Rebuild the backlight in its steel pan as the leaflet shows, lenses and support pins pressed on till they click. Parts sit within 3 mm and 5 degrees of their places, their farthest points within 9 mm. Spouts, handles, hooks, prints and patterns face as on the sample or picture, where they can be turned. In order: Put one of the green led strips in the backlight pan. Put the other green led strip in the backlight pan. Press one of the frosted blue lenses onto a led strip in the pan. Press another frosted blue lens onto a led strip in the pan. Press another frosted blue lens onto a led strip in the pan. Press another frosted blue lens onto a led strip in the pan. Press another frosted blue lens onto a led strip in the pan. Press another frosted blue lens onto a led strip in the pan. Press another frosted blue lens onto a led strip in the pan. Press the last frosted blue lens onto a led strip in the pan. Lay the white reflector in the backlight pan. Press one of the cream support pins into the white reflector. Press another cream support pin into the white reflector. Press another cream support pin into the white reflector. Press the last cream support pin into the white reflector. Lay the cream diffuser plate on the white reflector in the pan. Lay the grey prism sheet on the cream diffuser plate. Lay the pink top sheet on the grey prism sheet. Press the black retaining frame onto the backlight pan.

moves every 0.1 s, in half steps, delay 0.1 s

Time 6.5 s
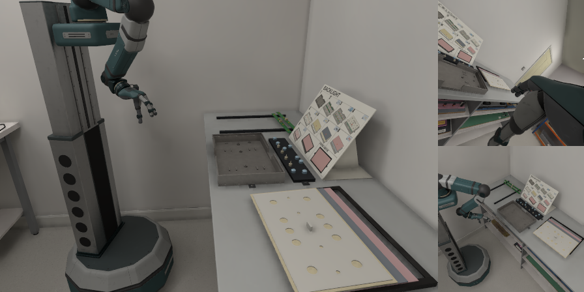C524 R431585519536588471563453438096t515488623i521606624m504606625e438489508

hold
Rm500498500
Ri498500500m500481499
Ri496500500m500456485
Ri495500500m501445462
Rm502460457
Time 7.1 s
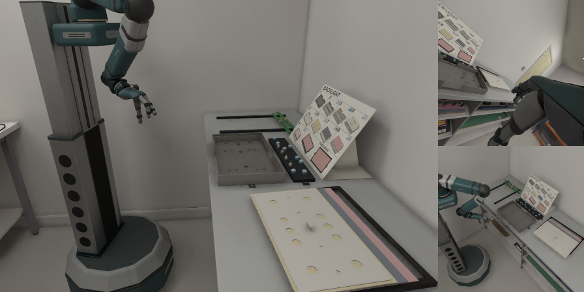C524 R431585519536588471563453438086t515488623i518605624m504572617e438489508

Ri498500500m502483469
Rm501496487
Rm500499494
Rt500501500i500499500m500500496
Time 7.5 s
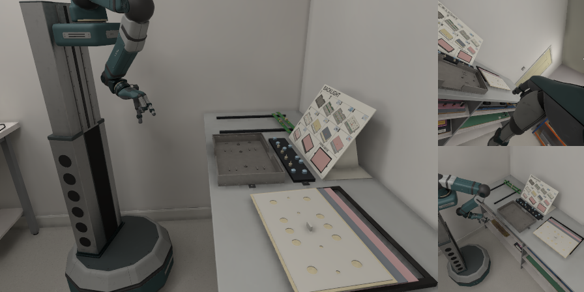C524 R431585519536588471563453438072t515488623i516605624m506544578e438489508

R498502492501502502500t500512501i500489501
R493508481504508507500t500514501i500487501
R487514463508514509500t500514501i500485501m500500499
R483518449512518512500t500513500i500486500
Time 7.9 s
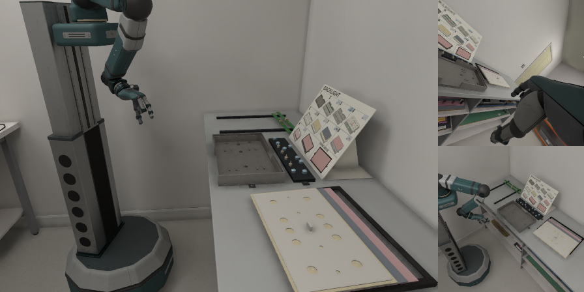C524 R430587517533590471562457435054t515500624i516593625m506544575e437488506

R478522436515522517500t500513500i500487500
R472526426518524517500t500513500i500488500
R466526420519526516500t500511500i500488500
R461526416519526516500t500509500i500490500
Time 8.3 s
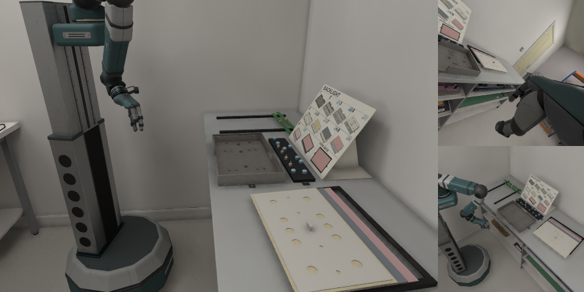C524 R425592504519596477554471421030t515515625i516577625m506544574e428478497

R454524416519526516500t500508500i500495500
R447524415520528514500t500502499i500495499
R440522415518528510500t501517496i502480495m500500498
R433518419516528507500t500506499i500493499m500500499
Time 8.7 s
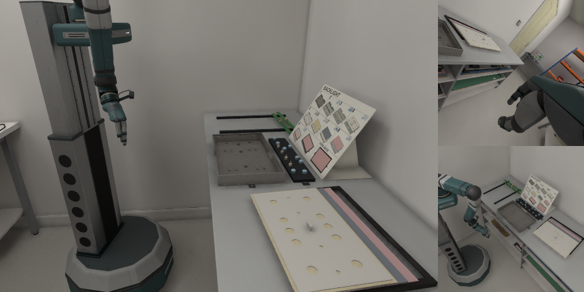C524 R415598487506599489539488409017t515523624i516567625m506544574e412468488

R424514424513528506500t502519495i502485495m500500498
R417510428509530504500t499494502i498511503m500500501
R412508436507528503500
R408506441505528501500m500500502
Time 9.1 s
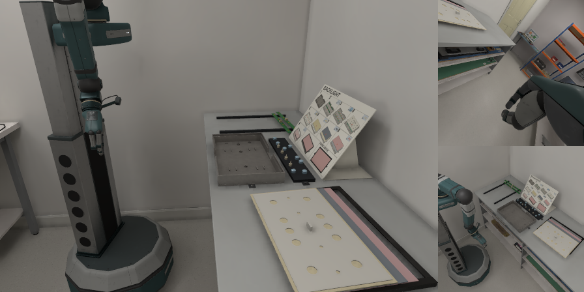C524 R399601472501600497520497402004t516533623i516560624m506544573e395463482

R406504445504528502500t500495501
R405502447503526501500
R409500454501524502500
R418500461501520502500
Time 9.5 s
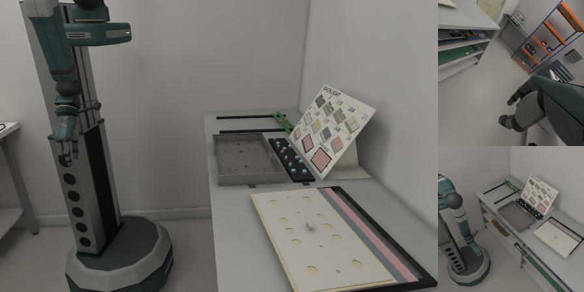C524 R380601461500600500500500400015t515526624i515568626m506544574e378461480

R432500469500516500500
R449500477498512501500
R469500488498508501500
R485500495
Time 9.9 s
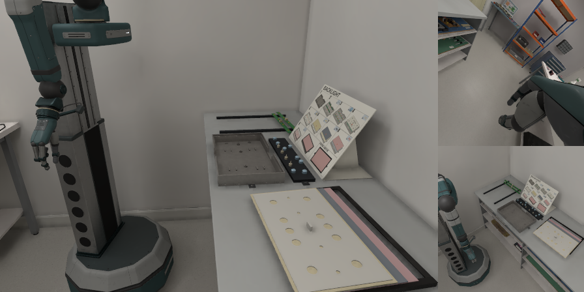C524 R368602455500600500489500401016t515525624i515568626m506544574e368461481

hold
hold
hold
B500500502
B501500506
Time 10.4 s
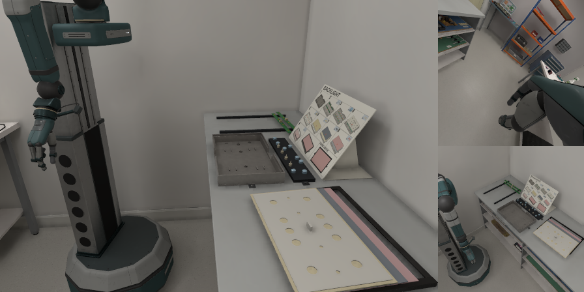C524 R367602454500600500489500401016t515525624i515568626m506544574e366461481

B503500513
B504500519
B505500526
R503500501 B506500532
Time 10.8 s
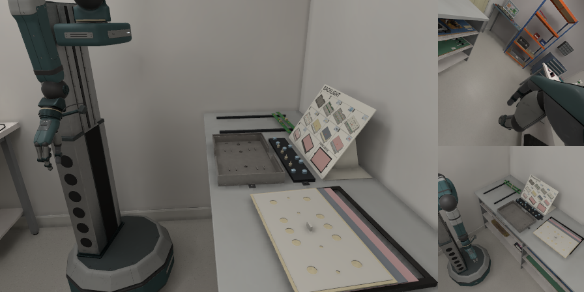C524 R373602455500600500493500400016t515525624i515568626m506544574e370461481

B508500538
B509500544
B510500549
B511501554
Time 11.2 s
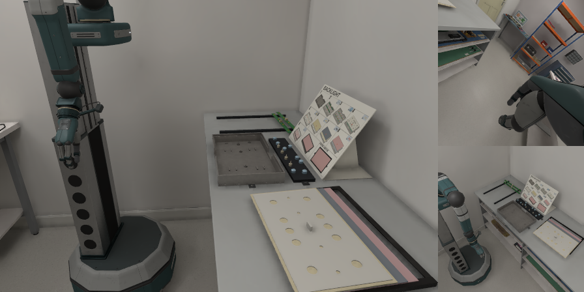C524 R389602456500600500504500400016t515525624i515568626m506544574e382461482

B512501559
B513501564
B514501568
R503498501 B515501572
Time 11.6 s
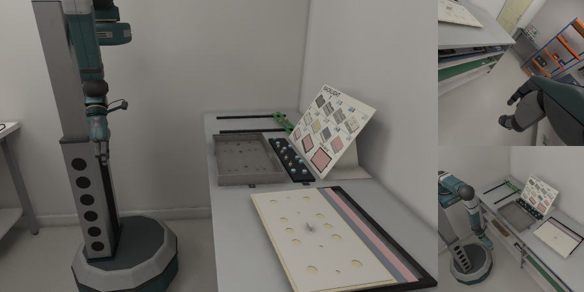C524 R413602463500600500522500402016t515525624i515568626m506544574e401461486

B516501576
R501500502 B516501579
B517501582
R500500500500500500500 B517501584
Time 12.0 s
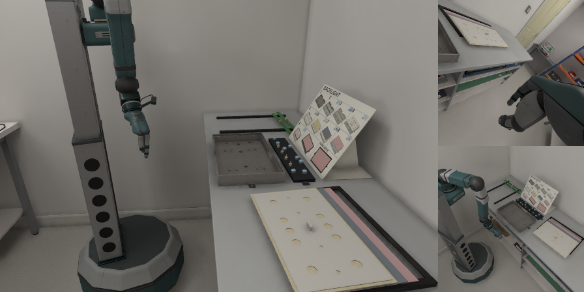C524 R442602477500600500543500410016t515525624i515568626m506544574e424461497

B518501587
B518502588
B518502589
B518502589
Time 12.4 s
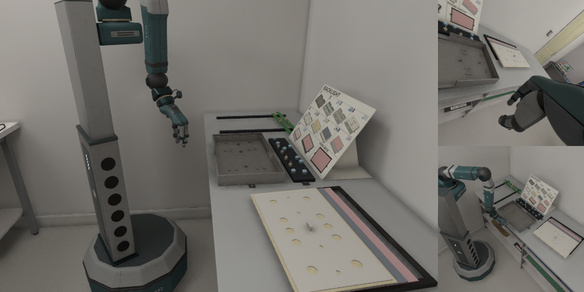C524 R469602499500600500564500423016t515525624i515568626m506544574e447461514

B518502588
B518502588
B518502587
B517502585
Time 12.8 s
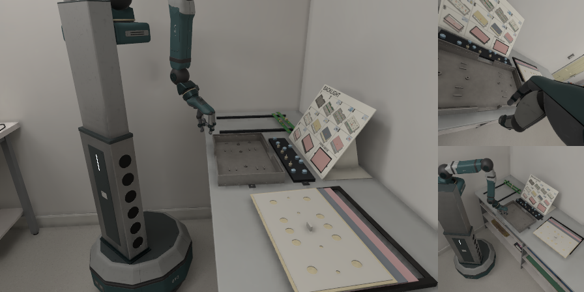C524 R490601529500600500582500443016t515525624i515568626m506544574e465461538

B517502583
B517502581
B516502579
B515502575
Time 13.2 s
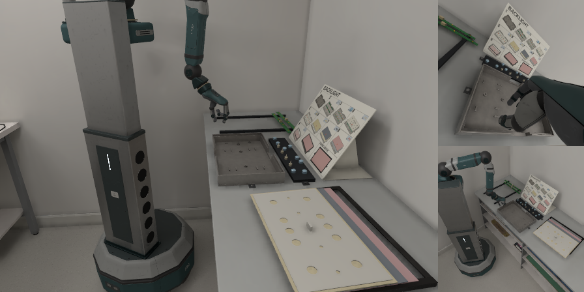C524 R503601562500600500593500464016t515525624i515568626m506544574e476461564

B515502571
B514501567
B513501563
B512501559
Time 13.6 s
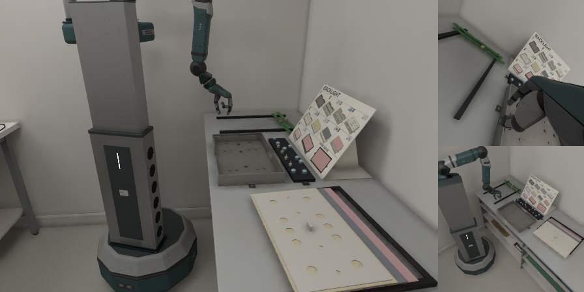C524 R507601590500600500599500484016t515525624i515568626m506544574e481461588

B511501555
B509501549
B508501545
B508501539
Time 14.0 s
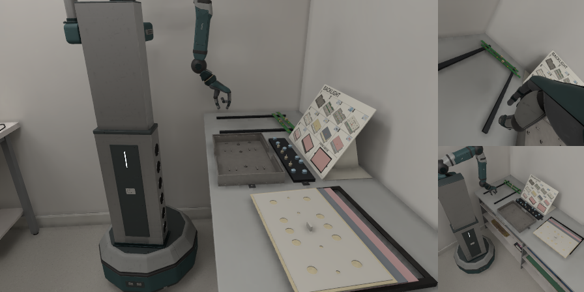C524 R506601612500600500600500499016t515525624i515568626m506544574e480461607

R499500498 B507501532
B505501526
B503501520
B502501514
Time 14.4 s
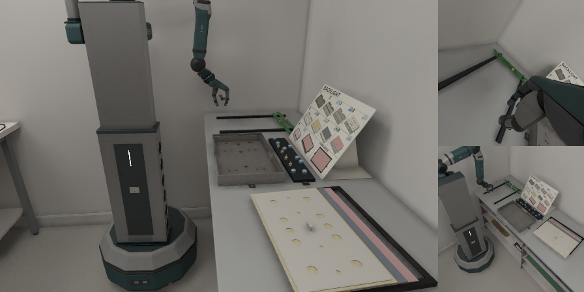C524 R504602625500600500600500508016t515525624i515568626m506544574e479461618

B501501507
R500500500
hold
hold
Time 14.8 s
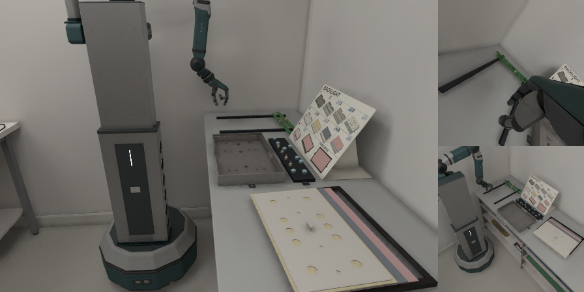C524 R503602627500600500600500510016t515525624i515568626m506544574e478461621

hold
B500500500
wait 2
Re499500498
R500498500
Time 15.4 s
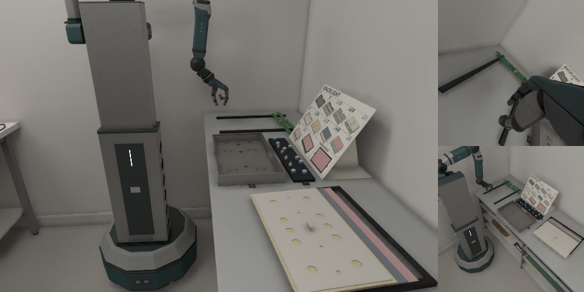C524 R503602627500600500599500510016t515525624i515568626m506544574e478461621

Re496498498
hold
hold
hold
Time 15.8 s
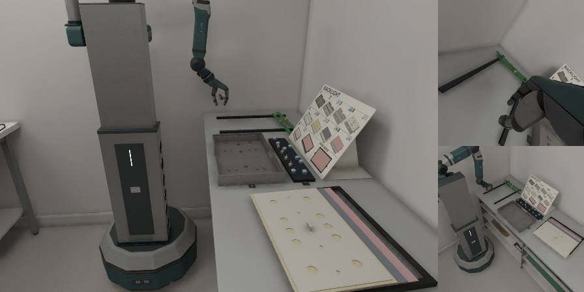C524 R503602627500600500600500510016t515525624i515568626m506544574e478461620

hold
hold
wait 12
R518502503
R540502504
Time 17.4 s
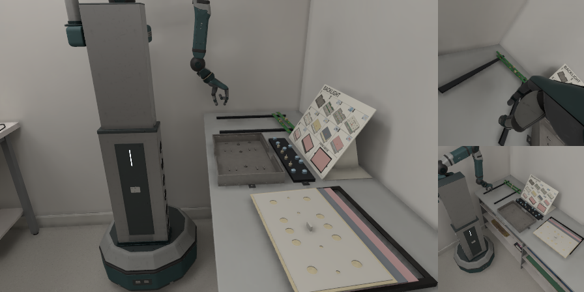C524 R503601627500600500600500510016t515525624i515568626m506544574e478461620

R562504507
R578506509
R592508513
R601508512
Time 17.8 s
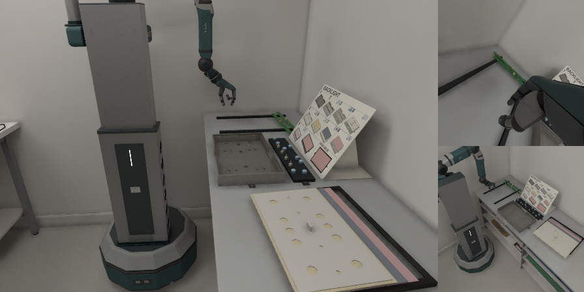C524 R515602628500600500599500510016t515525624i515568626m506544574e478462621

R603506513
R601506512
R592506513
R579506511
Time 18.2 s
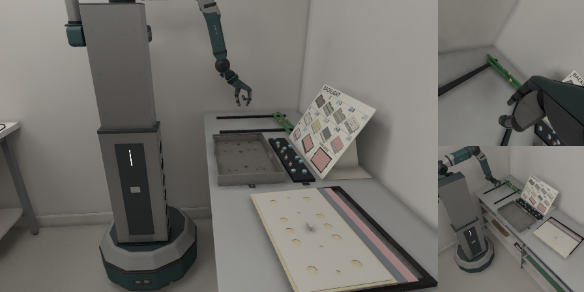C524 R536604630500600500599500510016t515525624i515568626m506544574e479468621

R561504508
R543502505
R522500501
R507500500
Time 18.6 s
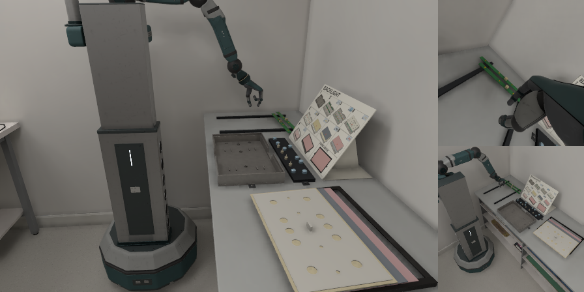C524 R550605632500600500599500510016t515525624i515568626m506544574e479475621

hold
hold
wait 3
Re497500499
hold
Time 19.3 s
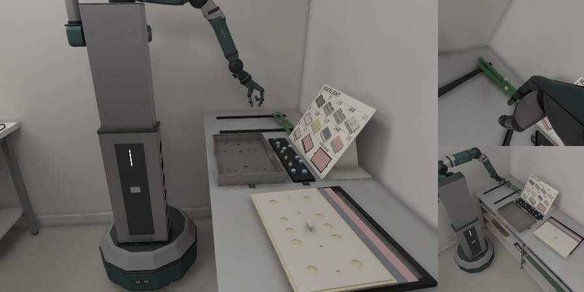C524 R551605632500600500599500510016t515525624i515568626m506544574e479476621

Re497500499
Re497498499
R500498500e497500499
Re497498499
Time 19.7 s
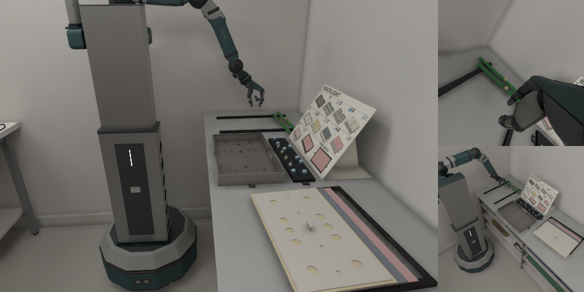C524 R551605632500600500599500510016t515525624i515568626m506544574e479476621

Re497500499
Re496500500
Re496502500
Re495502499
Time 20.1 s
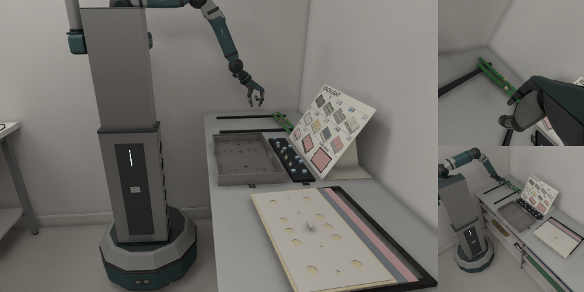C524 R551605632500600500599500510016t515525624i515568626m506544574e479476621

Re495502499
Re493504500
Re492504498
Re490504499
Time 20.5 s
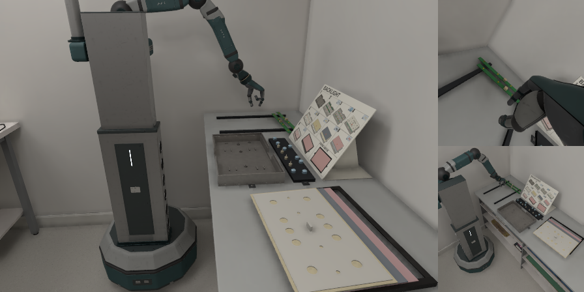C524 R551605632500600500599499510016t515525624i515568626m506544574e478477621

Re490504499
Re490506499
Re490506499
Re490506499
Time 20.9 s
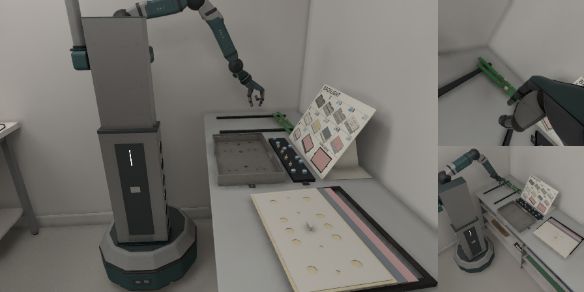C524 R551605632500600500599499510016t515525624i515568626m506544574e476478621

Re490506499
Re487508498
Re487510498
Re486510499
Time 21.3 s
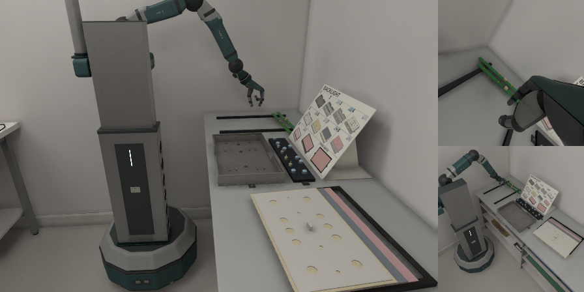C524 R551605632500600500599499510016t515525624i515568626m506544574e473479620

Re485510498
Re485512498
Re485512498
Re485512498
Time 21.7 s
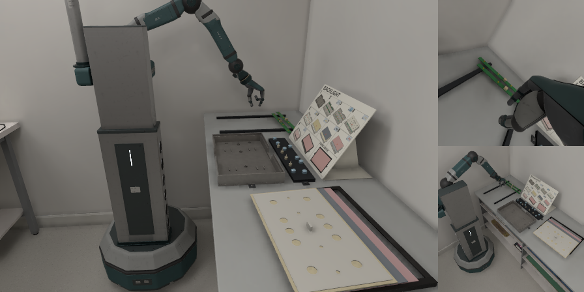C524 R551605632500600500599500510016t515525624i515568626m506544574e470482620

Re485512498
Re485514498
Re483514499
Re483516499
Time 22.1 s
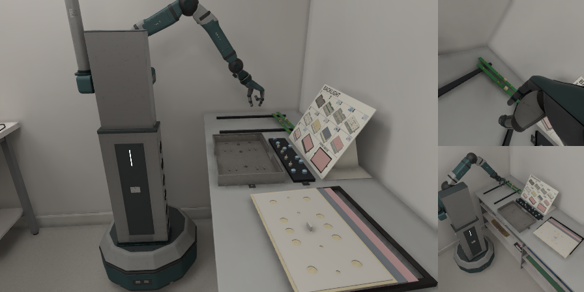C524 R551605632500600500599500510016t515525624i515568626m506544574e467484620

Re483516499
Re483516499
Re483518499
Re482518497
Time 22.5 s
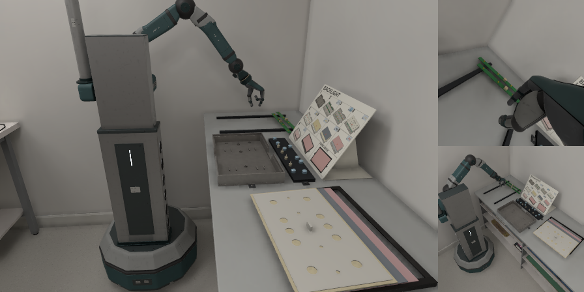C524 R551605632500600500599500510016t515525624i515568626m506544574e463487619

Re485518498
R500500500e487514498
Re490512499
R500502500e492512498
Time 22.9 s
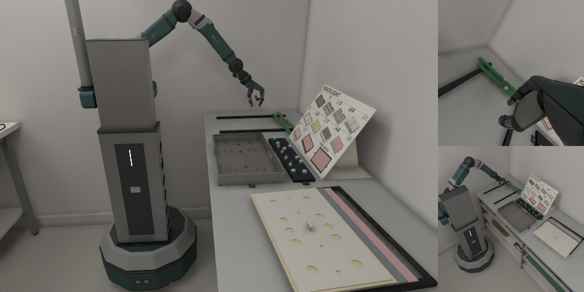C524 R551605632500600500599500510016t515525624i515568626m506544574e460491619

Re493510500
Re493508500
hold
R500502500e497506499
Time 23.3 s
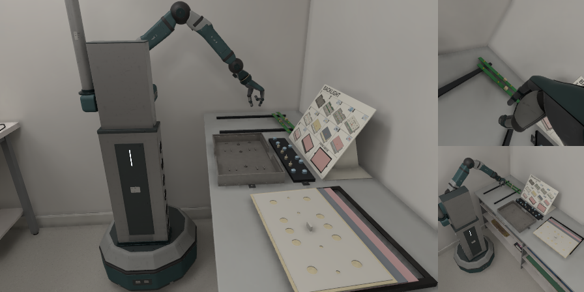C524 R551605632500600500599500510016t515525624i515568626m506544574e458493619

hold
hold
hold
hold
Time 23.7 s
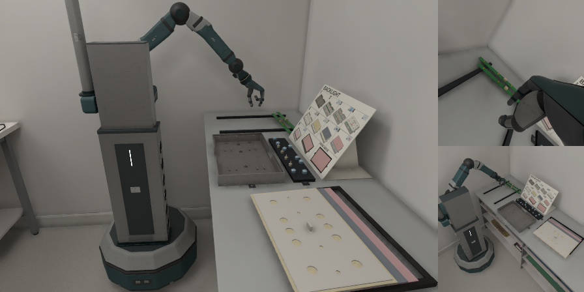C524 R551605632500600500599500510016t515525624i515568626m506544574e457493619

R515504502
R535508504
R555514506
R569516510
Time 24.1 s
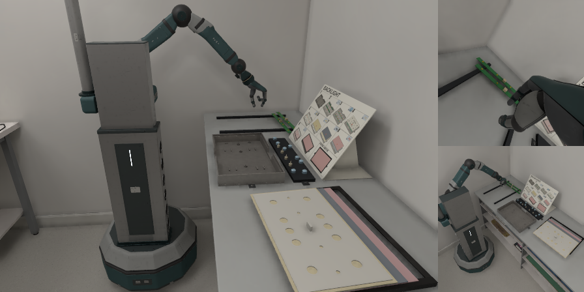C524 R556606633500600500599500510016t515525624i515568626m506544574e460496619

R582518512
R589520512500500500500
R593526512
R588532510
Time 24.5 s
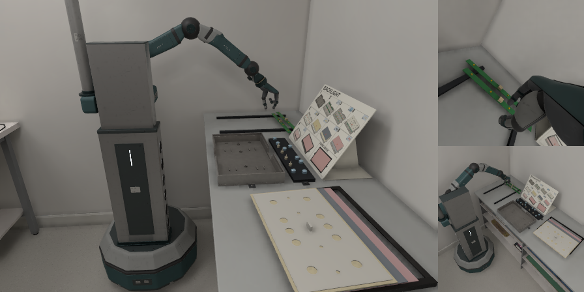C524 R573610635499600500599501510016t515525624i515568626m506544574e469509620

R571540509502502499500
R551546507
R530542503
R513536502
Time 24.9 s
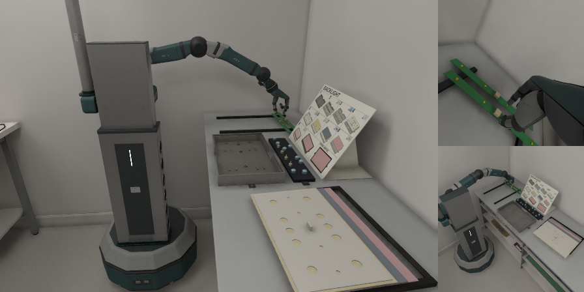C524 R586618636499600501600501509016t515525624i515568626m506544574e477530621

R502520499
hold
hold
hold
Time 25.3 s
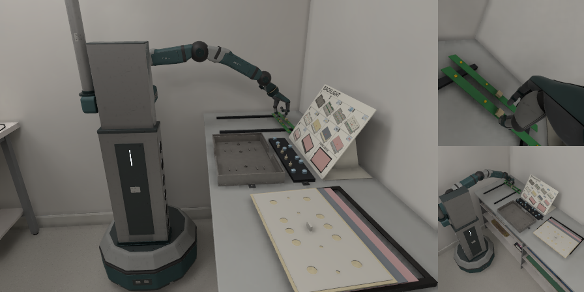C524 R587622636499600501600501509016t515525624i515568626m506544574e478535621

R501510502
R501520502
R501526502
R502526499
R500524500
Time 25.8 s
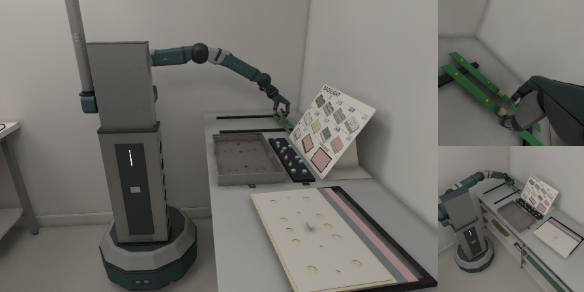C524 R587625637499600501600501509016t515525624i515568626m506544574e478538621

R500518500
hold
R500502500
hold
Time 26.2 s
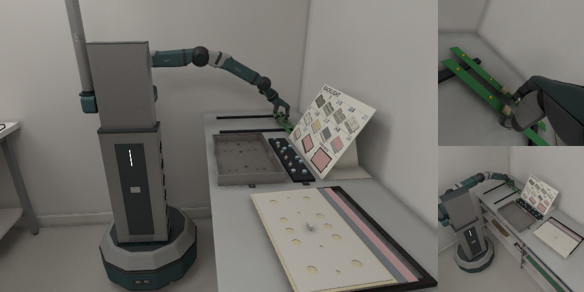C524 R588629637499600501600501509016t515525624i515568626m506544574e479541621

Rt500506500i500493500
hold
Rt500506500i501493500
Rt500505500i501493500
Rt500504500i501493500
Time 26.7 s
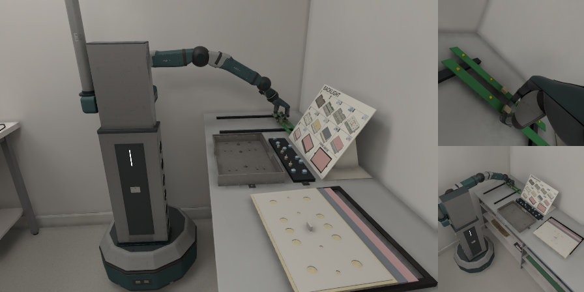C524 R588629637499600501600500509007t515531625i515561626m506544574e479541621

Ri500496500
Rt500505498i501493497m500500499
Rt501511496i502488495m500500497
Rt502515495i503485494
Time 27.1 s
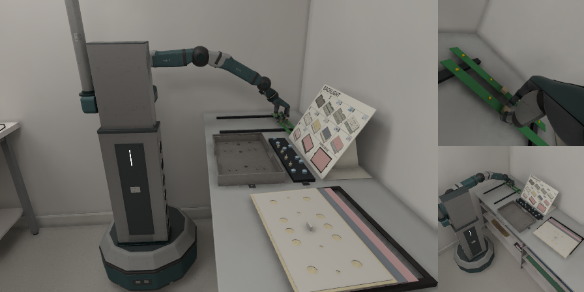C524 R588629637500600501600500509004t515532625i516558626m506544574e479541621

Rm500500497
R500492500t501515495m500500497
R500482500m500500497
R500468500m500500497
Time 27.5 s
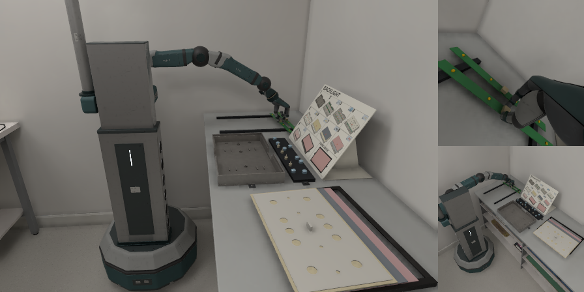C524 R588629636499600501600500509002t515533624i517557626m506544570e479541621

R497456499
R487446498t502514496m500500497
R466444495
R439454492m500500497
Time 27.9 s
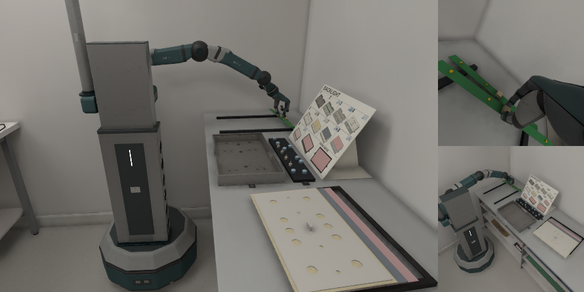C524 R587620636500600501600500509002t515534624i517557626m506544567e478533621

R414474489
R401492487t503515495m500501497
R396500486
R400502485
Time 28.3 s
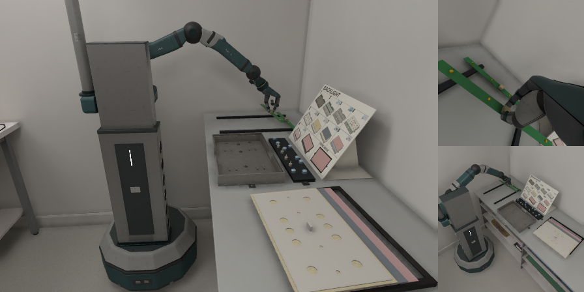C524 R571614634500600501600500509002t515533624i517557626m506544564e470512620

R407500486
R420500487
R434500491
R449502493
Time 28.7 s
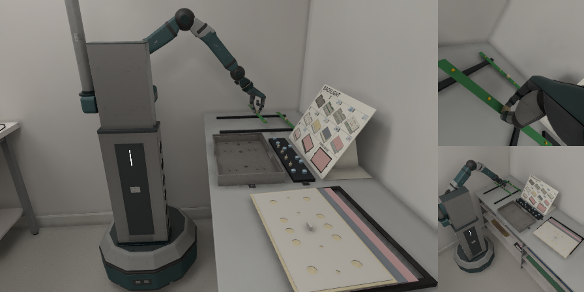C524 R551614632500600501600500509002t515534624i517557626m506545563e462498619

R462500495500500500500
R476500496
R490500499
hold
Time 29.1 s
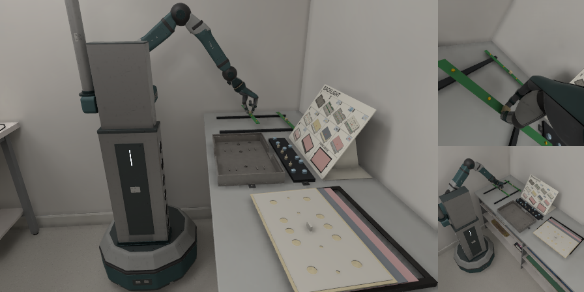C524 R543614631501600501600499509002t515534624i517557626m506545563e458494618

hold
hold
B498500500
B492500500
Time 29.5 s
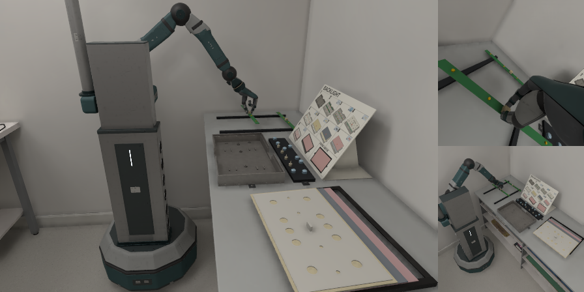C524 R543614631500600501600500509002t515534624i517557626m506545563e458494618

B482500500
B472500500
B463500500
B454500501
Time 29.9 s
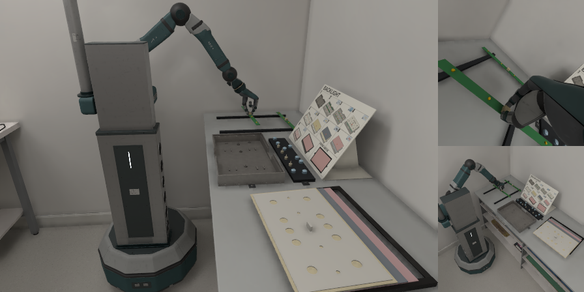C524 R543614624500600501600500509002t515534624i517557626m506545563e458494612

B447500501
B441500501
Rt503514495 B436500500
B431500500
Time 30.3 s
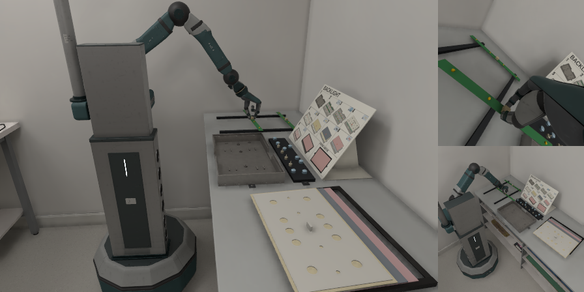C524 R544614603500600501600500509002t515534624i517557626m506545563e459494591

B429500500
B428500500
B429500500
B430500501
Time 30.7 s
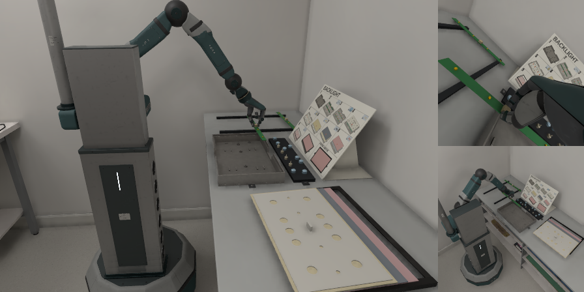C524 R545614574500600501600500509003t516534624i517557626m506545563e461494561

B433500501
B437500500
B443500500
B449500500
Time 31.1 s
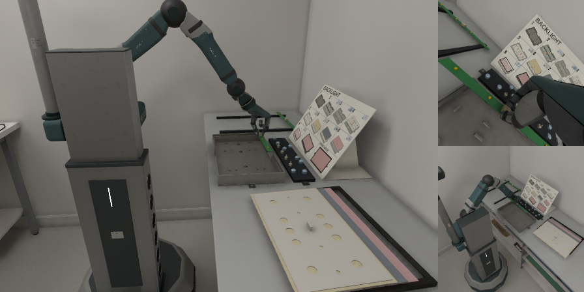C524 R547614546500600501600500509003t516534624i517557626m506545563e462494533

B457500500
B466500500
B475500500
B485500500
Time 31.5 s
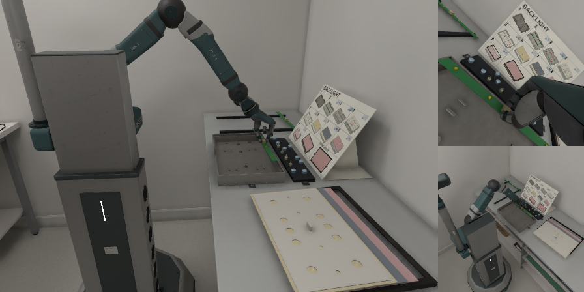C524 R548614527500600501600500509003t516534624i517557626m506545563e463494515

hold
hold
R499500503 B500500500
R492500502502502499500
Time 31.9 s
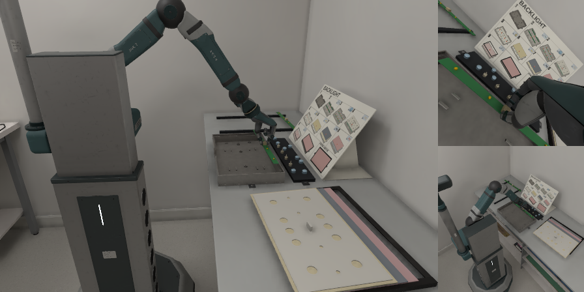C524 R548614523500600501600500509003t516534624i517557626m506545563e463494511

R483500503503502498500
R474504507504504495500
R471510510506504494500
R472522508506504494500
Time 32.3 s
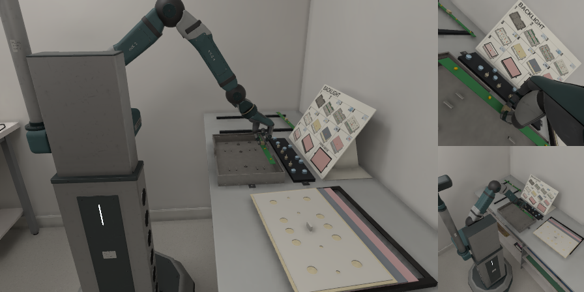C524 R545615524502600503600498508003t516534624i517557626m506545563e462493511

R476532507505504497500
R484538505503502498500
R495534503
R498526501
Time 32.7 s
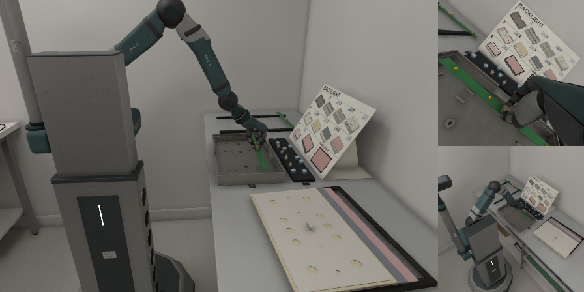C524 R540620526505600506600494505003t516534624i517557626m506545563e464495512

R500518500
hold
hold
hold
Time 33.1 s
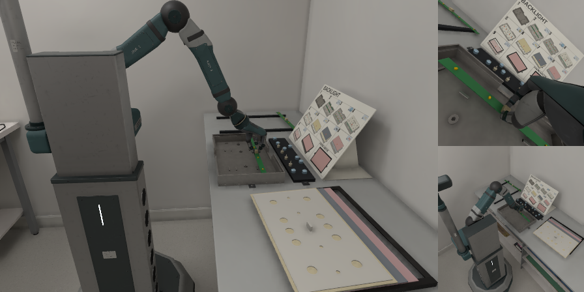C524 R540625526505600506600494505003t516534624i517557626m506545563e466497512

hold
R500504500
R500508500
R501512502
R501516502
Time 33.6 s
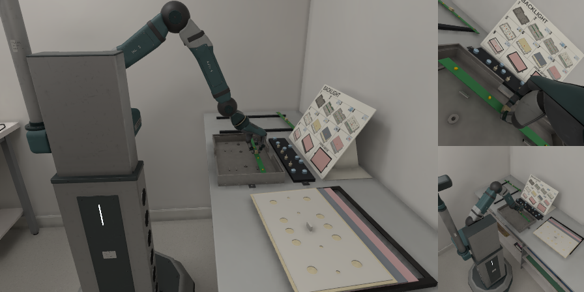C524 R540625526505600506600494505003t516534624i517557626m506545563e466498512

R500520500
R500518500
R500516500
R500512500
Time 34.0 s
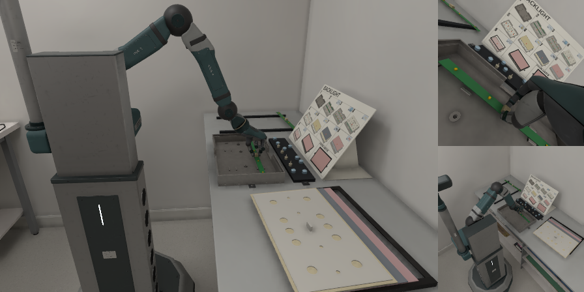C524 R540629526505600506600494505003t516534624i517557626m506545563e468501513

R500508500
hold
hold
Rt502510497i501489496
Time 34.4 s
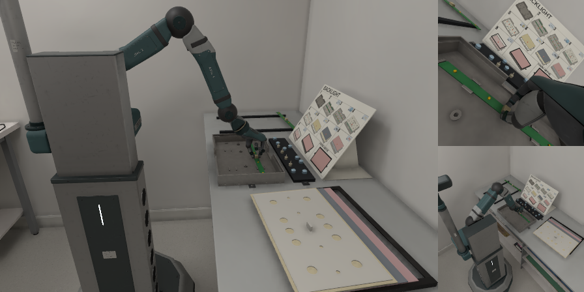C524 R540631526505600506600494505004t516533624i516558626m506545563e469502513

Rt500503499i500496499
Rt500499500i500501500
Rt500497500i500503500
Rt500495500i500505500
Rt499490500i499512499m500499505
Rt499489500i499509499m500499504
Rt499490501m500499507
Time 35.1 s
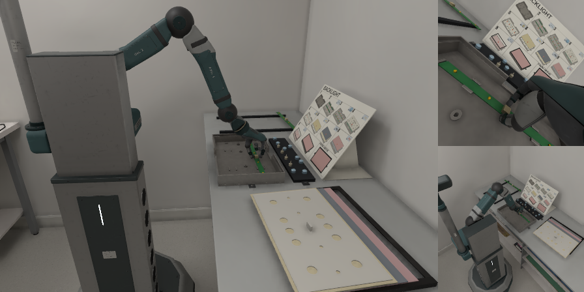C524 R540631526505600506600494505014t516527624i516566625m506544565e469502513

Rt499493500i499501500m500500506
Rm500500506
R499498498t500496500m500499503
R499486498t500498501i500499500m500500502
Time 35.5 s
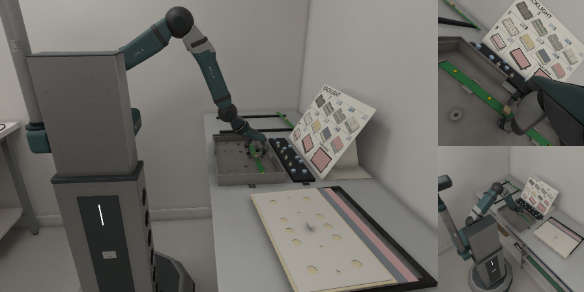C524 R540631526505600506600494505022t515520624i515569625m506544572e469502513

R500470500t500501501
R500450500t500506500
R500438500t500507500m500500501
R500436500t500505500
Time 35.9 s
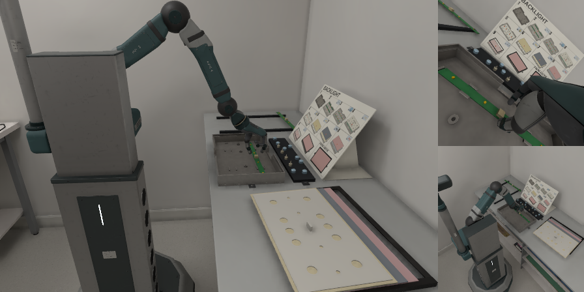C524 R540623526506600506600494505020t515522624i515569625m506543574e466498512

R498448501
R500470500
R500488500
hold
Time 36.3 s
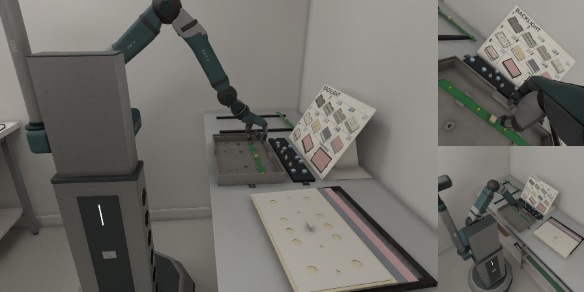C524 R540614526505600506600494505016t515525624i515569625m506543574e460491512

hold
hold
B504500500
B512500500
R501500502 B522500500
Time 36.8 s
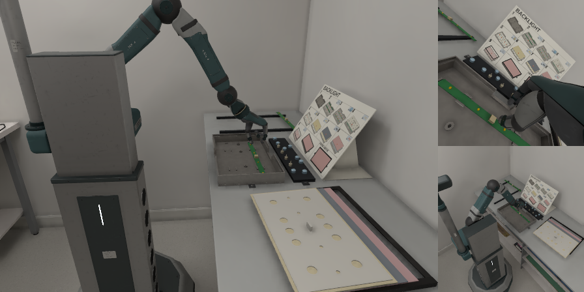C524 R540614526505600506600494505016t515525624i515569625m506543574e460491512

B531500501
B539500501
B547500501
B553500501
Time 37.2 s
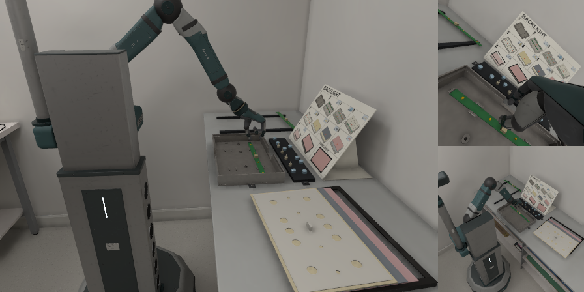C524 R540614538505600506600494505016t515525624i515569625m506543574e459491524

B559500501
B564500501
B568500501
B571500502
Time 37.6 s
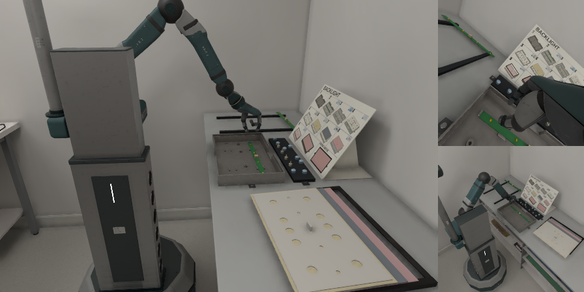C524 R538614563505600506600494505016t515525624i515569625m506543574e458491548

B573500502
B574500502
B572500502
B570500502
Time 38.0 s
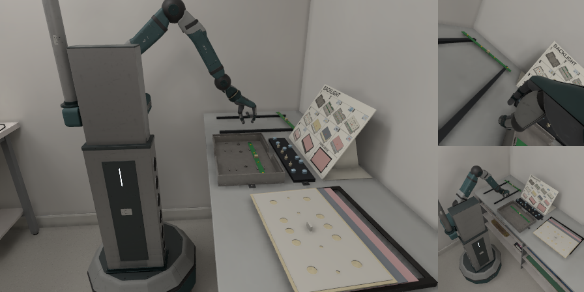C524 R536614594505600506600494506016t515525624i515569625m506543574e456491579

B567500501
B564500501
B558500501
B552500501
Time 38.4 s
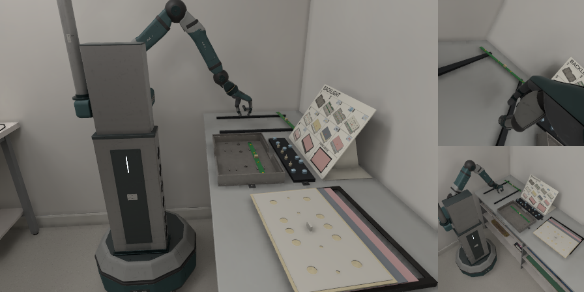C524 R534614623505600506600494506016t515525624i515569625m506543574e454491607

B544500501
B537500501
B529500501
B520500500
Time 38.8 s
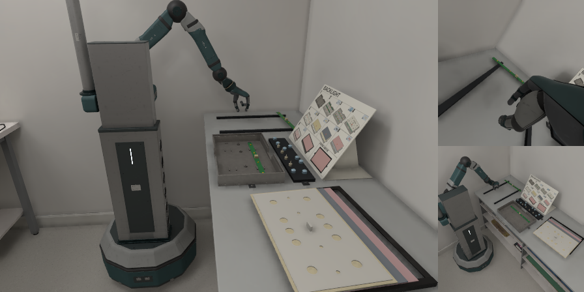C524 R533614642505600506600494507016t515525624i515569625m506543574e453491627

B511500500
hold
hold
hold
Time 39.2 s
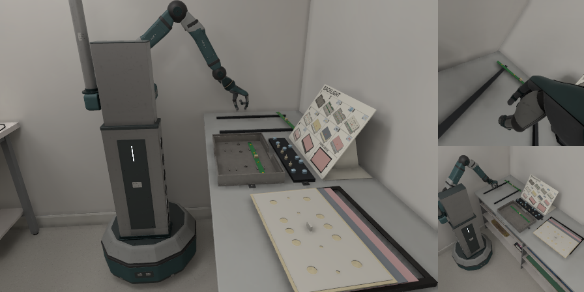C524 R533614648505600506600494507016t515525624i515569625m506543574e453491632

hold
hold
R518500499
R538500498499500498500
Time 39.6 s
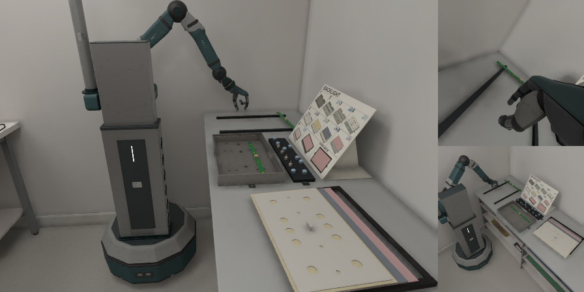C524 R533614648505600506600494507016t515525624i515569625m506543574e453491632

R561500496498500497500
R575500497498498497500
R590500498497498495500
R598500497497498495500
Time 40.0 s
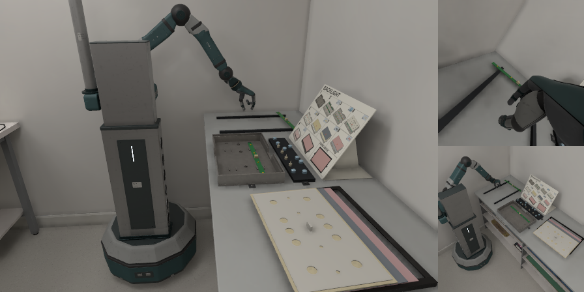C524 R544614647507600505600493507016t515525624i515569625m506543574e457496632

R602500495497498495500
R602498495497498495500
R602498495497498495500
R602500495497498495500
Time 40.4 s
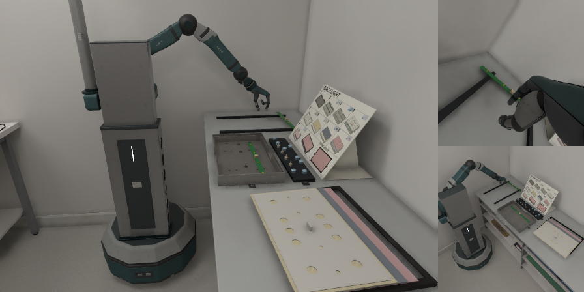C524 R565614646509600502599491509016t515525624i515569625m506543574e466507632

R601502493497498495500
R599506494496498493500
R588516496
R571526497497498495500
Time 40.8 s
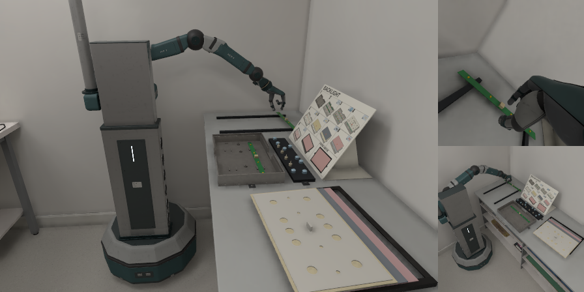C524 R586615645512599500599488510016t515525624i515569625m506543574e474525631

R541532499
R518532499
R504520500
hold
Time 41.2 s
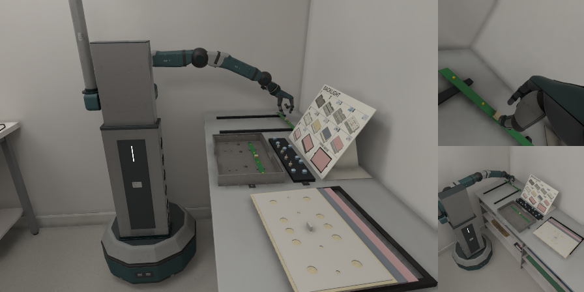C524 R596621644513599499598487511016t515525624i515569625m506543574e477545631

hold
hold
hold
R502508499
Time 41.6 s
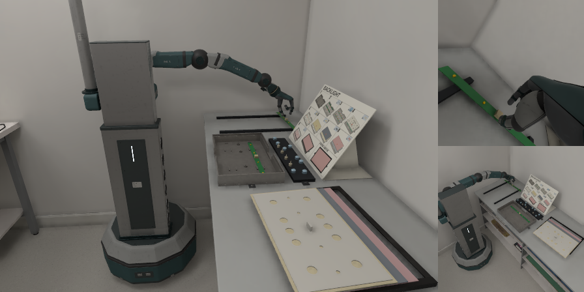C524 R596622644514599499598486511016t515525624i515569625m506543574e477546631

R502518499
R503526501
R503528501
R502524499
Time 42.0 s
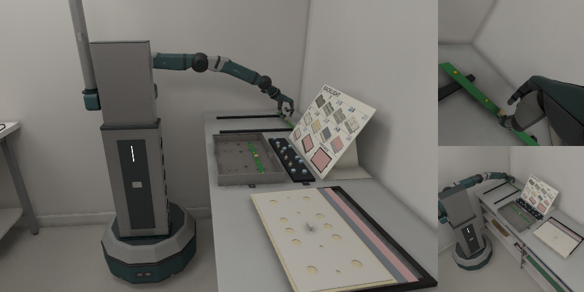C524 R597626644514599499598486511016t515525624i515569625m506543574e478550631

R500518500
R500510500
hold
hold
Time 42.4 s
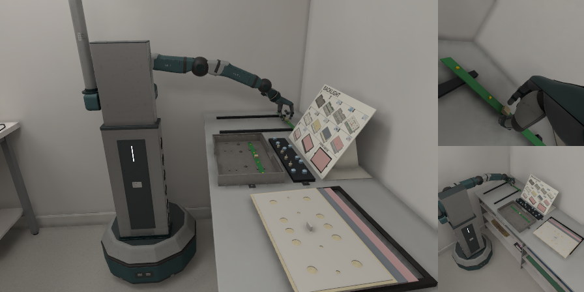C524 R597629644514599499598486511016t515525624i515569625m506543574e478555631

Rt500505500i500496500
hold
Rt500505500i500496500
Rt500504500i500496500
Rt500504500i500496500
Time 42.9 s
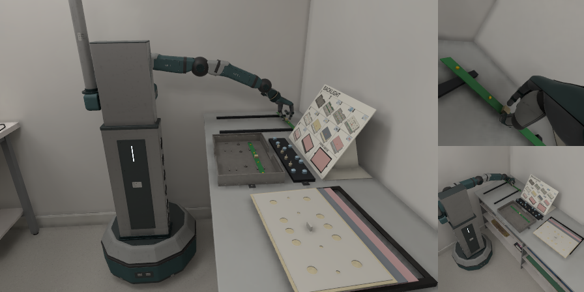C524 R597629644514599499598486511010t515530625i515565625m506543574e478555631

Rt500505500i500495500
Rt500505500i501495500
Rt500505500i501495500
Rt500504499i501496499
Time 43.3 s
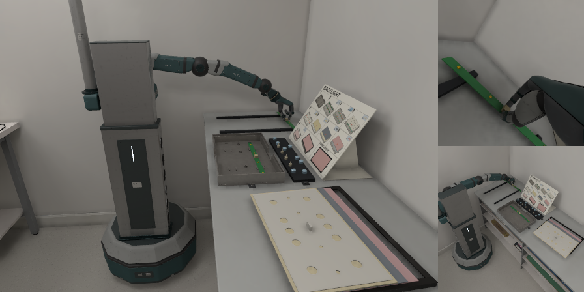C524 R597629644514599499598486511003t515534625i516561626m506543574e478555631

Rt500509497i501491497m500500497
Rt501514495i502486495
Rt501514495m500500497
R500498500t501515495i502485495m500500497
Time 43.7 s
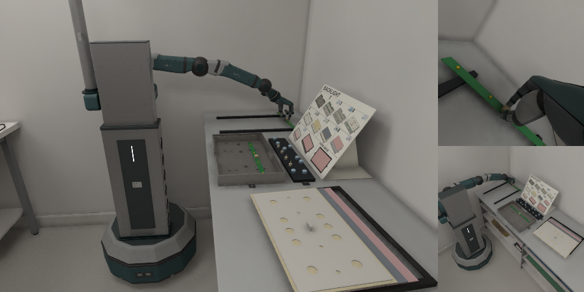C524 R597629644514599499598486511001t515536624i516560626m507543572e478555631

R500488500m500500497
R500474500m500500497
R497458499m500500497
R493448500
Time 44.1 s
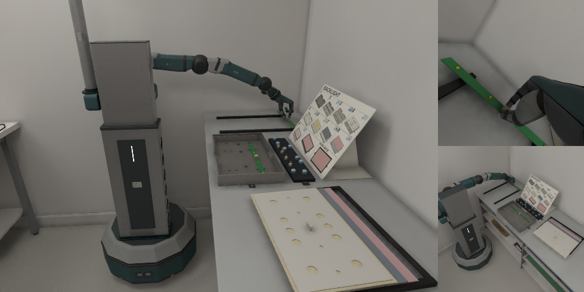C524 R597626644514599499598486511001t515536624i516559626m507544568e478552631

R473442498t502515495m500500497
R448448494
R418466491m500500497
R398488489
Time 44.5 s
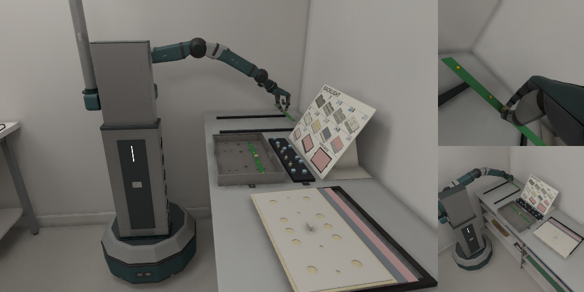C524 R590615643515599499598486511001t515536625i516559626m507544565e476532631

R391500489
R390502487m500501499
R390502487
R390502487
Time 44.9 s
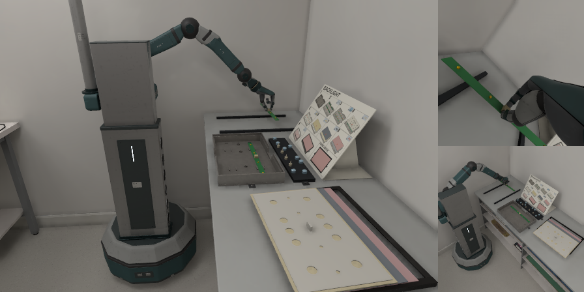C524 R567614641515599499598485511001t515536625i516559626m507544563e467509630

R392502488
R392502488
R390504487
R392504488501502502500
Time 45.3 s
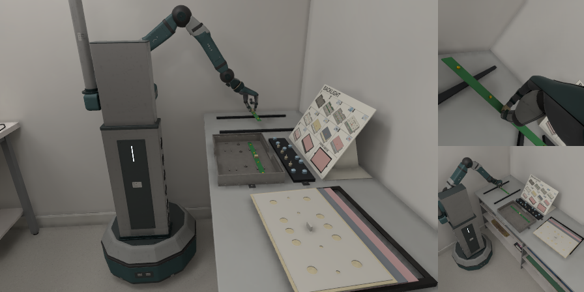C524 R544614639515599499598485511001t515536625i516559626m507545563e458496629

R399502488
R409502489
R423502493499500503500
R438502493
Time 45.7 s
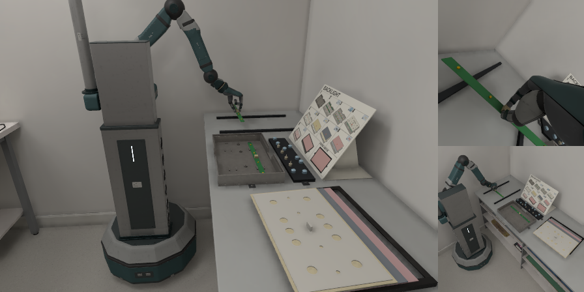C524 R524614637515599499598485510001t515536625i516559626m507545563e450488628

R455502495
R467502496
R483500499
hold
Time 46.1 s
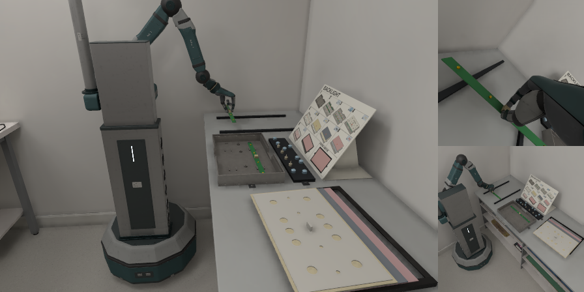C524 R515614636514599499598486510001t515536625i516559626m507545563e447485628

R500500500
hold
hold
B495500500
B487500500
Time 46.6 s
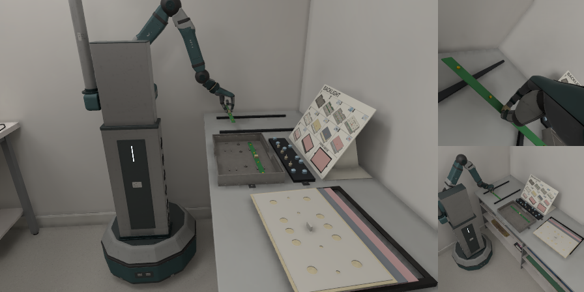C524 R515614636514599499599486510001t515536625i516559626m507545563e446484628

B477500500
B468500500
B459500500
B451500499
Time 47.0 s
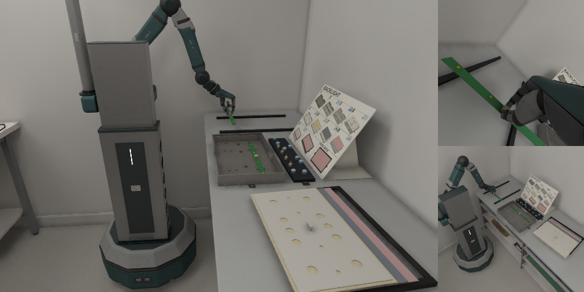C524 R515614626514599498599486510001t515536625i516559626m507545563e447484619

B445500499
B439500499
B434500499
B430500499
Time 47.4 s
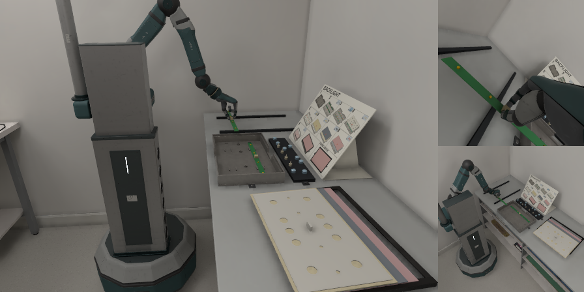C524 R517614602514599498599486510001t515536625i516559626m507545563e448484597

B428500499
B428500500
B429500500
B430500499
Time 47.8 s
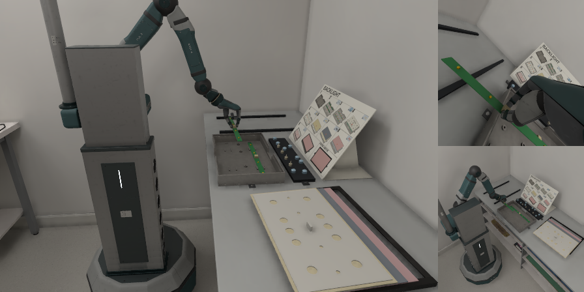C524 R519614571514599499599486510001t515536625i516559626m507545563e450484567

B432500499
B437500499
B443500500
B450500500
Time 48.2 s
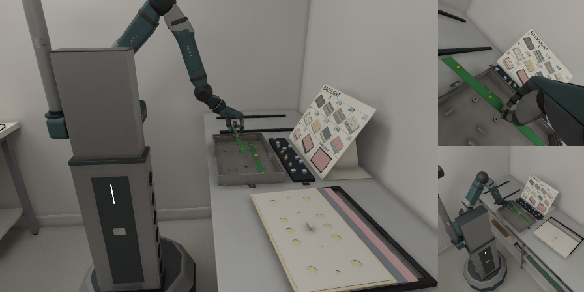C524 R521614544514599499599486510001t515536625i516559626m507545563e452484539

B457500500
B465500499
B474500499
B484500500
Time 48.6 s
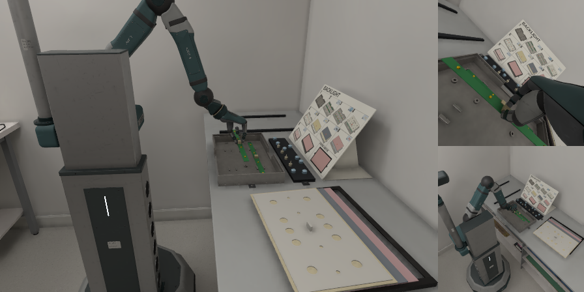C524 R522614526514599499599486510001t515536625i516559626m507545563e453484520

hold
hold
hold
R491500501 B499500500
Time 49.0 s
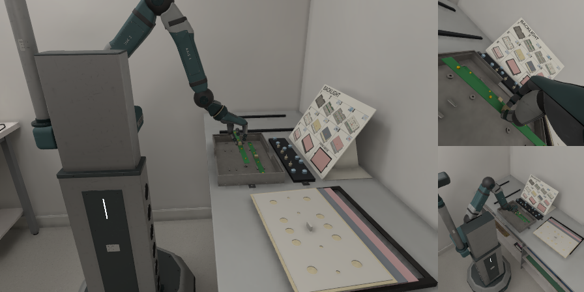C524 R522614524514599499599486510001t515536625i516559626m507545563e453484516

R481500500501502502500
R469504500503502501500
R463510501503502501500
R464524503503502501500
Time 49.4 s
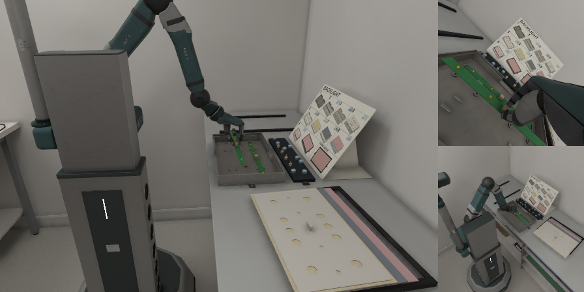C524 R517615524514599500599486508001t515536625i516559626m507545563e453484516

R471538501502502503500
R481544500
R491540501
R498530501
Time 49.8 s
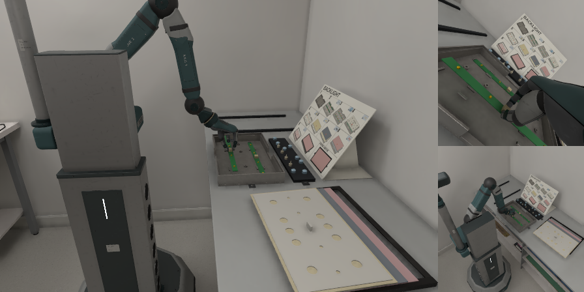C524 R512622524512599501599488507001t515536625i516559626m507545563e456487516

R500520500
R500510500
hold
hold
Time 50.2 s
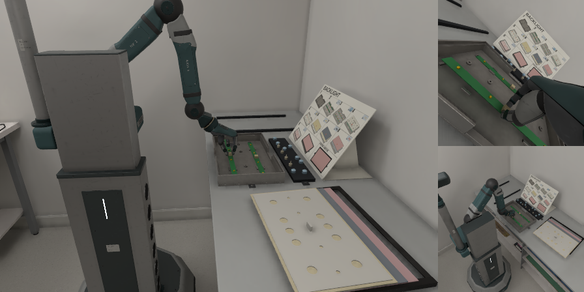C524 R512626524512599501599488507001t515536625i516559626m507545563e460491517

hold
R500504500
R500510500501500497500
R500516500
R500518500
R500516500
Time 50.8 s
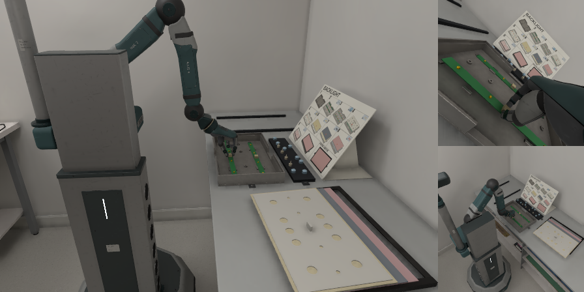C524 R512628524513599501599487507001t515536625i516559626m507545563e462493517

R500512500
hold
R500502500
hold
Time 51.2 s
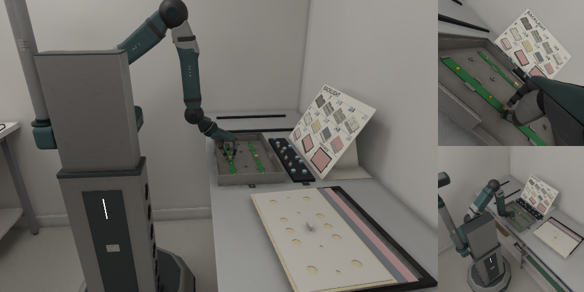C524 R512630524513599501599487507001t515536624i516559626m507545563e464495517

hold
Rt502511496i502489496
Rt501504499i501496499
Rt500499500i500501500
Rt500497500i500503500
Rt500495500i499505500
Rt500490500i499508500m500499505
Rt500489500i500505500m500499504
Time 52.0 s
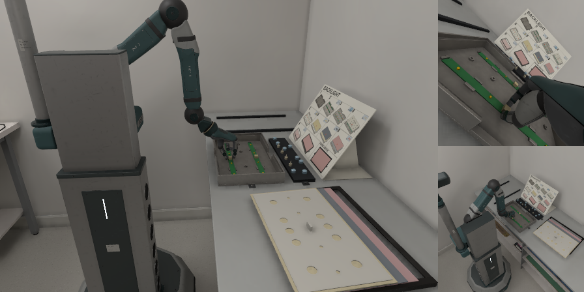C524 R512630524513599501599487507005t515534624i516563626m507545563e464495517

Rt500489500m500499508
Rt499492500
Rm499501504
Rm499500502
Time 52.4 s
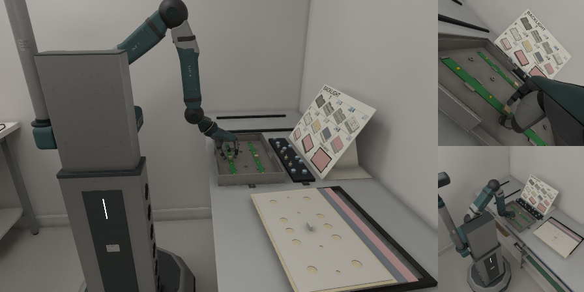C524 R512630524513599501599487507016t515525624i516568626m507543571e464495517

Rt499496501m500500502
R500500500t499497501m500500502
R500488500
R498474501t500499501
R498452501t500502501
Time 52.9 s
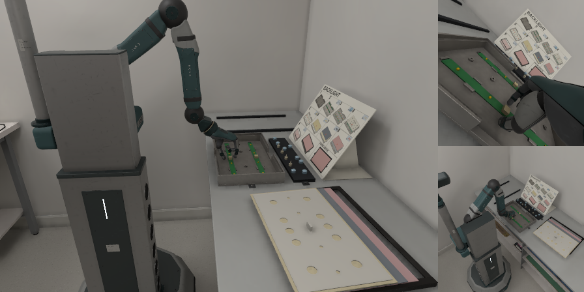C524 R512630524513599501599487507019t515522624i516568626m506543574e463494517

R500438500t500504500
R500438500
R500446500
R500468500
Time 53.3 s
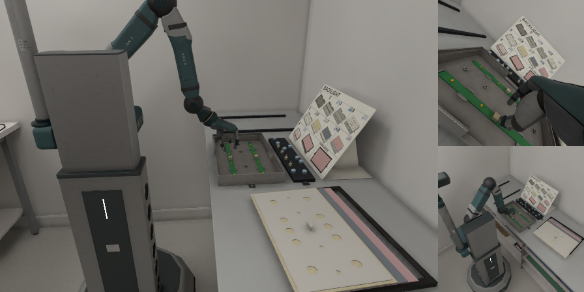C524 R512618524513599501599487507016t515525625i516568626m506544574e454485516

hold
hold
hold
R511500510500498500500
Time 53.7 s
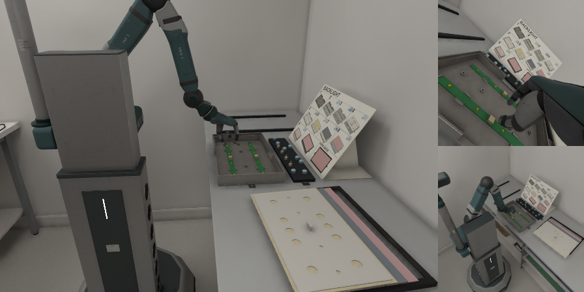C524 R512614524513599501599487507016t515525625i516568626m506544574e450482516

R525500522501496502500
R542500538499492503500
R556498550499490503500
R568500562500488504500
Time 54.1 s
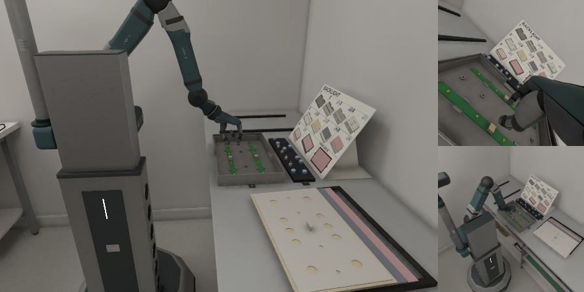C524 R517614529512599501599488510016t515525625i516568626m506544574e452483518

R574500570500488504500
R579500574498488504500
R579498574499488503500
R579498574499490503500
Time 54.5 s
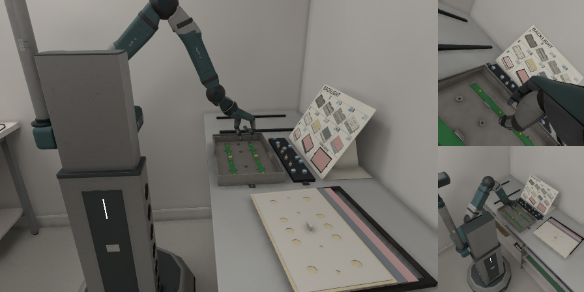C524 R532614542508600502598491519016t515525625i516568626m506544574e457488523

R579500574499490503500
R579500574499490503500
R578500575500492504500
R578500572500492504500
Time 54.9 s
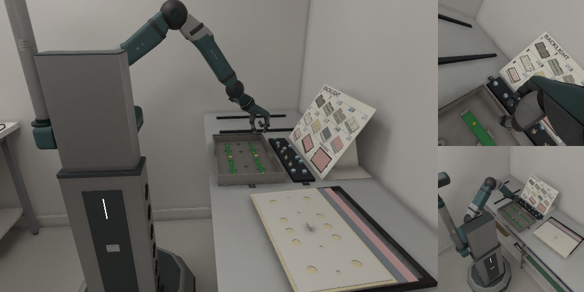C524 R549614557505600501596495527016t515525625i516568626m506544574e464497530

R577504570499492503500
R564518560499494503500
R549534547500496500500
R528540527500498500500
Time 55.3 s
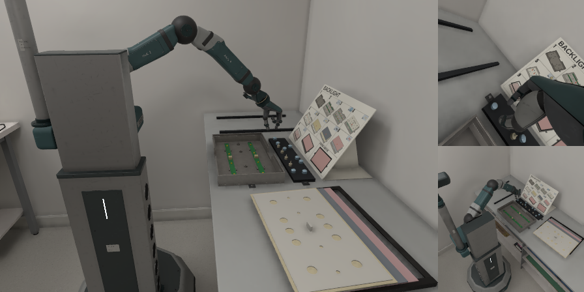C524 R564616571501600500595499531016t515525625i516568626m506544574e471510536

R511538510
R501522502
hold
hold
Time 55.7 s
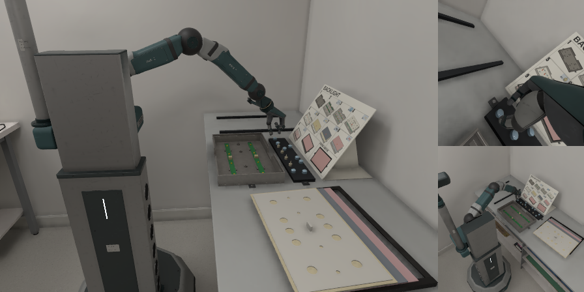C524 R568623574501600500595499532016t515525624i516568626m506544574e474519538

hold
R503500489
R506500480500502500500
hold
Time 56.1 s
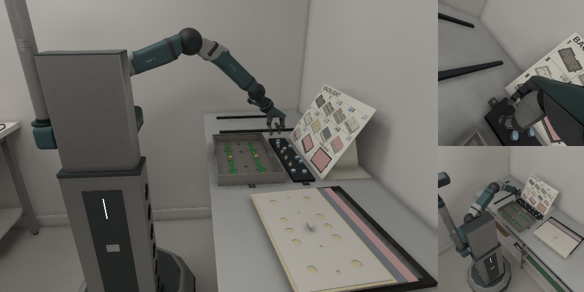C524 R568623574501600500595499532016t515525625i516568626m506544574e475518538

R503500493500502500500
hold
hold
R500488500
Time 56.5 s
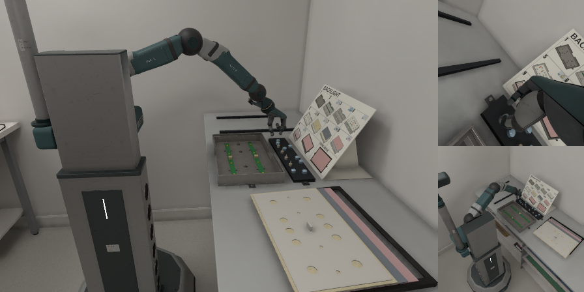C524 R569623572501600500595499531016t515525625i516568626m506544574e475519537

R499476503
R499468517500498500500
R498472532500494500500
R499494540500494500500
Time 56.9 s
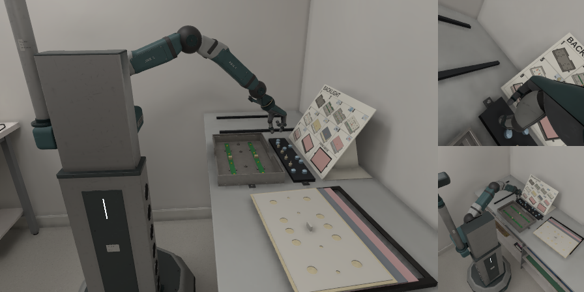C524 R569619573501600501595498532016t515525624i516568626m506544574e474516537

R499516538500494500500
R498530524
R499528510
R499516503
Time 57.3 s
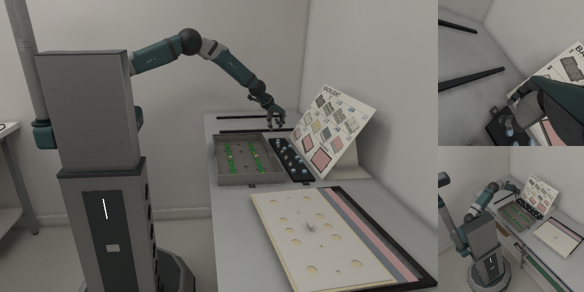C524 R569621580501600500594499535016t515525624i516568626m506544574e474519540

hold
hold
hold
R502500485500502500500
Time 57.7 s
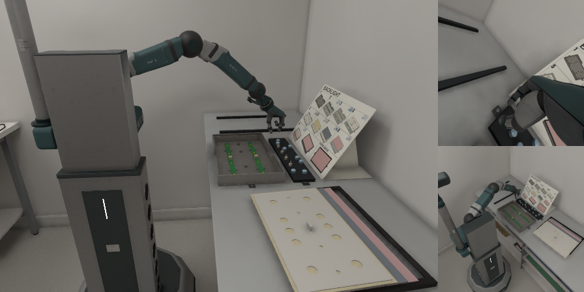C524 R569623580501600500594499535016t515525624i516568626m506544574e475521541

R505500469500504500500
R507500454500508500500
R507500446500508500500
R506500452500508500500
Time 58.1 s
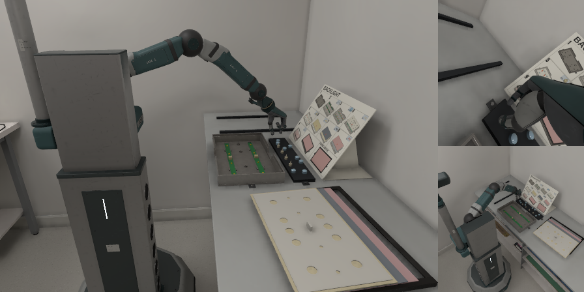C524 R570623573501600501595499532016t515525624i516568626m506544574e475520538

R506500464
R502500480500502500500
hold
hold
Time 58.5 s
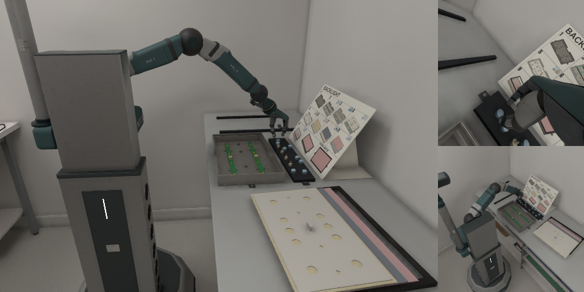C524 R571623567502600500596498529016t515525625i516568626m506544574e475519535

hold
R502508499
R502518499
R500526500
R500528500
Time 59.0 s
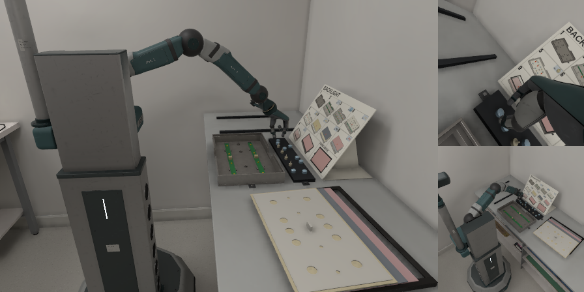C524 R571625567502600500596498529016t515525624i516568626m506544574e476520535

R500524500
R500518500
R500508500
Rt500501500
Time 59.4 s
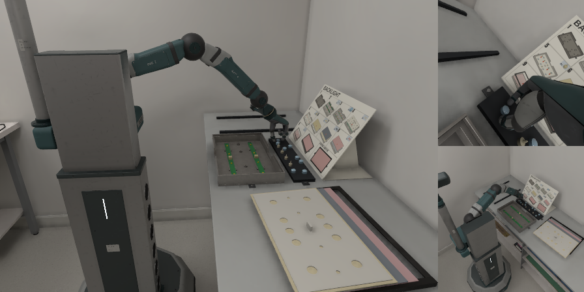C524 R571629567501600500596499529016t515525624i516568626m506544574e477523535

Rt501505500i500494500
hold
Rt501506500i500493500
Rt500506500i500493500
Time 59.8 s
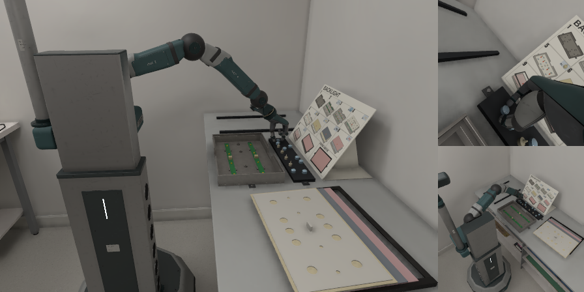C524 R571629567501600500596499529012t515527625i516564626m506544574e477523535

Rt500506500i500493500
Rt500507499i501492499
Rt501505498i501495498
Rt501509497i502492496m500500498
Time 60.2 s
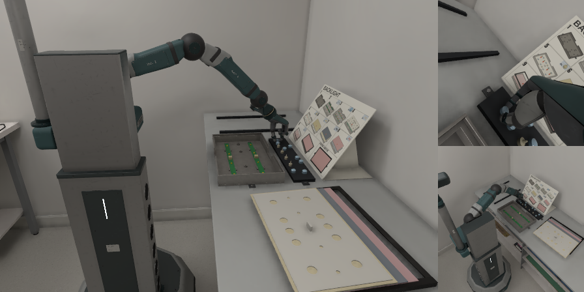C524 R571629567501600500596499529007t515530625i516559627m506544574e477523535

Rt501513496i502488495m500500497
Ri501489497m500500497
Rt501512497i501490497m500500497
R500504500m500500497
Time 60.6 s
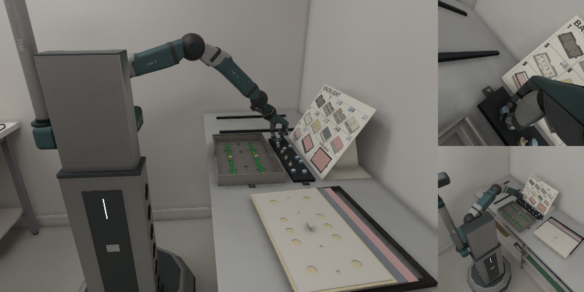C524 R571629567501600500596499529006t515530624i516558626m506544571e477523535

R500500500
R500490500m500500497
R499474498
R495456499t501509498i501493498m500500497
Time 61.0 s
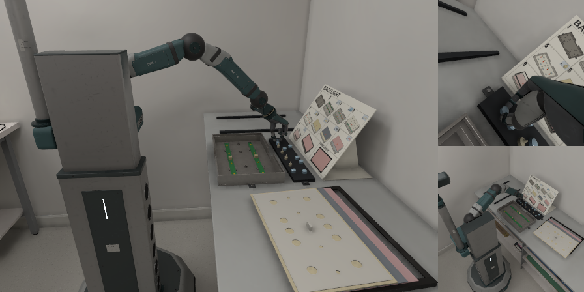C524 R571629567501600500596499529006t515530624i516558626m506544568e477522535

R484448496t501506499i501495499m500500497
R460452491m500500499
R432462485i501494498
R411478481m500500501
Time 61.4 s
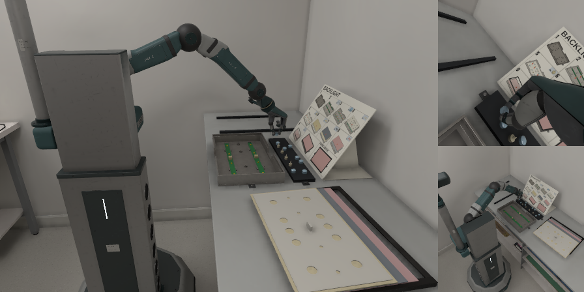C524 R567619566502600500596498529006t515530625i516559626m506544565e473513534

R402494480500498500500t501507498i501493497
R403506479t501509498i501492498
R411514481t501510497i501491497m500500499
R436528487t501511497m500501498
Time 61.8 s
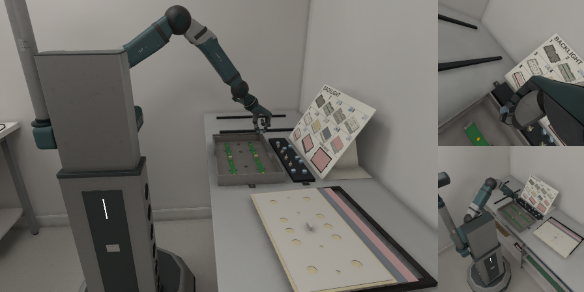C524 R548617562503600501596497529006t515530625i516558626m506544566e465499532

R461540493499498503500t501509498
R482542497t500505499i501494498m500500499
R495532499m500499501
R497518499500500500500
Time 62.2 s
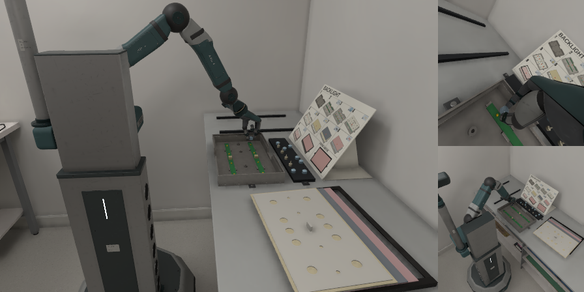C524 R538624560502600500595498530007t515530625i516558626m506545564e464499533

R500506500t500506498m500499502
hold
hold
R503506501
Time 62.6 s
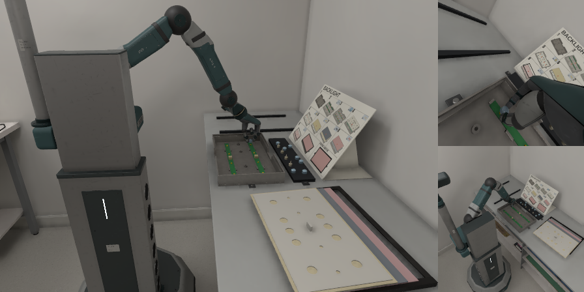C524 R538626560502600500595498530006t515530624i516558626m506544566e465500533

R504514500
R503514501
R500510500
R500508500
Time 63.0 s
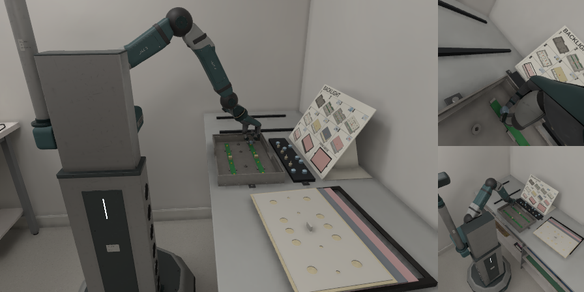C524 R539628560502600500595498530006t515530624i516558626m506544566e467502533

R500508500
hold
hold
hold
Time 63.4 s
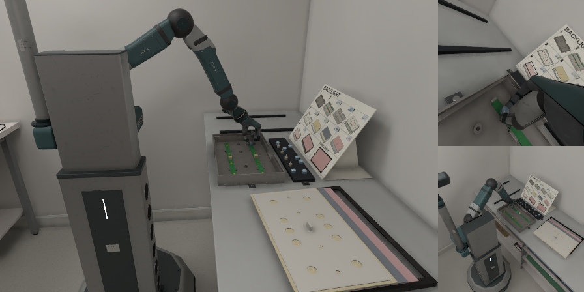C524 R539630560502600500595498530006t515530624i516558626m506544566e467503534

Rt501510498i501491497
R500502500t501512497i502489496m500501499
R499506498m500501498
R499510498t501512497m500501498
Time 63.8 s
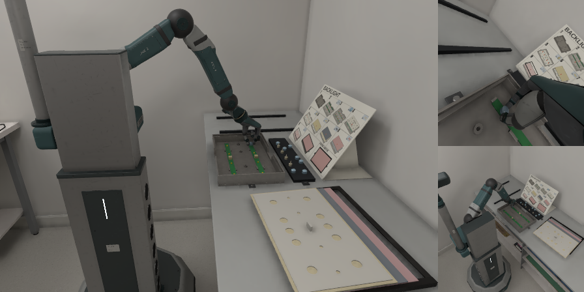C524 R539630560502600500595498530006t515530624i516558625m506544566e467503534

R497516499t501513496i502488496m500500498
R497520499t501516495i502486495m500500498
Rt502518495i503484494
Rt502519494i503481493
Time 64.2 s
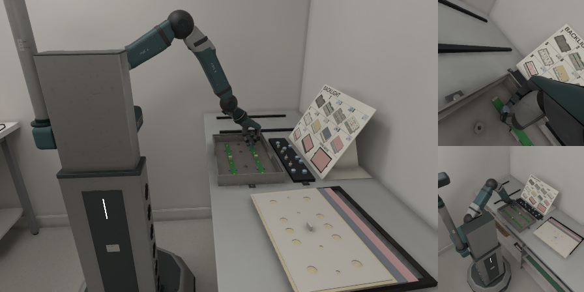C524 R539631560502600501595498530005t515531624i516557625m507545563e468504534

Rt503521493i504479491
Rt503524492i504477490
hold
R497510499
R497504499t502518494i503483493
Rt500506498i500494498
R498502501t500499500i499501500
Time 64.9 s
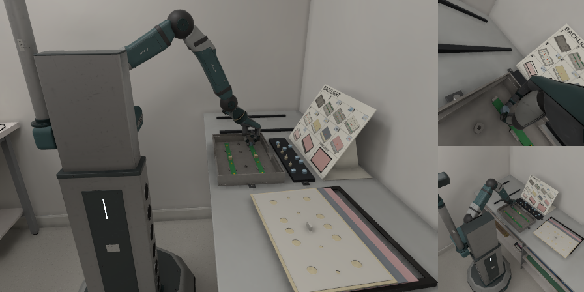C524 R539631560502600501595498530005t515531624i517557625m507545563e468503534

Rt500497500i499503500
R500498500t500495500i499504500
R499484498t500493500i499509499m500499505
R502468499t500496500m500499504
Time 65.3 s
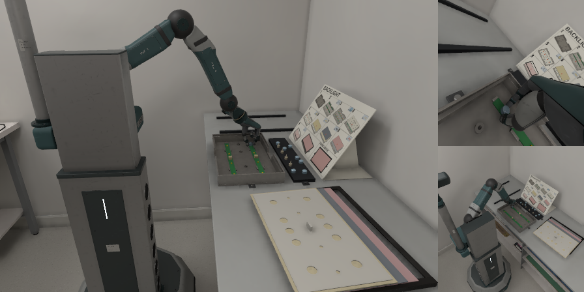C524 R538631560502600500595498530010t515528624i516561626m507545563e467503534

R507450500t501500500i500504500m500499508
R522438501500502500500
R551448500500504500500m500501504
R579468499500504500500t500501500m500500502
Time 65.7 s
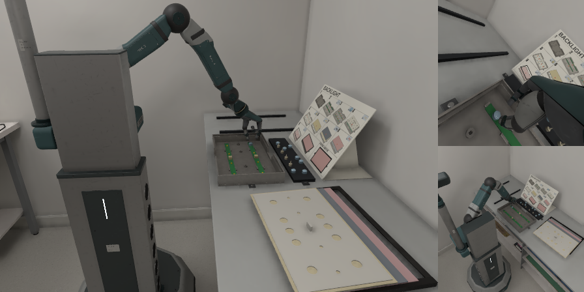C524 R540621560502600500595498530015t515525624i515568625m507543571e464498532

R598486500500504500500m500500502
R600498500500506500500
R588510499m500500502
R572520499
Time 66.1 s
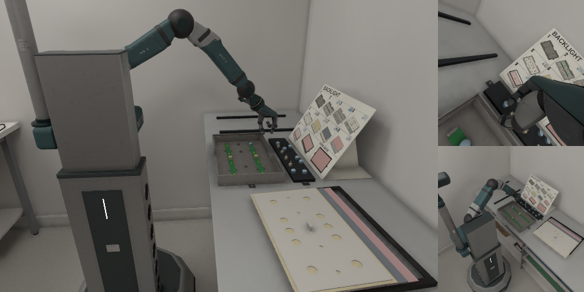C524 R559617560501600500596499526014t515526624i515567625m507543573e469505531

R546528498499502498500
R521530499
R506520499
hold
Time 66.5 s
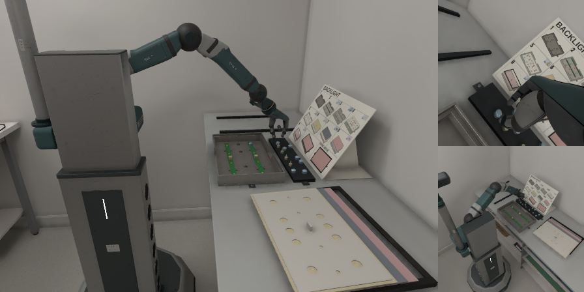C524 R569622560501600500597499525014t515526624i515567625m507543574e475515532

R500500500
hold
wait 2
R498508501
R498518501
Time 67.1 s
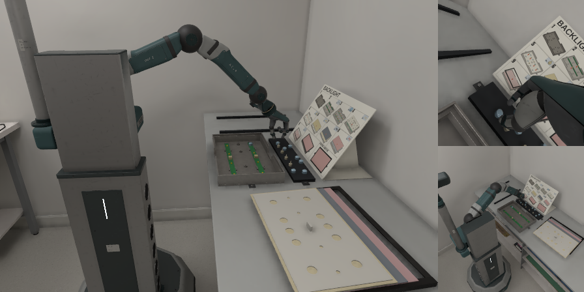C524 R569623559502600500597498525014t515526624i515567625m507543574e475516532

R498526501
R500528500
R500524500
R500516500
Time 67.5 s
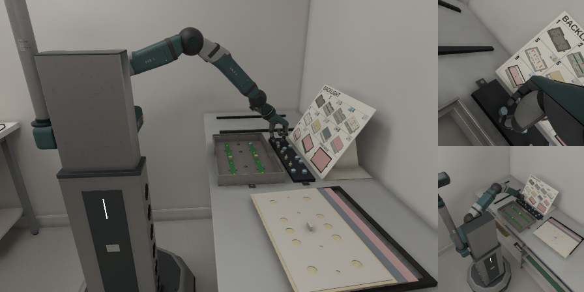C524 R569628560502600500597498525014t515526624i515567625m507543574e476519532

R500508500
hold
R500504500500500500500
Rt500504500i500495500
hold
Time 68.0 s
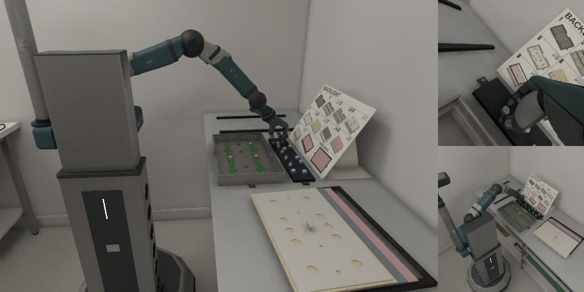C524 R569629560502600500597498525015t515526624i515567625m507543574e477520532

Ri500495500
Rt500505500i500495500
Ri500495500
Rt500505500i501494500
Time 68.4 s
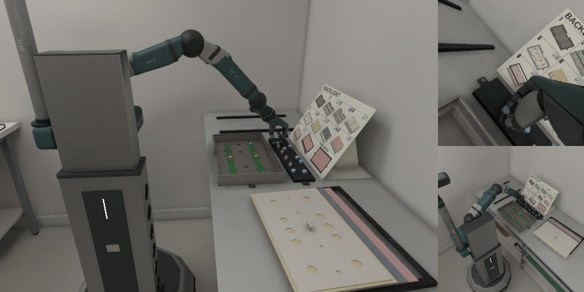C524 R569629560502600500597498525009t515528624i515561626m507543574e477520532

Rt500501500i500498500
Rt501505498i501495498m500500499
Rt501510497i501492497m500500497
Rt501512496i502490496
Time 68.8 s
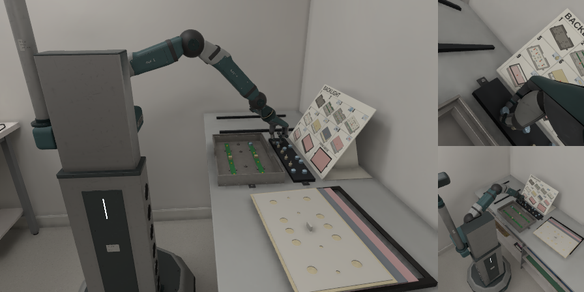C524 R569629560502600500597498525007t515529625i516558626m507543574e477520532

Rt501511497m500500497
Rm500500497
R499500498m500500497
R499490498m500500497
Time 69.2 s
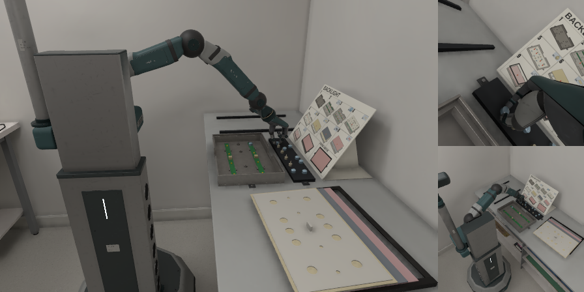C524 R569629560502600500597498525006t515530624i516558625m507543570e477520532

R500478500
R496462500t501511497m500500497
R488452500
R469450500m500500497
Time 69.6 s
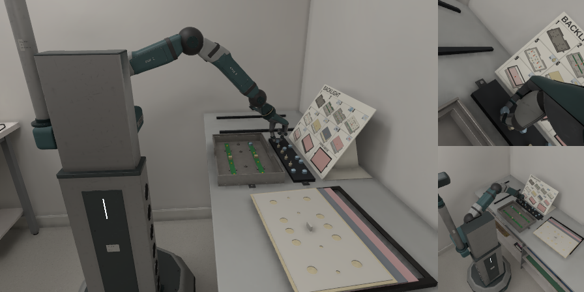C524 R569625560502600500597498525006t515530624i516558625m507544567e476517532

R448458499500498500500
R424474497
R409490496500496500500m500501498
R403498498
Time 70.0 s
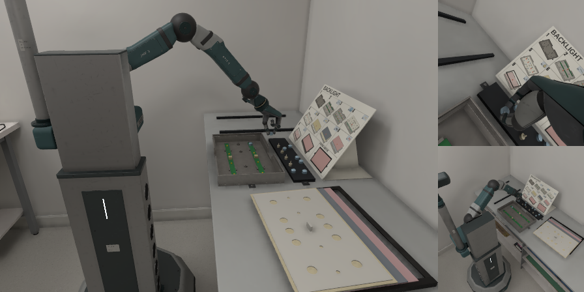C524 R559617559502600501596498526006t515530624i516558625m507544564e469504531

R401500499499494503500
R400500497499494503500
R400500497498494501500
R400500497500494500500
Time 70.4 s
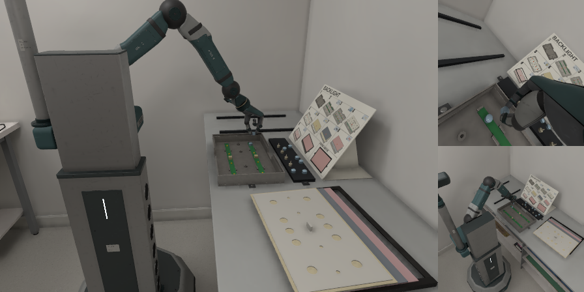C524 R538617559502600500596498530006t515530624i516558625m507545563e461494531

R404502499501494502500
R411510500499494503500
R425518499
R448530499501496502500
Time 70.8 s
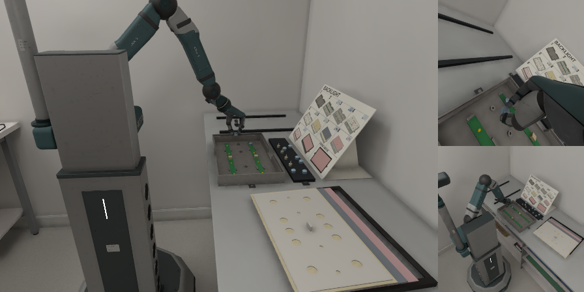C524 R518617558502600500594498534006t515530624i516558625m507545563e453487531

R469540500
R487538501
R497530502t502511498
R498516501
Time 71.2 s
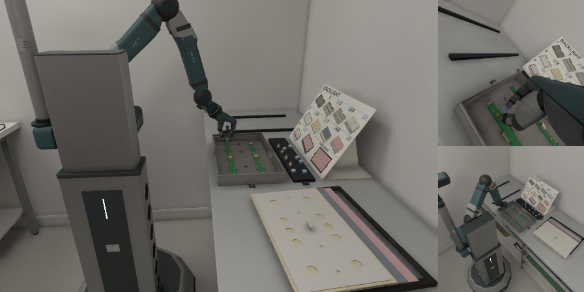C524 R511624558502600501594498535006t515530624i516558625m507545563e456490533

hold
hold
hold
hold
R503506501
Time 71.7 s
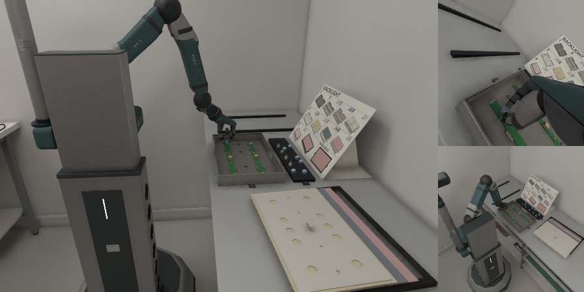C524 R510626558502600501594498535006t516530624i516558625m507545563e457491534

R504512500
R503514498
R501512497500500500500
R499510498
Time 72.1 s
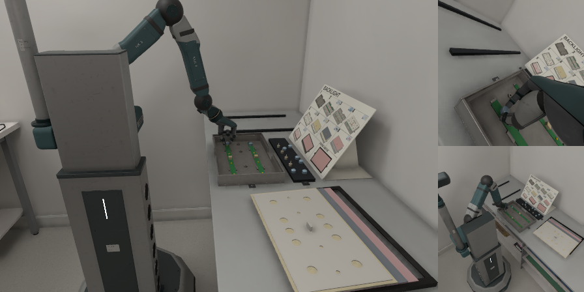C524 R511629558502600501594498535006t516530624i516558625m507545563e458493534

R500508500
hold
hold
hold
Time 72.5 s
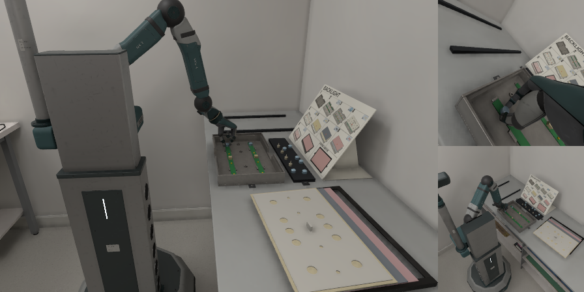C524 R511630558502600501594498535006t516530624i516558625m507545563e459494535

Rt502517494i502485494m500500501
R500502500t503523492i504479491
R498506501i504478491
R498510501t503523492
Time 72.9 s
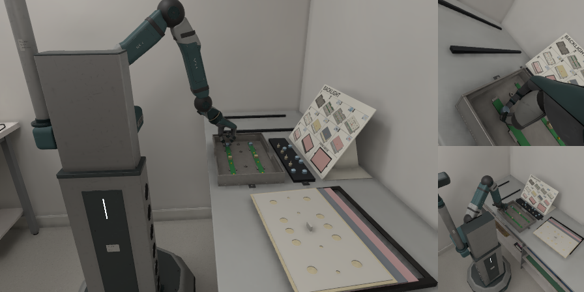C524 R511630558502600501594498535005t516531624i516558625m507545563e460494535

R497514499m500501499
R497520499
hold
Rt502523492
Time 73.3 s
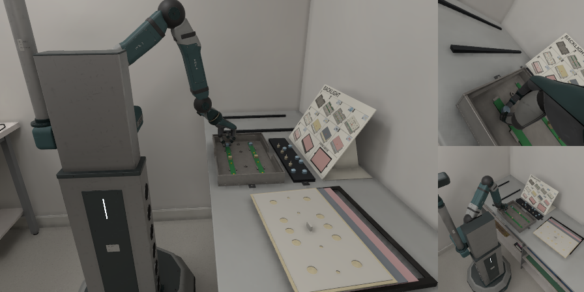C524 R511631558502600501594497535005t516531624i516558625m507545563e460495535

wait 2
R499510498
R499506498t501517494i503483493
R499504498t500506498i501494498
Rt500499500i500501500
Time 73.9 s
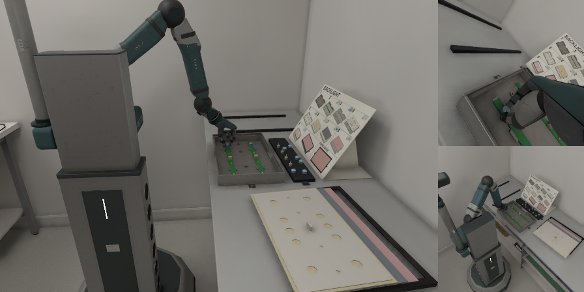C524 R511631558502600501594498535005t516531624i516558625m507546562e460495535

R497502499t500497500i500503500
R498498501t500495500i499505500
R500484500t500494500i499508500m500498504
R502464499t500497500m500497505
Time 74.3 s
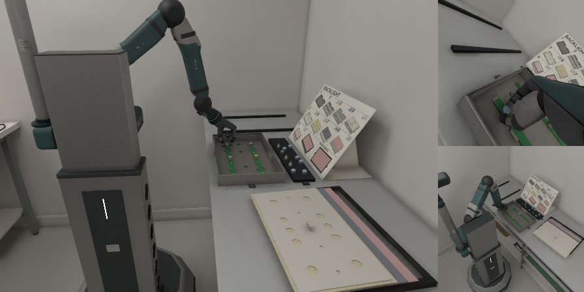C524 R511631558502600501594498535011t515528624i516561625m507546562e460494535

R512444497t500500501i500503500m499499505
R528434497500502500500t500501500m499500503
R562450495500506500500m500500502
R593474491500510500500m500500502
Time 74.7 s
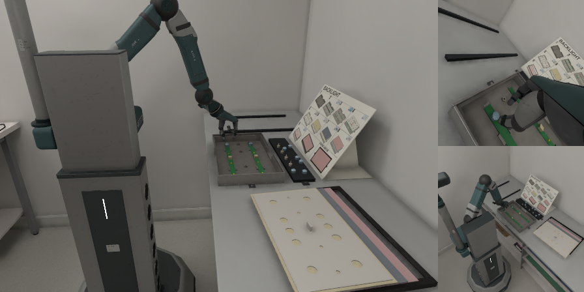C524 R513620558502600500594498534015t515525625i515568625m506543568e454488532

R609492488500510500500m500500502
R612498489500510500500m500500502
R611498487500508500500m500500502
R611500487499508498500m500500502
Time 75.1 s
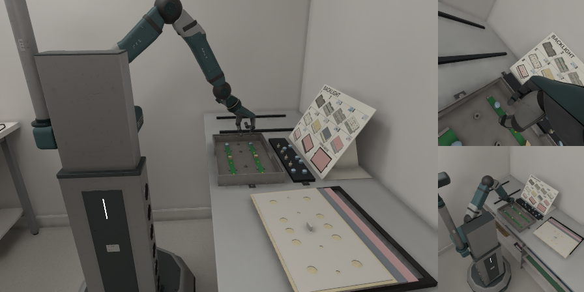C524 R534617556501600501596499528014t516526624i515568625m506543570e459492530

R611500487499508498500m500500502
R611500487501508497500m500500502
R611500487501506497500m500500502
R609502488499506498500m500501502
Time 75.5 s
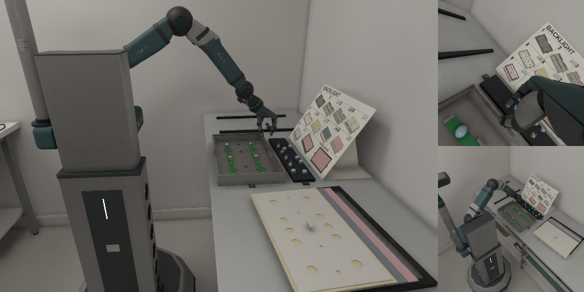C524 R557617553501600500597499523014t516526624i515568625m507543572e468503528

R599508490
R584516492501504497500
R552528494
R525534494502502499500
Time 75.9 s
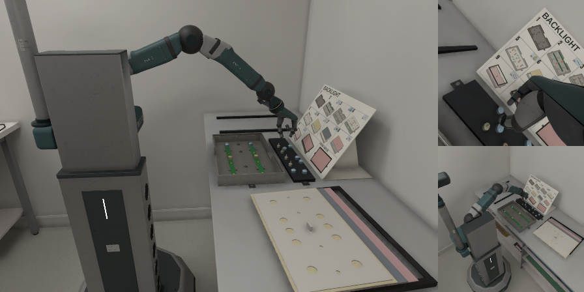C524 R578618551501600500598499519015t516526624i515567625m507543574e477518527

R506522499
R502508499
hold
hold
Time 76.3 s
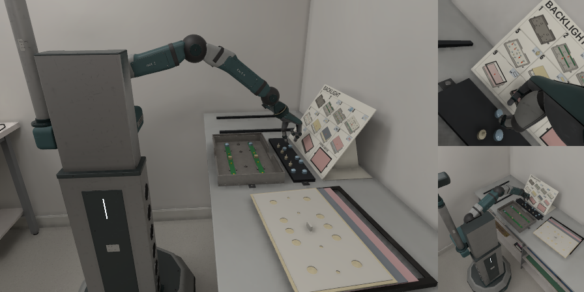C524 R581623550502600500598498518015t516526624i515567625m507544574e479524527

R498510501
R500520500
R500528500
R500528500
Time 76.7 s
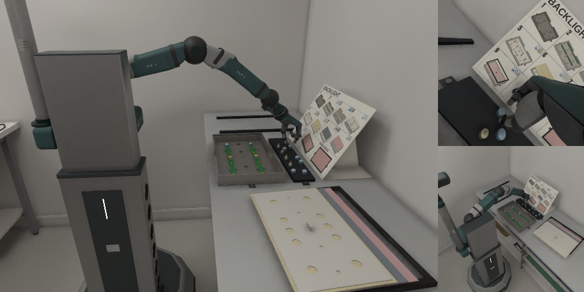C524 R581626550502600500598498518015t516526624i515567625m507544574e480525527

R500524500
R500518500
hold
hold
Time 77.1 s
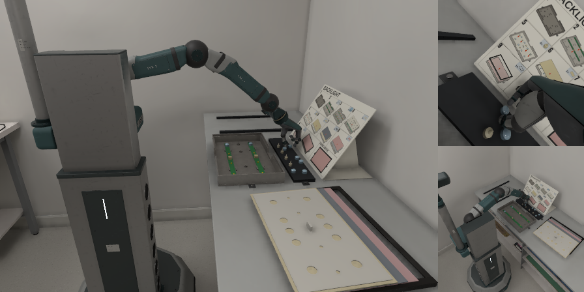C524 R581629550502600500598498518015t516526624i515567625m507544574e481529528

Rt499504500i500495500
Rt500504500
Ri500495500
Rt500504500i501495500
Rt500504500i501495500
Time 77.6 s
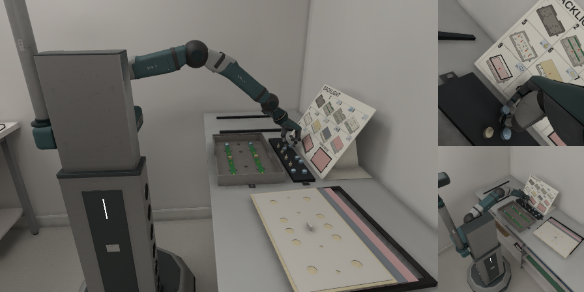C524 R581629550502600500598498518011t515527624i515563625m507544574e481529528

Rt500505500i501495500
Rt500505500i500495500
Rt500504499i500497499
R500508500t501508498i501493497m500500497
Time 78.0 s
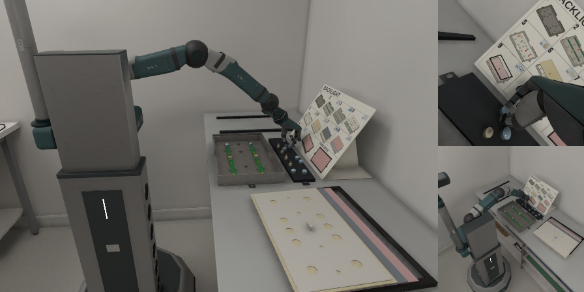C524 R581629550502600500598498518008t515529625i516559626m507544574e481529528

Rt501512497i502490496
Rt501511497i502491497m500500497
R500506500t501512497i501491497m500500497
R500502500m500500497
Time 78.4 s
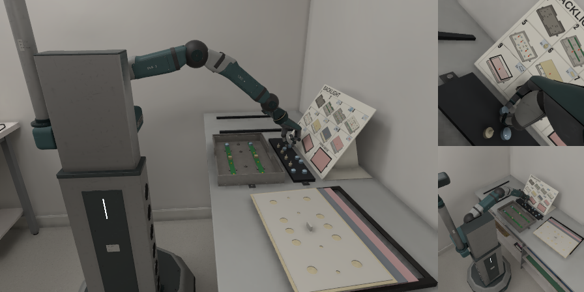C524 R581629550502600500598498518006t515529625i516557625m507544572e481529528

R500492500m500500497
R499478498
R495458496t501508498i501494498m500500497
R485448495500500500500t501506499i501496499m500500497
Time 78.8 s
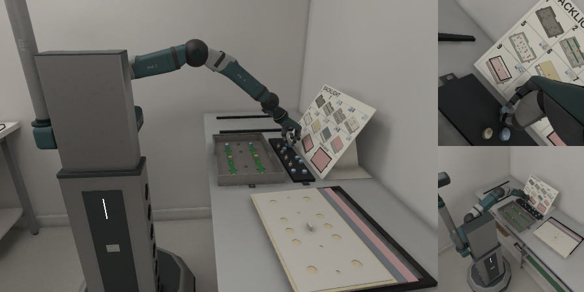C524 R581628550502600500598498518006t515530624i516557625m507544568e480527528

R462450488
R438462482
R416476473500502500500t501505499m500500501
R404492469t501506498i501494498
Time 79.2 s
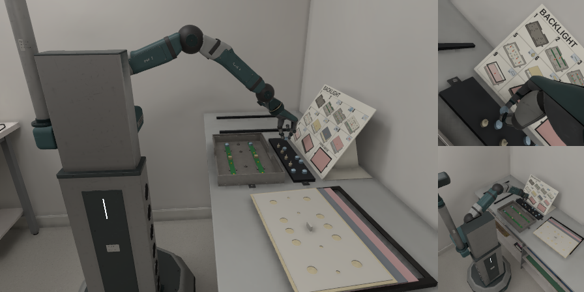C524 R574618548502600500598498518006t515530625i516558626m507544565e475514526

R399500468t501507498i501493498m500501500
R400502469499502503500t501509498i501492498m500501498
R407506470i501491497
R418514472501502502500t501510497i501489496m500500498
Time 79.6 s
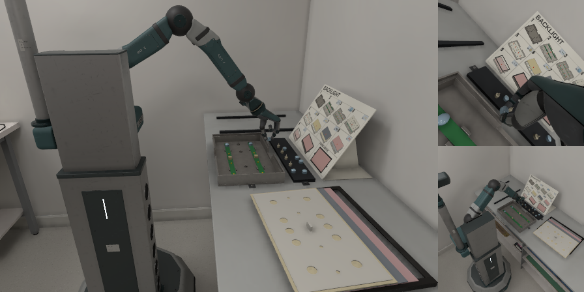C524 R554617542502600500599498517006t515530624i516558626m507545565e467499524

R442528481500502500500t501511497
R465540488t501509497i501491497m500500499
R484542493t501506498i501495498
R495534499t501505499i501496499m500500501
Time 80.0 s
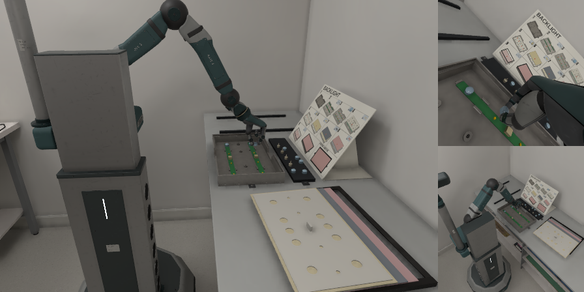C524 R540622538503600500599497515006t515530624i516557625m507545564e465496522

R498518501m500499502
R500506500
Rt500505499m500500502
hold
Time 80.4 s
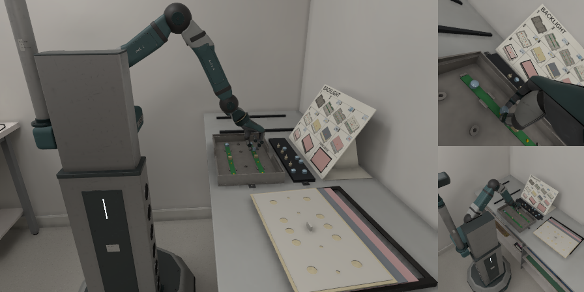C524 R540627538502600500599498515006t516530624i516559626m507544565e467499523

hold
R502504499
R502510499
R502512499
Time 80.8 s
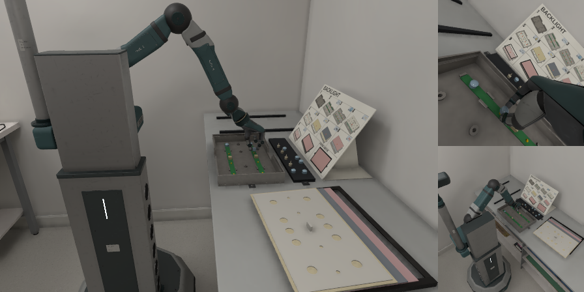C524 R540627537502600500599498515007t515530624i516559626m507545566e467499523

R500510500
R499508498
R499508498501502502500
hold
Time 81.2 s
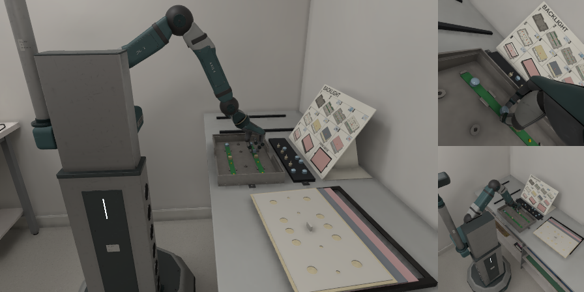C524 R540629537502600500599498515007t515530624i516559626m507545566e468500523

R500502500500500500500
hold
hold
Rt501509498i501491497
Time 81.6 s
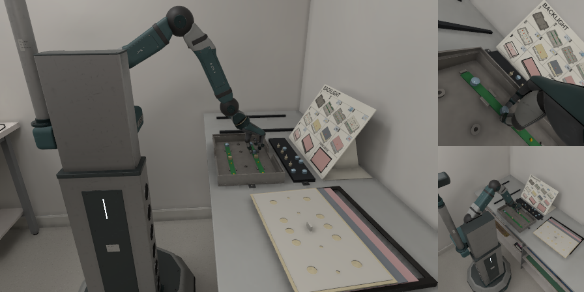C524 R540630537502600500599498515007t515530624i516559626m507545566e468501523

R500502500t501511497i501489496m500500499
R498506501i502488496m500500498
R498510501m500500497
R497514499t502512497i502488496
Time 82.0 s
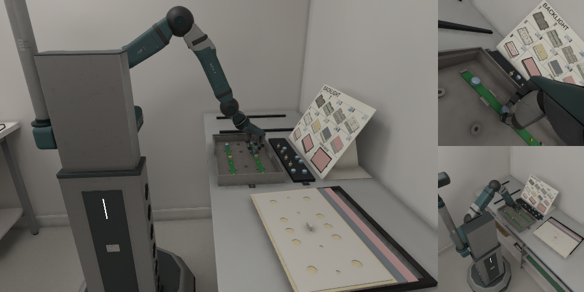C524 R540630537502600500599498515006t515530624i516558625m507545565e469501523

R497518499t502515496i502485495
R497518499t502517495i502483494
Rt503519494i503481493
Rt503521493i504479491
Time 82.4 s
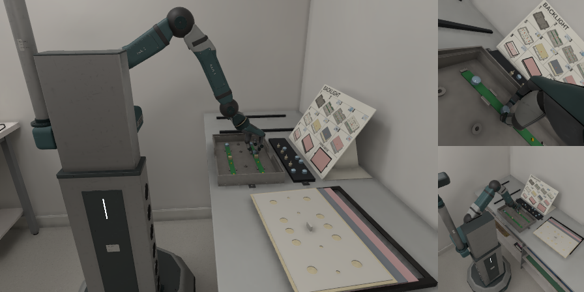C524 R540631537503600500599497515005t515531624i516557625m507545563e469502523

Rt503524492i504477490
hold
R498510501
R498504501t503518494i502483493
R497504502t501506498i500494498
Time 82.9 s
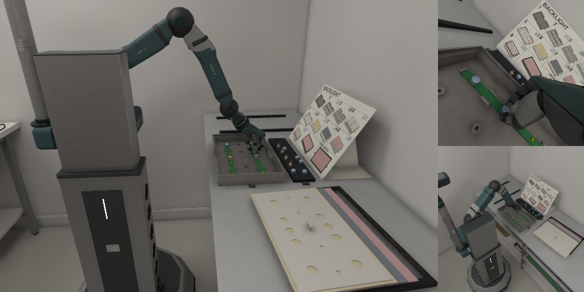C524 R540631537502600500599498515005t515531624i518557626m507545563e469502523

R498502501t500499500i499501500
Rt500497500i499503500
R498498501t500495500i499504500
R498484501t501493500i498509499m500499505
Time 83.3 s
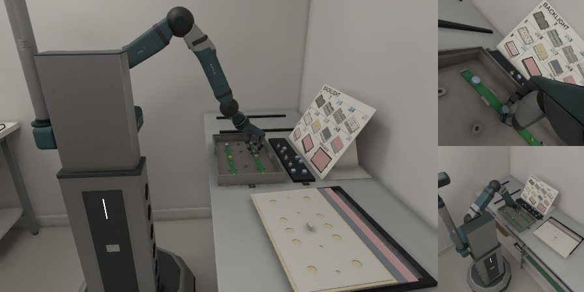C524 R540631537502600500599498515008t514529624i517560626m507545563e469502523

R502464499t501496500m500500506
R511446503t501500500i499505499m499500506
R526436505t500502500i499501500m499500506
R558450512m500500502
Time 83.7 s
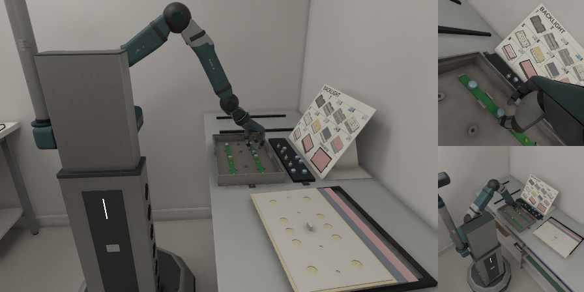C524 R541624537502600500599498515017t515524624i516568625m507544569e466497522

R587472517m500500502
R604490522m500500502
R607498522
R596508519m500500502
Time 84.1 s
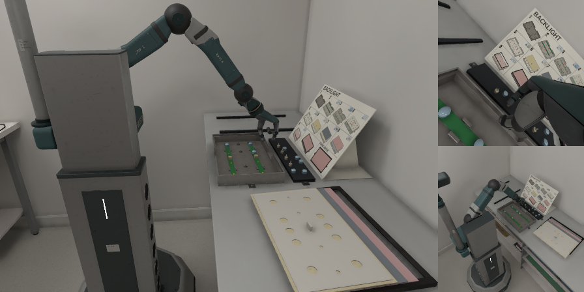C524 R557617540501600500599499515015t515526624i515568625m506544572e468501523

R578518516499498498500
R550528510
R524532504
R507522500
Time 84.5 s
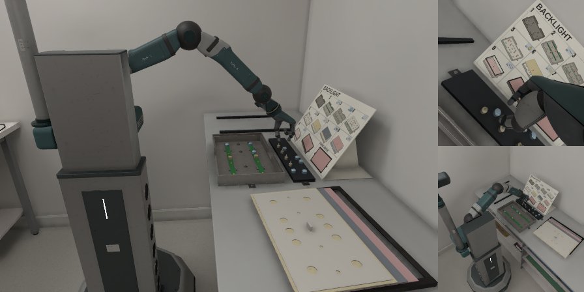C524 R573620544501600500599499516015t515526624i515568625m506543574e476514524

hold
hold
hold
R498508501
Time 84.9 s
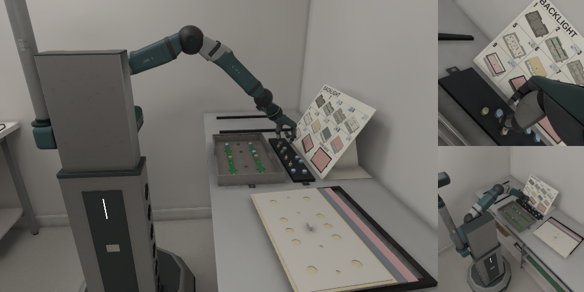C524 R574623544502600500599498516015t515526624i515568625m506543574e477516525

R498518501
R498526501
R500528500
R500524500
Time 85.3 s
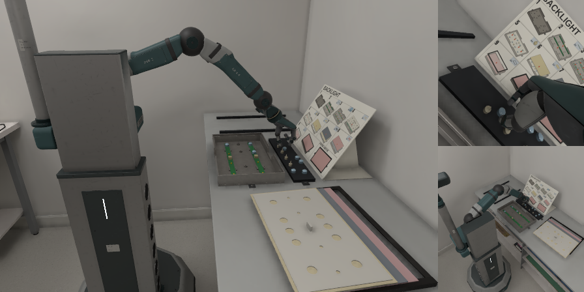C524 R574626544502600500599498516015t515526624i515568625m506543574e478518525

R500518500
R500508500
hold
Rt500504500i500496500
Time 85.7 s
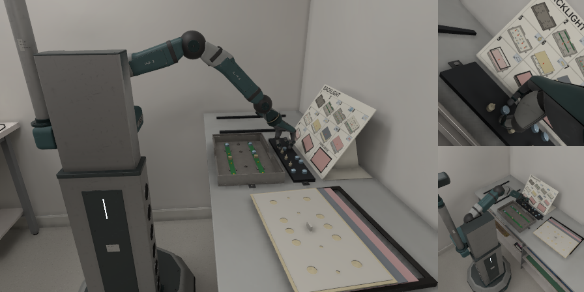C524 R574629544502600500599498516015t515526624i515568625m506543574e479520525

hold
Ri500495500
Rt500505500i500495500
Ri500495500
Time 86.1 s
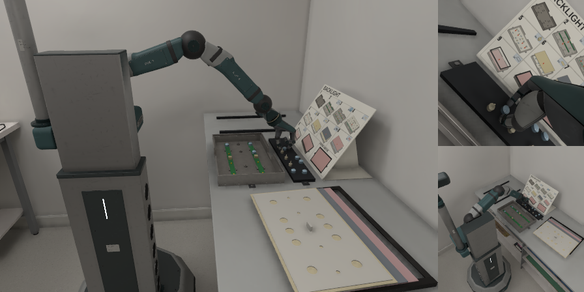C524 R574629544502600500599498516011t515528624i515564625m506544574e479520525

Rt500505500i500495500
Rt500506500i500495500
Rt500502500i500499500
Rt501506498i501496498m500500499
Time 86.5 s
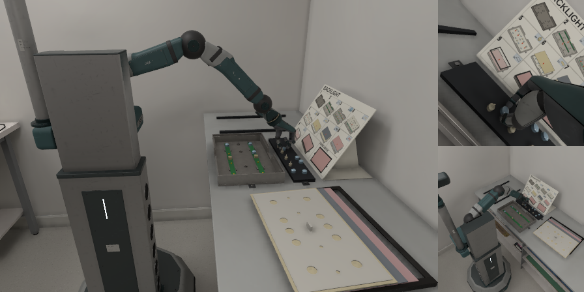C524 R574629544502600500599498516008t515529625i516559626m506544574e479520525

Rt501510497i501492497m500500497
R500506500t501513496i502490496
R500504500i501492497m500500497
R502500499m500500497
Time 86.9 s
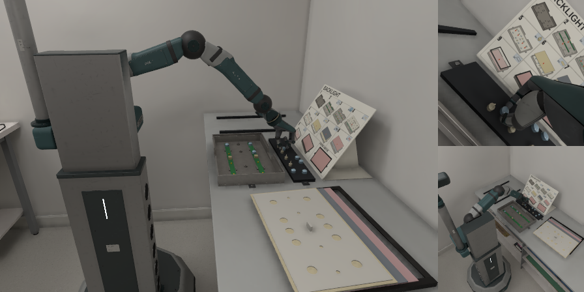C524 R573629544501600500599499516006t515529625i516557625m506544572e479520525

R502490499m500500497
R500476500t501510498i501493498m500500497
R496460500t501506499i501495499m500500497
R487452498t501505499i501496499m500500497
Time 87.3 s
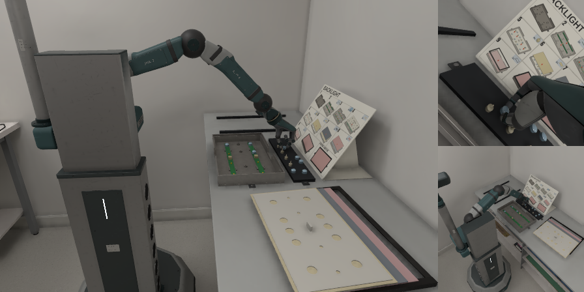C524 R574627544502600500599498516006t515531624i516558625m507544568e478519525

R466452495
R441460491
R418474488m500500501
R406490487t501506498i501494498m500500501
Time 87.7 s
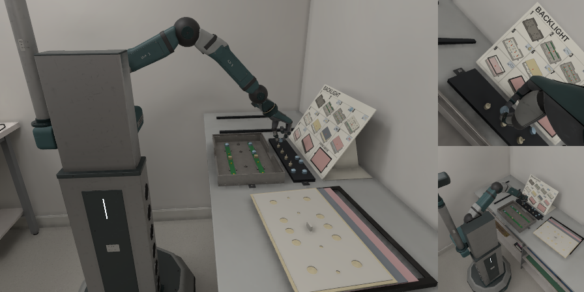C524 R567618543502600500599498516006t515531624i516559625m507544566e473508524

R400500485t501507498i501493498m500500499
R397502485t501508498i501492498
R397500485t501509498i501491497m500501498
R397500485t501510498i501490497m500501498
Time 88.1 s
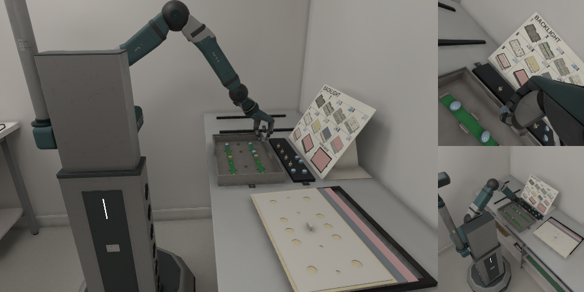C524 R547617540503600500599497516006t515531624i516559625m507544565e464495523

R398500486t501511497
R401502487
R408508487499498503500m500500499
R421516489
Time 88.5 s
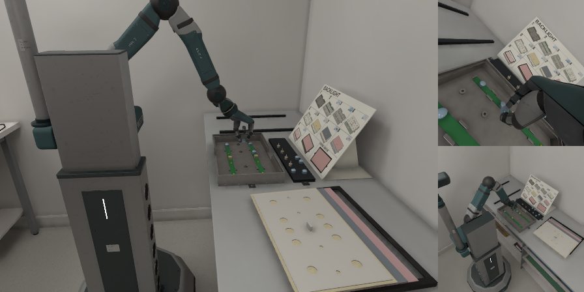C524 R525617537502600501599497516006t515531624i516559626m507545564e456487522

R446530493t501509498i502491497
R467540496500500500500t501505499i501494498
R486540499t500504499i500495498m500499502
R495530499
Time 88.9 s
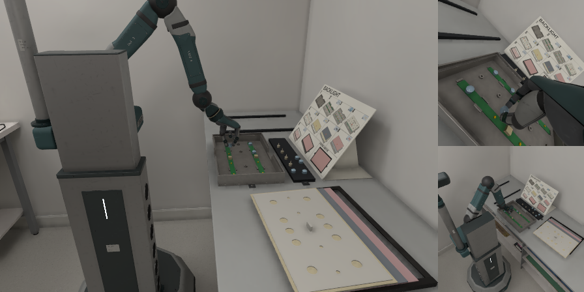C524 R513622535502600500599498517006t515531624i516559626m507545563e456487522

R499516498m500499503
R500506500
hold
hold
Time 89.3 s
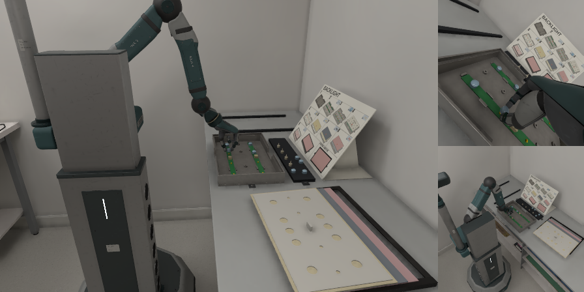C524 R512626535502600500599498517006t515530624i516559625m507544566e459490522

R502506499
R502514499
R502514499
R500510500
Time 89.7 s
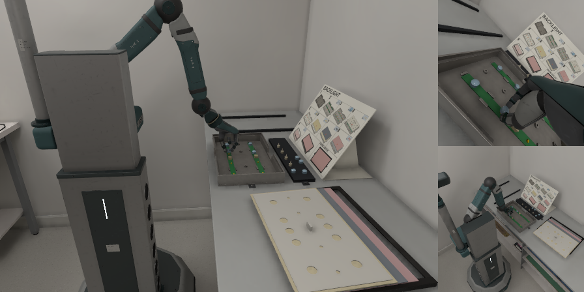C524 R512628535502600500599498517006t515530624i516559625m507544566e460491523

R500508500
R500508500
hold
hold
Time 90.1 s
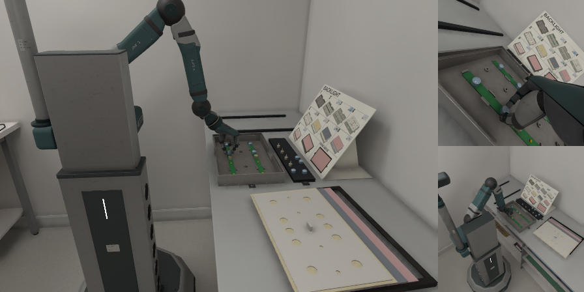C524 R512630535502600500599498517006t515530624i516559625m507544566e461493523

hold
Rt501507498i501494498m500500501
R500502500t501511497i502490497m500501500
R498506501m500501498
R498510501
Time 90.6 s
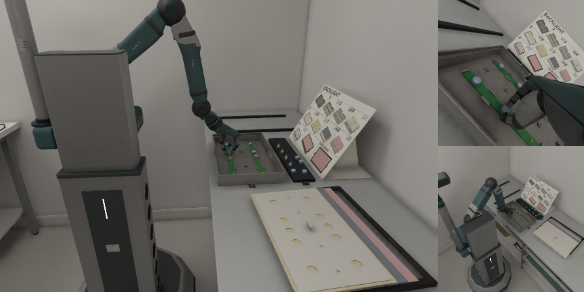C524 R512630535502600500599498517005t515531624i516559625m507544566e462493523

R498516501t501512497i501488496m500500498
R497520499t502514496i502486495m500500498
Rt502516495i502484494
Rt502519494i503482493
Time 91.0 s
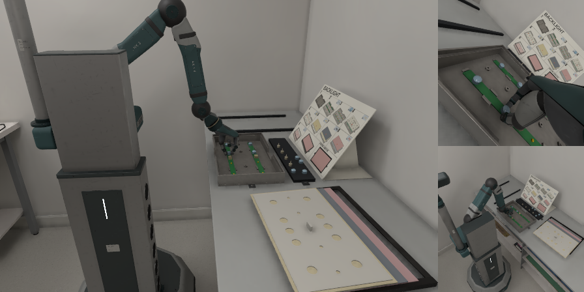C524 R512631535502600500599497517005t515532624i516558625m507545563e462494523

Rt502521493i503480492
Rt503523492i504478491
hold
R499510498
R498504501t502517494i502483493
R498502501t501506498i500494498
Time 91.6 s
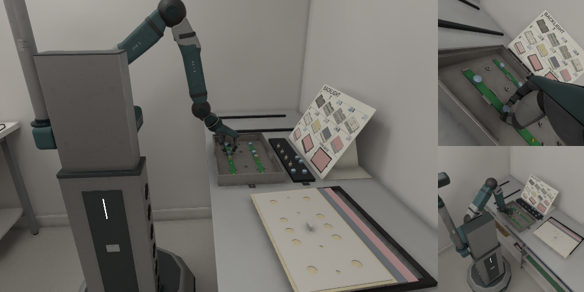C524 R512631535502600500599498517004t515532624i517558625m507545563e462494523

Rt500499500i499501500
R499500498t500497500i500503500
R499496498t500495500i500505500
R500482500t501494500i500507500m500499505
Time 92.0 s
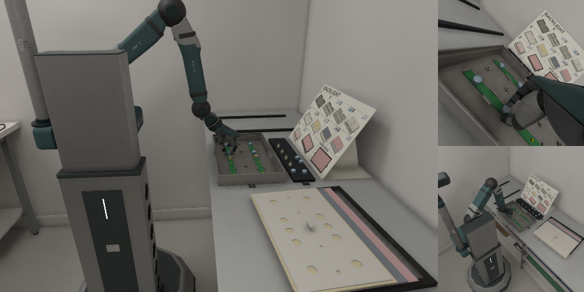C524 R512631535502600500599498517008t514530624i516560625m507545563e462493523

R503466501t501497500m500499504
R512446497500502500500m499499508
R529434494
R561448489500506500500m500500505
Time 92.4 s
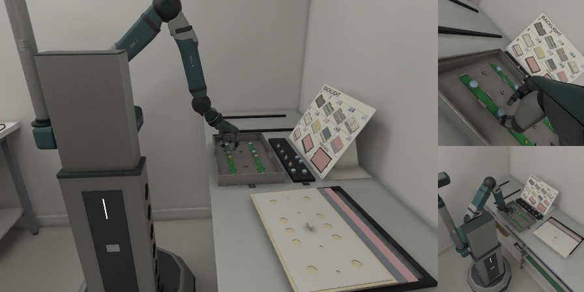C524 R513624535502600500599498517015t515526624i516567625m507543568e457488522

R592472482500508500500
R609492479500508500500m500500502
R610500478500508500500
R609500479500506500500
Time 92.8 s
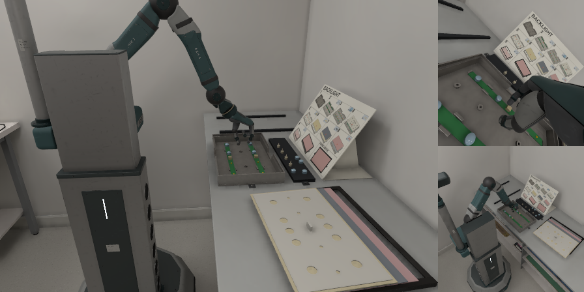C524 R530617532502600500599498512015t515526624i516568625m506543573e458488519

R610500478499506498500
R609500476499506498500
R609500476499506498500
R609500479499506498500
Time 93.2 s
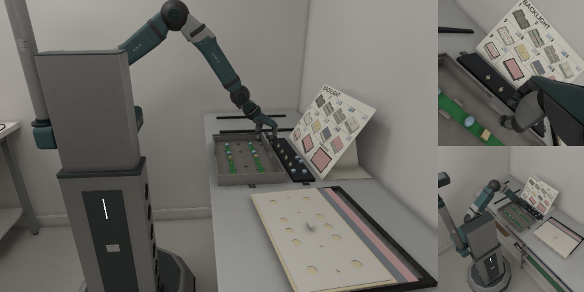C524 R553617527501600500600499507015t515526624i516568625m506543574e467498517

R609502479
R598508481501504497500
R583516483501504497500
R551526488
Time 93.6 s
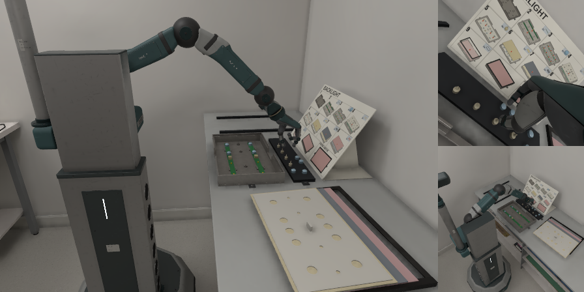C524 R575618523501600500600499504015t515526624i516568625m506543574e476512515

R525534494
R508524498
hold
R500500500500500500500
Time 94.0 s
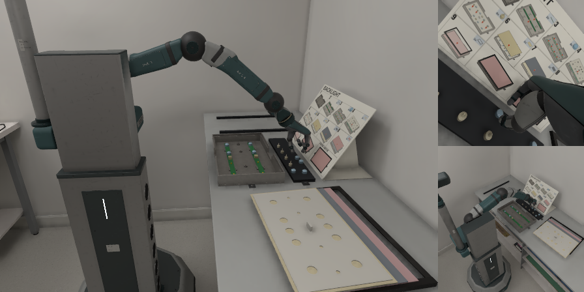C524 R582623521502600500600498503015t515526624i516568625m506543574e480521515

hold
hold
R500510500
R500518500
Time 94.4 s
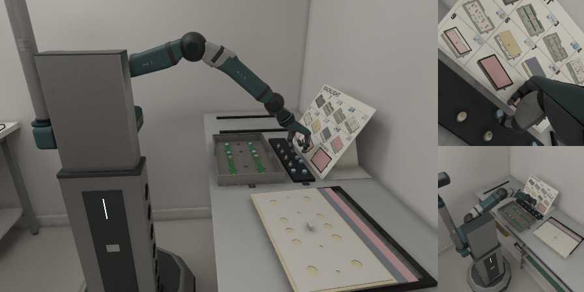C524 R582623521502600500600498503015t515526624i516568625m506543574e480521515

R499526498
R498526501
R498522501
R500518500
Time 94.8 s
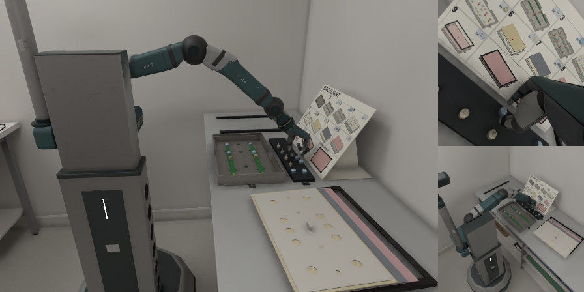C524 R582628521501600500600499503015t515526624i516568625m506543574e481524515

hold
Rt500501501
hold
Rt500504500i500495500
Rt500506500
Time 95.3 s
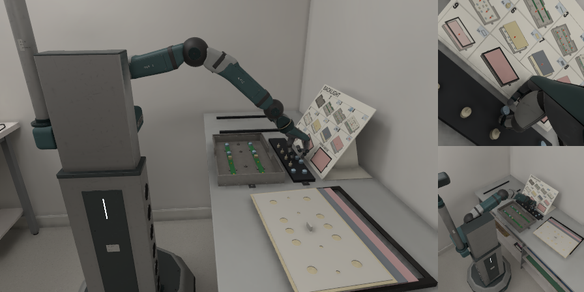C524 R582629521501600500600499503015t515525625i516568625m506543574e481526515

Ri500495500
R500506500t500506500i500495500
Rt500506500i500495500
Rt499507500i500494500
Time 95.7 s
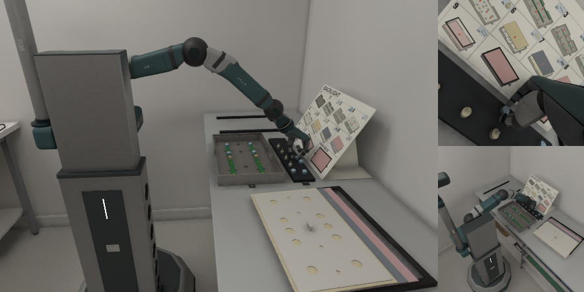C524 R582629521501600500600499503009t515529625i516562626m506543574e481526515

Rt500503499i500498499
Rt500507498i501494498
Rt501511496i502491496m500500497
Rt501513496i502490497
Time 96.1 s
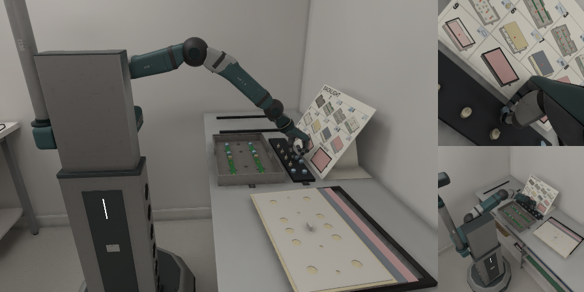C524 R582629521501600500600499503007t515530625i516559626m506543574e481526515

Rm500500497
R500504500i501490497m500500497
R500496500m500500497
R500484500m500500497
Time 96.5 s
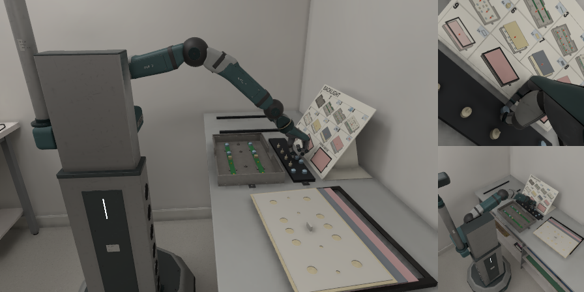C524 R582629521501600500600499503005t515531624i516559626m506543570e481526515

R497468499
R492452498m500500497
R476450496
R453456491500502500500
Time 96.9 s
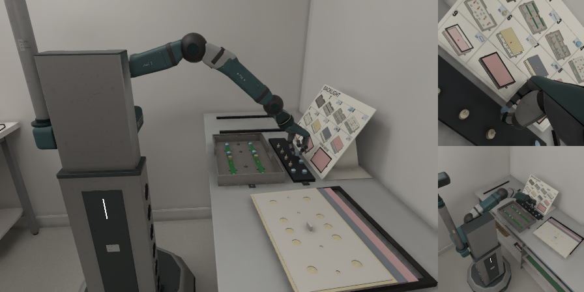C524 R581624521502600500600498503005t515531624i516559625m506543567e480521515

R427468488m500501497
R410484486500502500500
R400496485
R397500485501502502500
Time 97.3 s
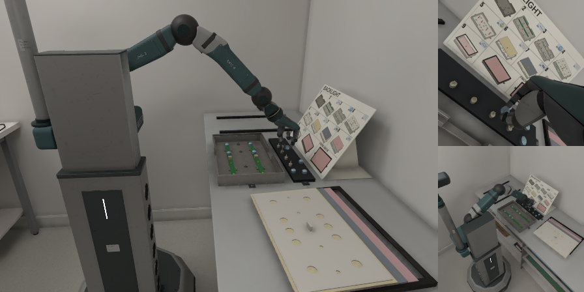C524 R568617519503600500600497502005t515531624i516559625m506544563e472506514

R402504484501502502500
R412512485499502503500
R430524488499502503500
R454536493
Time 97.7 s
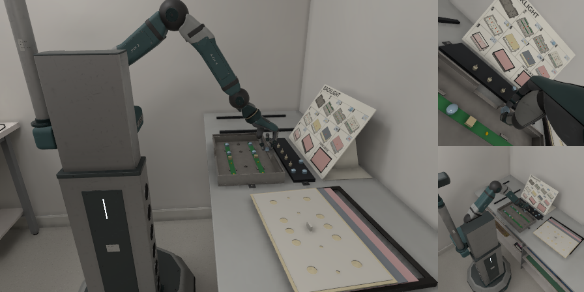C524 R547618516502600500600498500006t515531624i516559625m506545563e465495512

R475540497
R492536498
R499524498
R500510500
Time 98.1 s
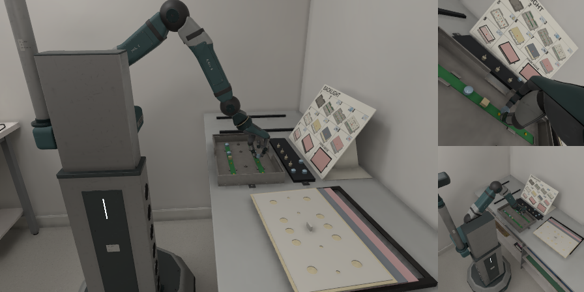C524 R541625515502600500600498500006t515531624i516559625m506545563e466497512

hold
hold
hold
R500508500
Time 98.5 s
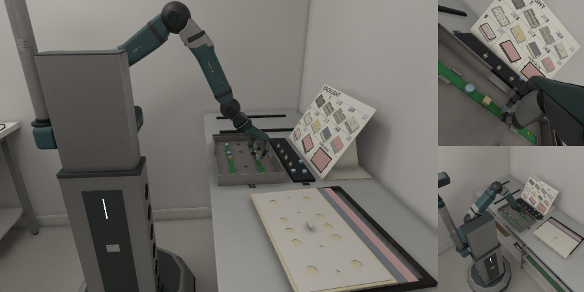C524 R541626515501600500600499500006t515531624i516559625m506545563e467498512

R500514500
R501514502
R503510501
R500508500
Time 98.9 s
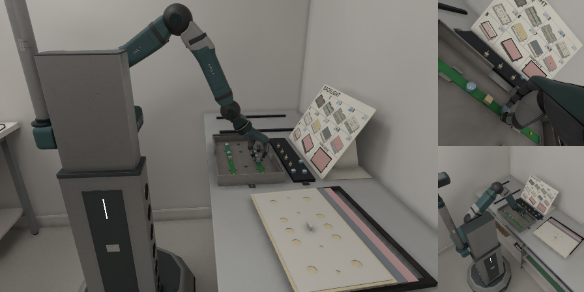C524 R541629515501600500600499500006t515531624i516559625m506545563e468500512

R499506498
R500504500
hold
hold
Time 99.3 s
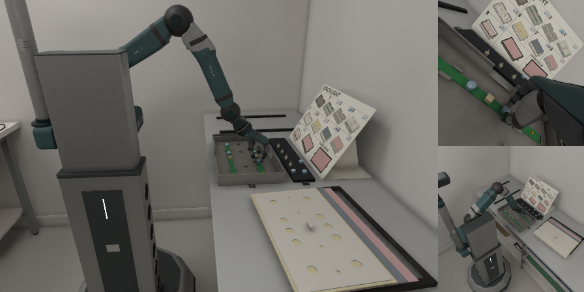C524 R541630515501600500600499500006t515531624i516559625m506545563e469501512

hold
Rt502517495i503483494
R500502500t502523492i504477490
R500506500t502524491
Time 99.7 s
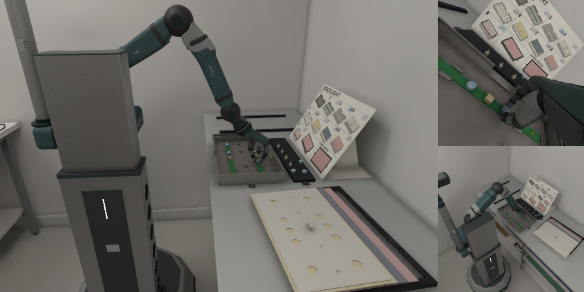C524 R541630515501600500600499500005t515532624i516559625m506545563e469501512

R498510501i503477490
R498516501t505524492
R497518499t507523492
R497518499
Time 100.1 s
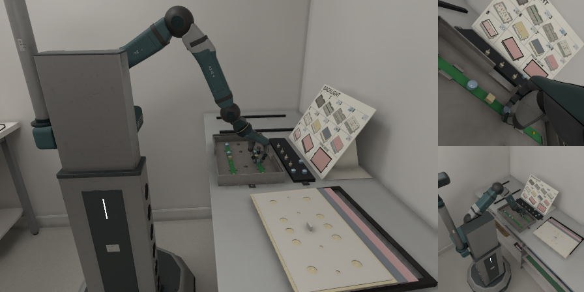C524 R541631515502600500600498500004t512532624i516558625m506544563e469501512

hold
Rt505524491m500501500
hold
R497516499
R497510499
R497506499t504518494i503483493
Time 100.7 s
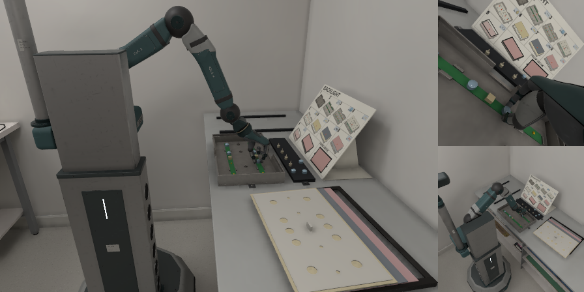C524 R541631515502600500600498500004t512532624i516558625m506545563e470502512

R497504499t501506498i501494498
R497502499t500499500i500501500
Rt500497500i500503500
R499498498t500495500i499504500
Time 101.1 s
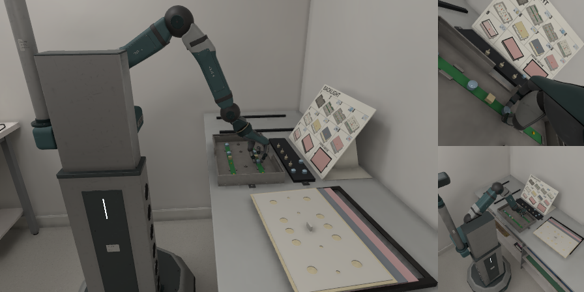C524 R541631515502600500600498500006t511531624i516560625m506545563e469501512

R499484498t502494500i499507500m500498503
R500466500t503497501m500499504
R507448500m500500506
R523440500i500501500m500500504
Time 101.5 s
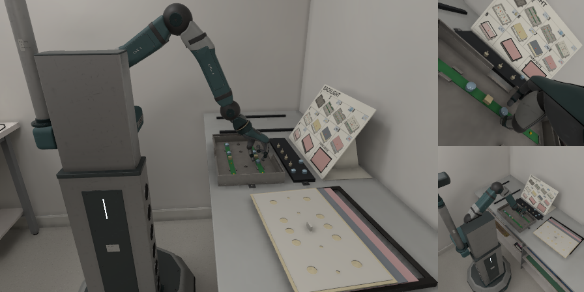C524 R541627515502600500600498500015t513526624i515566625m507544565e467499512

R555450498m500498505
R583470494500502500500t501500500m500498504
R599486494m500500504
R604496494m500500502
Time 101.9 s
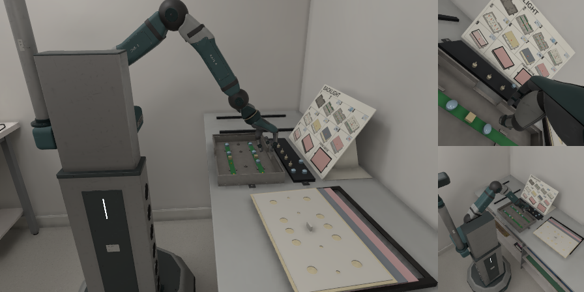C524 R551617515501600500600499499014t514526625i515568625m507542571e466497512

R603500492m500501502
R603502492
R592510494501502497500
R574520495
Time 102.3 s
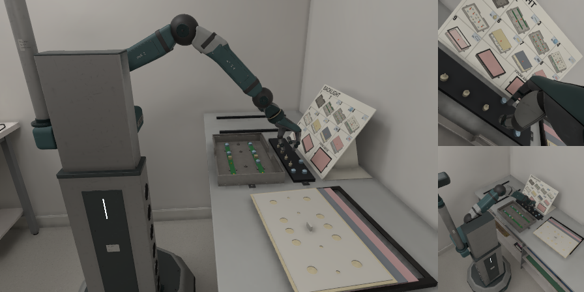C524 R573617513501600500600499499015t515526625i515568625m507543574e474509511

R545528497
R521530497
R506520499
R502508499
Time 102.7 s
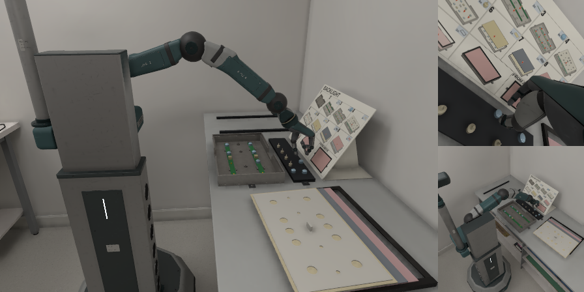C524 R583622512501600500600499498015t515526625i515568625m507543574e480521511

R500502500500500500500
hold
hold
R498508501
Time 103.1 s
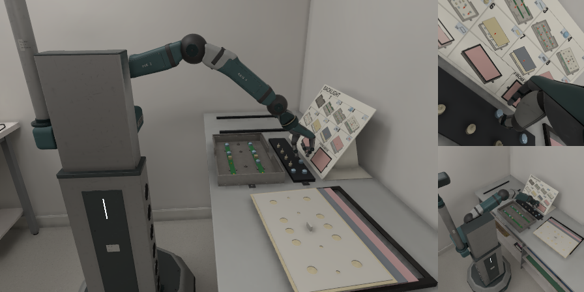C524 R584623512502600500600498498015t515526625i515568625m507543574e480523511

R500518500
R500526500
R500528500
R500524500
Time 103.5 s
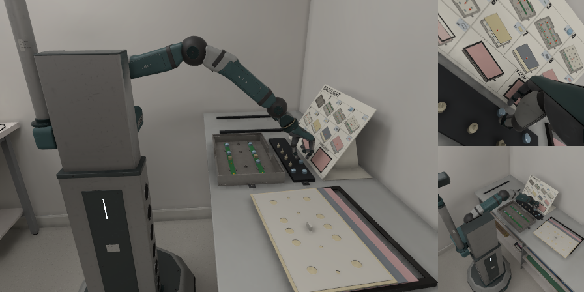C524 R584626512502600500600498498015t515526625i515568625m507543574e481525511

R500516500
R499510498
hold
Rt500506500i500495500
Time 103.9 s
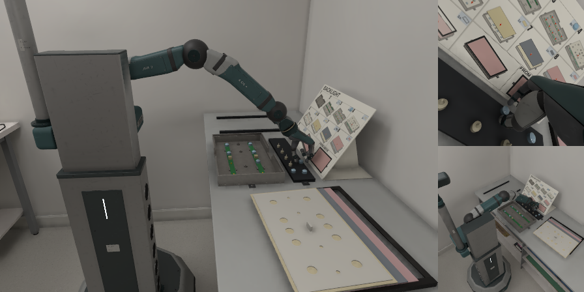C524 R584629512502600500600498498015t515526625i515568625m507543574e482527511

hold
Rt500506500i501494500
R500508500t500507499i501494500
Rt500507499i501494500
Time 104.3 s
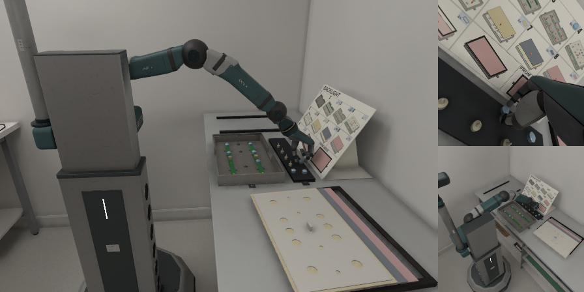C524 R584629512502600500600498498009t515529625i515563626m507543574e482527511

Rt500507499i500494500
Rt500505499i500496499
Rt501509498i501492497m500500498
Rt501512496i502489495m500500497
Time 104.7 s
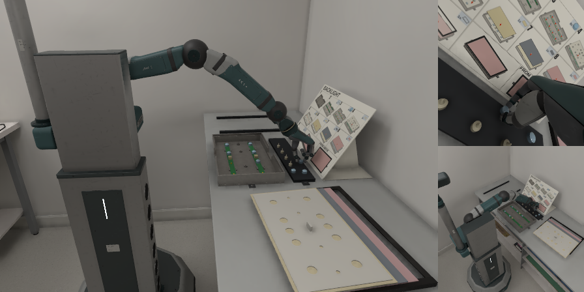C524 R584629512502600500600498498006t515531625i515560626m507543574e482527511

R500506500i502490496m500500497
R500504500t501514496i502489496m500500497
R500492500m500500497
R499480498m500500497
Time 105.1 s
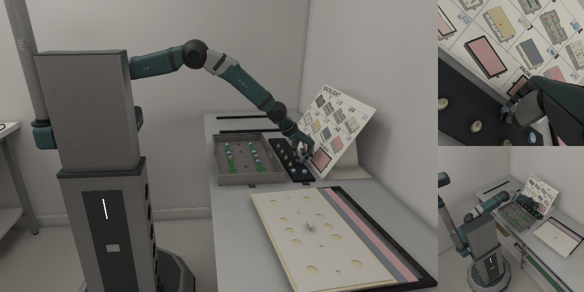C524 R584629512502600500600498498005t515531625i516559625m507544571e482527511

R495462499t501511497i501491497m500500497
R488452500t501508498i501494498m500500497
R468450501t501507499i501495499m500500497
R446458500i501494499
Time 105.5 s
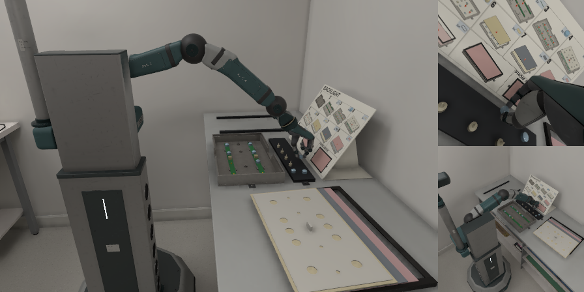C524 R583623512502600500600498498005t515532625i516559625m507544567e480521511

R423474500i501493498m500501500
R407490500t501508498i501491498
R401498501t501509497i501490497m500501500
R398500501t501511497i501490497m500500498
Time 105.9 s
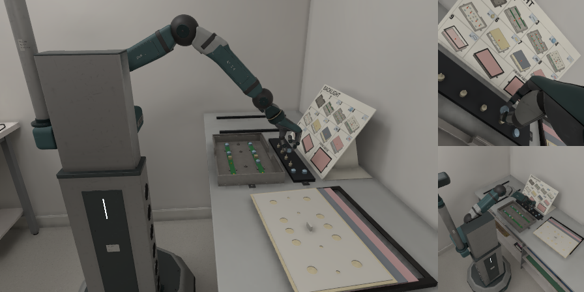C524 R568617512502600500600498498005t515532625i516560626m507544566e472506511

R400502500i502489496
R400502500t501513497i502488496m500500498
R400500500
R400500500t502513496
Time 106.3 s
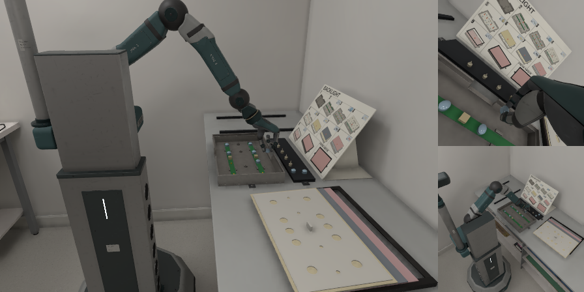C524 R547617512502600500600498498005t515532625i516559626m507545564e464495511

R401500501
R405502501
R411508500
R425518499
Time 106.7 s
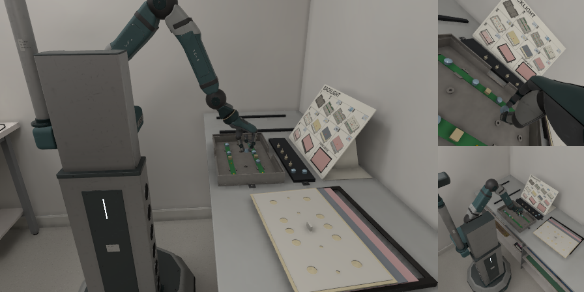C524 R526617513502600500600498498005t515532625i516559626m507545563e456486511

R449530500t501511497i502490497
R471540501t500507498i501493498
R487538501i501494498m500500501
R495530499t501506498m499500502
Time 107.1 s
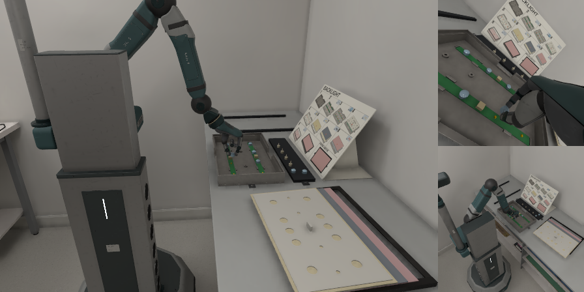C524 R514622513502600500600498498005t515532625i516560626m507545563e457487511

R499516498m499499503
R500506500
hold
hold
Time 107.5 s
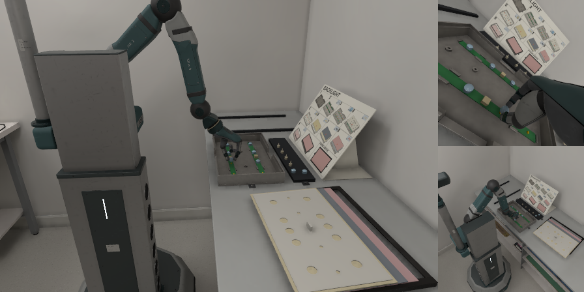C524 R514627513502600500600498498005t515532624i516560626m506544566e460490511

R499506498
R499512498500502500500
R499512498
R500508500
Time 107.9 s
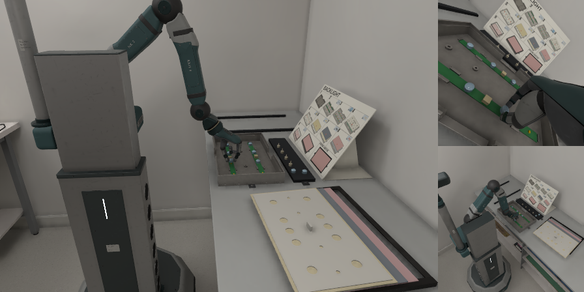C524 R513628513502600500600498497005t515532624i516560626m506544566e461491511

R500508500
R500508500500500500500
hold
hold
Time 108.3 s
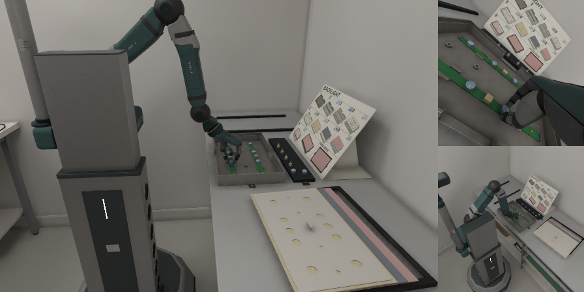C524 R513630513502600500600498497005t515532624i516560626m506544566e462492510

R500500500
hold
Rt501508499i501492498
Rt501512497i502488496m500501499
R500502500t501513497m500501498
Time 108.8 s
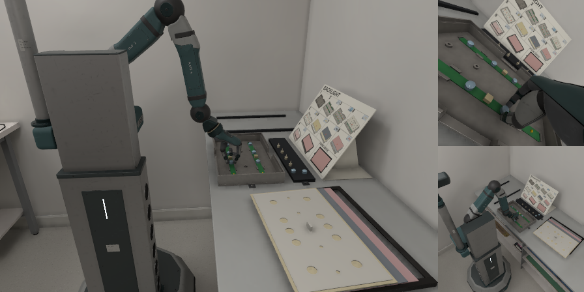C524 R513630513502600500600498497005t515532625i516560626m506544566e462492510

R500506500i502488496
R500510500m500500498
R498516501t502515495i502486495
R498518501t502517495i502483494
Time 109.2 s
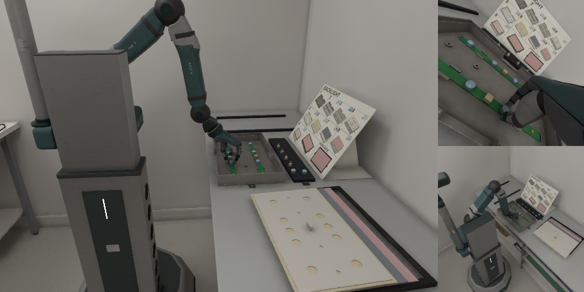C524 R513630513502600500600498497005t515532625i516559626m506545564e463493510

R498518501t502519494i502481493
Rt502522492i503479492
Rt503524491i504478490
Rt503525491i504476490m500501499
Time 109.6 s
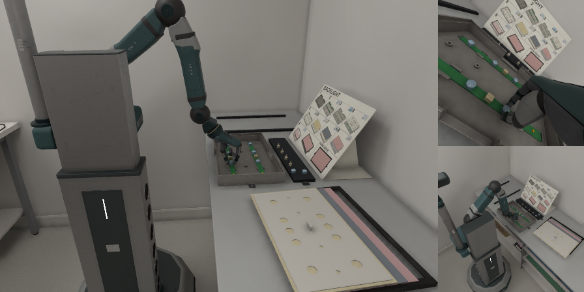C524 R513631513502600500600498497004t514533624i516559625m506544563e463493510

hold
R498510501
R498504501t502519494i499481492
R498504501t501506498i499494498
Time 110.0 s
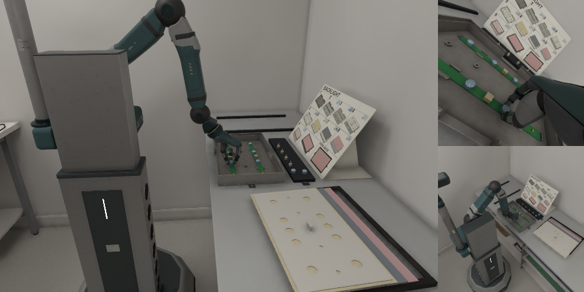C524 R513631512502600500600498497004t514533624i520558626m506545562e463493510

R498502501t502499500i501501500
Rt502497500i503503500
R498498501t502495500i502504500
R500482500t501493500i499507500m500499505
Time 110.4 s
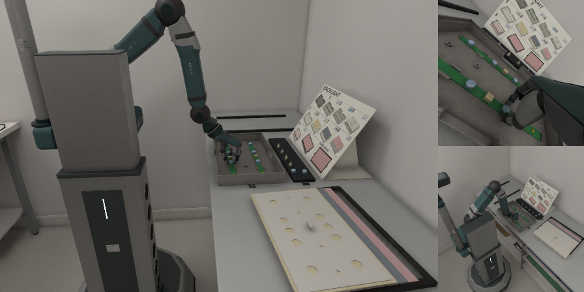C524 R513631513502600500600498497008t514530624i519562626m506545562e463493510

R502462499t501496500i497506500m500499506
R513444495m500500506
R532436490500502500500i497501499m500500506
R562450479500504500500m500499505
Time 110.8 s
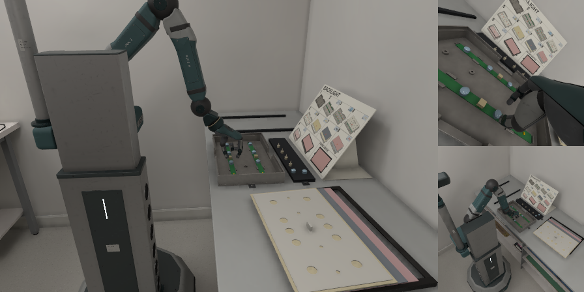C524 R515622512502600500600498497016t515526624i517568626m506545569e458488510

R589474470500506500500i499499500m500499504
R607492464500506500500m500500502
R611498464500506500500
R607500464500506500500m500500501
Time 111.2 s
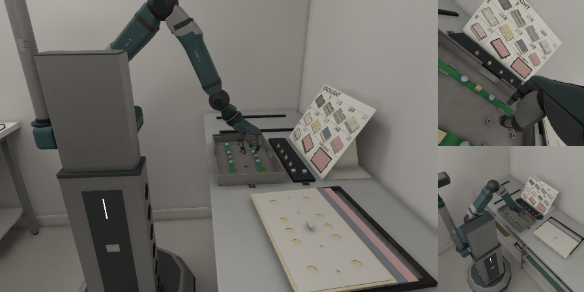C524 R534617506501600500600499493015t515526624i515568626m506544573e458488508

R608500463499506498500
R608500463499506498500
R607502464
R597508467499504498500
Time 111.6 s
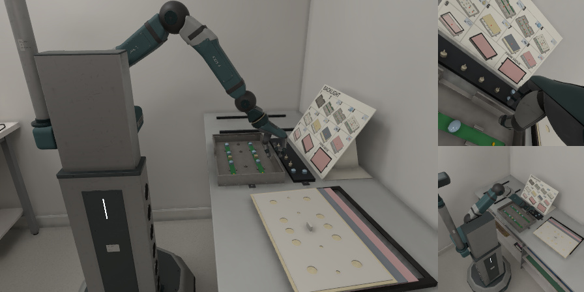C524 R556617498501600500599499489015t515526624i515567626m506543574e467498505

R583516471501504497500
R551528481
R524534490
R505524497
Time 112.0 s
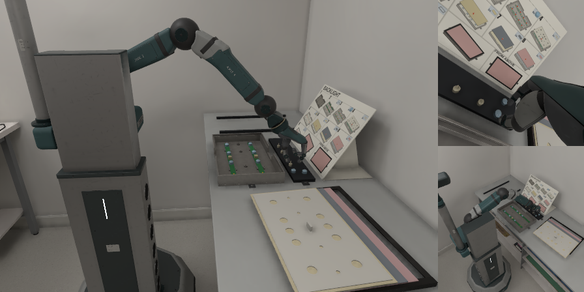C524 R571621493501600500599499487015t515526624i515567626m506543574e474510502

R502508499
R500500500500500500500
hold
hold
R498510501
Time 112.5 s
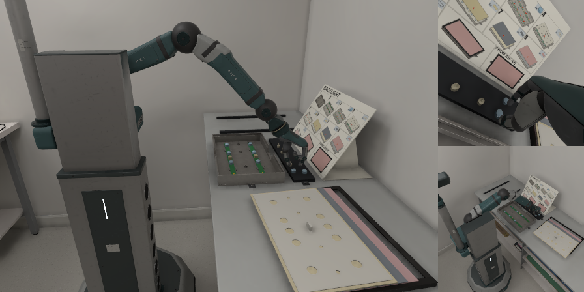C524 R571623493501600500599498487015t515526624i515567626m506543574e476513502

R498518501
R500526500
R500528500
R500524500
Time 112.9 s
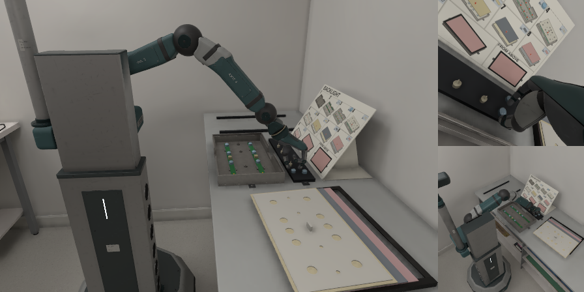C524 R571627493501600500599499487015t515526624i515567626m506543574e477515502

R500516500
R498510501
hold
hold
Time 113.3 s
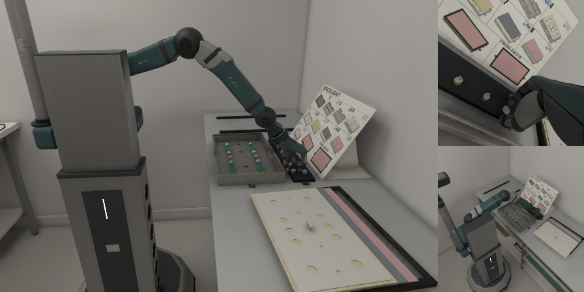C524 R571630493502600500599498487015t515526624i515567626m506543574e478517502

Rt500505500i500495500
hold
Rt500505500i500494500
Rt500504500i501492499
R497506499t500504500i501492499
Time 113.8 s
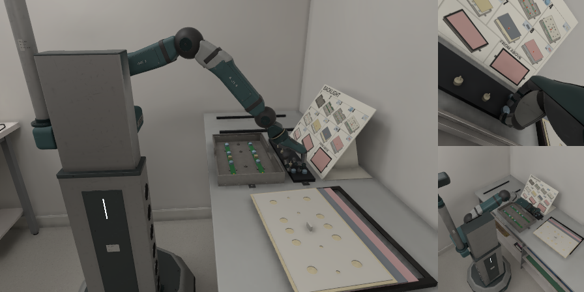C524 R572629493502600500599498487009t515530624i515565626m506543574e478517502

Rt500504500i501493499
Rt500502499i501496499
Rt500506498i501492498m500500498
Rt501510497i502488496m500500497
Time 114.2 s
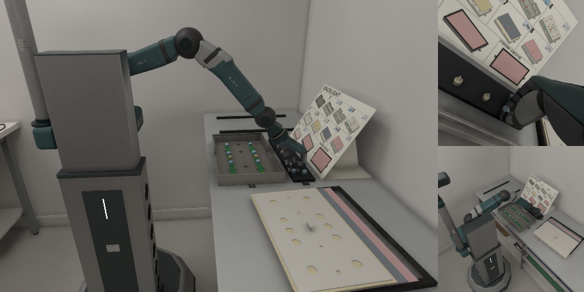C524 R572629493502600500599498487006t515532625i516562626m506543574e478517502

Rm500500497
Rt501511497i502488496m500500497
R498504501m500500497
R498500501i501489497m500500497
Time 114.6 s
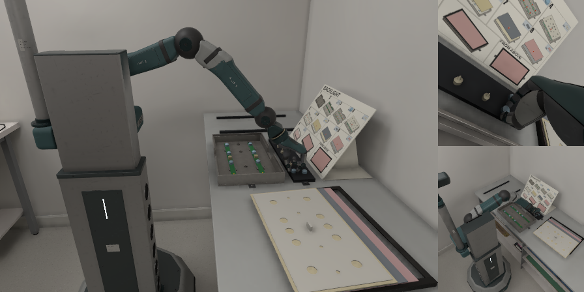C524 R572629493502600500599498487005t515532624i516560626m506544570e478517502

R498490501
R497478499m500500497
R495462499
R488452500
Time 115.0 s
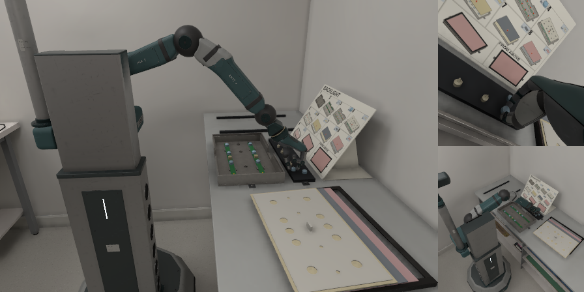C524 R571627493502600500599498487005t515532624i515560626m506544567e477516502

R467450499m500500497
R443458499500502500500
R422474498
R410492498500502500500m500501498
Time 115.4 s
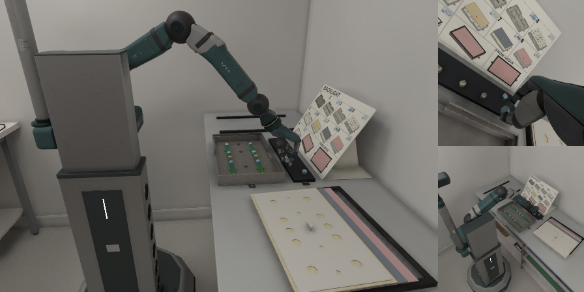C524 R563617493502600500599498486005t515532624i515560626m507544564e471505502

R410506498501502502500
R422518498501502502500
R445530498
R468540498
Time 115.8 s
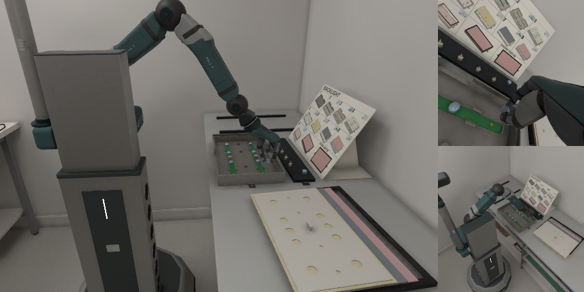C524 R545619493502600500599498484005t515532624i515560626m507545562e464496502

R486540499501500502500
R496530500
R500516500500500500500
hold
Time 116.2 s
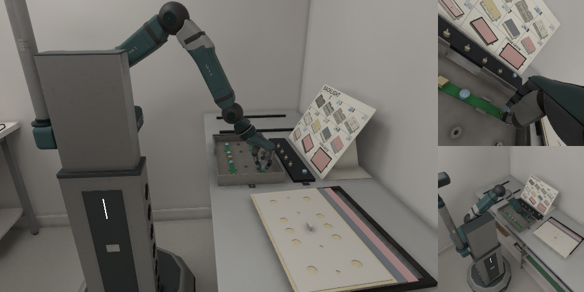C524 R542626493501600500599498484005t515532624i515560626m507545562e467499501

R500500500
hold
R500500500
R500506500
R500512500
R500512500
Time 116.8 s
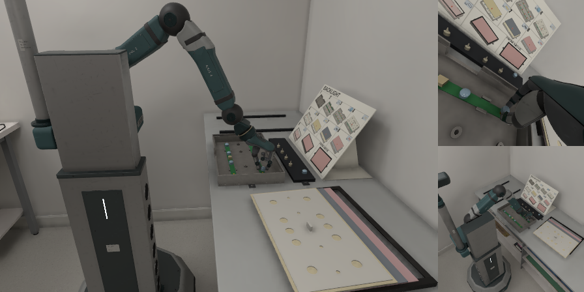C524 R542627493502600500599498484005t515532624i515560626m507545562e467500501

R500510500
R498508501
R498508501
hold
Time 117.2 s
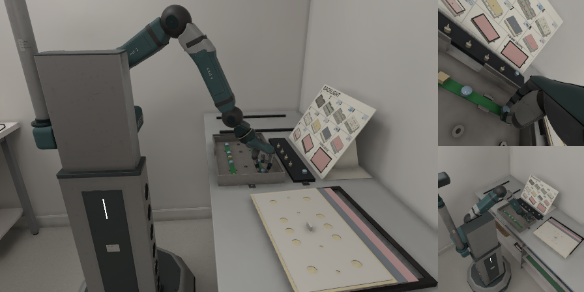C524 R542629493502600500599498484005t515532624i515560626m507545562e468501501

hold
hold
Rt502518494i503484494m500500501
R500502500t503524491i504478491
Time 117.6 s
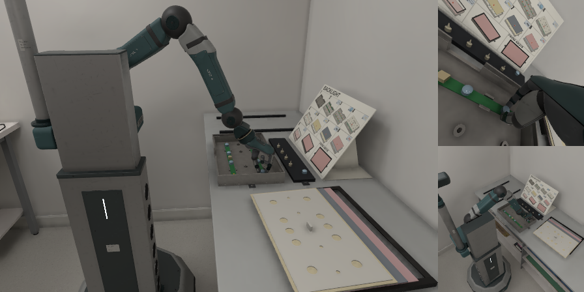C524 R542630493502600500599498484005t515532624i515560626m507545562e469502501

R500506500i504477490
R500510500t503524491
R497516499i502477490
R498520501t507523491i497477490m500500499
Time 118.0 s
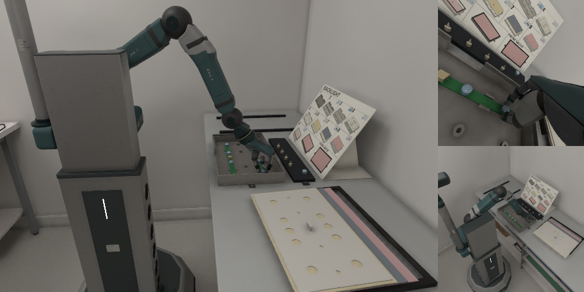C524 R542630492502600500599498484003t513534624i523558626m507545563e469502501

hold
Rt512524491i503479491
R495516499
hold
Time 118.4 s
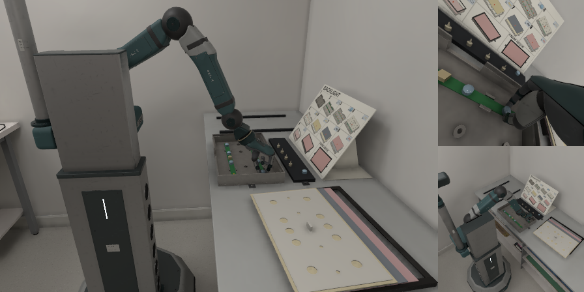C524 R543631493503600499599497484004t510533624i516558625m507545562e469503501

hold
R497510499
R497504499t507518494i502483494
R497504499t502506498i501494498
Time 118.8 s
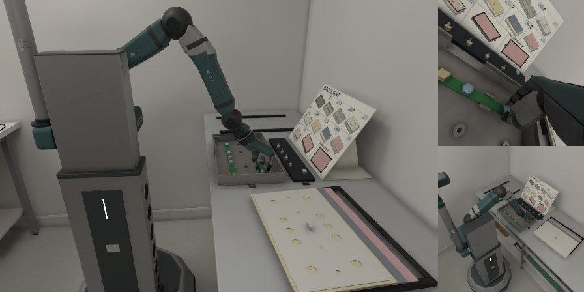C524 R542631493502600499599497484004t513533624i516559625m507545562e469502501

R497502499t498499500i500501500
Rt498497500i500503500
R498498501t499495500i500504500
R498486501t501494500i500506499m500499505
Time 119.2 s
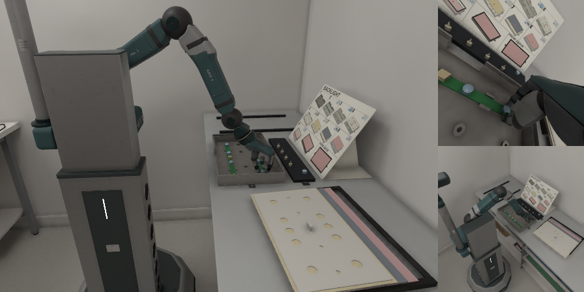C524 R542631493502600499599498484007t513531624i516562626m507545562e469502501

R500470500t502496500m500499504
R506450499i499503500m500499508
R518440499m500499507
R547448500m500500503
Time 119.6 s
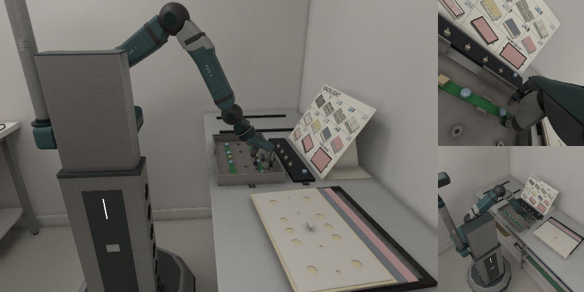C524 R542625493502600500599498484015t514526624i515567625m507544567e466498501

R574466500500498500500m500500502
R594484497m500500502
R598494497500498500500
R598500497t501500501m499500502
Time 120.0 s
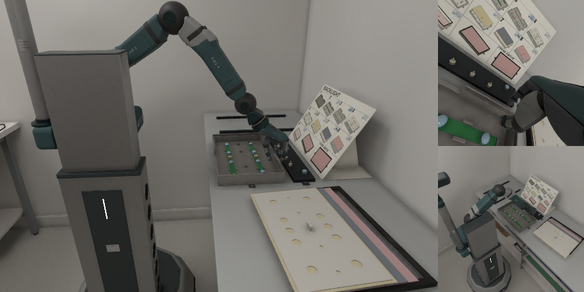C524 R556617492501600500599499485015t514526624i515568625m507543572e468500502

R597502498
R585510498499498498500m500501501
R569520498
R541528499
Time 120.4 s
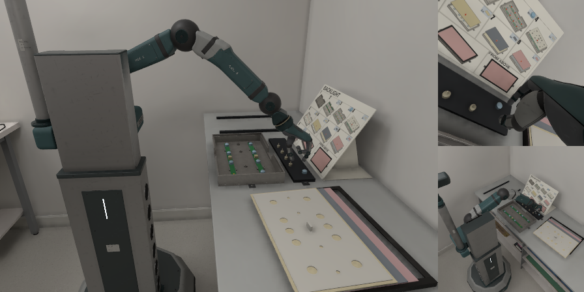C524 R576618491501600500599499486015t515526625i515568625m506543574e476513502

R518530499
R504520500
hold
hold
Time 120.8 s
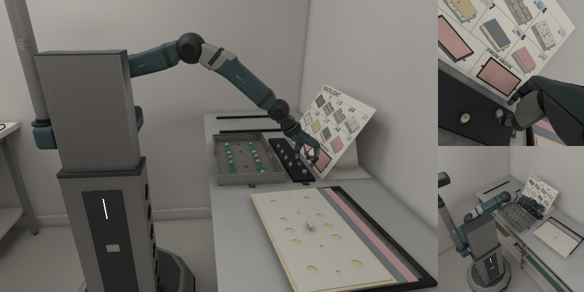C524 R582623491501600500599499487015t515526625i515568625m507544574e479521501

hold
R500510500
R500520500
R498526501
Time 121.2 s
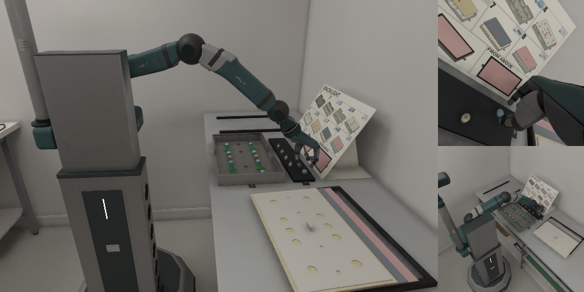C524 R581624491502600500599498487015t515526625i515568625m507544574e479522501

R500526500
R500524500
R500518500
R500510500
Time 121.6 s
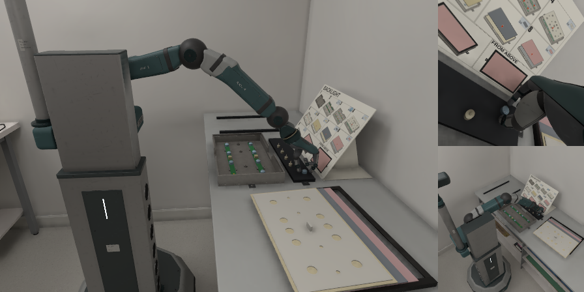C524 R582629491502600500599498487015t515525625i515568625m507544574e481526501

Rt500501499
hold
Rt500506500i500495500
Rt500505500
Ri500494500
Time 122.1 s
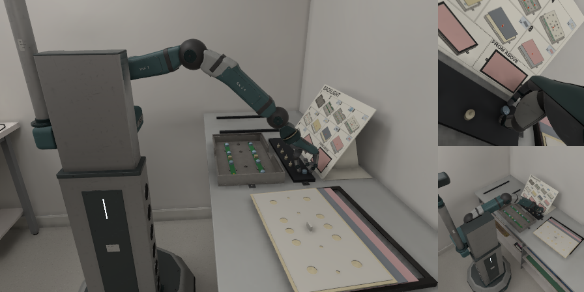C524 R582629491502600500599498487013t515526625i515566626m507544574e481526501

Rt500506500i500494500
Ri501494500
Rt500506500i501494500
Rt500503499i500497499
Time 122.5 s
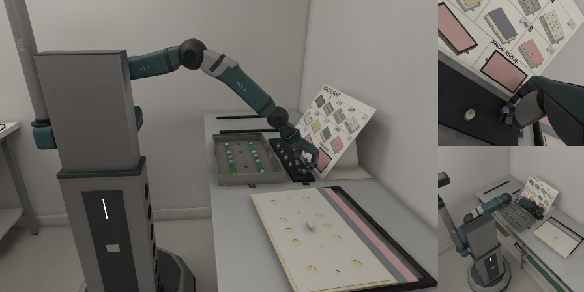C524 R582629491502600500599498487007t515529625i516560626m507544574e481526501

Rt501507498i501494498m500500498
Rt501511496i501491496m500500497
Rt501513496i501490496m500500497
Rm500500497
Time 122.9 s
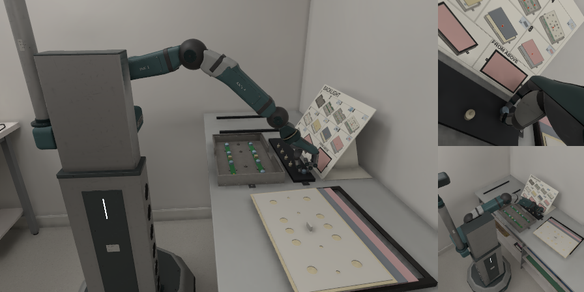C524 R582629491502600500599498487006t515530624i516558625m507544572e481526501

R500506500m500500497
R500502500m500500497
R500492500i502490497m500500497
R497476499
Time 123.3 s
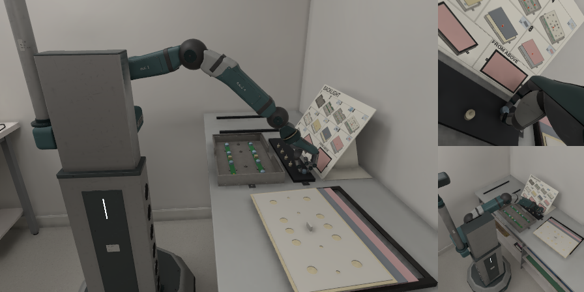C524 R582629491501600500599498487006t515531624i516558625m507544569e481526501

R493458500t501509498i501493498m500500497
R484446500t501506499i500495499m500500497
R460452499m500500498
R433462498500502500500m499500500
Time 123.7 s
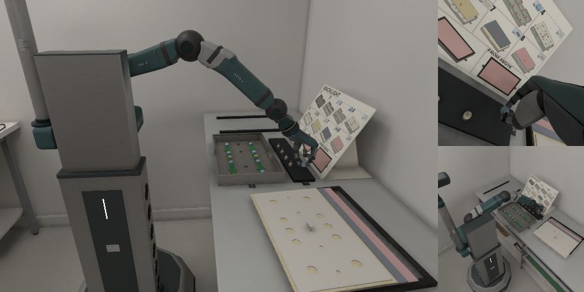C524 R579621491502600499599498487006t515531624i516559626m507544565e478519501

R410478498m500500501
R398492498501504502500t501507499i501493498
R394500498t501508498i501492497
R393500497501504502500t501509498i501491497m500500499
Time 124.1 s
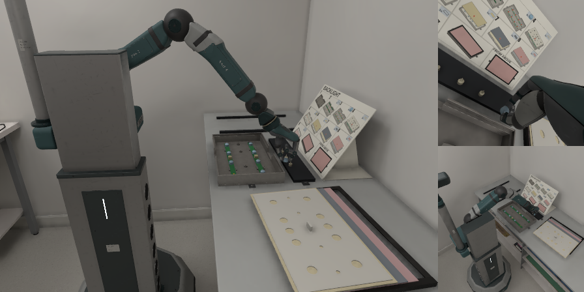C524 R560617491502600500599498484006t515531625i516559626m507544566e470504502

R391500498t502510497i502490496m500501498
R391502498501504502500t502511497i502489496
R394502498m500500498
R396502497501504502500
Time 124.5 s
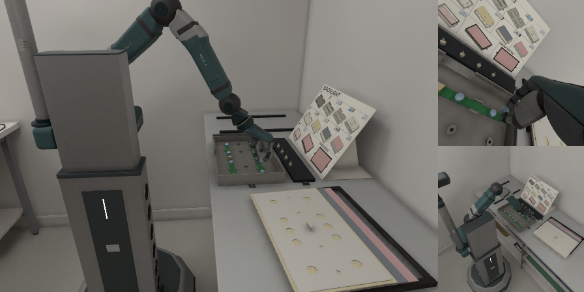C524 R538617491502600500598498482006t515531625i516558625m507545564e461492501

R403506498500504500500
R415514498500504500500
R438528498499502503500
R461540498t501510497i501491497
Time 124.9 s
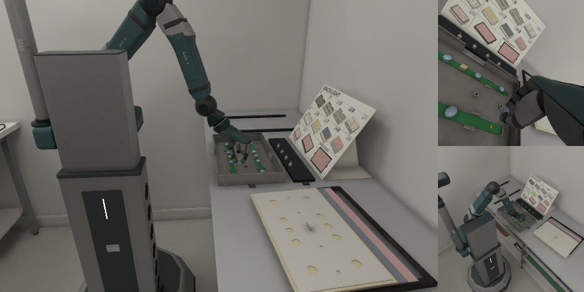C524 R518619491503600500598497479006t515531625i516558625m507545563e455486501

R483542499t501507498i501494498
R495532499t500506499i500495499m500500502
R497518499i501495499
Rm500500503
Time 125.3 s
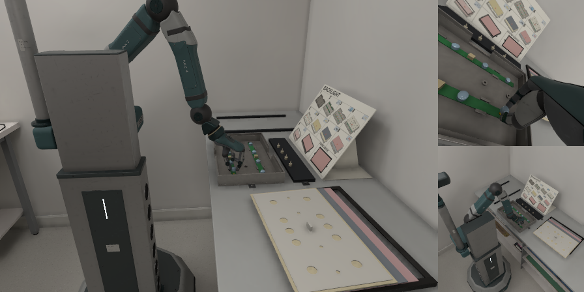C524 R515626491501600499598498479006t515531625i516559626m507545564e458490499

Rt501505499
hold
R502500499
R502504499
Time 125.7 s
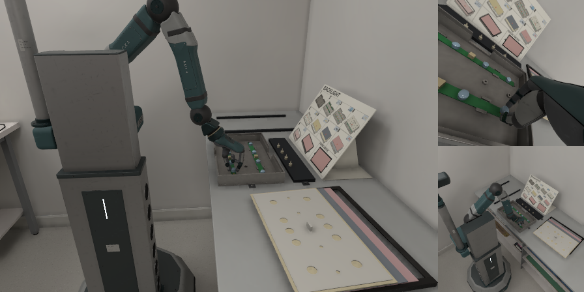C524 R515627491501600499598498479006t515531625i516559626m507545566e459491499

R502510499500502500500
R502512499
R502510499
R500508500500500500500
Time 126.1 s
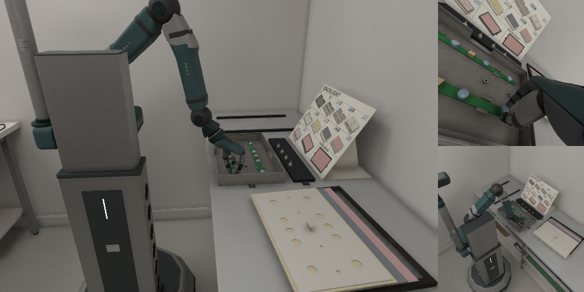C524 R515629490502600500598498478006t515531625i516559626m507545566e460492499

R498508501
hold
hold
hold
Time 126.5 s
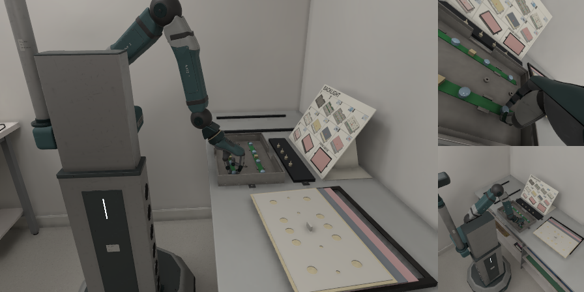C524 R515630490501600500598498478006t515531625i516559626m507545566e461493499

Rt500509498i501490497
R500502500t501511497i502488496m500500499
R500506500t501512497i502487496m500500498
R500510500m500500497
R498516501t501514496i502487496
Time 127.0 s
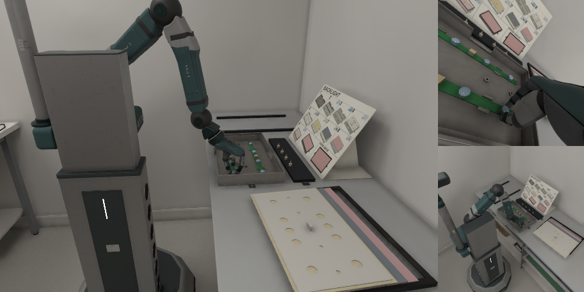C524 R515630490502600500598498478005t515531625i516558626m507545565e462493499

R497518499t501516495i502485494
R496518500t502518494i503483493
Rt503520493i504480492
Rt502522492i504478491
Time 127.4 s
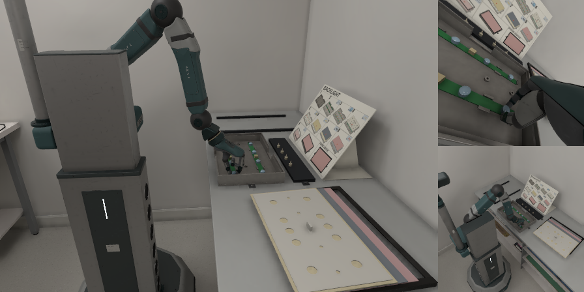C524 R515631490502600500598498478005t515532624i516558625m507545563e462494498

Rt503524491i503476489
R498514504
R498510501
R498504501t503518494i503482493
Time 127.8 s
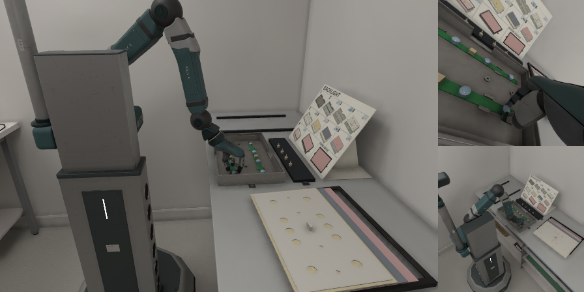C524 R515631490502600500598498478004t514532624i516558625m507545563e462494498

R498502501t501506498i501494498
Rt500499500i500501500
R498502501t500497500i499503500
R498498501t500495500i499504500
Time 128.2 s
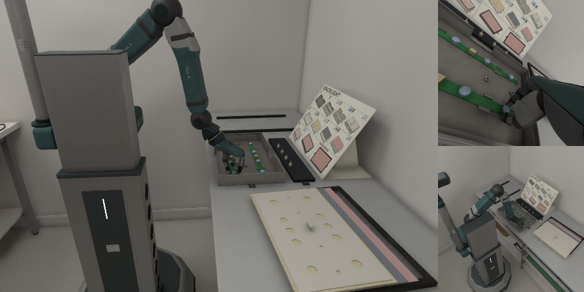C524 R515631490502600500598498478007t514531624i517560626m507545563e462494498

R497484499t501493500i499508500m500501503
R500468500t501496500i499506500m500499504
R500448500t501499500m499499508
R500438500m499499508
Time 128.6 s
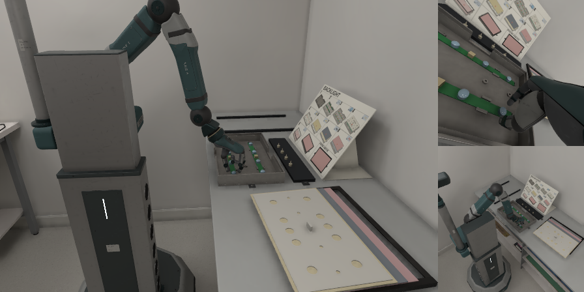C524 R515626491501600500598499478016t514525624i515567626m507544567e460491499

R500438500
R500448500
R500470500
R500490500m500500501
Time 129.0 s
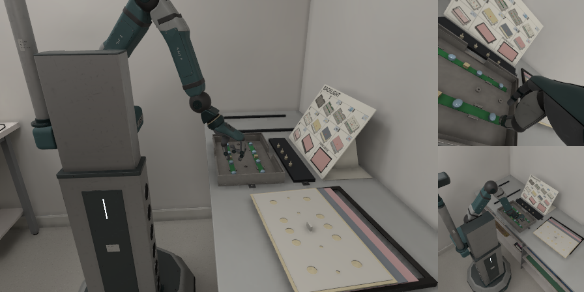C524 R515614490502600500598498478015t515526624i515568626m506543573e450483501

hold
hold
B498500500
B492500500
B483500500
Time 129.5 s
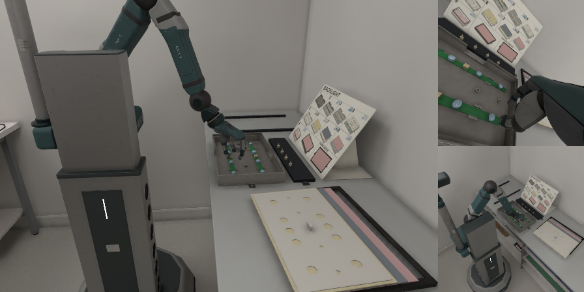C524 R515614490501600500598498478015t515526624i515568626m506543574e449482501

B473500501
B464500501
B457500501
B449500501
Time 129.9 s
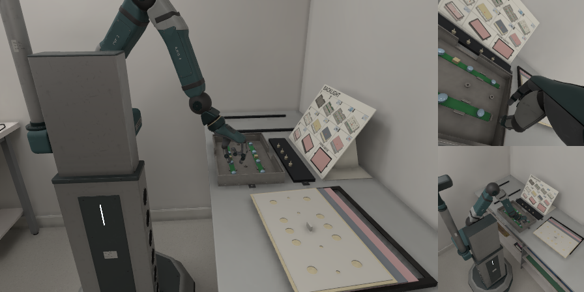C524 R515614480501600500598498478015t515526624i515568626m506543574e450482491

B443500501
B437500502
B433500502
B429500502
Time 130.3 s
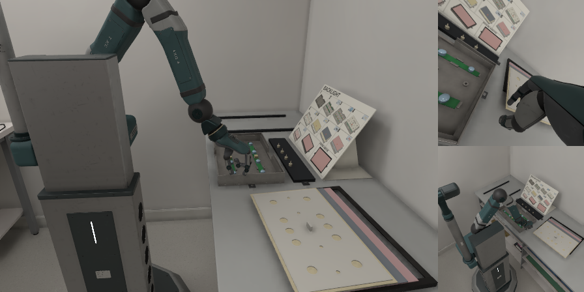C524 R517614458501600500598498479015t515526624i515568626m506543574e451482468

B428500502
B427500502
B427500502
B429500502
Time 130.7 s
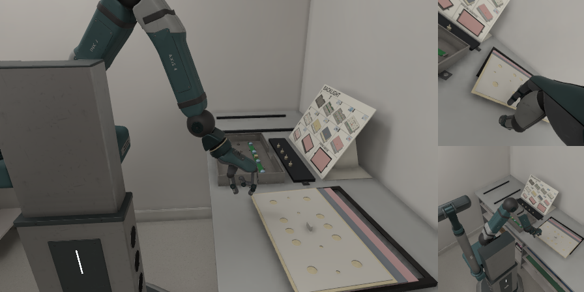C524 R519614428501600500598498479015t515526624i515568626m506543574e453482439

B432500502
B437500502
B442500501
B449500501
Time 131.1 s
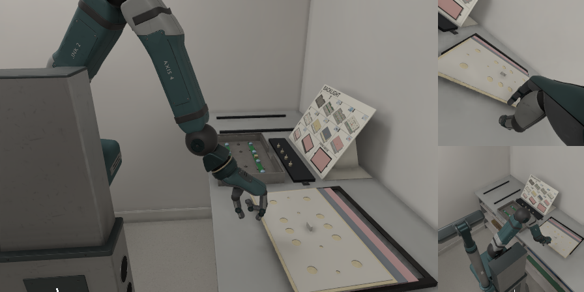C524 R521614400501600500598499480015t515526624i515568626m506543574e455482410

B456500501
B464500501
B473500501
B482500501
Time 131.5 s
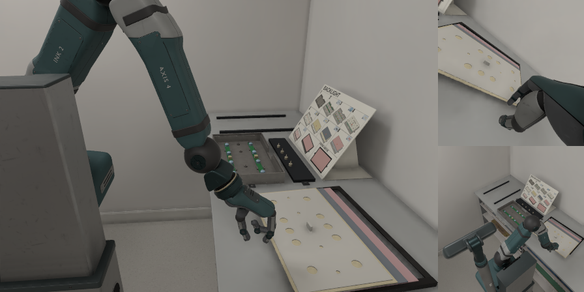C524 R522614381501600500598499480015t515526624i515568626m506543574e457482391

B491500500
hold
hold
hold
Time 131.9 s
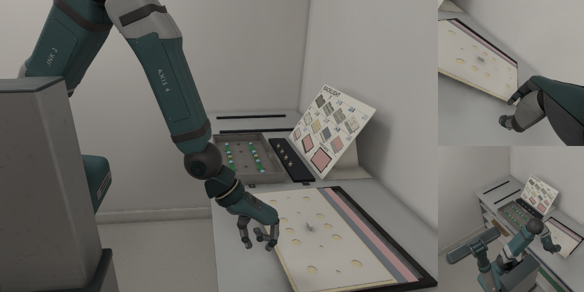C524 R523614377501600500598499480015t515526624i515568626m506543574e457482386

Rt508504501i499507500m500500502
R500500500t533519495i499527498m499504521
Rt548538482i504551490m497539549
Rt542553465i511563474m497592537
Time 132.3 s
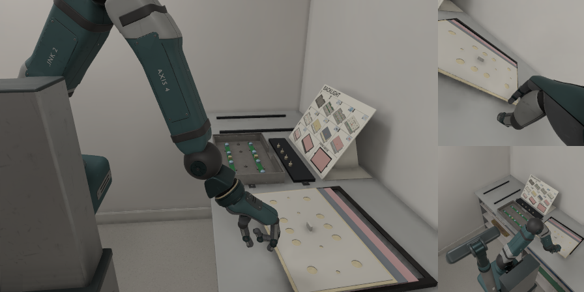C524 R523614377501600500598498480015t527531625i515578626m506543580e457482386

Rt513557457i508543477m499599506
Rt490544465i508522483
Rt491522481i504508491
Rt494509492i503504495m501510491
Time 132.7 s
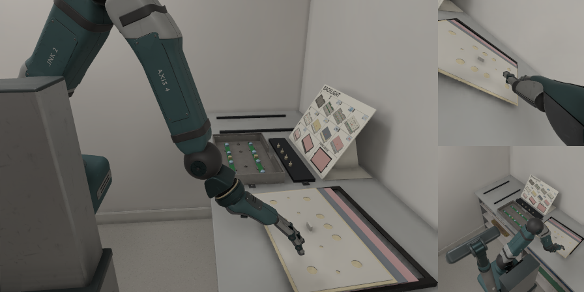C524 R523614377501600500598499480031t565595581i524639602m504643612e457482386

Rt496504498m501506494
R509502511500498500500t495502501i500501499
R523506523499494498500m500501498
R540512539499490498500
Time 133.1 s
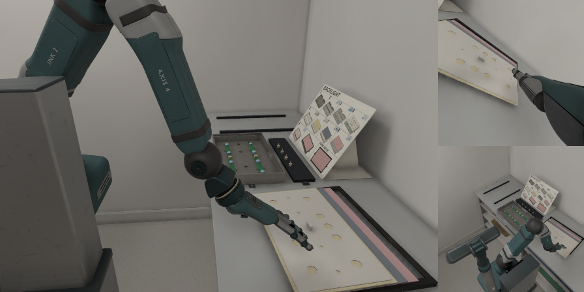C524 R523614378502600500598498481029t557604573i527643597m505653603e457482387

R553516552500486496500t501499500
R563516562500484496500
R570518570500484496500t499500500
R573520575501484495500t499501500
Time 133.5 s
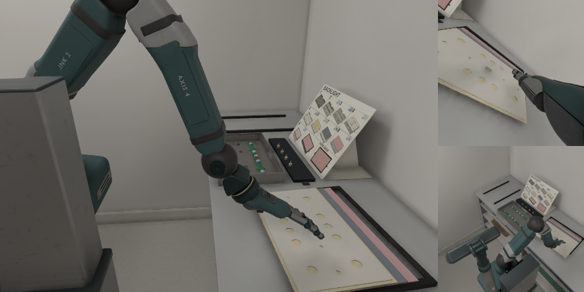C524 R534617387504600499599496490030t556603574i527643597m504653602e464487391

R574522577500484493500
R575522574500484493500
R577522570500486493500
R582524563501490495500
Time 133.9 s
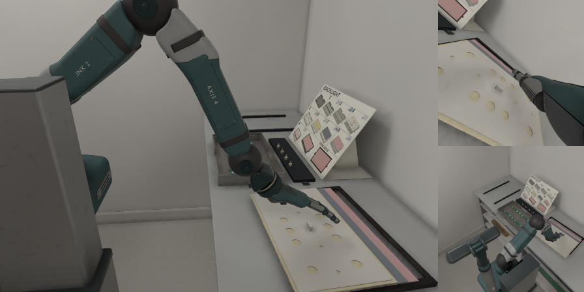C524 R550622402507600500600493501029t556604574i527643597m504653602e472495397

R586528553502492496500t501500500
R591532543501494497500
R595534534501496497500
R589534524501498497500t497501500
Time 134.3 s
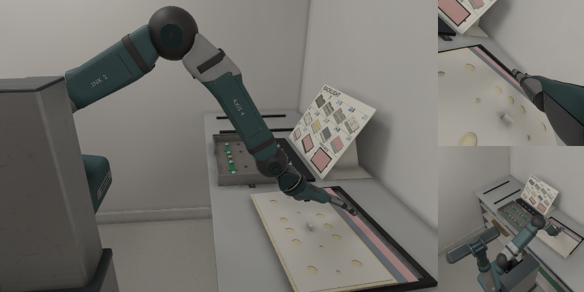C524 R568627413509600501599491508030t557604574i527643597m504653602e481508402

R579532515t496501500
R562524510t498501500
R546518507t501499500
R527510502t502499500
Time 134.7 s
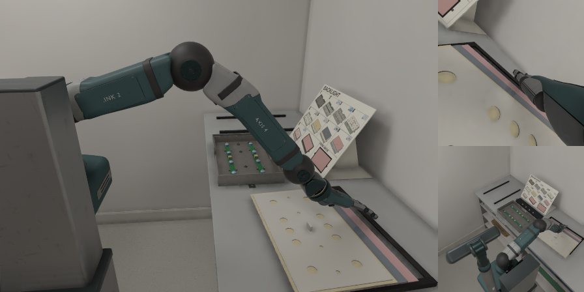C524 R584634417510600501599490509029t554605574i527643597m504653602e488523404

R510504501499500498500
hold
hold
R501508497
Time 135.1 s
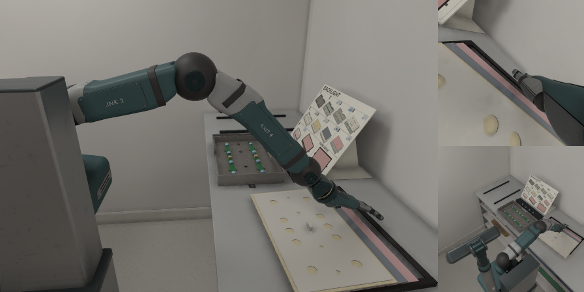C524 R588635417510599501599490509029t555604574i527643597m504653602e489527404

R501516497
R499520498
R500520500
R500520500
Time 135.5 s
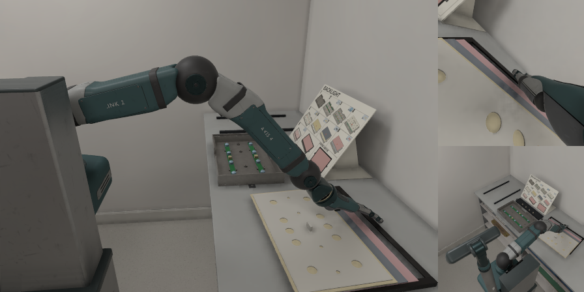C524 R588638417510599501599490509029t555604574i527643597m504653602e489529404

R499520498m500499501
R492514498m500499502
R486510499
R478508499
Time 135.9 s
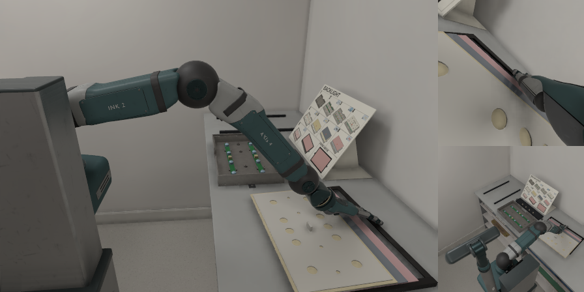C524 R588641417512599501599488509032t555604574i527645595m505656598e490531404

R470506497m500495506
R460506496i500497504m500494508
R457506495i500496505m500493508
R456506496m500492509
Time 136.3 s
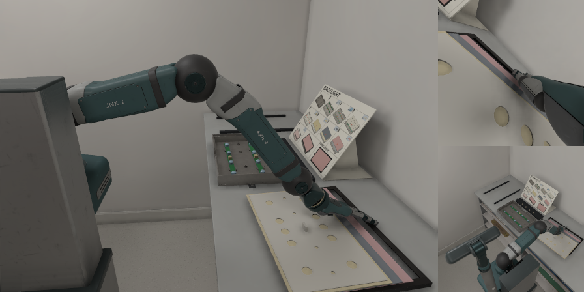C524 R583641416512599501599488509033t555604574i527646594m504657597e489527404

R457506495i500495505
R463508497i500495505
R468508498i500496505m500493508
R478508499i500496505m500492508
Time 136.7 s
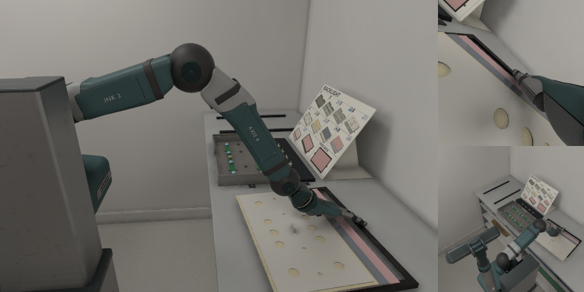C524 R576640416513599501599487509031t555604574i527644596m505655599e487522404

R487508498m500492509
hold
Rm499492509
R492510498m499491509
R485510498m499491510
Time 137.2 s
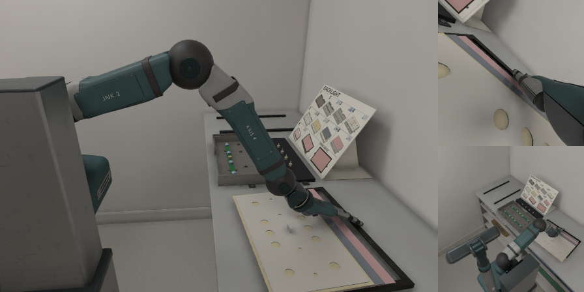C524 R574640416513599501599487509031t555604574i527644597m504655600e487521404

R477510497
R467510496m500491510
R463510497
R455510495m500491509
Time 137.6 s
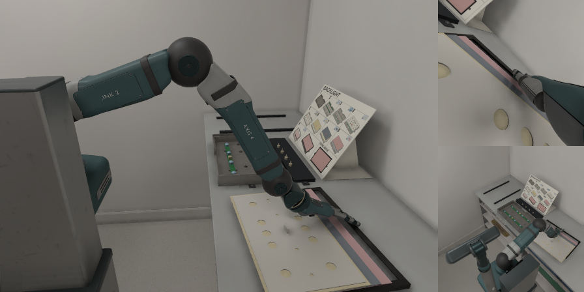C524 R571640416513599501599487509030t555604574i527643597m504655601e486519404

R448510494
R440510494500500507500i500496504m500490510
R434510495
R429510494m500490510
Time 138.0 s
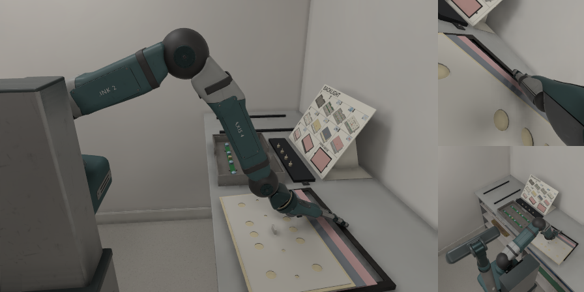C524 R562640415513599501599486509030t555604574i527643597m504654601e484515404

R426510493
R426510493
R431510495
R439510495i500497503m500490510
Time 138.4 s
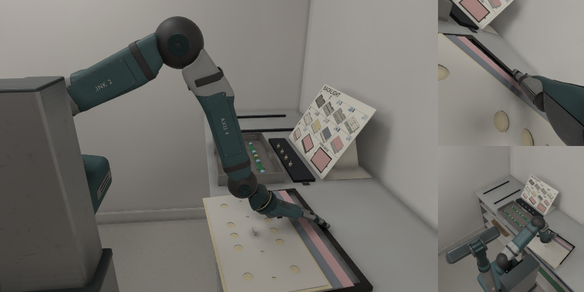C524 R548640414514599501599486509029t555604574i527643598m504654601e482510404

R446512495
R452512494
R457510495
R466510497i500497504
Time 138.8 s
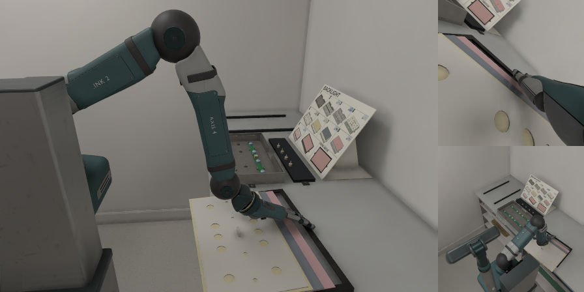C524 R539640413514599502599486509029t555604574i527643597m504654601e480507404

R473510498
R480504498i500498503
R487496498m499489511
R493486500i500498502
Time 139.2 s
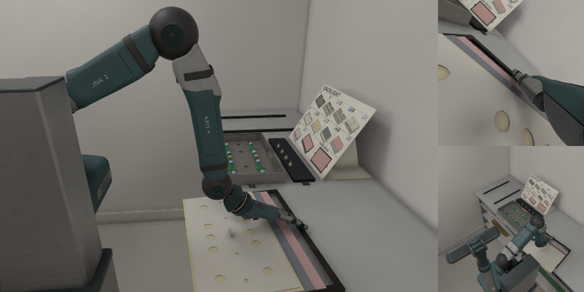C524 R534640413513599502599487509030t555604574i527643598m504654601e480506404

R495476499499500505500i500498502
R496464500i500501499
R497450499i500502497m500494505
R500434500i500502497m501505495
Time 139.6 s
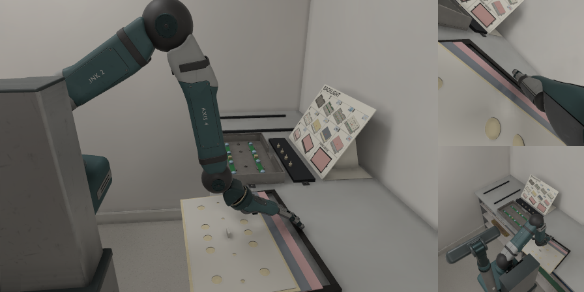C524 R533635413511599501599489510024t555604574i527641600m504644611e476501403

R500426500m501509492
R500434500i500501499m500509492
R500450500m500505495
R500474500
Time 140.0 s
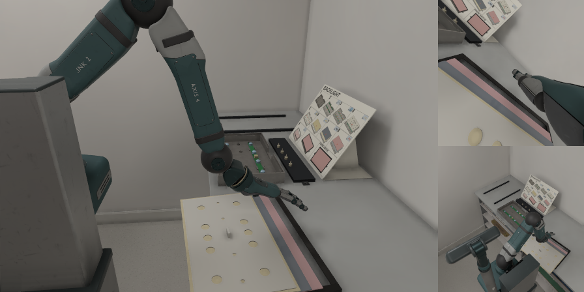C524 R533621413511599501599489510029t555604574i527643597m504652604e467490402

R500490500
hold
hold
hold
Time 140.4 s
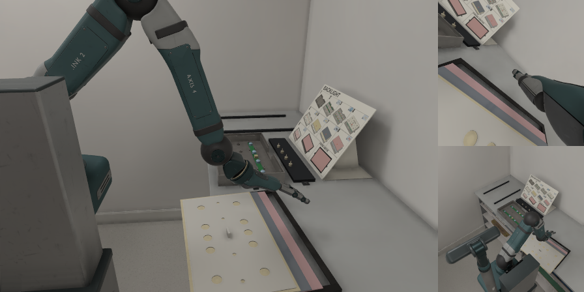C524 R533618413510599501599490510030t555604574i527643597m504653602e465488402

Rt511492504i499496505m500498502
Rt523467521i497485515m500490510
Rt514438538i496476520m500475518
Rt479415545i496469520m500461519
Rt441415529i497476513m500465512
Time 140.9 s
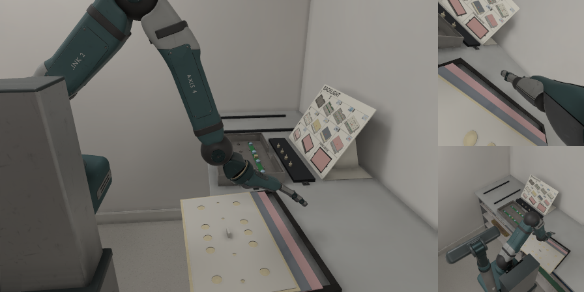C524 R533618413510599501599490510047t577574594i524629611m504642613e465488402

Rt446444512
Rt468471498
Rt489489497i500499501
Rt495495498
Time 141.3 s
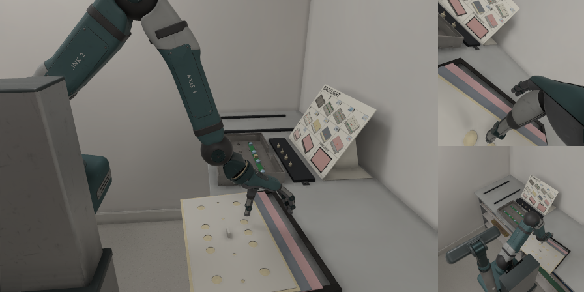C524 R533618413510599501599490510096t520492625i521606624m504607625e465488402

R491500496498498501500t497515501i500483501m500487500
R472500491497498502500t498517501i500484501
R449500484493496504500t499515501i500488500m500488500
R427500476491494508500t500512500i500489500m500488500
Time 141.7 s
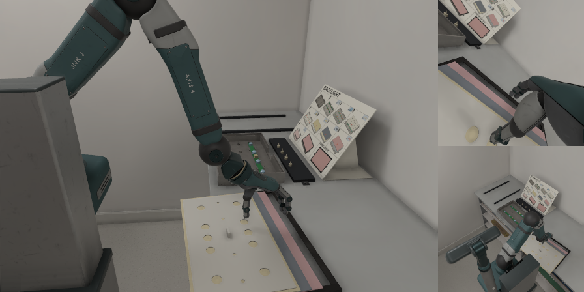C524 R531618412510600500599490511079t515501624i521592626m504597625e464487402

R418500472489492509500t500514500i500487500m500488500
R418502472489492509500t500513500i500488500m500488500
R430504477491494508500t500511500i500488500m500488500
R448508483494496506500t500509500i500488500m500488500
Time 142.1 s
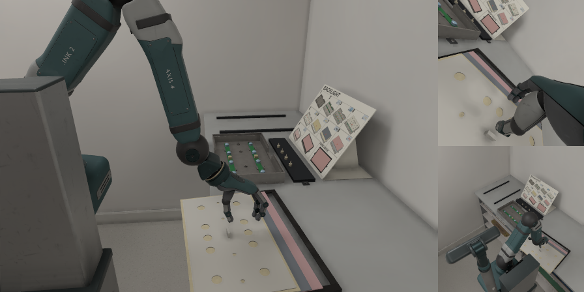C524 R514618407505600493599497516049t515516625i521578625m504583625e458482400

R469508488496498505500t500509500i500489500m500488500
R488504496t500505500i500494500m500489500
Rt500503500i500497500m500495500
R500500500i500498500m499500500
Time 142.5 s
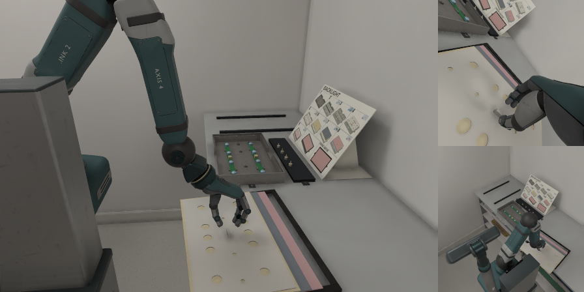C524 R507619404502600490598500518025t515526625i521565626m504568625e457481399

Rt501509498i500494498m500498499
Rt500504499i500498499
R500502500t500499500i500501500m501500500
R500510500t500497501i500504501m500500501
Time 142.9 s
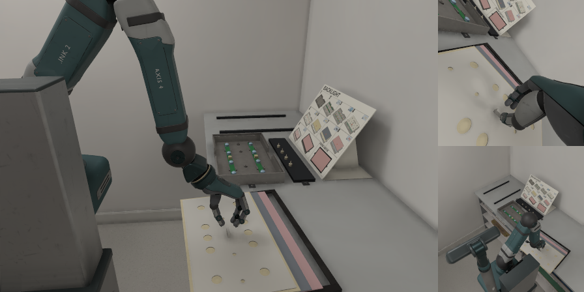C524 R507619404501600490598500518016t516532624i521561624m504565625e457481399

R500520500
R500526500
R503528501
R501524502
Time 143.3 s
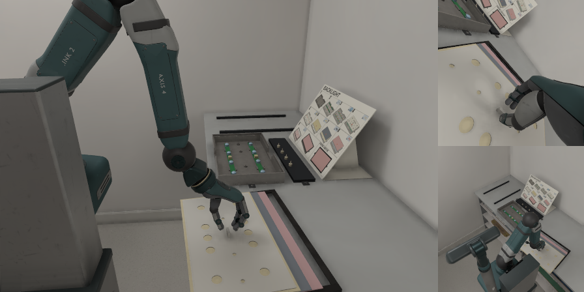C524 R507623404501600490598500518021t515529624i521564625m504565626e460484399

R500518500
R500510500
hold
hold
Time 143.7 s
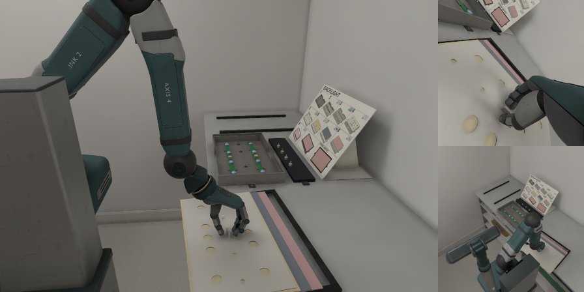C524 R507627404501600490598500518021t515529624i521564625m504565626e464487399

Rt500506500i500496500m500494500
hold
Rt500506500i500495500m500494500
Rt500505500i500495500m500494500
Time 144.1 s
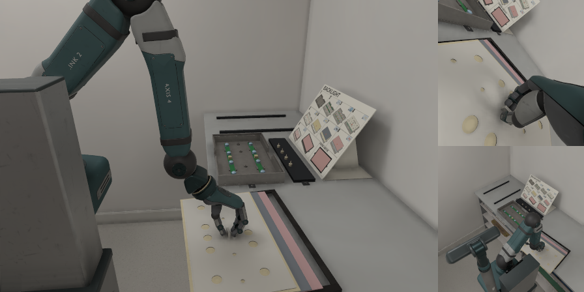C524 R507627404501600490598500518012t515534625i521561625m504560626e464487400

Rt500505500i500495500m500494500
Rt500505500i500495500m500494500
Rt500500499i500495500m500499499
Rt500500499i500495500
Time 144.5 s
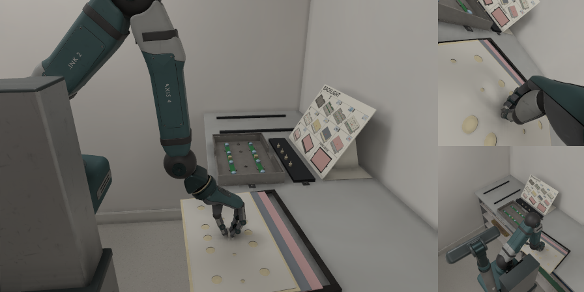C524 R507627404501600490598500518003t515537625i521556626m504555627e464487400

Rt500508498i500497499m500496498
Rt501516496i499494497m500493498
Rt502523492i499490495m500492497
Rt502523491i499488495m500491496
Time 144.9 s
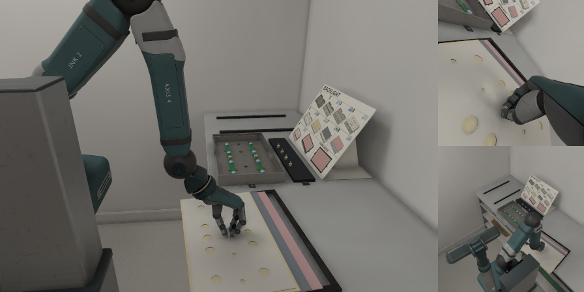C524 R507627404501600490598500518001t515538625i521554625m504554626e464487400

R500498500
R500492500
R500484500
R500472500
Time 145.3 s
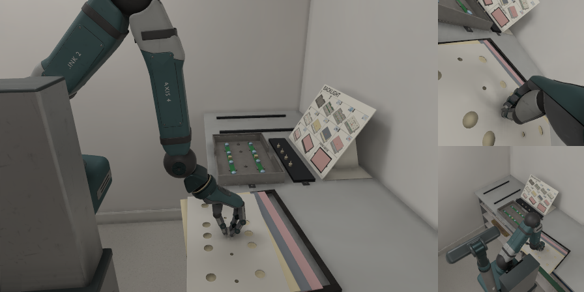C524 R507626404501600490598500518000t515539625i521555626m503553626e463486400

R500464500
R500460500
R500460500
R500466500
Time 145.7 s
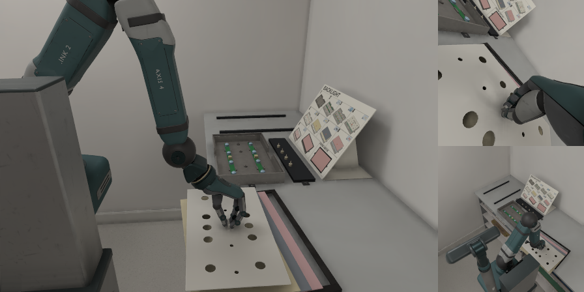C524 R507618404501600490598500518000t515539625i521555626m503553626e457481399

R498476501
R500488500
R500496500
hold
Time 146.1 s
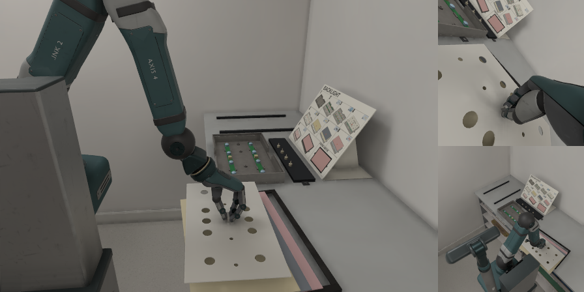C524 R507614404501600490598500518000t515539625i521555626m503553626e451478399

hold
Rt501521492i499487494 B501500501
B507500500
B516500500
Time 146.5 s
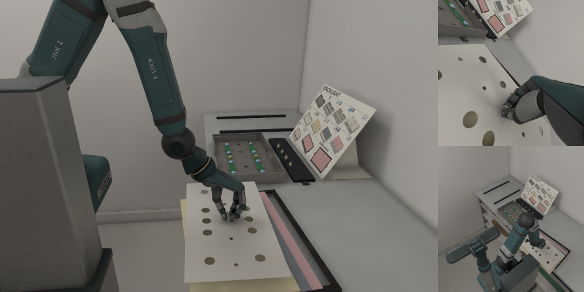C524 R507614404501600490598500518000t515539625i520554625m503553626e451478399

B525500499
B534500499
B542500499
B549500499
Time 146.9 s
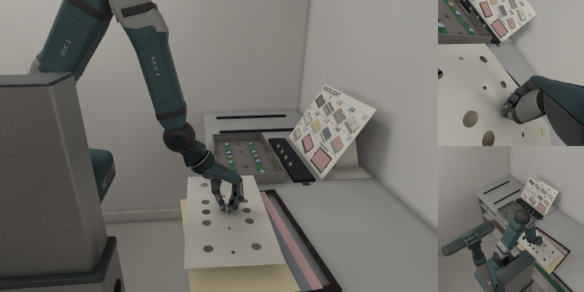C524 R506614416501600490598500518000t515539625i520555625m503553626e451478408

Rm502491495 B555500499
B560500498
B565500498
B568500498
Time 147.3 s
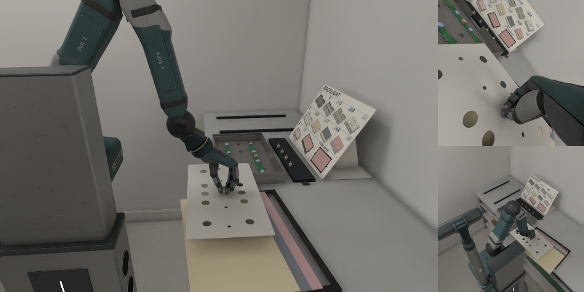C524 R504614439501600490598500518000t515539625i520554625m505553626e449478431

B572500499
B574500499
B574500498
B573500498
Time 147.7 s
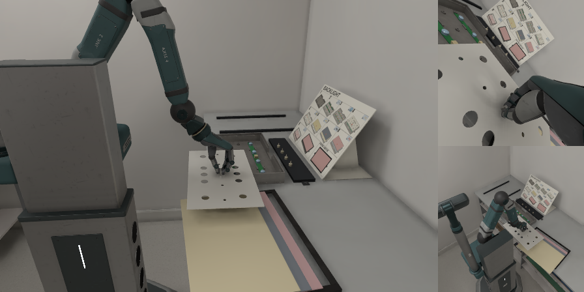C524 R502614469501600490598500517000t516539625i520554625m505553626e447478460

B571500498
B569500498
B565500498
B560500499
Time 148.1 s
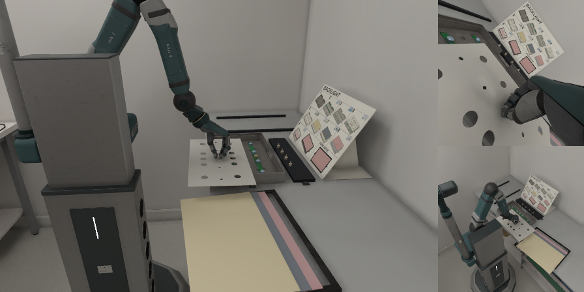C524 R500614498501600490599500517000t516539625i520554625m505553626e445478490

Rt500520492i500488495 B555500499
B549500499
B541500499
B534500499
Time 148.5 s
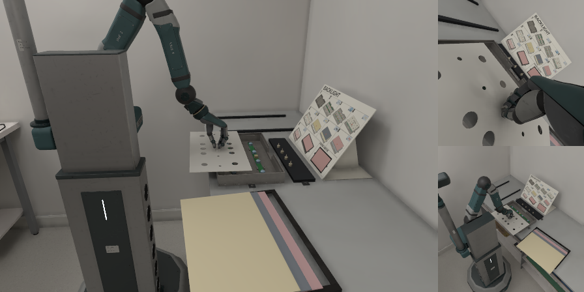C524 R499614520501600490599500517000t516539625i521554625m505553626e444478513

B525500499
B516500500
B508500500
R501498497
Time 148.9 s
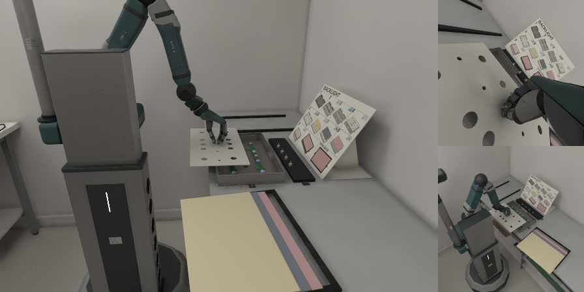C524 R498614529501600490599500516000t516539625i521554625m505553626e443478524

hold
hold
hold
R509500499
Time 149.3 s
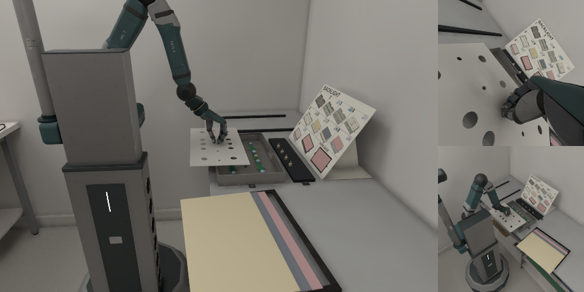C524 R498614529501600490599500516000t516539625i521554625m505553626e443477524

R518500499
R528500497
R537498496
R547498497499500498500
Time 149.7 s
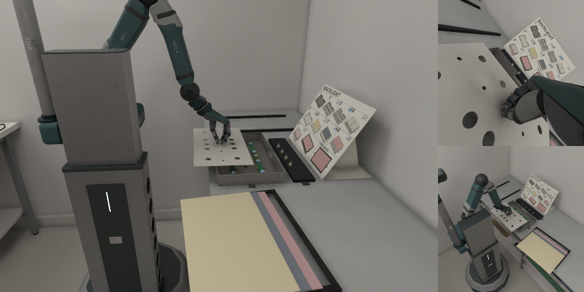C524 R503614528501599490599500516000t516539625i521554625m505553626e444478524

R555498498
R561500496
R565500496499502498500
R562504495
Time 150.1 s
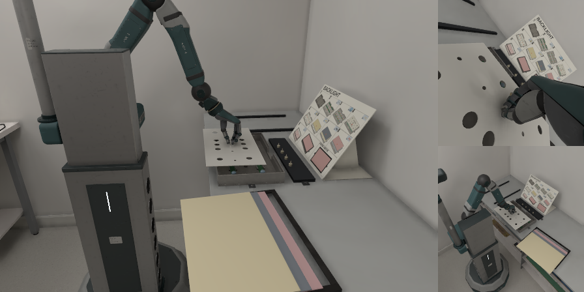C524 R515614527502599489599500516000t516539625i521554625m505553626e448481524

R554508496
R540514497499500498500
R528518497
R515520498
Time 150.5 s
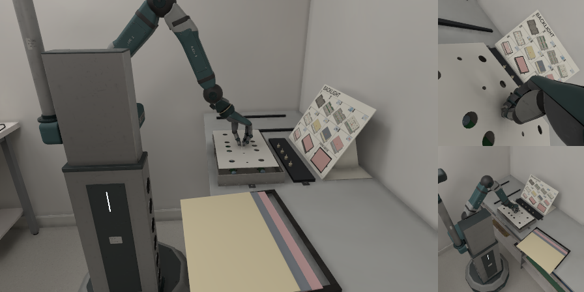C524 R525617527502599489599500516000t516539625i521554625m505553626e454486524

R504518500
R500510500
hold
hold
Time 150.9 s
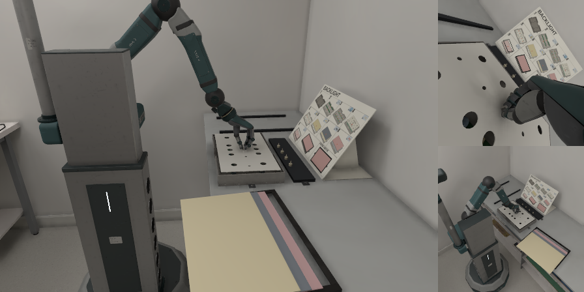C524 R526620526503599489599499516000t516539625i521554625m505553626e457488524

Rm500490494
hold
R499504498
R499508498
R500512500
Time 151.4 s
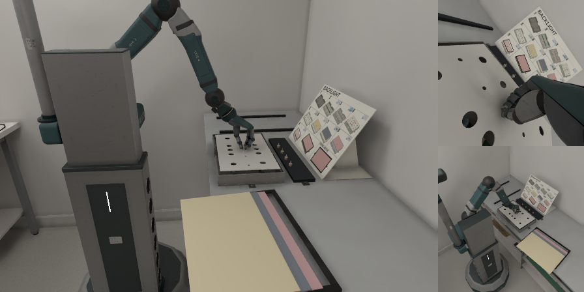C524 R526620526503599489599499516000t515539625i521554625m504553625e458489523

R500514500
R500514500
R500510500
R500504500
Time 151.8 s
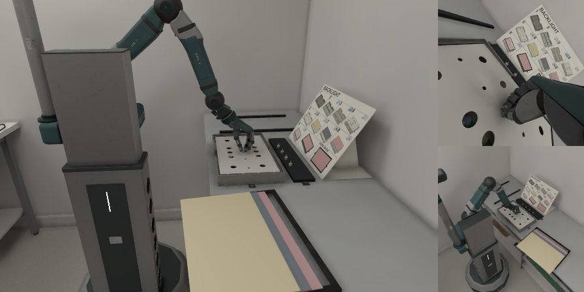C524 R526623526503599489599499516000t515539625i521554625m504553625e460491523

R500500500501500497500
hold
hold
R500494500
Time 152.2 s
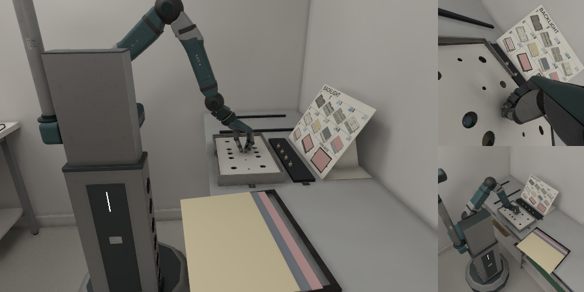C524 R526623526504599489599498515000t515539625i521554625m504553625e460491524

R500490500
R500484500
R500484500
R500494500499498503500
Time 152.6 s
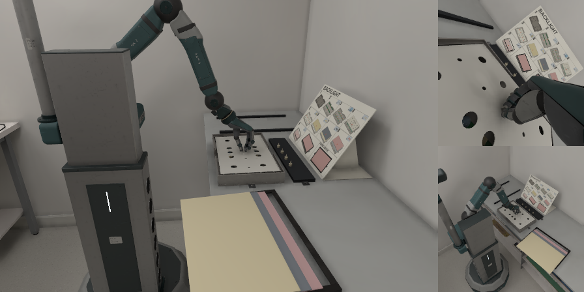C524 R526622526504599489599498515000t515539625i521554625m504553625e459490523

R500506500
R500514500
R500516500
R498516501
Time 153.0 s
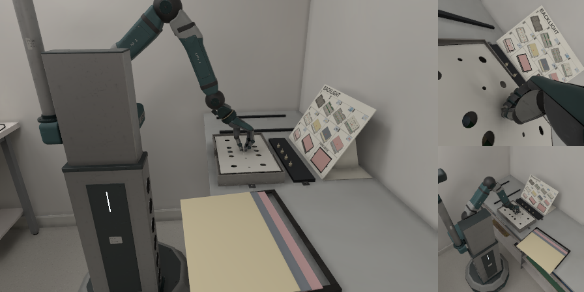C524 R526622526503599489599499516000t515539625i521554625m504553625e459490524

R500512500
R500506500
hold
hold
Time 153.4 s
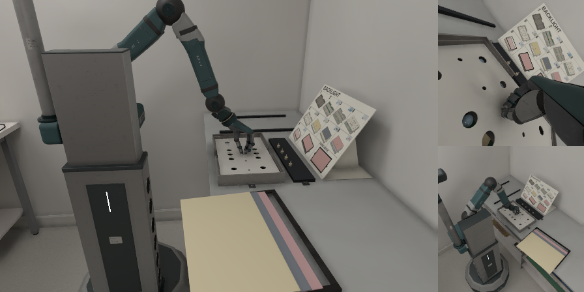C524 R526625526503599489599499516000t515539625i521554625m504553625e461492524

hold
R500504500
R500508500
R500512500
R500514500
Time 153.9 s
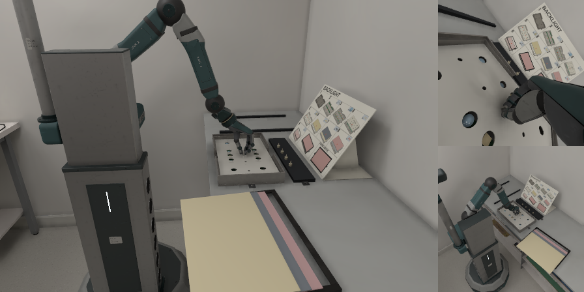C524 R526626526503599489599499516000t515539625i521554625m504553625e462493524

R500512500
R500510500
R500506500
R500502500498498501500
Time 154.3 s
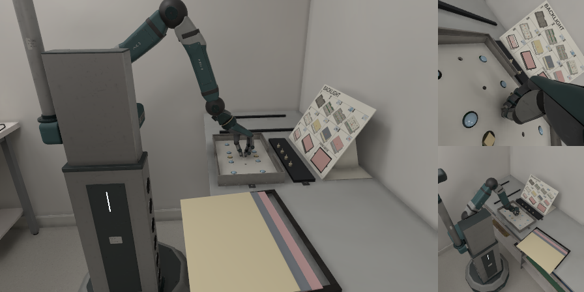C524 R526629526503599489599499516000t515539625i521554625m504553625e463495524

hold
R500500500500500500500
hold
hold
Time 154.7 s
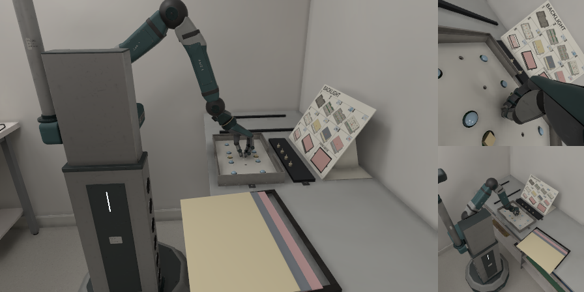C524 R526629526502599488599500517000t515539625i521554625m504553625e463495524

Rt500515494i499491496m501492496
Rt500505499i500497499m500497499
Rt500499500i500501500m500501500
Rt500497500i500503500m500503500
Rt500496500i500505500m500505500
Rt500489499i500512499m500512499
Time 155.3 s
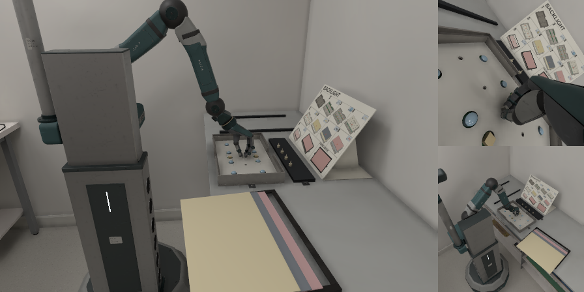C524 R526629526502599488599500517005t516536625i521557625m504555625e463495524

Rt500489499i500509500m500510500
Ri500505500
Rt499499500
hold
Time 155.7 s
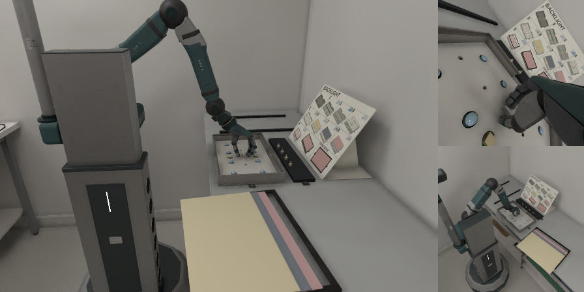C524 R526629526502599488599500517025t515526624i521566625m504566625e463495524

Rt500502500
hold
R499498498t500501500
R500488500
R500474500
R500456500
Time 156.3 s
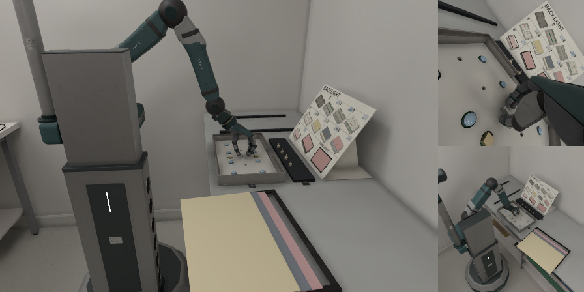C524 R526627526503599488599499517023t515528624i521566625m504566625e463494524

R497446499
R500444500
R500452500
R500472500
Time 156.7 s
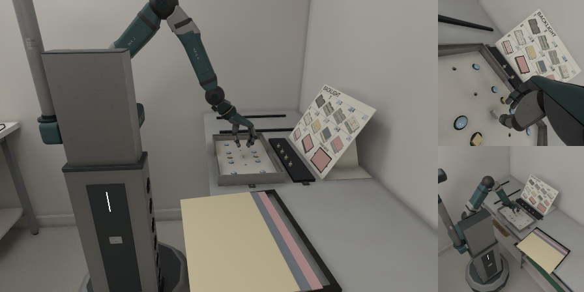C524 R526616526503599488599499517023t515528624i521566625m504566625e456487524

hold
R500500500
hold
hold
Rt500496501i500506502m500496498
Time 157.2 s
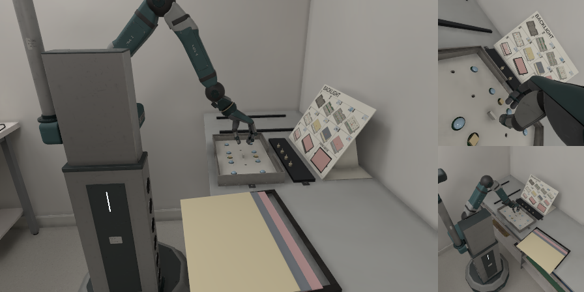C524 R526614526502599488599500517023t515528624i521566625m504566625e453485524

Rt499484502i498519503m500484486
Rt500470501i496531500m501477467
Rt501467498i495531497m502483457
Rt501475497i496520496
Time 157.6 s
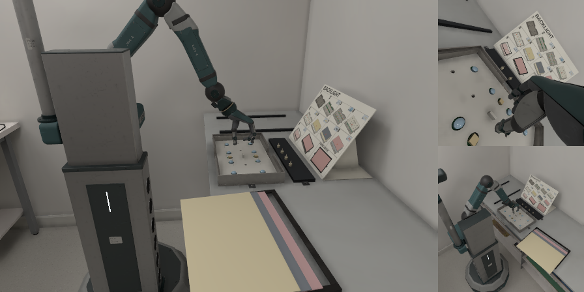C524 R526614526502599488599500517047t515506626i518591627m505545600e453485524

hold
Ri499503499m500500495
Rm500501496
R501500502t500510501i500495501
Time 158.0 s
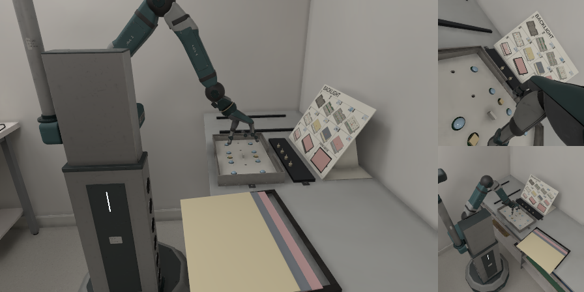C524 R526614526502599488599500517071t515488623i515605624m506542577e454485524

R511500507t500517502i500489502
R525500515503500501500t500516501i500486501
R543498525t500513500i500487500
R556500534504500500500t500512500i500489500
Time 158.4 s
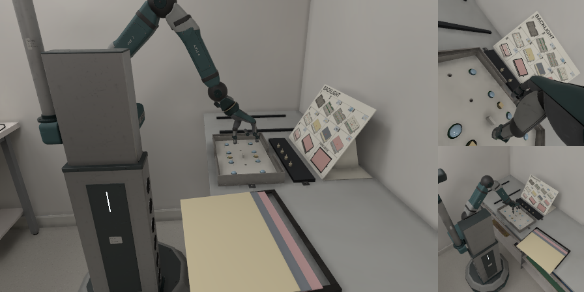C524 R530614528502599489599500516048t516504625i515592626m506543575e455486524

R570500542506500499500t500514500i500488500
R579500546506500499500t500513500i500488500
R584500550507500500500t500510500i500488500
R585500552507502500500t500508500i500488500
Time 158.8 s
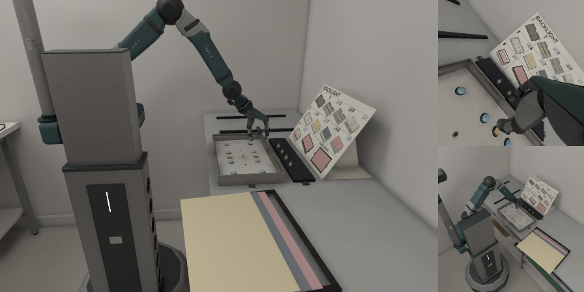C524 R545614537502600493599499517025t515520625i515577625m506543575e460492527

R583498553507502500500t500509500i500488500
R582502551506502499500t500501500i500497500
R571512544506502499500t500506498i500493498m500500499
R556524534506502499500t500504500i500496500m500501500
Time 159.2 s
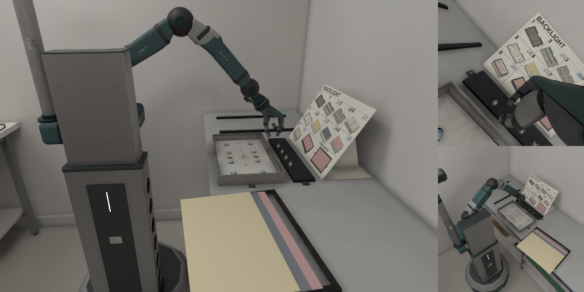C524 R562615547501600498599499515013t515527625i515567626m506543575e468501531

R533530520i500496500m501500500
R513530511m500500501
R502518503t500506498i501493498m500500499
Rt500501500i500499500m499500500
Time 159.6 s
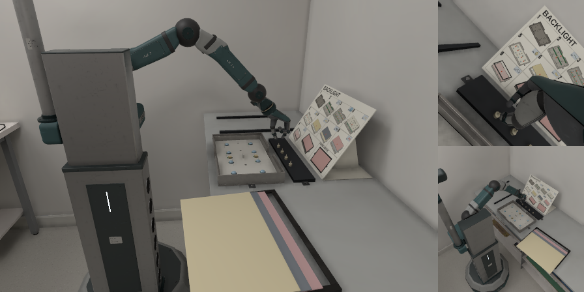C524 R568621551501600500599499514007t516531625i516562625m506544575e473510534

hold
Ri499503501
R500502500
R500508500
R500516500
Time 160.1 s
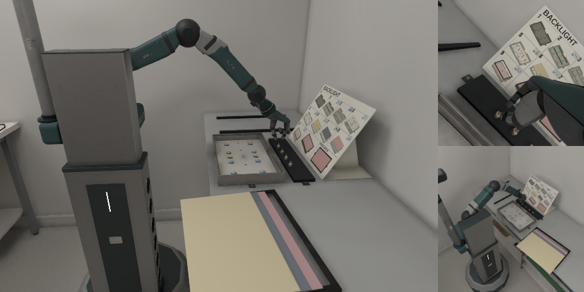C524 R568621551502600500599498514006t516532625i515561625m506544574e474511534

R500524500
R500526500
R500520500
R500514500
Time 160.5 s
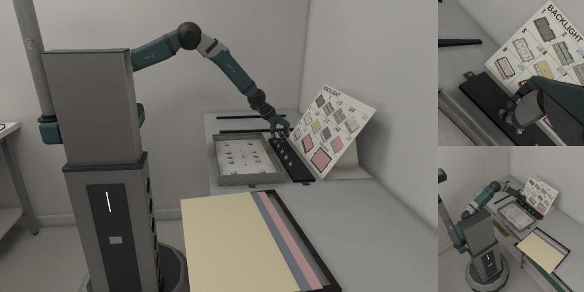C524 R568625551502600500599498514006t516532625i515561625m506544574e475514534

R500508500
hold
hold
Rt500506500i501495500
hold
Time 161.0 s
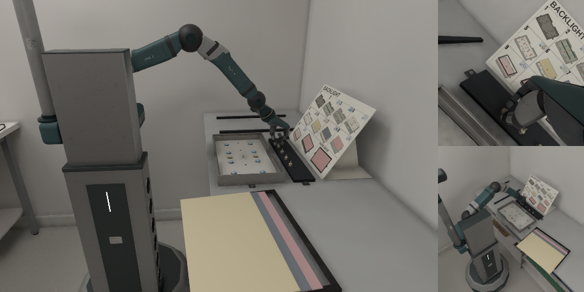C524 R568627551502600500599498514006t516532625i515561625m506544574e476515534

Ri501495500
Rt500504499i500497499m501500499
Rt500501500i499500500m501500500
Ri499500500
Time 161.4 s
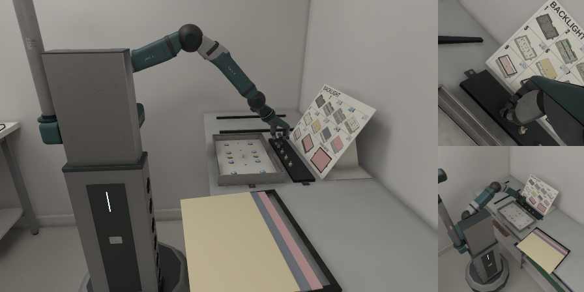C524 R568627551502600500599498514000t516538624i516556625m506544574e476515534

Rt500502499i501498499
Rt500506498i501494498m500500497
R500498500
R500496500m500500497
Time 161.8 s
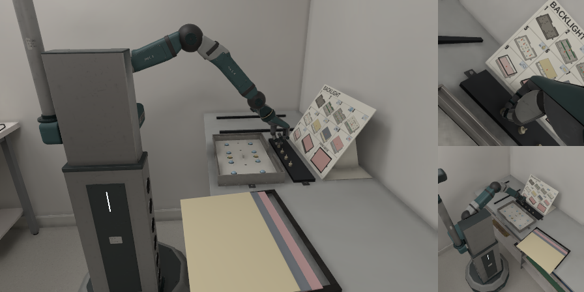C524 R568627551502600500599498514000t516539624i517555625m507544574e476515534

R500492500m500500497
R499490498m500500497
R499486498m500500497
R498480501
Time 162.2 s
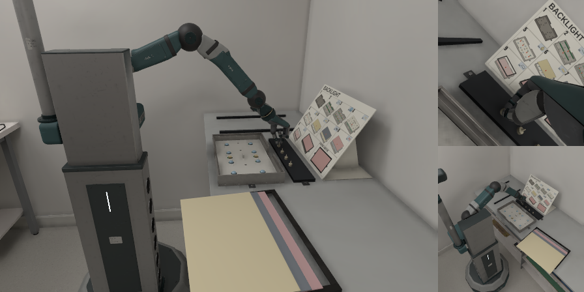C524 R568626551502600500599498514000t515539624i516554625m507544569e475514534

R497470502m500500497
R492460502
R478458506
R460462510500498500500
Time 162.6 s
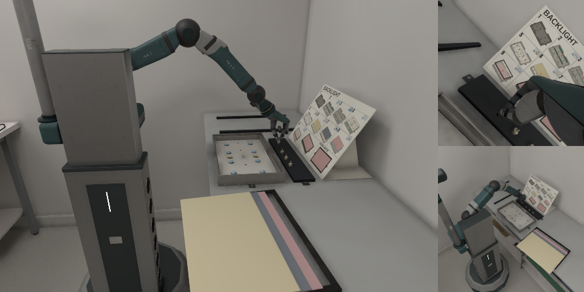C524 R568620551502600500599498514000t515539624i516554625m507544566e473510534

R439474515500496500500
R425488519500494500500
R416496523498492501500
R411500523499492503500
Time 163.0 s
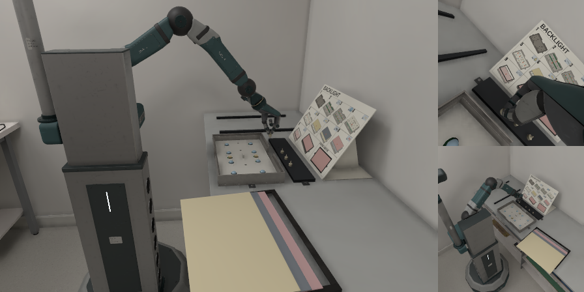C524 R556614554502600500599498517000t515539624i516554625m507544566e466500535

R409500524501492502500
R411500523500492500500
R417502522500492500500
R428506520501494502500
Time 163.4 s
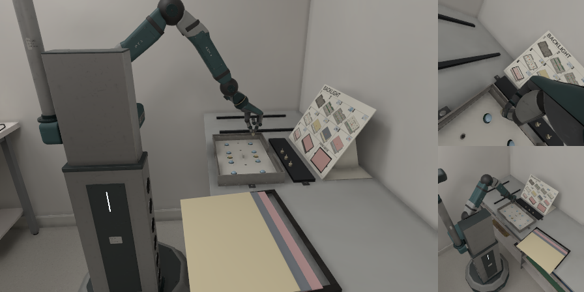C524 R538614559502600500597498523000t515539624i516554625m507544566e459491537

R443514518499494503500
R459524513
R475530508500496500500
R487528505500498500500
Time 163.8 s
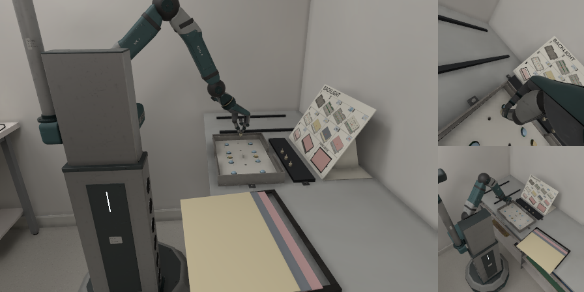C524 R525617562502600500596498527000t515539624i516554625m507544566e455489539

R495520503
hold
R500502500
hold
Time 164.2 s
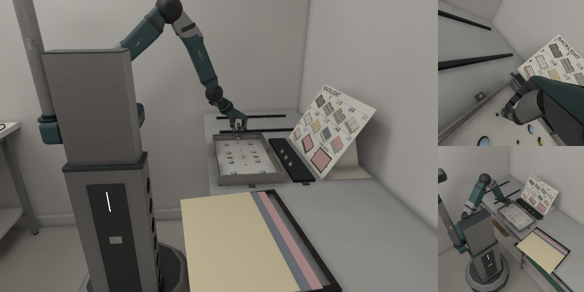C524 R523621563502600500596498528000t515539624i516554625m507544566e457491540

hold
R500508500502502499500t502506499
R500514500502502496500t502506498m500501499
R500516500i501495498
R500512500t501505498
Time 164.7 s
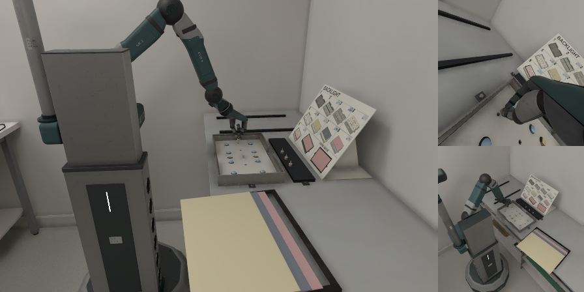C524 R524623563503600501596497527000t516540624i516555625m507545565e458492540

R500508500
R500506500
R498506501
R498508501
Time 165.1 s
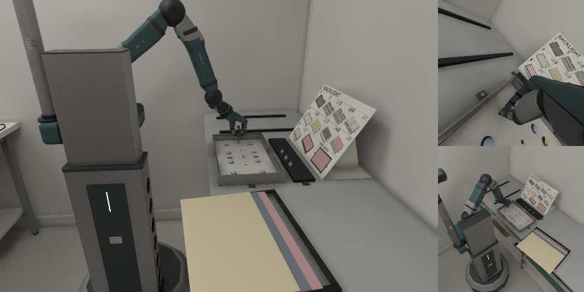C524 R524625563503600501596496527000t516540624i517554625m507545565e460493540

R497512499
R497514499
R497516499
R497518499
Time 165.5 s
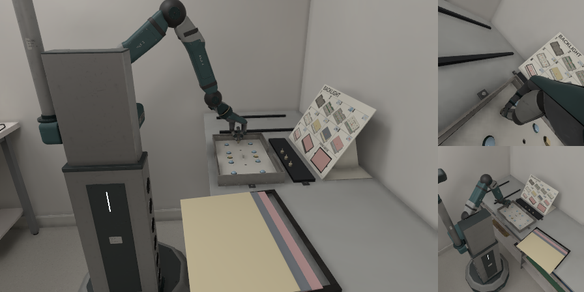C524 R523626563504600502596496527000t516539624i517554624m507545565e460494541

R497522499
R497524499
R496526498t500506499m500500499
R499526498
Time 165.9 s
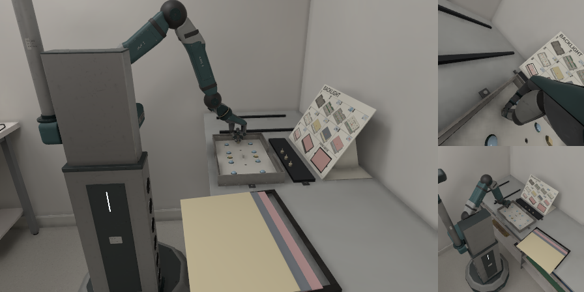C524 R523628563504600502596495527000t516540624i517554624m507545565e461495541

hold
hold
R497524499
hold
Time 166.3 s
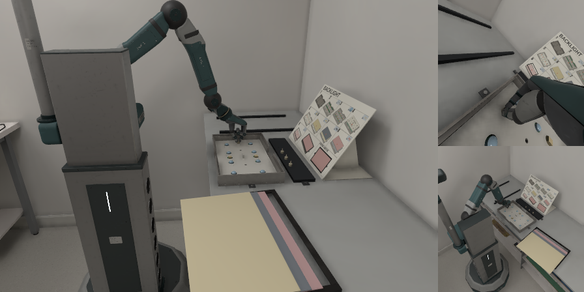C524 R523628563504600502596495527000t516540624i517555624m507545564e462496541

R497522499
R499514498
R500506500t500504499i501496499
R500504500t500501500i500498500
R500502500t500499500i500501500
R500502500t500497500i499503500
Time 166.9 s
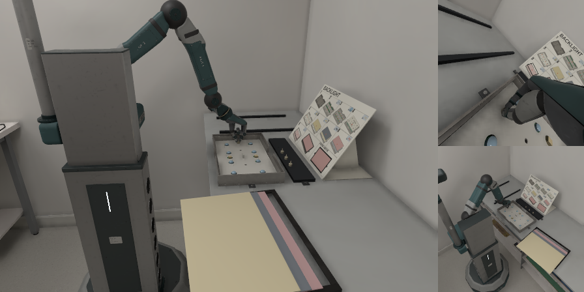C524 R523627563504600502596496527000t516540624i517555625m507545564e461495541

R500502500t500496500i500504500
R500498500
R500490500t500497500i500502500
R500476500t500497500i499500500m500500501
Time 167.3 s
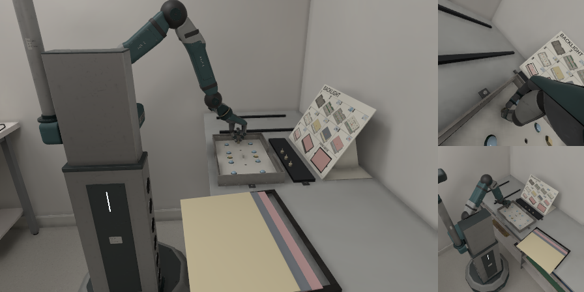C524 R523627563503600501596496527000t516537624i516559625m507545564e461495541

R505464497t500497500i499501500m500501503
R524456486500504500500i500502500m500499507
R547456474500508500500t500498500i500502500m500499505
R571470459500512500500m499501503
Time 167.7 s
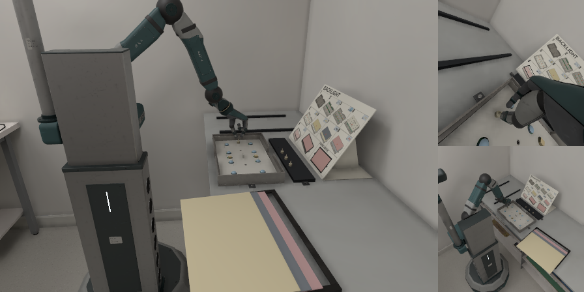C524 R525621562504600501596496526004t516533624i516560625m507545567e458491539

R588488449498514501500m499500502
R597498444499514503500
R599500443498514501500m500500502
R599500440500514500500m500500502
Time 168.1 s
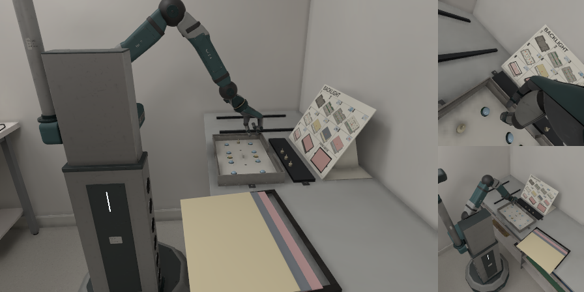C524 R542617552502600501598498517006t515532624i516561625m506544571e462494534

R598500441500512500500
R589504446500510500500
R575508455499508498500m500499501
R553516468499506498500
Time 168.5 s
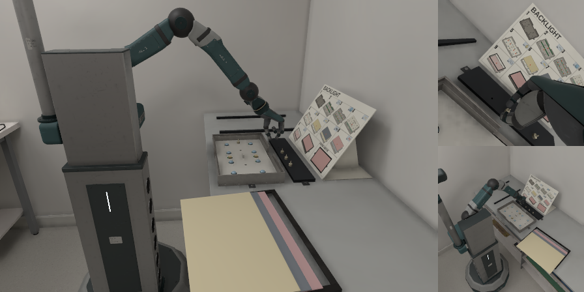C524 R562617541501600500600499508006t515532624i516561625m506544573e470503529

R530522480
R513518490
hold
hold
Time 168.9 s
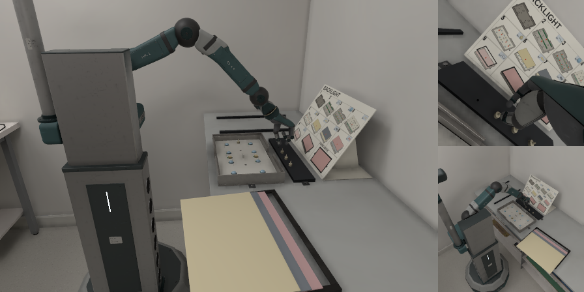C524 R570621536501600500600499506005t515532624i516561625m506543574e474510527

hold
hold
R498510501
R498518501
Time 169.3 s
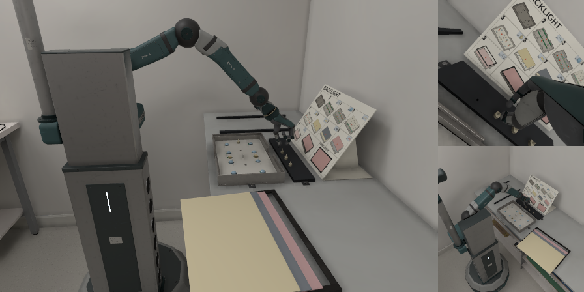C524 R570621536502600500600498506005t515532624i516561625m506543574e474510527

R498524501
R500524500
R500522500
R500516500
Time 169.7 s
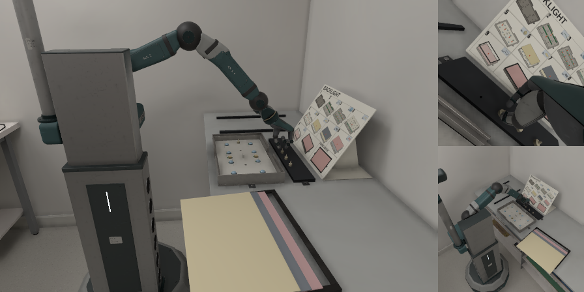C524 R569626536502600500600498506005t515532624i516561625m506543574e475513527

hold
hold
R500500500
Rt500504500i500497500
hold
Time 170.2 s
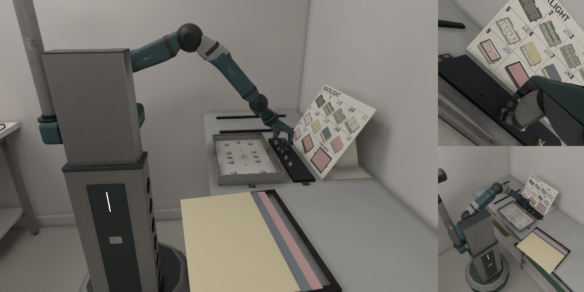C524 R569627536502600500600498506005t515532624i516561625m506543574e476515527

Rt500504500
Rt499503500i500497500
Ri500497500
Rt500501500i500499500
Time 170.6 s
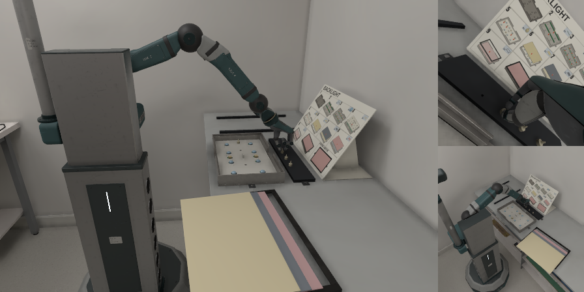C524 R569627536502600500600498506000t515537624i516558625m506543574e476515527

Rt501505499i501496499m500500498
Rt500501500i500499500m500501500
Rt500504499i500496499m500500499
Rm500500497
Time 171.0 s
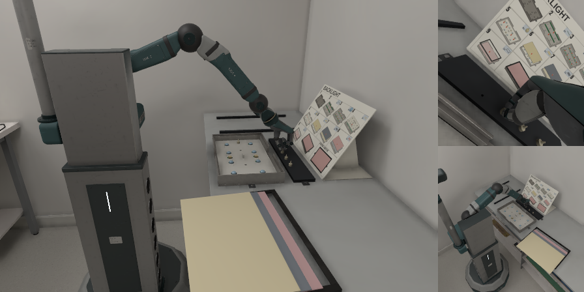C524 R569627536502600500600498506000t515539624i516556625m506544573e476515527

Rt501505499i501496499
Rm500500497
R500498500m500500497
R500496500i500496499m500500497
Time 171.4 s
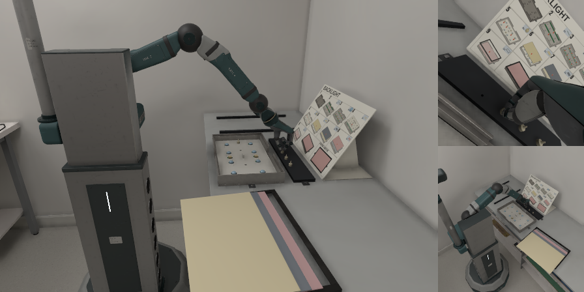C524 R569627536502600500600498506000t515540624i517555625m506544570e476515527

R500494500m500500497
R500490500
R498484501t500503499i501497499
R498478501t500502499i500498499
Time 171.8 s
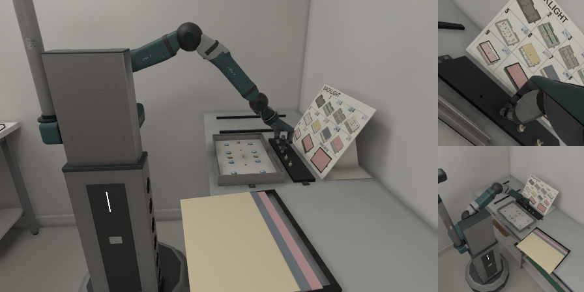C524 R570626536502600500600498506000t515540624i516555625m506544567e476514527

R496470500m500500502
R493462500t500501500i500499500
R480460502t500504499i500497499m500500502
R461464505t500505499i501495499m500501500
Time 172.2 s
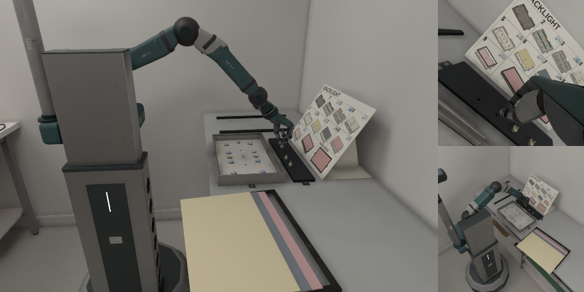C524 R568619536502600500600498506000t515539624i516555625m506544568e473509527

R441472510500498500500i500496499m500500499
R425486510t500503499i500497499
R414496512499496503500t500502499i500498499m500499500
R409500512499496503500i500499499m500500501
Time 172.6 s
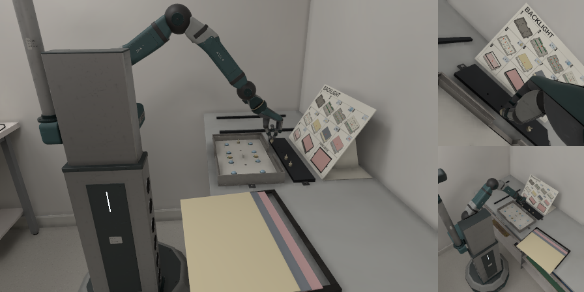C524 R555614538502600500600498507000t515540624i516555625m506544568e467499528

R410500514500496500500t500501500i500499500m500500502
R413500515500496500500m500500502
R419502513500496500500t501504499i501496499
R429506510499496503500t501503499i501497499
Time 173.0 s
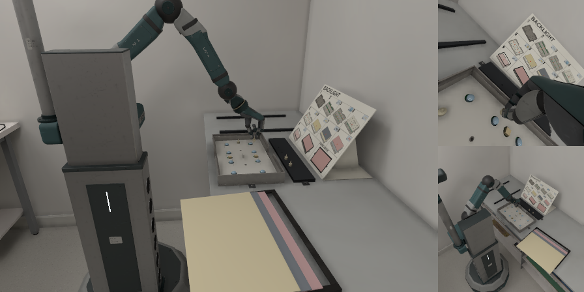C524 R537614541503600500599497510000t515539625i516555626m506544570e459490529

R442514509499496503500
R459524509
R475528506i500498500
R489528502t500502500m500500501
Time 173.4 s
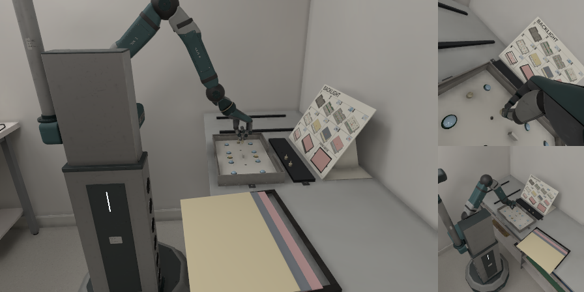C524 R526618543502600500599498513000t515539624i517555625m506544570e456488530

R496522500500500500500
Ri500498499m500500501
Rt500502499i500499499m500500501
Rm500500501
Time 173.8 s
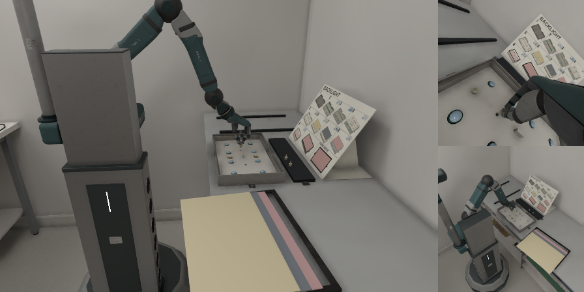C524 R525621543502600500599498513000t515539625i516555626m506544571e458490531

Rm500500501
R503504501500502500500t500501500
R503512501504504500500
R502514499504506500500
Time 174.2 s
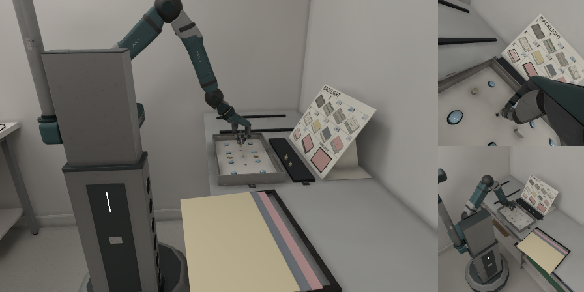C524 R525622543502600501599498512000t515539625i516555625m506544572e458490531

R502512499
R500508500
R498508501m500500501
R498508501t501505498i501495499m500499500
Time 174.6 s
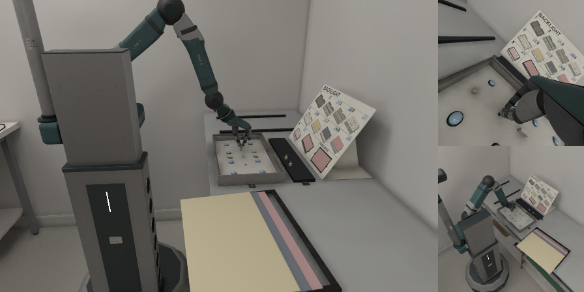C524 R525624543502600502600498510000t515539625i516555625m506544572e460492531

R497508499t501508498i501493498m500500497
R497510499t501507498m500500497
R497512499m500500497
R497516499m500500497
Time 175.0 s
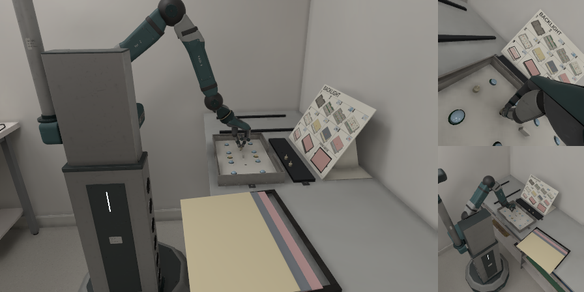C524 R525626543502600502600498510000t515540625i516554625m506544570e461493531

R497518499i501493498m500500497
R497522499
R497524499m500500497
R496528500
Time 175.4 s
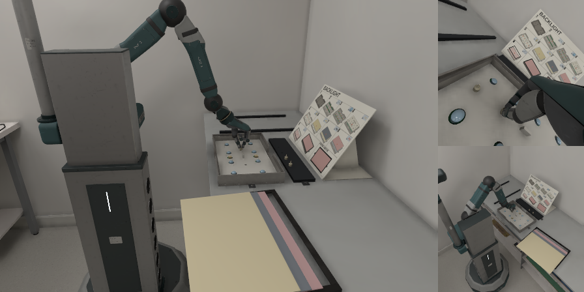C524 R525627543503600503599497510000t515541624i516555626m506544567e462494531

R496530500
R497526499
hold
hold
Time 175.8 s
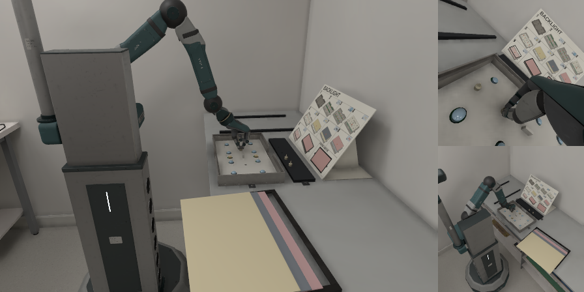C524 R525628543503600503599496510000t515540624i516554626m506544565e463495531

R497514499
R500506500t501505498i501495498m500501500
R500504500t500502499i500498499m500501500
R500502500t500499500i500501500m500499500
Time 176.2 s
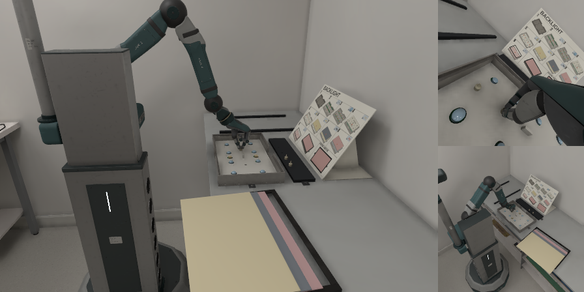C524 R525627543502600502600497510000t515539624i516554625m506544565e462494531

Rt500497500i500503500m500499500
R500500500t500495500i499505500
R500496500t500492500i499508500m500500504
R500490500t500493500i499506500m500500505
R500478500t500497500i500503500m500500503
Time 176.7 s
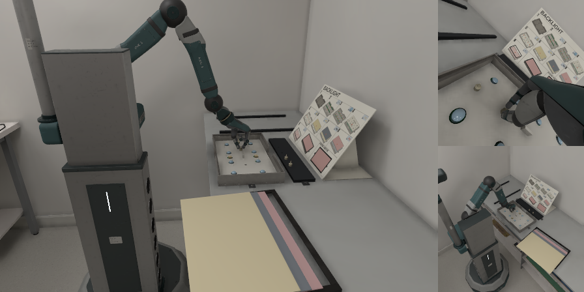C524 R525627543502600502600498510002t515534624i516560625m507543566e462494531

R505468497m500500502
R522458489500502500500i500499500m500500502
R544456480500504500500
R570470469500508500500m500500502
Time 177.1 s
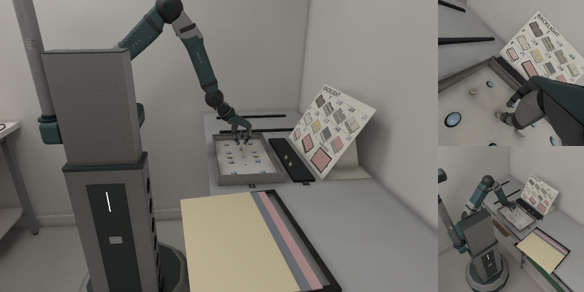C524 R527621542502600502600498509007t515531624i516562625m507543570e459490530

R589488458498508501500m500500502
R598498453498508501500m500500502
R599500452499508498500m500500502
R598500453499508498500
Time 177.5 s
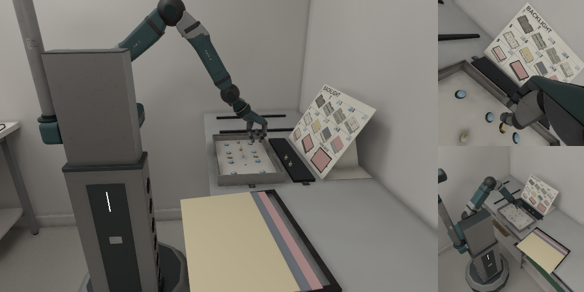C524 R544617534501600501600499504006t515531624i516562625m507543572e462494526

R596500454499508498500
R589502458499506498500
R573508463497504499500
R548518476
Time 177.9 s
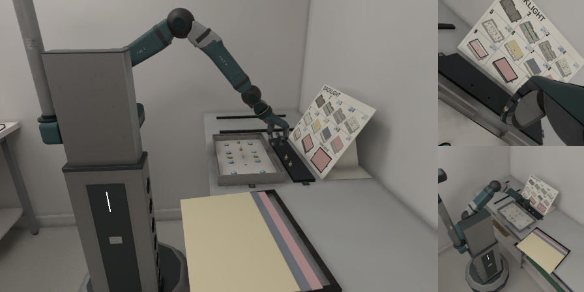C524 R563617525502600501600499498006t515531624i516562625m507543574e470504522

R528524485499502498500
R512516493
R502506496
hold
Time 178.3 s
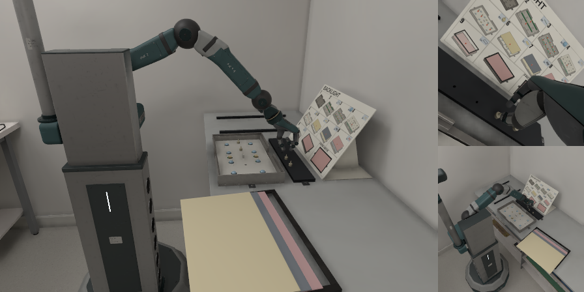C524 R571621521501600500600499497006t515531624i516562625m507543574e474511521

hold
R500508500
R497518499
R497524499
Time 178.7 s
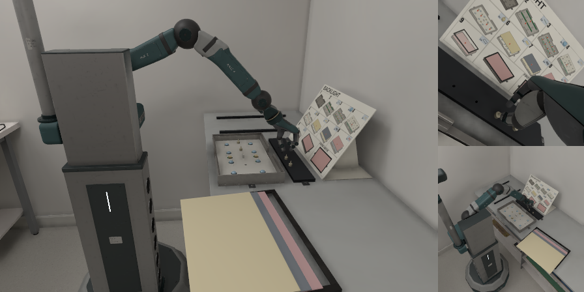C524 R571621521502600500600498497006t515531624i516562625m507543574e474511521

R500526500
R500520500
R500516500
hold
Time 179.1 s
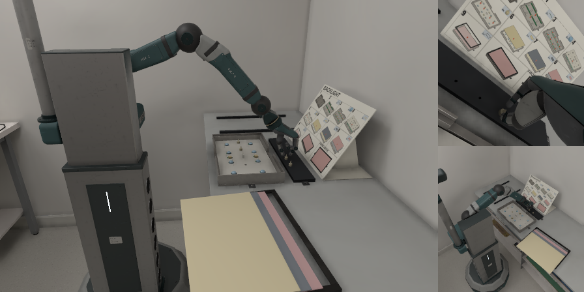C524 R570626521502600500600498497006t515531624i516562625m507543574e476514520

hold
hold
Rt500505500i500495500
hold
Ri501495500
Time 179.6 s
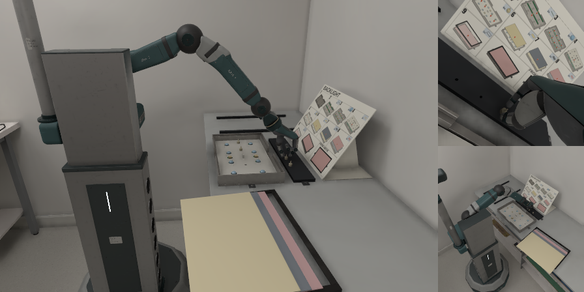C524 R570627521502600500600498497005t515532624i515561626m507543574e476515520

Rt500501500i500498500
Rt501504499i501495499m500500499
Rt500502500i500499500m500500501
Rt500503499i500497499m499500500
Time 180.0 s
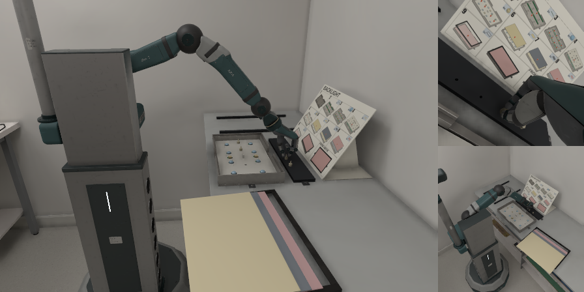C524 R570627521502600500600498497000t515537624i516555625m507543574e476515520

Rt500504499i501495498m500500497
R500498500
R500496500m500500497
R500492500t500504499m500500497
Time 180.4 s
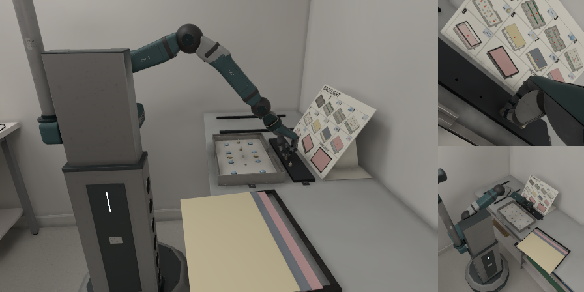C524 R570627521502600500600498497000t515538624i517553625m506543571e476515520

R498490501m500500497
R498486501m500500497
R500480500t501504499m500500497
R497470499
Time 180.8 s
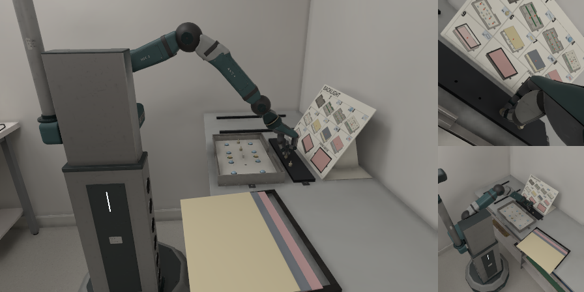C524 R570625521502600500600498497000t515538624i517553625m506543568e476513520

R492462498
R480460494500502500500
R462462488
R442472481501504502500
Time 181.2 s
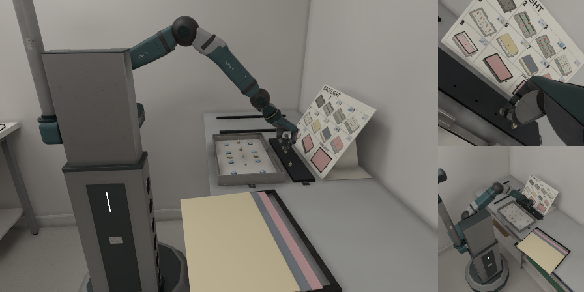C524 R569618520502600500600498496000t516538624i517553625m506543566e473508520

R428486478501504502500
R419496474500506500500
R414500470500506500500
R413500471501506502500
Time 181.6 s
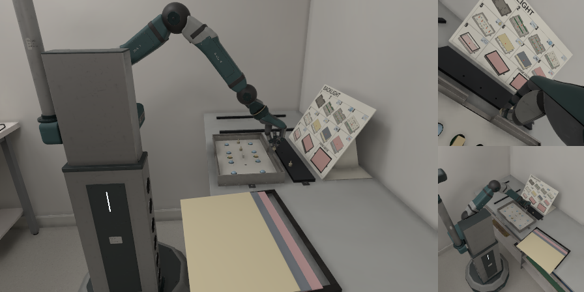C524 R554614516502600500600498493000t516538624i517553625m506543566e465497519

R415500472499506503500
R422504475499506503500
R431508478500506500500
R445514482500506500500
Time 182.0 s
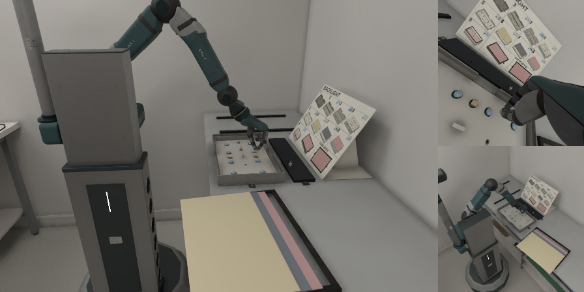C524 R537615511502600500599498489000t516538624i517553625m506543566e458489516

R460522484
R478528490
R490528495
R496520498
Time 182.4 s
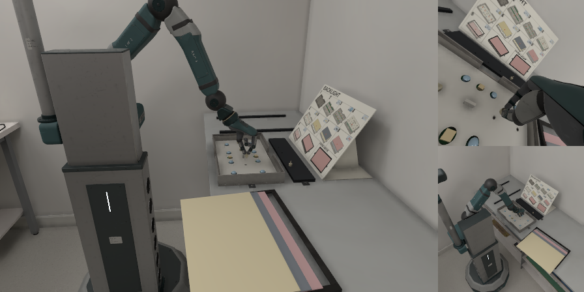C524 R528619508502600500599498486000t516538624i517553625m506543566e457489515

R499510498
hold
R500500500
hold
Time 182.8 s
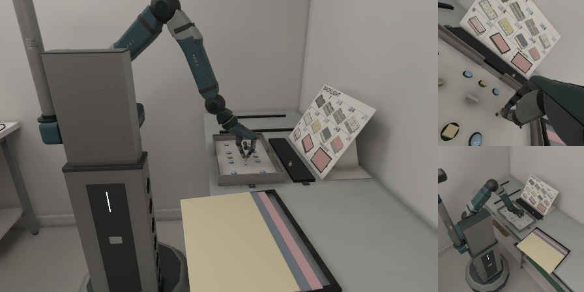C524 R527621508502600499599498486000t516538624i517553625m506543566e459490514

R500504500501502502500t501505498m500501499
R502510499502504503500t501506498
R503514498i500496499m500501499
R503512501501502502500t501505499
R500510500
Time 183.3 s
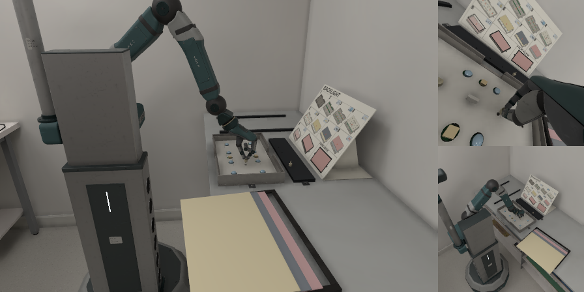C524 R528623508500600501599500484000t516539624i517554625m506544565e460492514

R500508500
R500506500i501494498m500500499
R498506501
R497508502
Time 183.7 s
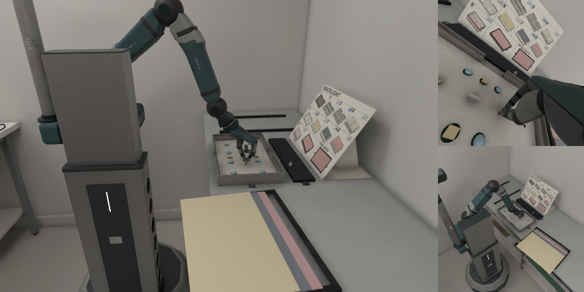C524 R528625508500600501599500484000t516539624i516554625m506545564e461493514

R497512502
R497516499
R497518499
R496520500
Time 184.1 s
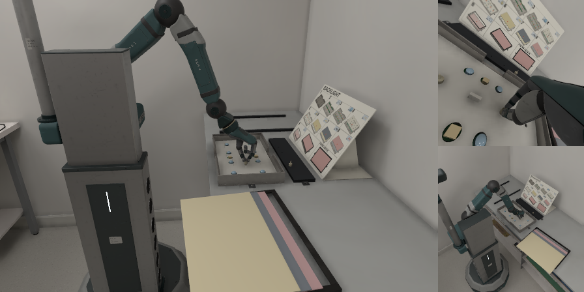C524 R528626508500600501599500484000t516539624i516554625m507545564e462494514

R496522500
R496526500
R494530501
R496526500
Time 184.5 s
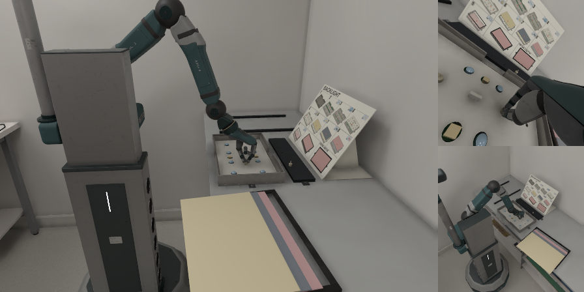C524 R527627508501600501599500484000t516539624i516554625m507545564e463495513

hold
hold
R497514502
R498506501t500504499i501496499
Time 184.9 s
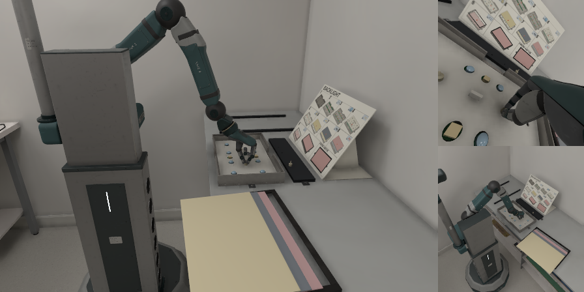C524 R528628508501600501599499484000t516539624i516553625m507545564e463495513

R500504500t500501500i500498500
R500502500t500499500i500501500
R500502500t500497500i499503500
R500500500t500495500i499505500
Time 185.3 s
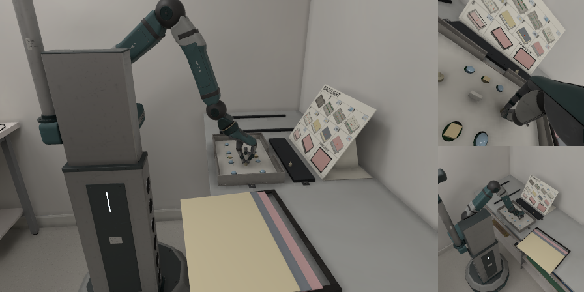C524 R528627508500600501599500484000t515538624i516554625m507545564e462495513

R500498500
R500492500
R500480500i500503500m500499504
R503470501t500499500m500500504
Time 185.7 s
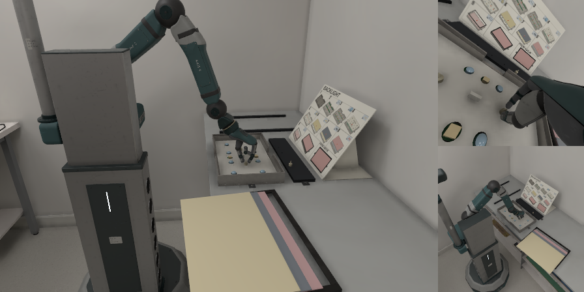C524 R528626508500600501599500484004t515533624i516559625m507545564e462494514

R516458500i500503500m500500503
R537456499500498500500t500499500m500498504
R564466499499498498500m500498505
R586484500499498498500
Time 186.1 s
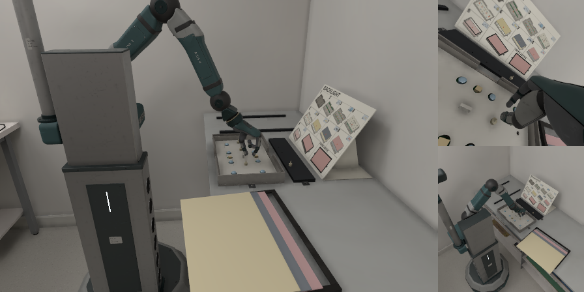C524 R533618507500600501599500485005t515532624i516562625m507543570e458490514

R597496498499496498500
R599500499m500501502
R598500500499498498500
R595500499499498498500
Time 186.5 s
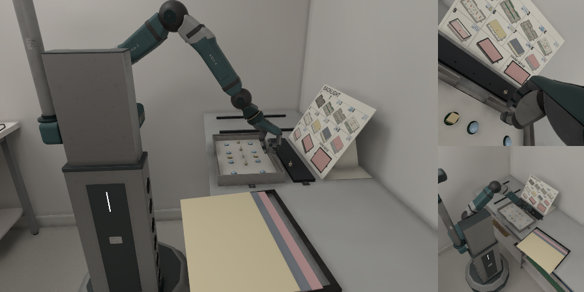C524 R553617507501600500599500487005t515532624i516562625m507543573e465497514

R587504497499498498500
R573510498499498498500
R547518500
R523522500
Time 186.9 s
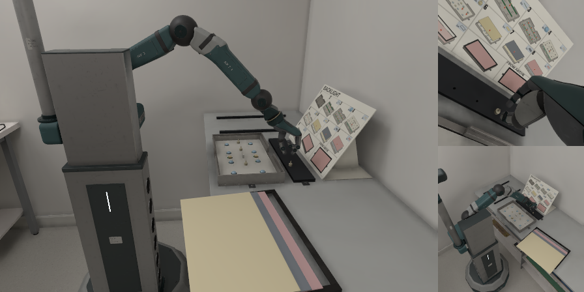C524 R570618506501600500599499488005t515532624i516562625m507543574e472508514

R509516499
hold
hold
hold
hold
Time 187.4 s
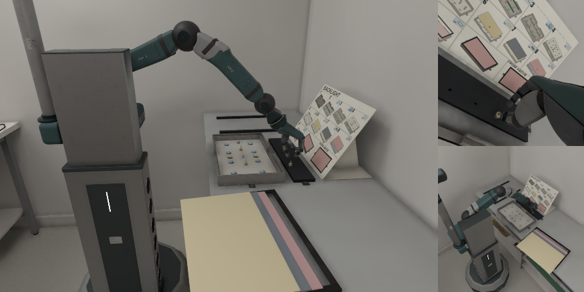C524 R572621506501600500599499488005t515532624i516562625m507543574e475512514

R500508500
R499518498
R499524498
R499524498
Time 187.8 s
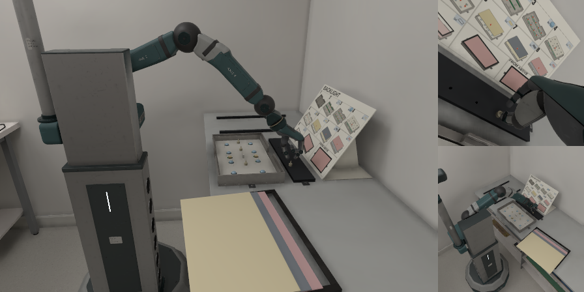C524 R572623506501600500599499488005t515532624i516562625m507543574e475514514

R498522501
R500516500
R500508500
hold
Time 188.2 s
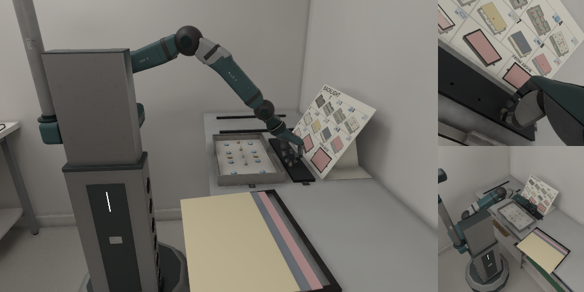C524 R572627506501600500599499488005t515532624i516562625m507543574e476516514

hold
Rt500504500i500496500
hold
Rt500504500i500495500
Rt499500500i500499500
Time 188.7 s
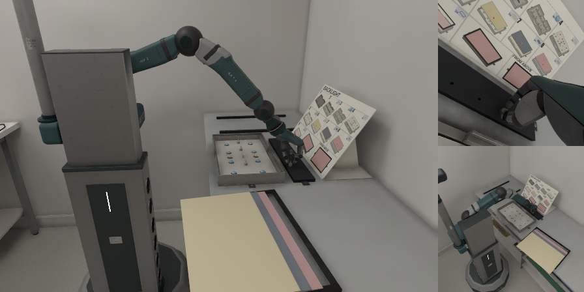C524 R572627506501600500599499488001t515535624i516559625m507543574e476516514

Rt500504499i501495499m500500499
Rt500502500i500498500m500500501
Rt500502499i500497499m499500500
Rt501504499i501496499m500500497
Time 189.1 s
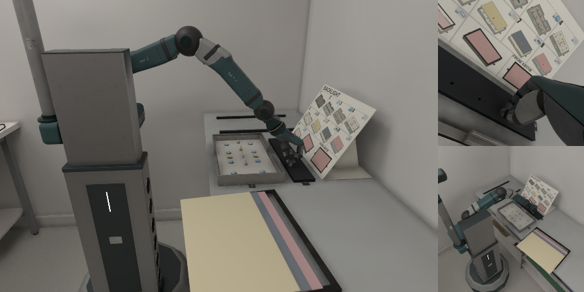C524 R572627506501600500599499488000t515538624i516555625m507543573e476516514

hold
Rt500504499m500500497
Ri500496499m500500497
R500496500m500500497
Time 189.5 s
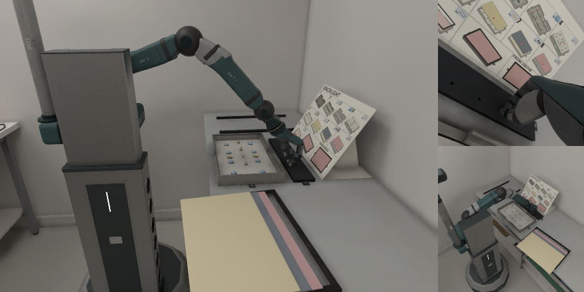C524 R572627506501600500599499488000t516539624i517554625m506543571e476516514

R500494500m500500497
R500492500m500500497
R500488500t501504499m500501498
R500480500
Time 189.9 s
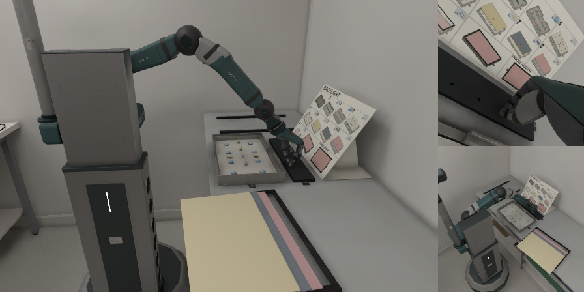C524 R572626506501600500599499488000t515539624i516554625m506543567e476516514

R498474501
R495466499
R487460494
R471460487500502500500
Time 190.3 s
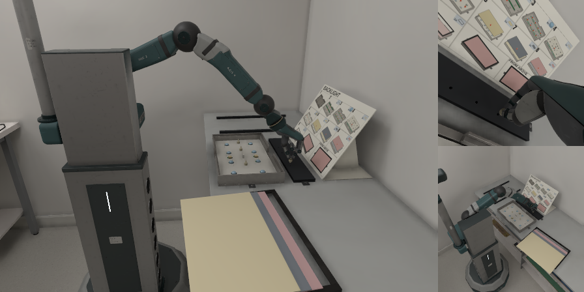C524 R571621506501600500599499488000t515539624i516554625m506544566e474512514

R453466479500504500500
R434480472500506500500
R424492466500508500500
R416498462500510500500
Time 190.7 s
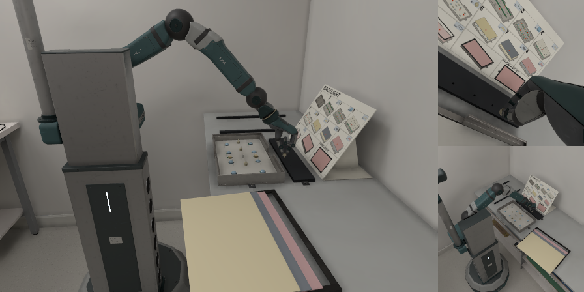C524 R562615502502600499599498485000t515539624i516554625m506544566e468502513

R414500461501510502500
R415500463501510502500
R420502464500510500500
R428504466500510500500
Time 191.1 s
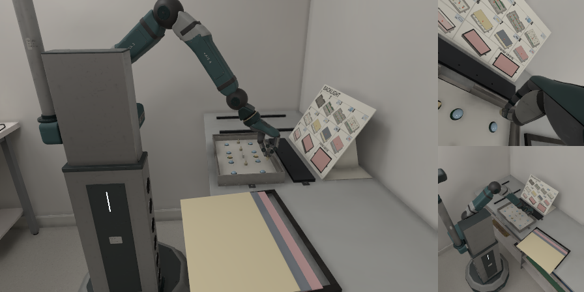C524 R544614495502600500598498478000t515539624i516554625m506544566e461493509

R438510470499508503500
R453518477499506503500
R467528485
R482530490500502500500
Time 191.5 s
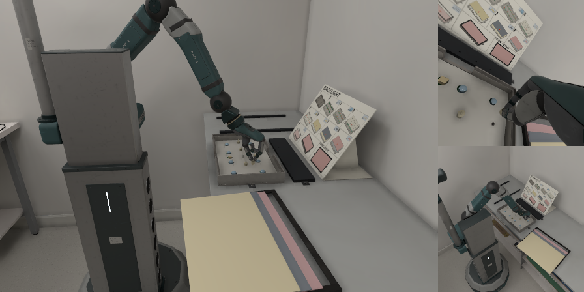C524 R531616489502600500596498473000t515539624i516554625m506544566e456490507

R492526495
R499514498
hold
hold
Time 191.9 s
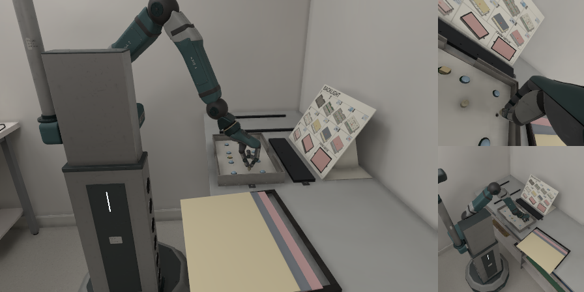C524 R529621488502600499596498472000t515539624i516554625m506544566e458492505

hold
R500508500499500498500t500505499i501495498m500500499
R500514500
R500516500499500498500
R500512500t501506498m500500499
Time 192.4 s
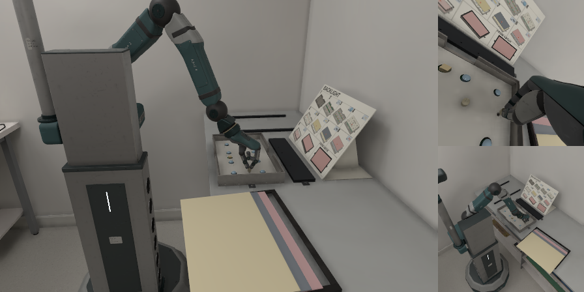C524 R529623488503600499596497472000t515539624i517553625m506544565e459493505

R500508500
R500506500
R500506500
R498508501
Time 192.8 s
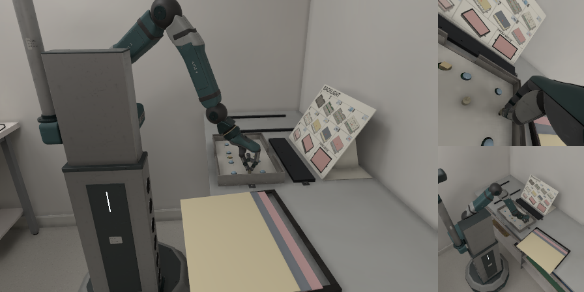C524 R529625488503600499596497472000t515540624i517554625m506545564e461495505

R497512502
R497514502
R496516500
R497520499
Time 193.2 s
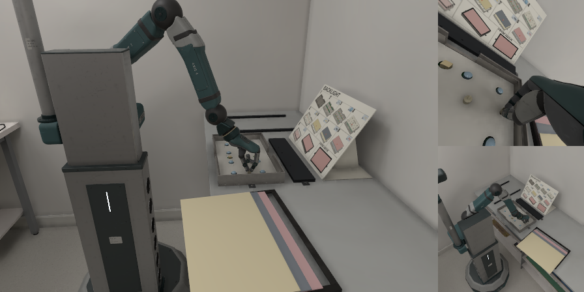C524 R529626488504600499596496472000t515540624i517554625m506544564e461495504

R497522499
R497524502
R497522502
R497524502
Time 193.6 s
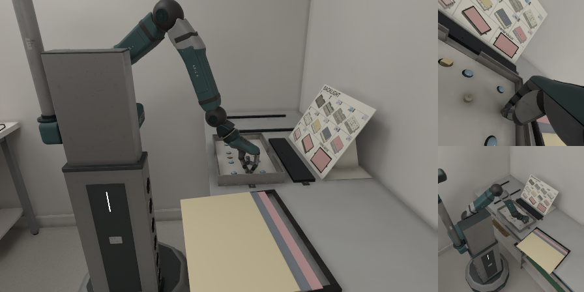C524 R529628488504600499596496472000t515540623i517554625m506544564e462497504

R497526502
hold
hold
R498514501
R498506501t501503499i501496499
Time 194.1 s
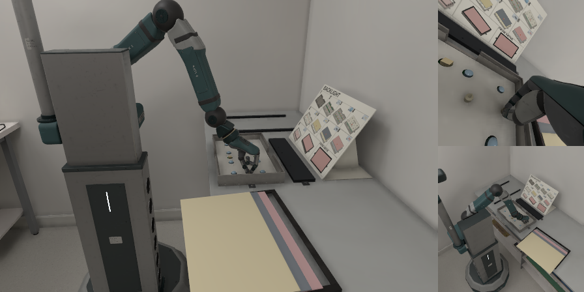C524 R529628488504600499596495472000t515540623i516554625m507544564e463497504

R500504500t500501500i500498500
R500502500t500499500i500501500
R500502500t500497500i500503500
R500500500t500496500i499504500
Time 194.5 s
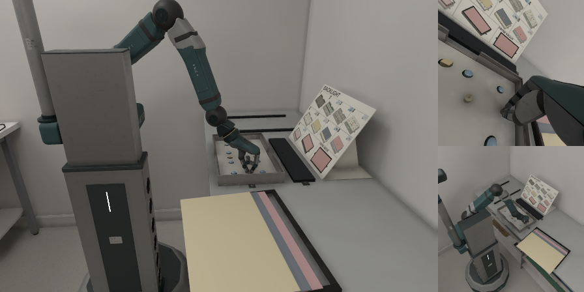C524 R529627488503600499596497472000t515538624i516555625m507544564e462496504

R500496500
R500492500
R500482500t500498500i500503500m500500502
R498470501m500497504
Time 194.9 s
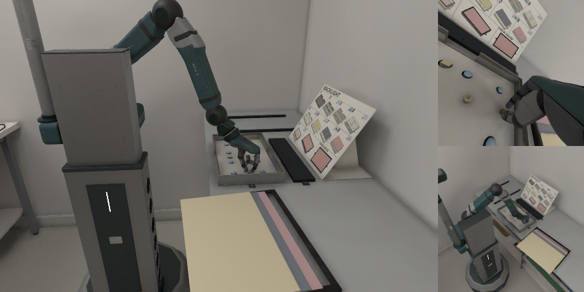C524 R529626488503600499596497472002t515535624i516558625m507544564e461496504

R494454506t501498501i500503500m500499507
R488444512499498498500
R476438526497496495500t500498500m500501504
R461444544498492492500t500499500
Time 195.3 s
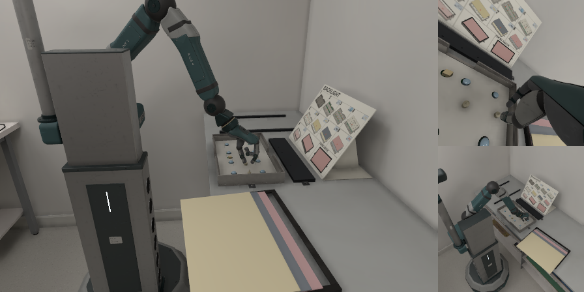C524 R527616490504600498596495473005t515533624i516562625m507543571e456489506

R449460559498490489500m500500502
R444478566498488489500
R447490562498490489500
R454494556499490491500
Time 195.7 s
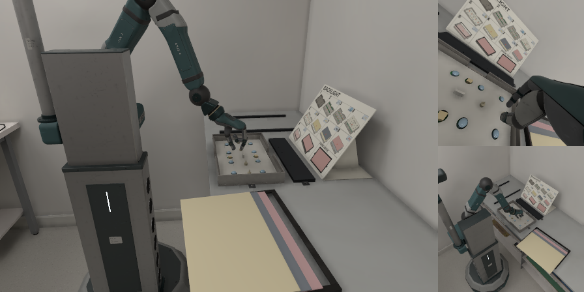C524 R517609501512599497597488480006t515532624i516562625m507543573e447481512

R466498544500492493500m500500501
R477498532500494496500
R488500519
R495500508
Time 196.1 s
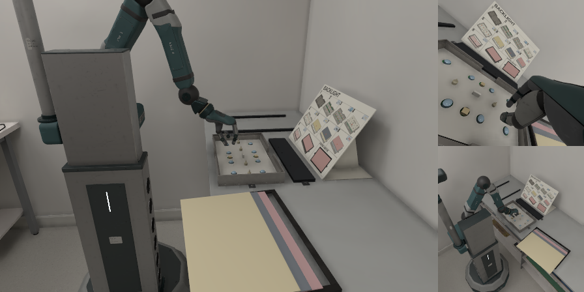C524 R511608509517598497597483485006t515532624i516562625m507543574e444478516

R498500501500500500500
R500500500
hold
Rt500495501i499507502m499500504
Rt500482503i499521503m498505522
Rt500468501i501533500m497528543
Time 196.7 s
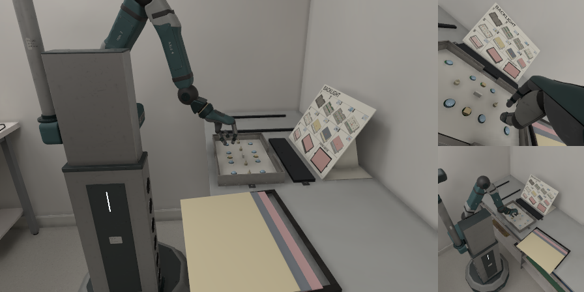C524 R510608510517598497597483485008t515531624i516564626m506543575e443478516

Rt500464498i505533497m499552543
Rt500473496i504523496m501551526
Ri504512497m500536507
Ri502504499m500518500
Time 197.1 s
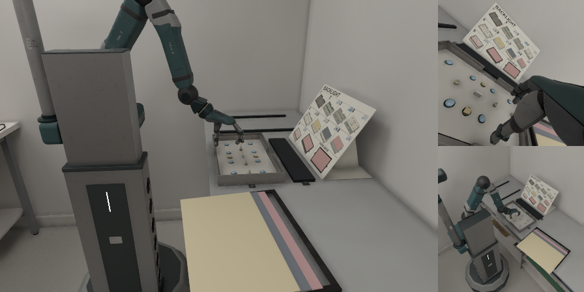C524 R510608510517598497597483485087t515493625i519602625m504589625e443478516

hold
B500500499
B497500495
B492500487
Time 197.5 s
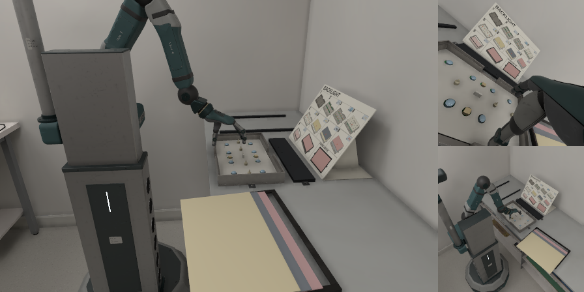C524 R510608510517598497597483485096t515488623i521606624m505606625e443478516

B486500477
R501500497 B480501467
B475501458
B470501451
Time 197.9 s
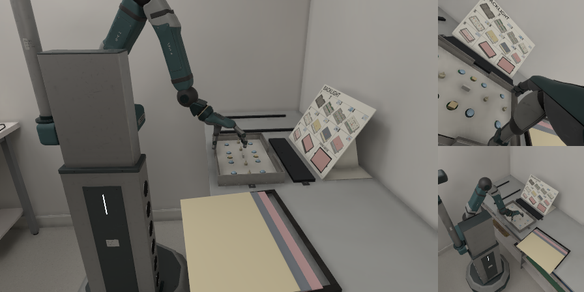C524 R511608498517598496596483480096t515488623i521606624m505606625e444478508

R499500498 B465502444
B460502436
B457503431
B454503426
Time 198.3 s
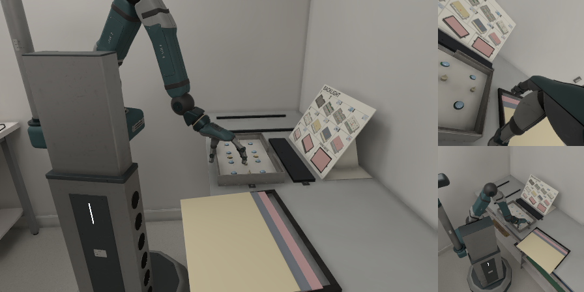C524 R507608466516598493592483464096t515488623i521606624m505606625e443478487

R500500500 B452504420
B450504419
R499500498 B448504417
B447504417
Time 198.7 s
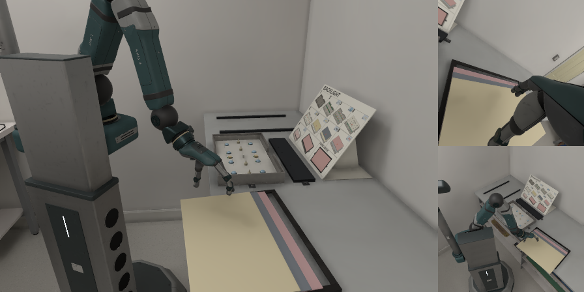C524 R494608423514598490581483444096t515488623i521606624m505606625e436478458

B448504416
B449504417
B451504420
B453504424
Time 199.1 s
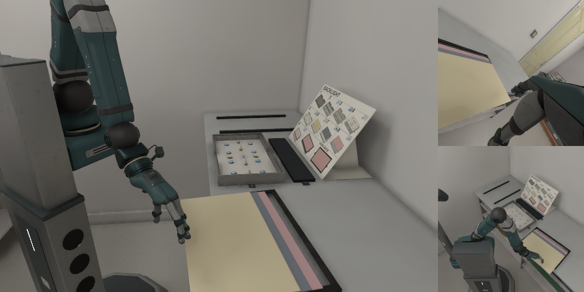C524 R469608380511598487565483426096t515488623i521606624m505606625e422478428

B456504429
B459503435
B463503442
B468502449
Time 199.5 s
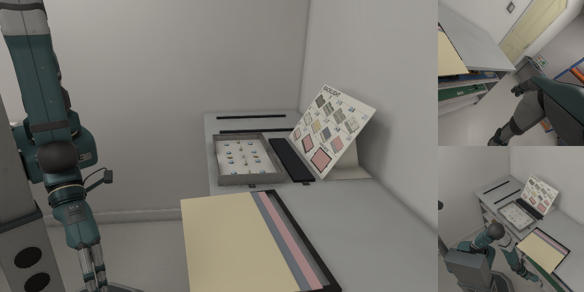C524 R439608350508598485548483414096t515488623i521606624m505606625e403478407

R501498502 B472502456
B478502465
R501500502 B483501474
B489501483
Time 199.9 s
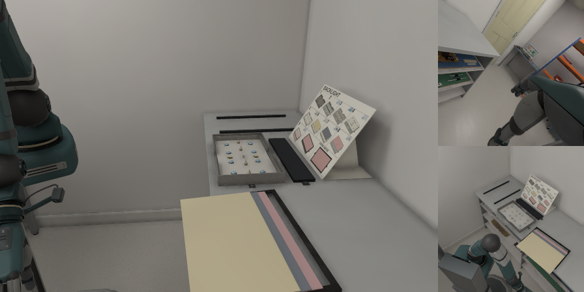C524 R417608334506598484536483408096t515488623i521606624m505606625e389478395

hold
B497501499
B494501508
R500500500 B488501519
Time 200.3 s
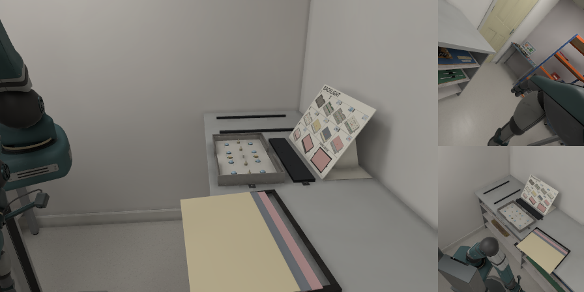C524 R412608331506598484534483407096t515488623i521606624m505606625e386478393

B482501532
B475500543
R501500502 B470499553
B466499563
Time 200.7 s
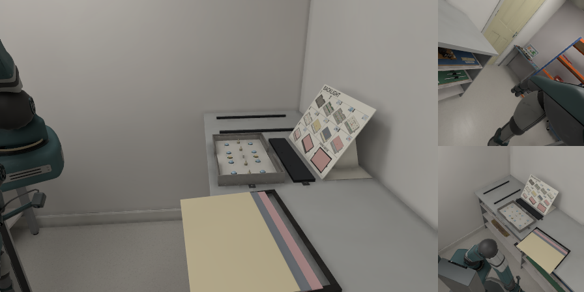C524 R413608331507598484540483410096t515488623i521606624m505606625e382478391

B462498571
B457497578
R502500499 B454496583
B451496586
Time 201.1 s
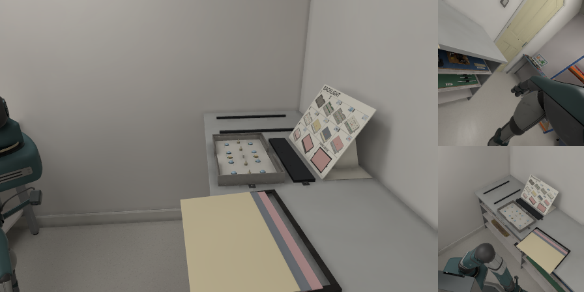C524 R417608333510598485555483418096t515488623i521606624m505606625e376478387

B450495588
B448495590
R500500500500500500500 B447495590
B447494588
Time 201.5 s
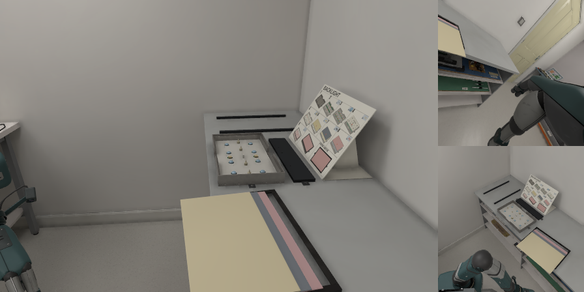C524 R421608338513598488573483434096t515488623i521606624m505606625e369478380

B448494587
B450495582
B452495576
B454495573
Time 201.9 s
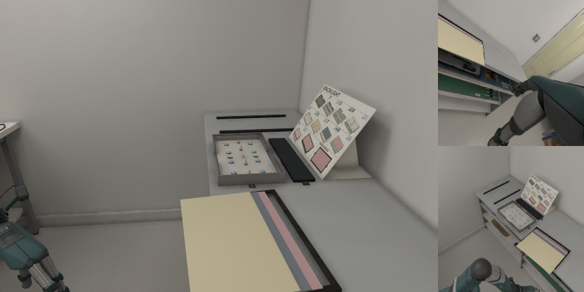C524 R424608343515598492587483454096t515488623i521606624m505606625e363478371

B458496566
B462496558
B467497551
B471497544
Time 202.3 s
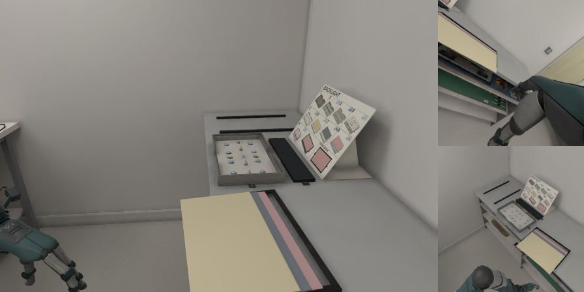C524 R426608347517598495595483473096t515488623i521606624m505606625e360478362

R500500500 B476498535
B482498526
R500500500 B488498518
B494498510
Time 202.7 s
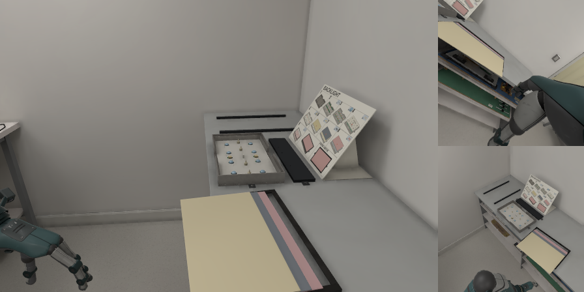C524 R426608349517598497597483484096t515488623i521606624m505606625e360478356

R500500500
hold
hold
hold
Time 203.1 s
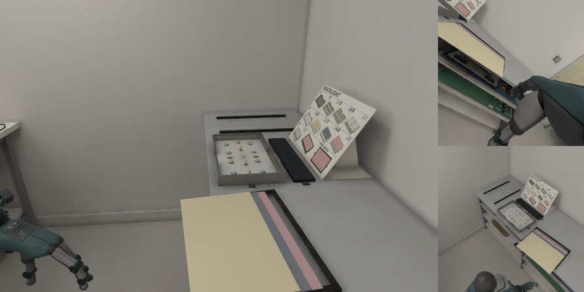C524 R427608349517598497597483485096t515488623i521606624m505606625e360478355

hold
hold
hold
hold
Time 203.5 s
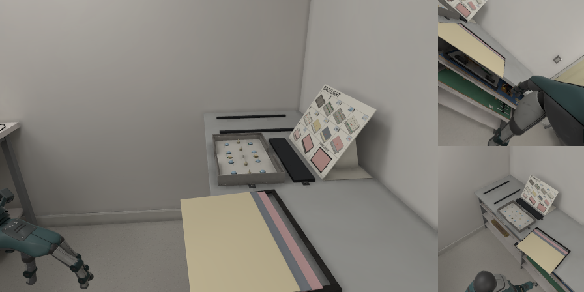C524 R427608349517598497597483486096t515488623i521606624m505606625e360478356

R501500502t500501500i500498500m500498500 B500500500
R508502514499496494500t500511501i500484501m500487500
R518506526497492488500t500516501
R527510542498490480500t500515500i500487500m500488500
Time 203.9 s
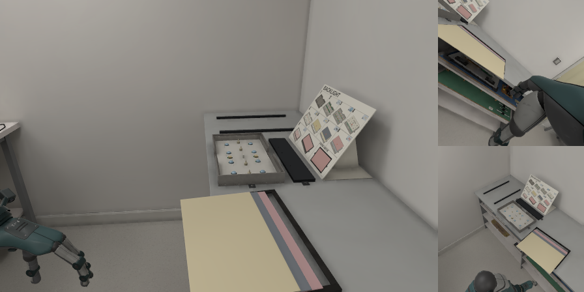C524 R428608351520598497597480488087t515495624i521595625m505598625e360479356

R536510553499488475500t500513500i500488500m499488500
R544514565499484471500t500514500i500487500m499488500
R549516571499484468500t500514500i500487500m500488500
R550516572501484467500t500512500i500488500m500488500
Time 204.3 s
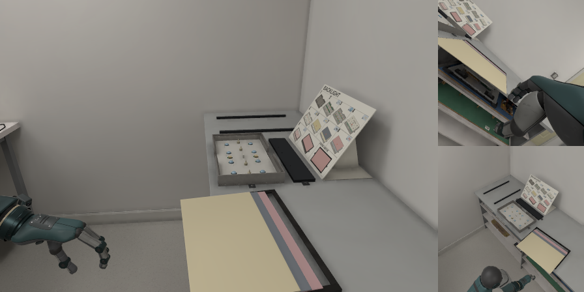C524 R437611362538593498593462498054t515513624i521579625m504583625e369485360

R552516574503484466500t500510500i500488500m500488500
R550516575503484466500t500509500i500495500m500488500
R550518575503484466500t500507500i500496500m500495500
R553518576504486465500t500502500i500498500m500495500
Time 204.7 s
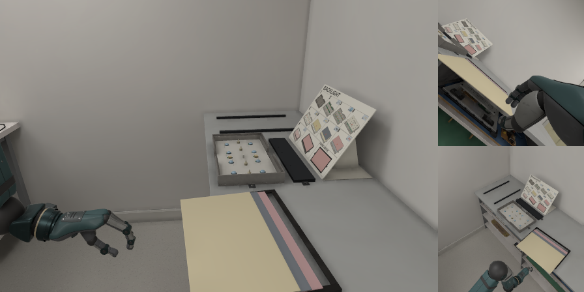C524 R448613377558581505581441507028t515525624i521568625m504569625e382498367

R552518574505486466500t500499500i500499500m500499500
R547516567506488468500t500503499i500497499m500497499
R541514560506490471500t500502500i500499500m500499500
R532512546505492478500t500503500i500498500m500499500
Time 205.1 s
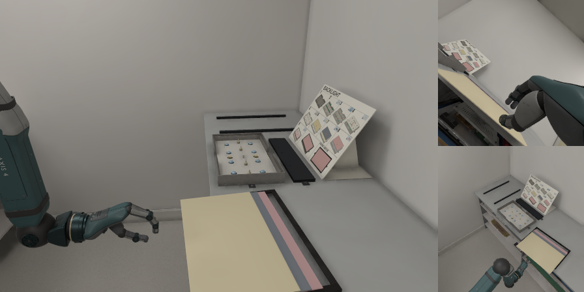C524 R460616392575565513564424511023t515528624i521565625m504566625e391514375

R522508533502494485500t501505499i500497500m500498500
R510504517t500499500i500501500m500500501
R501502506501498497500
Rt500497501m500501500
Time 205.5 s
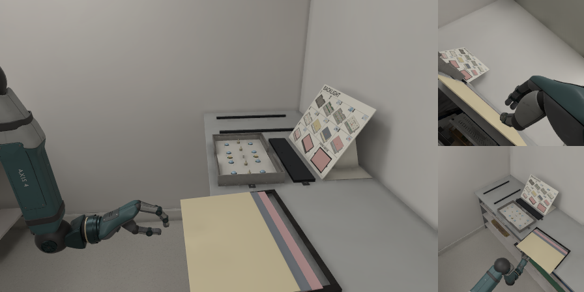C524 R464618397580558517556418512020t515530624i521564625m504565626e394523379

hold
hold
R503504501501500495500
R504512500503500489500
R506520499504500484500
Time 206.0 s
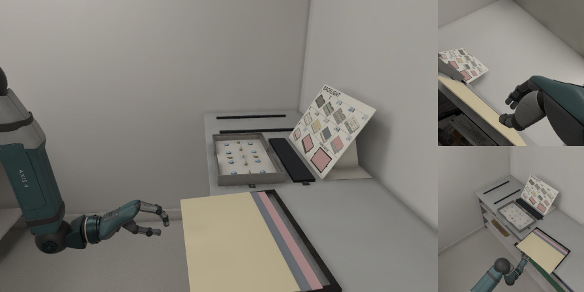C524 R464618398581556517555417512023t515528624i521566625m504565625e394524379

R509522499504500479500
R509526499506500475500
R511532498506500471500
R511534498506500468500
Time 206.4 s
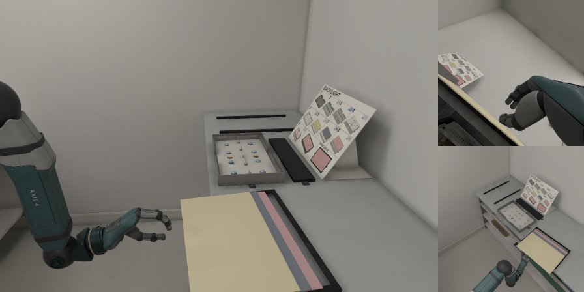C524 R466622398588544518543410509023t515528624i521566625m504566625e397537379

R513534499506500468500
R522530501505500474500
R530524503504500479500
R538514505503500489500
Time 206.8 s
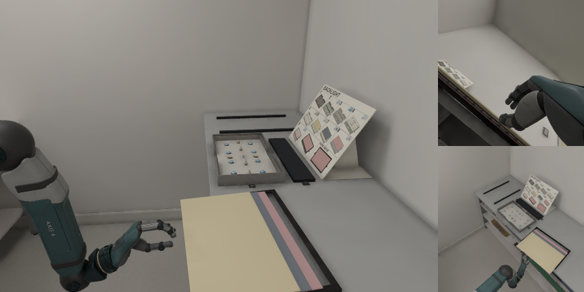C524 R470628398595523519522403505023t515528624i521566625m504566625e398556379

R541504506502500496500
R536500506
R526500505
R514500503
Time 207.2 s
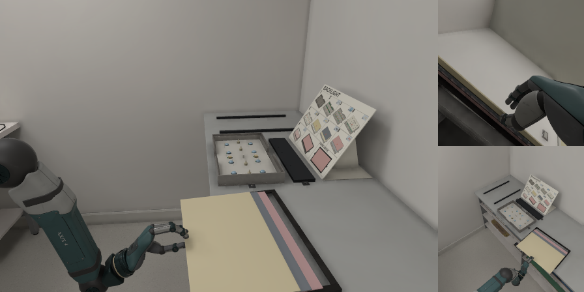C524 R478629399597517520517401503023t515528624i521566625m504566625e398564379

hold
hold
hold
Rt500506500i500496500m500495500
hold
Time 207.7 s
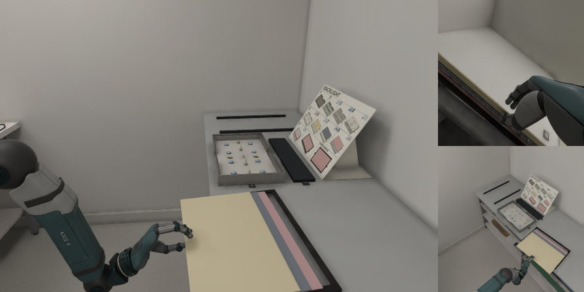C524 R479629399597517520517402503023t515528624i521566625m504566625e397564379

Rt500506500i500496500m500495500
Rt499500500i500496500m500495500
Rt500499499i500496500m500495500
Ri500495500m500495500
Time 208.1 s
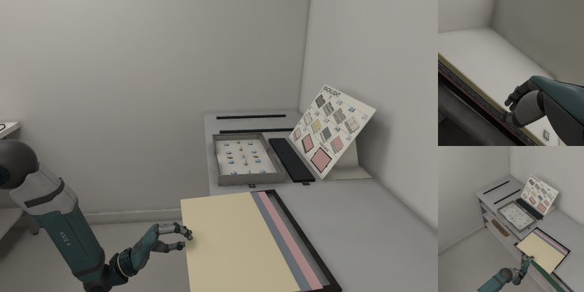C524 R479630399596517520517402503013t515532625i521561625m504559625e397564379

Ri500495500m500495500
Ri500495500m500495500
Ri500495500m500496500
Ri500499500m500499500
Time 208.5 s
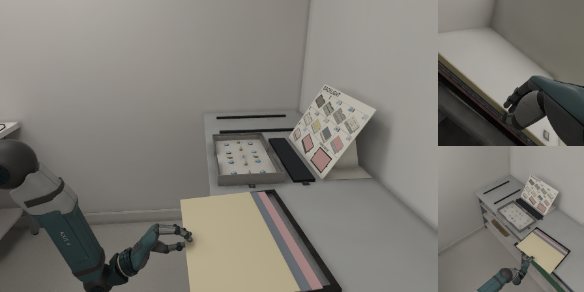C524 R479629399596517520517402503008t515531624i521555625m504553626e397564379

Rt501511497i500494497m500497498
Rt503527490i499484492m501492495
Rt505539480i498476486m501487492
Rt505538479i497477486m501487492
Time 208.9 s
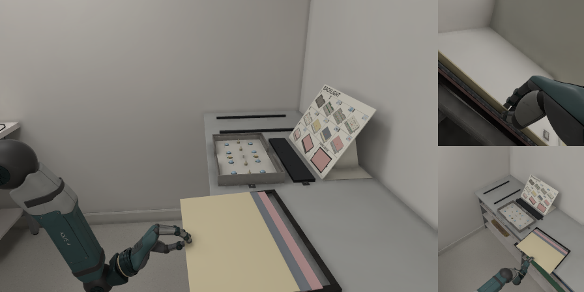C524 R479630399596517520517402503000t516536623i522549623m504550624e397564379

R500496500499500498500t505538479m500487493
R502490499
R502482499501500497500i498477486
R503474498501500495500
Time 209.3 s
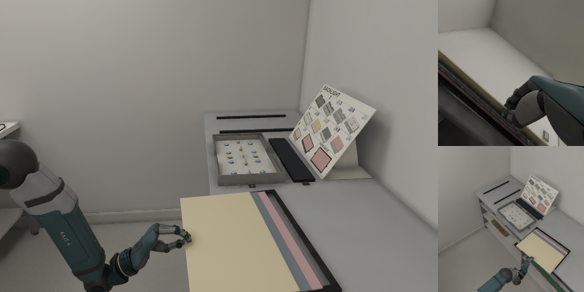C524 R480629399597517519516401503000t516537623i521548623m505549624e397564379

R504468500501500495500
R505460501500500493500
R507454500502500492500i498476486m500486492
R510448501502500492500
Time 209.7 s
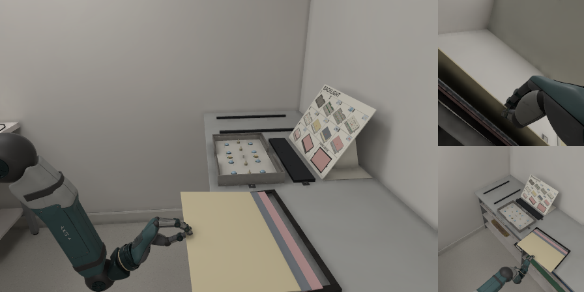C524 R480622399597513519512401503000t516538623i521549624m506549625e398560379

R515444502503500489500
R521442504503500489500
R521440504503500489500
R515438502502500492500t506535480i498474484m502485490
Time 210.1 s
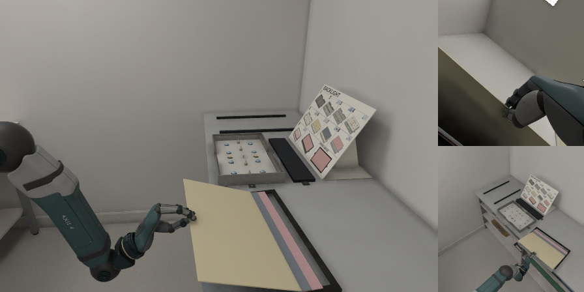C524 R484611400598506520506400501000t515539622i521550624m503550625e398554379

R510442501501500495500
R504448500
R502454499
R499458498t505533481i498472483m501483489
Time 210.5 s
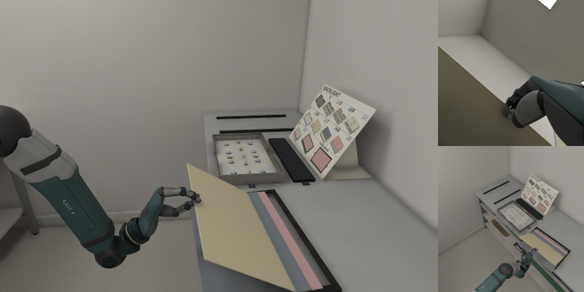C524 R486599400598502520502400500000t515540622i521551625m504551626e398546379

R500466500
R500476500
R500484500
R498492501501500497500
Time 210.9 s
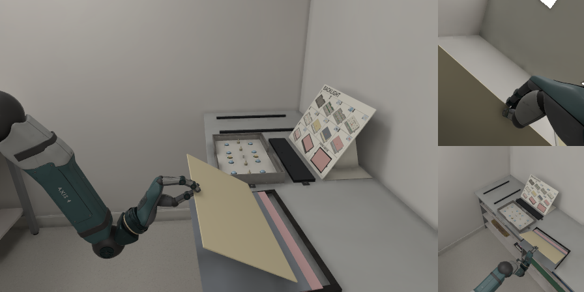C524 R486592400598502520502400500000t515540622i521551625m504550626e398539379

hold
hold
hold
R499492498
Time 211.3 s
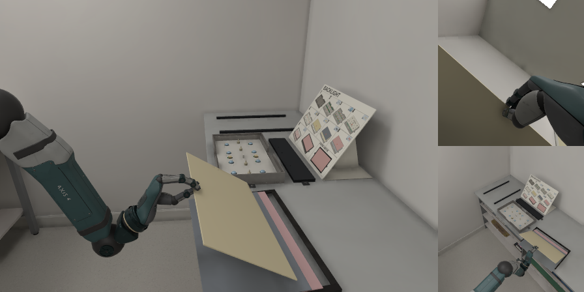C524 R486591400598502520502400500000t515540622i521551625m504550626e398538379

R499488498
R500484500t505532482i498472482m501483488
R500486500
hold
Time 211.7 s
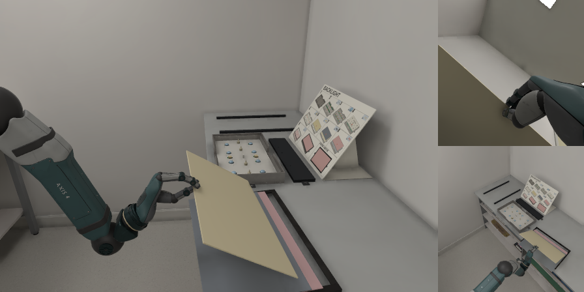C524 R486590400598502520502400500000t515540622i521551625m504550626e397537379

hold
hold
B502500500
B507500500
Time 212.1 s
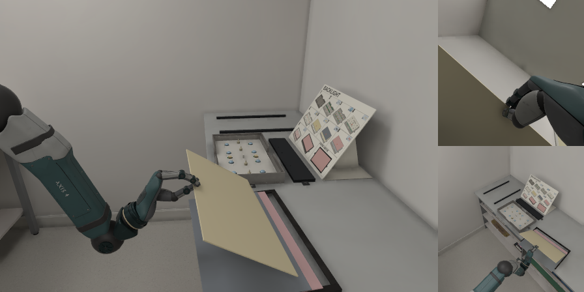C524 R486589400598502520502400500000t515539622i521551625m505550625e397536379

B514500500
B522500501
R499498503 B530500501
B538500502
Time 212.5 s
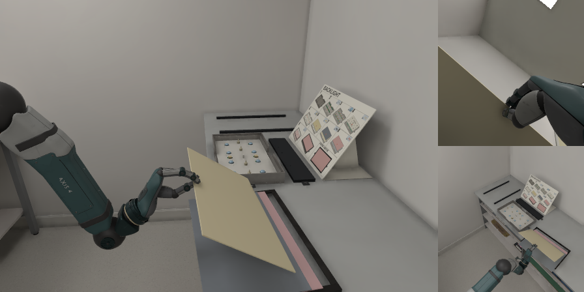C524 R486589405598502519502400500000t515539622i521551625m505550625e397536384

B545500501
Rt505532483m501482487 B551500501
B556500501
R498498501 B561500501
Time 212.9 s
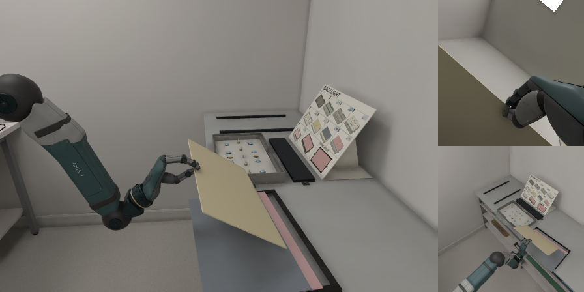C524 R485589423598502520502400500000t515539622i521551625m504550625e396536402

B565500501
B569500500
B572500500
B574500500
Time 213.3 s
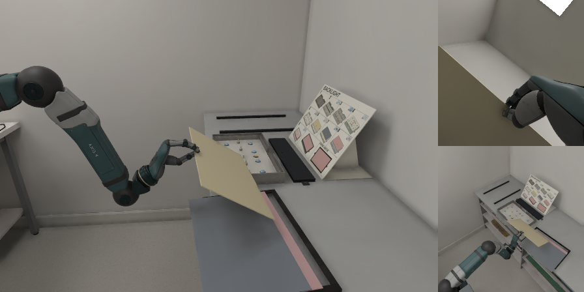C524 R483588450598502520502400500000t515539622i521551625m504550625e394536429

B574500500
B575500500
B574500500
B572500500
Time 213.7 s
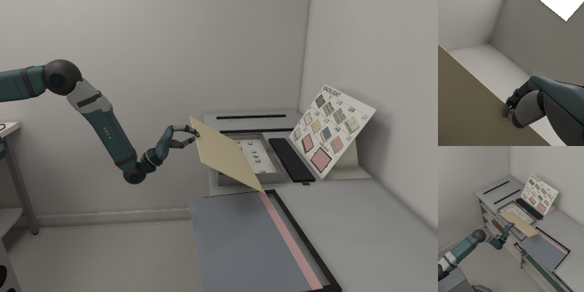C524 R481588481598502520502400500000t516539622i521551625m504550625e392536460

B570500500
Rt505531484i498471482 B567500500
B563500500
B558500500
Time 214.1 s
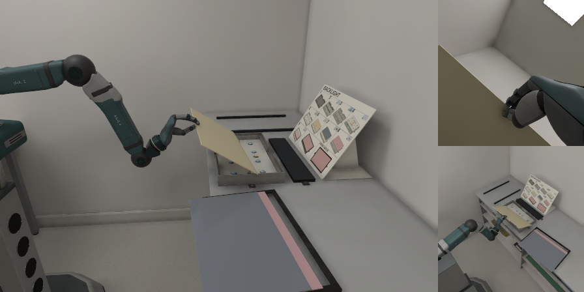C524 R479589511598502520502400500000t516539622i521551625m504550625e391536489

B553500500
B546500500
B540500500
B533500500
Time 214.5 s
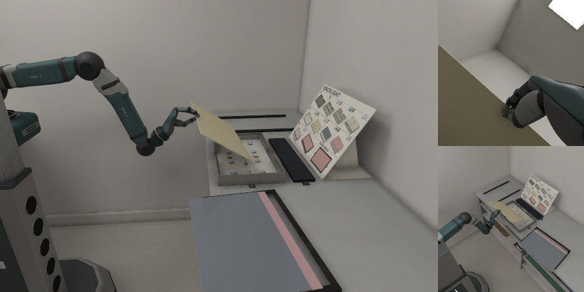C524 R478589533598502520502400500000t516539622i521551625m504550625e389536512

B526500500
B518500500
B510500500
hold
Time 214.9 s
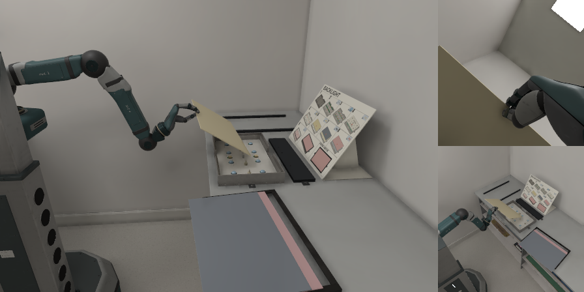C524 R477589545598502520502400500000t516539622i521551625m504550625e388536523

hold
hold
hold
hold
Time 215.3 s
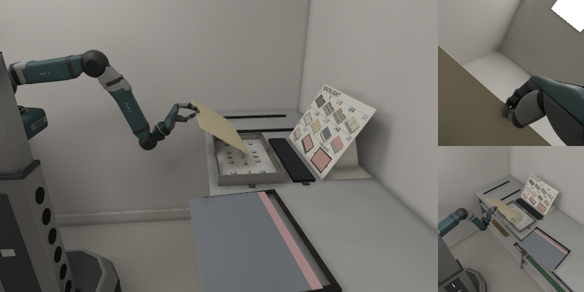C524 R477588546598502520502400500000t516539622i521551625m504550625e388536524

R505498497
R511498491
R518498487501502497500
R523498484499504498500t505530485i498471481m502481487
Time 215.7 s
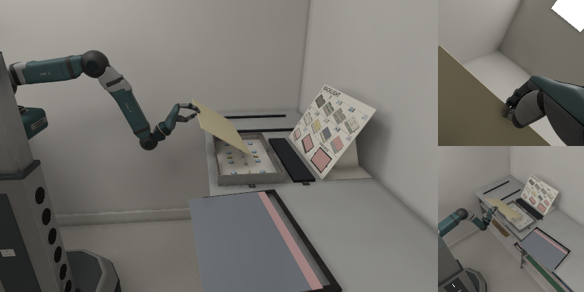C524 R478588545598502519502400500000t516539622i521551625m504550625e389536524

R528498481499504498500
R533496478499504498500
R541496475501506497500
R545496470501506497500
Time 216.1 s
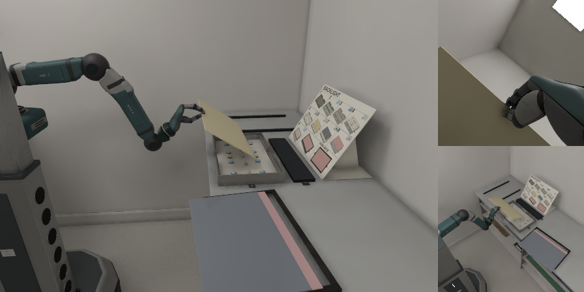C524 R484588541599502516502400500000t516539622i521551625m504550625e389539521

R549496468500506500500
R552496466500506500500
R551496465499506498500
R548496467499506498500
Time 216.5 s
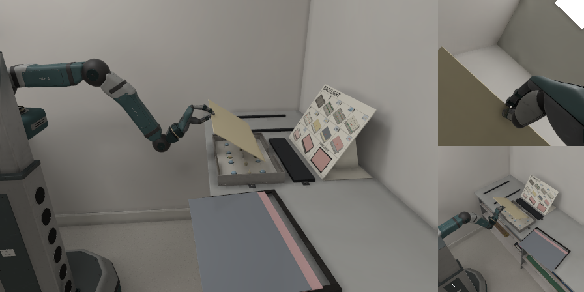C524 R495588534599502512502400500000t516539622i521551625m504550625e390544518

R541496471
R536498474502504499500
R530504480
R523508484499504498500
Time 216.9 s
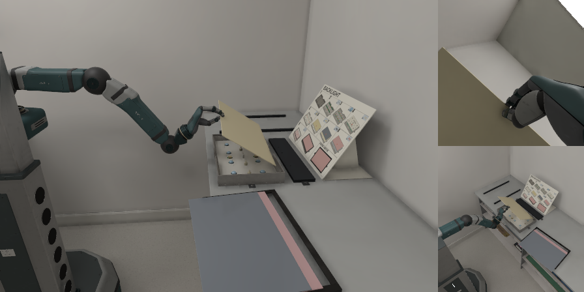C524 R504587528600502509502400500000t516539622i521551625m504549625e391550515

R513512490
R504514495
hold
hold
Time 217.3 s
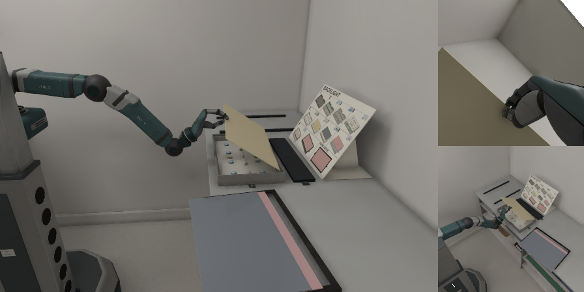C524 R507590526600502507502400500000t516539622i521551625m504549625e391556514

hold
hold
hold
hold
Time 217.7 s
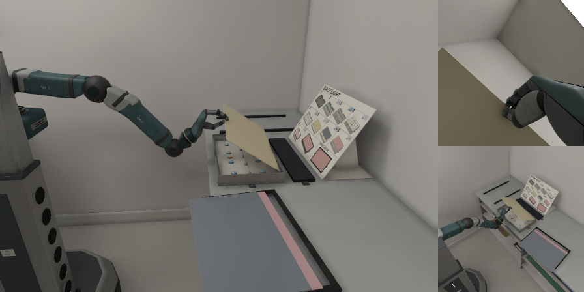C524 R507590526600502507502400500000t516539622i521551625m504549625e391557514

hold
hold
hold
R503498498t504530485i497470480m502482486
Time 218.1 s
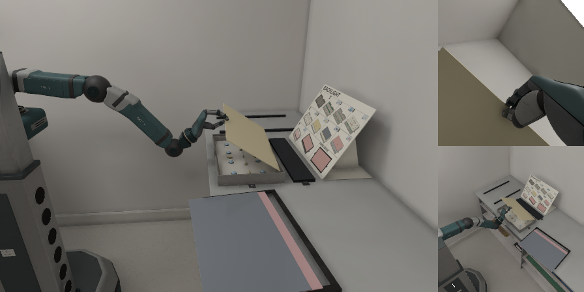C524 R507590526600502507502400500000t516539622i521551625m504549625e391557514

R508500498
R506508499
R500514500
R492518498
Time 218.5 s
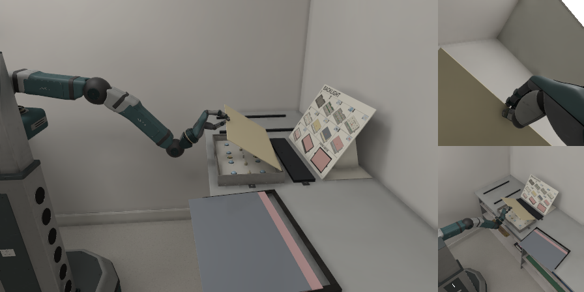C524 R509591525600502507502400500000t516539622i521550625m504549625e391559514

R487518498
R484522496
R479528496
R476532496500500500500
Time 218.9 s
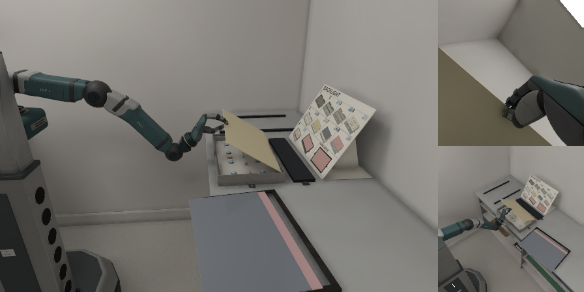C524 R507595525600502507502400500000t516539622i521550624m504550625e390561513

R477536497501500502500
R480538498500500504500
R482540497500500507500
R485536498499500510500
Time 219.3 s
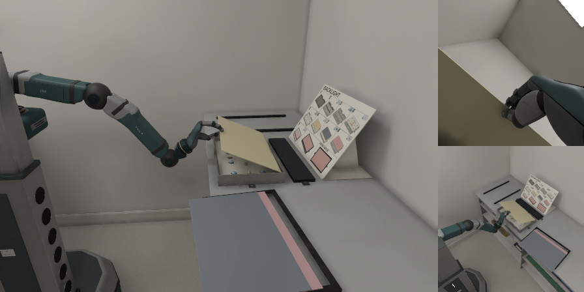C524 R502603525600503507503400500000t516538622i521549624m504549624e390563513

R486536497499500510500
R489530497500500507500t505532484i497473482
R492526498500500507500
R495520499500500507500
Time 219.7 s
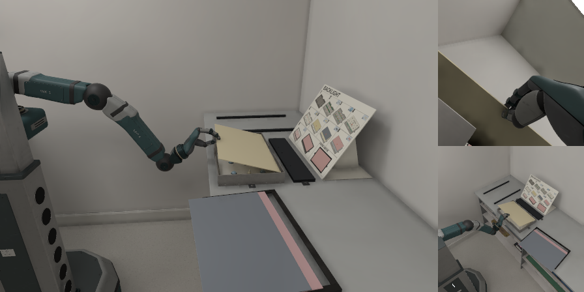C524 R499611525599510507510400501000t515537623i521548624m504549624e390564513

R495514499
R496508498499500503500
hold
hold
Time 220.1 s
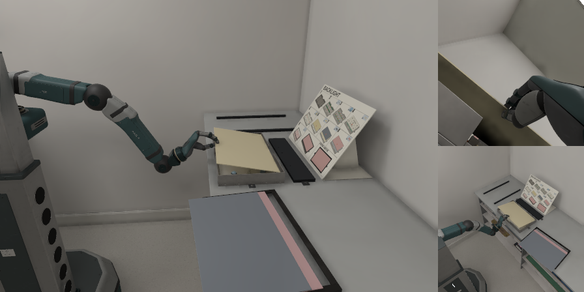C524 R498614525599513507513401501000t515537623i521548623m504548623e390564513

hold
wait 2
R501500497
hold
hold
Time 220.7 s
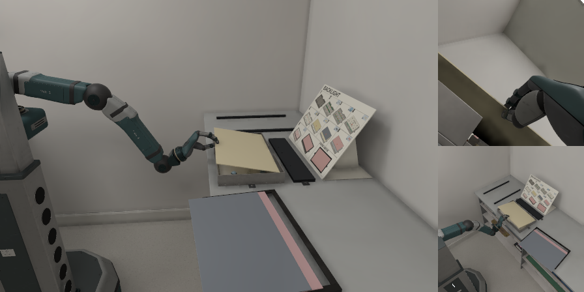C524 R498614524599514507514401501000t515537623i521548623m504548623e390564513

Rt505534483m501483489
hold
R500500500
R500500507
R500500512500498500500
R499498510
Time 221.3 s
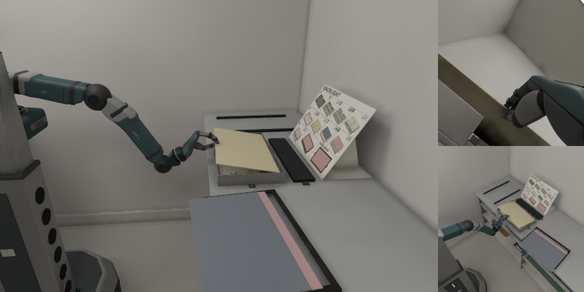C524 R498614525599514507514401501000t515536623i521547623m505548624e390564514

hold
hold
hold
R500500500
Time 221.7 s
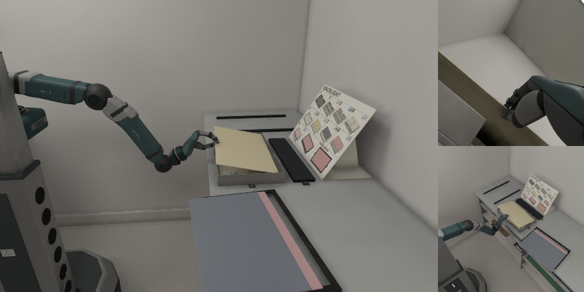C524 R498614526599514508514401501000t516536623i521547623m505548624e390564514

R499500503
hold
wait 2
R502504496501500502500
R502510492500502504500
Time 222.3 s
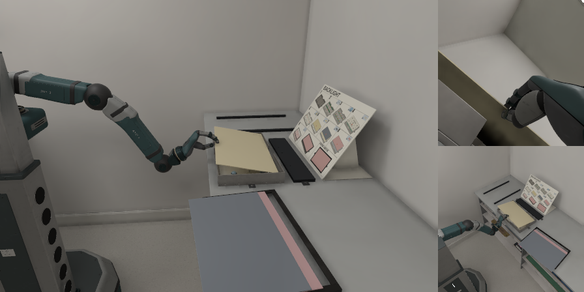C524 R498614526599514508514401501000t516536623i521547623m505548624e390564514

R501516490499502505500
R501518490499502505500t506535482m501485489
R502524492500502507500
R504526495500500507500
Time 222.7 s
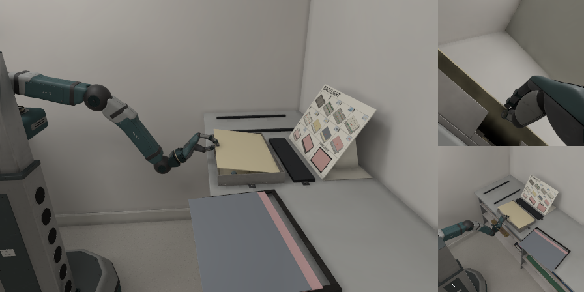C524 R498618525598517507517401501000t516536623i521547623m504548624e390565514

R502524496500500507500
R501522497500500507500
R499518498t505536481i498476484m501486490
R499514498500500504500
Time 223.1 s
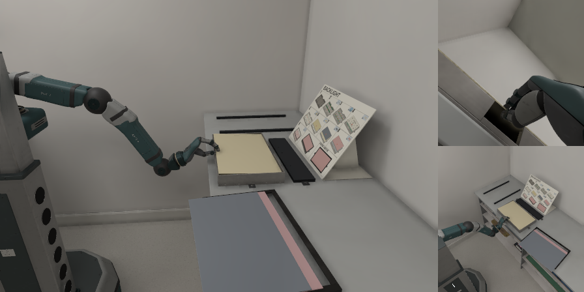C524 R499623524597522507522402502000t516536624i521547623m504548623e389568513

hold
hold
hold
R502502499t502520493i499487493m500493496
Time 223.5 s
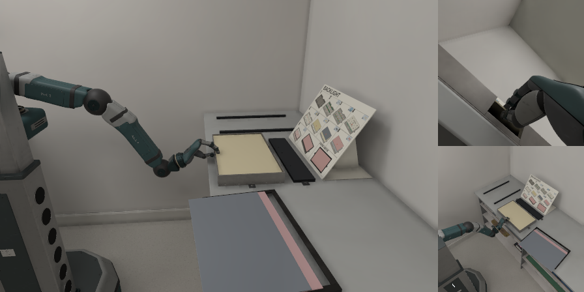C524 R499625524597524507524403501000t516535624i520547623m504548623e389569513

Rt501500500i500499500m500499500
R499502498t500498500i500502500m500502500
R499504498t500496500i500504500m501504500
Rt500496499i500504499m501504499
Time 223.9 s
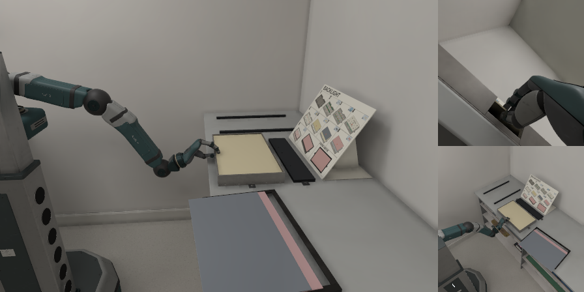C524 R499625524597524507524403501002t515533624i521549624m504550624e389569513

R499502498t500498500i500503500
R489500497t500501500m500502500
R476498498m500501500
R458496497499500503500i500502500m500504501
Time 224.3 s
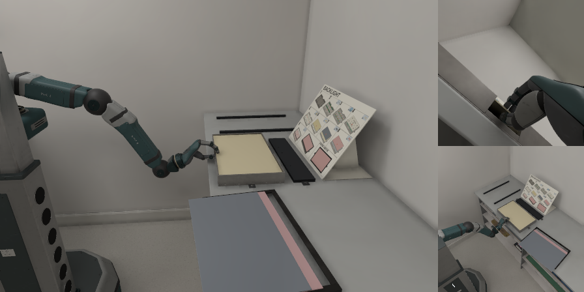C524 R497626524597524507524403501007t515531624i521553623m504553623e389568513

R444494496499500505500t500501500i500504501m500505501
R431486495499500514500i500505501m500505501
R423476493498500524500t500501500i500505501m500503501
R417468494497500530500m500502501
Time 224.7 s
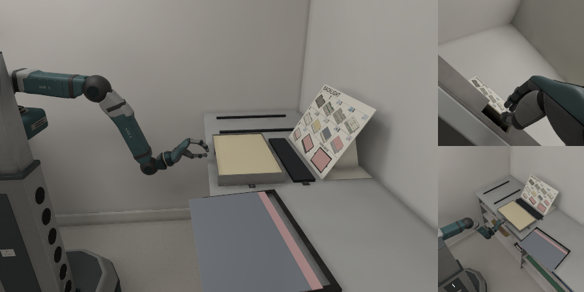C524 R485624523595531506531405502011t515532624i521557624m504559624e391556513

R417468494497500530500i501502501
R426472493499500529500
R438478493498500524500
R451484497498500520500
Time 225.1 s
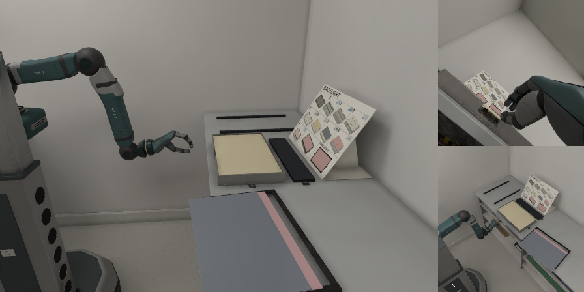C524 R468619522586550506550414503012t515533624i521560625m504560625e389533513

R467488499499500514500
R483494499
hold
R500500500
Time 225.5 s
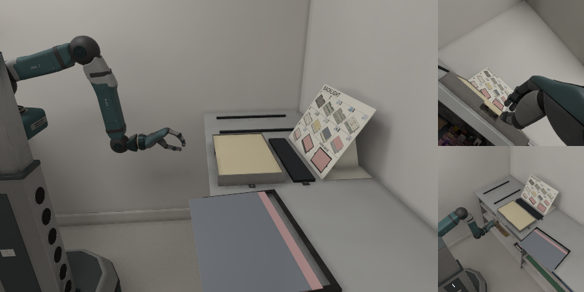C524 R462617521582557505557418503012t515533624i522560625m504560625e387523513

hold
hold
hold
B498500501
B493500501
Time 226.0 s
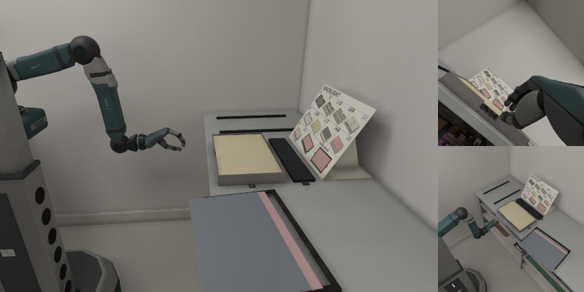C524 R462617521582557505557418504012t515533624i522560625m504560625e387523513

B486500501
B478500501
B470500501
B462500501
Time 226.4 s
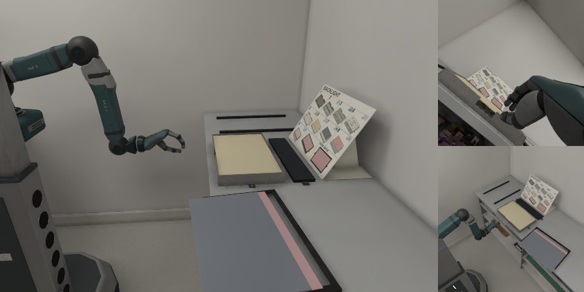C524 R462617515582557506557418504012t515533624i522560625m504560625e387523508

B456500501
B450500502
B444500502
B439500502
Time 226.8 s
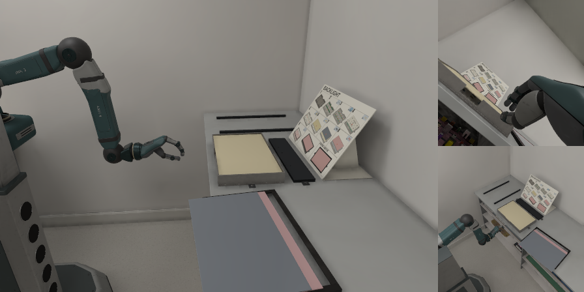C524 R463617497582557506557418504012t515533624i522560625m504560625e388523490

B435500502
B432500503
B429500503
B427500503
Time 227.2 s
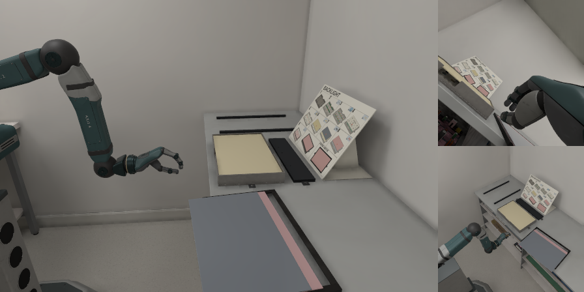C524 R465617470582557507557418504012t515533624i522560625m504560625e390523464

B426500503
B425500503
B426500503
B427500503
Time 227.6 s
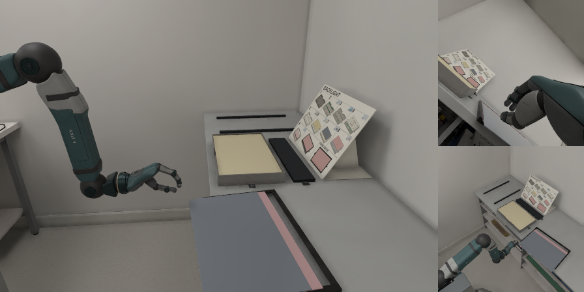C524 R467617440582557507557418505012t515533624i522560625m504560625e392523434

R500500500 B430500503
B433500503
B437500503
B441500502
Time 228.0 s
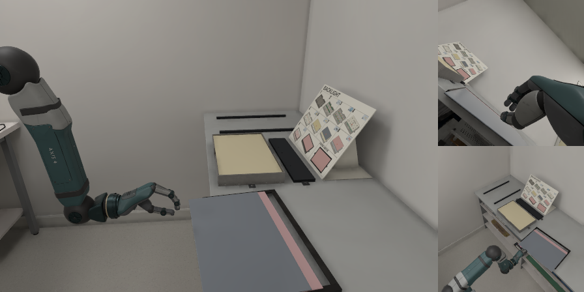C524 R470617412582557508557418505012t515533624i522560625m504560625e394523405

B447500502
B452500502
B459500502
B465500501
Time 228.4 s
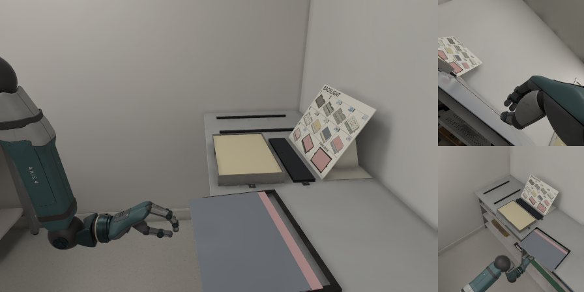C524 R471617392582557508557418505012t515533624i522560625m504560625e396523383

B473500501
B481500501
B489500500
hold
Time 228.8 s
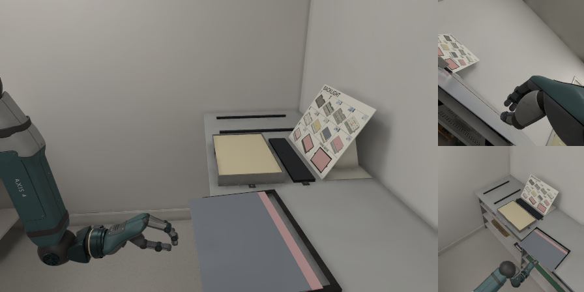C524 R472617382582557509557418506012t515533624i522560625m504560625e397523371

hold
hold
hold
R500506507501498495500t500497501i500503500m500504500
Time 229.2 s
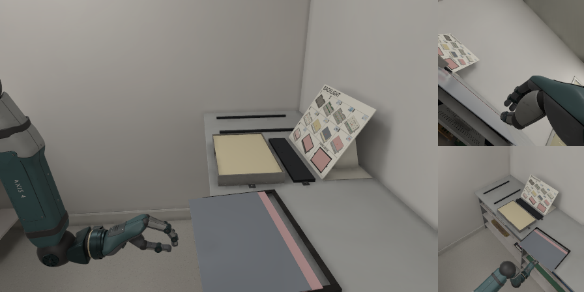C524 R472617381582557508557418506012t515533624i522560625m504560625e398523370

R501514518501496490500t500495501i500505500m500506500
R501522525501496486500
R503524528501494483500t500498500
R503528536504494479500
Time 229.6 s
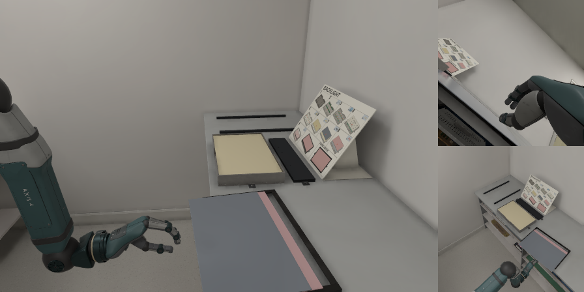C524 R473620385586551511550414506021t515529625i522564625m504565625e399529372

R503532540504492476500
R504538542505492474500
R505536544505492474500
R516530539504494479500
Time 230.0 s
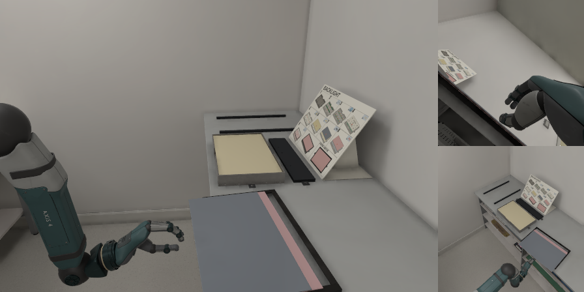C524 R474626393592535517534406506022t515529625i522565625m504566625e401545376

R528520532502496485500
R537510522
R539504514
R532500506
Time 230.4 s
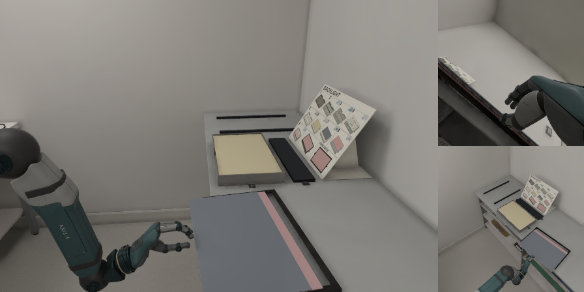C524 R481630399595526519525403505022t515528625i522565625m504566625e400558379

R523500503
R513498502
hold
hold
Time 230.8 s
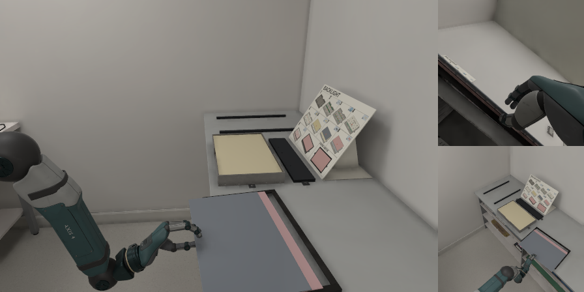C524 R485630400595526519525403505022t515528625i522565625m504566625e400560379

hold
Rt500506500i500495500m500495500
hold
Rt500506500i500495500m500495500
Rt500499500i500494500m500495500
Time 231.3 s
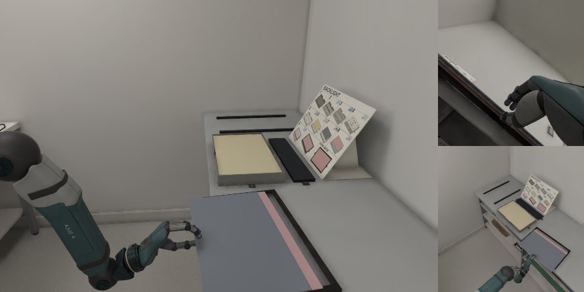C524 R485630400595526519526403505014t515532625i522561626m504561625e400560379

Ri500495500m500495500
Ri500494500m500495500
Ri500494500m500495500
Rm500495500
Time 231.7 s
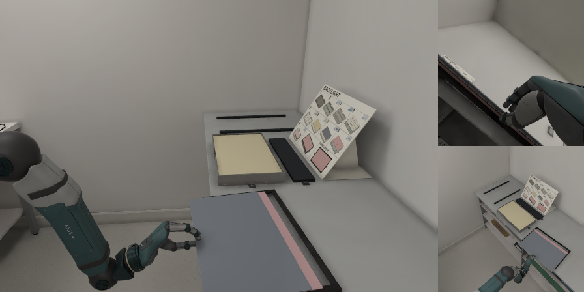C524 R485630400595526519526403505010t515530625i522555626m504556625e400560379

Rt500507498i499496498m500499499
Rt502521493i498489494m500496497
Rt504535485i498481490m500492495
R500494500501500497500t506540477i498476485m500488493
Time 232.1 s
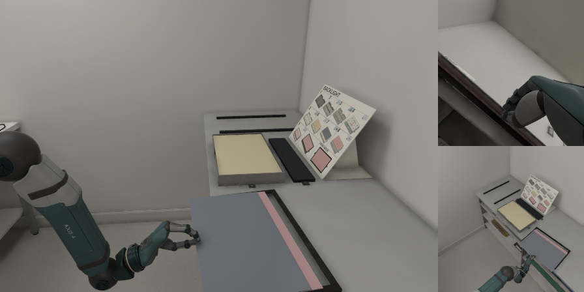C524 R485630400595526519526403505000t515537623i520549624m504551623e400560379

R500488500501500495500t505538478i498474484
R502480499501500495500t506538478i498473484m502489495
R504472500502500492500m503489494
R504464500501500490500
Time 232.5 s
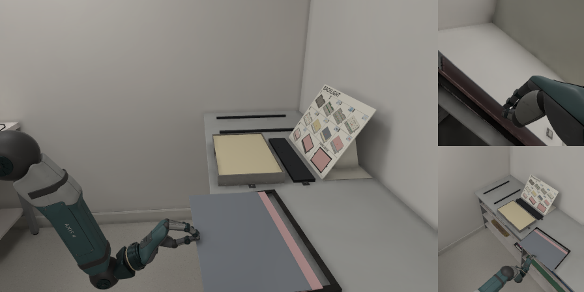C524 R485626400595522520522403504000t515538623i521548624m504549623e400559379

R507460500503500489500
R510454501503500486500
R513446502502500485500
R516442504502500485500
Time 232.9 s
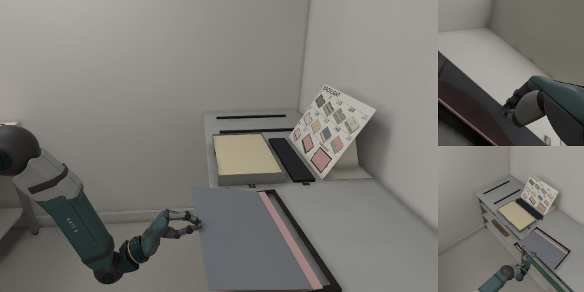C524 R487617400597513520513401502000t516538623i521548624m506549623e401556379

R519442505504500484500
R518440503503500486500t504537479i497472482
R513442502503500489500
R507446500
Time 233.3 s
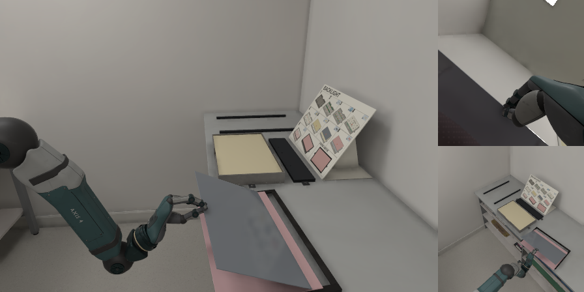C524 R491605401598504520503400501000t516540622i521549625m506550624e401553379

R503450501t504535480m499487492
R500456500
R498464501
R500472500
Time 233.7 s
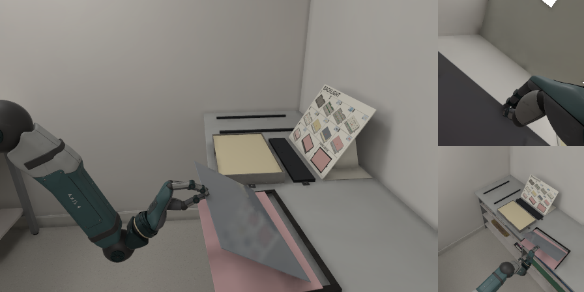C524 R491595401598502520502400500000t515540622i521550625m503551625e401544379

R500480500
R500488500
Ri497470481m503485491
hold
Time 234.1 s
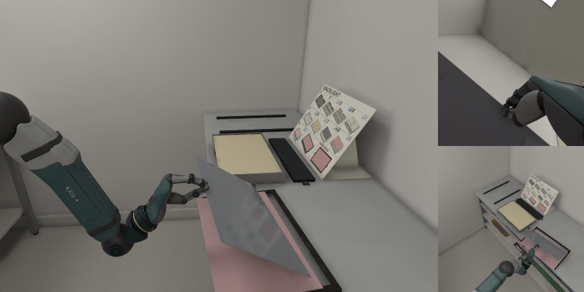C524 R491592401598502520502400500000t515540622i521550625m503551625e400540379

hold
hold
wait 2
R498500501t505534481m502485489
hold
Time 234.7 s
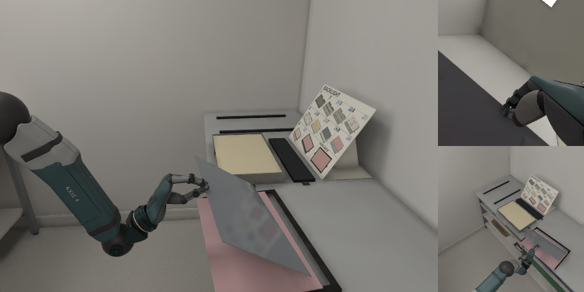C524 R491592401598502520502400500000t515540622i521550625m503551625e400540379

hold
hold
R500492500
R500484500
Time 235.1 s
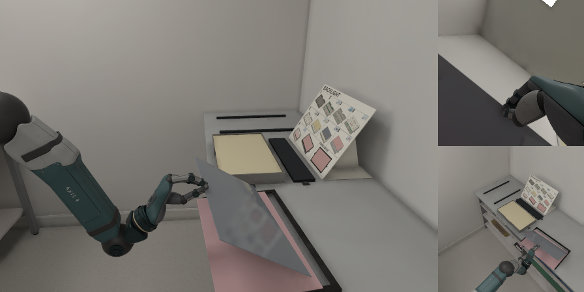C524 R491592401598502520502400500000t515540622i521550625m505551624e400540379

R497478499
R497476499
R500478500
R500484500t505533482i497470480m500484489
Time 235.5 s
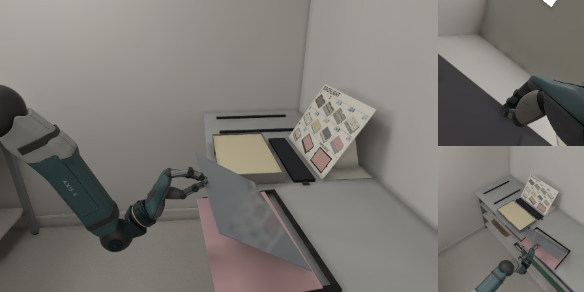C524 R491587401598502520502400500000t515540622i521550625m505551624e400537379

R500490500
hold
hold
R499498498
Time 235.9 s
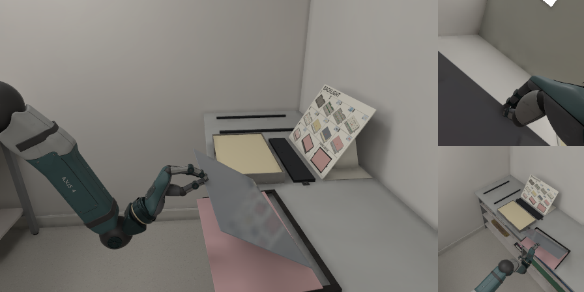C524 R491586401598502520502400500000t515540622i521550625m504551624e399535378

B504500501
R500498500 B511500500
B519500500
B527500499
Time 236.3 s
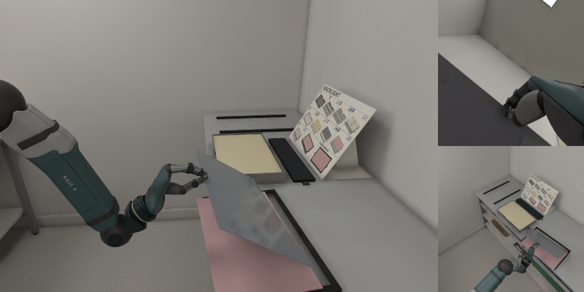C524 R491586403598502520502400500000t515540622i521550625m504551624e399535380

B535500499
B542500498
B549500498
Rt505532483i497469480m501483489 B555500498
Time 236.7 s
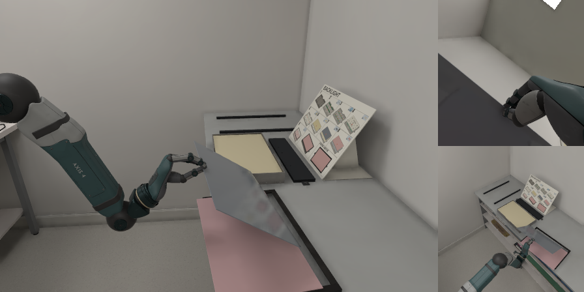C524 R490586419598502520502400500000t515540622i521550625m504551624e398535394

B560500498
B564500497
B568500497
B571500498
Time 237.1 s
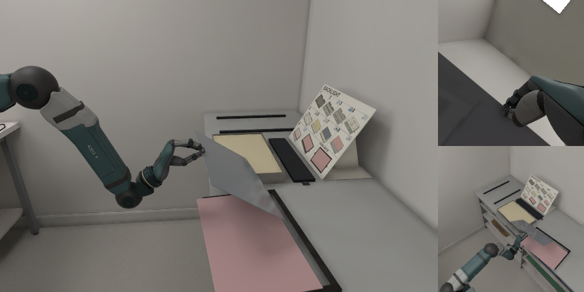C524 R487586443598502519502400500000t515540622i521550625m504551624e396535418

B573500498
B574500498
B574500497
B573500497
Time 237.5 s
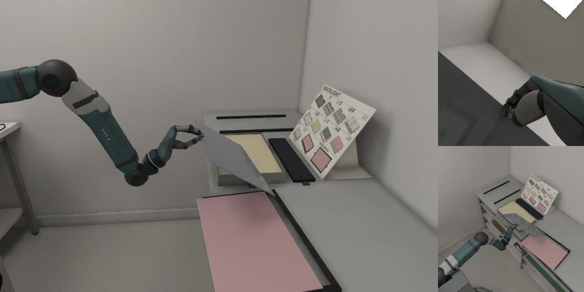C524 R485586473598502519502400500000t515540622i521550625m504551624e393535448

B572500497
B570500498
Rt505532484m501483488 B566500498
B562500498
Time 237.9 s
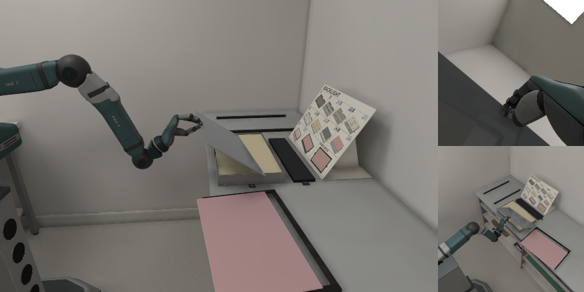C524 R483586501598502518502400500000t515540622i521550625m504551624e391535477

B556500498
B551500498
B544500498
B538500499
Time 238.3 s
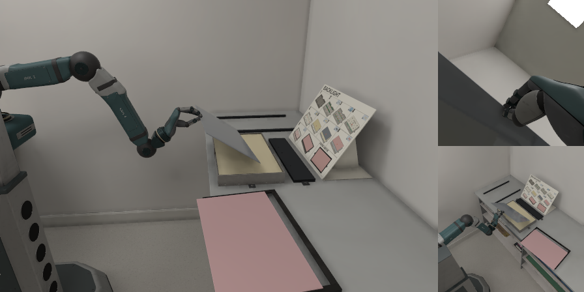C524 R482586523598502518502400500000t515539623i521550625m505551624e389535501

B530500499
B523500500
B515500500
hold
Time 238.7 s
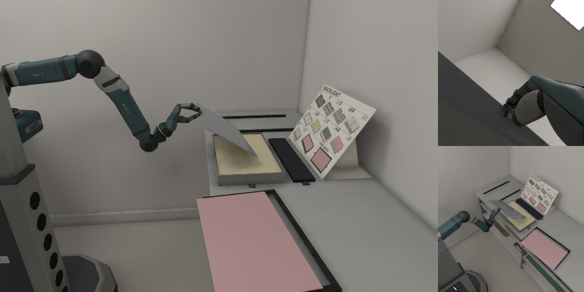C524 R481586535598502517502400500000t515539623i521550625m505551624e388535514

hold
hold
R505498497 B500500500
R510498497
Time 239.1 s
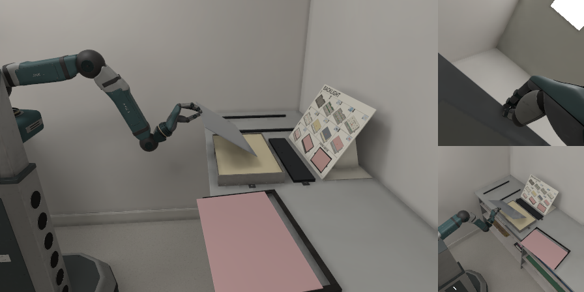C524 R481586535598502517502400500000t515539623i521550625m505551624e388535515

R515500491499502498500t504531484i497468479m501482487
R521498488
R525498487500502500500
R528498485500502500500
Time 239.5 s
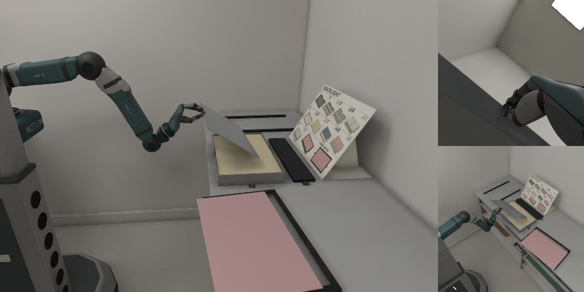C524 R485586533599502516502400500000t515539623i521550625m504551624e389536514

R535498481499504498500
R539498479501504497500
R540498478501504497500
R539500479500504500500
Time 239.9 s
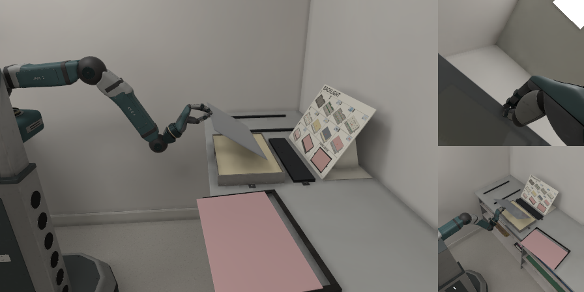C524 R492586529599501513502400500000t515539623i521550625m504551624e390540512

R537498480500504500500
R531500481499504498500
R524504486
R517510490
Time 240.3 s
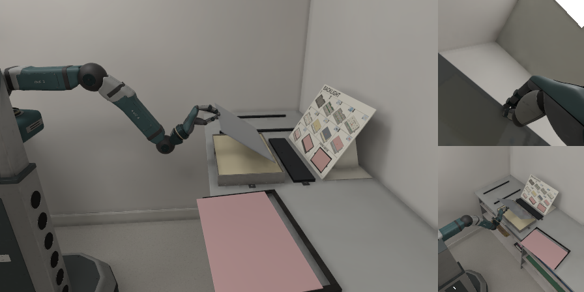C524 R500586525599501510501400500000t515539623i521550625m504551624e390545510

R510512494
R502512496500500500500
R499508498
hold
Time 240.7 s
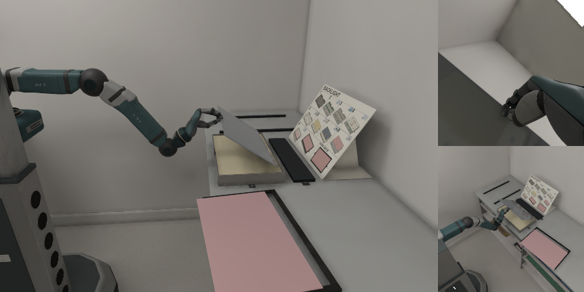C524 R502589524600502510502400500000t515539623i521550625m504551624e391550509

hold
hold
hold
hold
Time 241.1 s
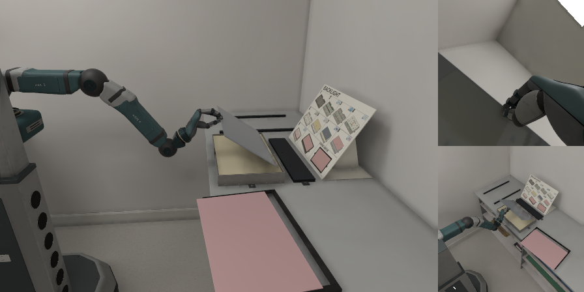C524 R502589524600502510502400500000t515539623i521550625m504551624e391550509

R499498503
hold
hold
R500498500
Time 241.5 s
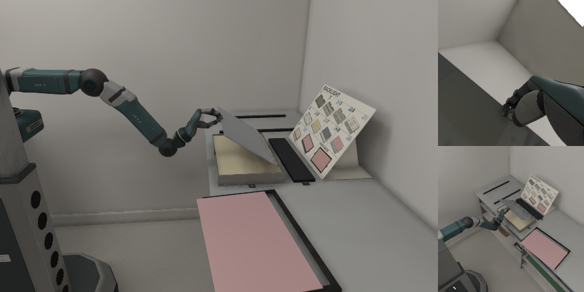C524 R502589524599502510502400500000t515539623i521550625m504551624e391550509

Ri497468478m502482486
hold
R497502499
R496508500
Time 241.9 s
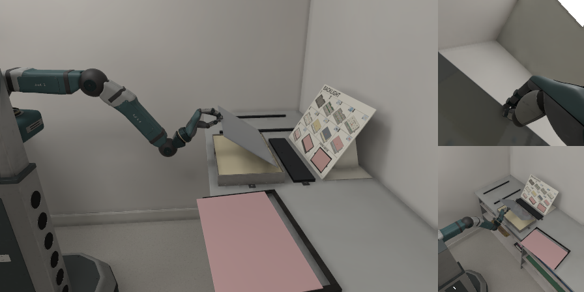C524 R502589524599502510502400500000t515539623i521550625m504551624e391550509

R495512499
R496514500
R497514499
R497514499
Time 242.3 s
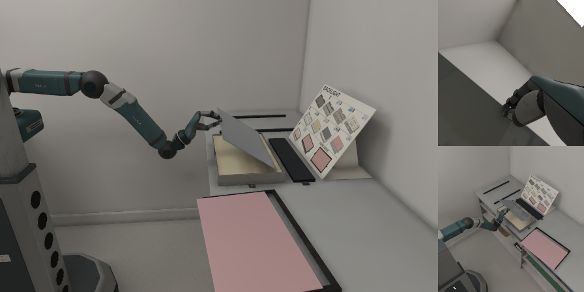C524 R501592524599502510502400500000t515539623i521549625m504551624e391552509

R495518499
R489522497
R485528498
R482532497500500500500
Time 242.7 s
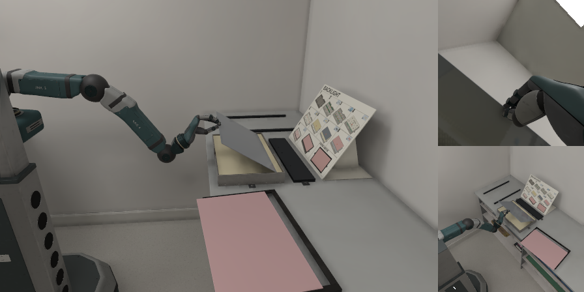C524 R500596524600502510502400500000t515539623i521549625m504550624e390555509

R480538498499500503500
R480542498500500507500
R483542499498500508500
R485540498499500510500
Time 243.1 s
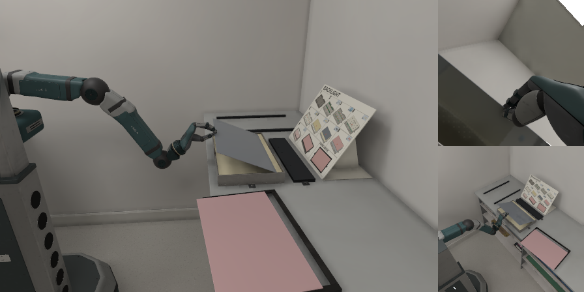C524 R496604523599506510506400500000t515539623i521548624m504550623e390558509

R487536498499500510500
R490530499500500507500
R493522500499500505500t504534483m501484489
R495518499499500505500
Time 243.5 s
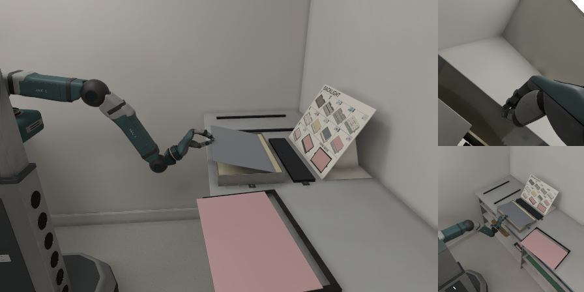C524 R493612523599512510512401501000t515538623i521548624m504549622e390559509

hold
hold
Rt505536481m501486489
R500500500
hold
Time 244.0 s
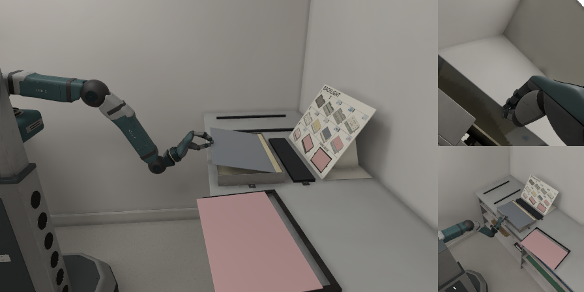C524 R493613523599514510514401502000t515537624i521547624m505548622e390560509

R499500505
R499498510500498500500
R498498508
hold
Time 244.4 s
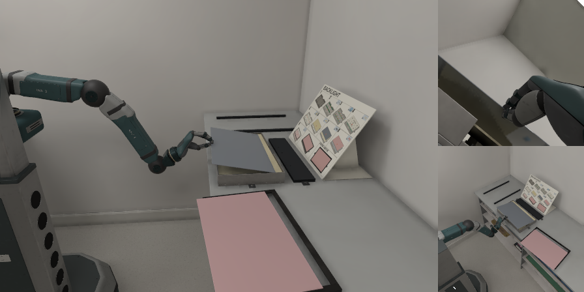C524 R493614524599514510514401502000t515537624i521547624m504548622e390560510

R500500500
hold
hold
R499498505i497470479m501486491
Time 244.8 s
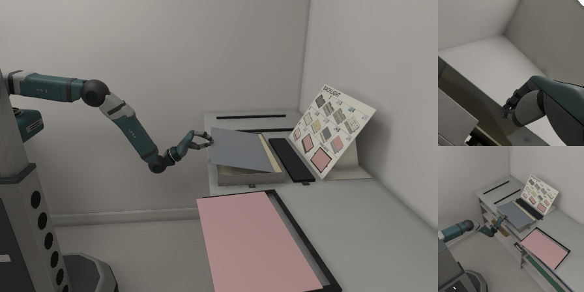C524 R493614525598514510514401502000t515537624i521547624m504548622e390560510

R499498510500498500500
hold
R499500503
hold
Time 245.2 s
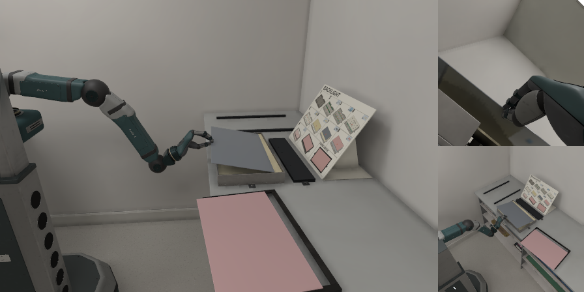C524 R492613526598514511514401502000t515537624i521547624m505548622e390560510

hold
R500504496498500501500
R498510489499502503500
R497518488499502505500
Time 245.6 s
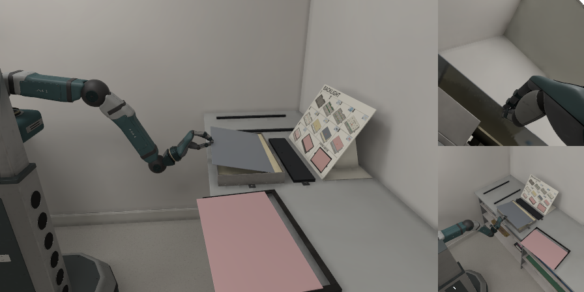C524 R492614525598515510515401502000t515537624i521547624m505548622e390560510

R497524490500502507500
R497526495500500507500t504536481m500488491
R498526497500500507500
R499522498500500507500
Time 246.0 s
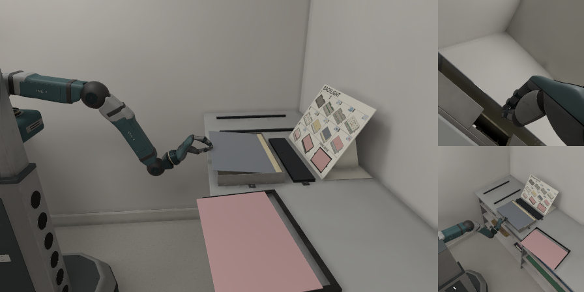C524 R492619523598519510519402502000t515537624i521547624m505547622e390561509

R498516501499500505500
R498508501
hold
Rt504538480m500489492
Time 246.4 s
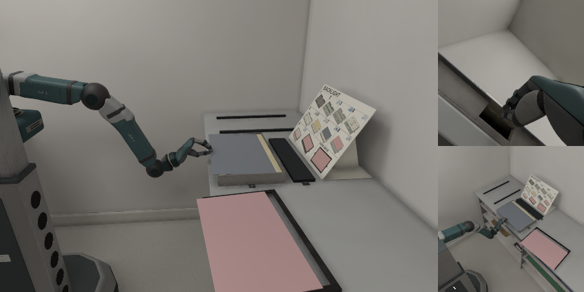C524 R492623523597522510522403502000t515536624i521546623m505547621e390562509

hold
Rt503529487i498477486m500492495
R500500500t501511497i499492496m500497498
R500502500t500499500i500501500m500501500
Rt500497500i500503500m500503500
R500502500t500496499i501505500m500505500
Ri501511501m500509502
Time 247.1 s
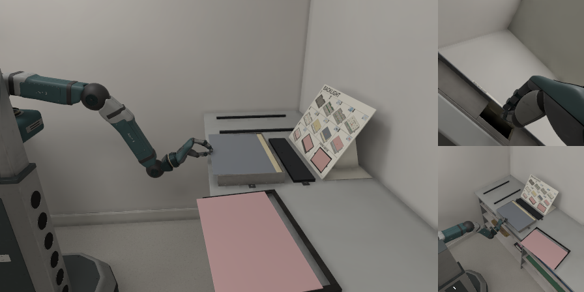C524 R492623523597522510522403502000t515533624i520549624m505549622e390563509

Rt500499500m500509503
R493500500t500502500
R485500498t500502501m499503502
R477498497m499502501
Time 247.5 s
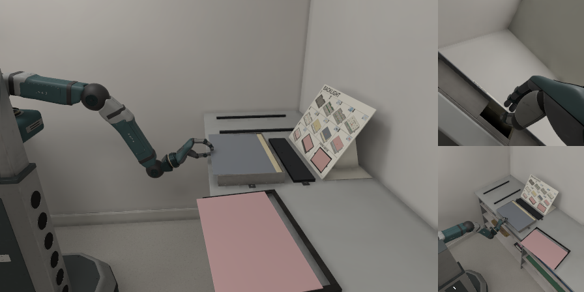C524 R491623523597522510522403502012t515532624i521559625m505558624e390563509

R476498498
R480498498499500503500i500501500
R487496498499500505500
R496494498500500507500
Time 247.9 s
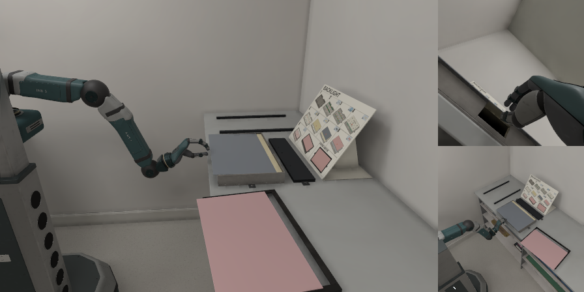C524 R487623523597523509523403502012t515533625i521560625m504560625e390559509

R503494501501500509500
R507492500499500510500
R507494500499500510500
R512494500498500508500
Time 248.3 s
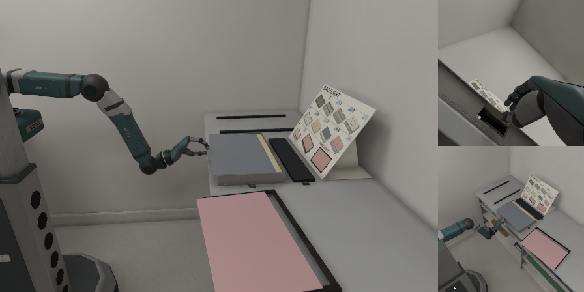C524 R487622523595529509529404503012t515533625i521560625m504560625e390554509

R516494500500500507500
R522494501500500504500
R524498502499500503500
R525500503
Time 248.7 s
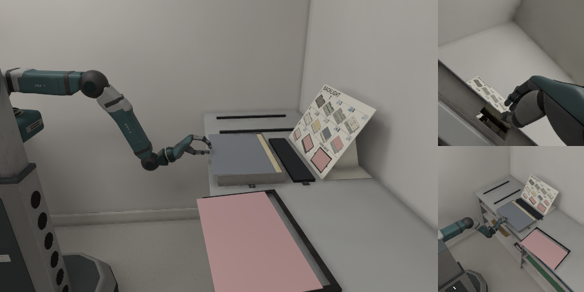C524 R490621523594534509534406503012t515533625i521560625m504560625e391551509

R525500503
R520500502
R514500501t500501499
R509500499
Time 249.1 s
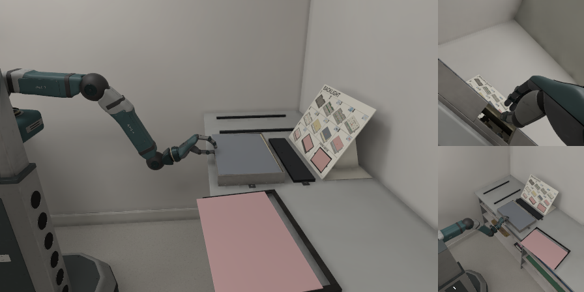C524 R495621523594534509534406503012t515533625i521560625m504560625e390554509

hold
R500500500
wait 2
R480494498501500502500t500494501i500505501m500505500
R458488497500500504500t500493501
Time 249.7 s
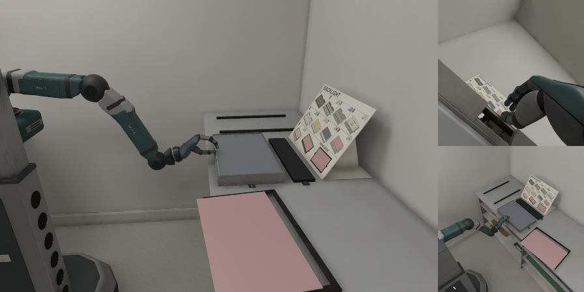C524 R496621523594534509534406503012t515534624i521560625m504560625e390555509

R436484494498500513500t500495500i500504500
R420484495497500523500
R414484493498500527500
R419486493498500527500
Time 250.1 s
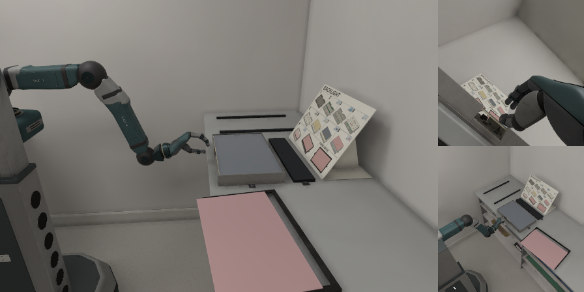C524 R484619522590543509542410504022t515528624i521565625m504565625e390541509

R434490495497500523500
R454494497498500515500
R476498498498500508500
hold
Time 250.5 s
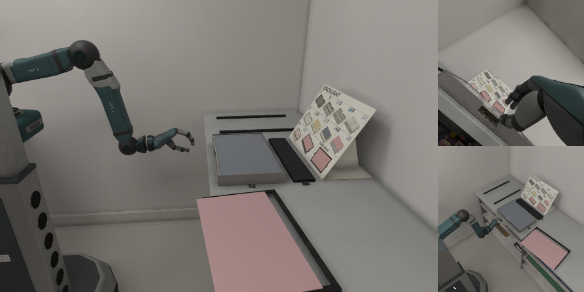C524 R470617521582556508556417506023t515528624i521565625m504565625e387526509

hold
hold
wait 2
B497500500
B490500500
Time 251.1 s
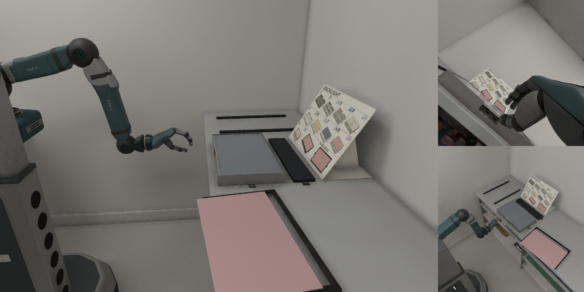C524 R469617521582557508557418506023t515528624i521565625m504565625e387525509

B481500500
B473500500
B465500501
B458500501
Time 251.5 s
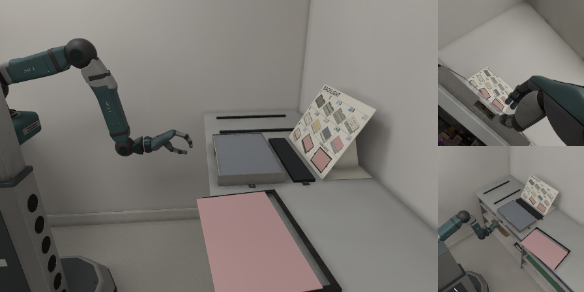C524 R469617514582557508557418506023t515528624i521565625m504565625e387525502

B452500501
B447500501
B441500501
B436500501
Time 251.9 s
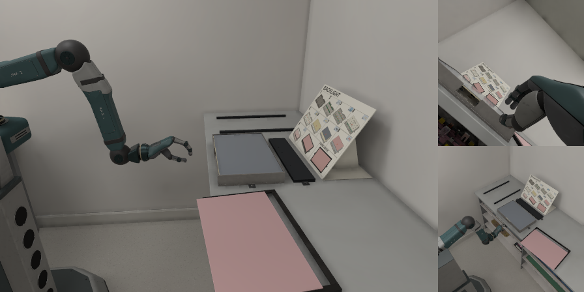C524 R470617495582557508557418506023t515528624i521565625m504565625e388525483

B432500501
B429500501
B428500501
B426500501
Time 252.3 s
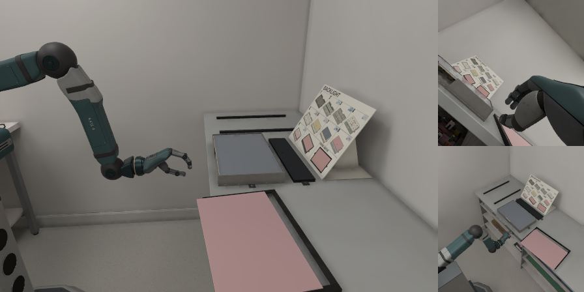C524 R472617468582557508557418506023t515528624i521565625m504565625e390525455

B425500501
B426500501
B428500501
R499500503 B430500501
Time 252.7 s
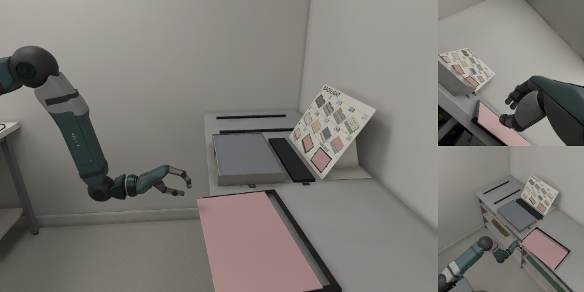C524 R474617437582557509557418506023t515528624i521565625m504565625e393525425

B432500500
B436500500
B442500501
B447500501
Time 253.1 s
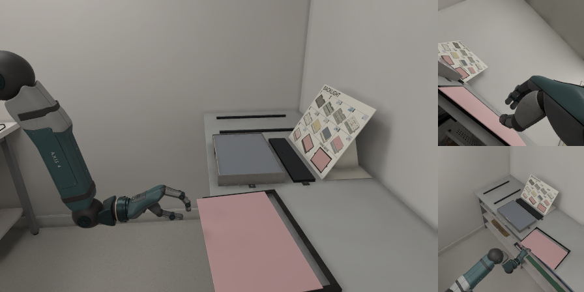C524 R477617409582557509557418506023t515528624i521565625m504565625e395525397

B453500501
B459500500
B466500500
B474500500
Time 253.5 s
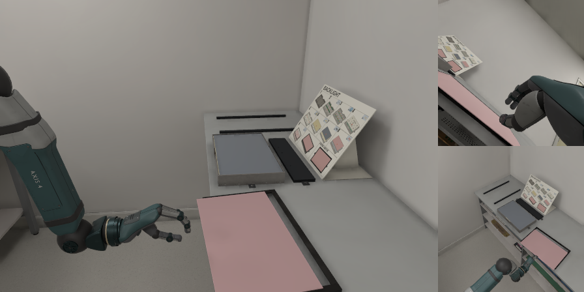C524 R478617389582557509557418506023t515528624i521565625m504565625e396525377

B482500500
B490500500
hold
hold
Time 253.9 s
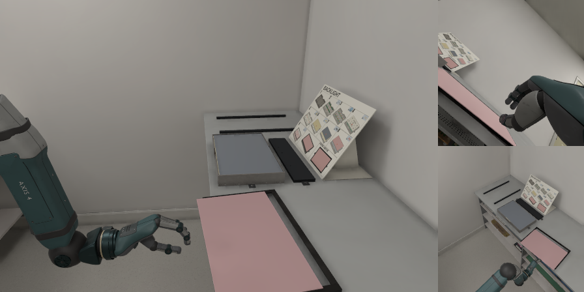C524 R479617381581557509557418506023t515528624i521565625m504565625e397525368

hold
hold
R502510511501498495500
R503520524501496490500
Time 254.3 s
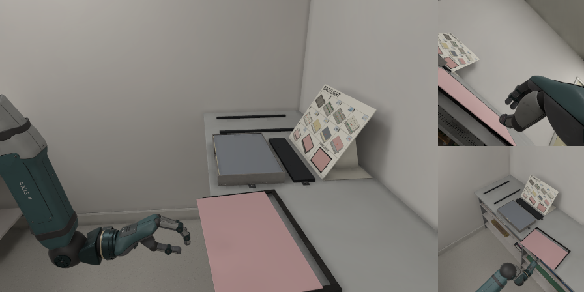C524 R479617381582557509557418507023t515528624i521565625m504565625e397525368

R504530535502494485500
R506534541503492482500
R507542550504492479500
R510544555504490476500
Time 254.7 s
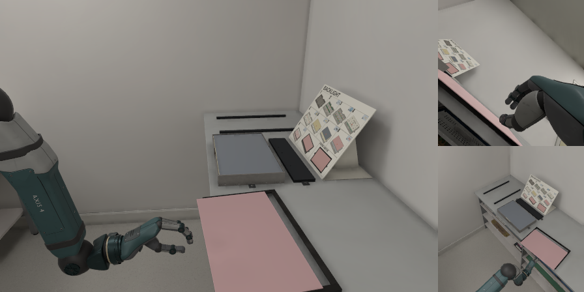C524 R480622387586549513548413507023t515528624i521565625m504565625e399536372

R518540550504492479500
R529530541502494485500
R538516528502496492500
R541506517
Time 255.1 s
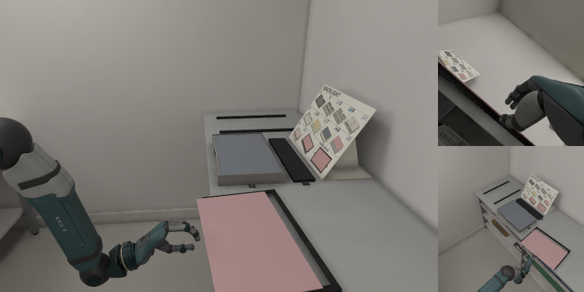C524 R484630398592536519535407507023t515528624i521565625m504565625e400553376

R533500508
R524498504
R513498502
hold
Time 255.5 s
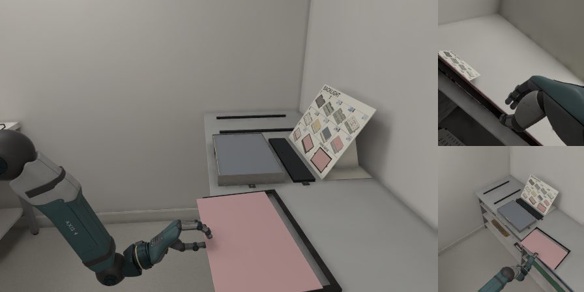C524 R492630400592534520533406507023t515528624i521565625m504565625e399558377

hold
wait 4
R500502500
hold
hold
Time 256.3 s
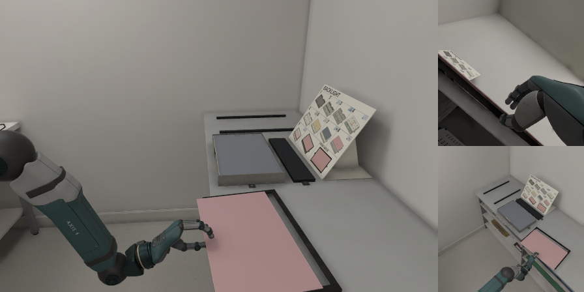C524 R492630400592534519534406507023t515528624i521565625m504565625e399558377

hold
Rt500505500i500496500m500495500
hold
Ri500495500m500495500
Rt500504500i500495500m500495500
Rt500499500i500495500m500495500
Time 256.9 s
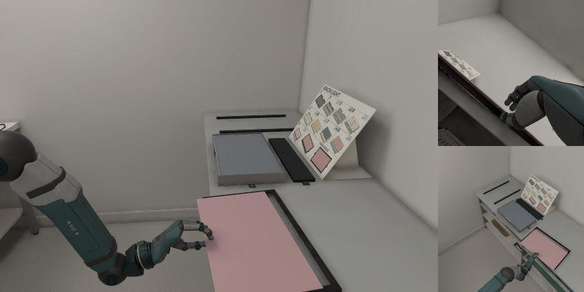C524 R492631400592534519534406507014t515532624i521561625m504560625e399559377

Rt500498500i500495500m500495500
Ri500495500m500495500
Ri500495500m500495500
Rt500501500i500497500m500499500
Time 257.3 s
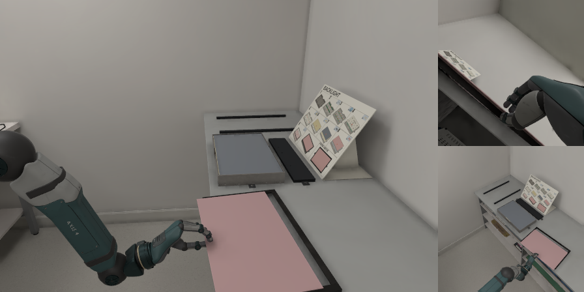C524 R492630400592534519534406507009t515530624i521555626m504554626e399559377

Rt501513497i499493497m500497498
Rt500505500i500498500m500498500
Rt501506499i499497499m500498499
Rt502520492i499486493m501493496
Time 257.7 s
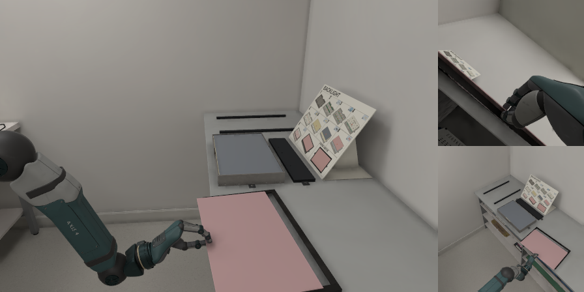C524 R492631400592534519534406507001t515535624i521550625m504551625e399559377

Rt505535481i498477486m501488492
R500496500501500497500t505539477i496476485m501487493
R500492500t505540477i495476486
R502486499501500495500t505539477m500487493
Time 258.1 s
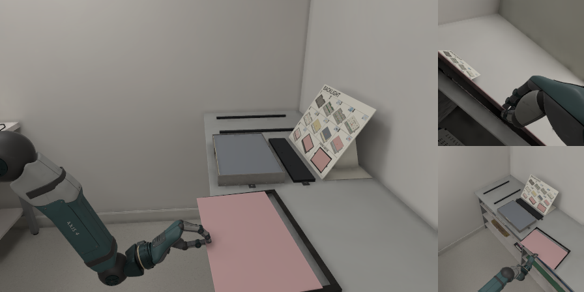C524 R492630400592534520533406507000t516537623i522548624m505549624e399559377

R502478499502500492500i497475485
R503472498503500489500
R504466500502500487500
R507458500502500485500
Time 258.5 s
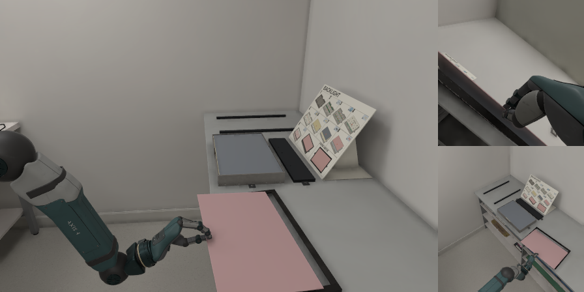C524 R493626400594528520527404506000t515537623i521548624m505548624e399558377

R511450503505500481500
R515446502505500478500
R518444503505500478500
R518442503504500479500t506536479i497474484
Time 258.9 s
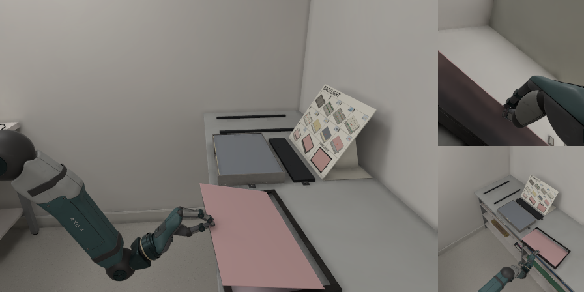C524 R495616400597515521515401503000t515538622i521548624m505549624e399558377

R516440504503500482500
R511442503503500489500i497473483m501486491
R505446501501500495500
R500450500
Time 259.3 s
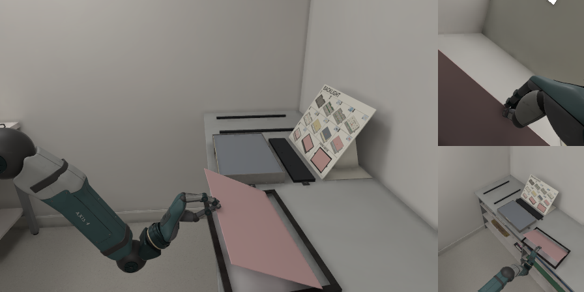C524 R498603401598503521503400500000t515539622i521549625m504550625e399556377

R500458500
R500466500501500497500t506534481i497471482m502485490
R500474500
R500482500
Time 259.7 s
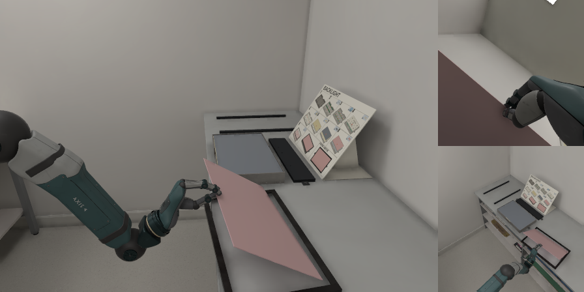C524 R499595401598502521502400500000t515540622i521549625m504550625e400548377

hold
hold
hold
R498494501
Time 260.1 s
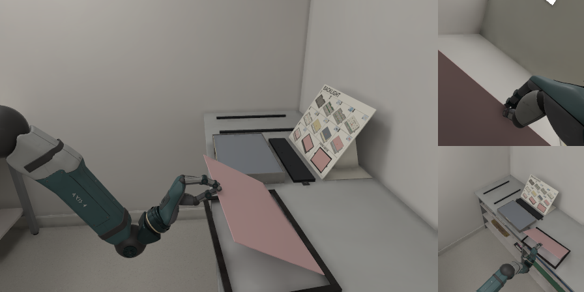C524 R499592401598502521502400500000t515540622i521550625m504550625e400546377

R498488501
R500482500t506533481m502484489
R500480500
R499480498
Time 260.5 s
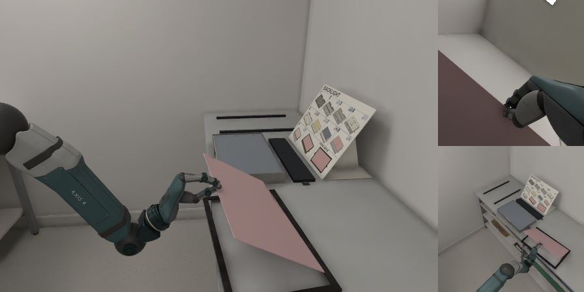C524 R499590401598502521502400500000t515540622i521550625m504550625e399544377

R500484500
R500492500
hold
hold
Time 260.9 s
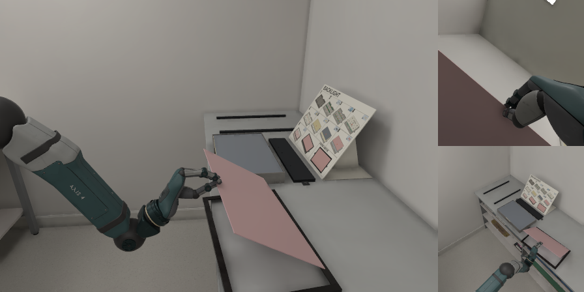C524 R499588401598502521502400500000t515540622i521549625m504550625e399541377

B502500500
B507500500
R498498501t506533482i497471481m502483489 B515500500
B523500500
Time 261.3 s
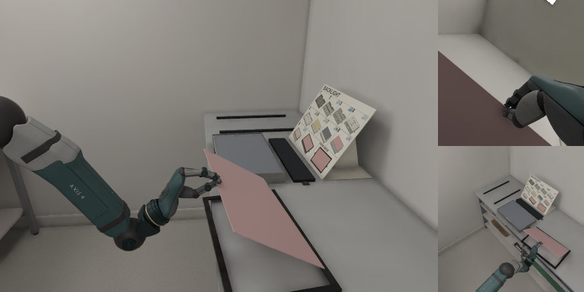C524 R499588402598502521502400500000t515540622i521550625m504550625e399541378

B531500500
B538500500
B545500500
B551500499
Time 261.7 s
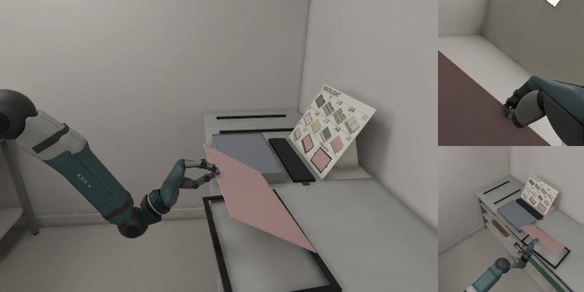C524 R498587414598502521502400500000t515540622i521549625m504550625e398541390

B557500499
B562500499
B567500500
B570500500
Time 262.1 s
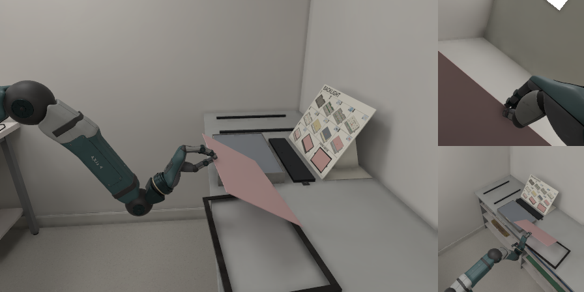C524 R496587437598502520502400500000t515540622i521549625m504550625e396541413

Rt506532483i497470481m502483488 B572500500
B574500499
B574500499
B574500499
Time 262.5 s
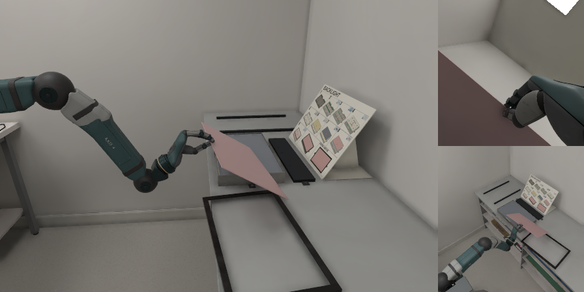C524 R494587467598502520502400500000t515539622i521549625m504550625e394541442

B573500500
B572500500
B569500500
B565500499
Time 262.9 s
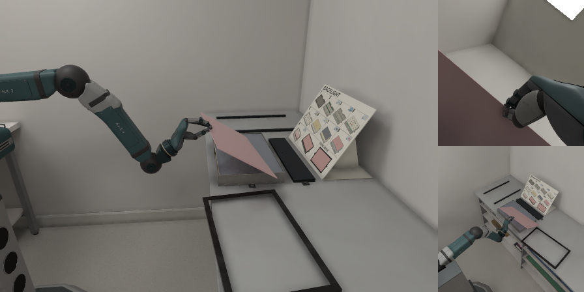C524 R491587497598502520502400500000t515539622i521549625m504550625e392541473

B560500499
B555500499
B549500500
B543500500
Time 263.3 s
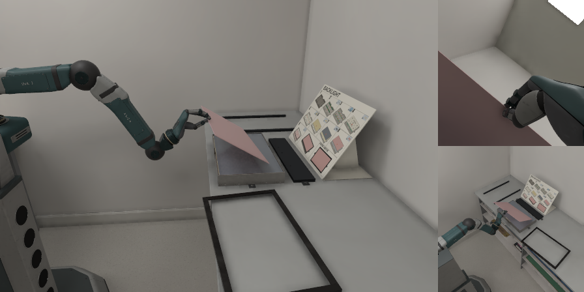C524 R489587523598502520502400500000t515539622i521549625m504550625e390541498

B536500500
B528500500
B521500500
B513500500
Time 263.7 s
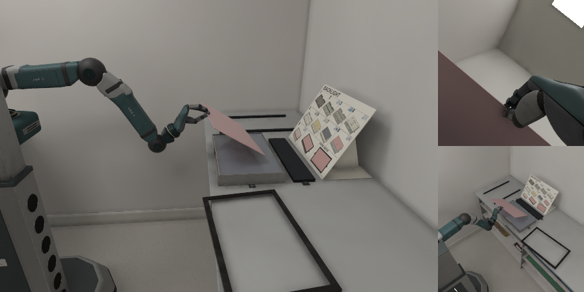C524 R488588538598502520502400500000t515539622i521549625m504550625e389541514

hold
hold
R500498496t506531484i497470480m502482487 B500500500
R504498495
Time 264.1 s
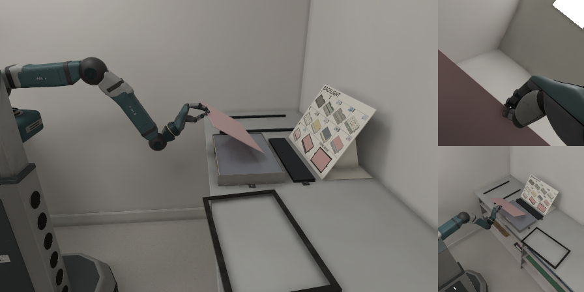C524 R488587541598502520502400500000t515539622i521549625m504550625e388541517

R507500491499502498500
R511500484
R516498476502504499500
R520498472500504500500
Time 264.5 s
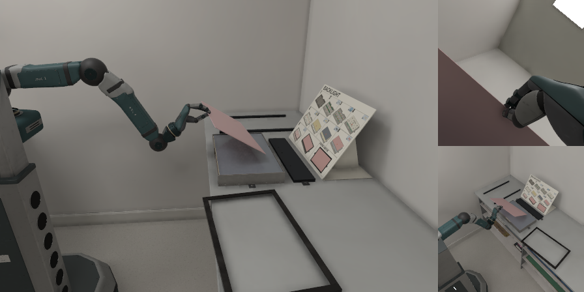C524 R489588539598502519502400500000t515539622i521549625m504550625e389542516

R523500468500506500500
R526500461499506498500
R529498459501508497500
R529498459
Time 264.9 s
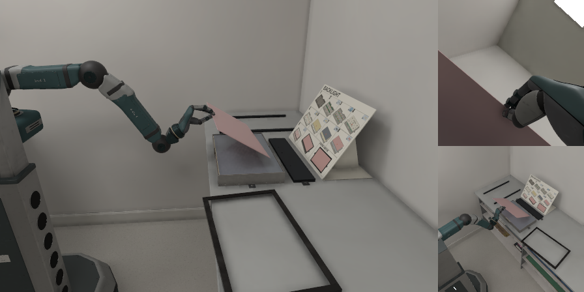C524 R494588533599502515502400500000t515539622i521549625m504550625e389544513

R525500464500506500500
R519504470500506500500
R516510476
R508514486
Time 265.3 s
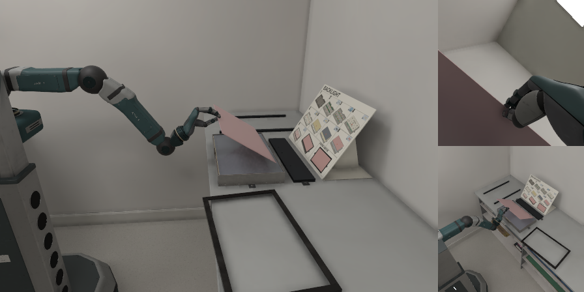C524 R500588525599502511502400500000t515539622i521549625m504550625e390548510

R503514493
hold
hold
hold
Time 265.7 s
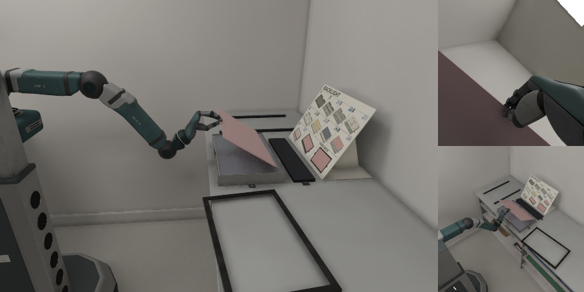C524 R501591523599502510502400500000t515539622i521549625m504550625e390552509

R498498501499500498500
hold
R500500500
R499504498
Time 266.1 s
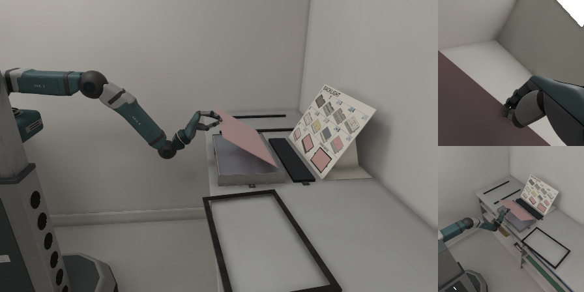C524 R501591523600502510502400500000t515539622i521549625m504550625e390552509

R499508498
R500512500
R500514500t506531485i497469480m502481487
R495518499
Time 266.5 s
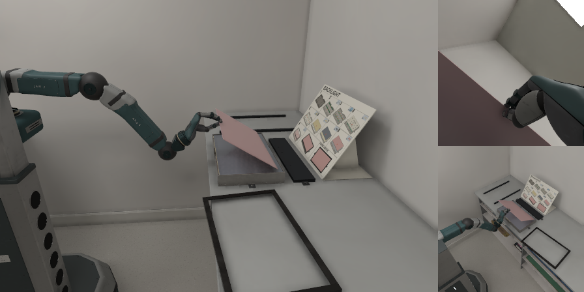C524 R501592523600502510502400500000t515539622i521549625m504550625e390553509

R489520497
R486526497500500500500
R485532498
R482538497499500503500
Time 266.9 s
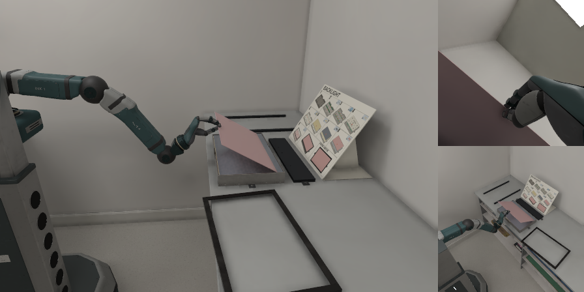C524 R499597523600502510502400500000t515538623i521548625m504549625e390556509

R482540497500500507500
R482540497499500510500t507533483i497471480m502483487
R485536498499500510500
R487532498498500508500
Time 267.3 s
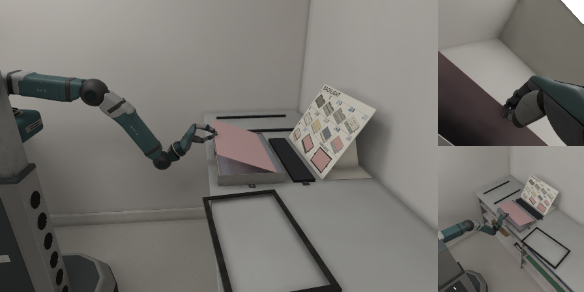C524 R496605522599507510507400500000t515537623i521547624m504548624e390559509

R492528498500500507500
R495524499500500507500
R495518499499500505500
hold
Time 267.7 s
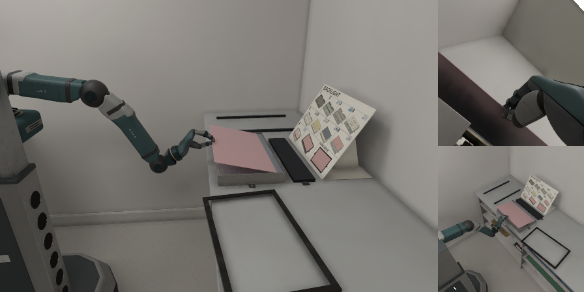C524 R494612522599513510513401501000t515537623i521547624m504547624e390560509

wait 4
R501498497
Rt506535482i497473481m501485489
hold
hold
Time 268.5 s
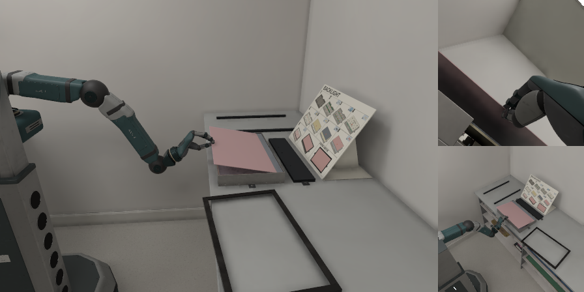C524 R493613522599514509514401501000t515537623i521547624m505547623e390560509

R499506498499500503500
R499514498499500505500
R497522499500500507500
R496528498500500507500
R496528498500500507500
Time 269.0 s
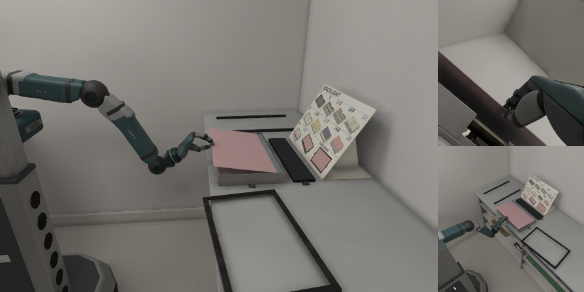C524 R493616522598517509517401502000t515537623i521547624m505547623e390560509

R497526499498500508500
R497520499500500507500
R499516498499500505500
hold
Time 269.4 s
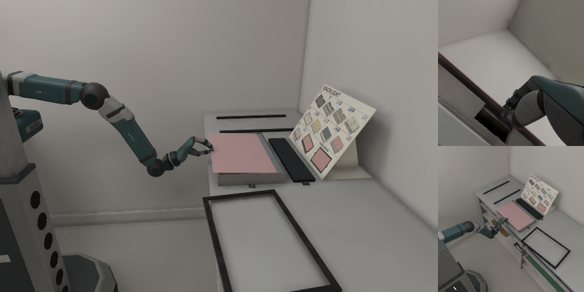C524 R492621522597522509522402502000t515536624i521546623m505547623e389562509

R500502500t506537481i497474483m501486491
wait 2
Rt504529488i498480488m501490493
R501502497t501510497i499493497m500496498
Rt500499500i500501500m500501500
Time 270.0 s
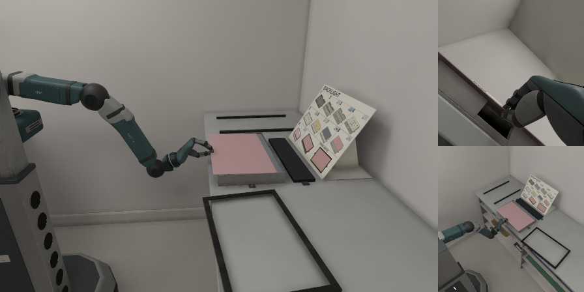C524 R492622522597523509523403502000t515535624i521546624m504547623e389563509

Rt500497500i500503500m500503500
Rt500496500i501505500m500505500
R499502498t500496500i501511501m500512501
R491500501t500499500i500511501m500510501
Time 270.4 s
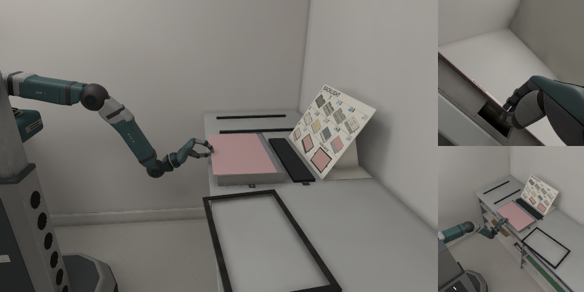C524 R493623522597523509523403502005t515531624i521550624m504551623e389563508

R481500500t500503500m500507501
R476500498i500503501m500502501
R473500498
R480498498500500504500
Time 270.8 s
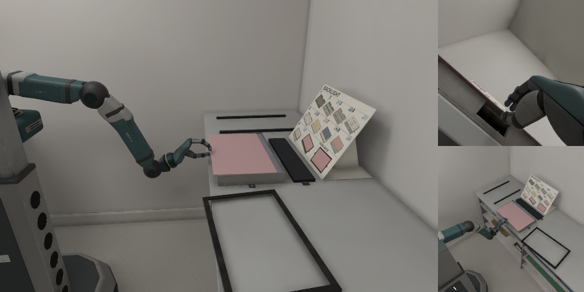C524 R489623522597523509523403502012t515533624i521560625m504560625e390561509

R490494499500500507500
R500492500499500510500
R504492500499500510500
R509492499499500510500
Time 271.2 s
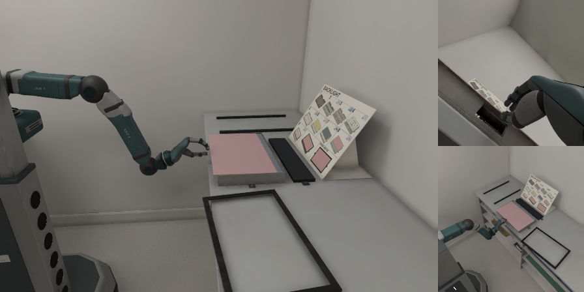C524 R487622521596528509528404503012t515533624i521560626m504560625e390556509

R511492498499500510500
R519494500500500507500
R526496501
R529500501
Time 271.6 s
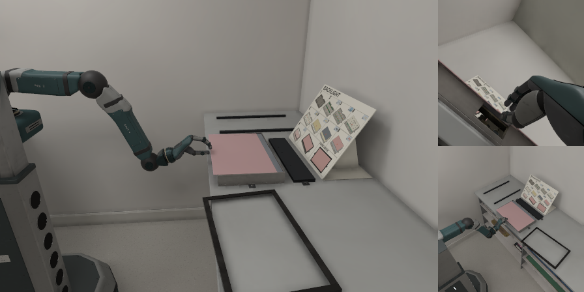C524 R490621521594534509534406503012t515533624i521560626m504560625e390551508

R527500502
R523500503
R518500503
R510500501
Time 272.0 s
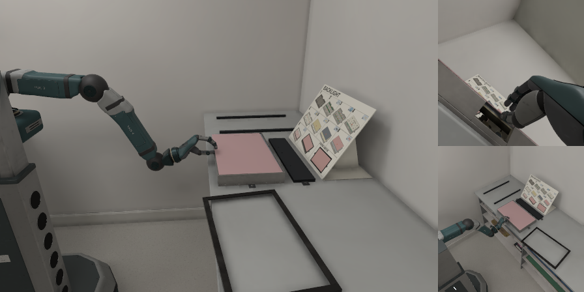C524 R495621522594534509534406503012t515533624i521560626m504560625e390555508

hold
hold
hold
R487492498500500504500t500494500i500505500m500506500
R477486497499500510500t500493500
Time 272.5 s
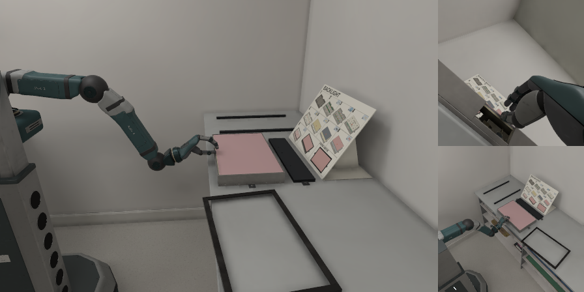C524 R496621522594534509534406503012t515533624i521560626m504560625e390555508

R483484499497500518500t500495500m500504500
R496490500497500525500t500499500
R503492501498500532500
R504490500496500535500
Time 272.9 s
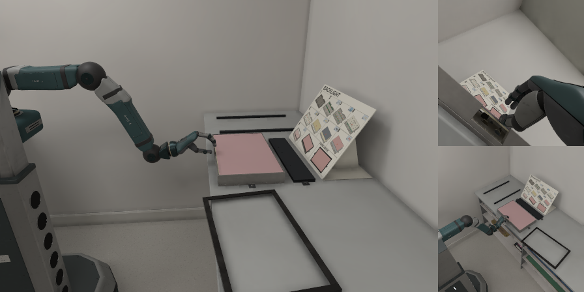C524 R493619522588547508547412504022t515528624i521565626m504565625e390544508

R504488500497500537500
R505488501497500537500
R505490501497500537500
R505490501495500538500
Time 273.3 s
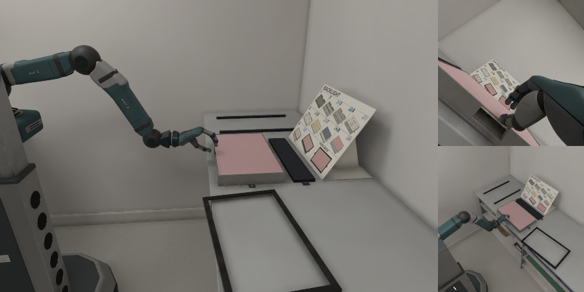C524 R494618522573568507568427506022t515528624i521565626m504565625e388531508

R504490500495500538500
R507490500497500537500
R507490500497500537500
R507490500497500537500
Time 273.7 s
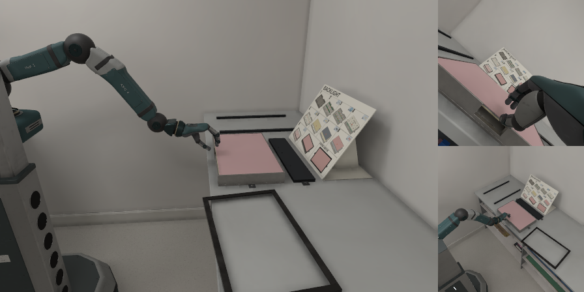C524 R494617522552585505585448508022t515528624i521565626m504565625e385521508

R507490500497500537500
R507492500497500537500
R507492500495500538500
R507494500496500535500
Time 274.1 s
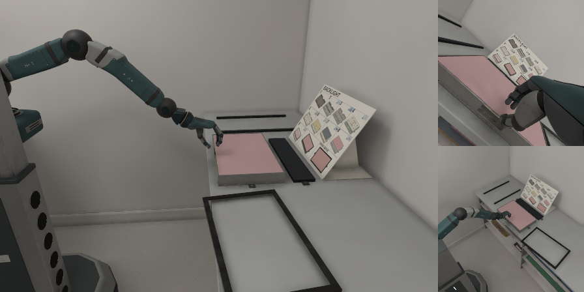C524 R495615522528596503596472508022t515528624i521565626m504565625e384518508

R505494501496500533500
R504496500497500530500
R504496500497500523500
R502498499498500515500
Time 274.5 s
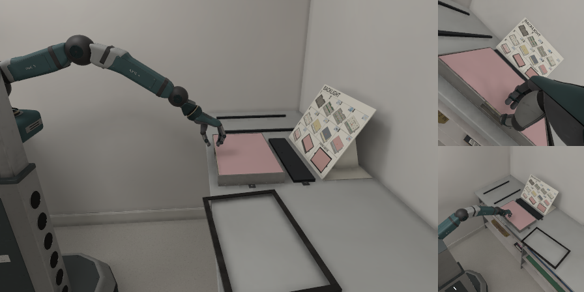C524 R495614522505600500599495509022t515528624i521565626m504565625e385522508

hold
R500500500499500503500
hold
hold
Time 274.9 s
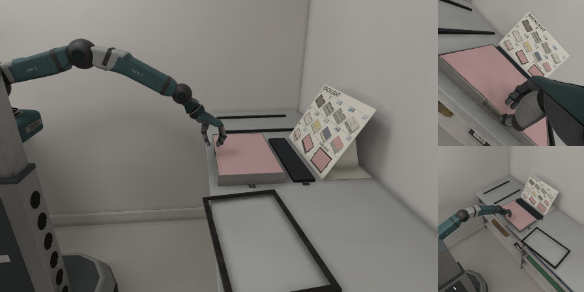C524 R495614522500600500600500509022t515528624i521565626m504565625e386525508

hold
B494500507
B482500518
R500498500 B469499533
B457498545
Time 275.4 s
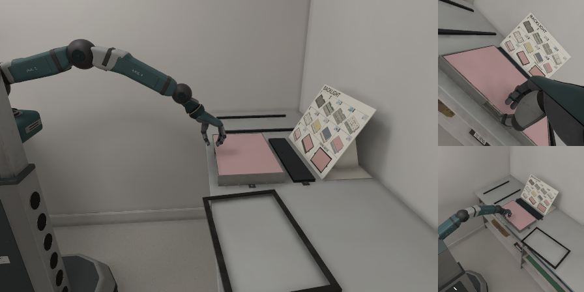C524 R495614523500600500599500511022t515528624i521565626m504565625e386526507

R499498503 B448497555
B440497561
B436496566
R500500500500500500500 B433496569
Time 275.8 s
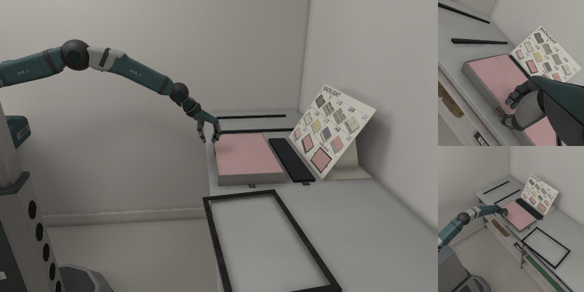C524 R490614531500600500596500526022t515528624i521565626m504565625e385525498

B433496570
B436496566
B443496561
B450497552
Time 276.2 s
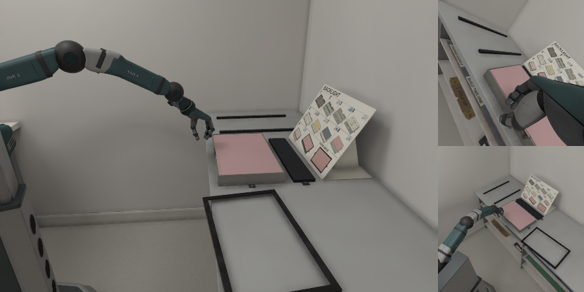C524 R482614539500600500589500545022t515528624i521565626m504565625e386525487

R500502500 B461498539
B472499527
R500500500 B485499515
R500500500 B492499502
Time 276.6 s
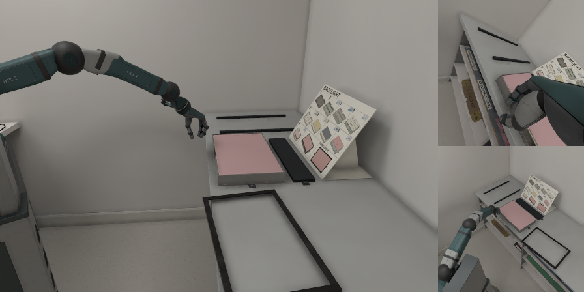C524 R476614543500600500583500556022t515528624i521565626m504565625e387525479

B489499489
B477500475
R504498495 B464501460
R505498492 B453502447
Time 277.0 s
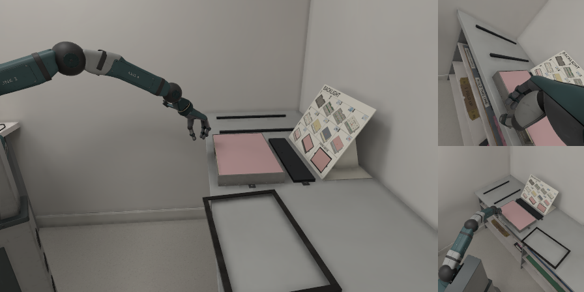C524 R481614536500600499584500554022t515528624i521565626m504565625e392525473

B444503439
B438503432
R501500497 B434504428
B433504426
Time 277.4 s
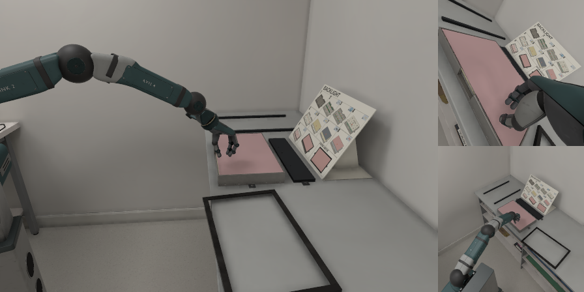C524 R509614489500600500592500540022t515528624i521565626m504565625e410525443

B435505428
B438504433
B445504441
R499498503 B454503452
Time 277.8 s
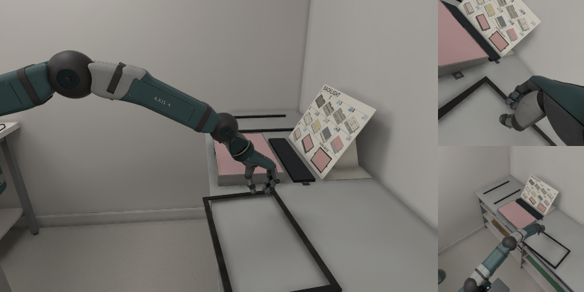C524 R533614427500600500598500520022t515528624i521565626m504565625e426526402

B466502463
R499500505 B478501478
R498500504
R499500505
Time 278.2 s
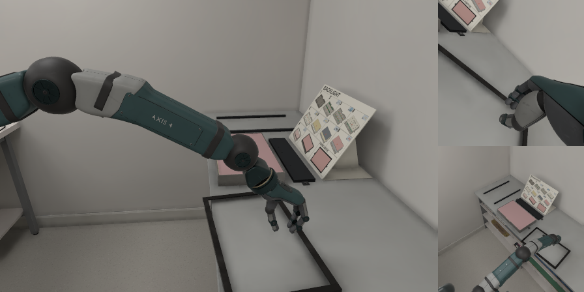C524 R540614390500600500600500509022t515528624i521565626m504565625e431526377

hold
hold
hold
hold
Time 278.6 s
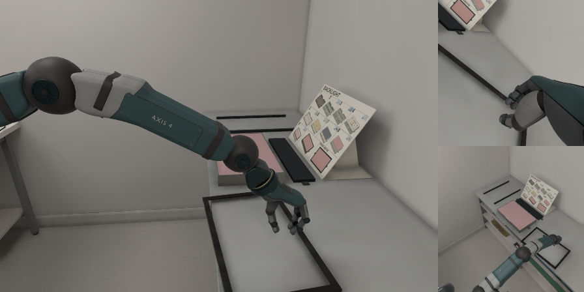C524 R540614391500600500600500509022t515528624i521565626m504565625e431526377

hold
hold
hold
R484504505499500503500t500497500i500503500m500503500
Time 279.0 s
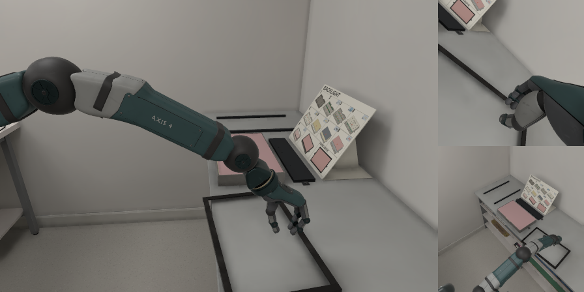C524 R540614391500600500600500509022t515528624i521565626m504565625e431526377

R466508509500498504500
R447512516499496505500i500503500
R432516520500496507500
R421520524499496510500
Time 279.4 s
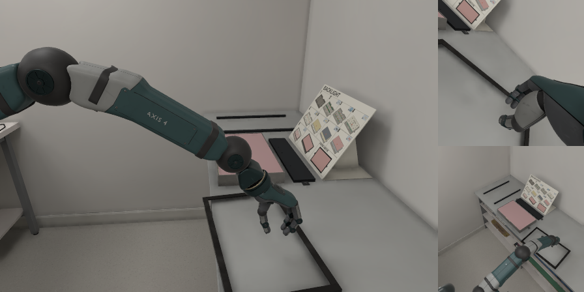C524 R534615392498600500599502510027t515525624i521568626m504568625e429520378

R412522525498494513500
R411524526498494513500
R411524526498494513500
R421520524497494511500
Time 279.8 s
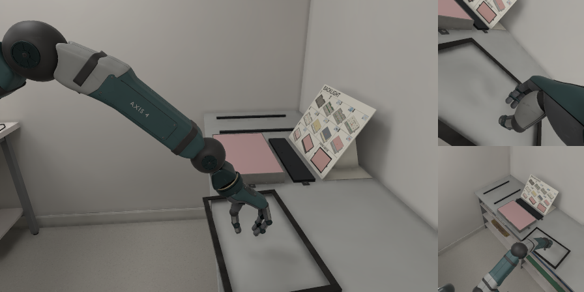C524 R516620397490600499599510514028t515525624i521569626m504568625e425510381

R432516520498494508500
R448514518500496507500
R463510513499498505500
R481506507
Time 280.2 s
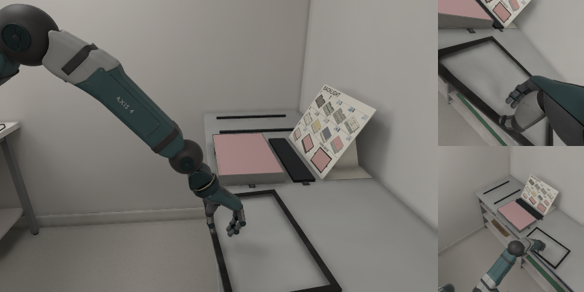C524 R501624402485599497597516518028t515525624i521569626m504568625e421505383

hold
hold
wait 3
R499500503500500500500
hold
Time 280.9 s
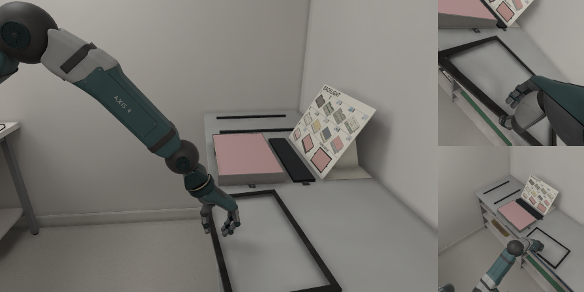C524 R499624402483599497597517518028t515525624i521569626m504568625e420504384

hold
hold
R499510498
R499522498
R500530500
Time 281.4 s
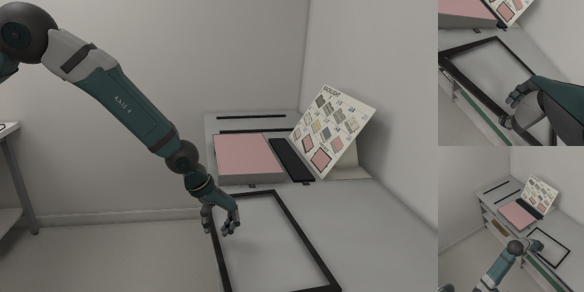C524 R499625403483599497597517518028t515525624i521569626m504568625e421505384

R500530500
R498526501
R498520501
R500510500
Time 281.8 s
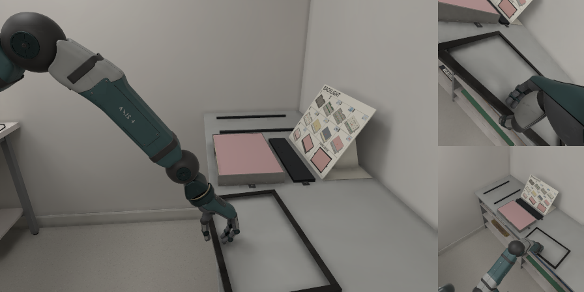C524 R499631403483599497597517518028t515525624i521569626m504568625e423509384

hold
Rt500505500i500496500m500495500
hold
Rt500505500i500496500m500495500
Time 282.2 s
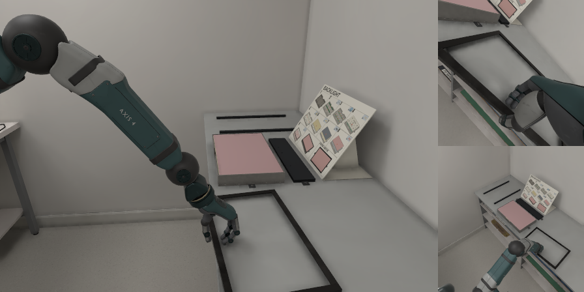C524 R499632403484599497597516518023t515527624i521566625m504566625e423509384

Rt500504500i500495500m500495500
Rt500499500m500495500
Ri500495500m500495500
R497506499i500495500m501500500
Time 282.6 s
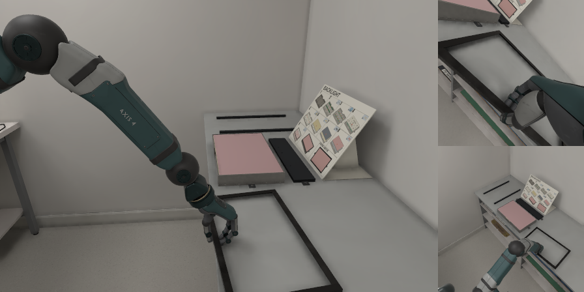C524 R499632403484599497597516518016t515530624i521562625m504560625e423509384

Ri500495500m500501500
Ri500495500
Rt500502500i500499500m500499500
Rt501511497i499494497m500496498
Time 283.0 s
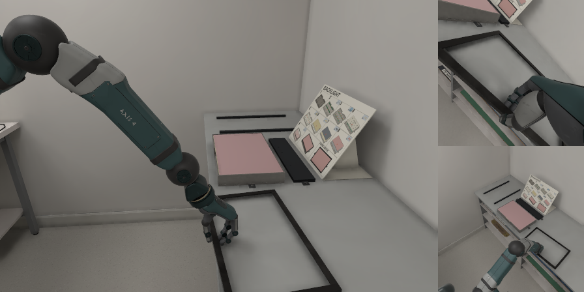C524 R499632403484599497597516518016t515528624i521557626m504560626e423509384

Rt502520494i499489495m500493497
Rt503524491i499485493m500492496
R496498498t502522492m501493497
R497488499i499485494
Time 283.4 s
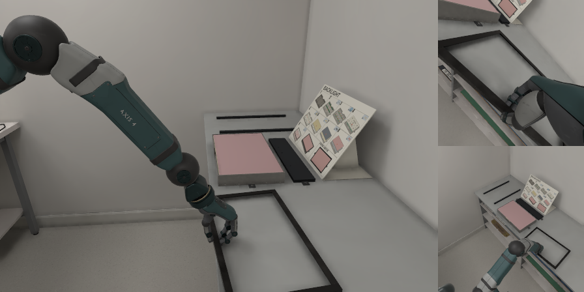C524 R499632403483599497597517518007t515534623i521556625m504557624e423509384

R500476500t502518494i499485494
R500468500
R500460500498500501500
R500452500
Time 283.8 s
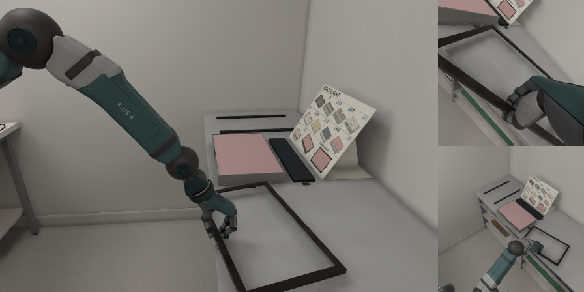C524 R499627403483598497597518518006t514535623i521556625m505556624e422507384

R500446500499500503500
R500448500
R503452501499500503500
R501460502
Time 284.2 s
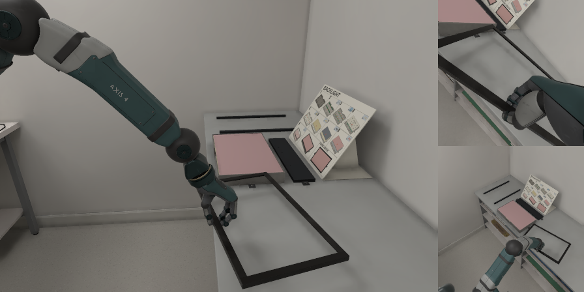C524 R499617403481598496596520518006t514535623i521556625m505556624e418501383

R500470500
R500476500500500500500
hold
hold
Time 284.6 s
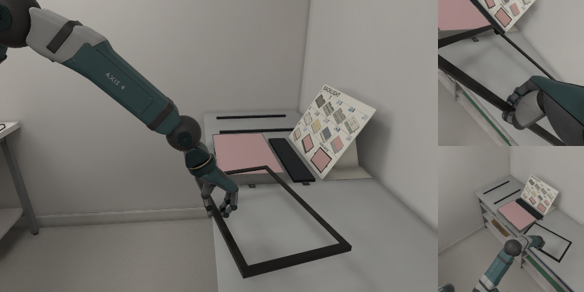C524 R499611403480598496596521518006t514535623i521556625m505556624e416498383

hold
B502500500
B507500500
B514500499
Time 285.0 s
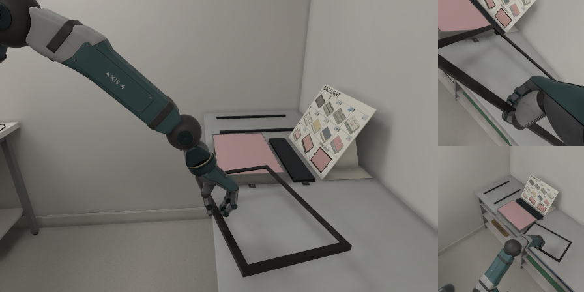C524 R499611403480598496596521519006t514535623i521556625m505556624e415497383

Rt505517494 B522500497
B530500494
B538499491
B544499490
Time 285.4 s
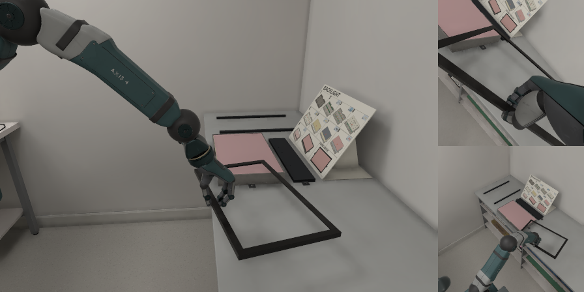C524 R497611415480598496596521520006t515535623i521556625m505556624e414497392

B550499492
B555499494
B561498493
B565498494
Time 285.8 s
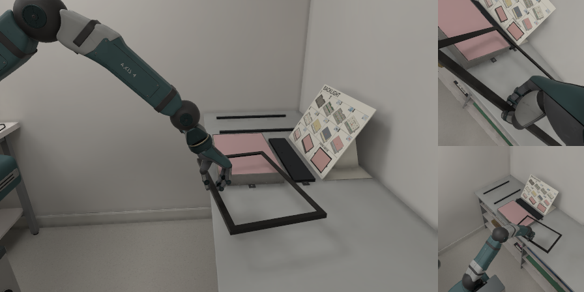C524 R496611435480598496596521519006t515535623i521556625m505556624e413497412

R500498500 B569498496
B571498499
B573498499
B574498500
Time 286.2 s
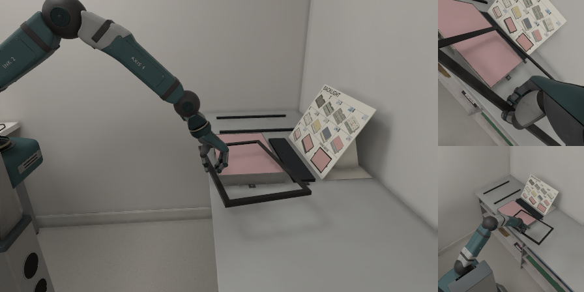C524 R495611463480598496596521518006t515535623i521556625m505556624e411497440

B575499501
B575499502
B574499502
Rt503518494i499483493m500494498 B571499501
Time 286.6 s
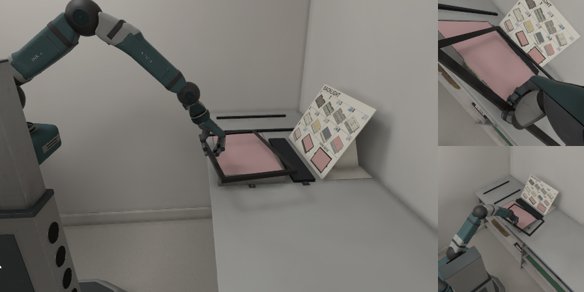C524 R493611493480598496596521517006t515535623i521556625m505556624e409497471

B567499502
B563499502
B560499502
B555499502
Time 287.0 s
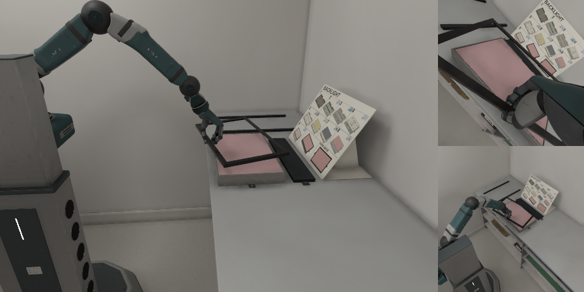C524 R491611521480598496596521517005t515534623i523554624m505555624e408497499

B549500502
B542500502
B535500501
B528500500
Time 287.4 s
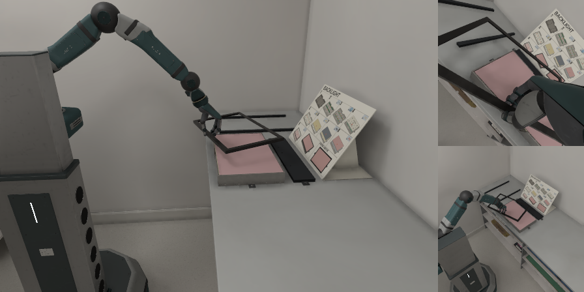C524 R490611541480598496596521518005t514535623i523554624m505554624e406497520

Rt505519493i497486494 B521500500
B513500500
B506500499
hold
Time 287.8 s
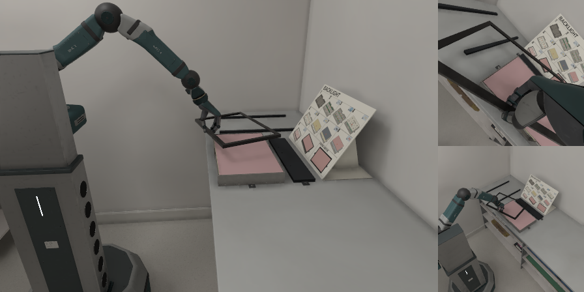C524 R489611549480598496596521518005t514535623i521555625m505554624e406497530

Ri499484493
hold
hold
hold
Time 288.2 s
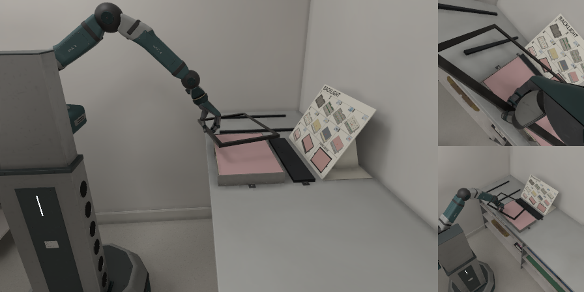C524 R489611549480598496596521518004t515535623i519555625m505553624e406497530

hold
hold
hold
R503500493500502500500
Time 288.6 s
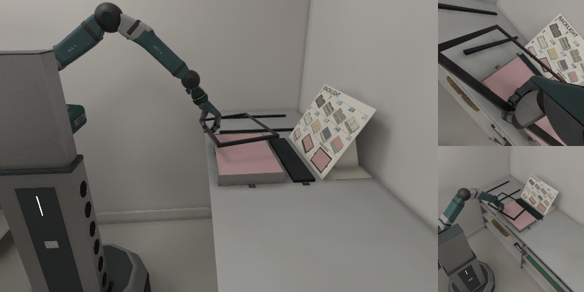C524 R489611549480598496596521517004t515535623i519555625m505553624e406497530

R506500487
R511500479499504503500
R513498476499506505500
R518498468499508505500
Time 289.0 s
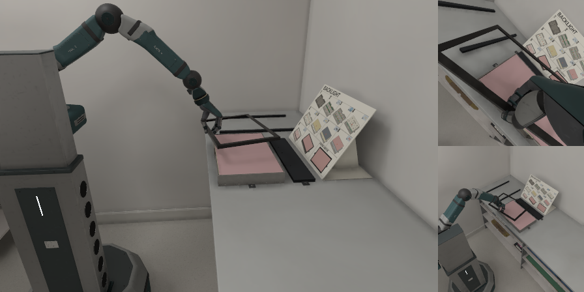C524 R491611546478597497596523515004t515535623i519555625m505553624e407498529

R520500463499508505500i501483493m500498499
R523500456500508507500
R523500453500510507500
R523500456500510507500t502519493i495486494
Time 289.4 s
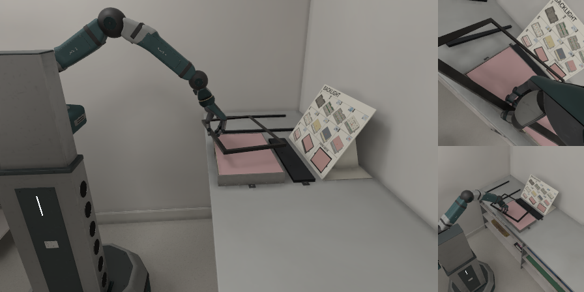C524 R495611538472596498596528509004t516535623i525553625m505554624e410502526

R520500460500508507500i495489495m500496498
R517500466499506505500
R514500473500506504500t507518493i498486493m500495497
R511500479t506519494i497482493m500494498
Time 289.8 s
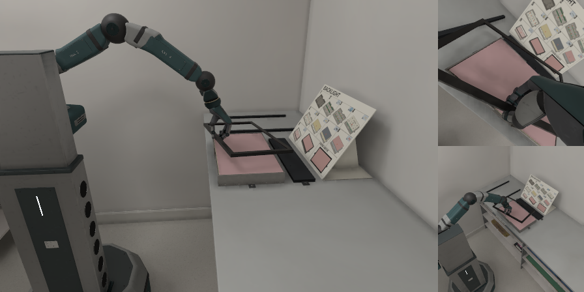C524 R499611530467594499594533504003t514536623i522555625m504554624e413506522

R508498486500502500500
R505498492500502500500
Rt506520492i503481491m500498499
R500500500t503522492i503480491m500499500
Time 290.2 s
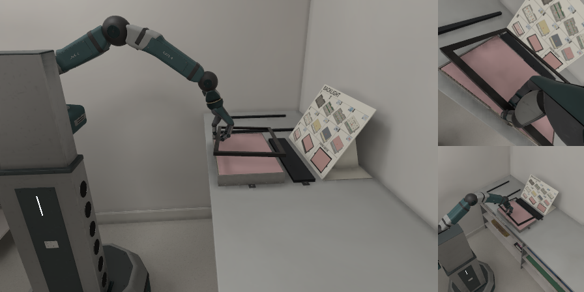C524 R500611528466594500594534502002t517535624i516554625m504550623e414508521

hold
hold
R500498500500498500500t500522491i500482492m500498499
R500494500498496501500i499484493
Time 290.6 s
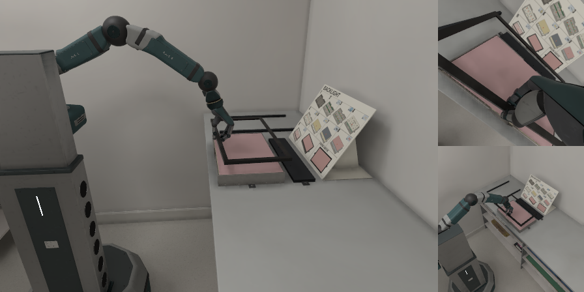C524 R500611528466594500594534502001t515535624i520552625m504552624e414508521

R500492500498492501500
R501492502498490501500
R502490503498490501500i496486494m500496498
R502488503497488502500
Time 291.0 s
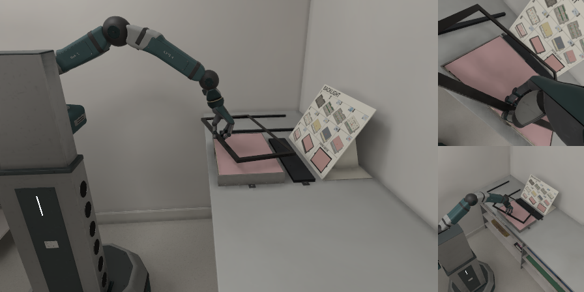C524 R500610528464593496593536507001t514536624i525551624m504554625e414508521

R499488503497488502500t506522491i496488494m501493497
R499488503498488501500
R500488504498490501500
R502490503498492501500
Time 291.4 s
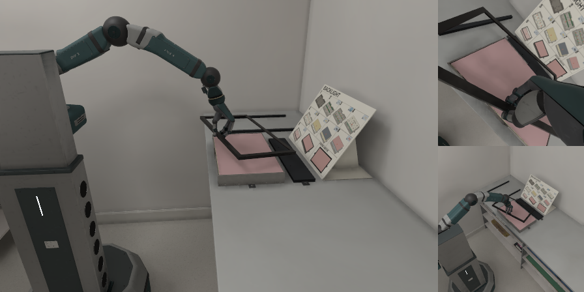C524 R500607528463593491592538514001t515536624i524551625m504553624e414508521

R501494502498492501500
R501496502
hold
hold
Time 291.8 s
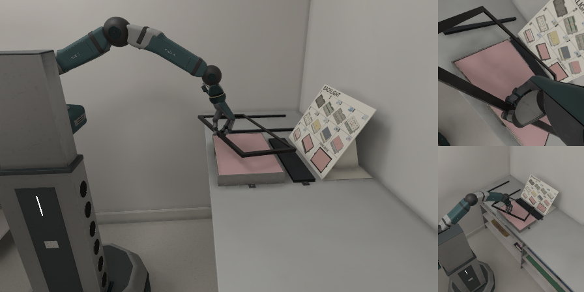C524 R501606528463592488591539517001t515536624i524551624m505553624e415509521

hold
R500498500
R499498498502502499500
R500498496502506499500
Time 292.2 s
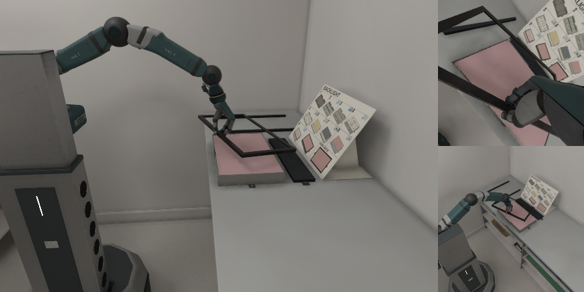C524 R501606528463592489591539517001t515536624i524551624m505553624e415509521

R500498496502508499500
R501496495502508499500t505522492i496486494
R500496493502510499500
R499498491503512498500
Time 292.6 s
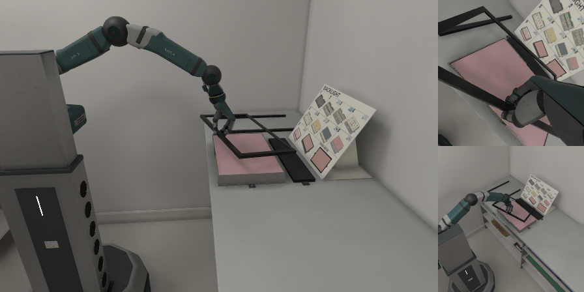C524 R501606527462592492591538513001t515536624i523552625m505553624e414508521

R499498491503512498500
R501496490503514498500t505522491i497484493m500495498
R501496490504514500500
R500496488504514500500
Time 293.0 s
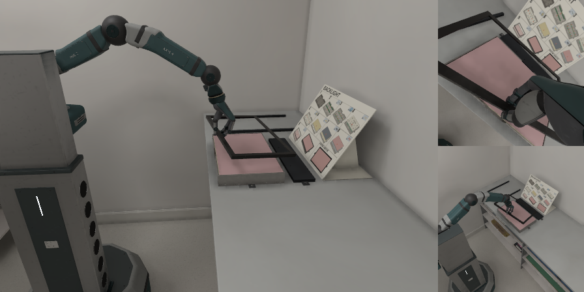C524 R501605525463593497593537504001t515536624i522552625m504552624e414508520

R500498488504514500500
R500498488504516500500
R500498488504516500500i499483492m500498499
R498496489503514498500
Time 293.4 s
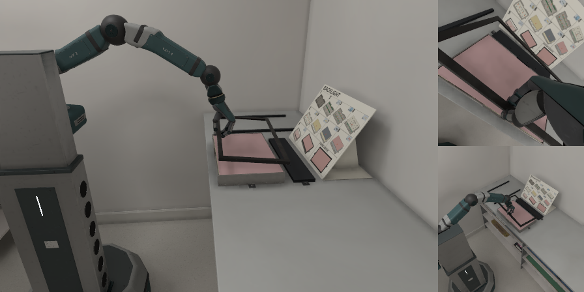C524 R501605523462593504592538495001t516536624i521553625m504551624e414507518

R499496491503512498500
R500496493502510499500
R500498493502510499500
R500498493502508499500
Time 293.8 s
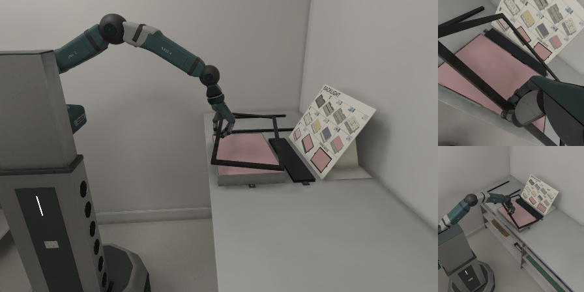C524 R501605521463593509592538488000t516536624i520552625m504551624e413506517

R500498493502506499500
R500498496502506499500
R501498497t502522491
hold
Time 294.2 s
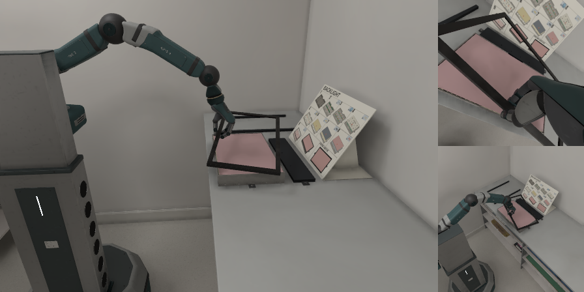C524 R501605520464592512591538484000t517536624i520551625m504551624e413506517

hold
hold
R500500500
R500502500499496498500
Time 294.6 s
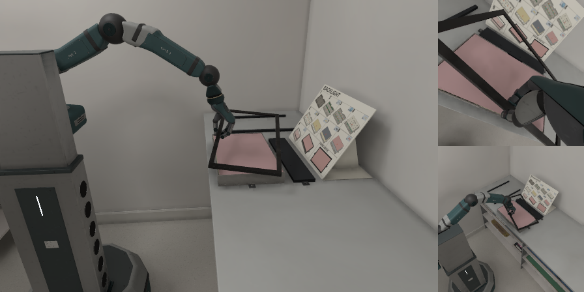C524 R501604520464592512591538484000t516536624i520551624m504551624e413506517

R500502500497494499500
R500504500498494501500
R500504500498492501500
R498504501497490499500
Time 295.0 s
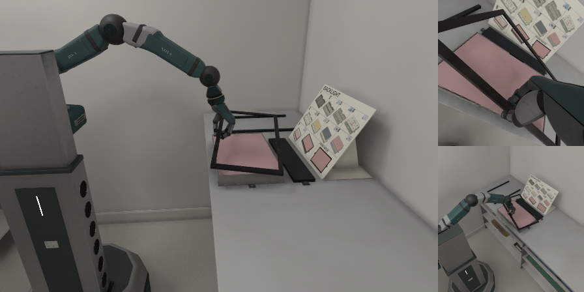C524 R501605520463592509592538487000t516536624i520551624m504551624e413507517

R498506501497490499500
R498506501497490499500t501522491i500485493
R501506502498490501500
R501504502498490501500
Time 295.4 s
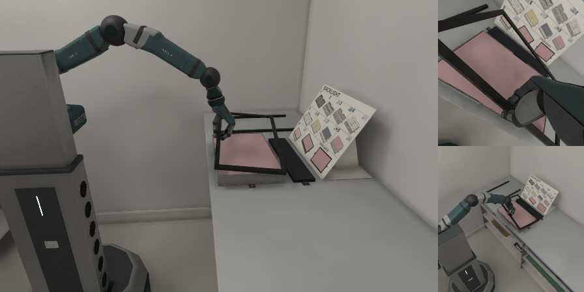C524 R500607520462592505592538493000t516536624i521551624m504551624e414508517

R501504502498492501500i499487494
R500502500497494499500
R500502500499494498500i498488495m500495498
R498502501499496498500
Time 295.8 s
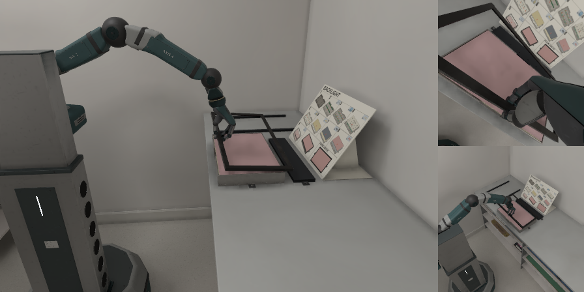C524 R501607520461592501592539498000t514537624i523550624m504553624e415509517

R498500501500498500500
hold
hold
hold
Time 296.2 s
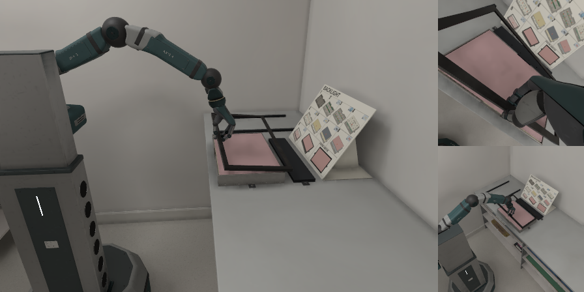C524 R500608520461592501592539499000t514537624i521551625m504552624e415509517

R500500500
R501500497501502497500
R499500494501504497500
R498500492501504497500
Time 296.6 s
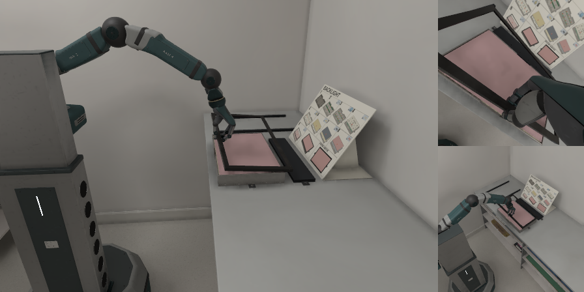C524 R501608520462592501592538498000t514537624i521551625m504552624e415509517

R498500492501504497500
R499500494501506497500
R499504494
R497508495
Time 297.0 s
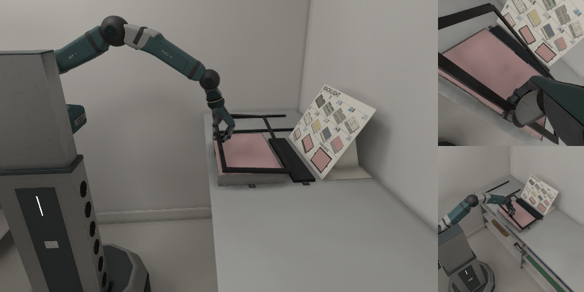C524 R500608519463593503593537495000t514537624i521551625m504552624e414508516

R496510498500502500500
R497508499t504522491i498486494
hold
hold
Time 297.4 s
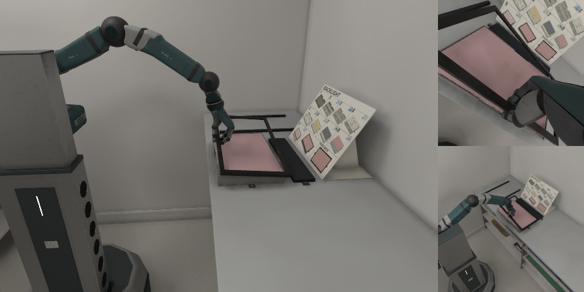C524 R500610518462593504592538494000t514537624i519552625m504552624e414508516

Ri501484493
hold
hold
R500498504499498498500i496489495
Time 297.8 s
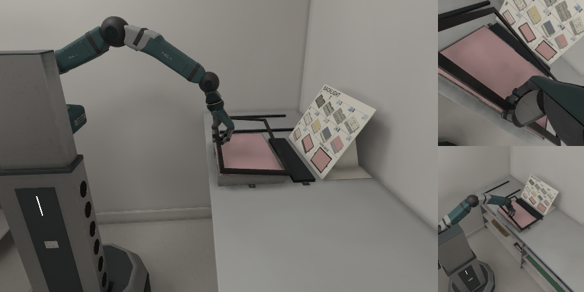C524 R500610518462593504592538494000t515536624i525550624m504552624e415509516

R498498508i495492496
R496498512500496500500
R495498515500496500500i498487494
R494498517499496498500
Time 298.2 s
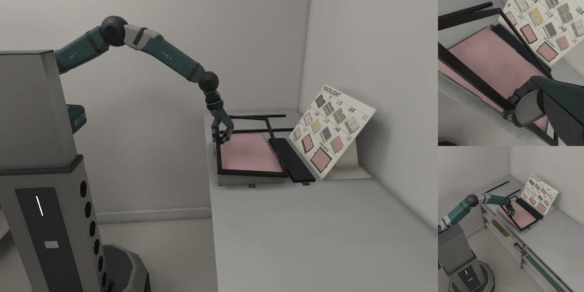C524 R499610520462593503592538496000t515537624i521552625m504552624e414508517

R492498519499494498500
R491502517
R491510512500496500500
R495514508
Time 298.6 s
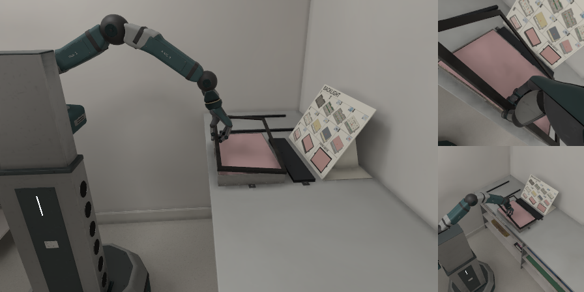C524 R498610523463593501593537499000t515537624i522551625m504552624e414507518

R496514505501498497500
R497512502
R497508502
R497506502
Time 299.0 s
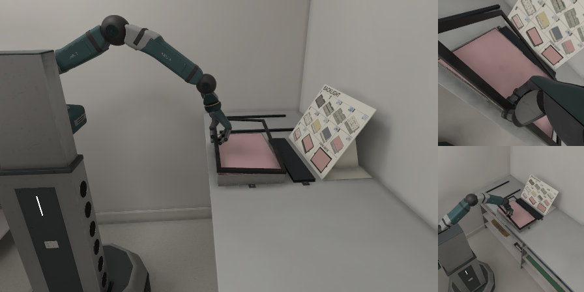C524 R497613523463593501593537500000t515537624i522551625m504552624e414507519

hold
hold
hold
R498504501
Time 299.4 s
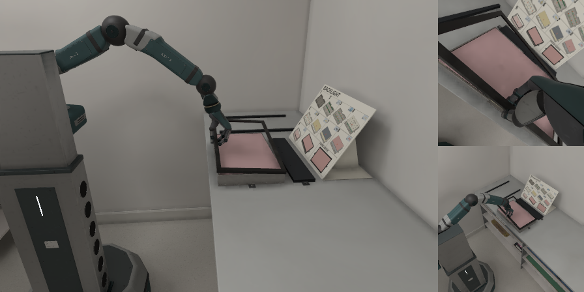C524 R497614523463593501593537500000t515537624i522551625m504552624e414508519

R498508501
R497512502
R497514502
R498518501
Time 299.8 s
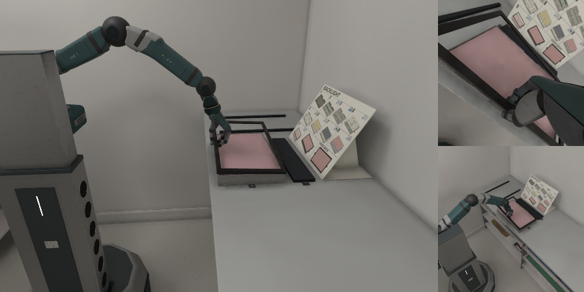C524 R497616524463593501593537500000t515537624i522551625m504552624e414508519

R498518501
R498518501501500497500
R498516501
R498512501
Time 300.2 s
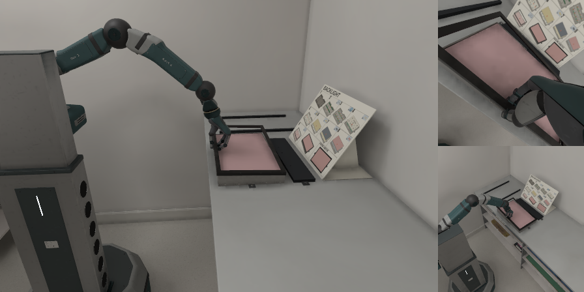C524 R497620524464593501593536500000t515537624i522551625m504551624e415510519

R498508501
R498504501
hold
hold
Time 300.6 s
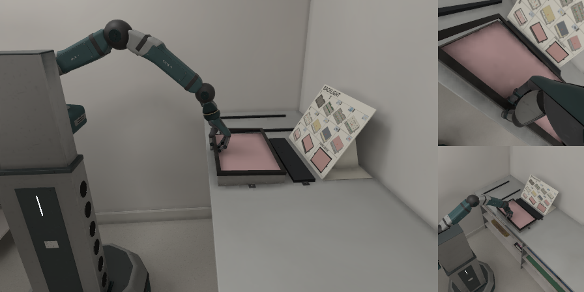C524 R497621523464593500593536500000t515537624i522551625m504551624e416511519

R501500502
R501502502t502516494i498490496m500497499
R501502502500500500500t500506499i499496499m500499500
Rt500499500i500501500m500501500
Rt500497500i501503500m500504500
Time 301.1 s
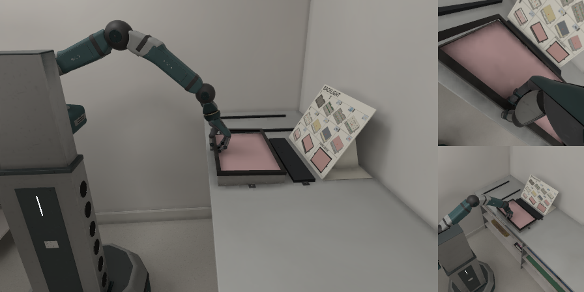C524 R497622524464593500593536500001t515536624i522552625m504551624e416511519

Rt500496499i501505499m500506500
Rt500489500i501515500m500515501
Rt500492500i500518500
R500500500t500496500i499518500m500509501
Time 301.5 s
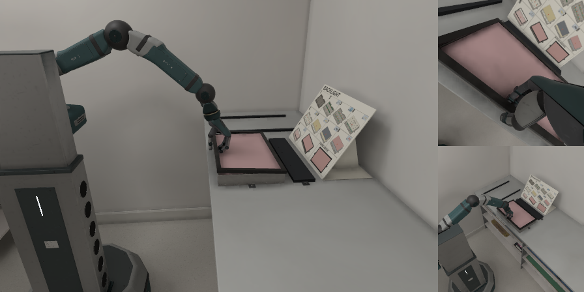C524 R497621524464593500593536500017t515528624i523559624m504561624e416511519

Ri498514501m500506502
Ri497511502
Rt500500501m501504502
Rm501504501
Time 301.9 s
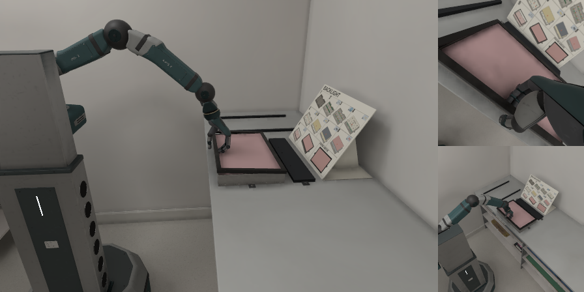C524 R497621524465594501594535500026t515526624i520568623m504567625e416511519

Ri499508502m501504501
Ri500508503
R499506498
R499500498
R499490498m499501501
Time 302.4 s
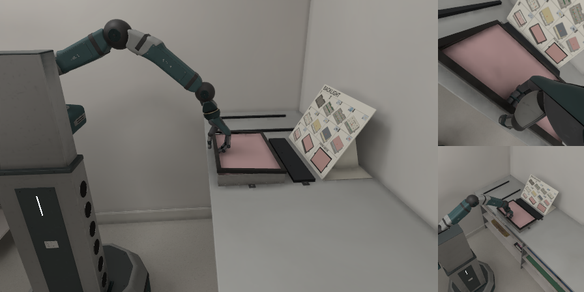C524 R497620524465594501594535500028t515526625i520568625m505569625e416511519

R500480500i501508502m499499501
R500476500i501503501m499497500
R499482498i501494499m500498499
Ri501492499m500498499
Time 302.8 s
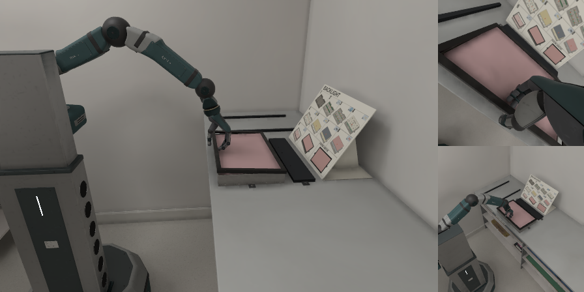C524 R497616524464593501593536500031t515526625i521576627m504569626e415509519

Ri500493499
Ri500497499m500498499
R500498500t500506499i500492499
R500486500501500497500i500498499
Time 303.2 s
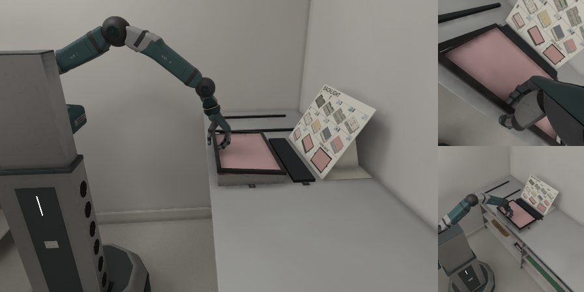C524 R497616524464593500593536500027t515526625i521568626m504569626e414508519

R498476501500500493500t500505500
R496478500500500484500t500503500
R496490500500498477500t500503500i500501500
R498498501500498472500t500504500i500502500
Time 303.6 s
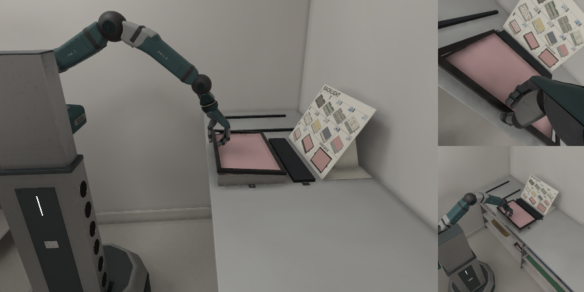C524 R497613524472596500596528500019t515532624i521566625m504567625e412504519

R498498501500498469500t500504500
R497498499500500469500t500504500
R497502499501500474500t500504500i500501500
R498510501500500481500t500504500i500501500
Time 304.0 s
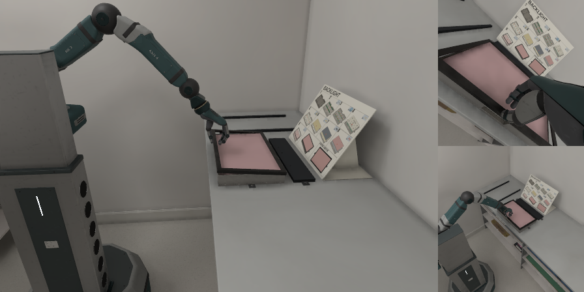C524 R497612524493600500600507501016t515537624i521568625m504567625e408498519

R498518501500498488500t500504500
R498520501t500504500i500501500
R497516499t500500499
R500514500t500506497i500495499m500497499
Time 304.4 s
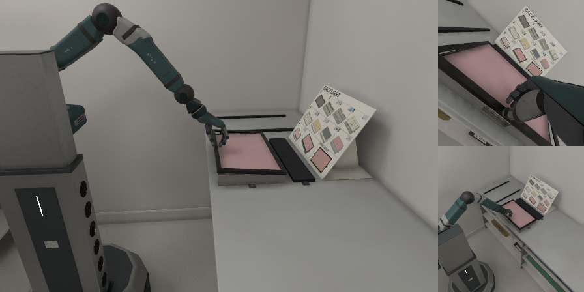C524 R497616524500600500600500502012t516542624i521569625m504567625e408499519

R500514500t501513495i500490498m500494499
R500514500t502518493i500488497m500493498
R500512500t502517493
R500514500
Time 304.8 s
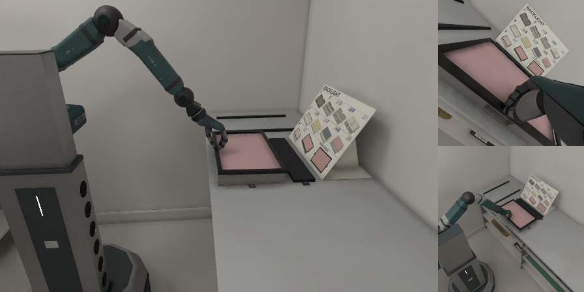C524 R497618524500600500600500502002t515545623i521560623m504564624e409500519

R500514500
R497520499
R497524499
hold
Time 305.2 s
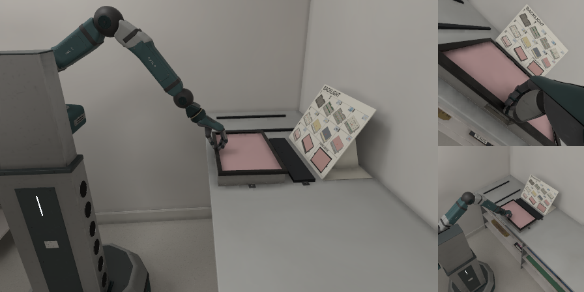C524 R497619524501600500600499502002t515546622i521561623m504565624e410501519

R500524500
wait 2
R497520499
R496518500
R493514500
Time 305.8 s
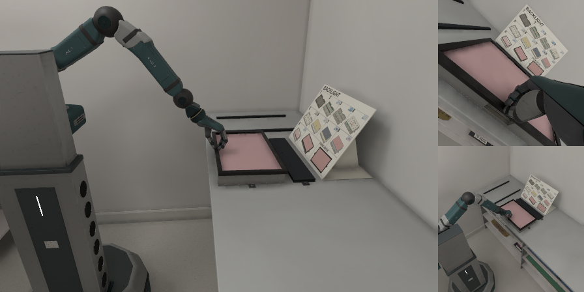C524 R497619524501600500600499502002t515546622i521561623m504565624e410501519

R490512499
R488512500
R487514498
R487516498
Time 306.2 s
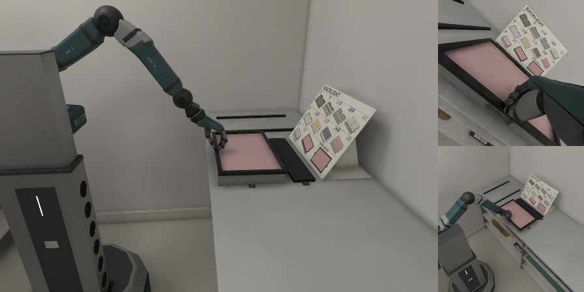C524 R496619524502600500600498502002t515547622i521562624m504566624e409500519

R487520498i499493498
R489522497
R490524499t502509496
R490526499
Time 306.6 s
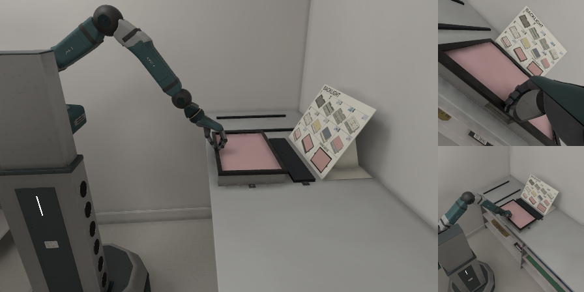C524 R496619524502600500600498502001t515550621i521564624m504567625e409500519

hold
hold
R492518498t503518490i499486495m501489497
R496512498t504523487i499482494m501487496
R499504498t503512493i499488496m501490497
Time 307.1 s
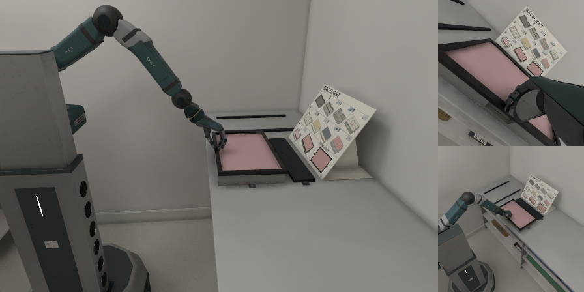C524 R496619524502600500600498502001t515550621i521564624m504567625e409500519

R500498500t500485504i500499500m500499500
R499494498t500469507i500508502m500505501
R501492497t500471506i501509502m500506501
R502496496501502502500
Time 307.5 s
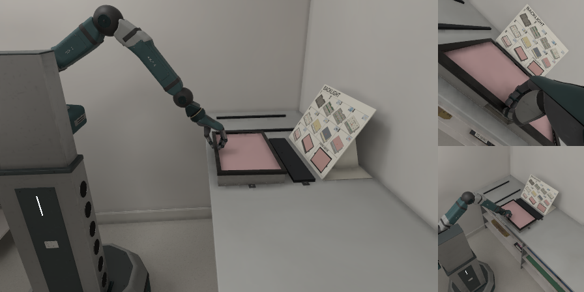C524 R496618524500600500600500502015t515536623i521565625m504567625e409500519

R502498496t500492500i500503500
R501500497
R501500497
R501504497
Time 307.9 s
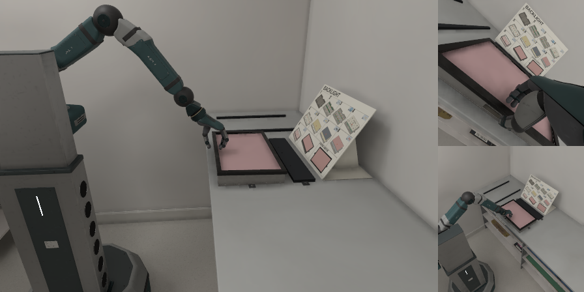C524 R497618523500600500600500501031t515524624i521570625m505570625e409500518

R501508497
R501510497
R499510498
R496508498
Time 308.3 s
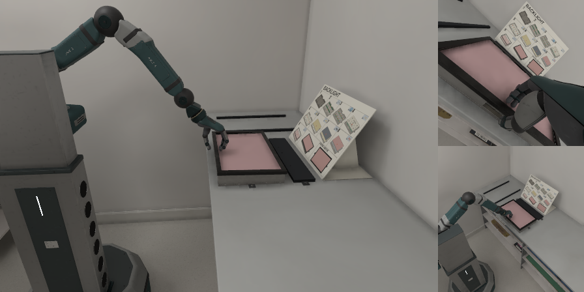C524 R497619523500600500600500501032t515524624i521570625m505570625e409501518

R493504500
R490500499
R490500499
R487502498500500500500
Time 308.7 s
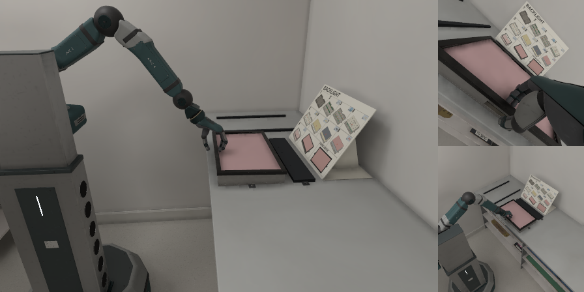C524 R495620522500600500600500501033t515524624i521571625m505572626e409500518

R487502498m499498499
Ri500497500m499496499
hold
Ri500495499m500493498
Ri500494499
Rm500492498
R490500499i500494499
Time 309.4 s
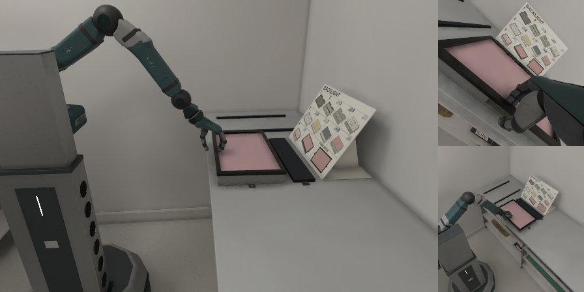C524 R494620522500600500600500501035t515523624i521573626m504574626e409500518

R487500498i500494499m501491498
R487502498i500493499
R487502498m501490497
Ri500492498
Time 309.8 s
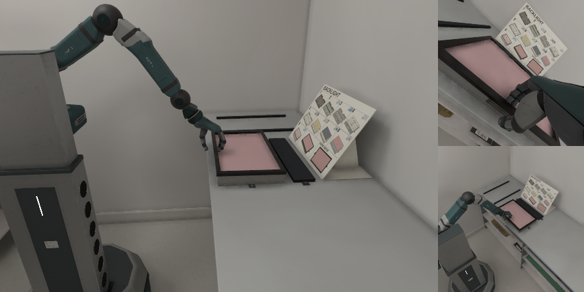C524 R494620522501600500600499501035t515523624i521573626m504574626e408499518

R493502500m500490497
R500502500
R505502501m500489497
R508498505m500489496
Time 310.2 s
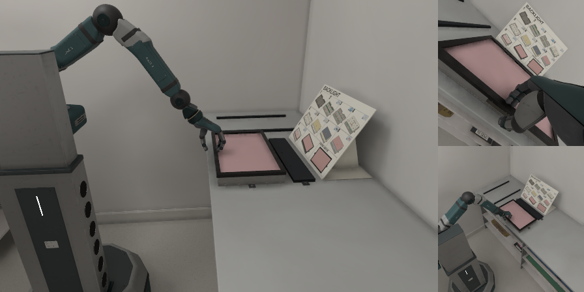C524 R494620522500600500600500501031t515523624i521568625m504571626e408499518

R508494505i500499500m500491497
R508488505i500504501
R507482503t500504500i500499501m500496501
R505486504t500505500m500499502
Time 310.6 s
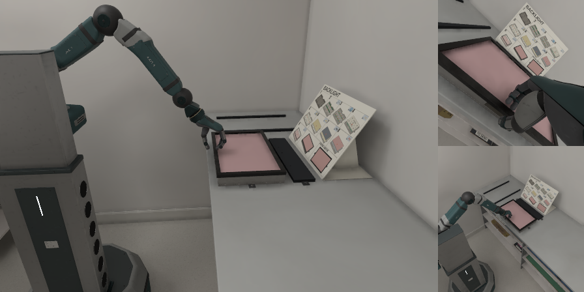C524 R496618523500600500600500501026t515524624i521567625m504561623e409500518

R502492503500498500500t500505500m500499502
Rt500505500i500496500m500498501
Rt500504500i500496500m500497501
Rt500504500i500496500m500496500
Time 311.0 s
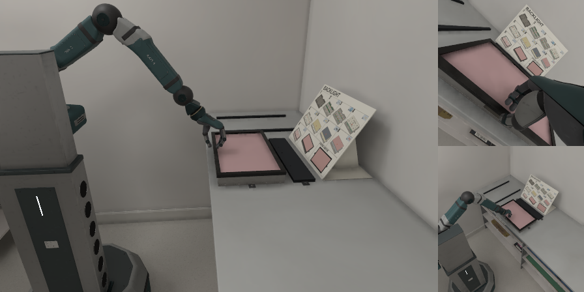C524 R496617524500600500600500502017t515530624i521563625m504559625e408499519

Rt500504500i500496500m500495500
Rt500504500i500496500m500495500
Rt500504500i500496500m500495500
Rt500504500i500496500m500496500
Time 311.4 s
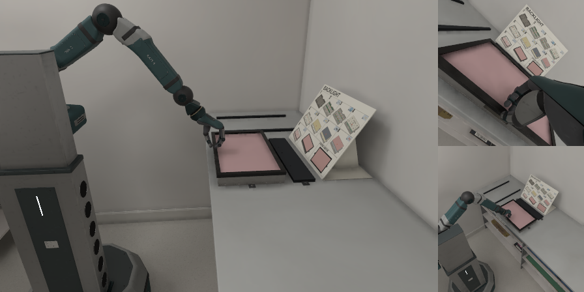C524 R496617524500600500600500502007t515535624i521558625m504554625e408499519

Rt500504500i500496500
R504498507t500504500i500495500
R511494522500496500500t500504500i500495500
R520494541500492500500t500504500
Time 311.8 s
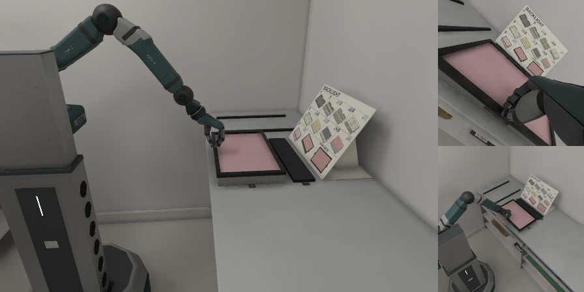C524 R497617524500600500600500502000t515539624i521553626m504551625e408499519

R530496561500490500500t500504499i499497499m500498499
R538498575500488500500t501511496i499493497m500496498
R543500586500486500500t501513495i499491496m500496498
R547500593500486500500t500504499i500497499m500499500
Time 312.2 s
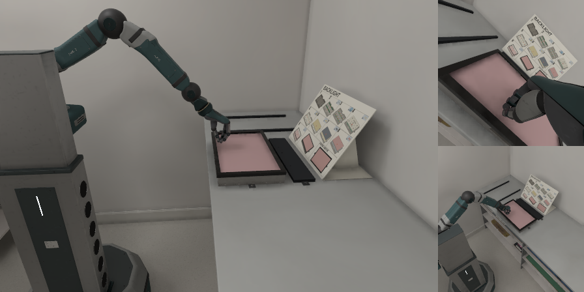C524 R503616537499600500600501510000t515542624i521551625m504549625e410502524

R549500597502486499500t501502499
R548500595501486497500t501502499i500498499
R546500596501486497500
R543500591500488500500t500503499
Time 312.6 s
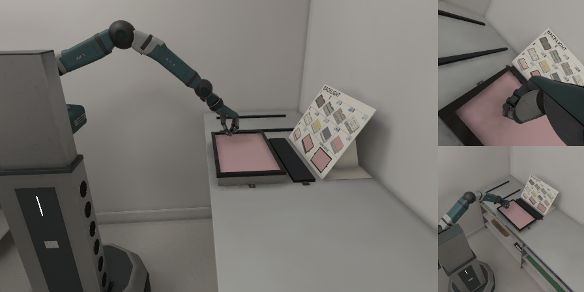C524 R514616557500600500598500520000t515541624i521551625m504549625e415512532

R541500583500490500500
R533504567502492499500
R521512546501494497500
R511518526
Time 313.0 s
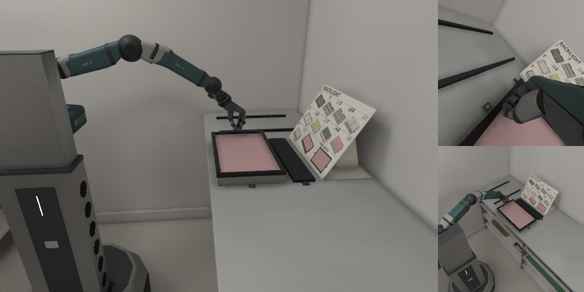C524 R522616572499600500596501527000t515541624i522551625m504549625e418524539

R504516514
R500514504i499497499
R498512501500500500500t501506499i499496499
R498516501t502513496i499491497m500497498
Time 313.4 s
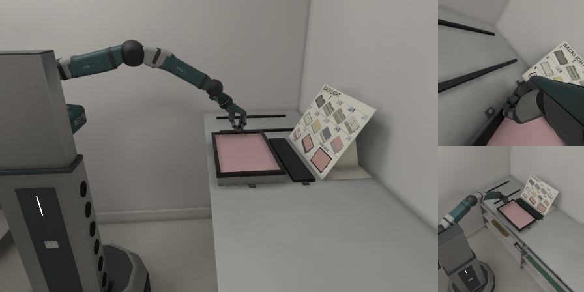C524 R523619575500600500596500528000t515541624i521551625m504549625e419529541

R498518501t503519492i499487494m500495497
R498516501
hold
Ri497489495
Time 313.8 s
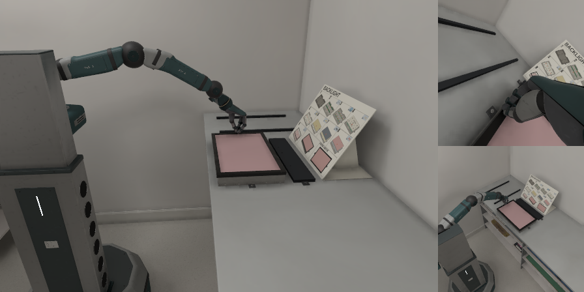C524 R523621575500600500596500528000t514544623i523549625m504548624e420530541

hold
hold
R500494493
R500478481500502500500
R503474454500506500500
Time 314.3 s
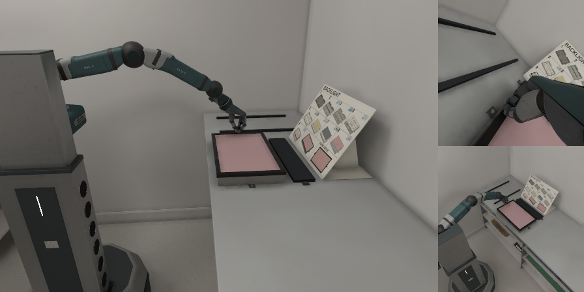C524 R522620575500600500596500528000t514544623i521550625m504548624e420530541

R503482428500510500500
R508494409500514500500
R510498401500516500500
R509500394500516500500
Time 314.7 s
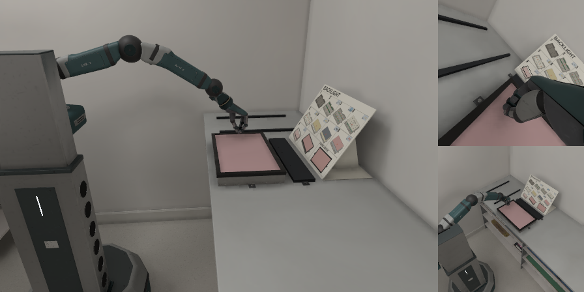C524 R523617562500600500598500521000t514544623i521551625m504548624e419524535

R510498392500516500500
R510500392498516501500t503509497i500492497m501498499
R510500392498516501500t502500499i501498499m500501500
R509500394500516500500t501499500i500499500
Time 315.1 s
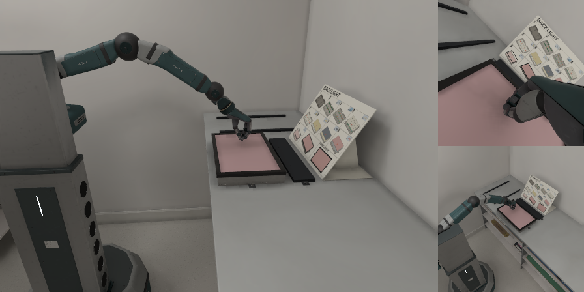C524 R525617540500600500600500510000t514544623i521551625m504549624e420521526

R508500393500516500500
R508500393500516500500
R509500394500516500500i500498499
R508500393500516500500
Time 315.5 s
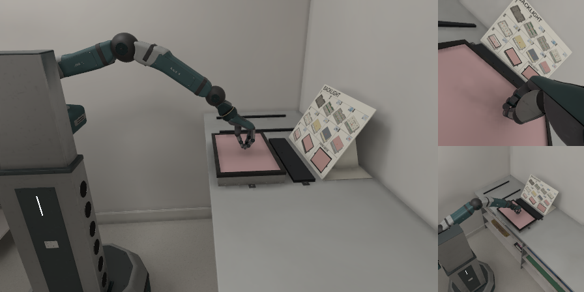C524 R527617518500600500600500498000t514542624i521551626m504550624e420522516

R510500392500516500500
R510500392500514500500
R507500395500514500500
R508500404499514498500
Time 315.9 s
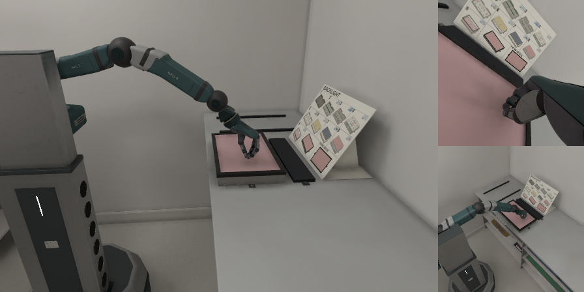C524 R528617496500600500599500486000t514542624i522551625m504550624e421525507

R506502417500512500500
R505510439500508500500t501502499
R502516461500504500500
R499516479499502498500
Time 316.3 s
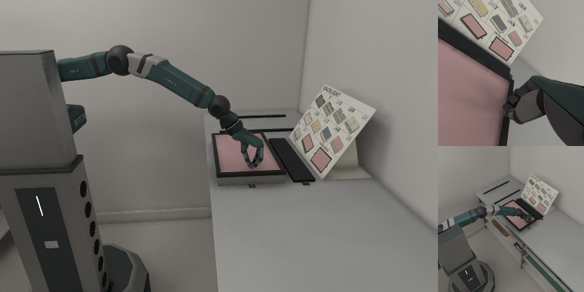C524 R530618480499600500598501478000t514542623i522551625m504550624e421531500

R499512491m501499500
R499510498
R499510498
R499514498
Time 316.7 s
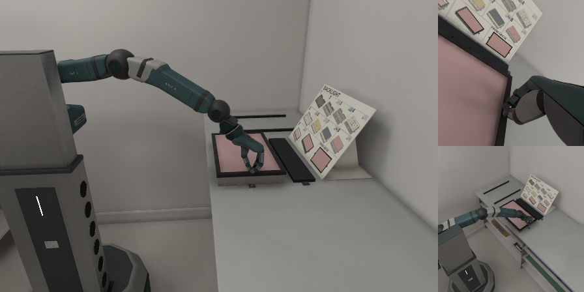C524 R530620477500600500597500477000t514542623i522551625m504549625e422533499

R499514498
Rt501505498i500497499
Rt502513496i499492497m500497498
Rt502518493i498489495m500495497
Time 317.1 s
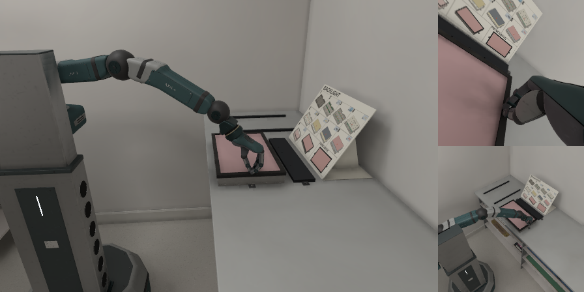C524 R530621477501600500597499477000t514541623i522550625m505549625e422534498

Ri498489495
Rt503517494
R496504498
R495492499
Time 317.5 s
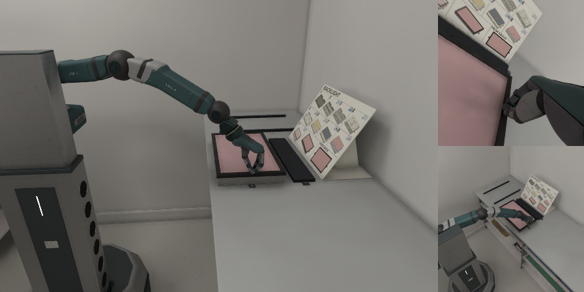C524 R530621477501600500597499477000t514544623i521549625m504549624e422534498

R496474500t503506497i499497498m500503500
R492454502t502487501i501515502m500512501
R471446506t501473502i501524501m499523502
R446446511499500498500t501474501i501521500m500518500
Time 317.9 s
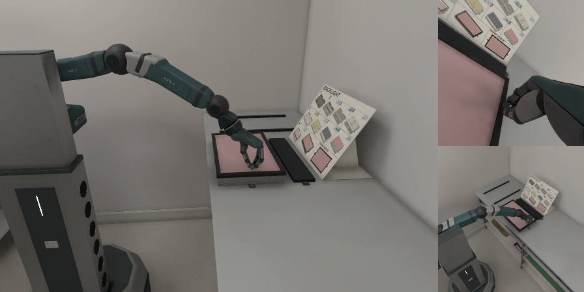C524 R528615477500600500597500477003t515539623i522558626m504557625e421529499

R423458516500500496500t500483500i499514499m500516500
R408470518500500496500
R402478519500500496500
R400480520
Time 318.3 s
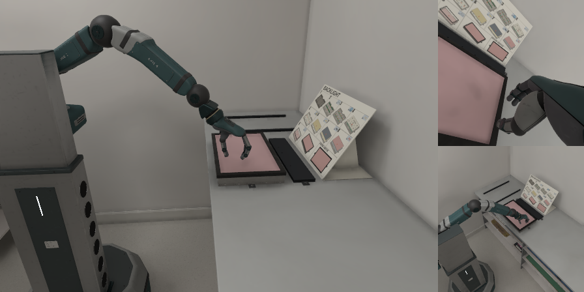C524 R512606480504600499597496477044t515517624i521576625m504576625e412508501

R403482521501500497500
R405482520501500497500
R414484517499500498500
R427486514499500498500
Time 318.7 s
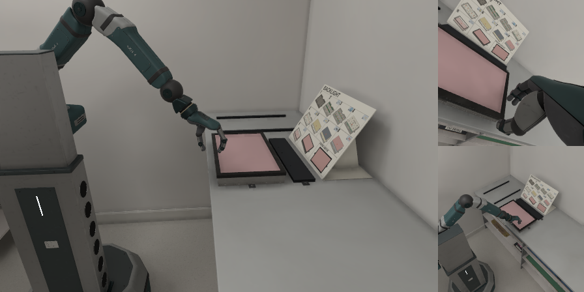C524 R492602485507600498597493477045t515517624i521577625m504577625e400492503

R444490512
R461492509
R480496505500500500500
hold
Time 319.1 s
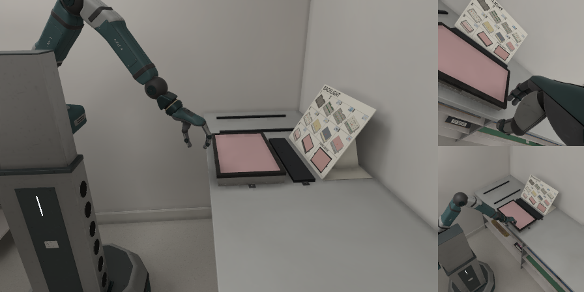C524 R481600487508600498597491477045t515517624i521577625m504577625e392484505

hold
hold
hold
hold
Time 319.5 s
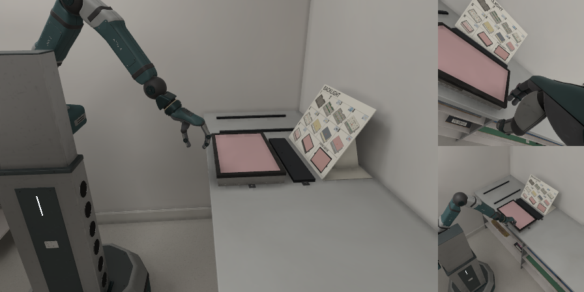C524 R481600487508600498597491477045t515517624i521577625m504577625e392484505

hold
hold
hold
hold
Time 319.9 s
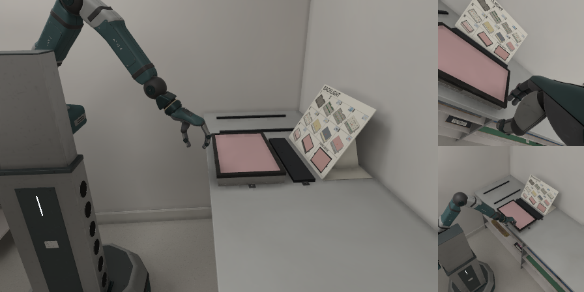C524 R481600487508600498597491477045t515517624i521577625m504577625e392484505

hold
hold
hold
hold
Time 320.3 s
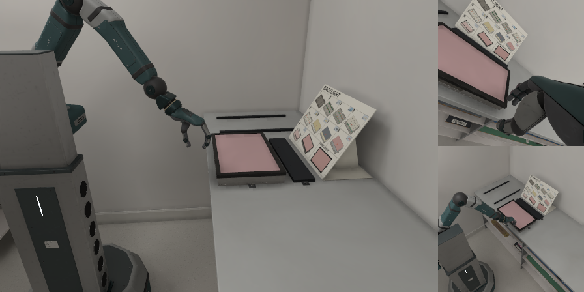C524 R481600487508600498597491477045t515517624i521577625m504577625e392484505

done
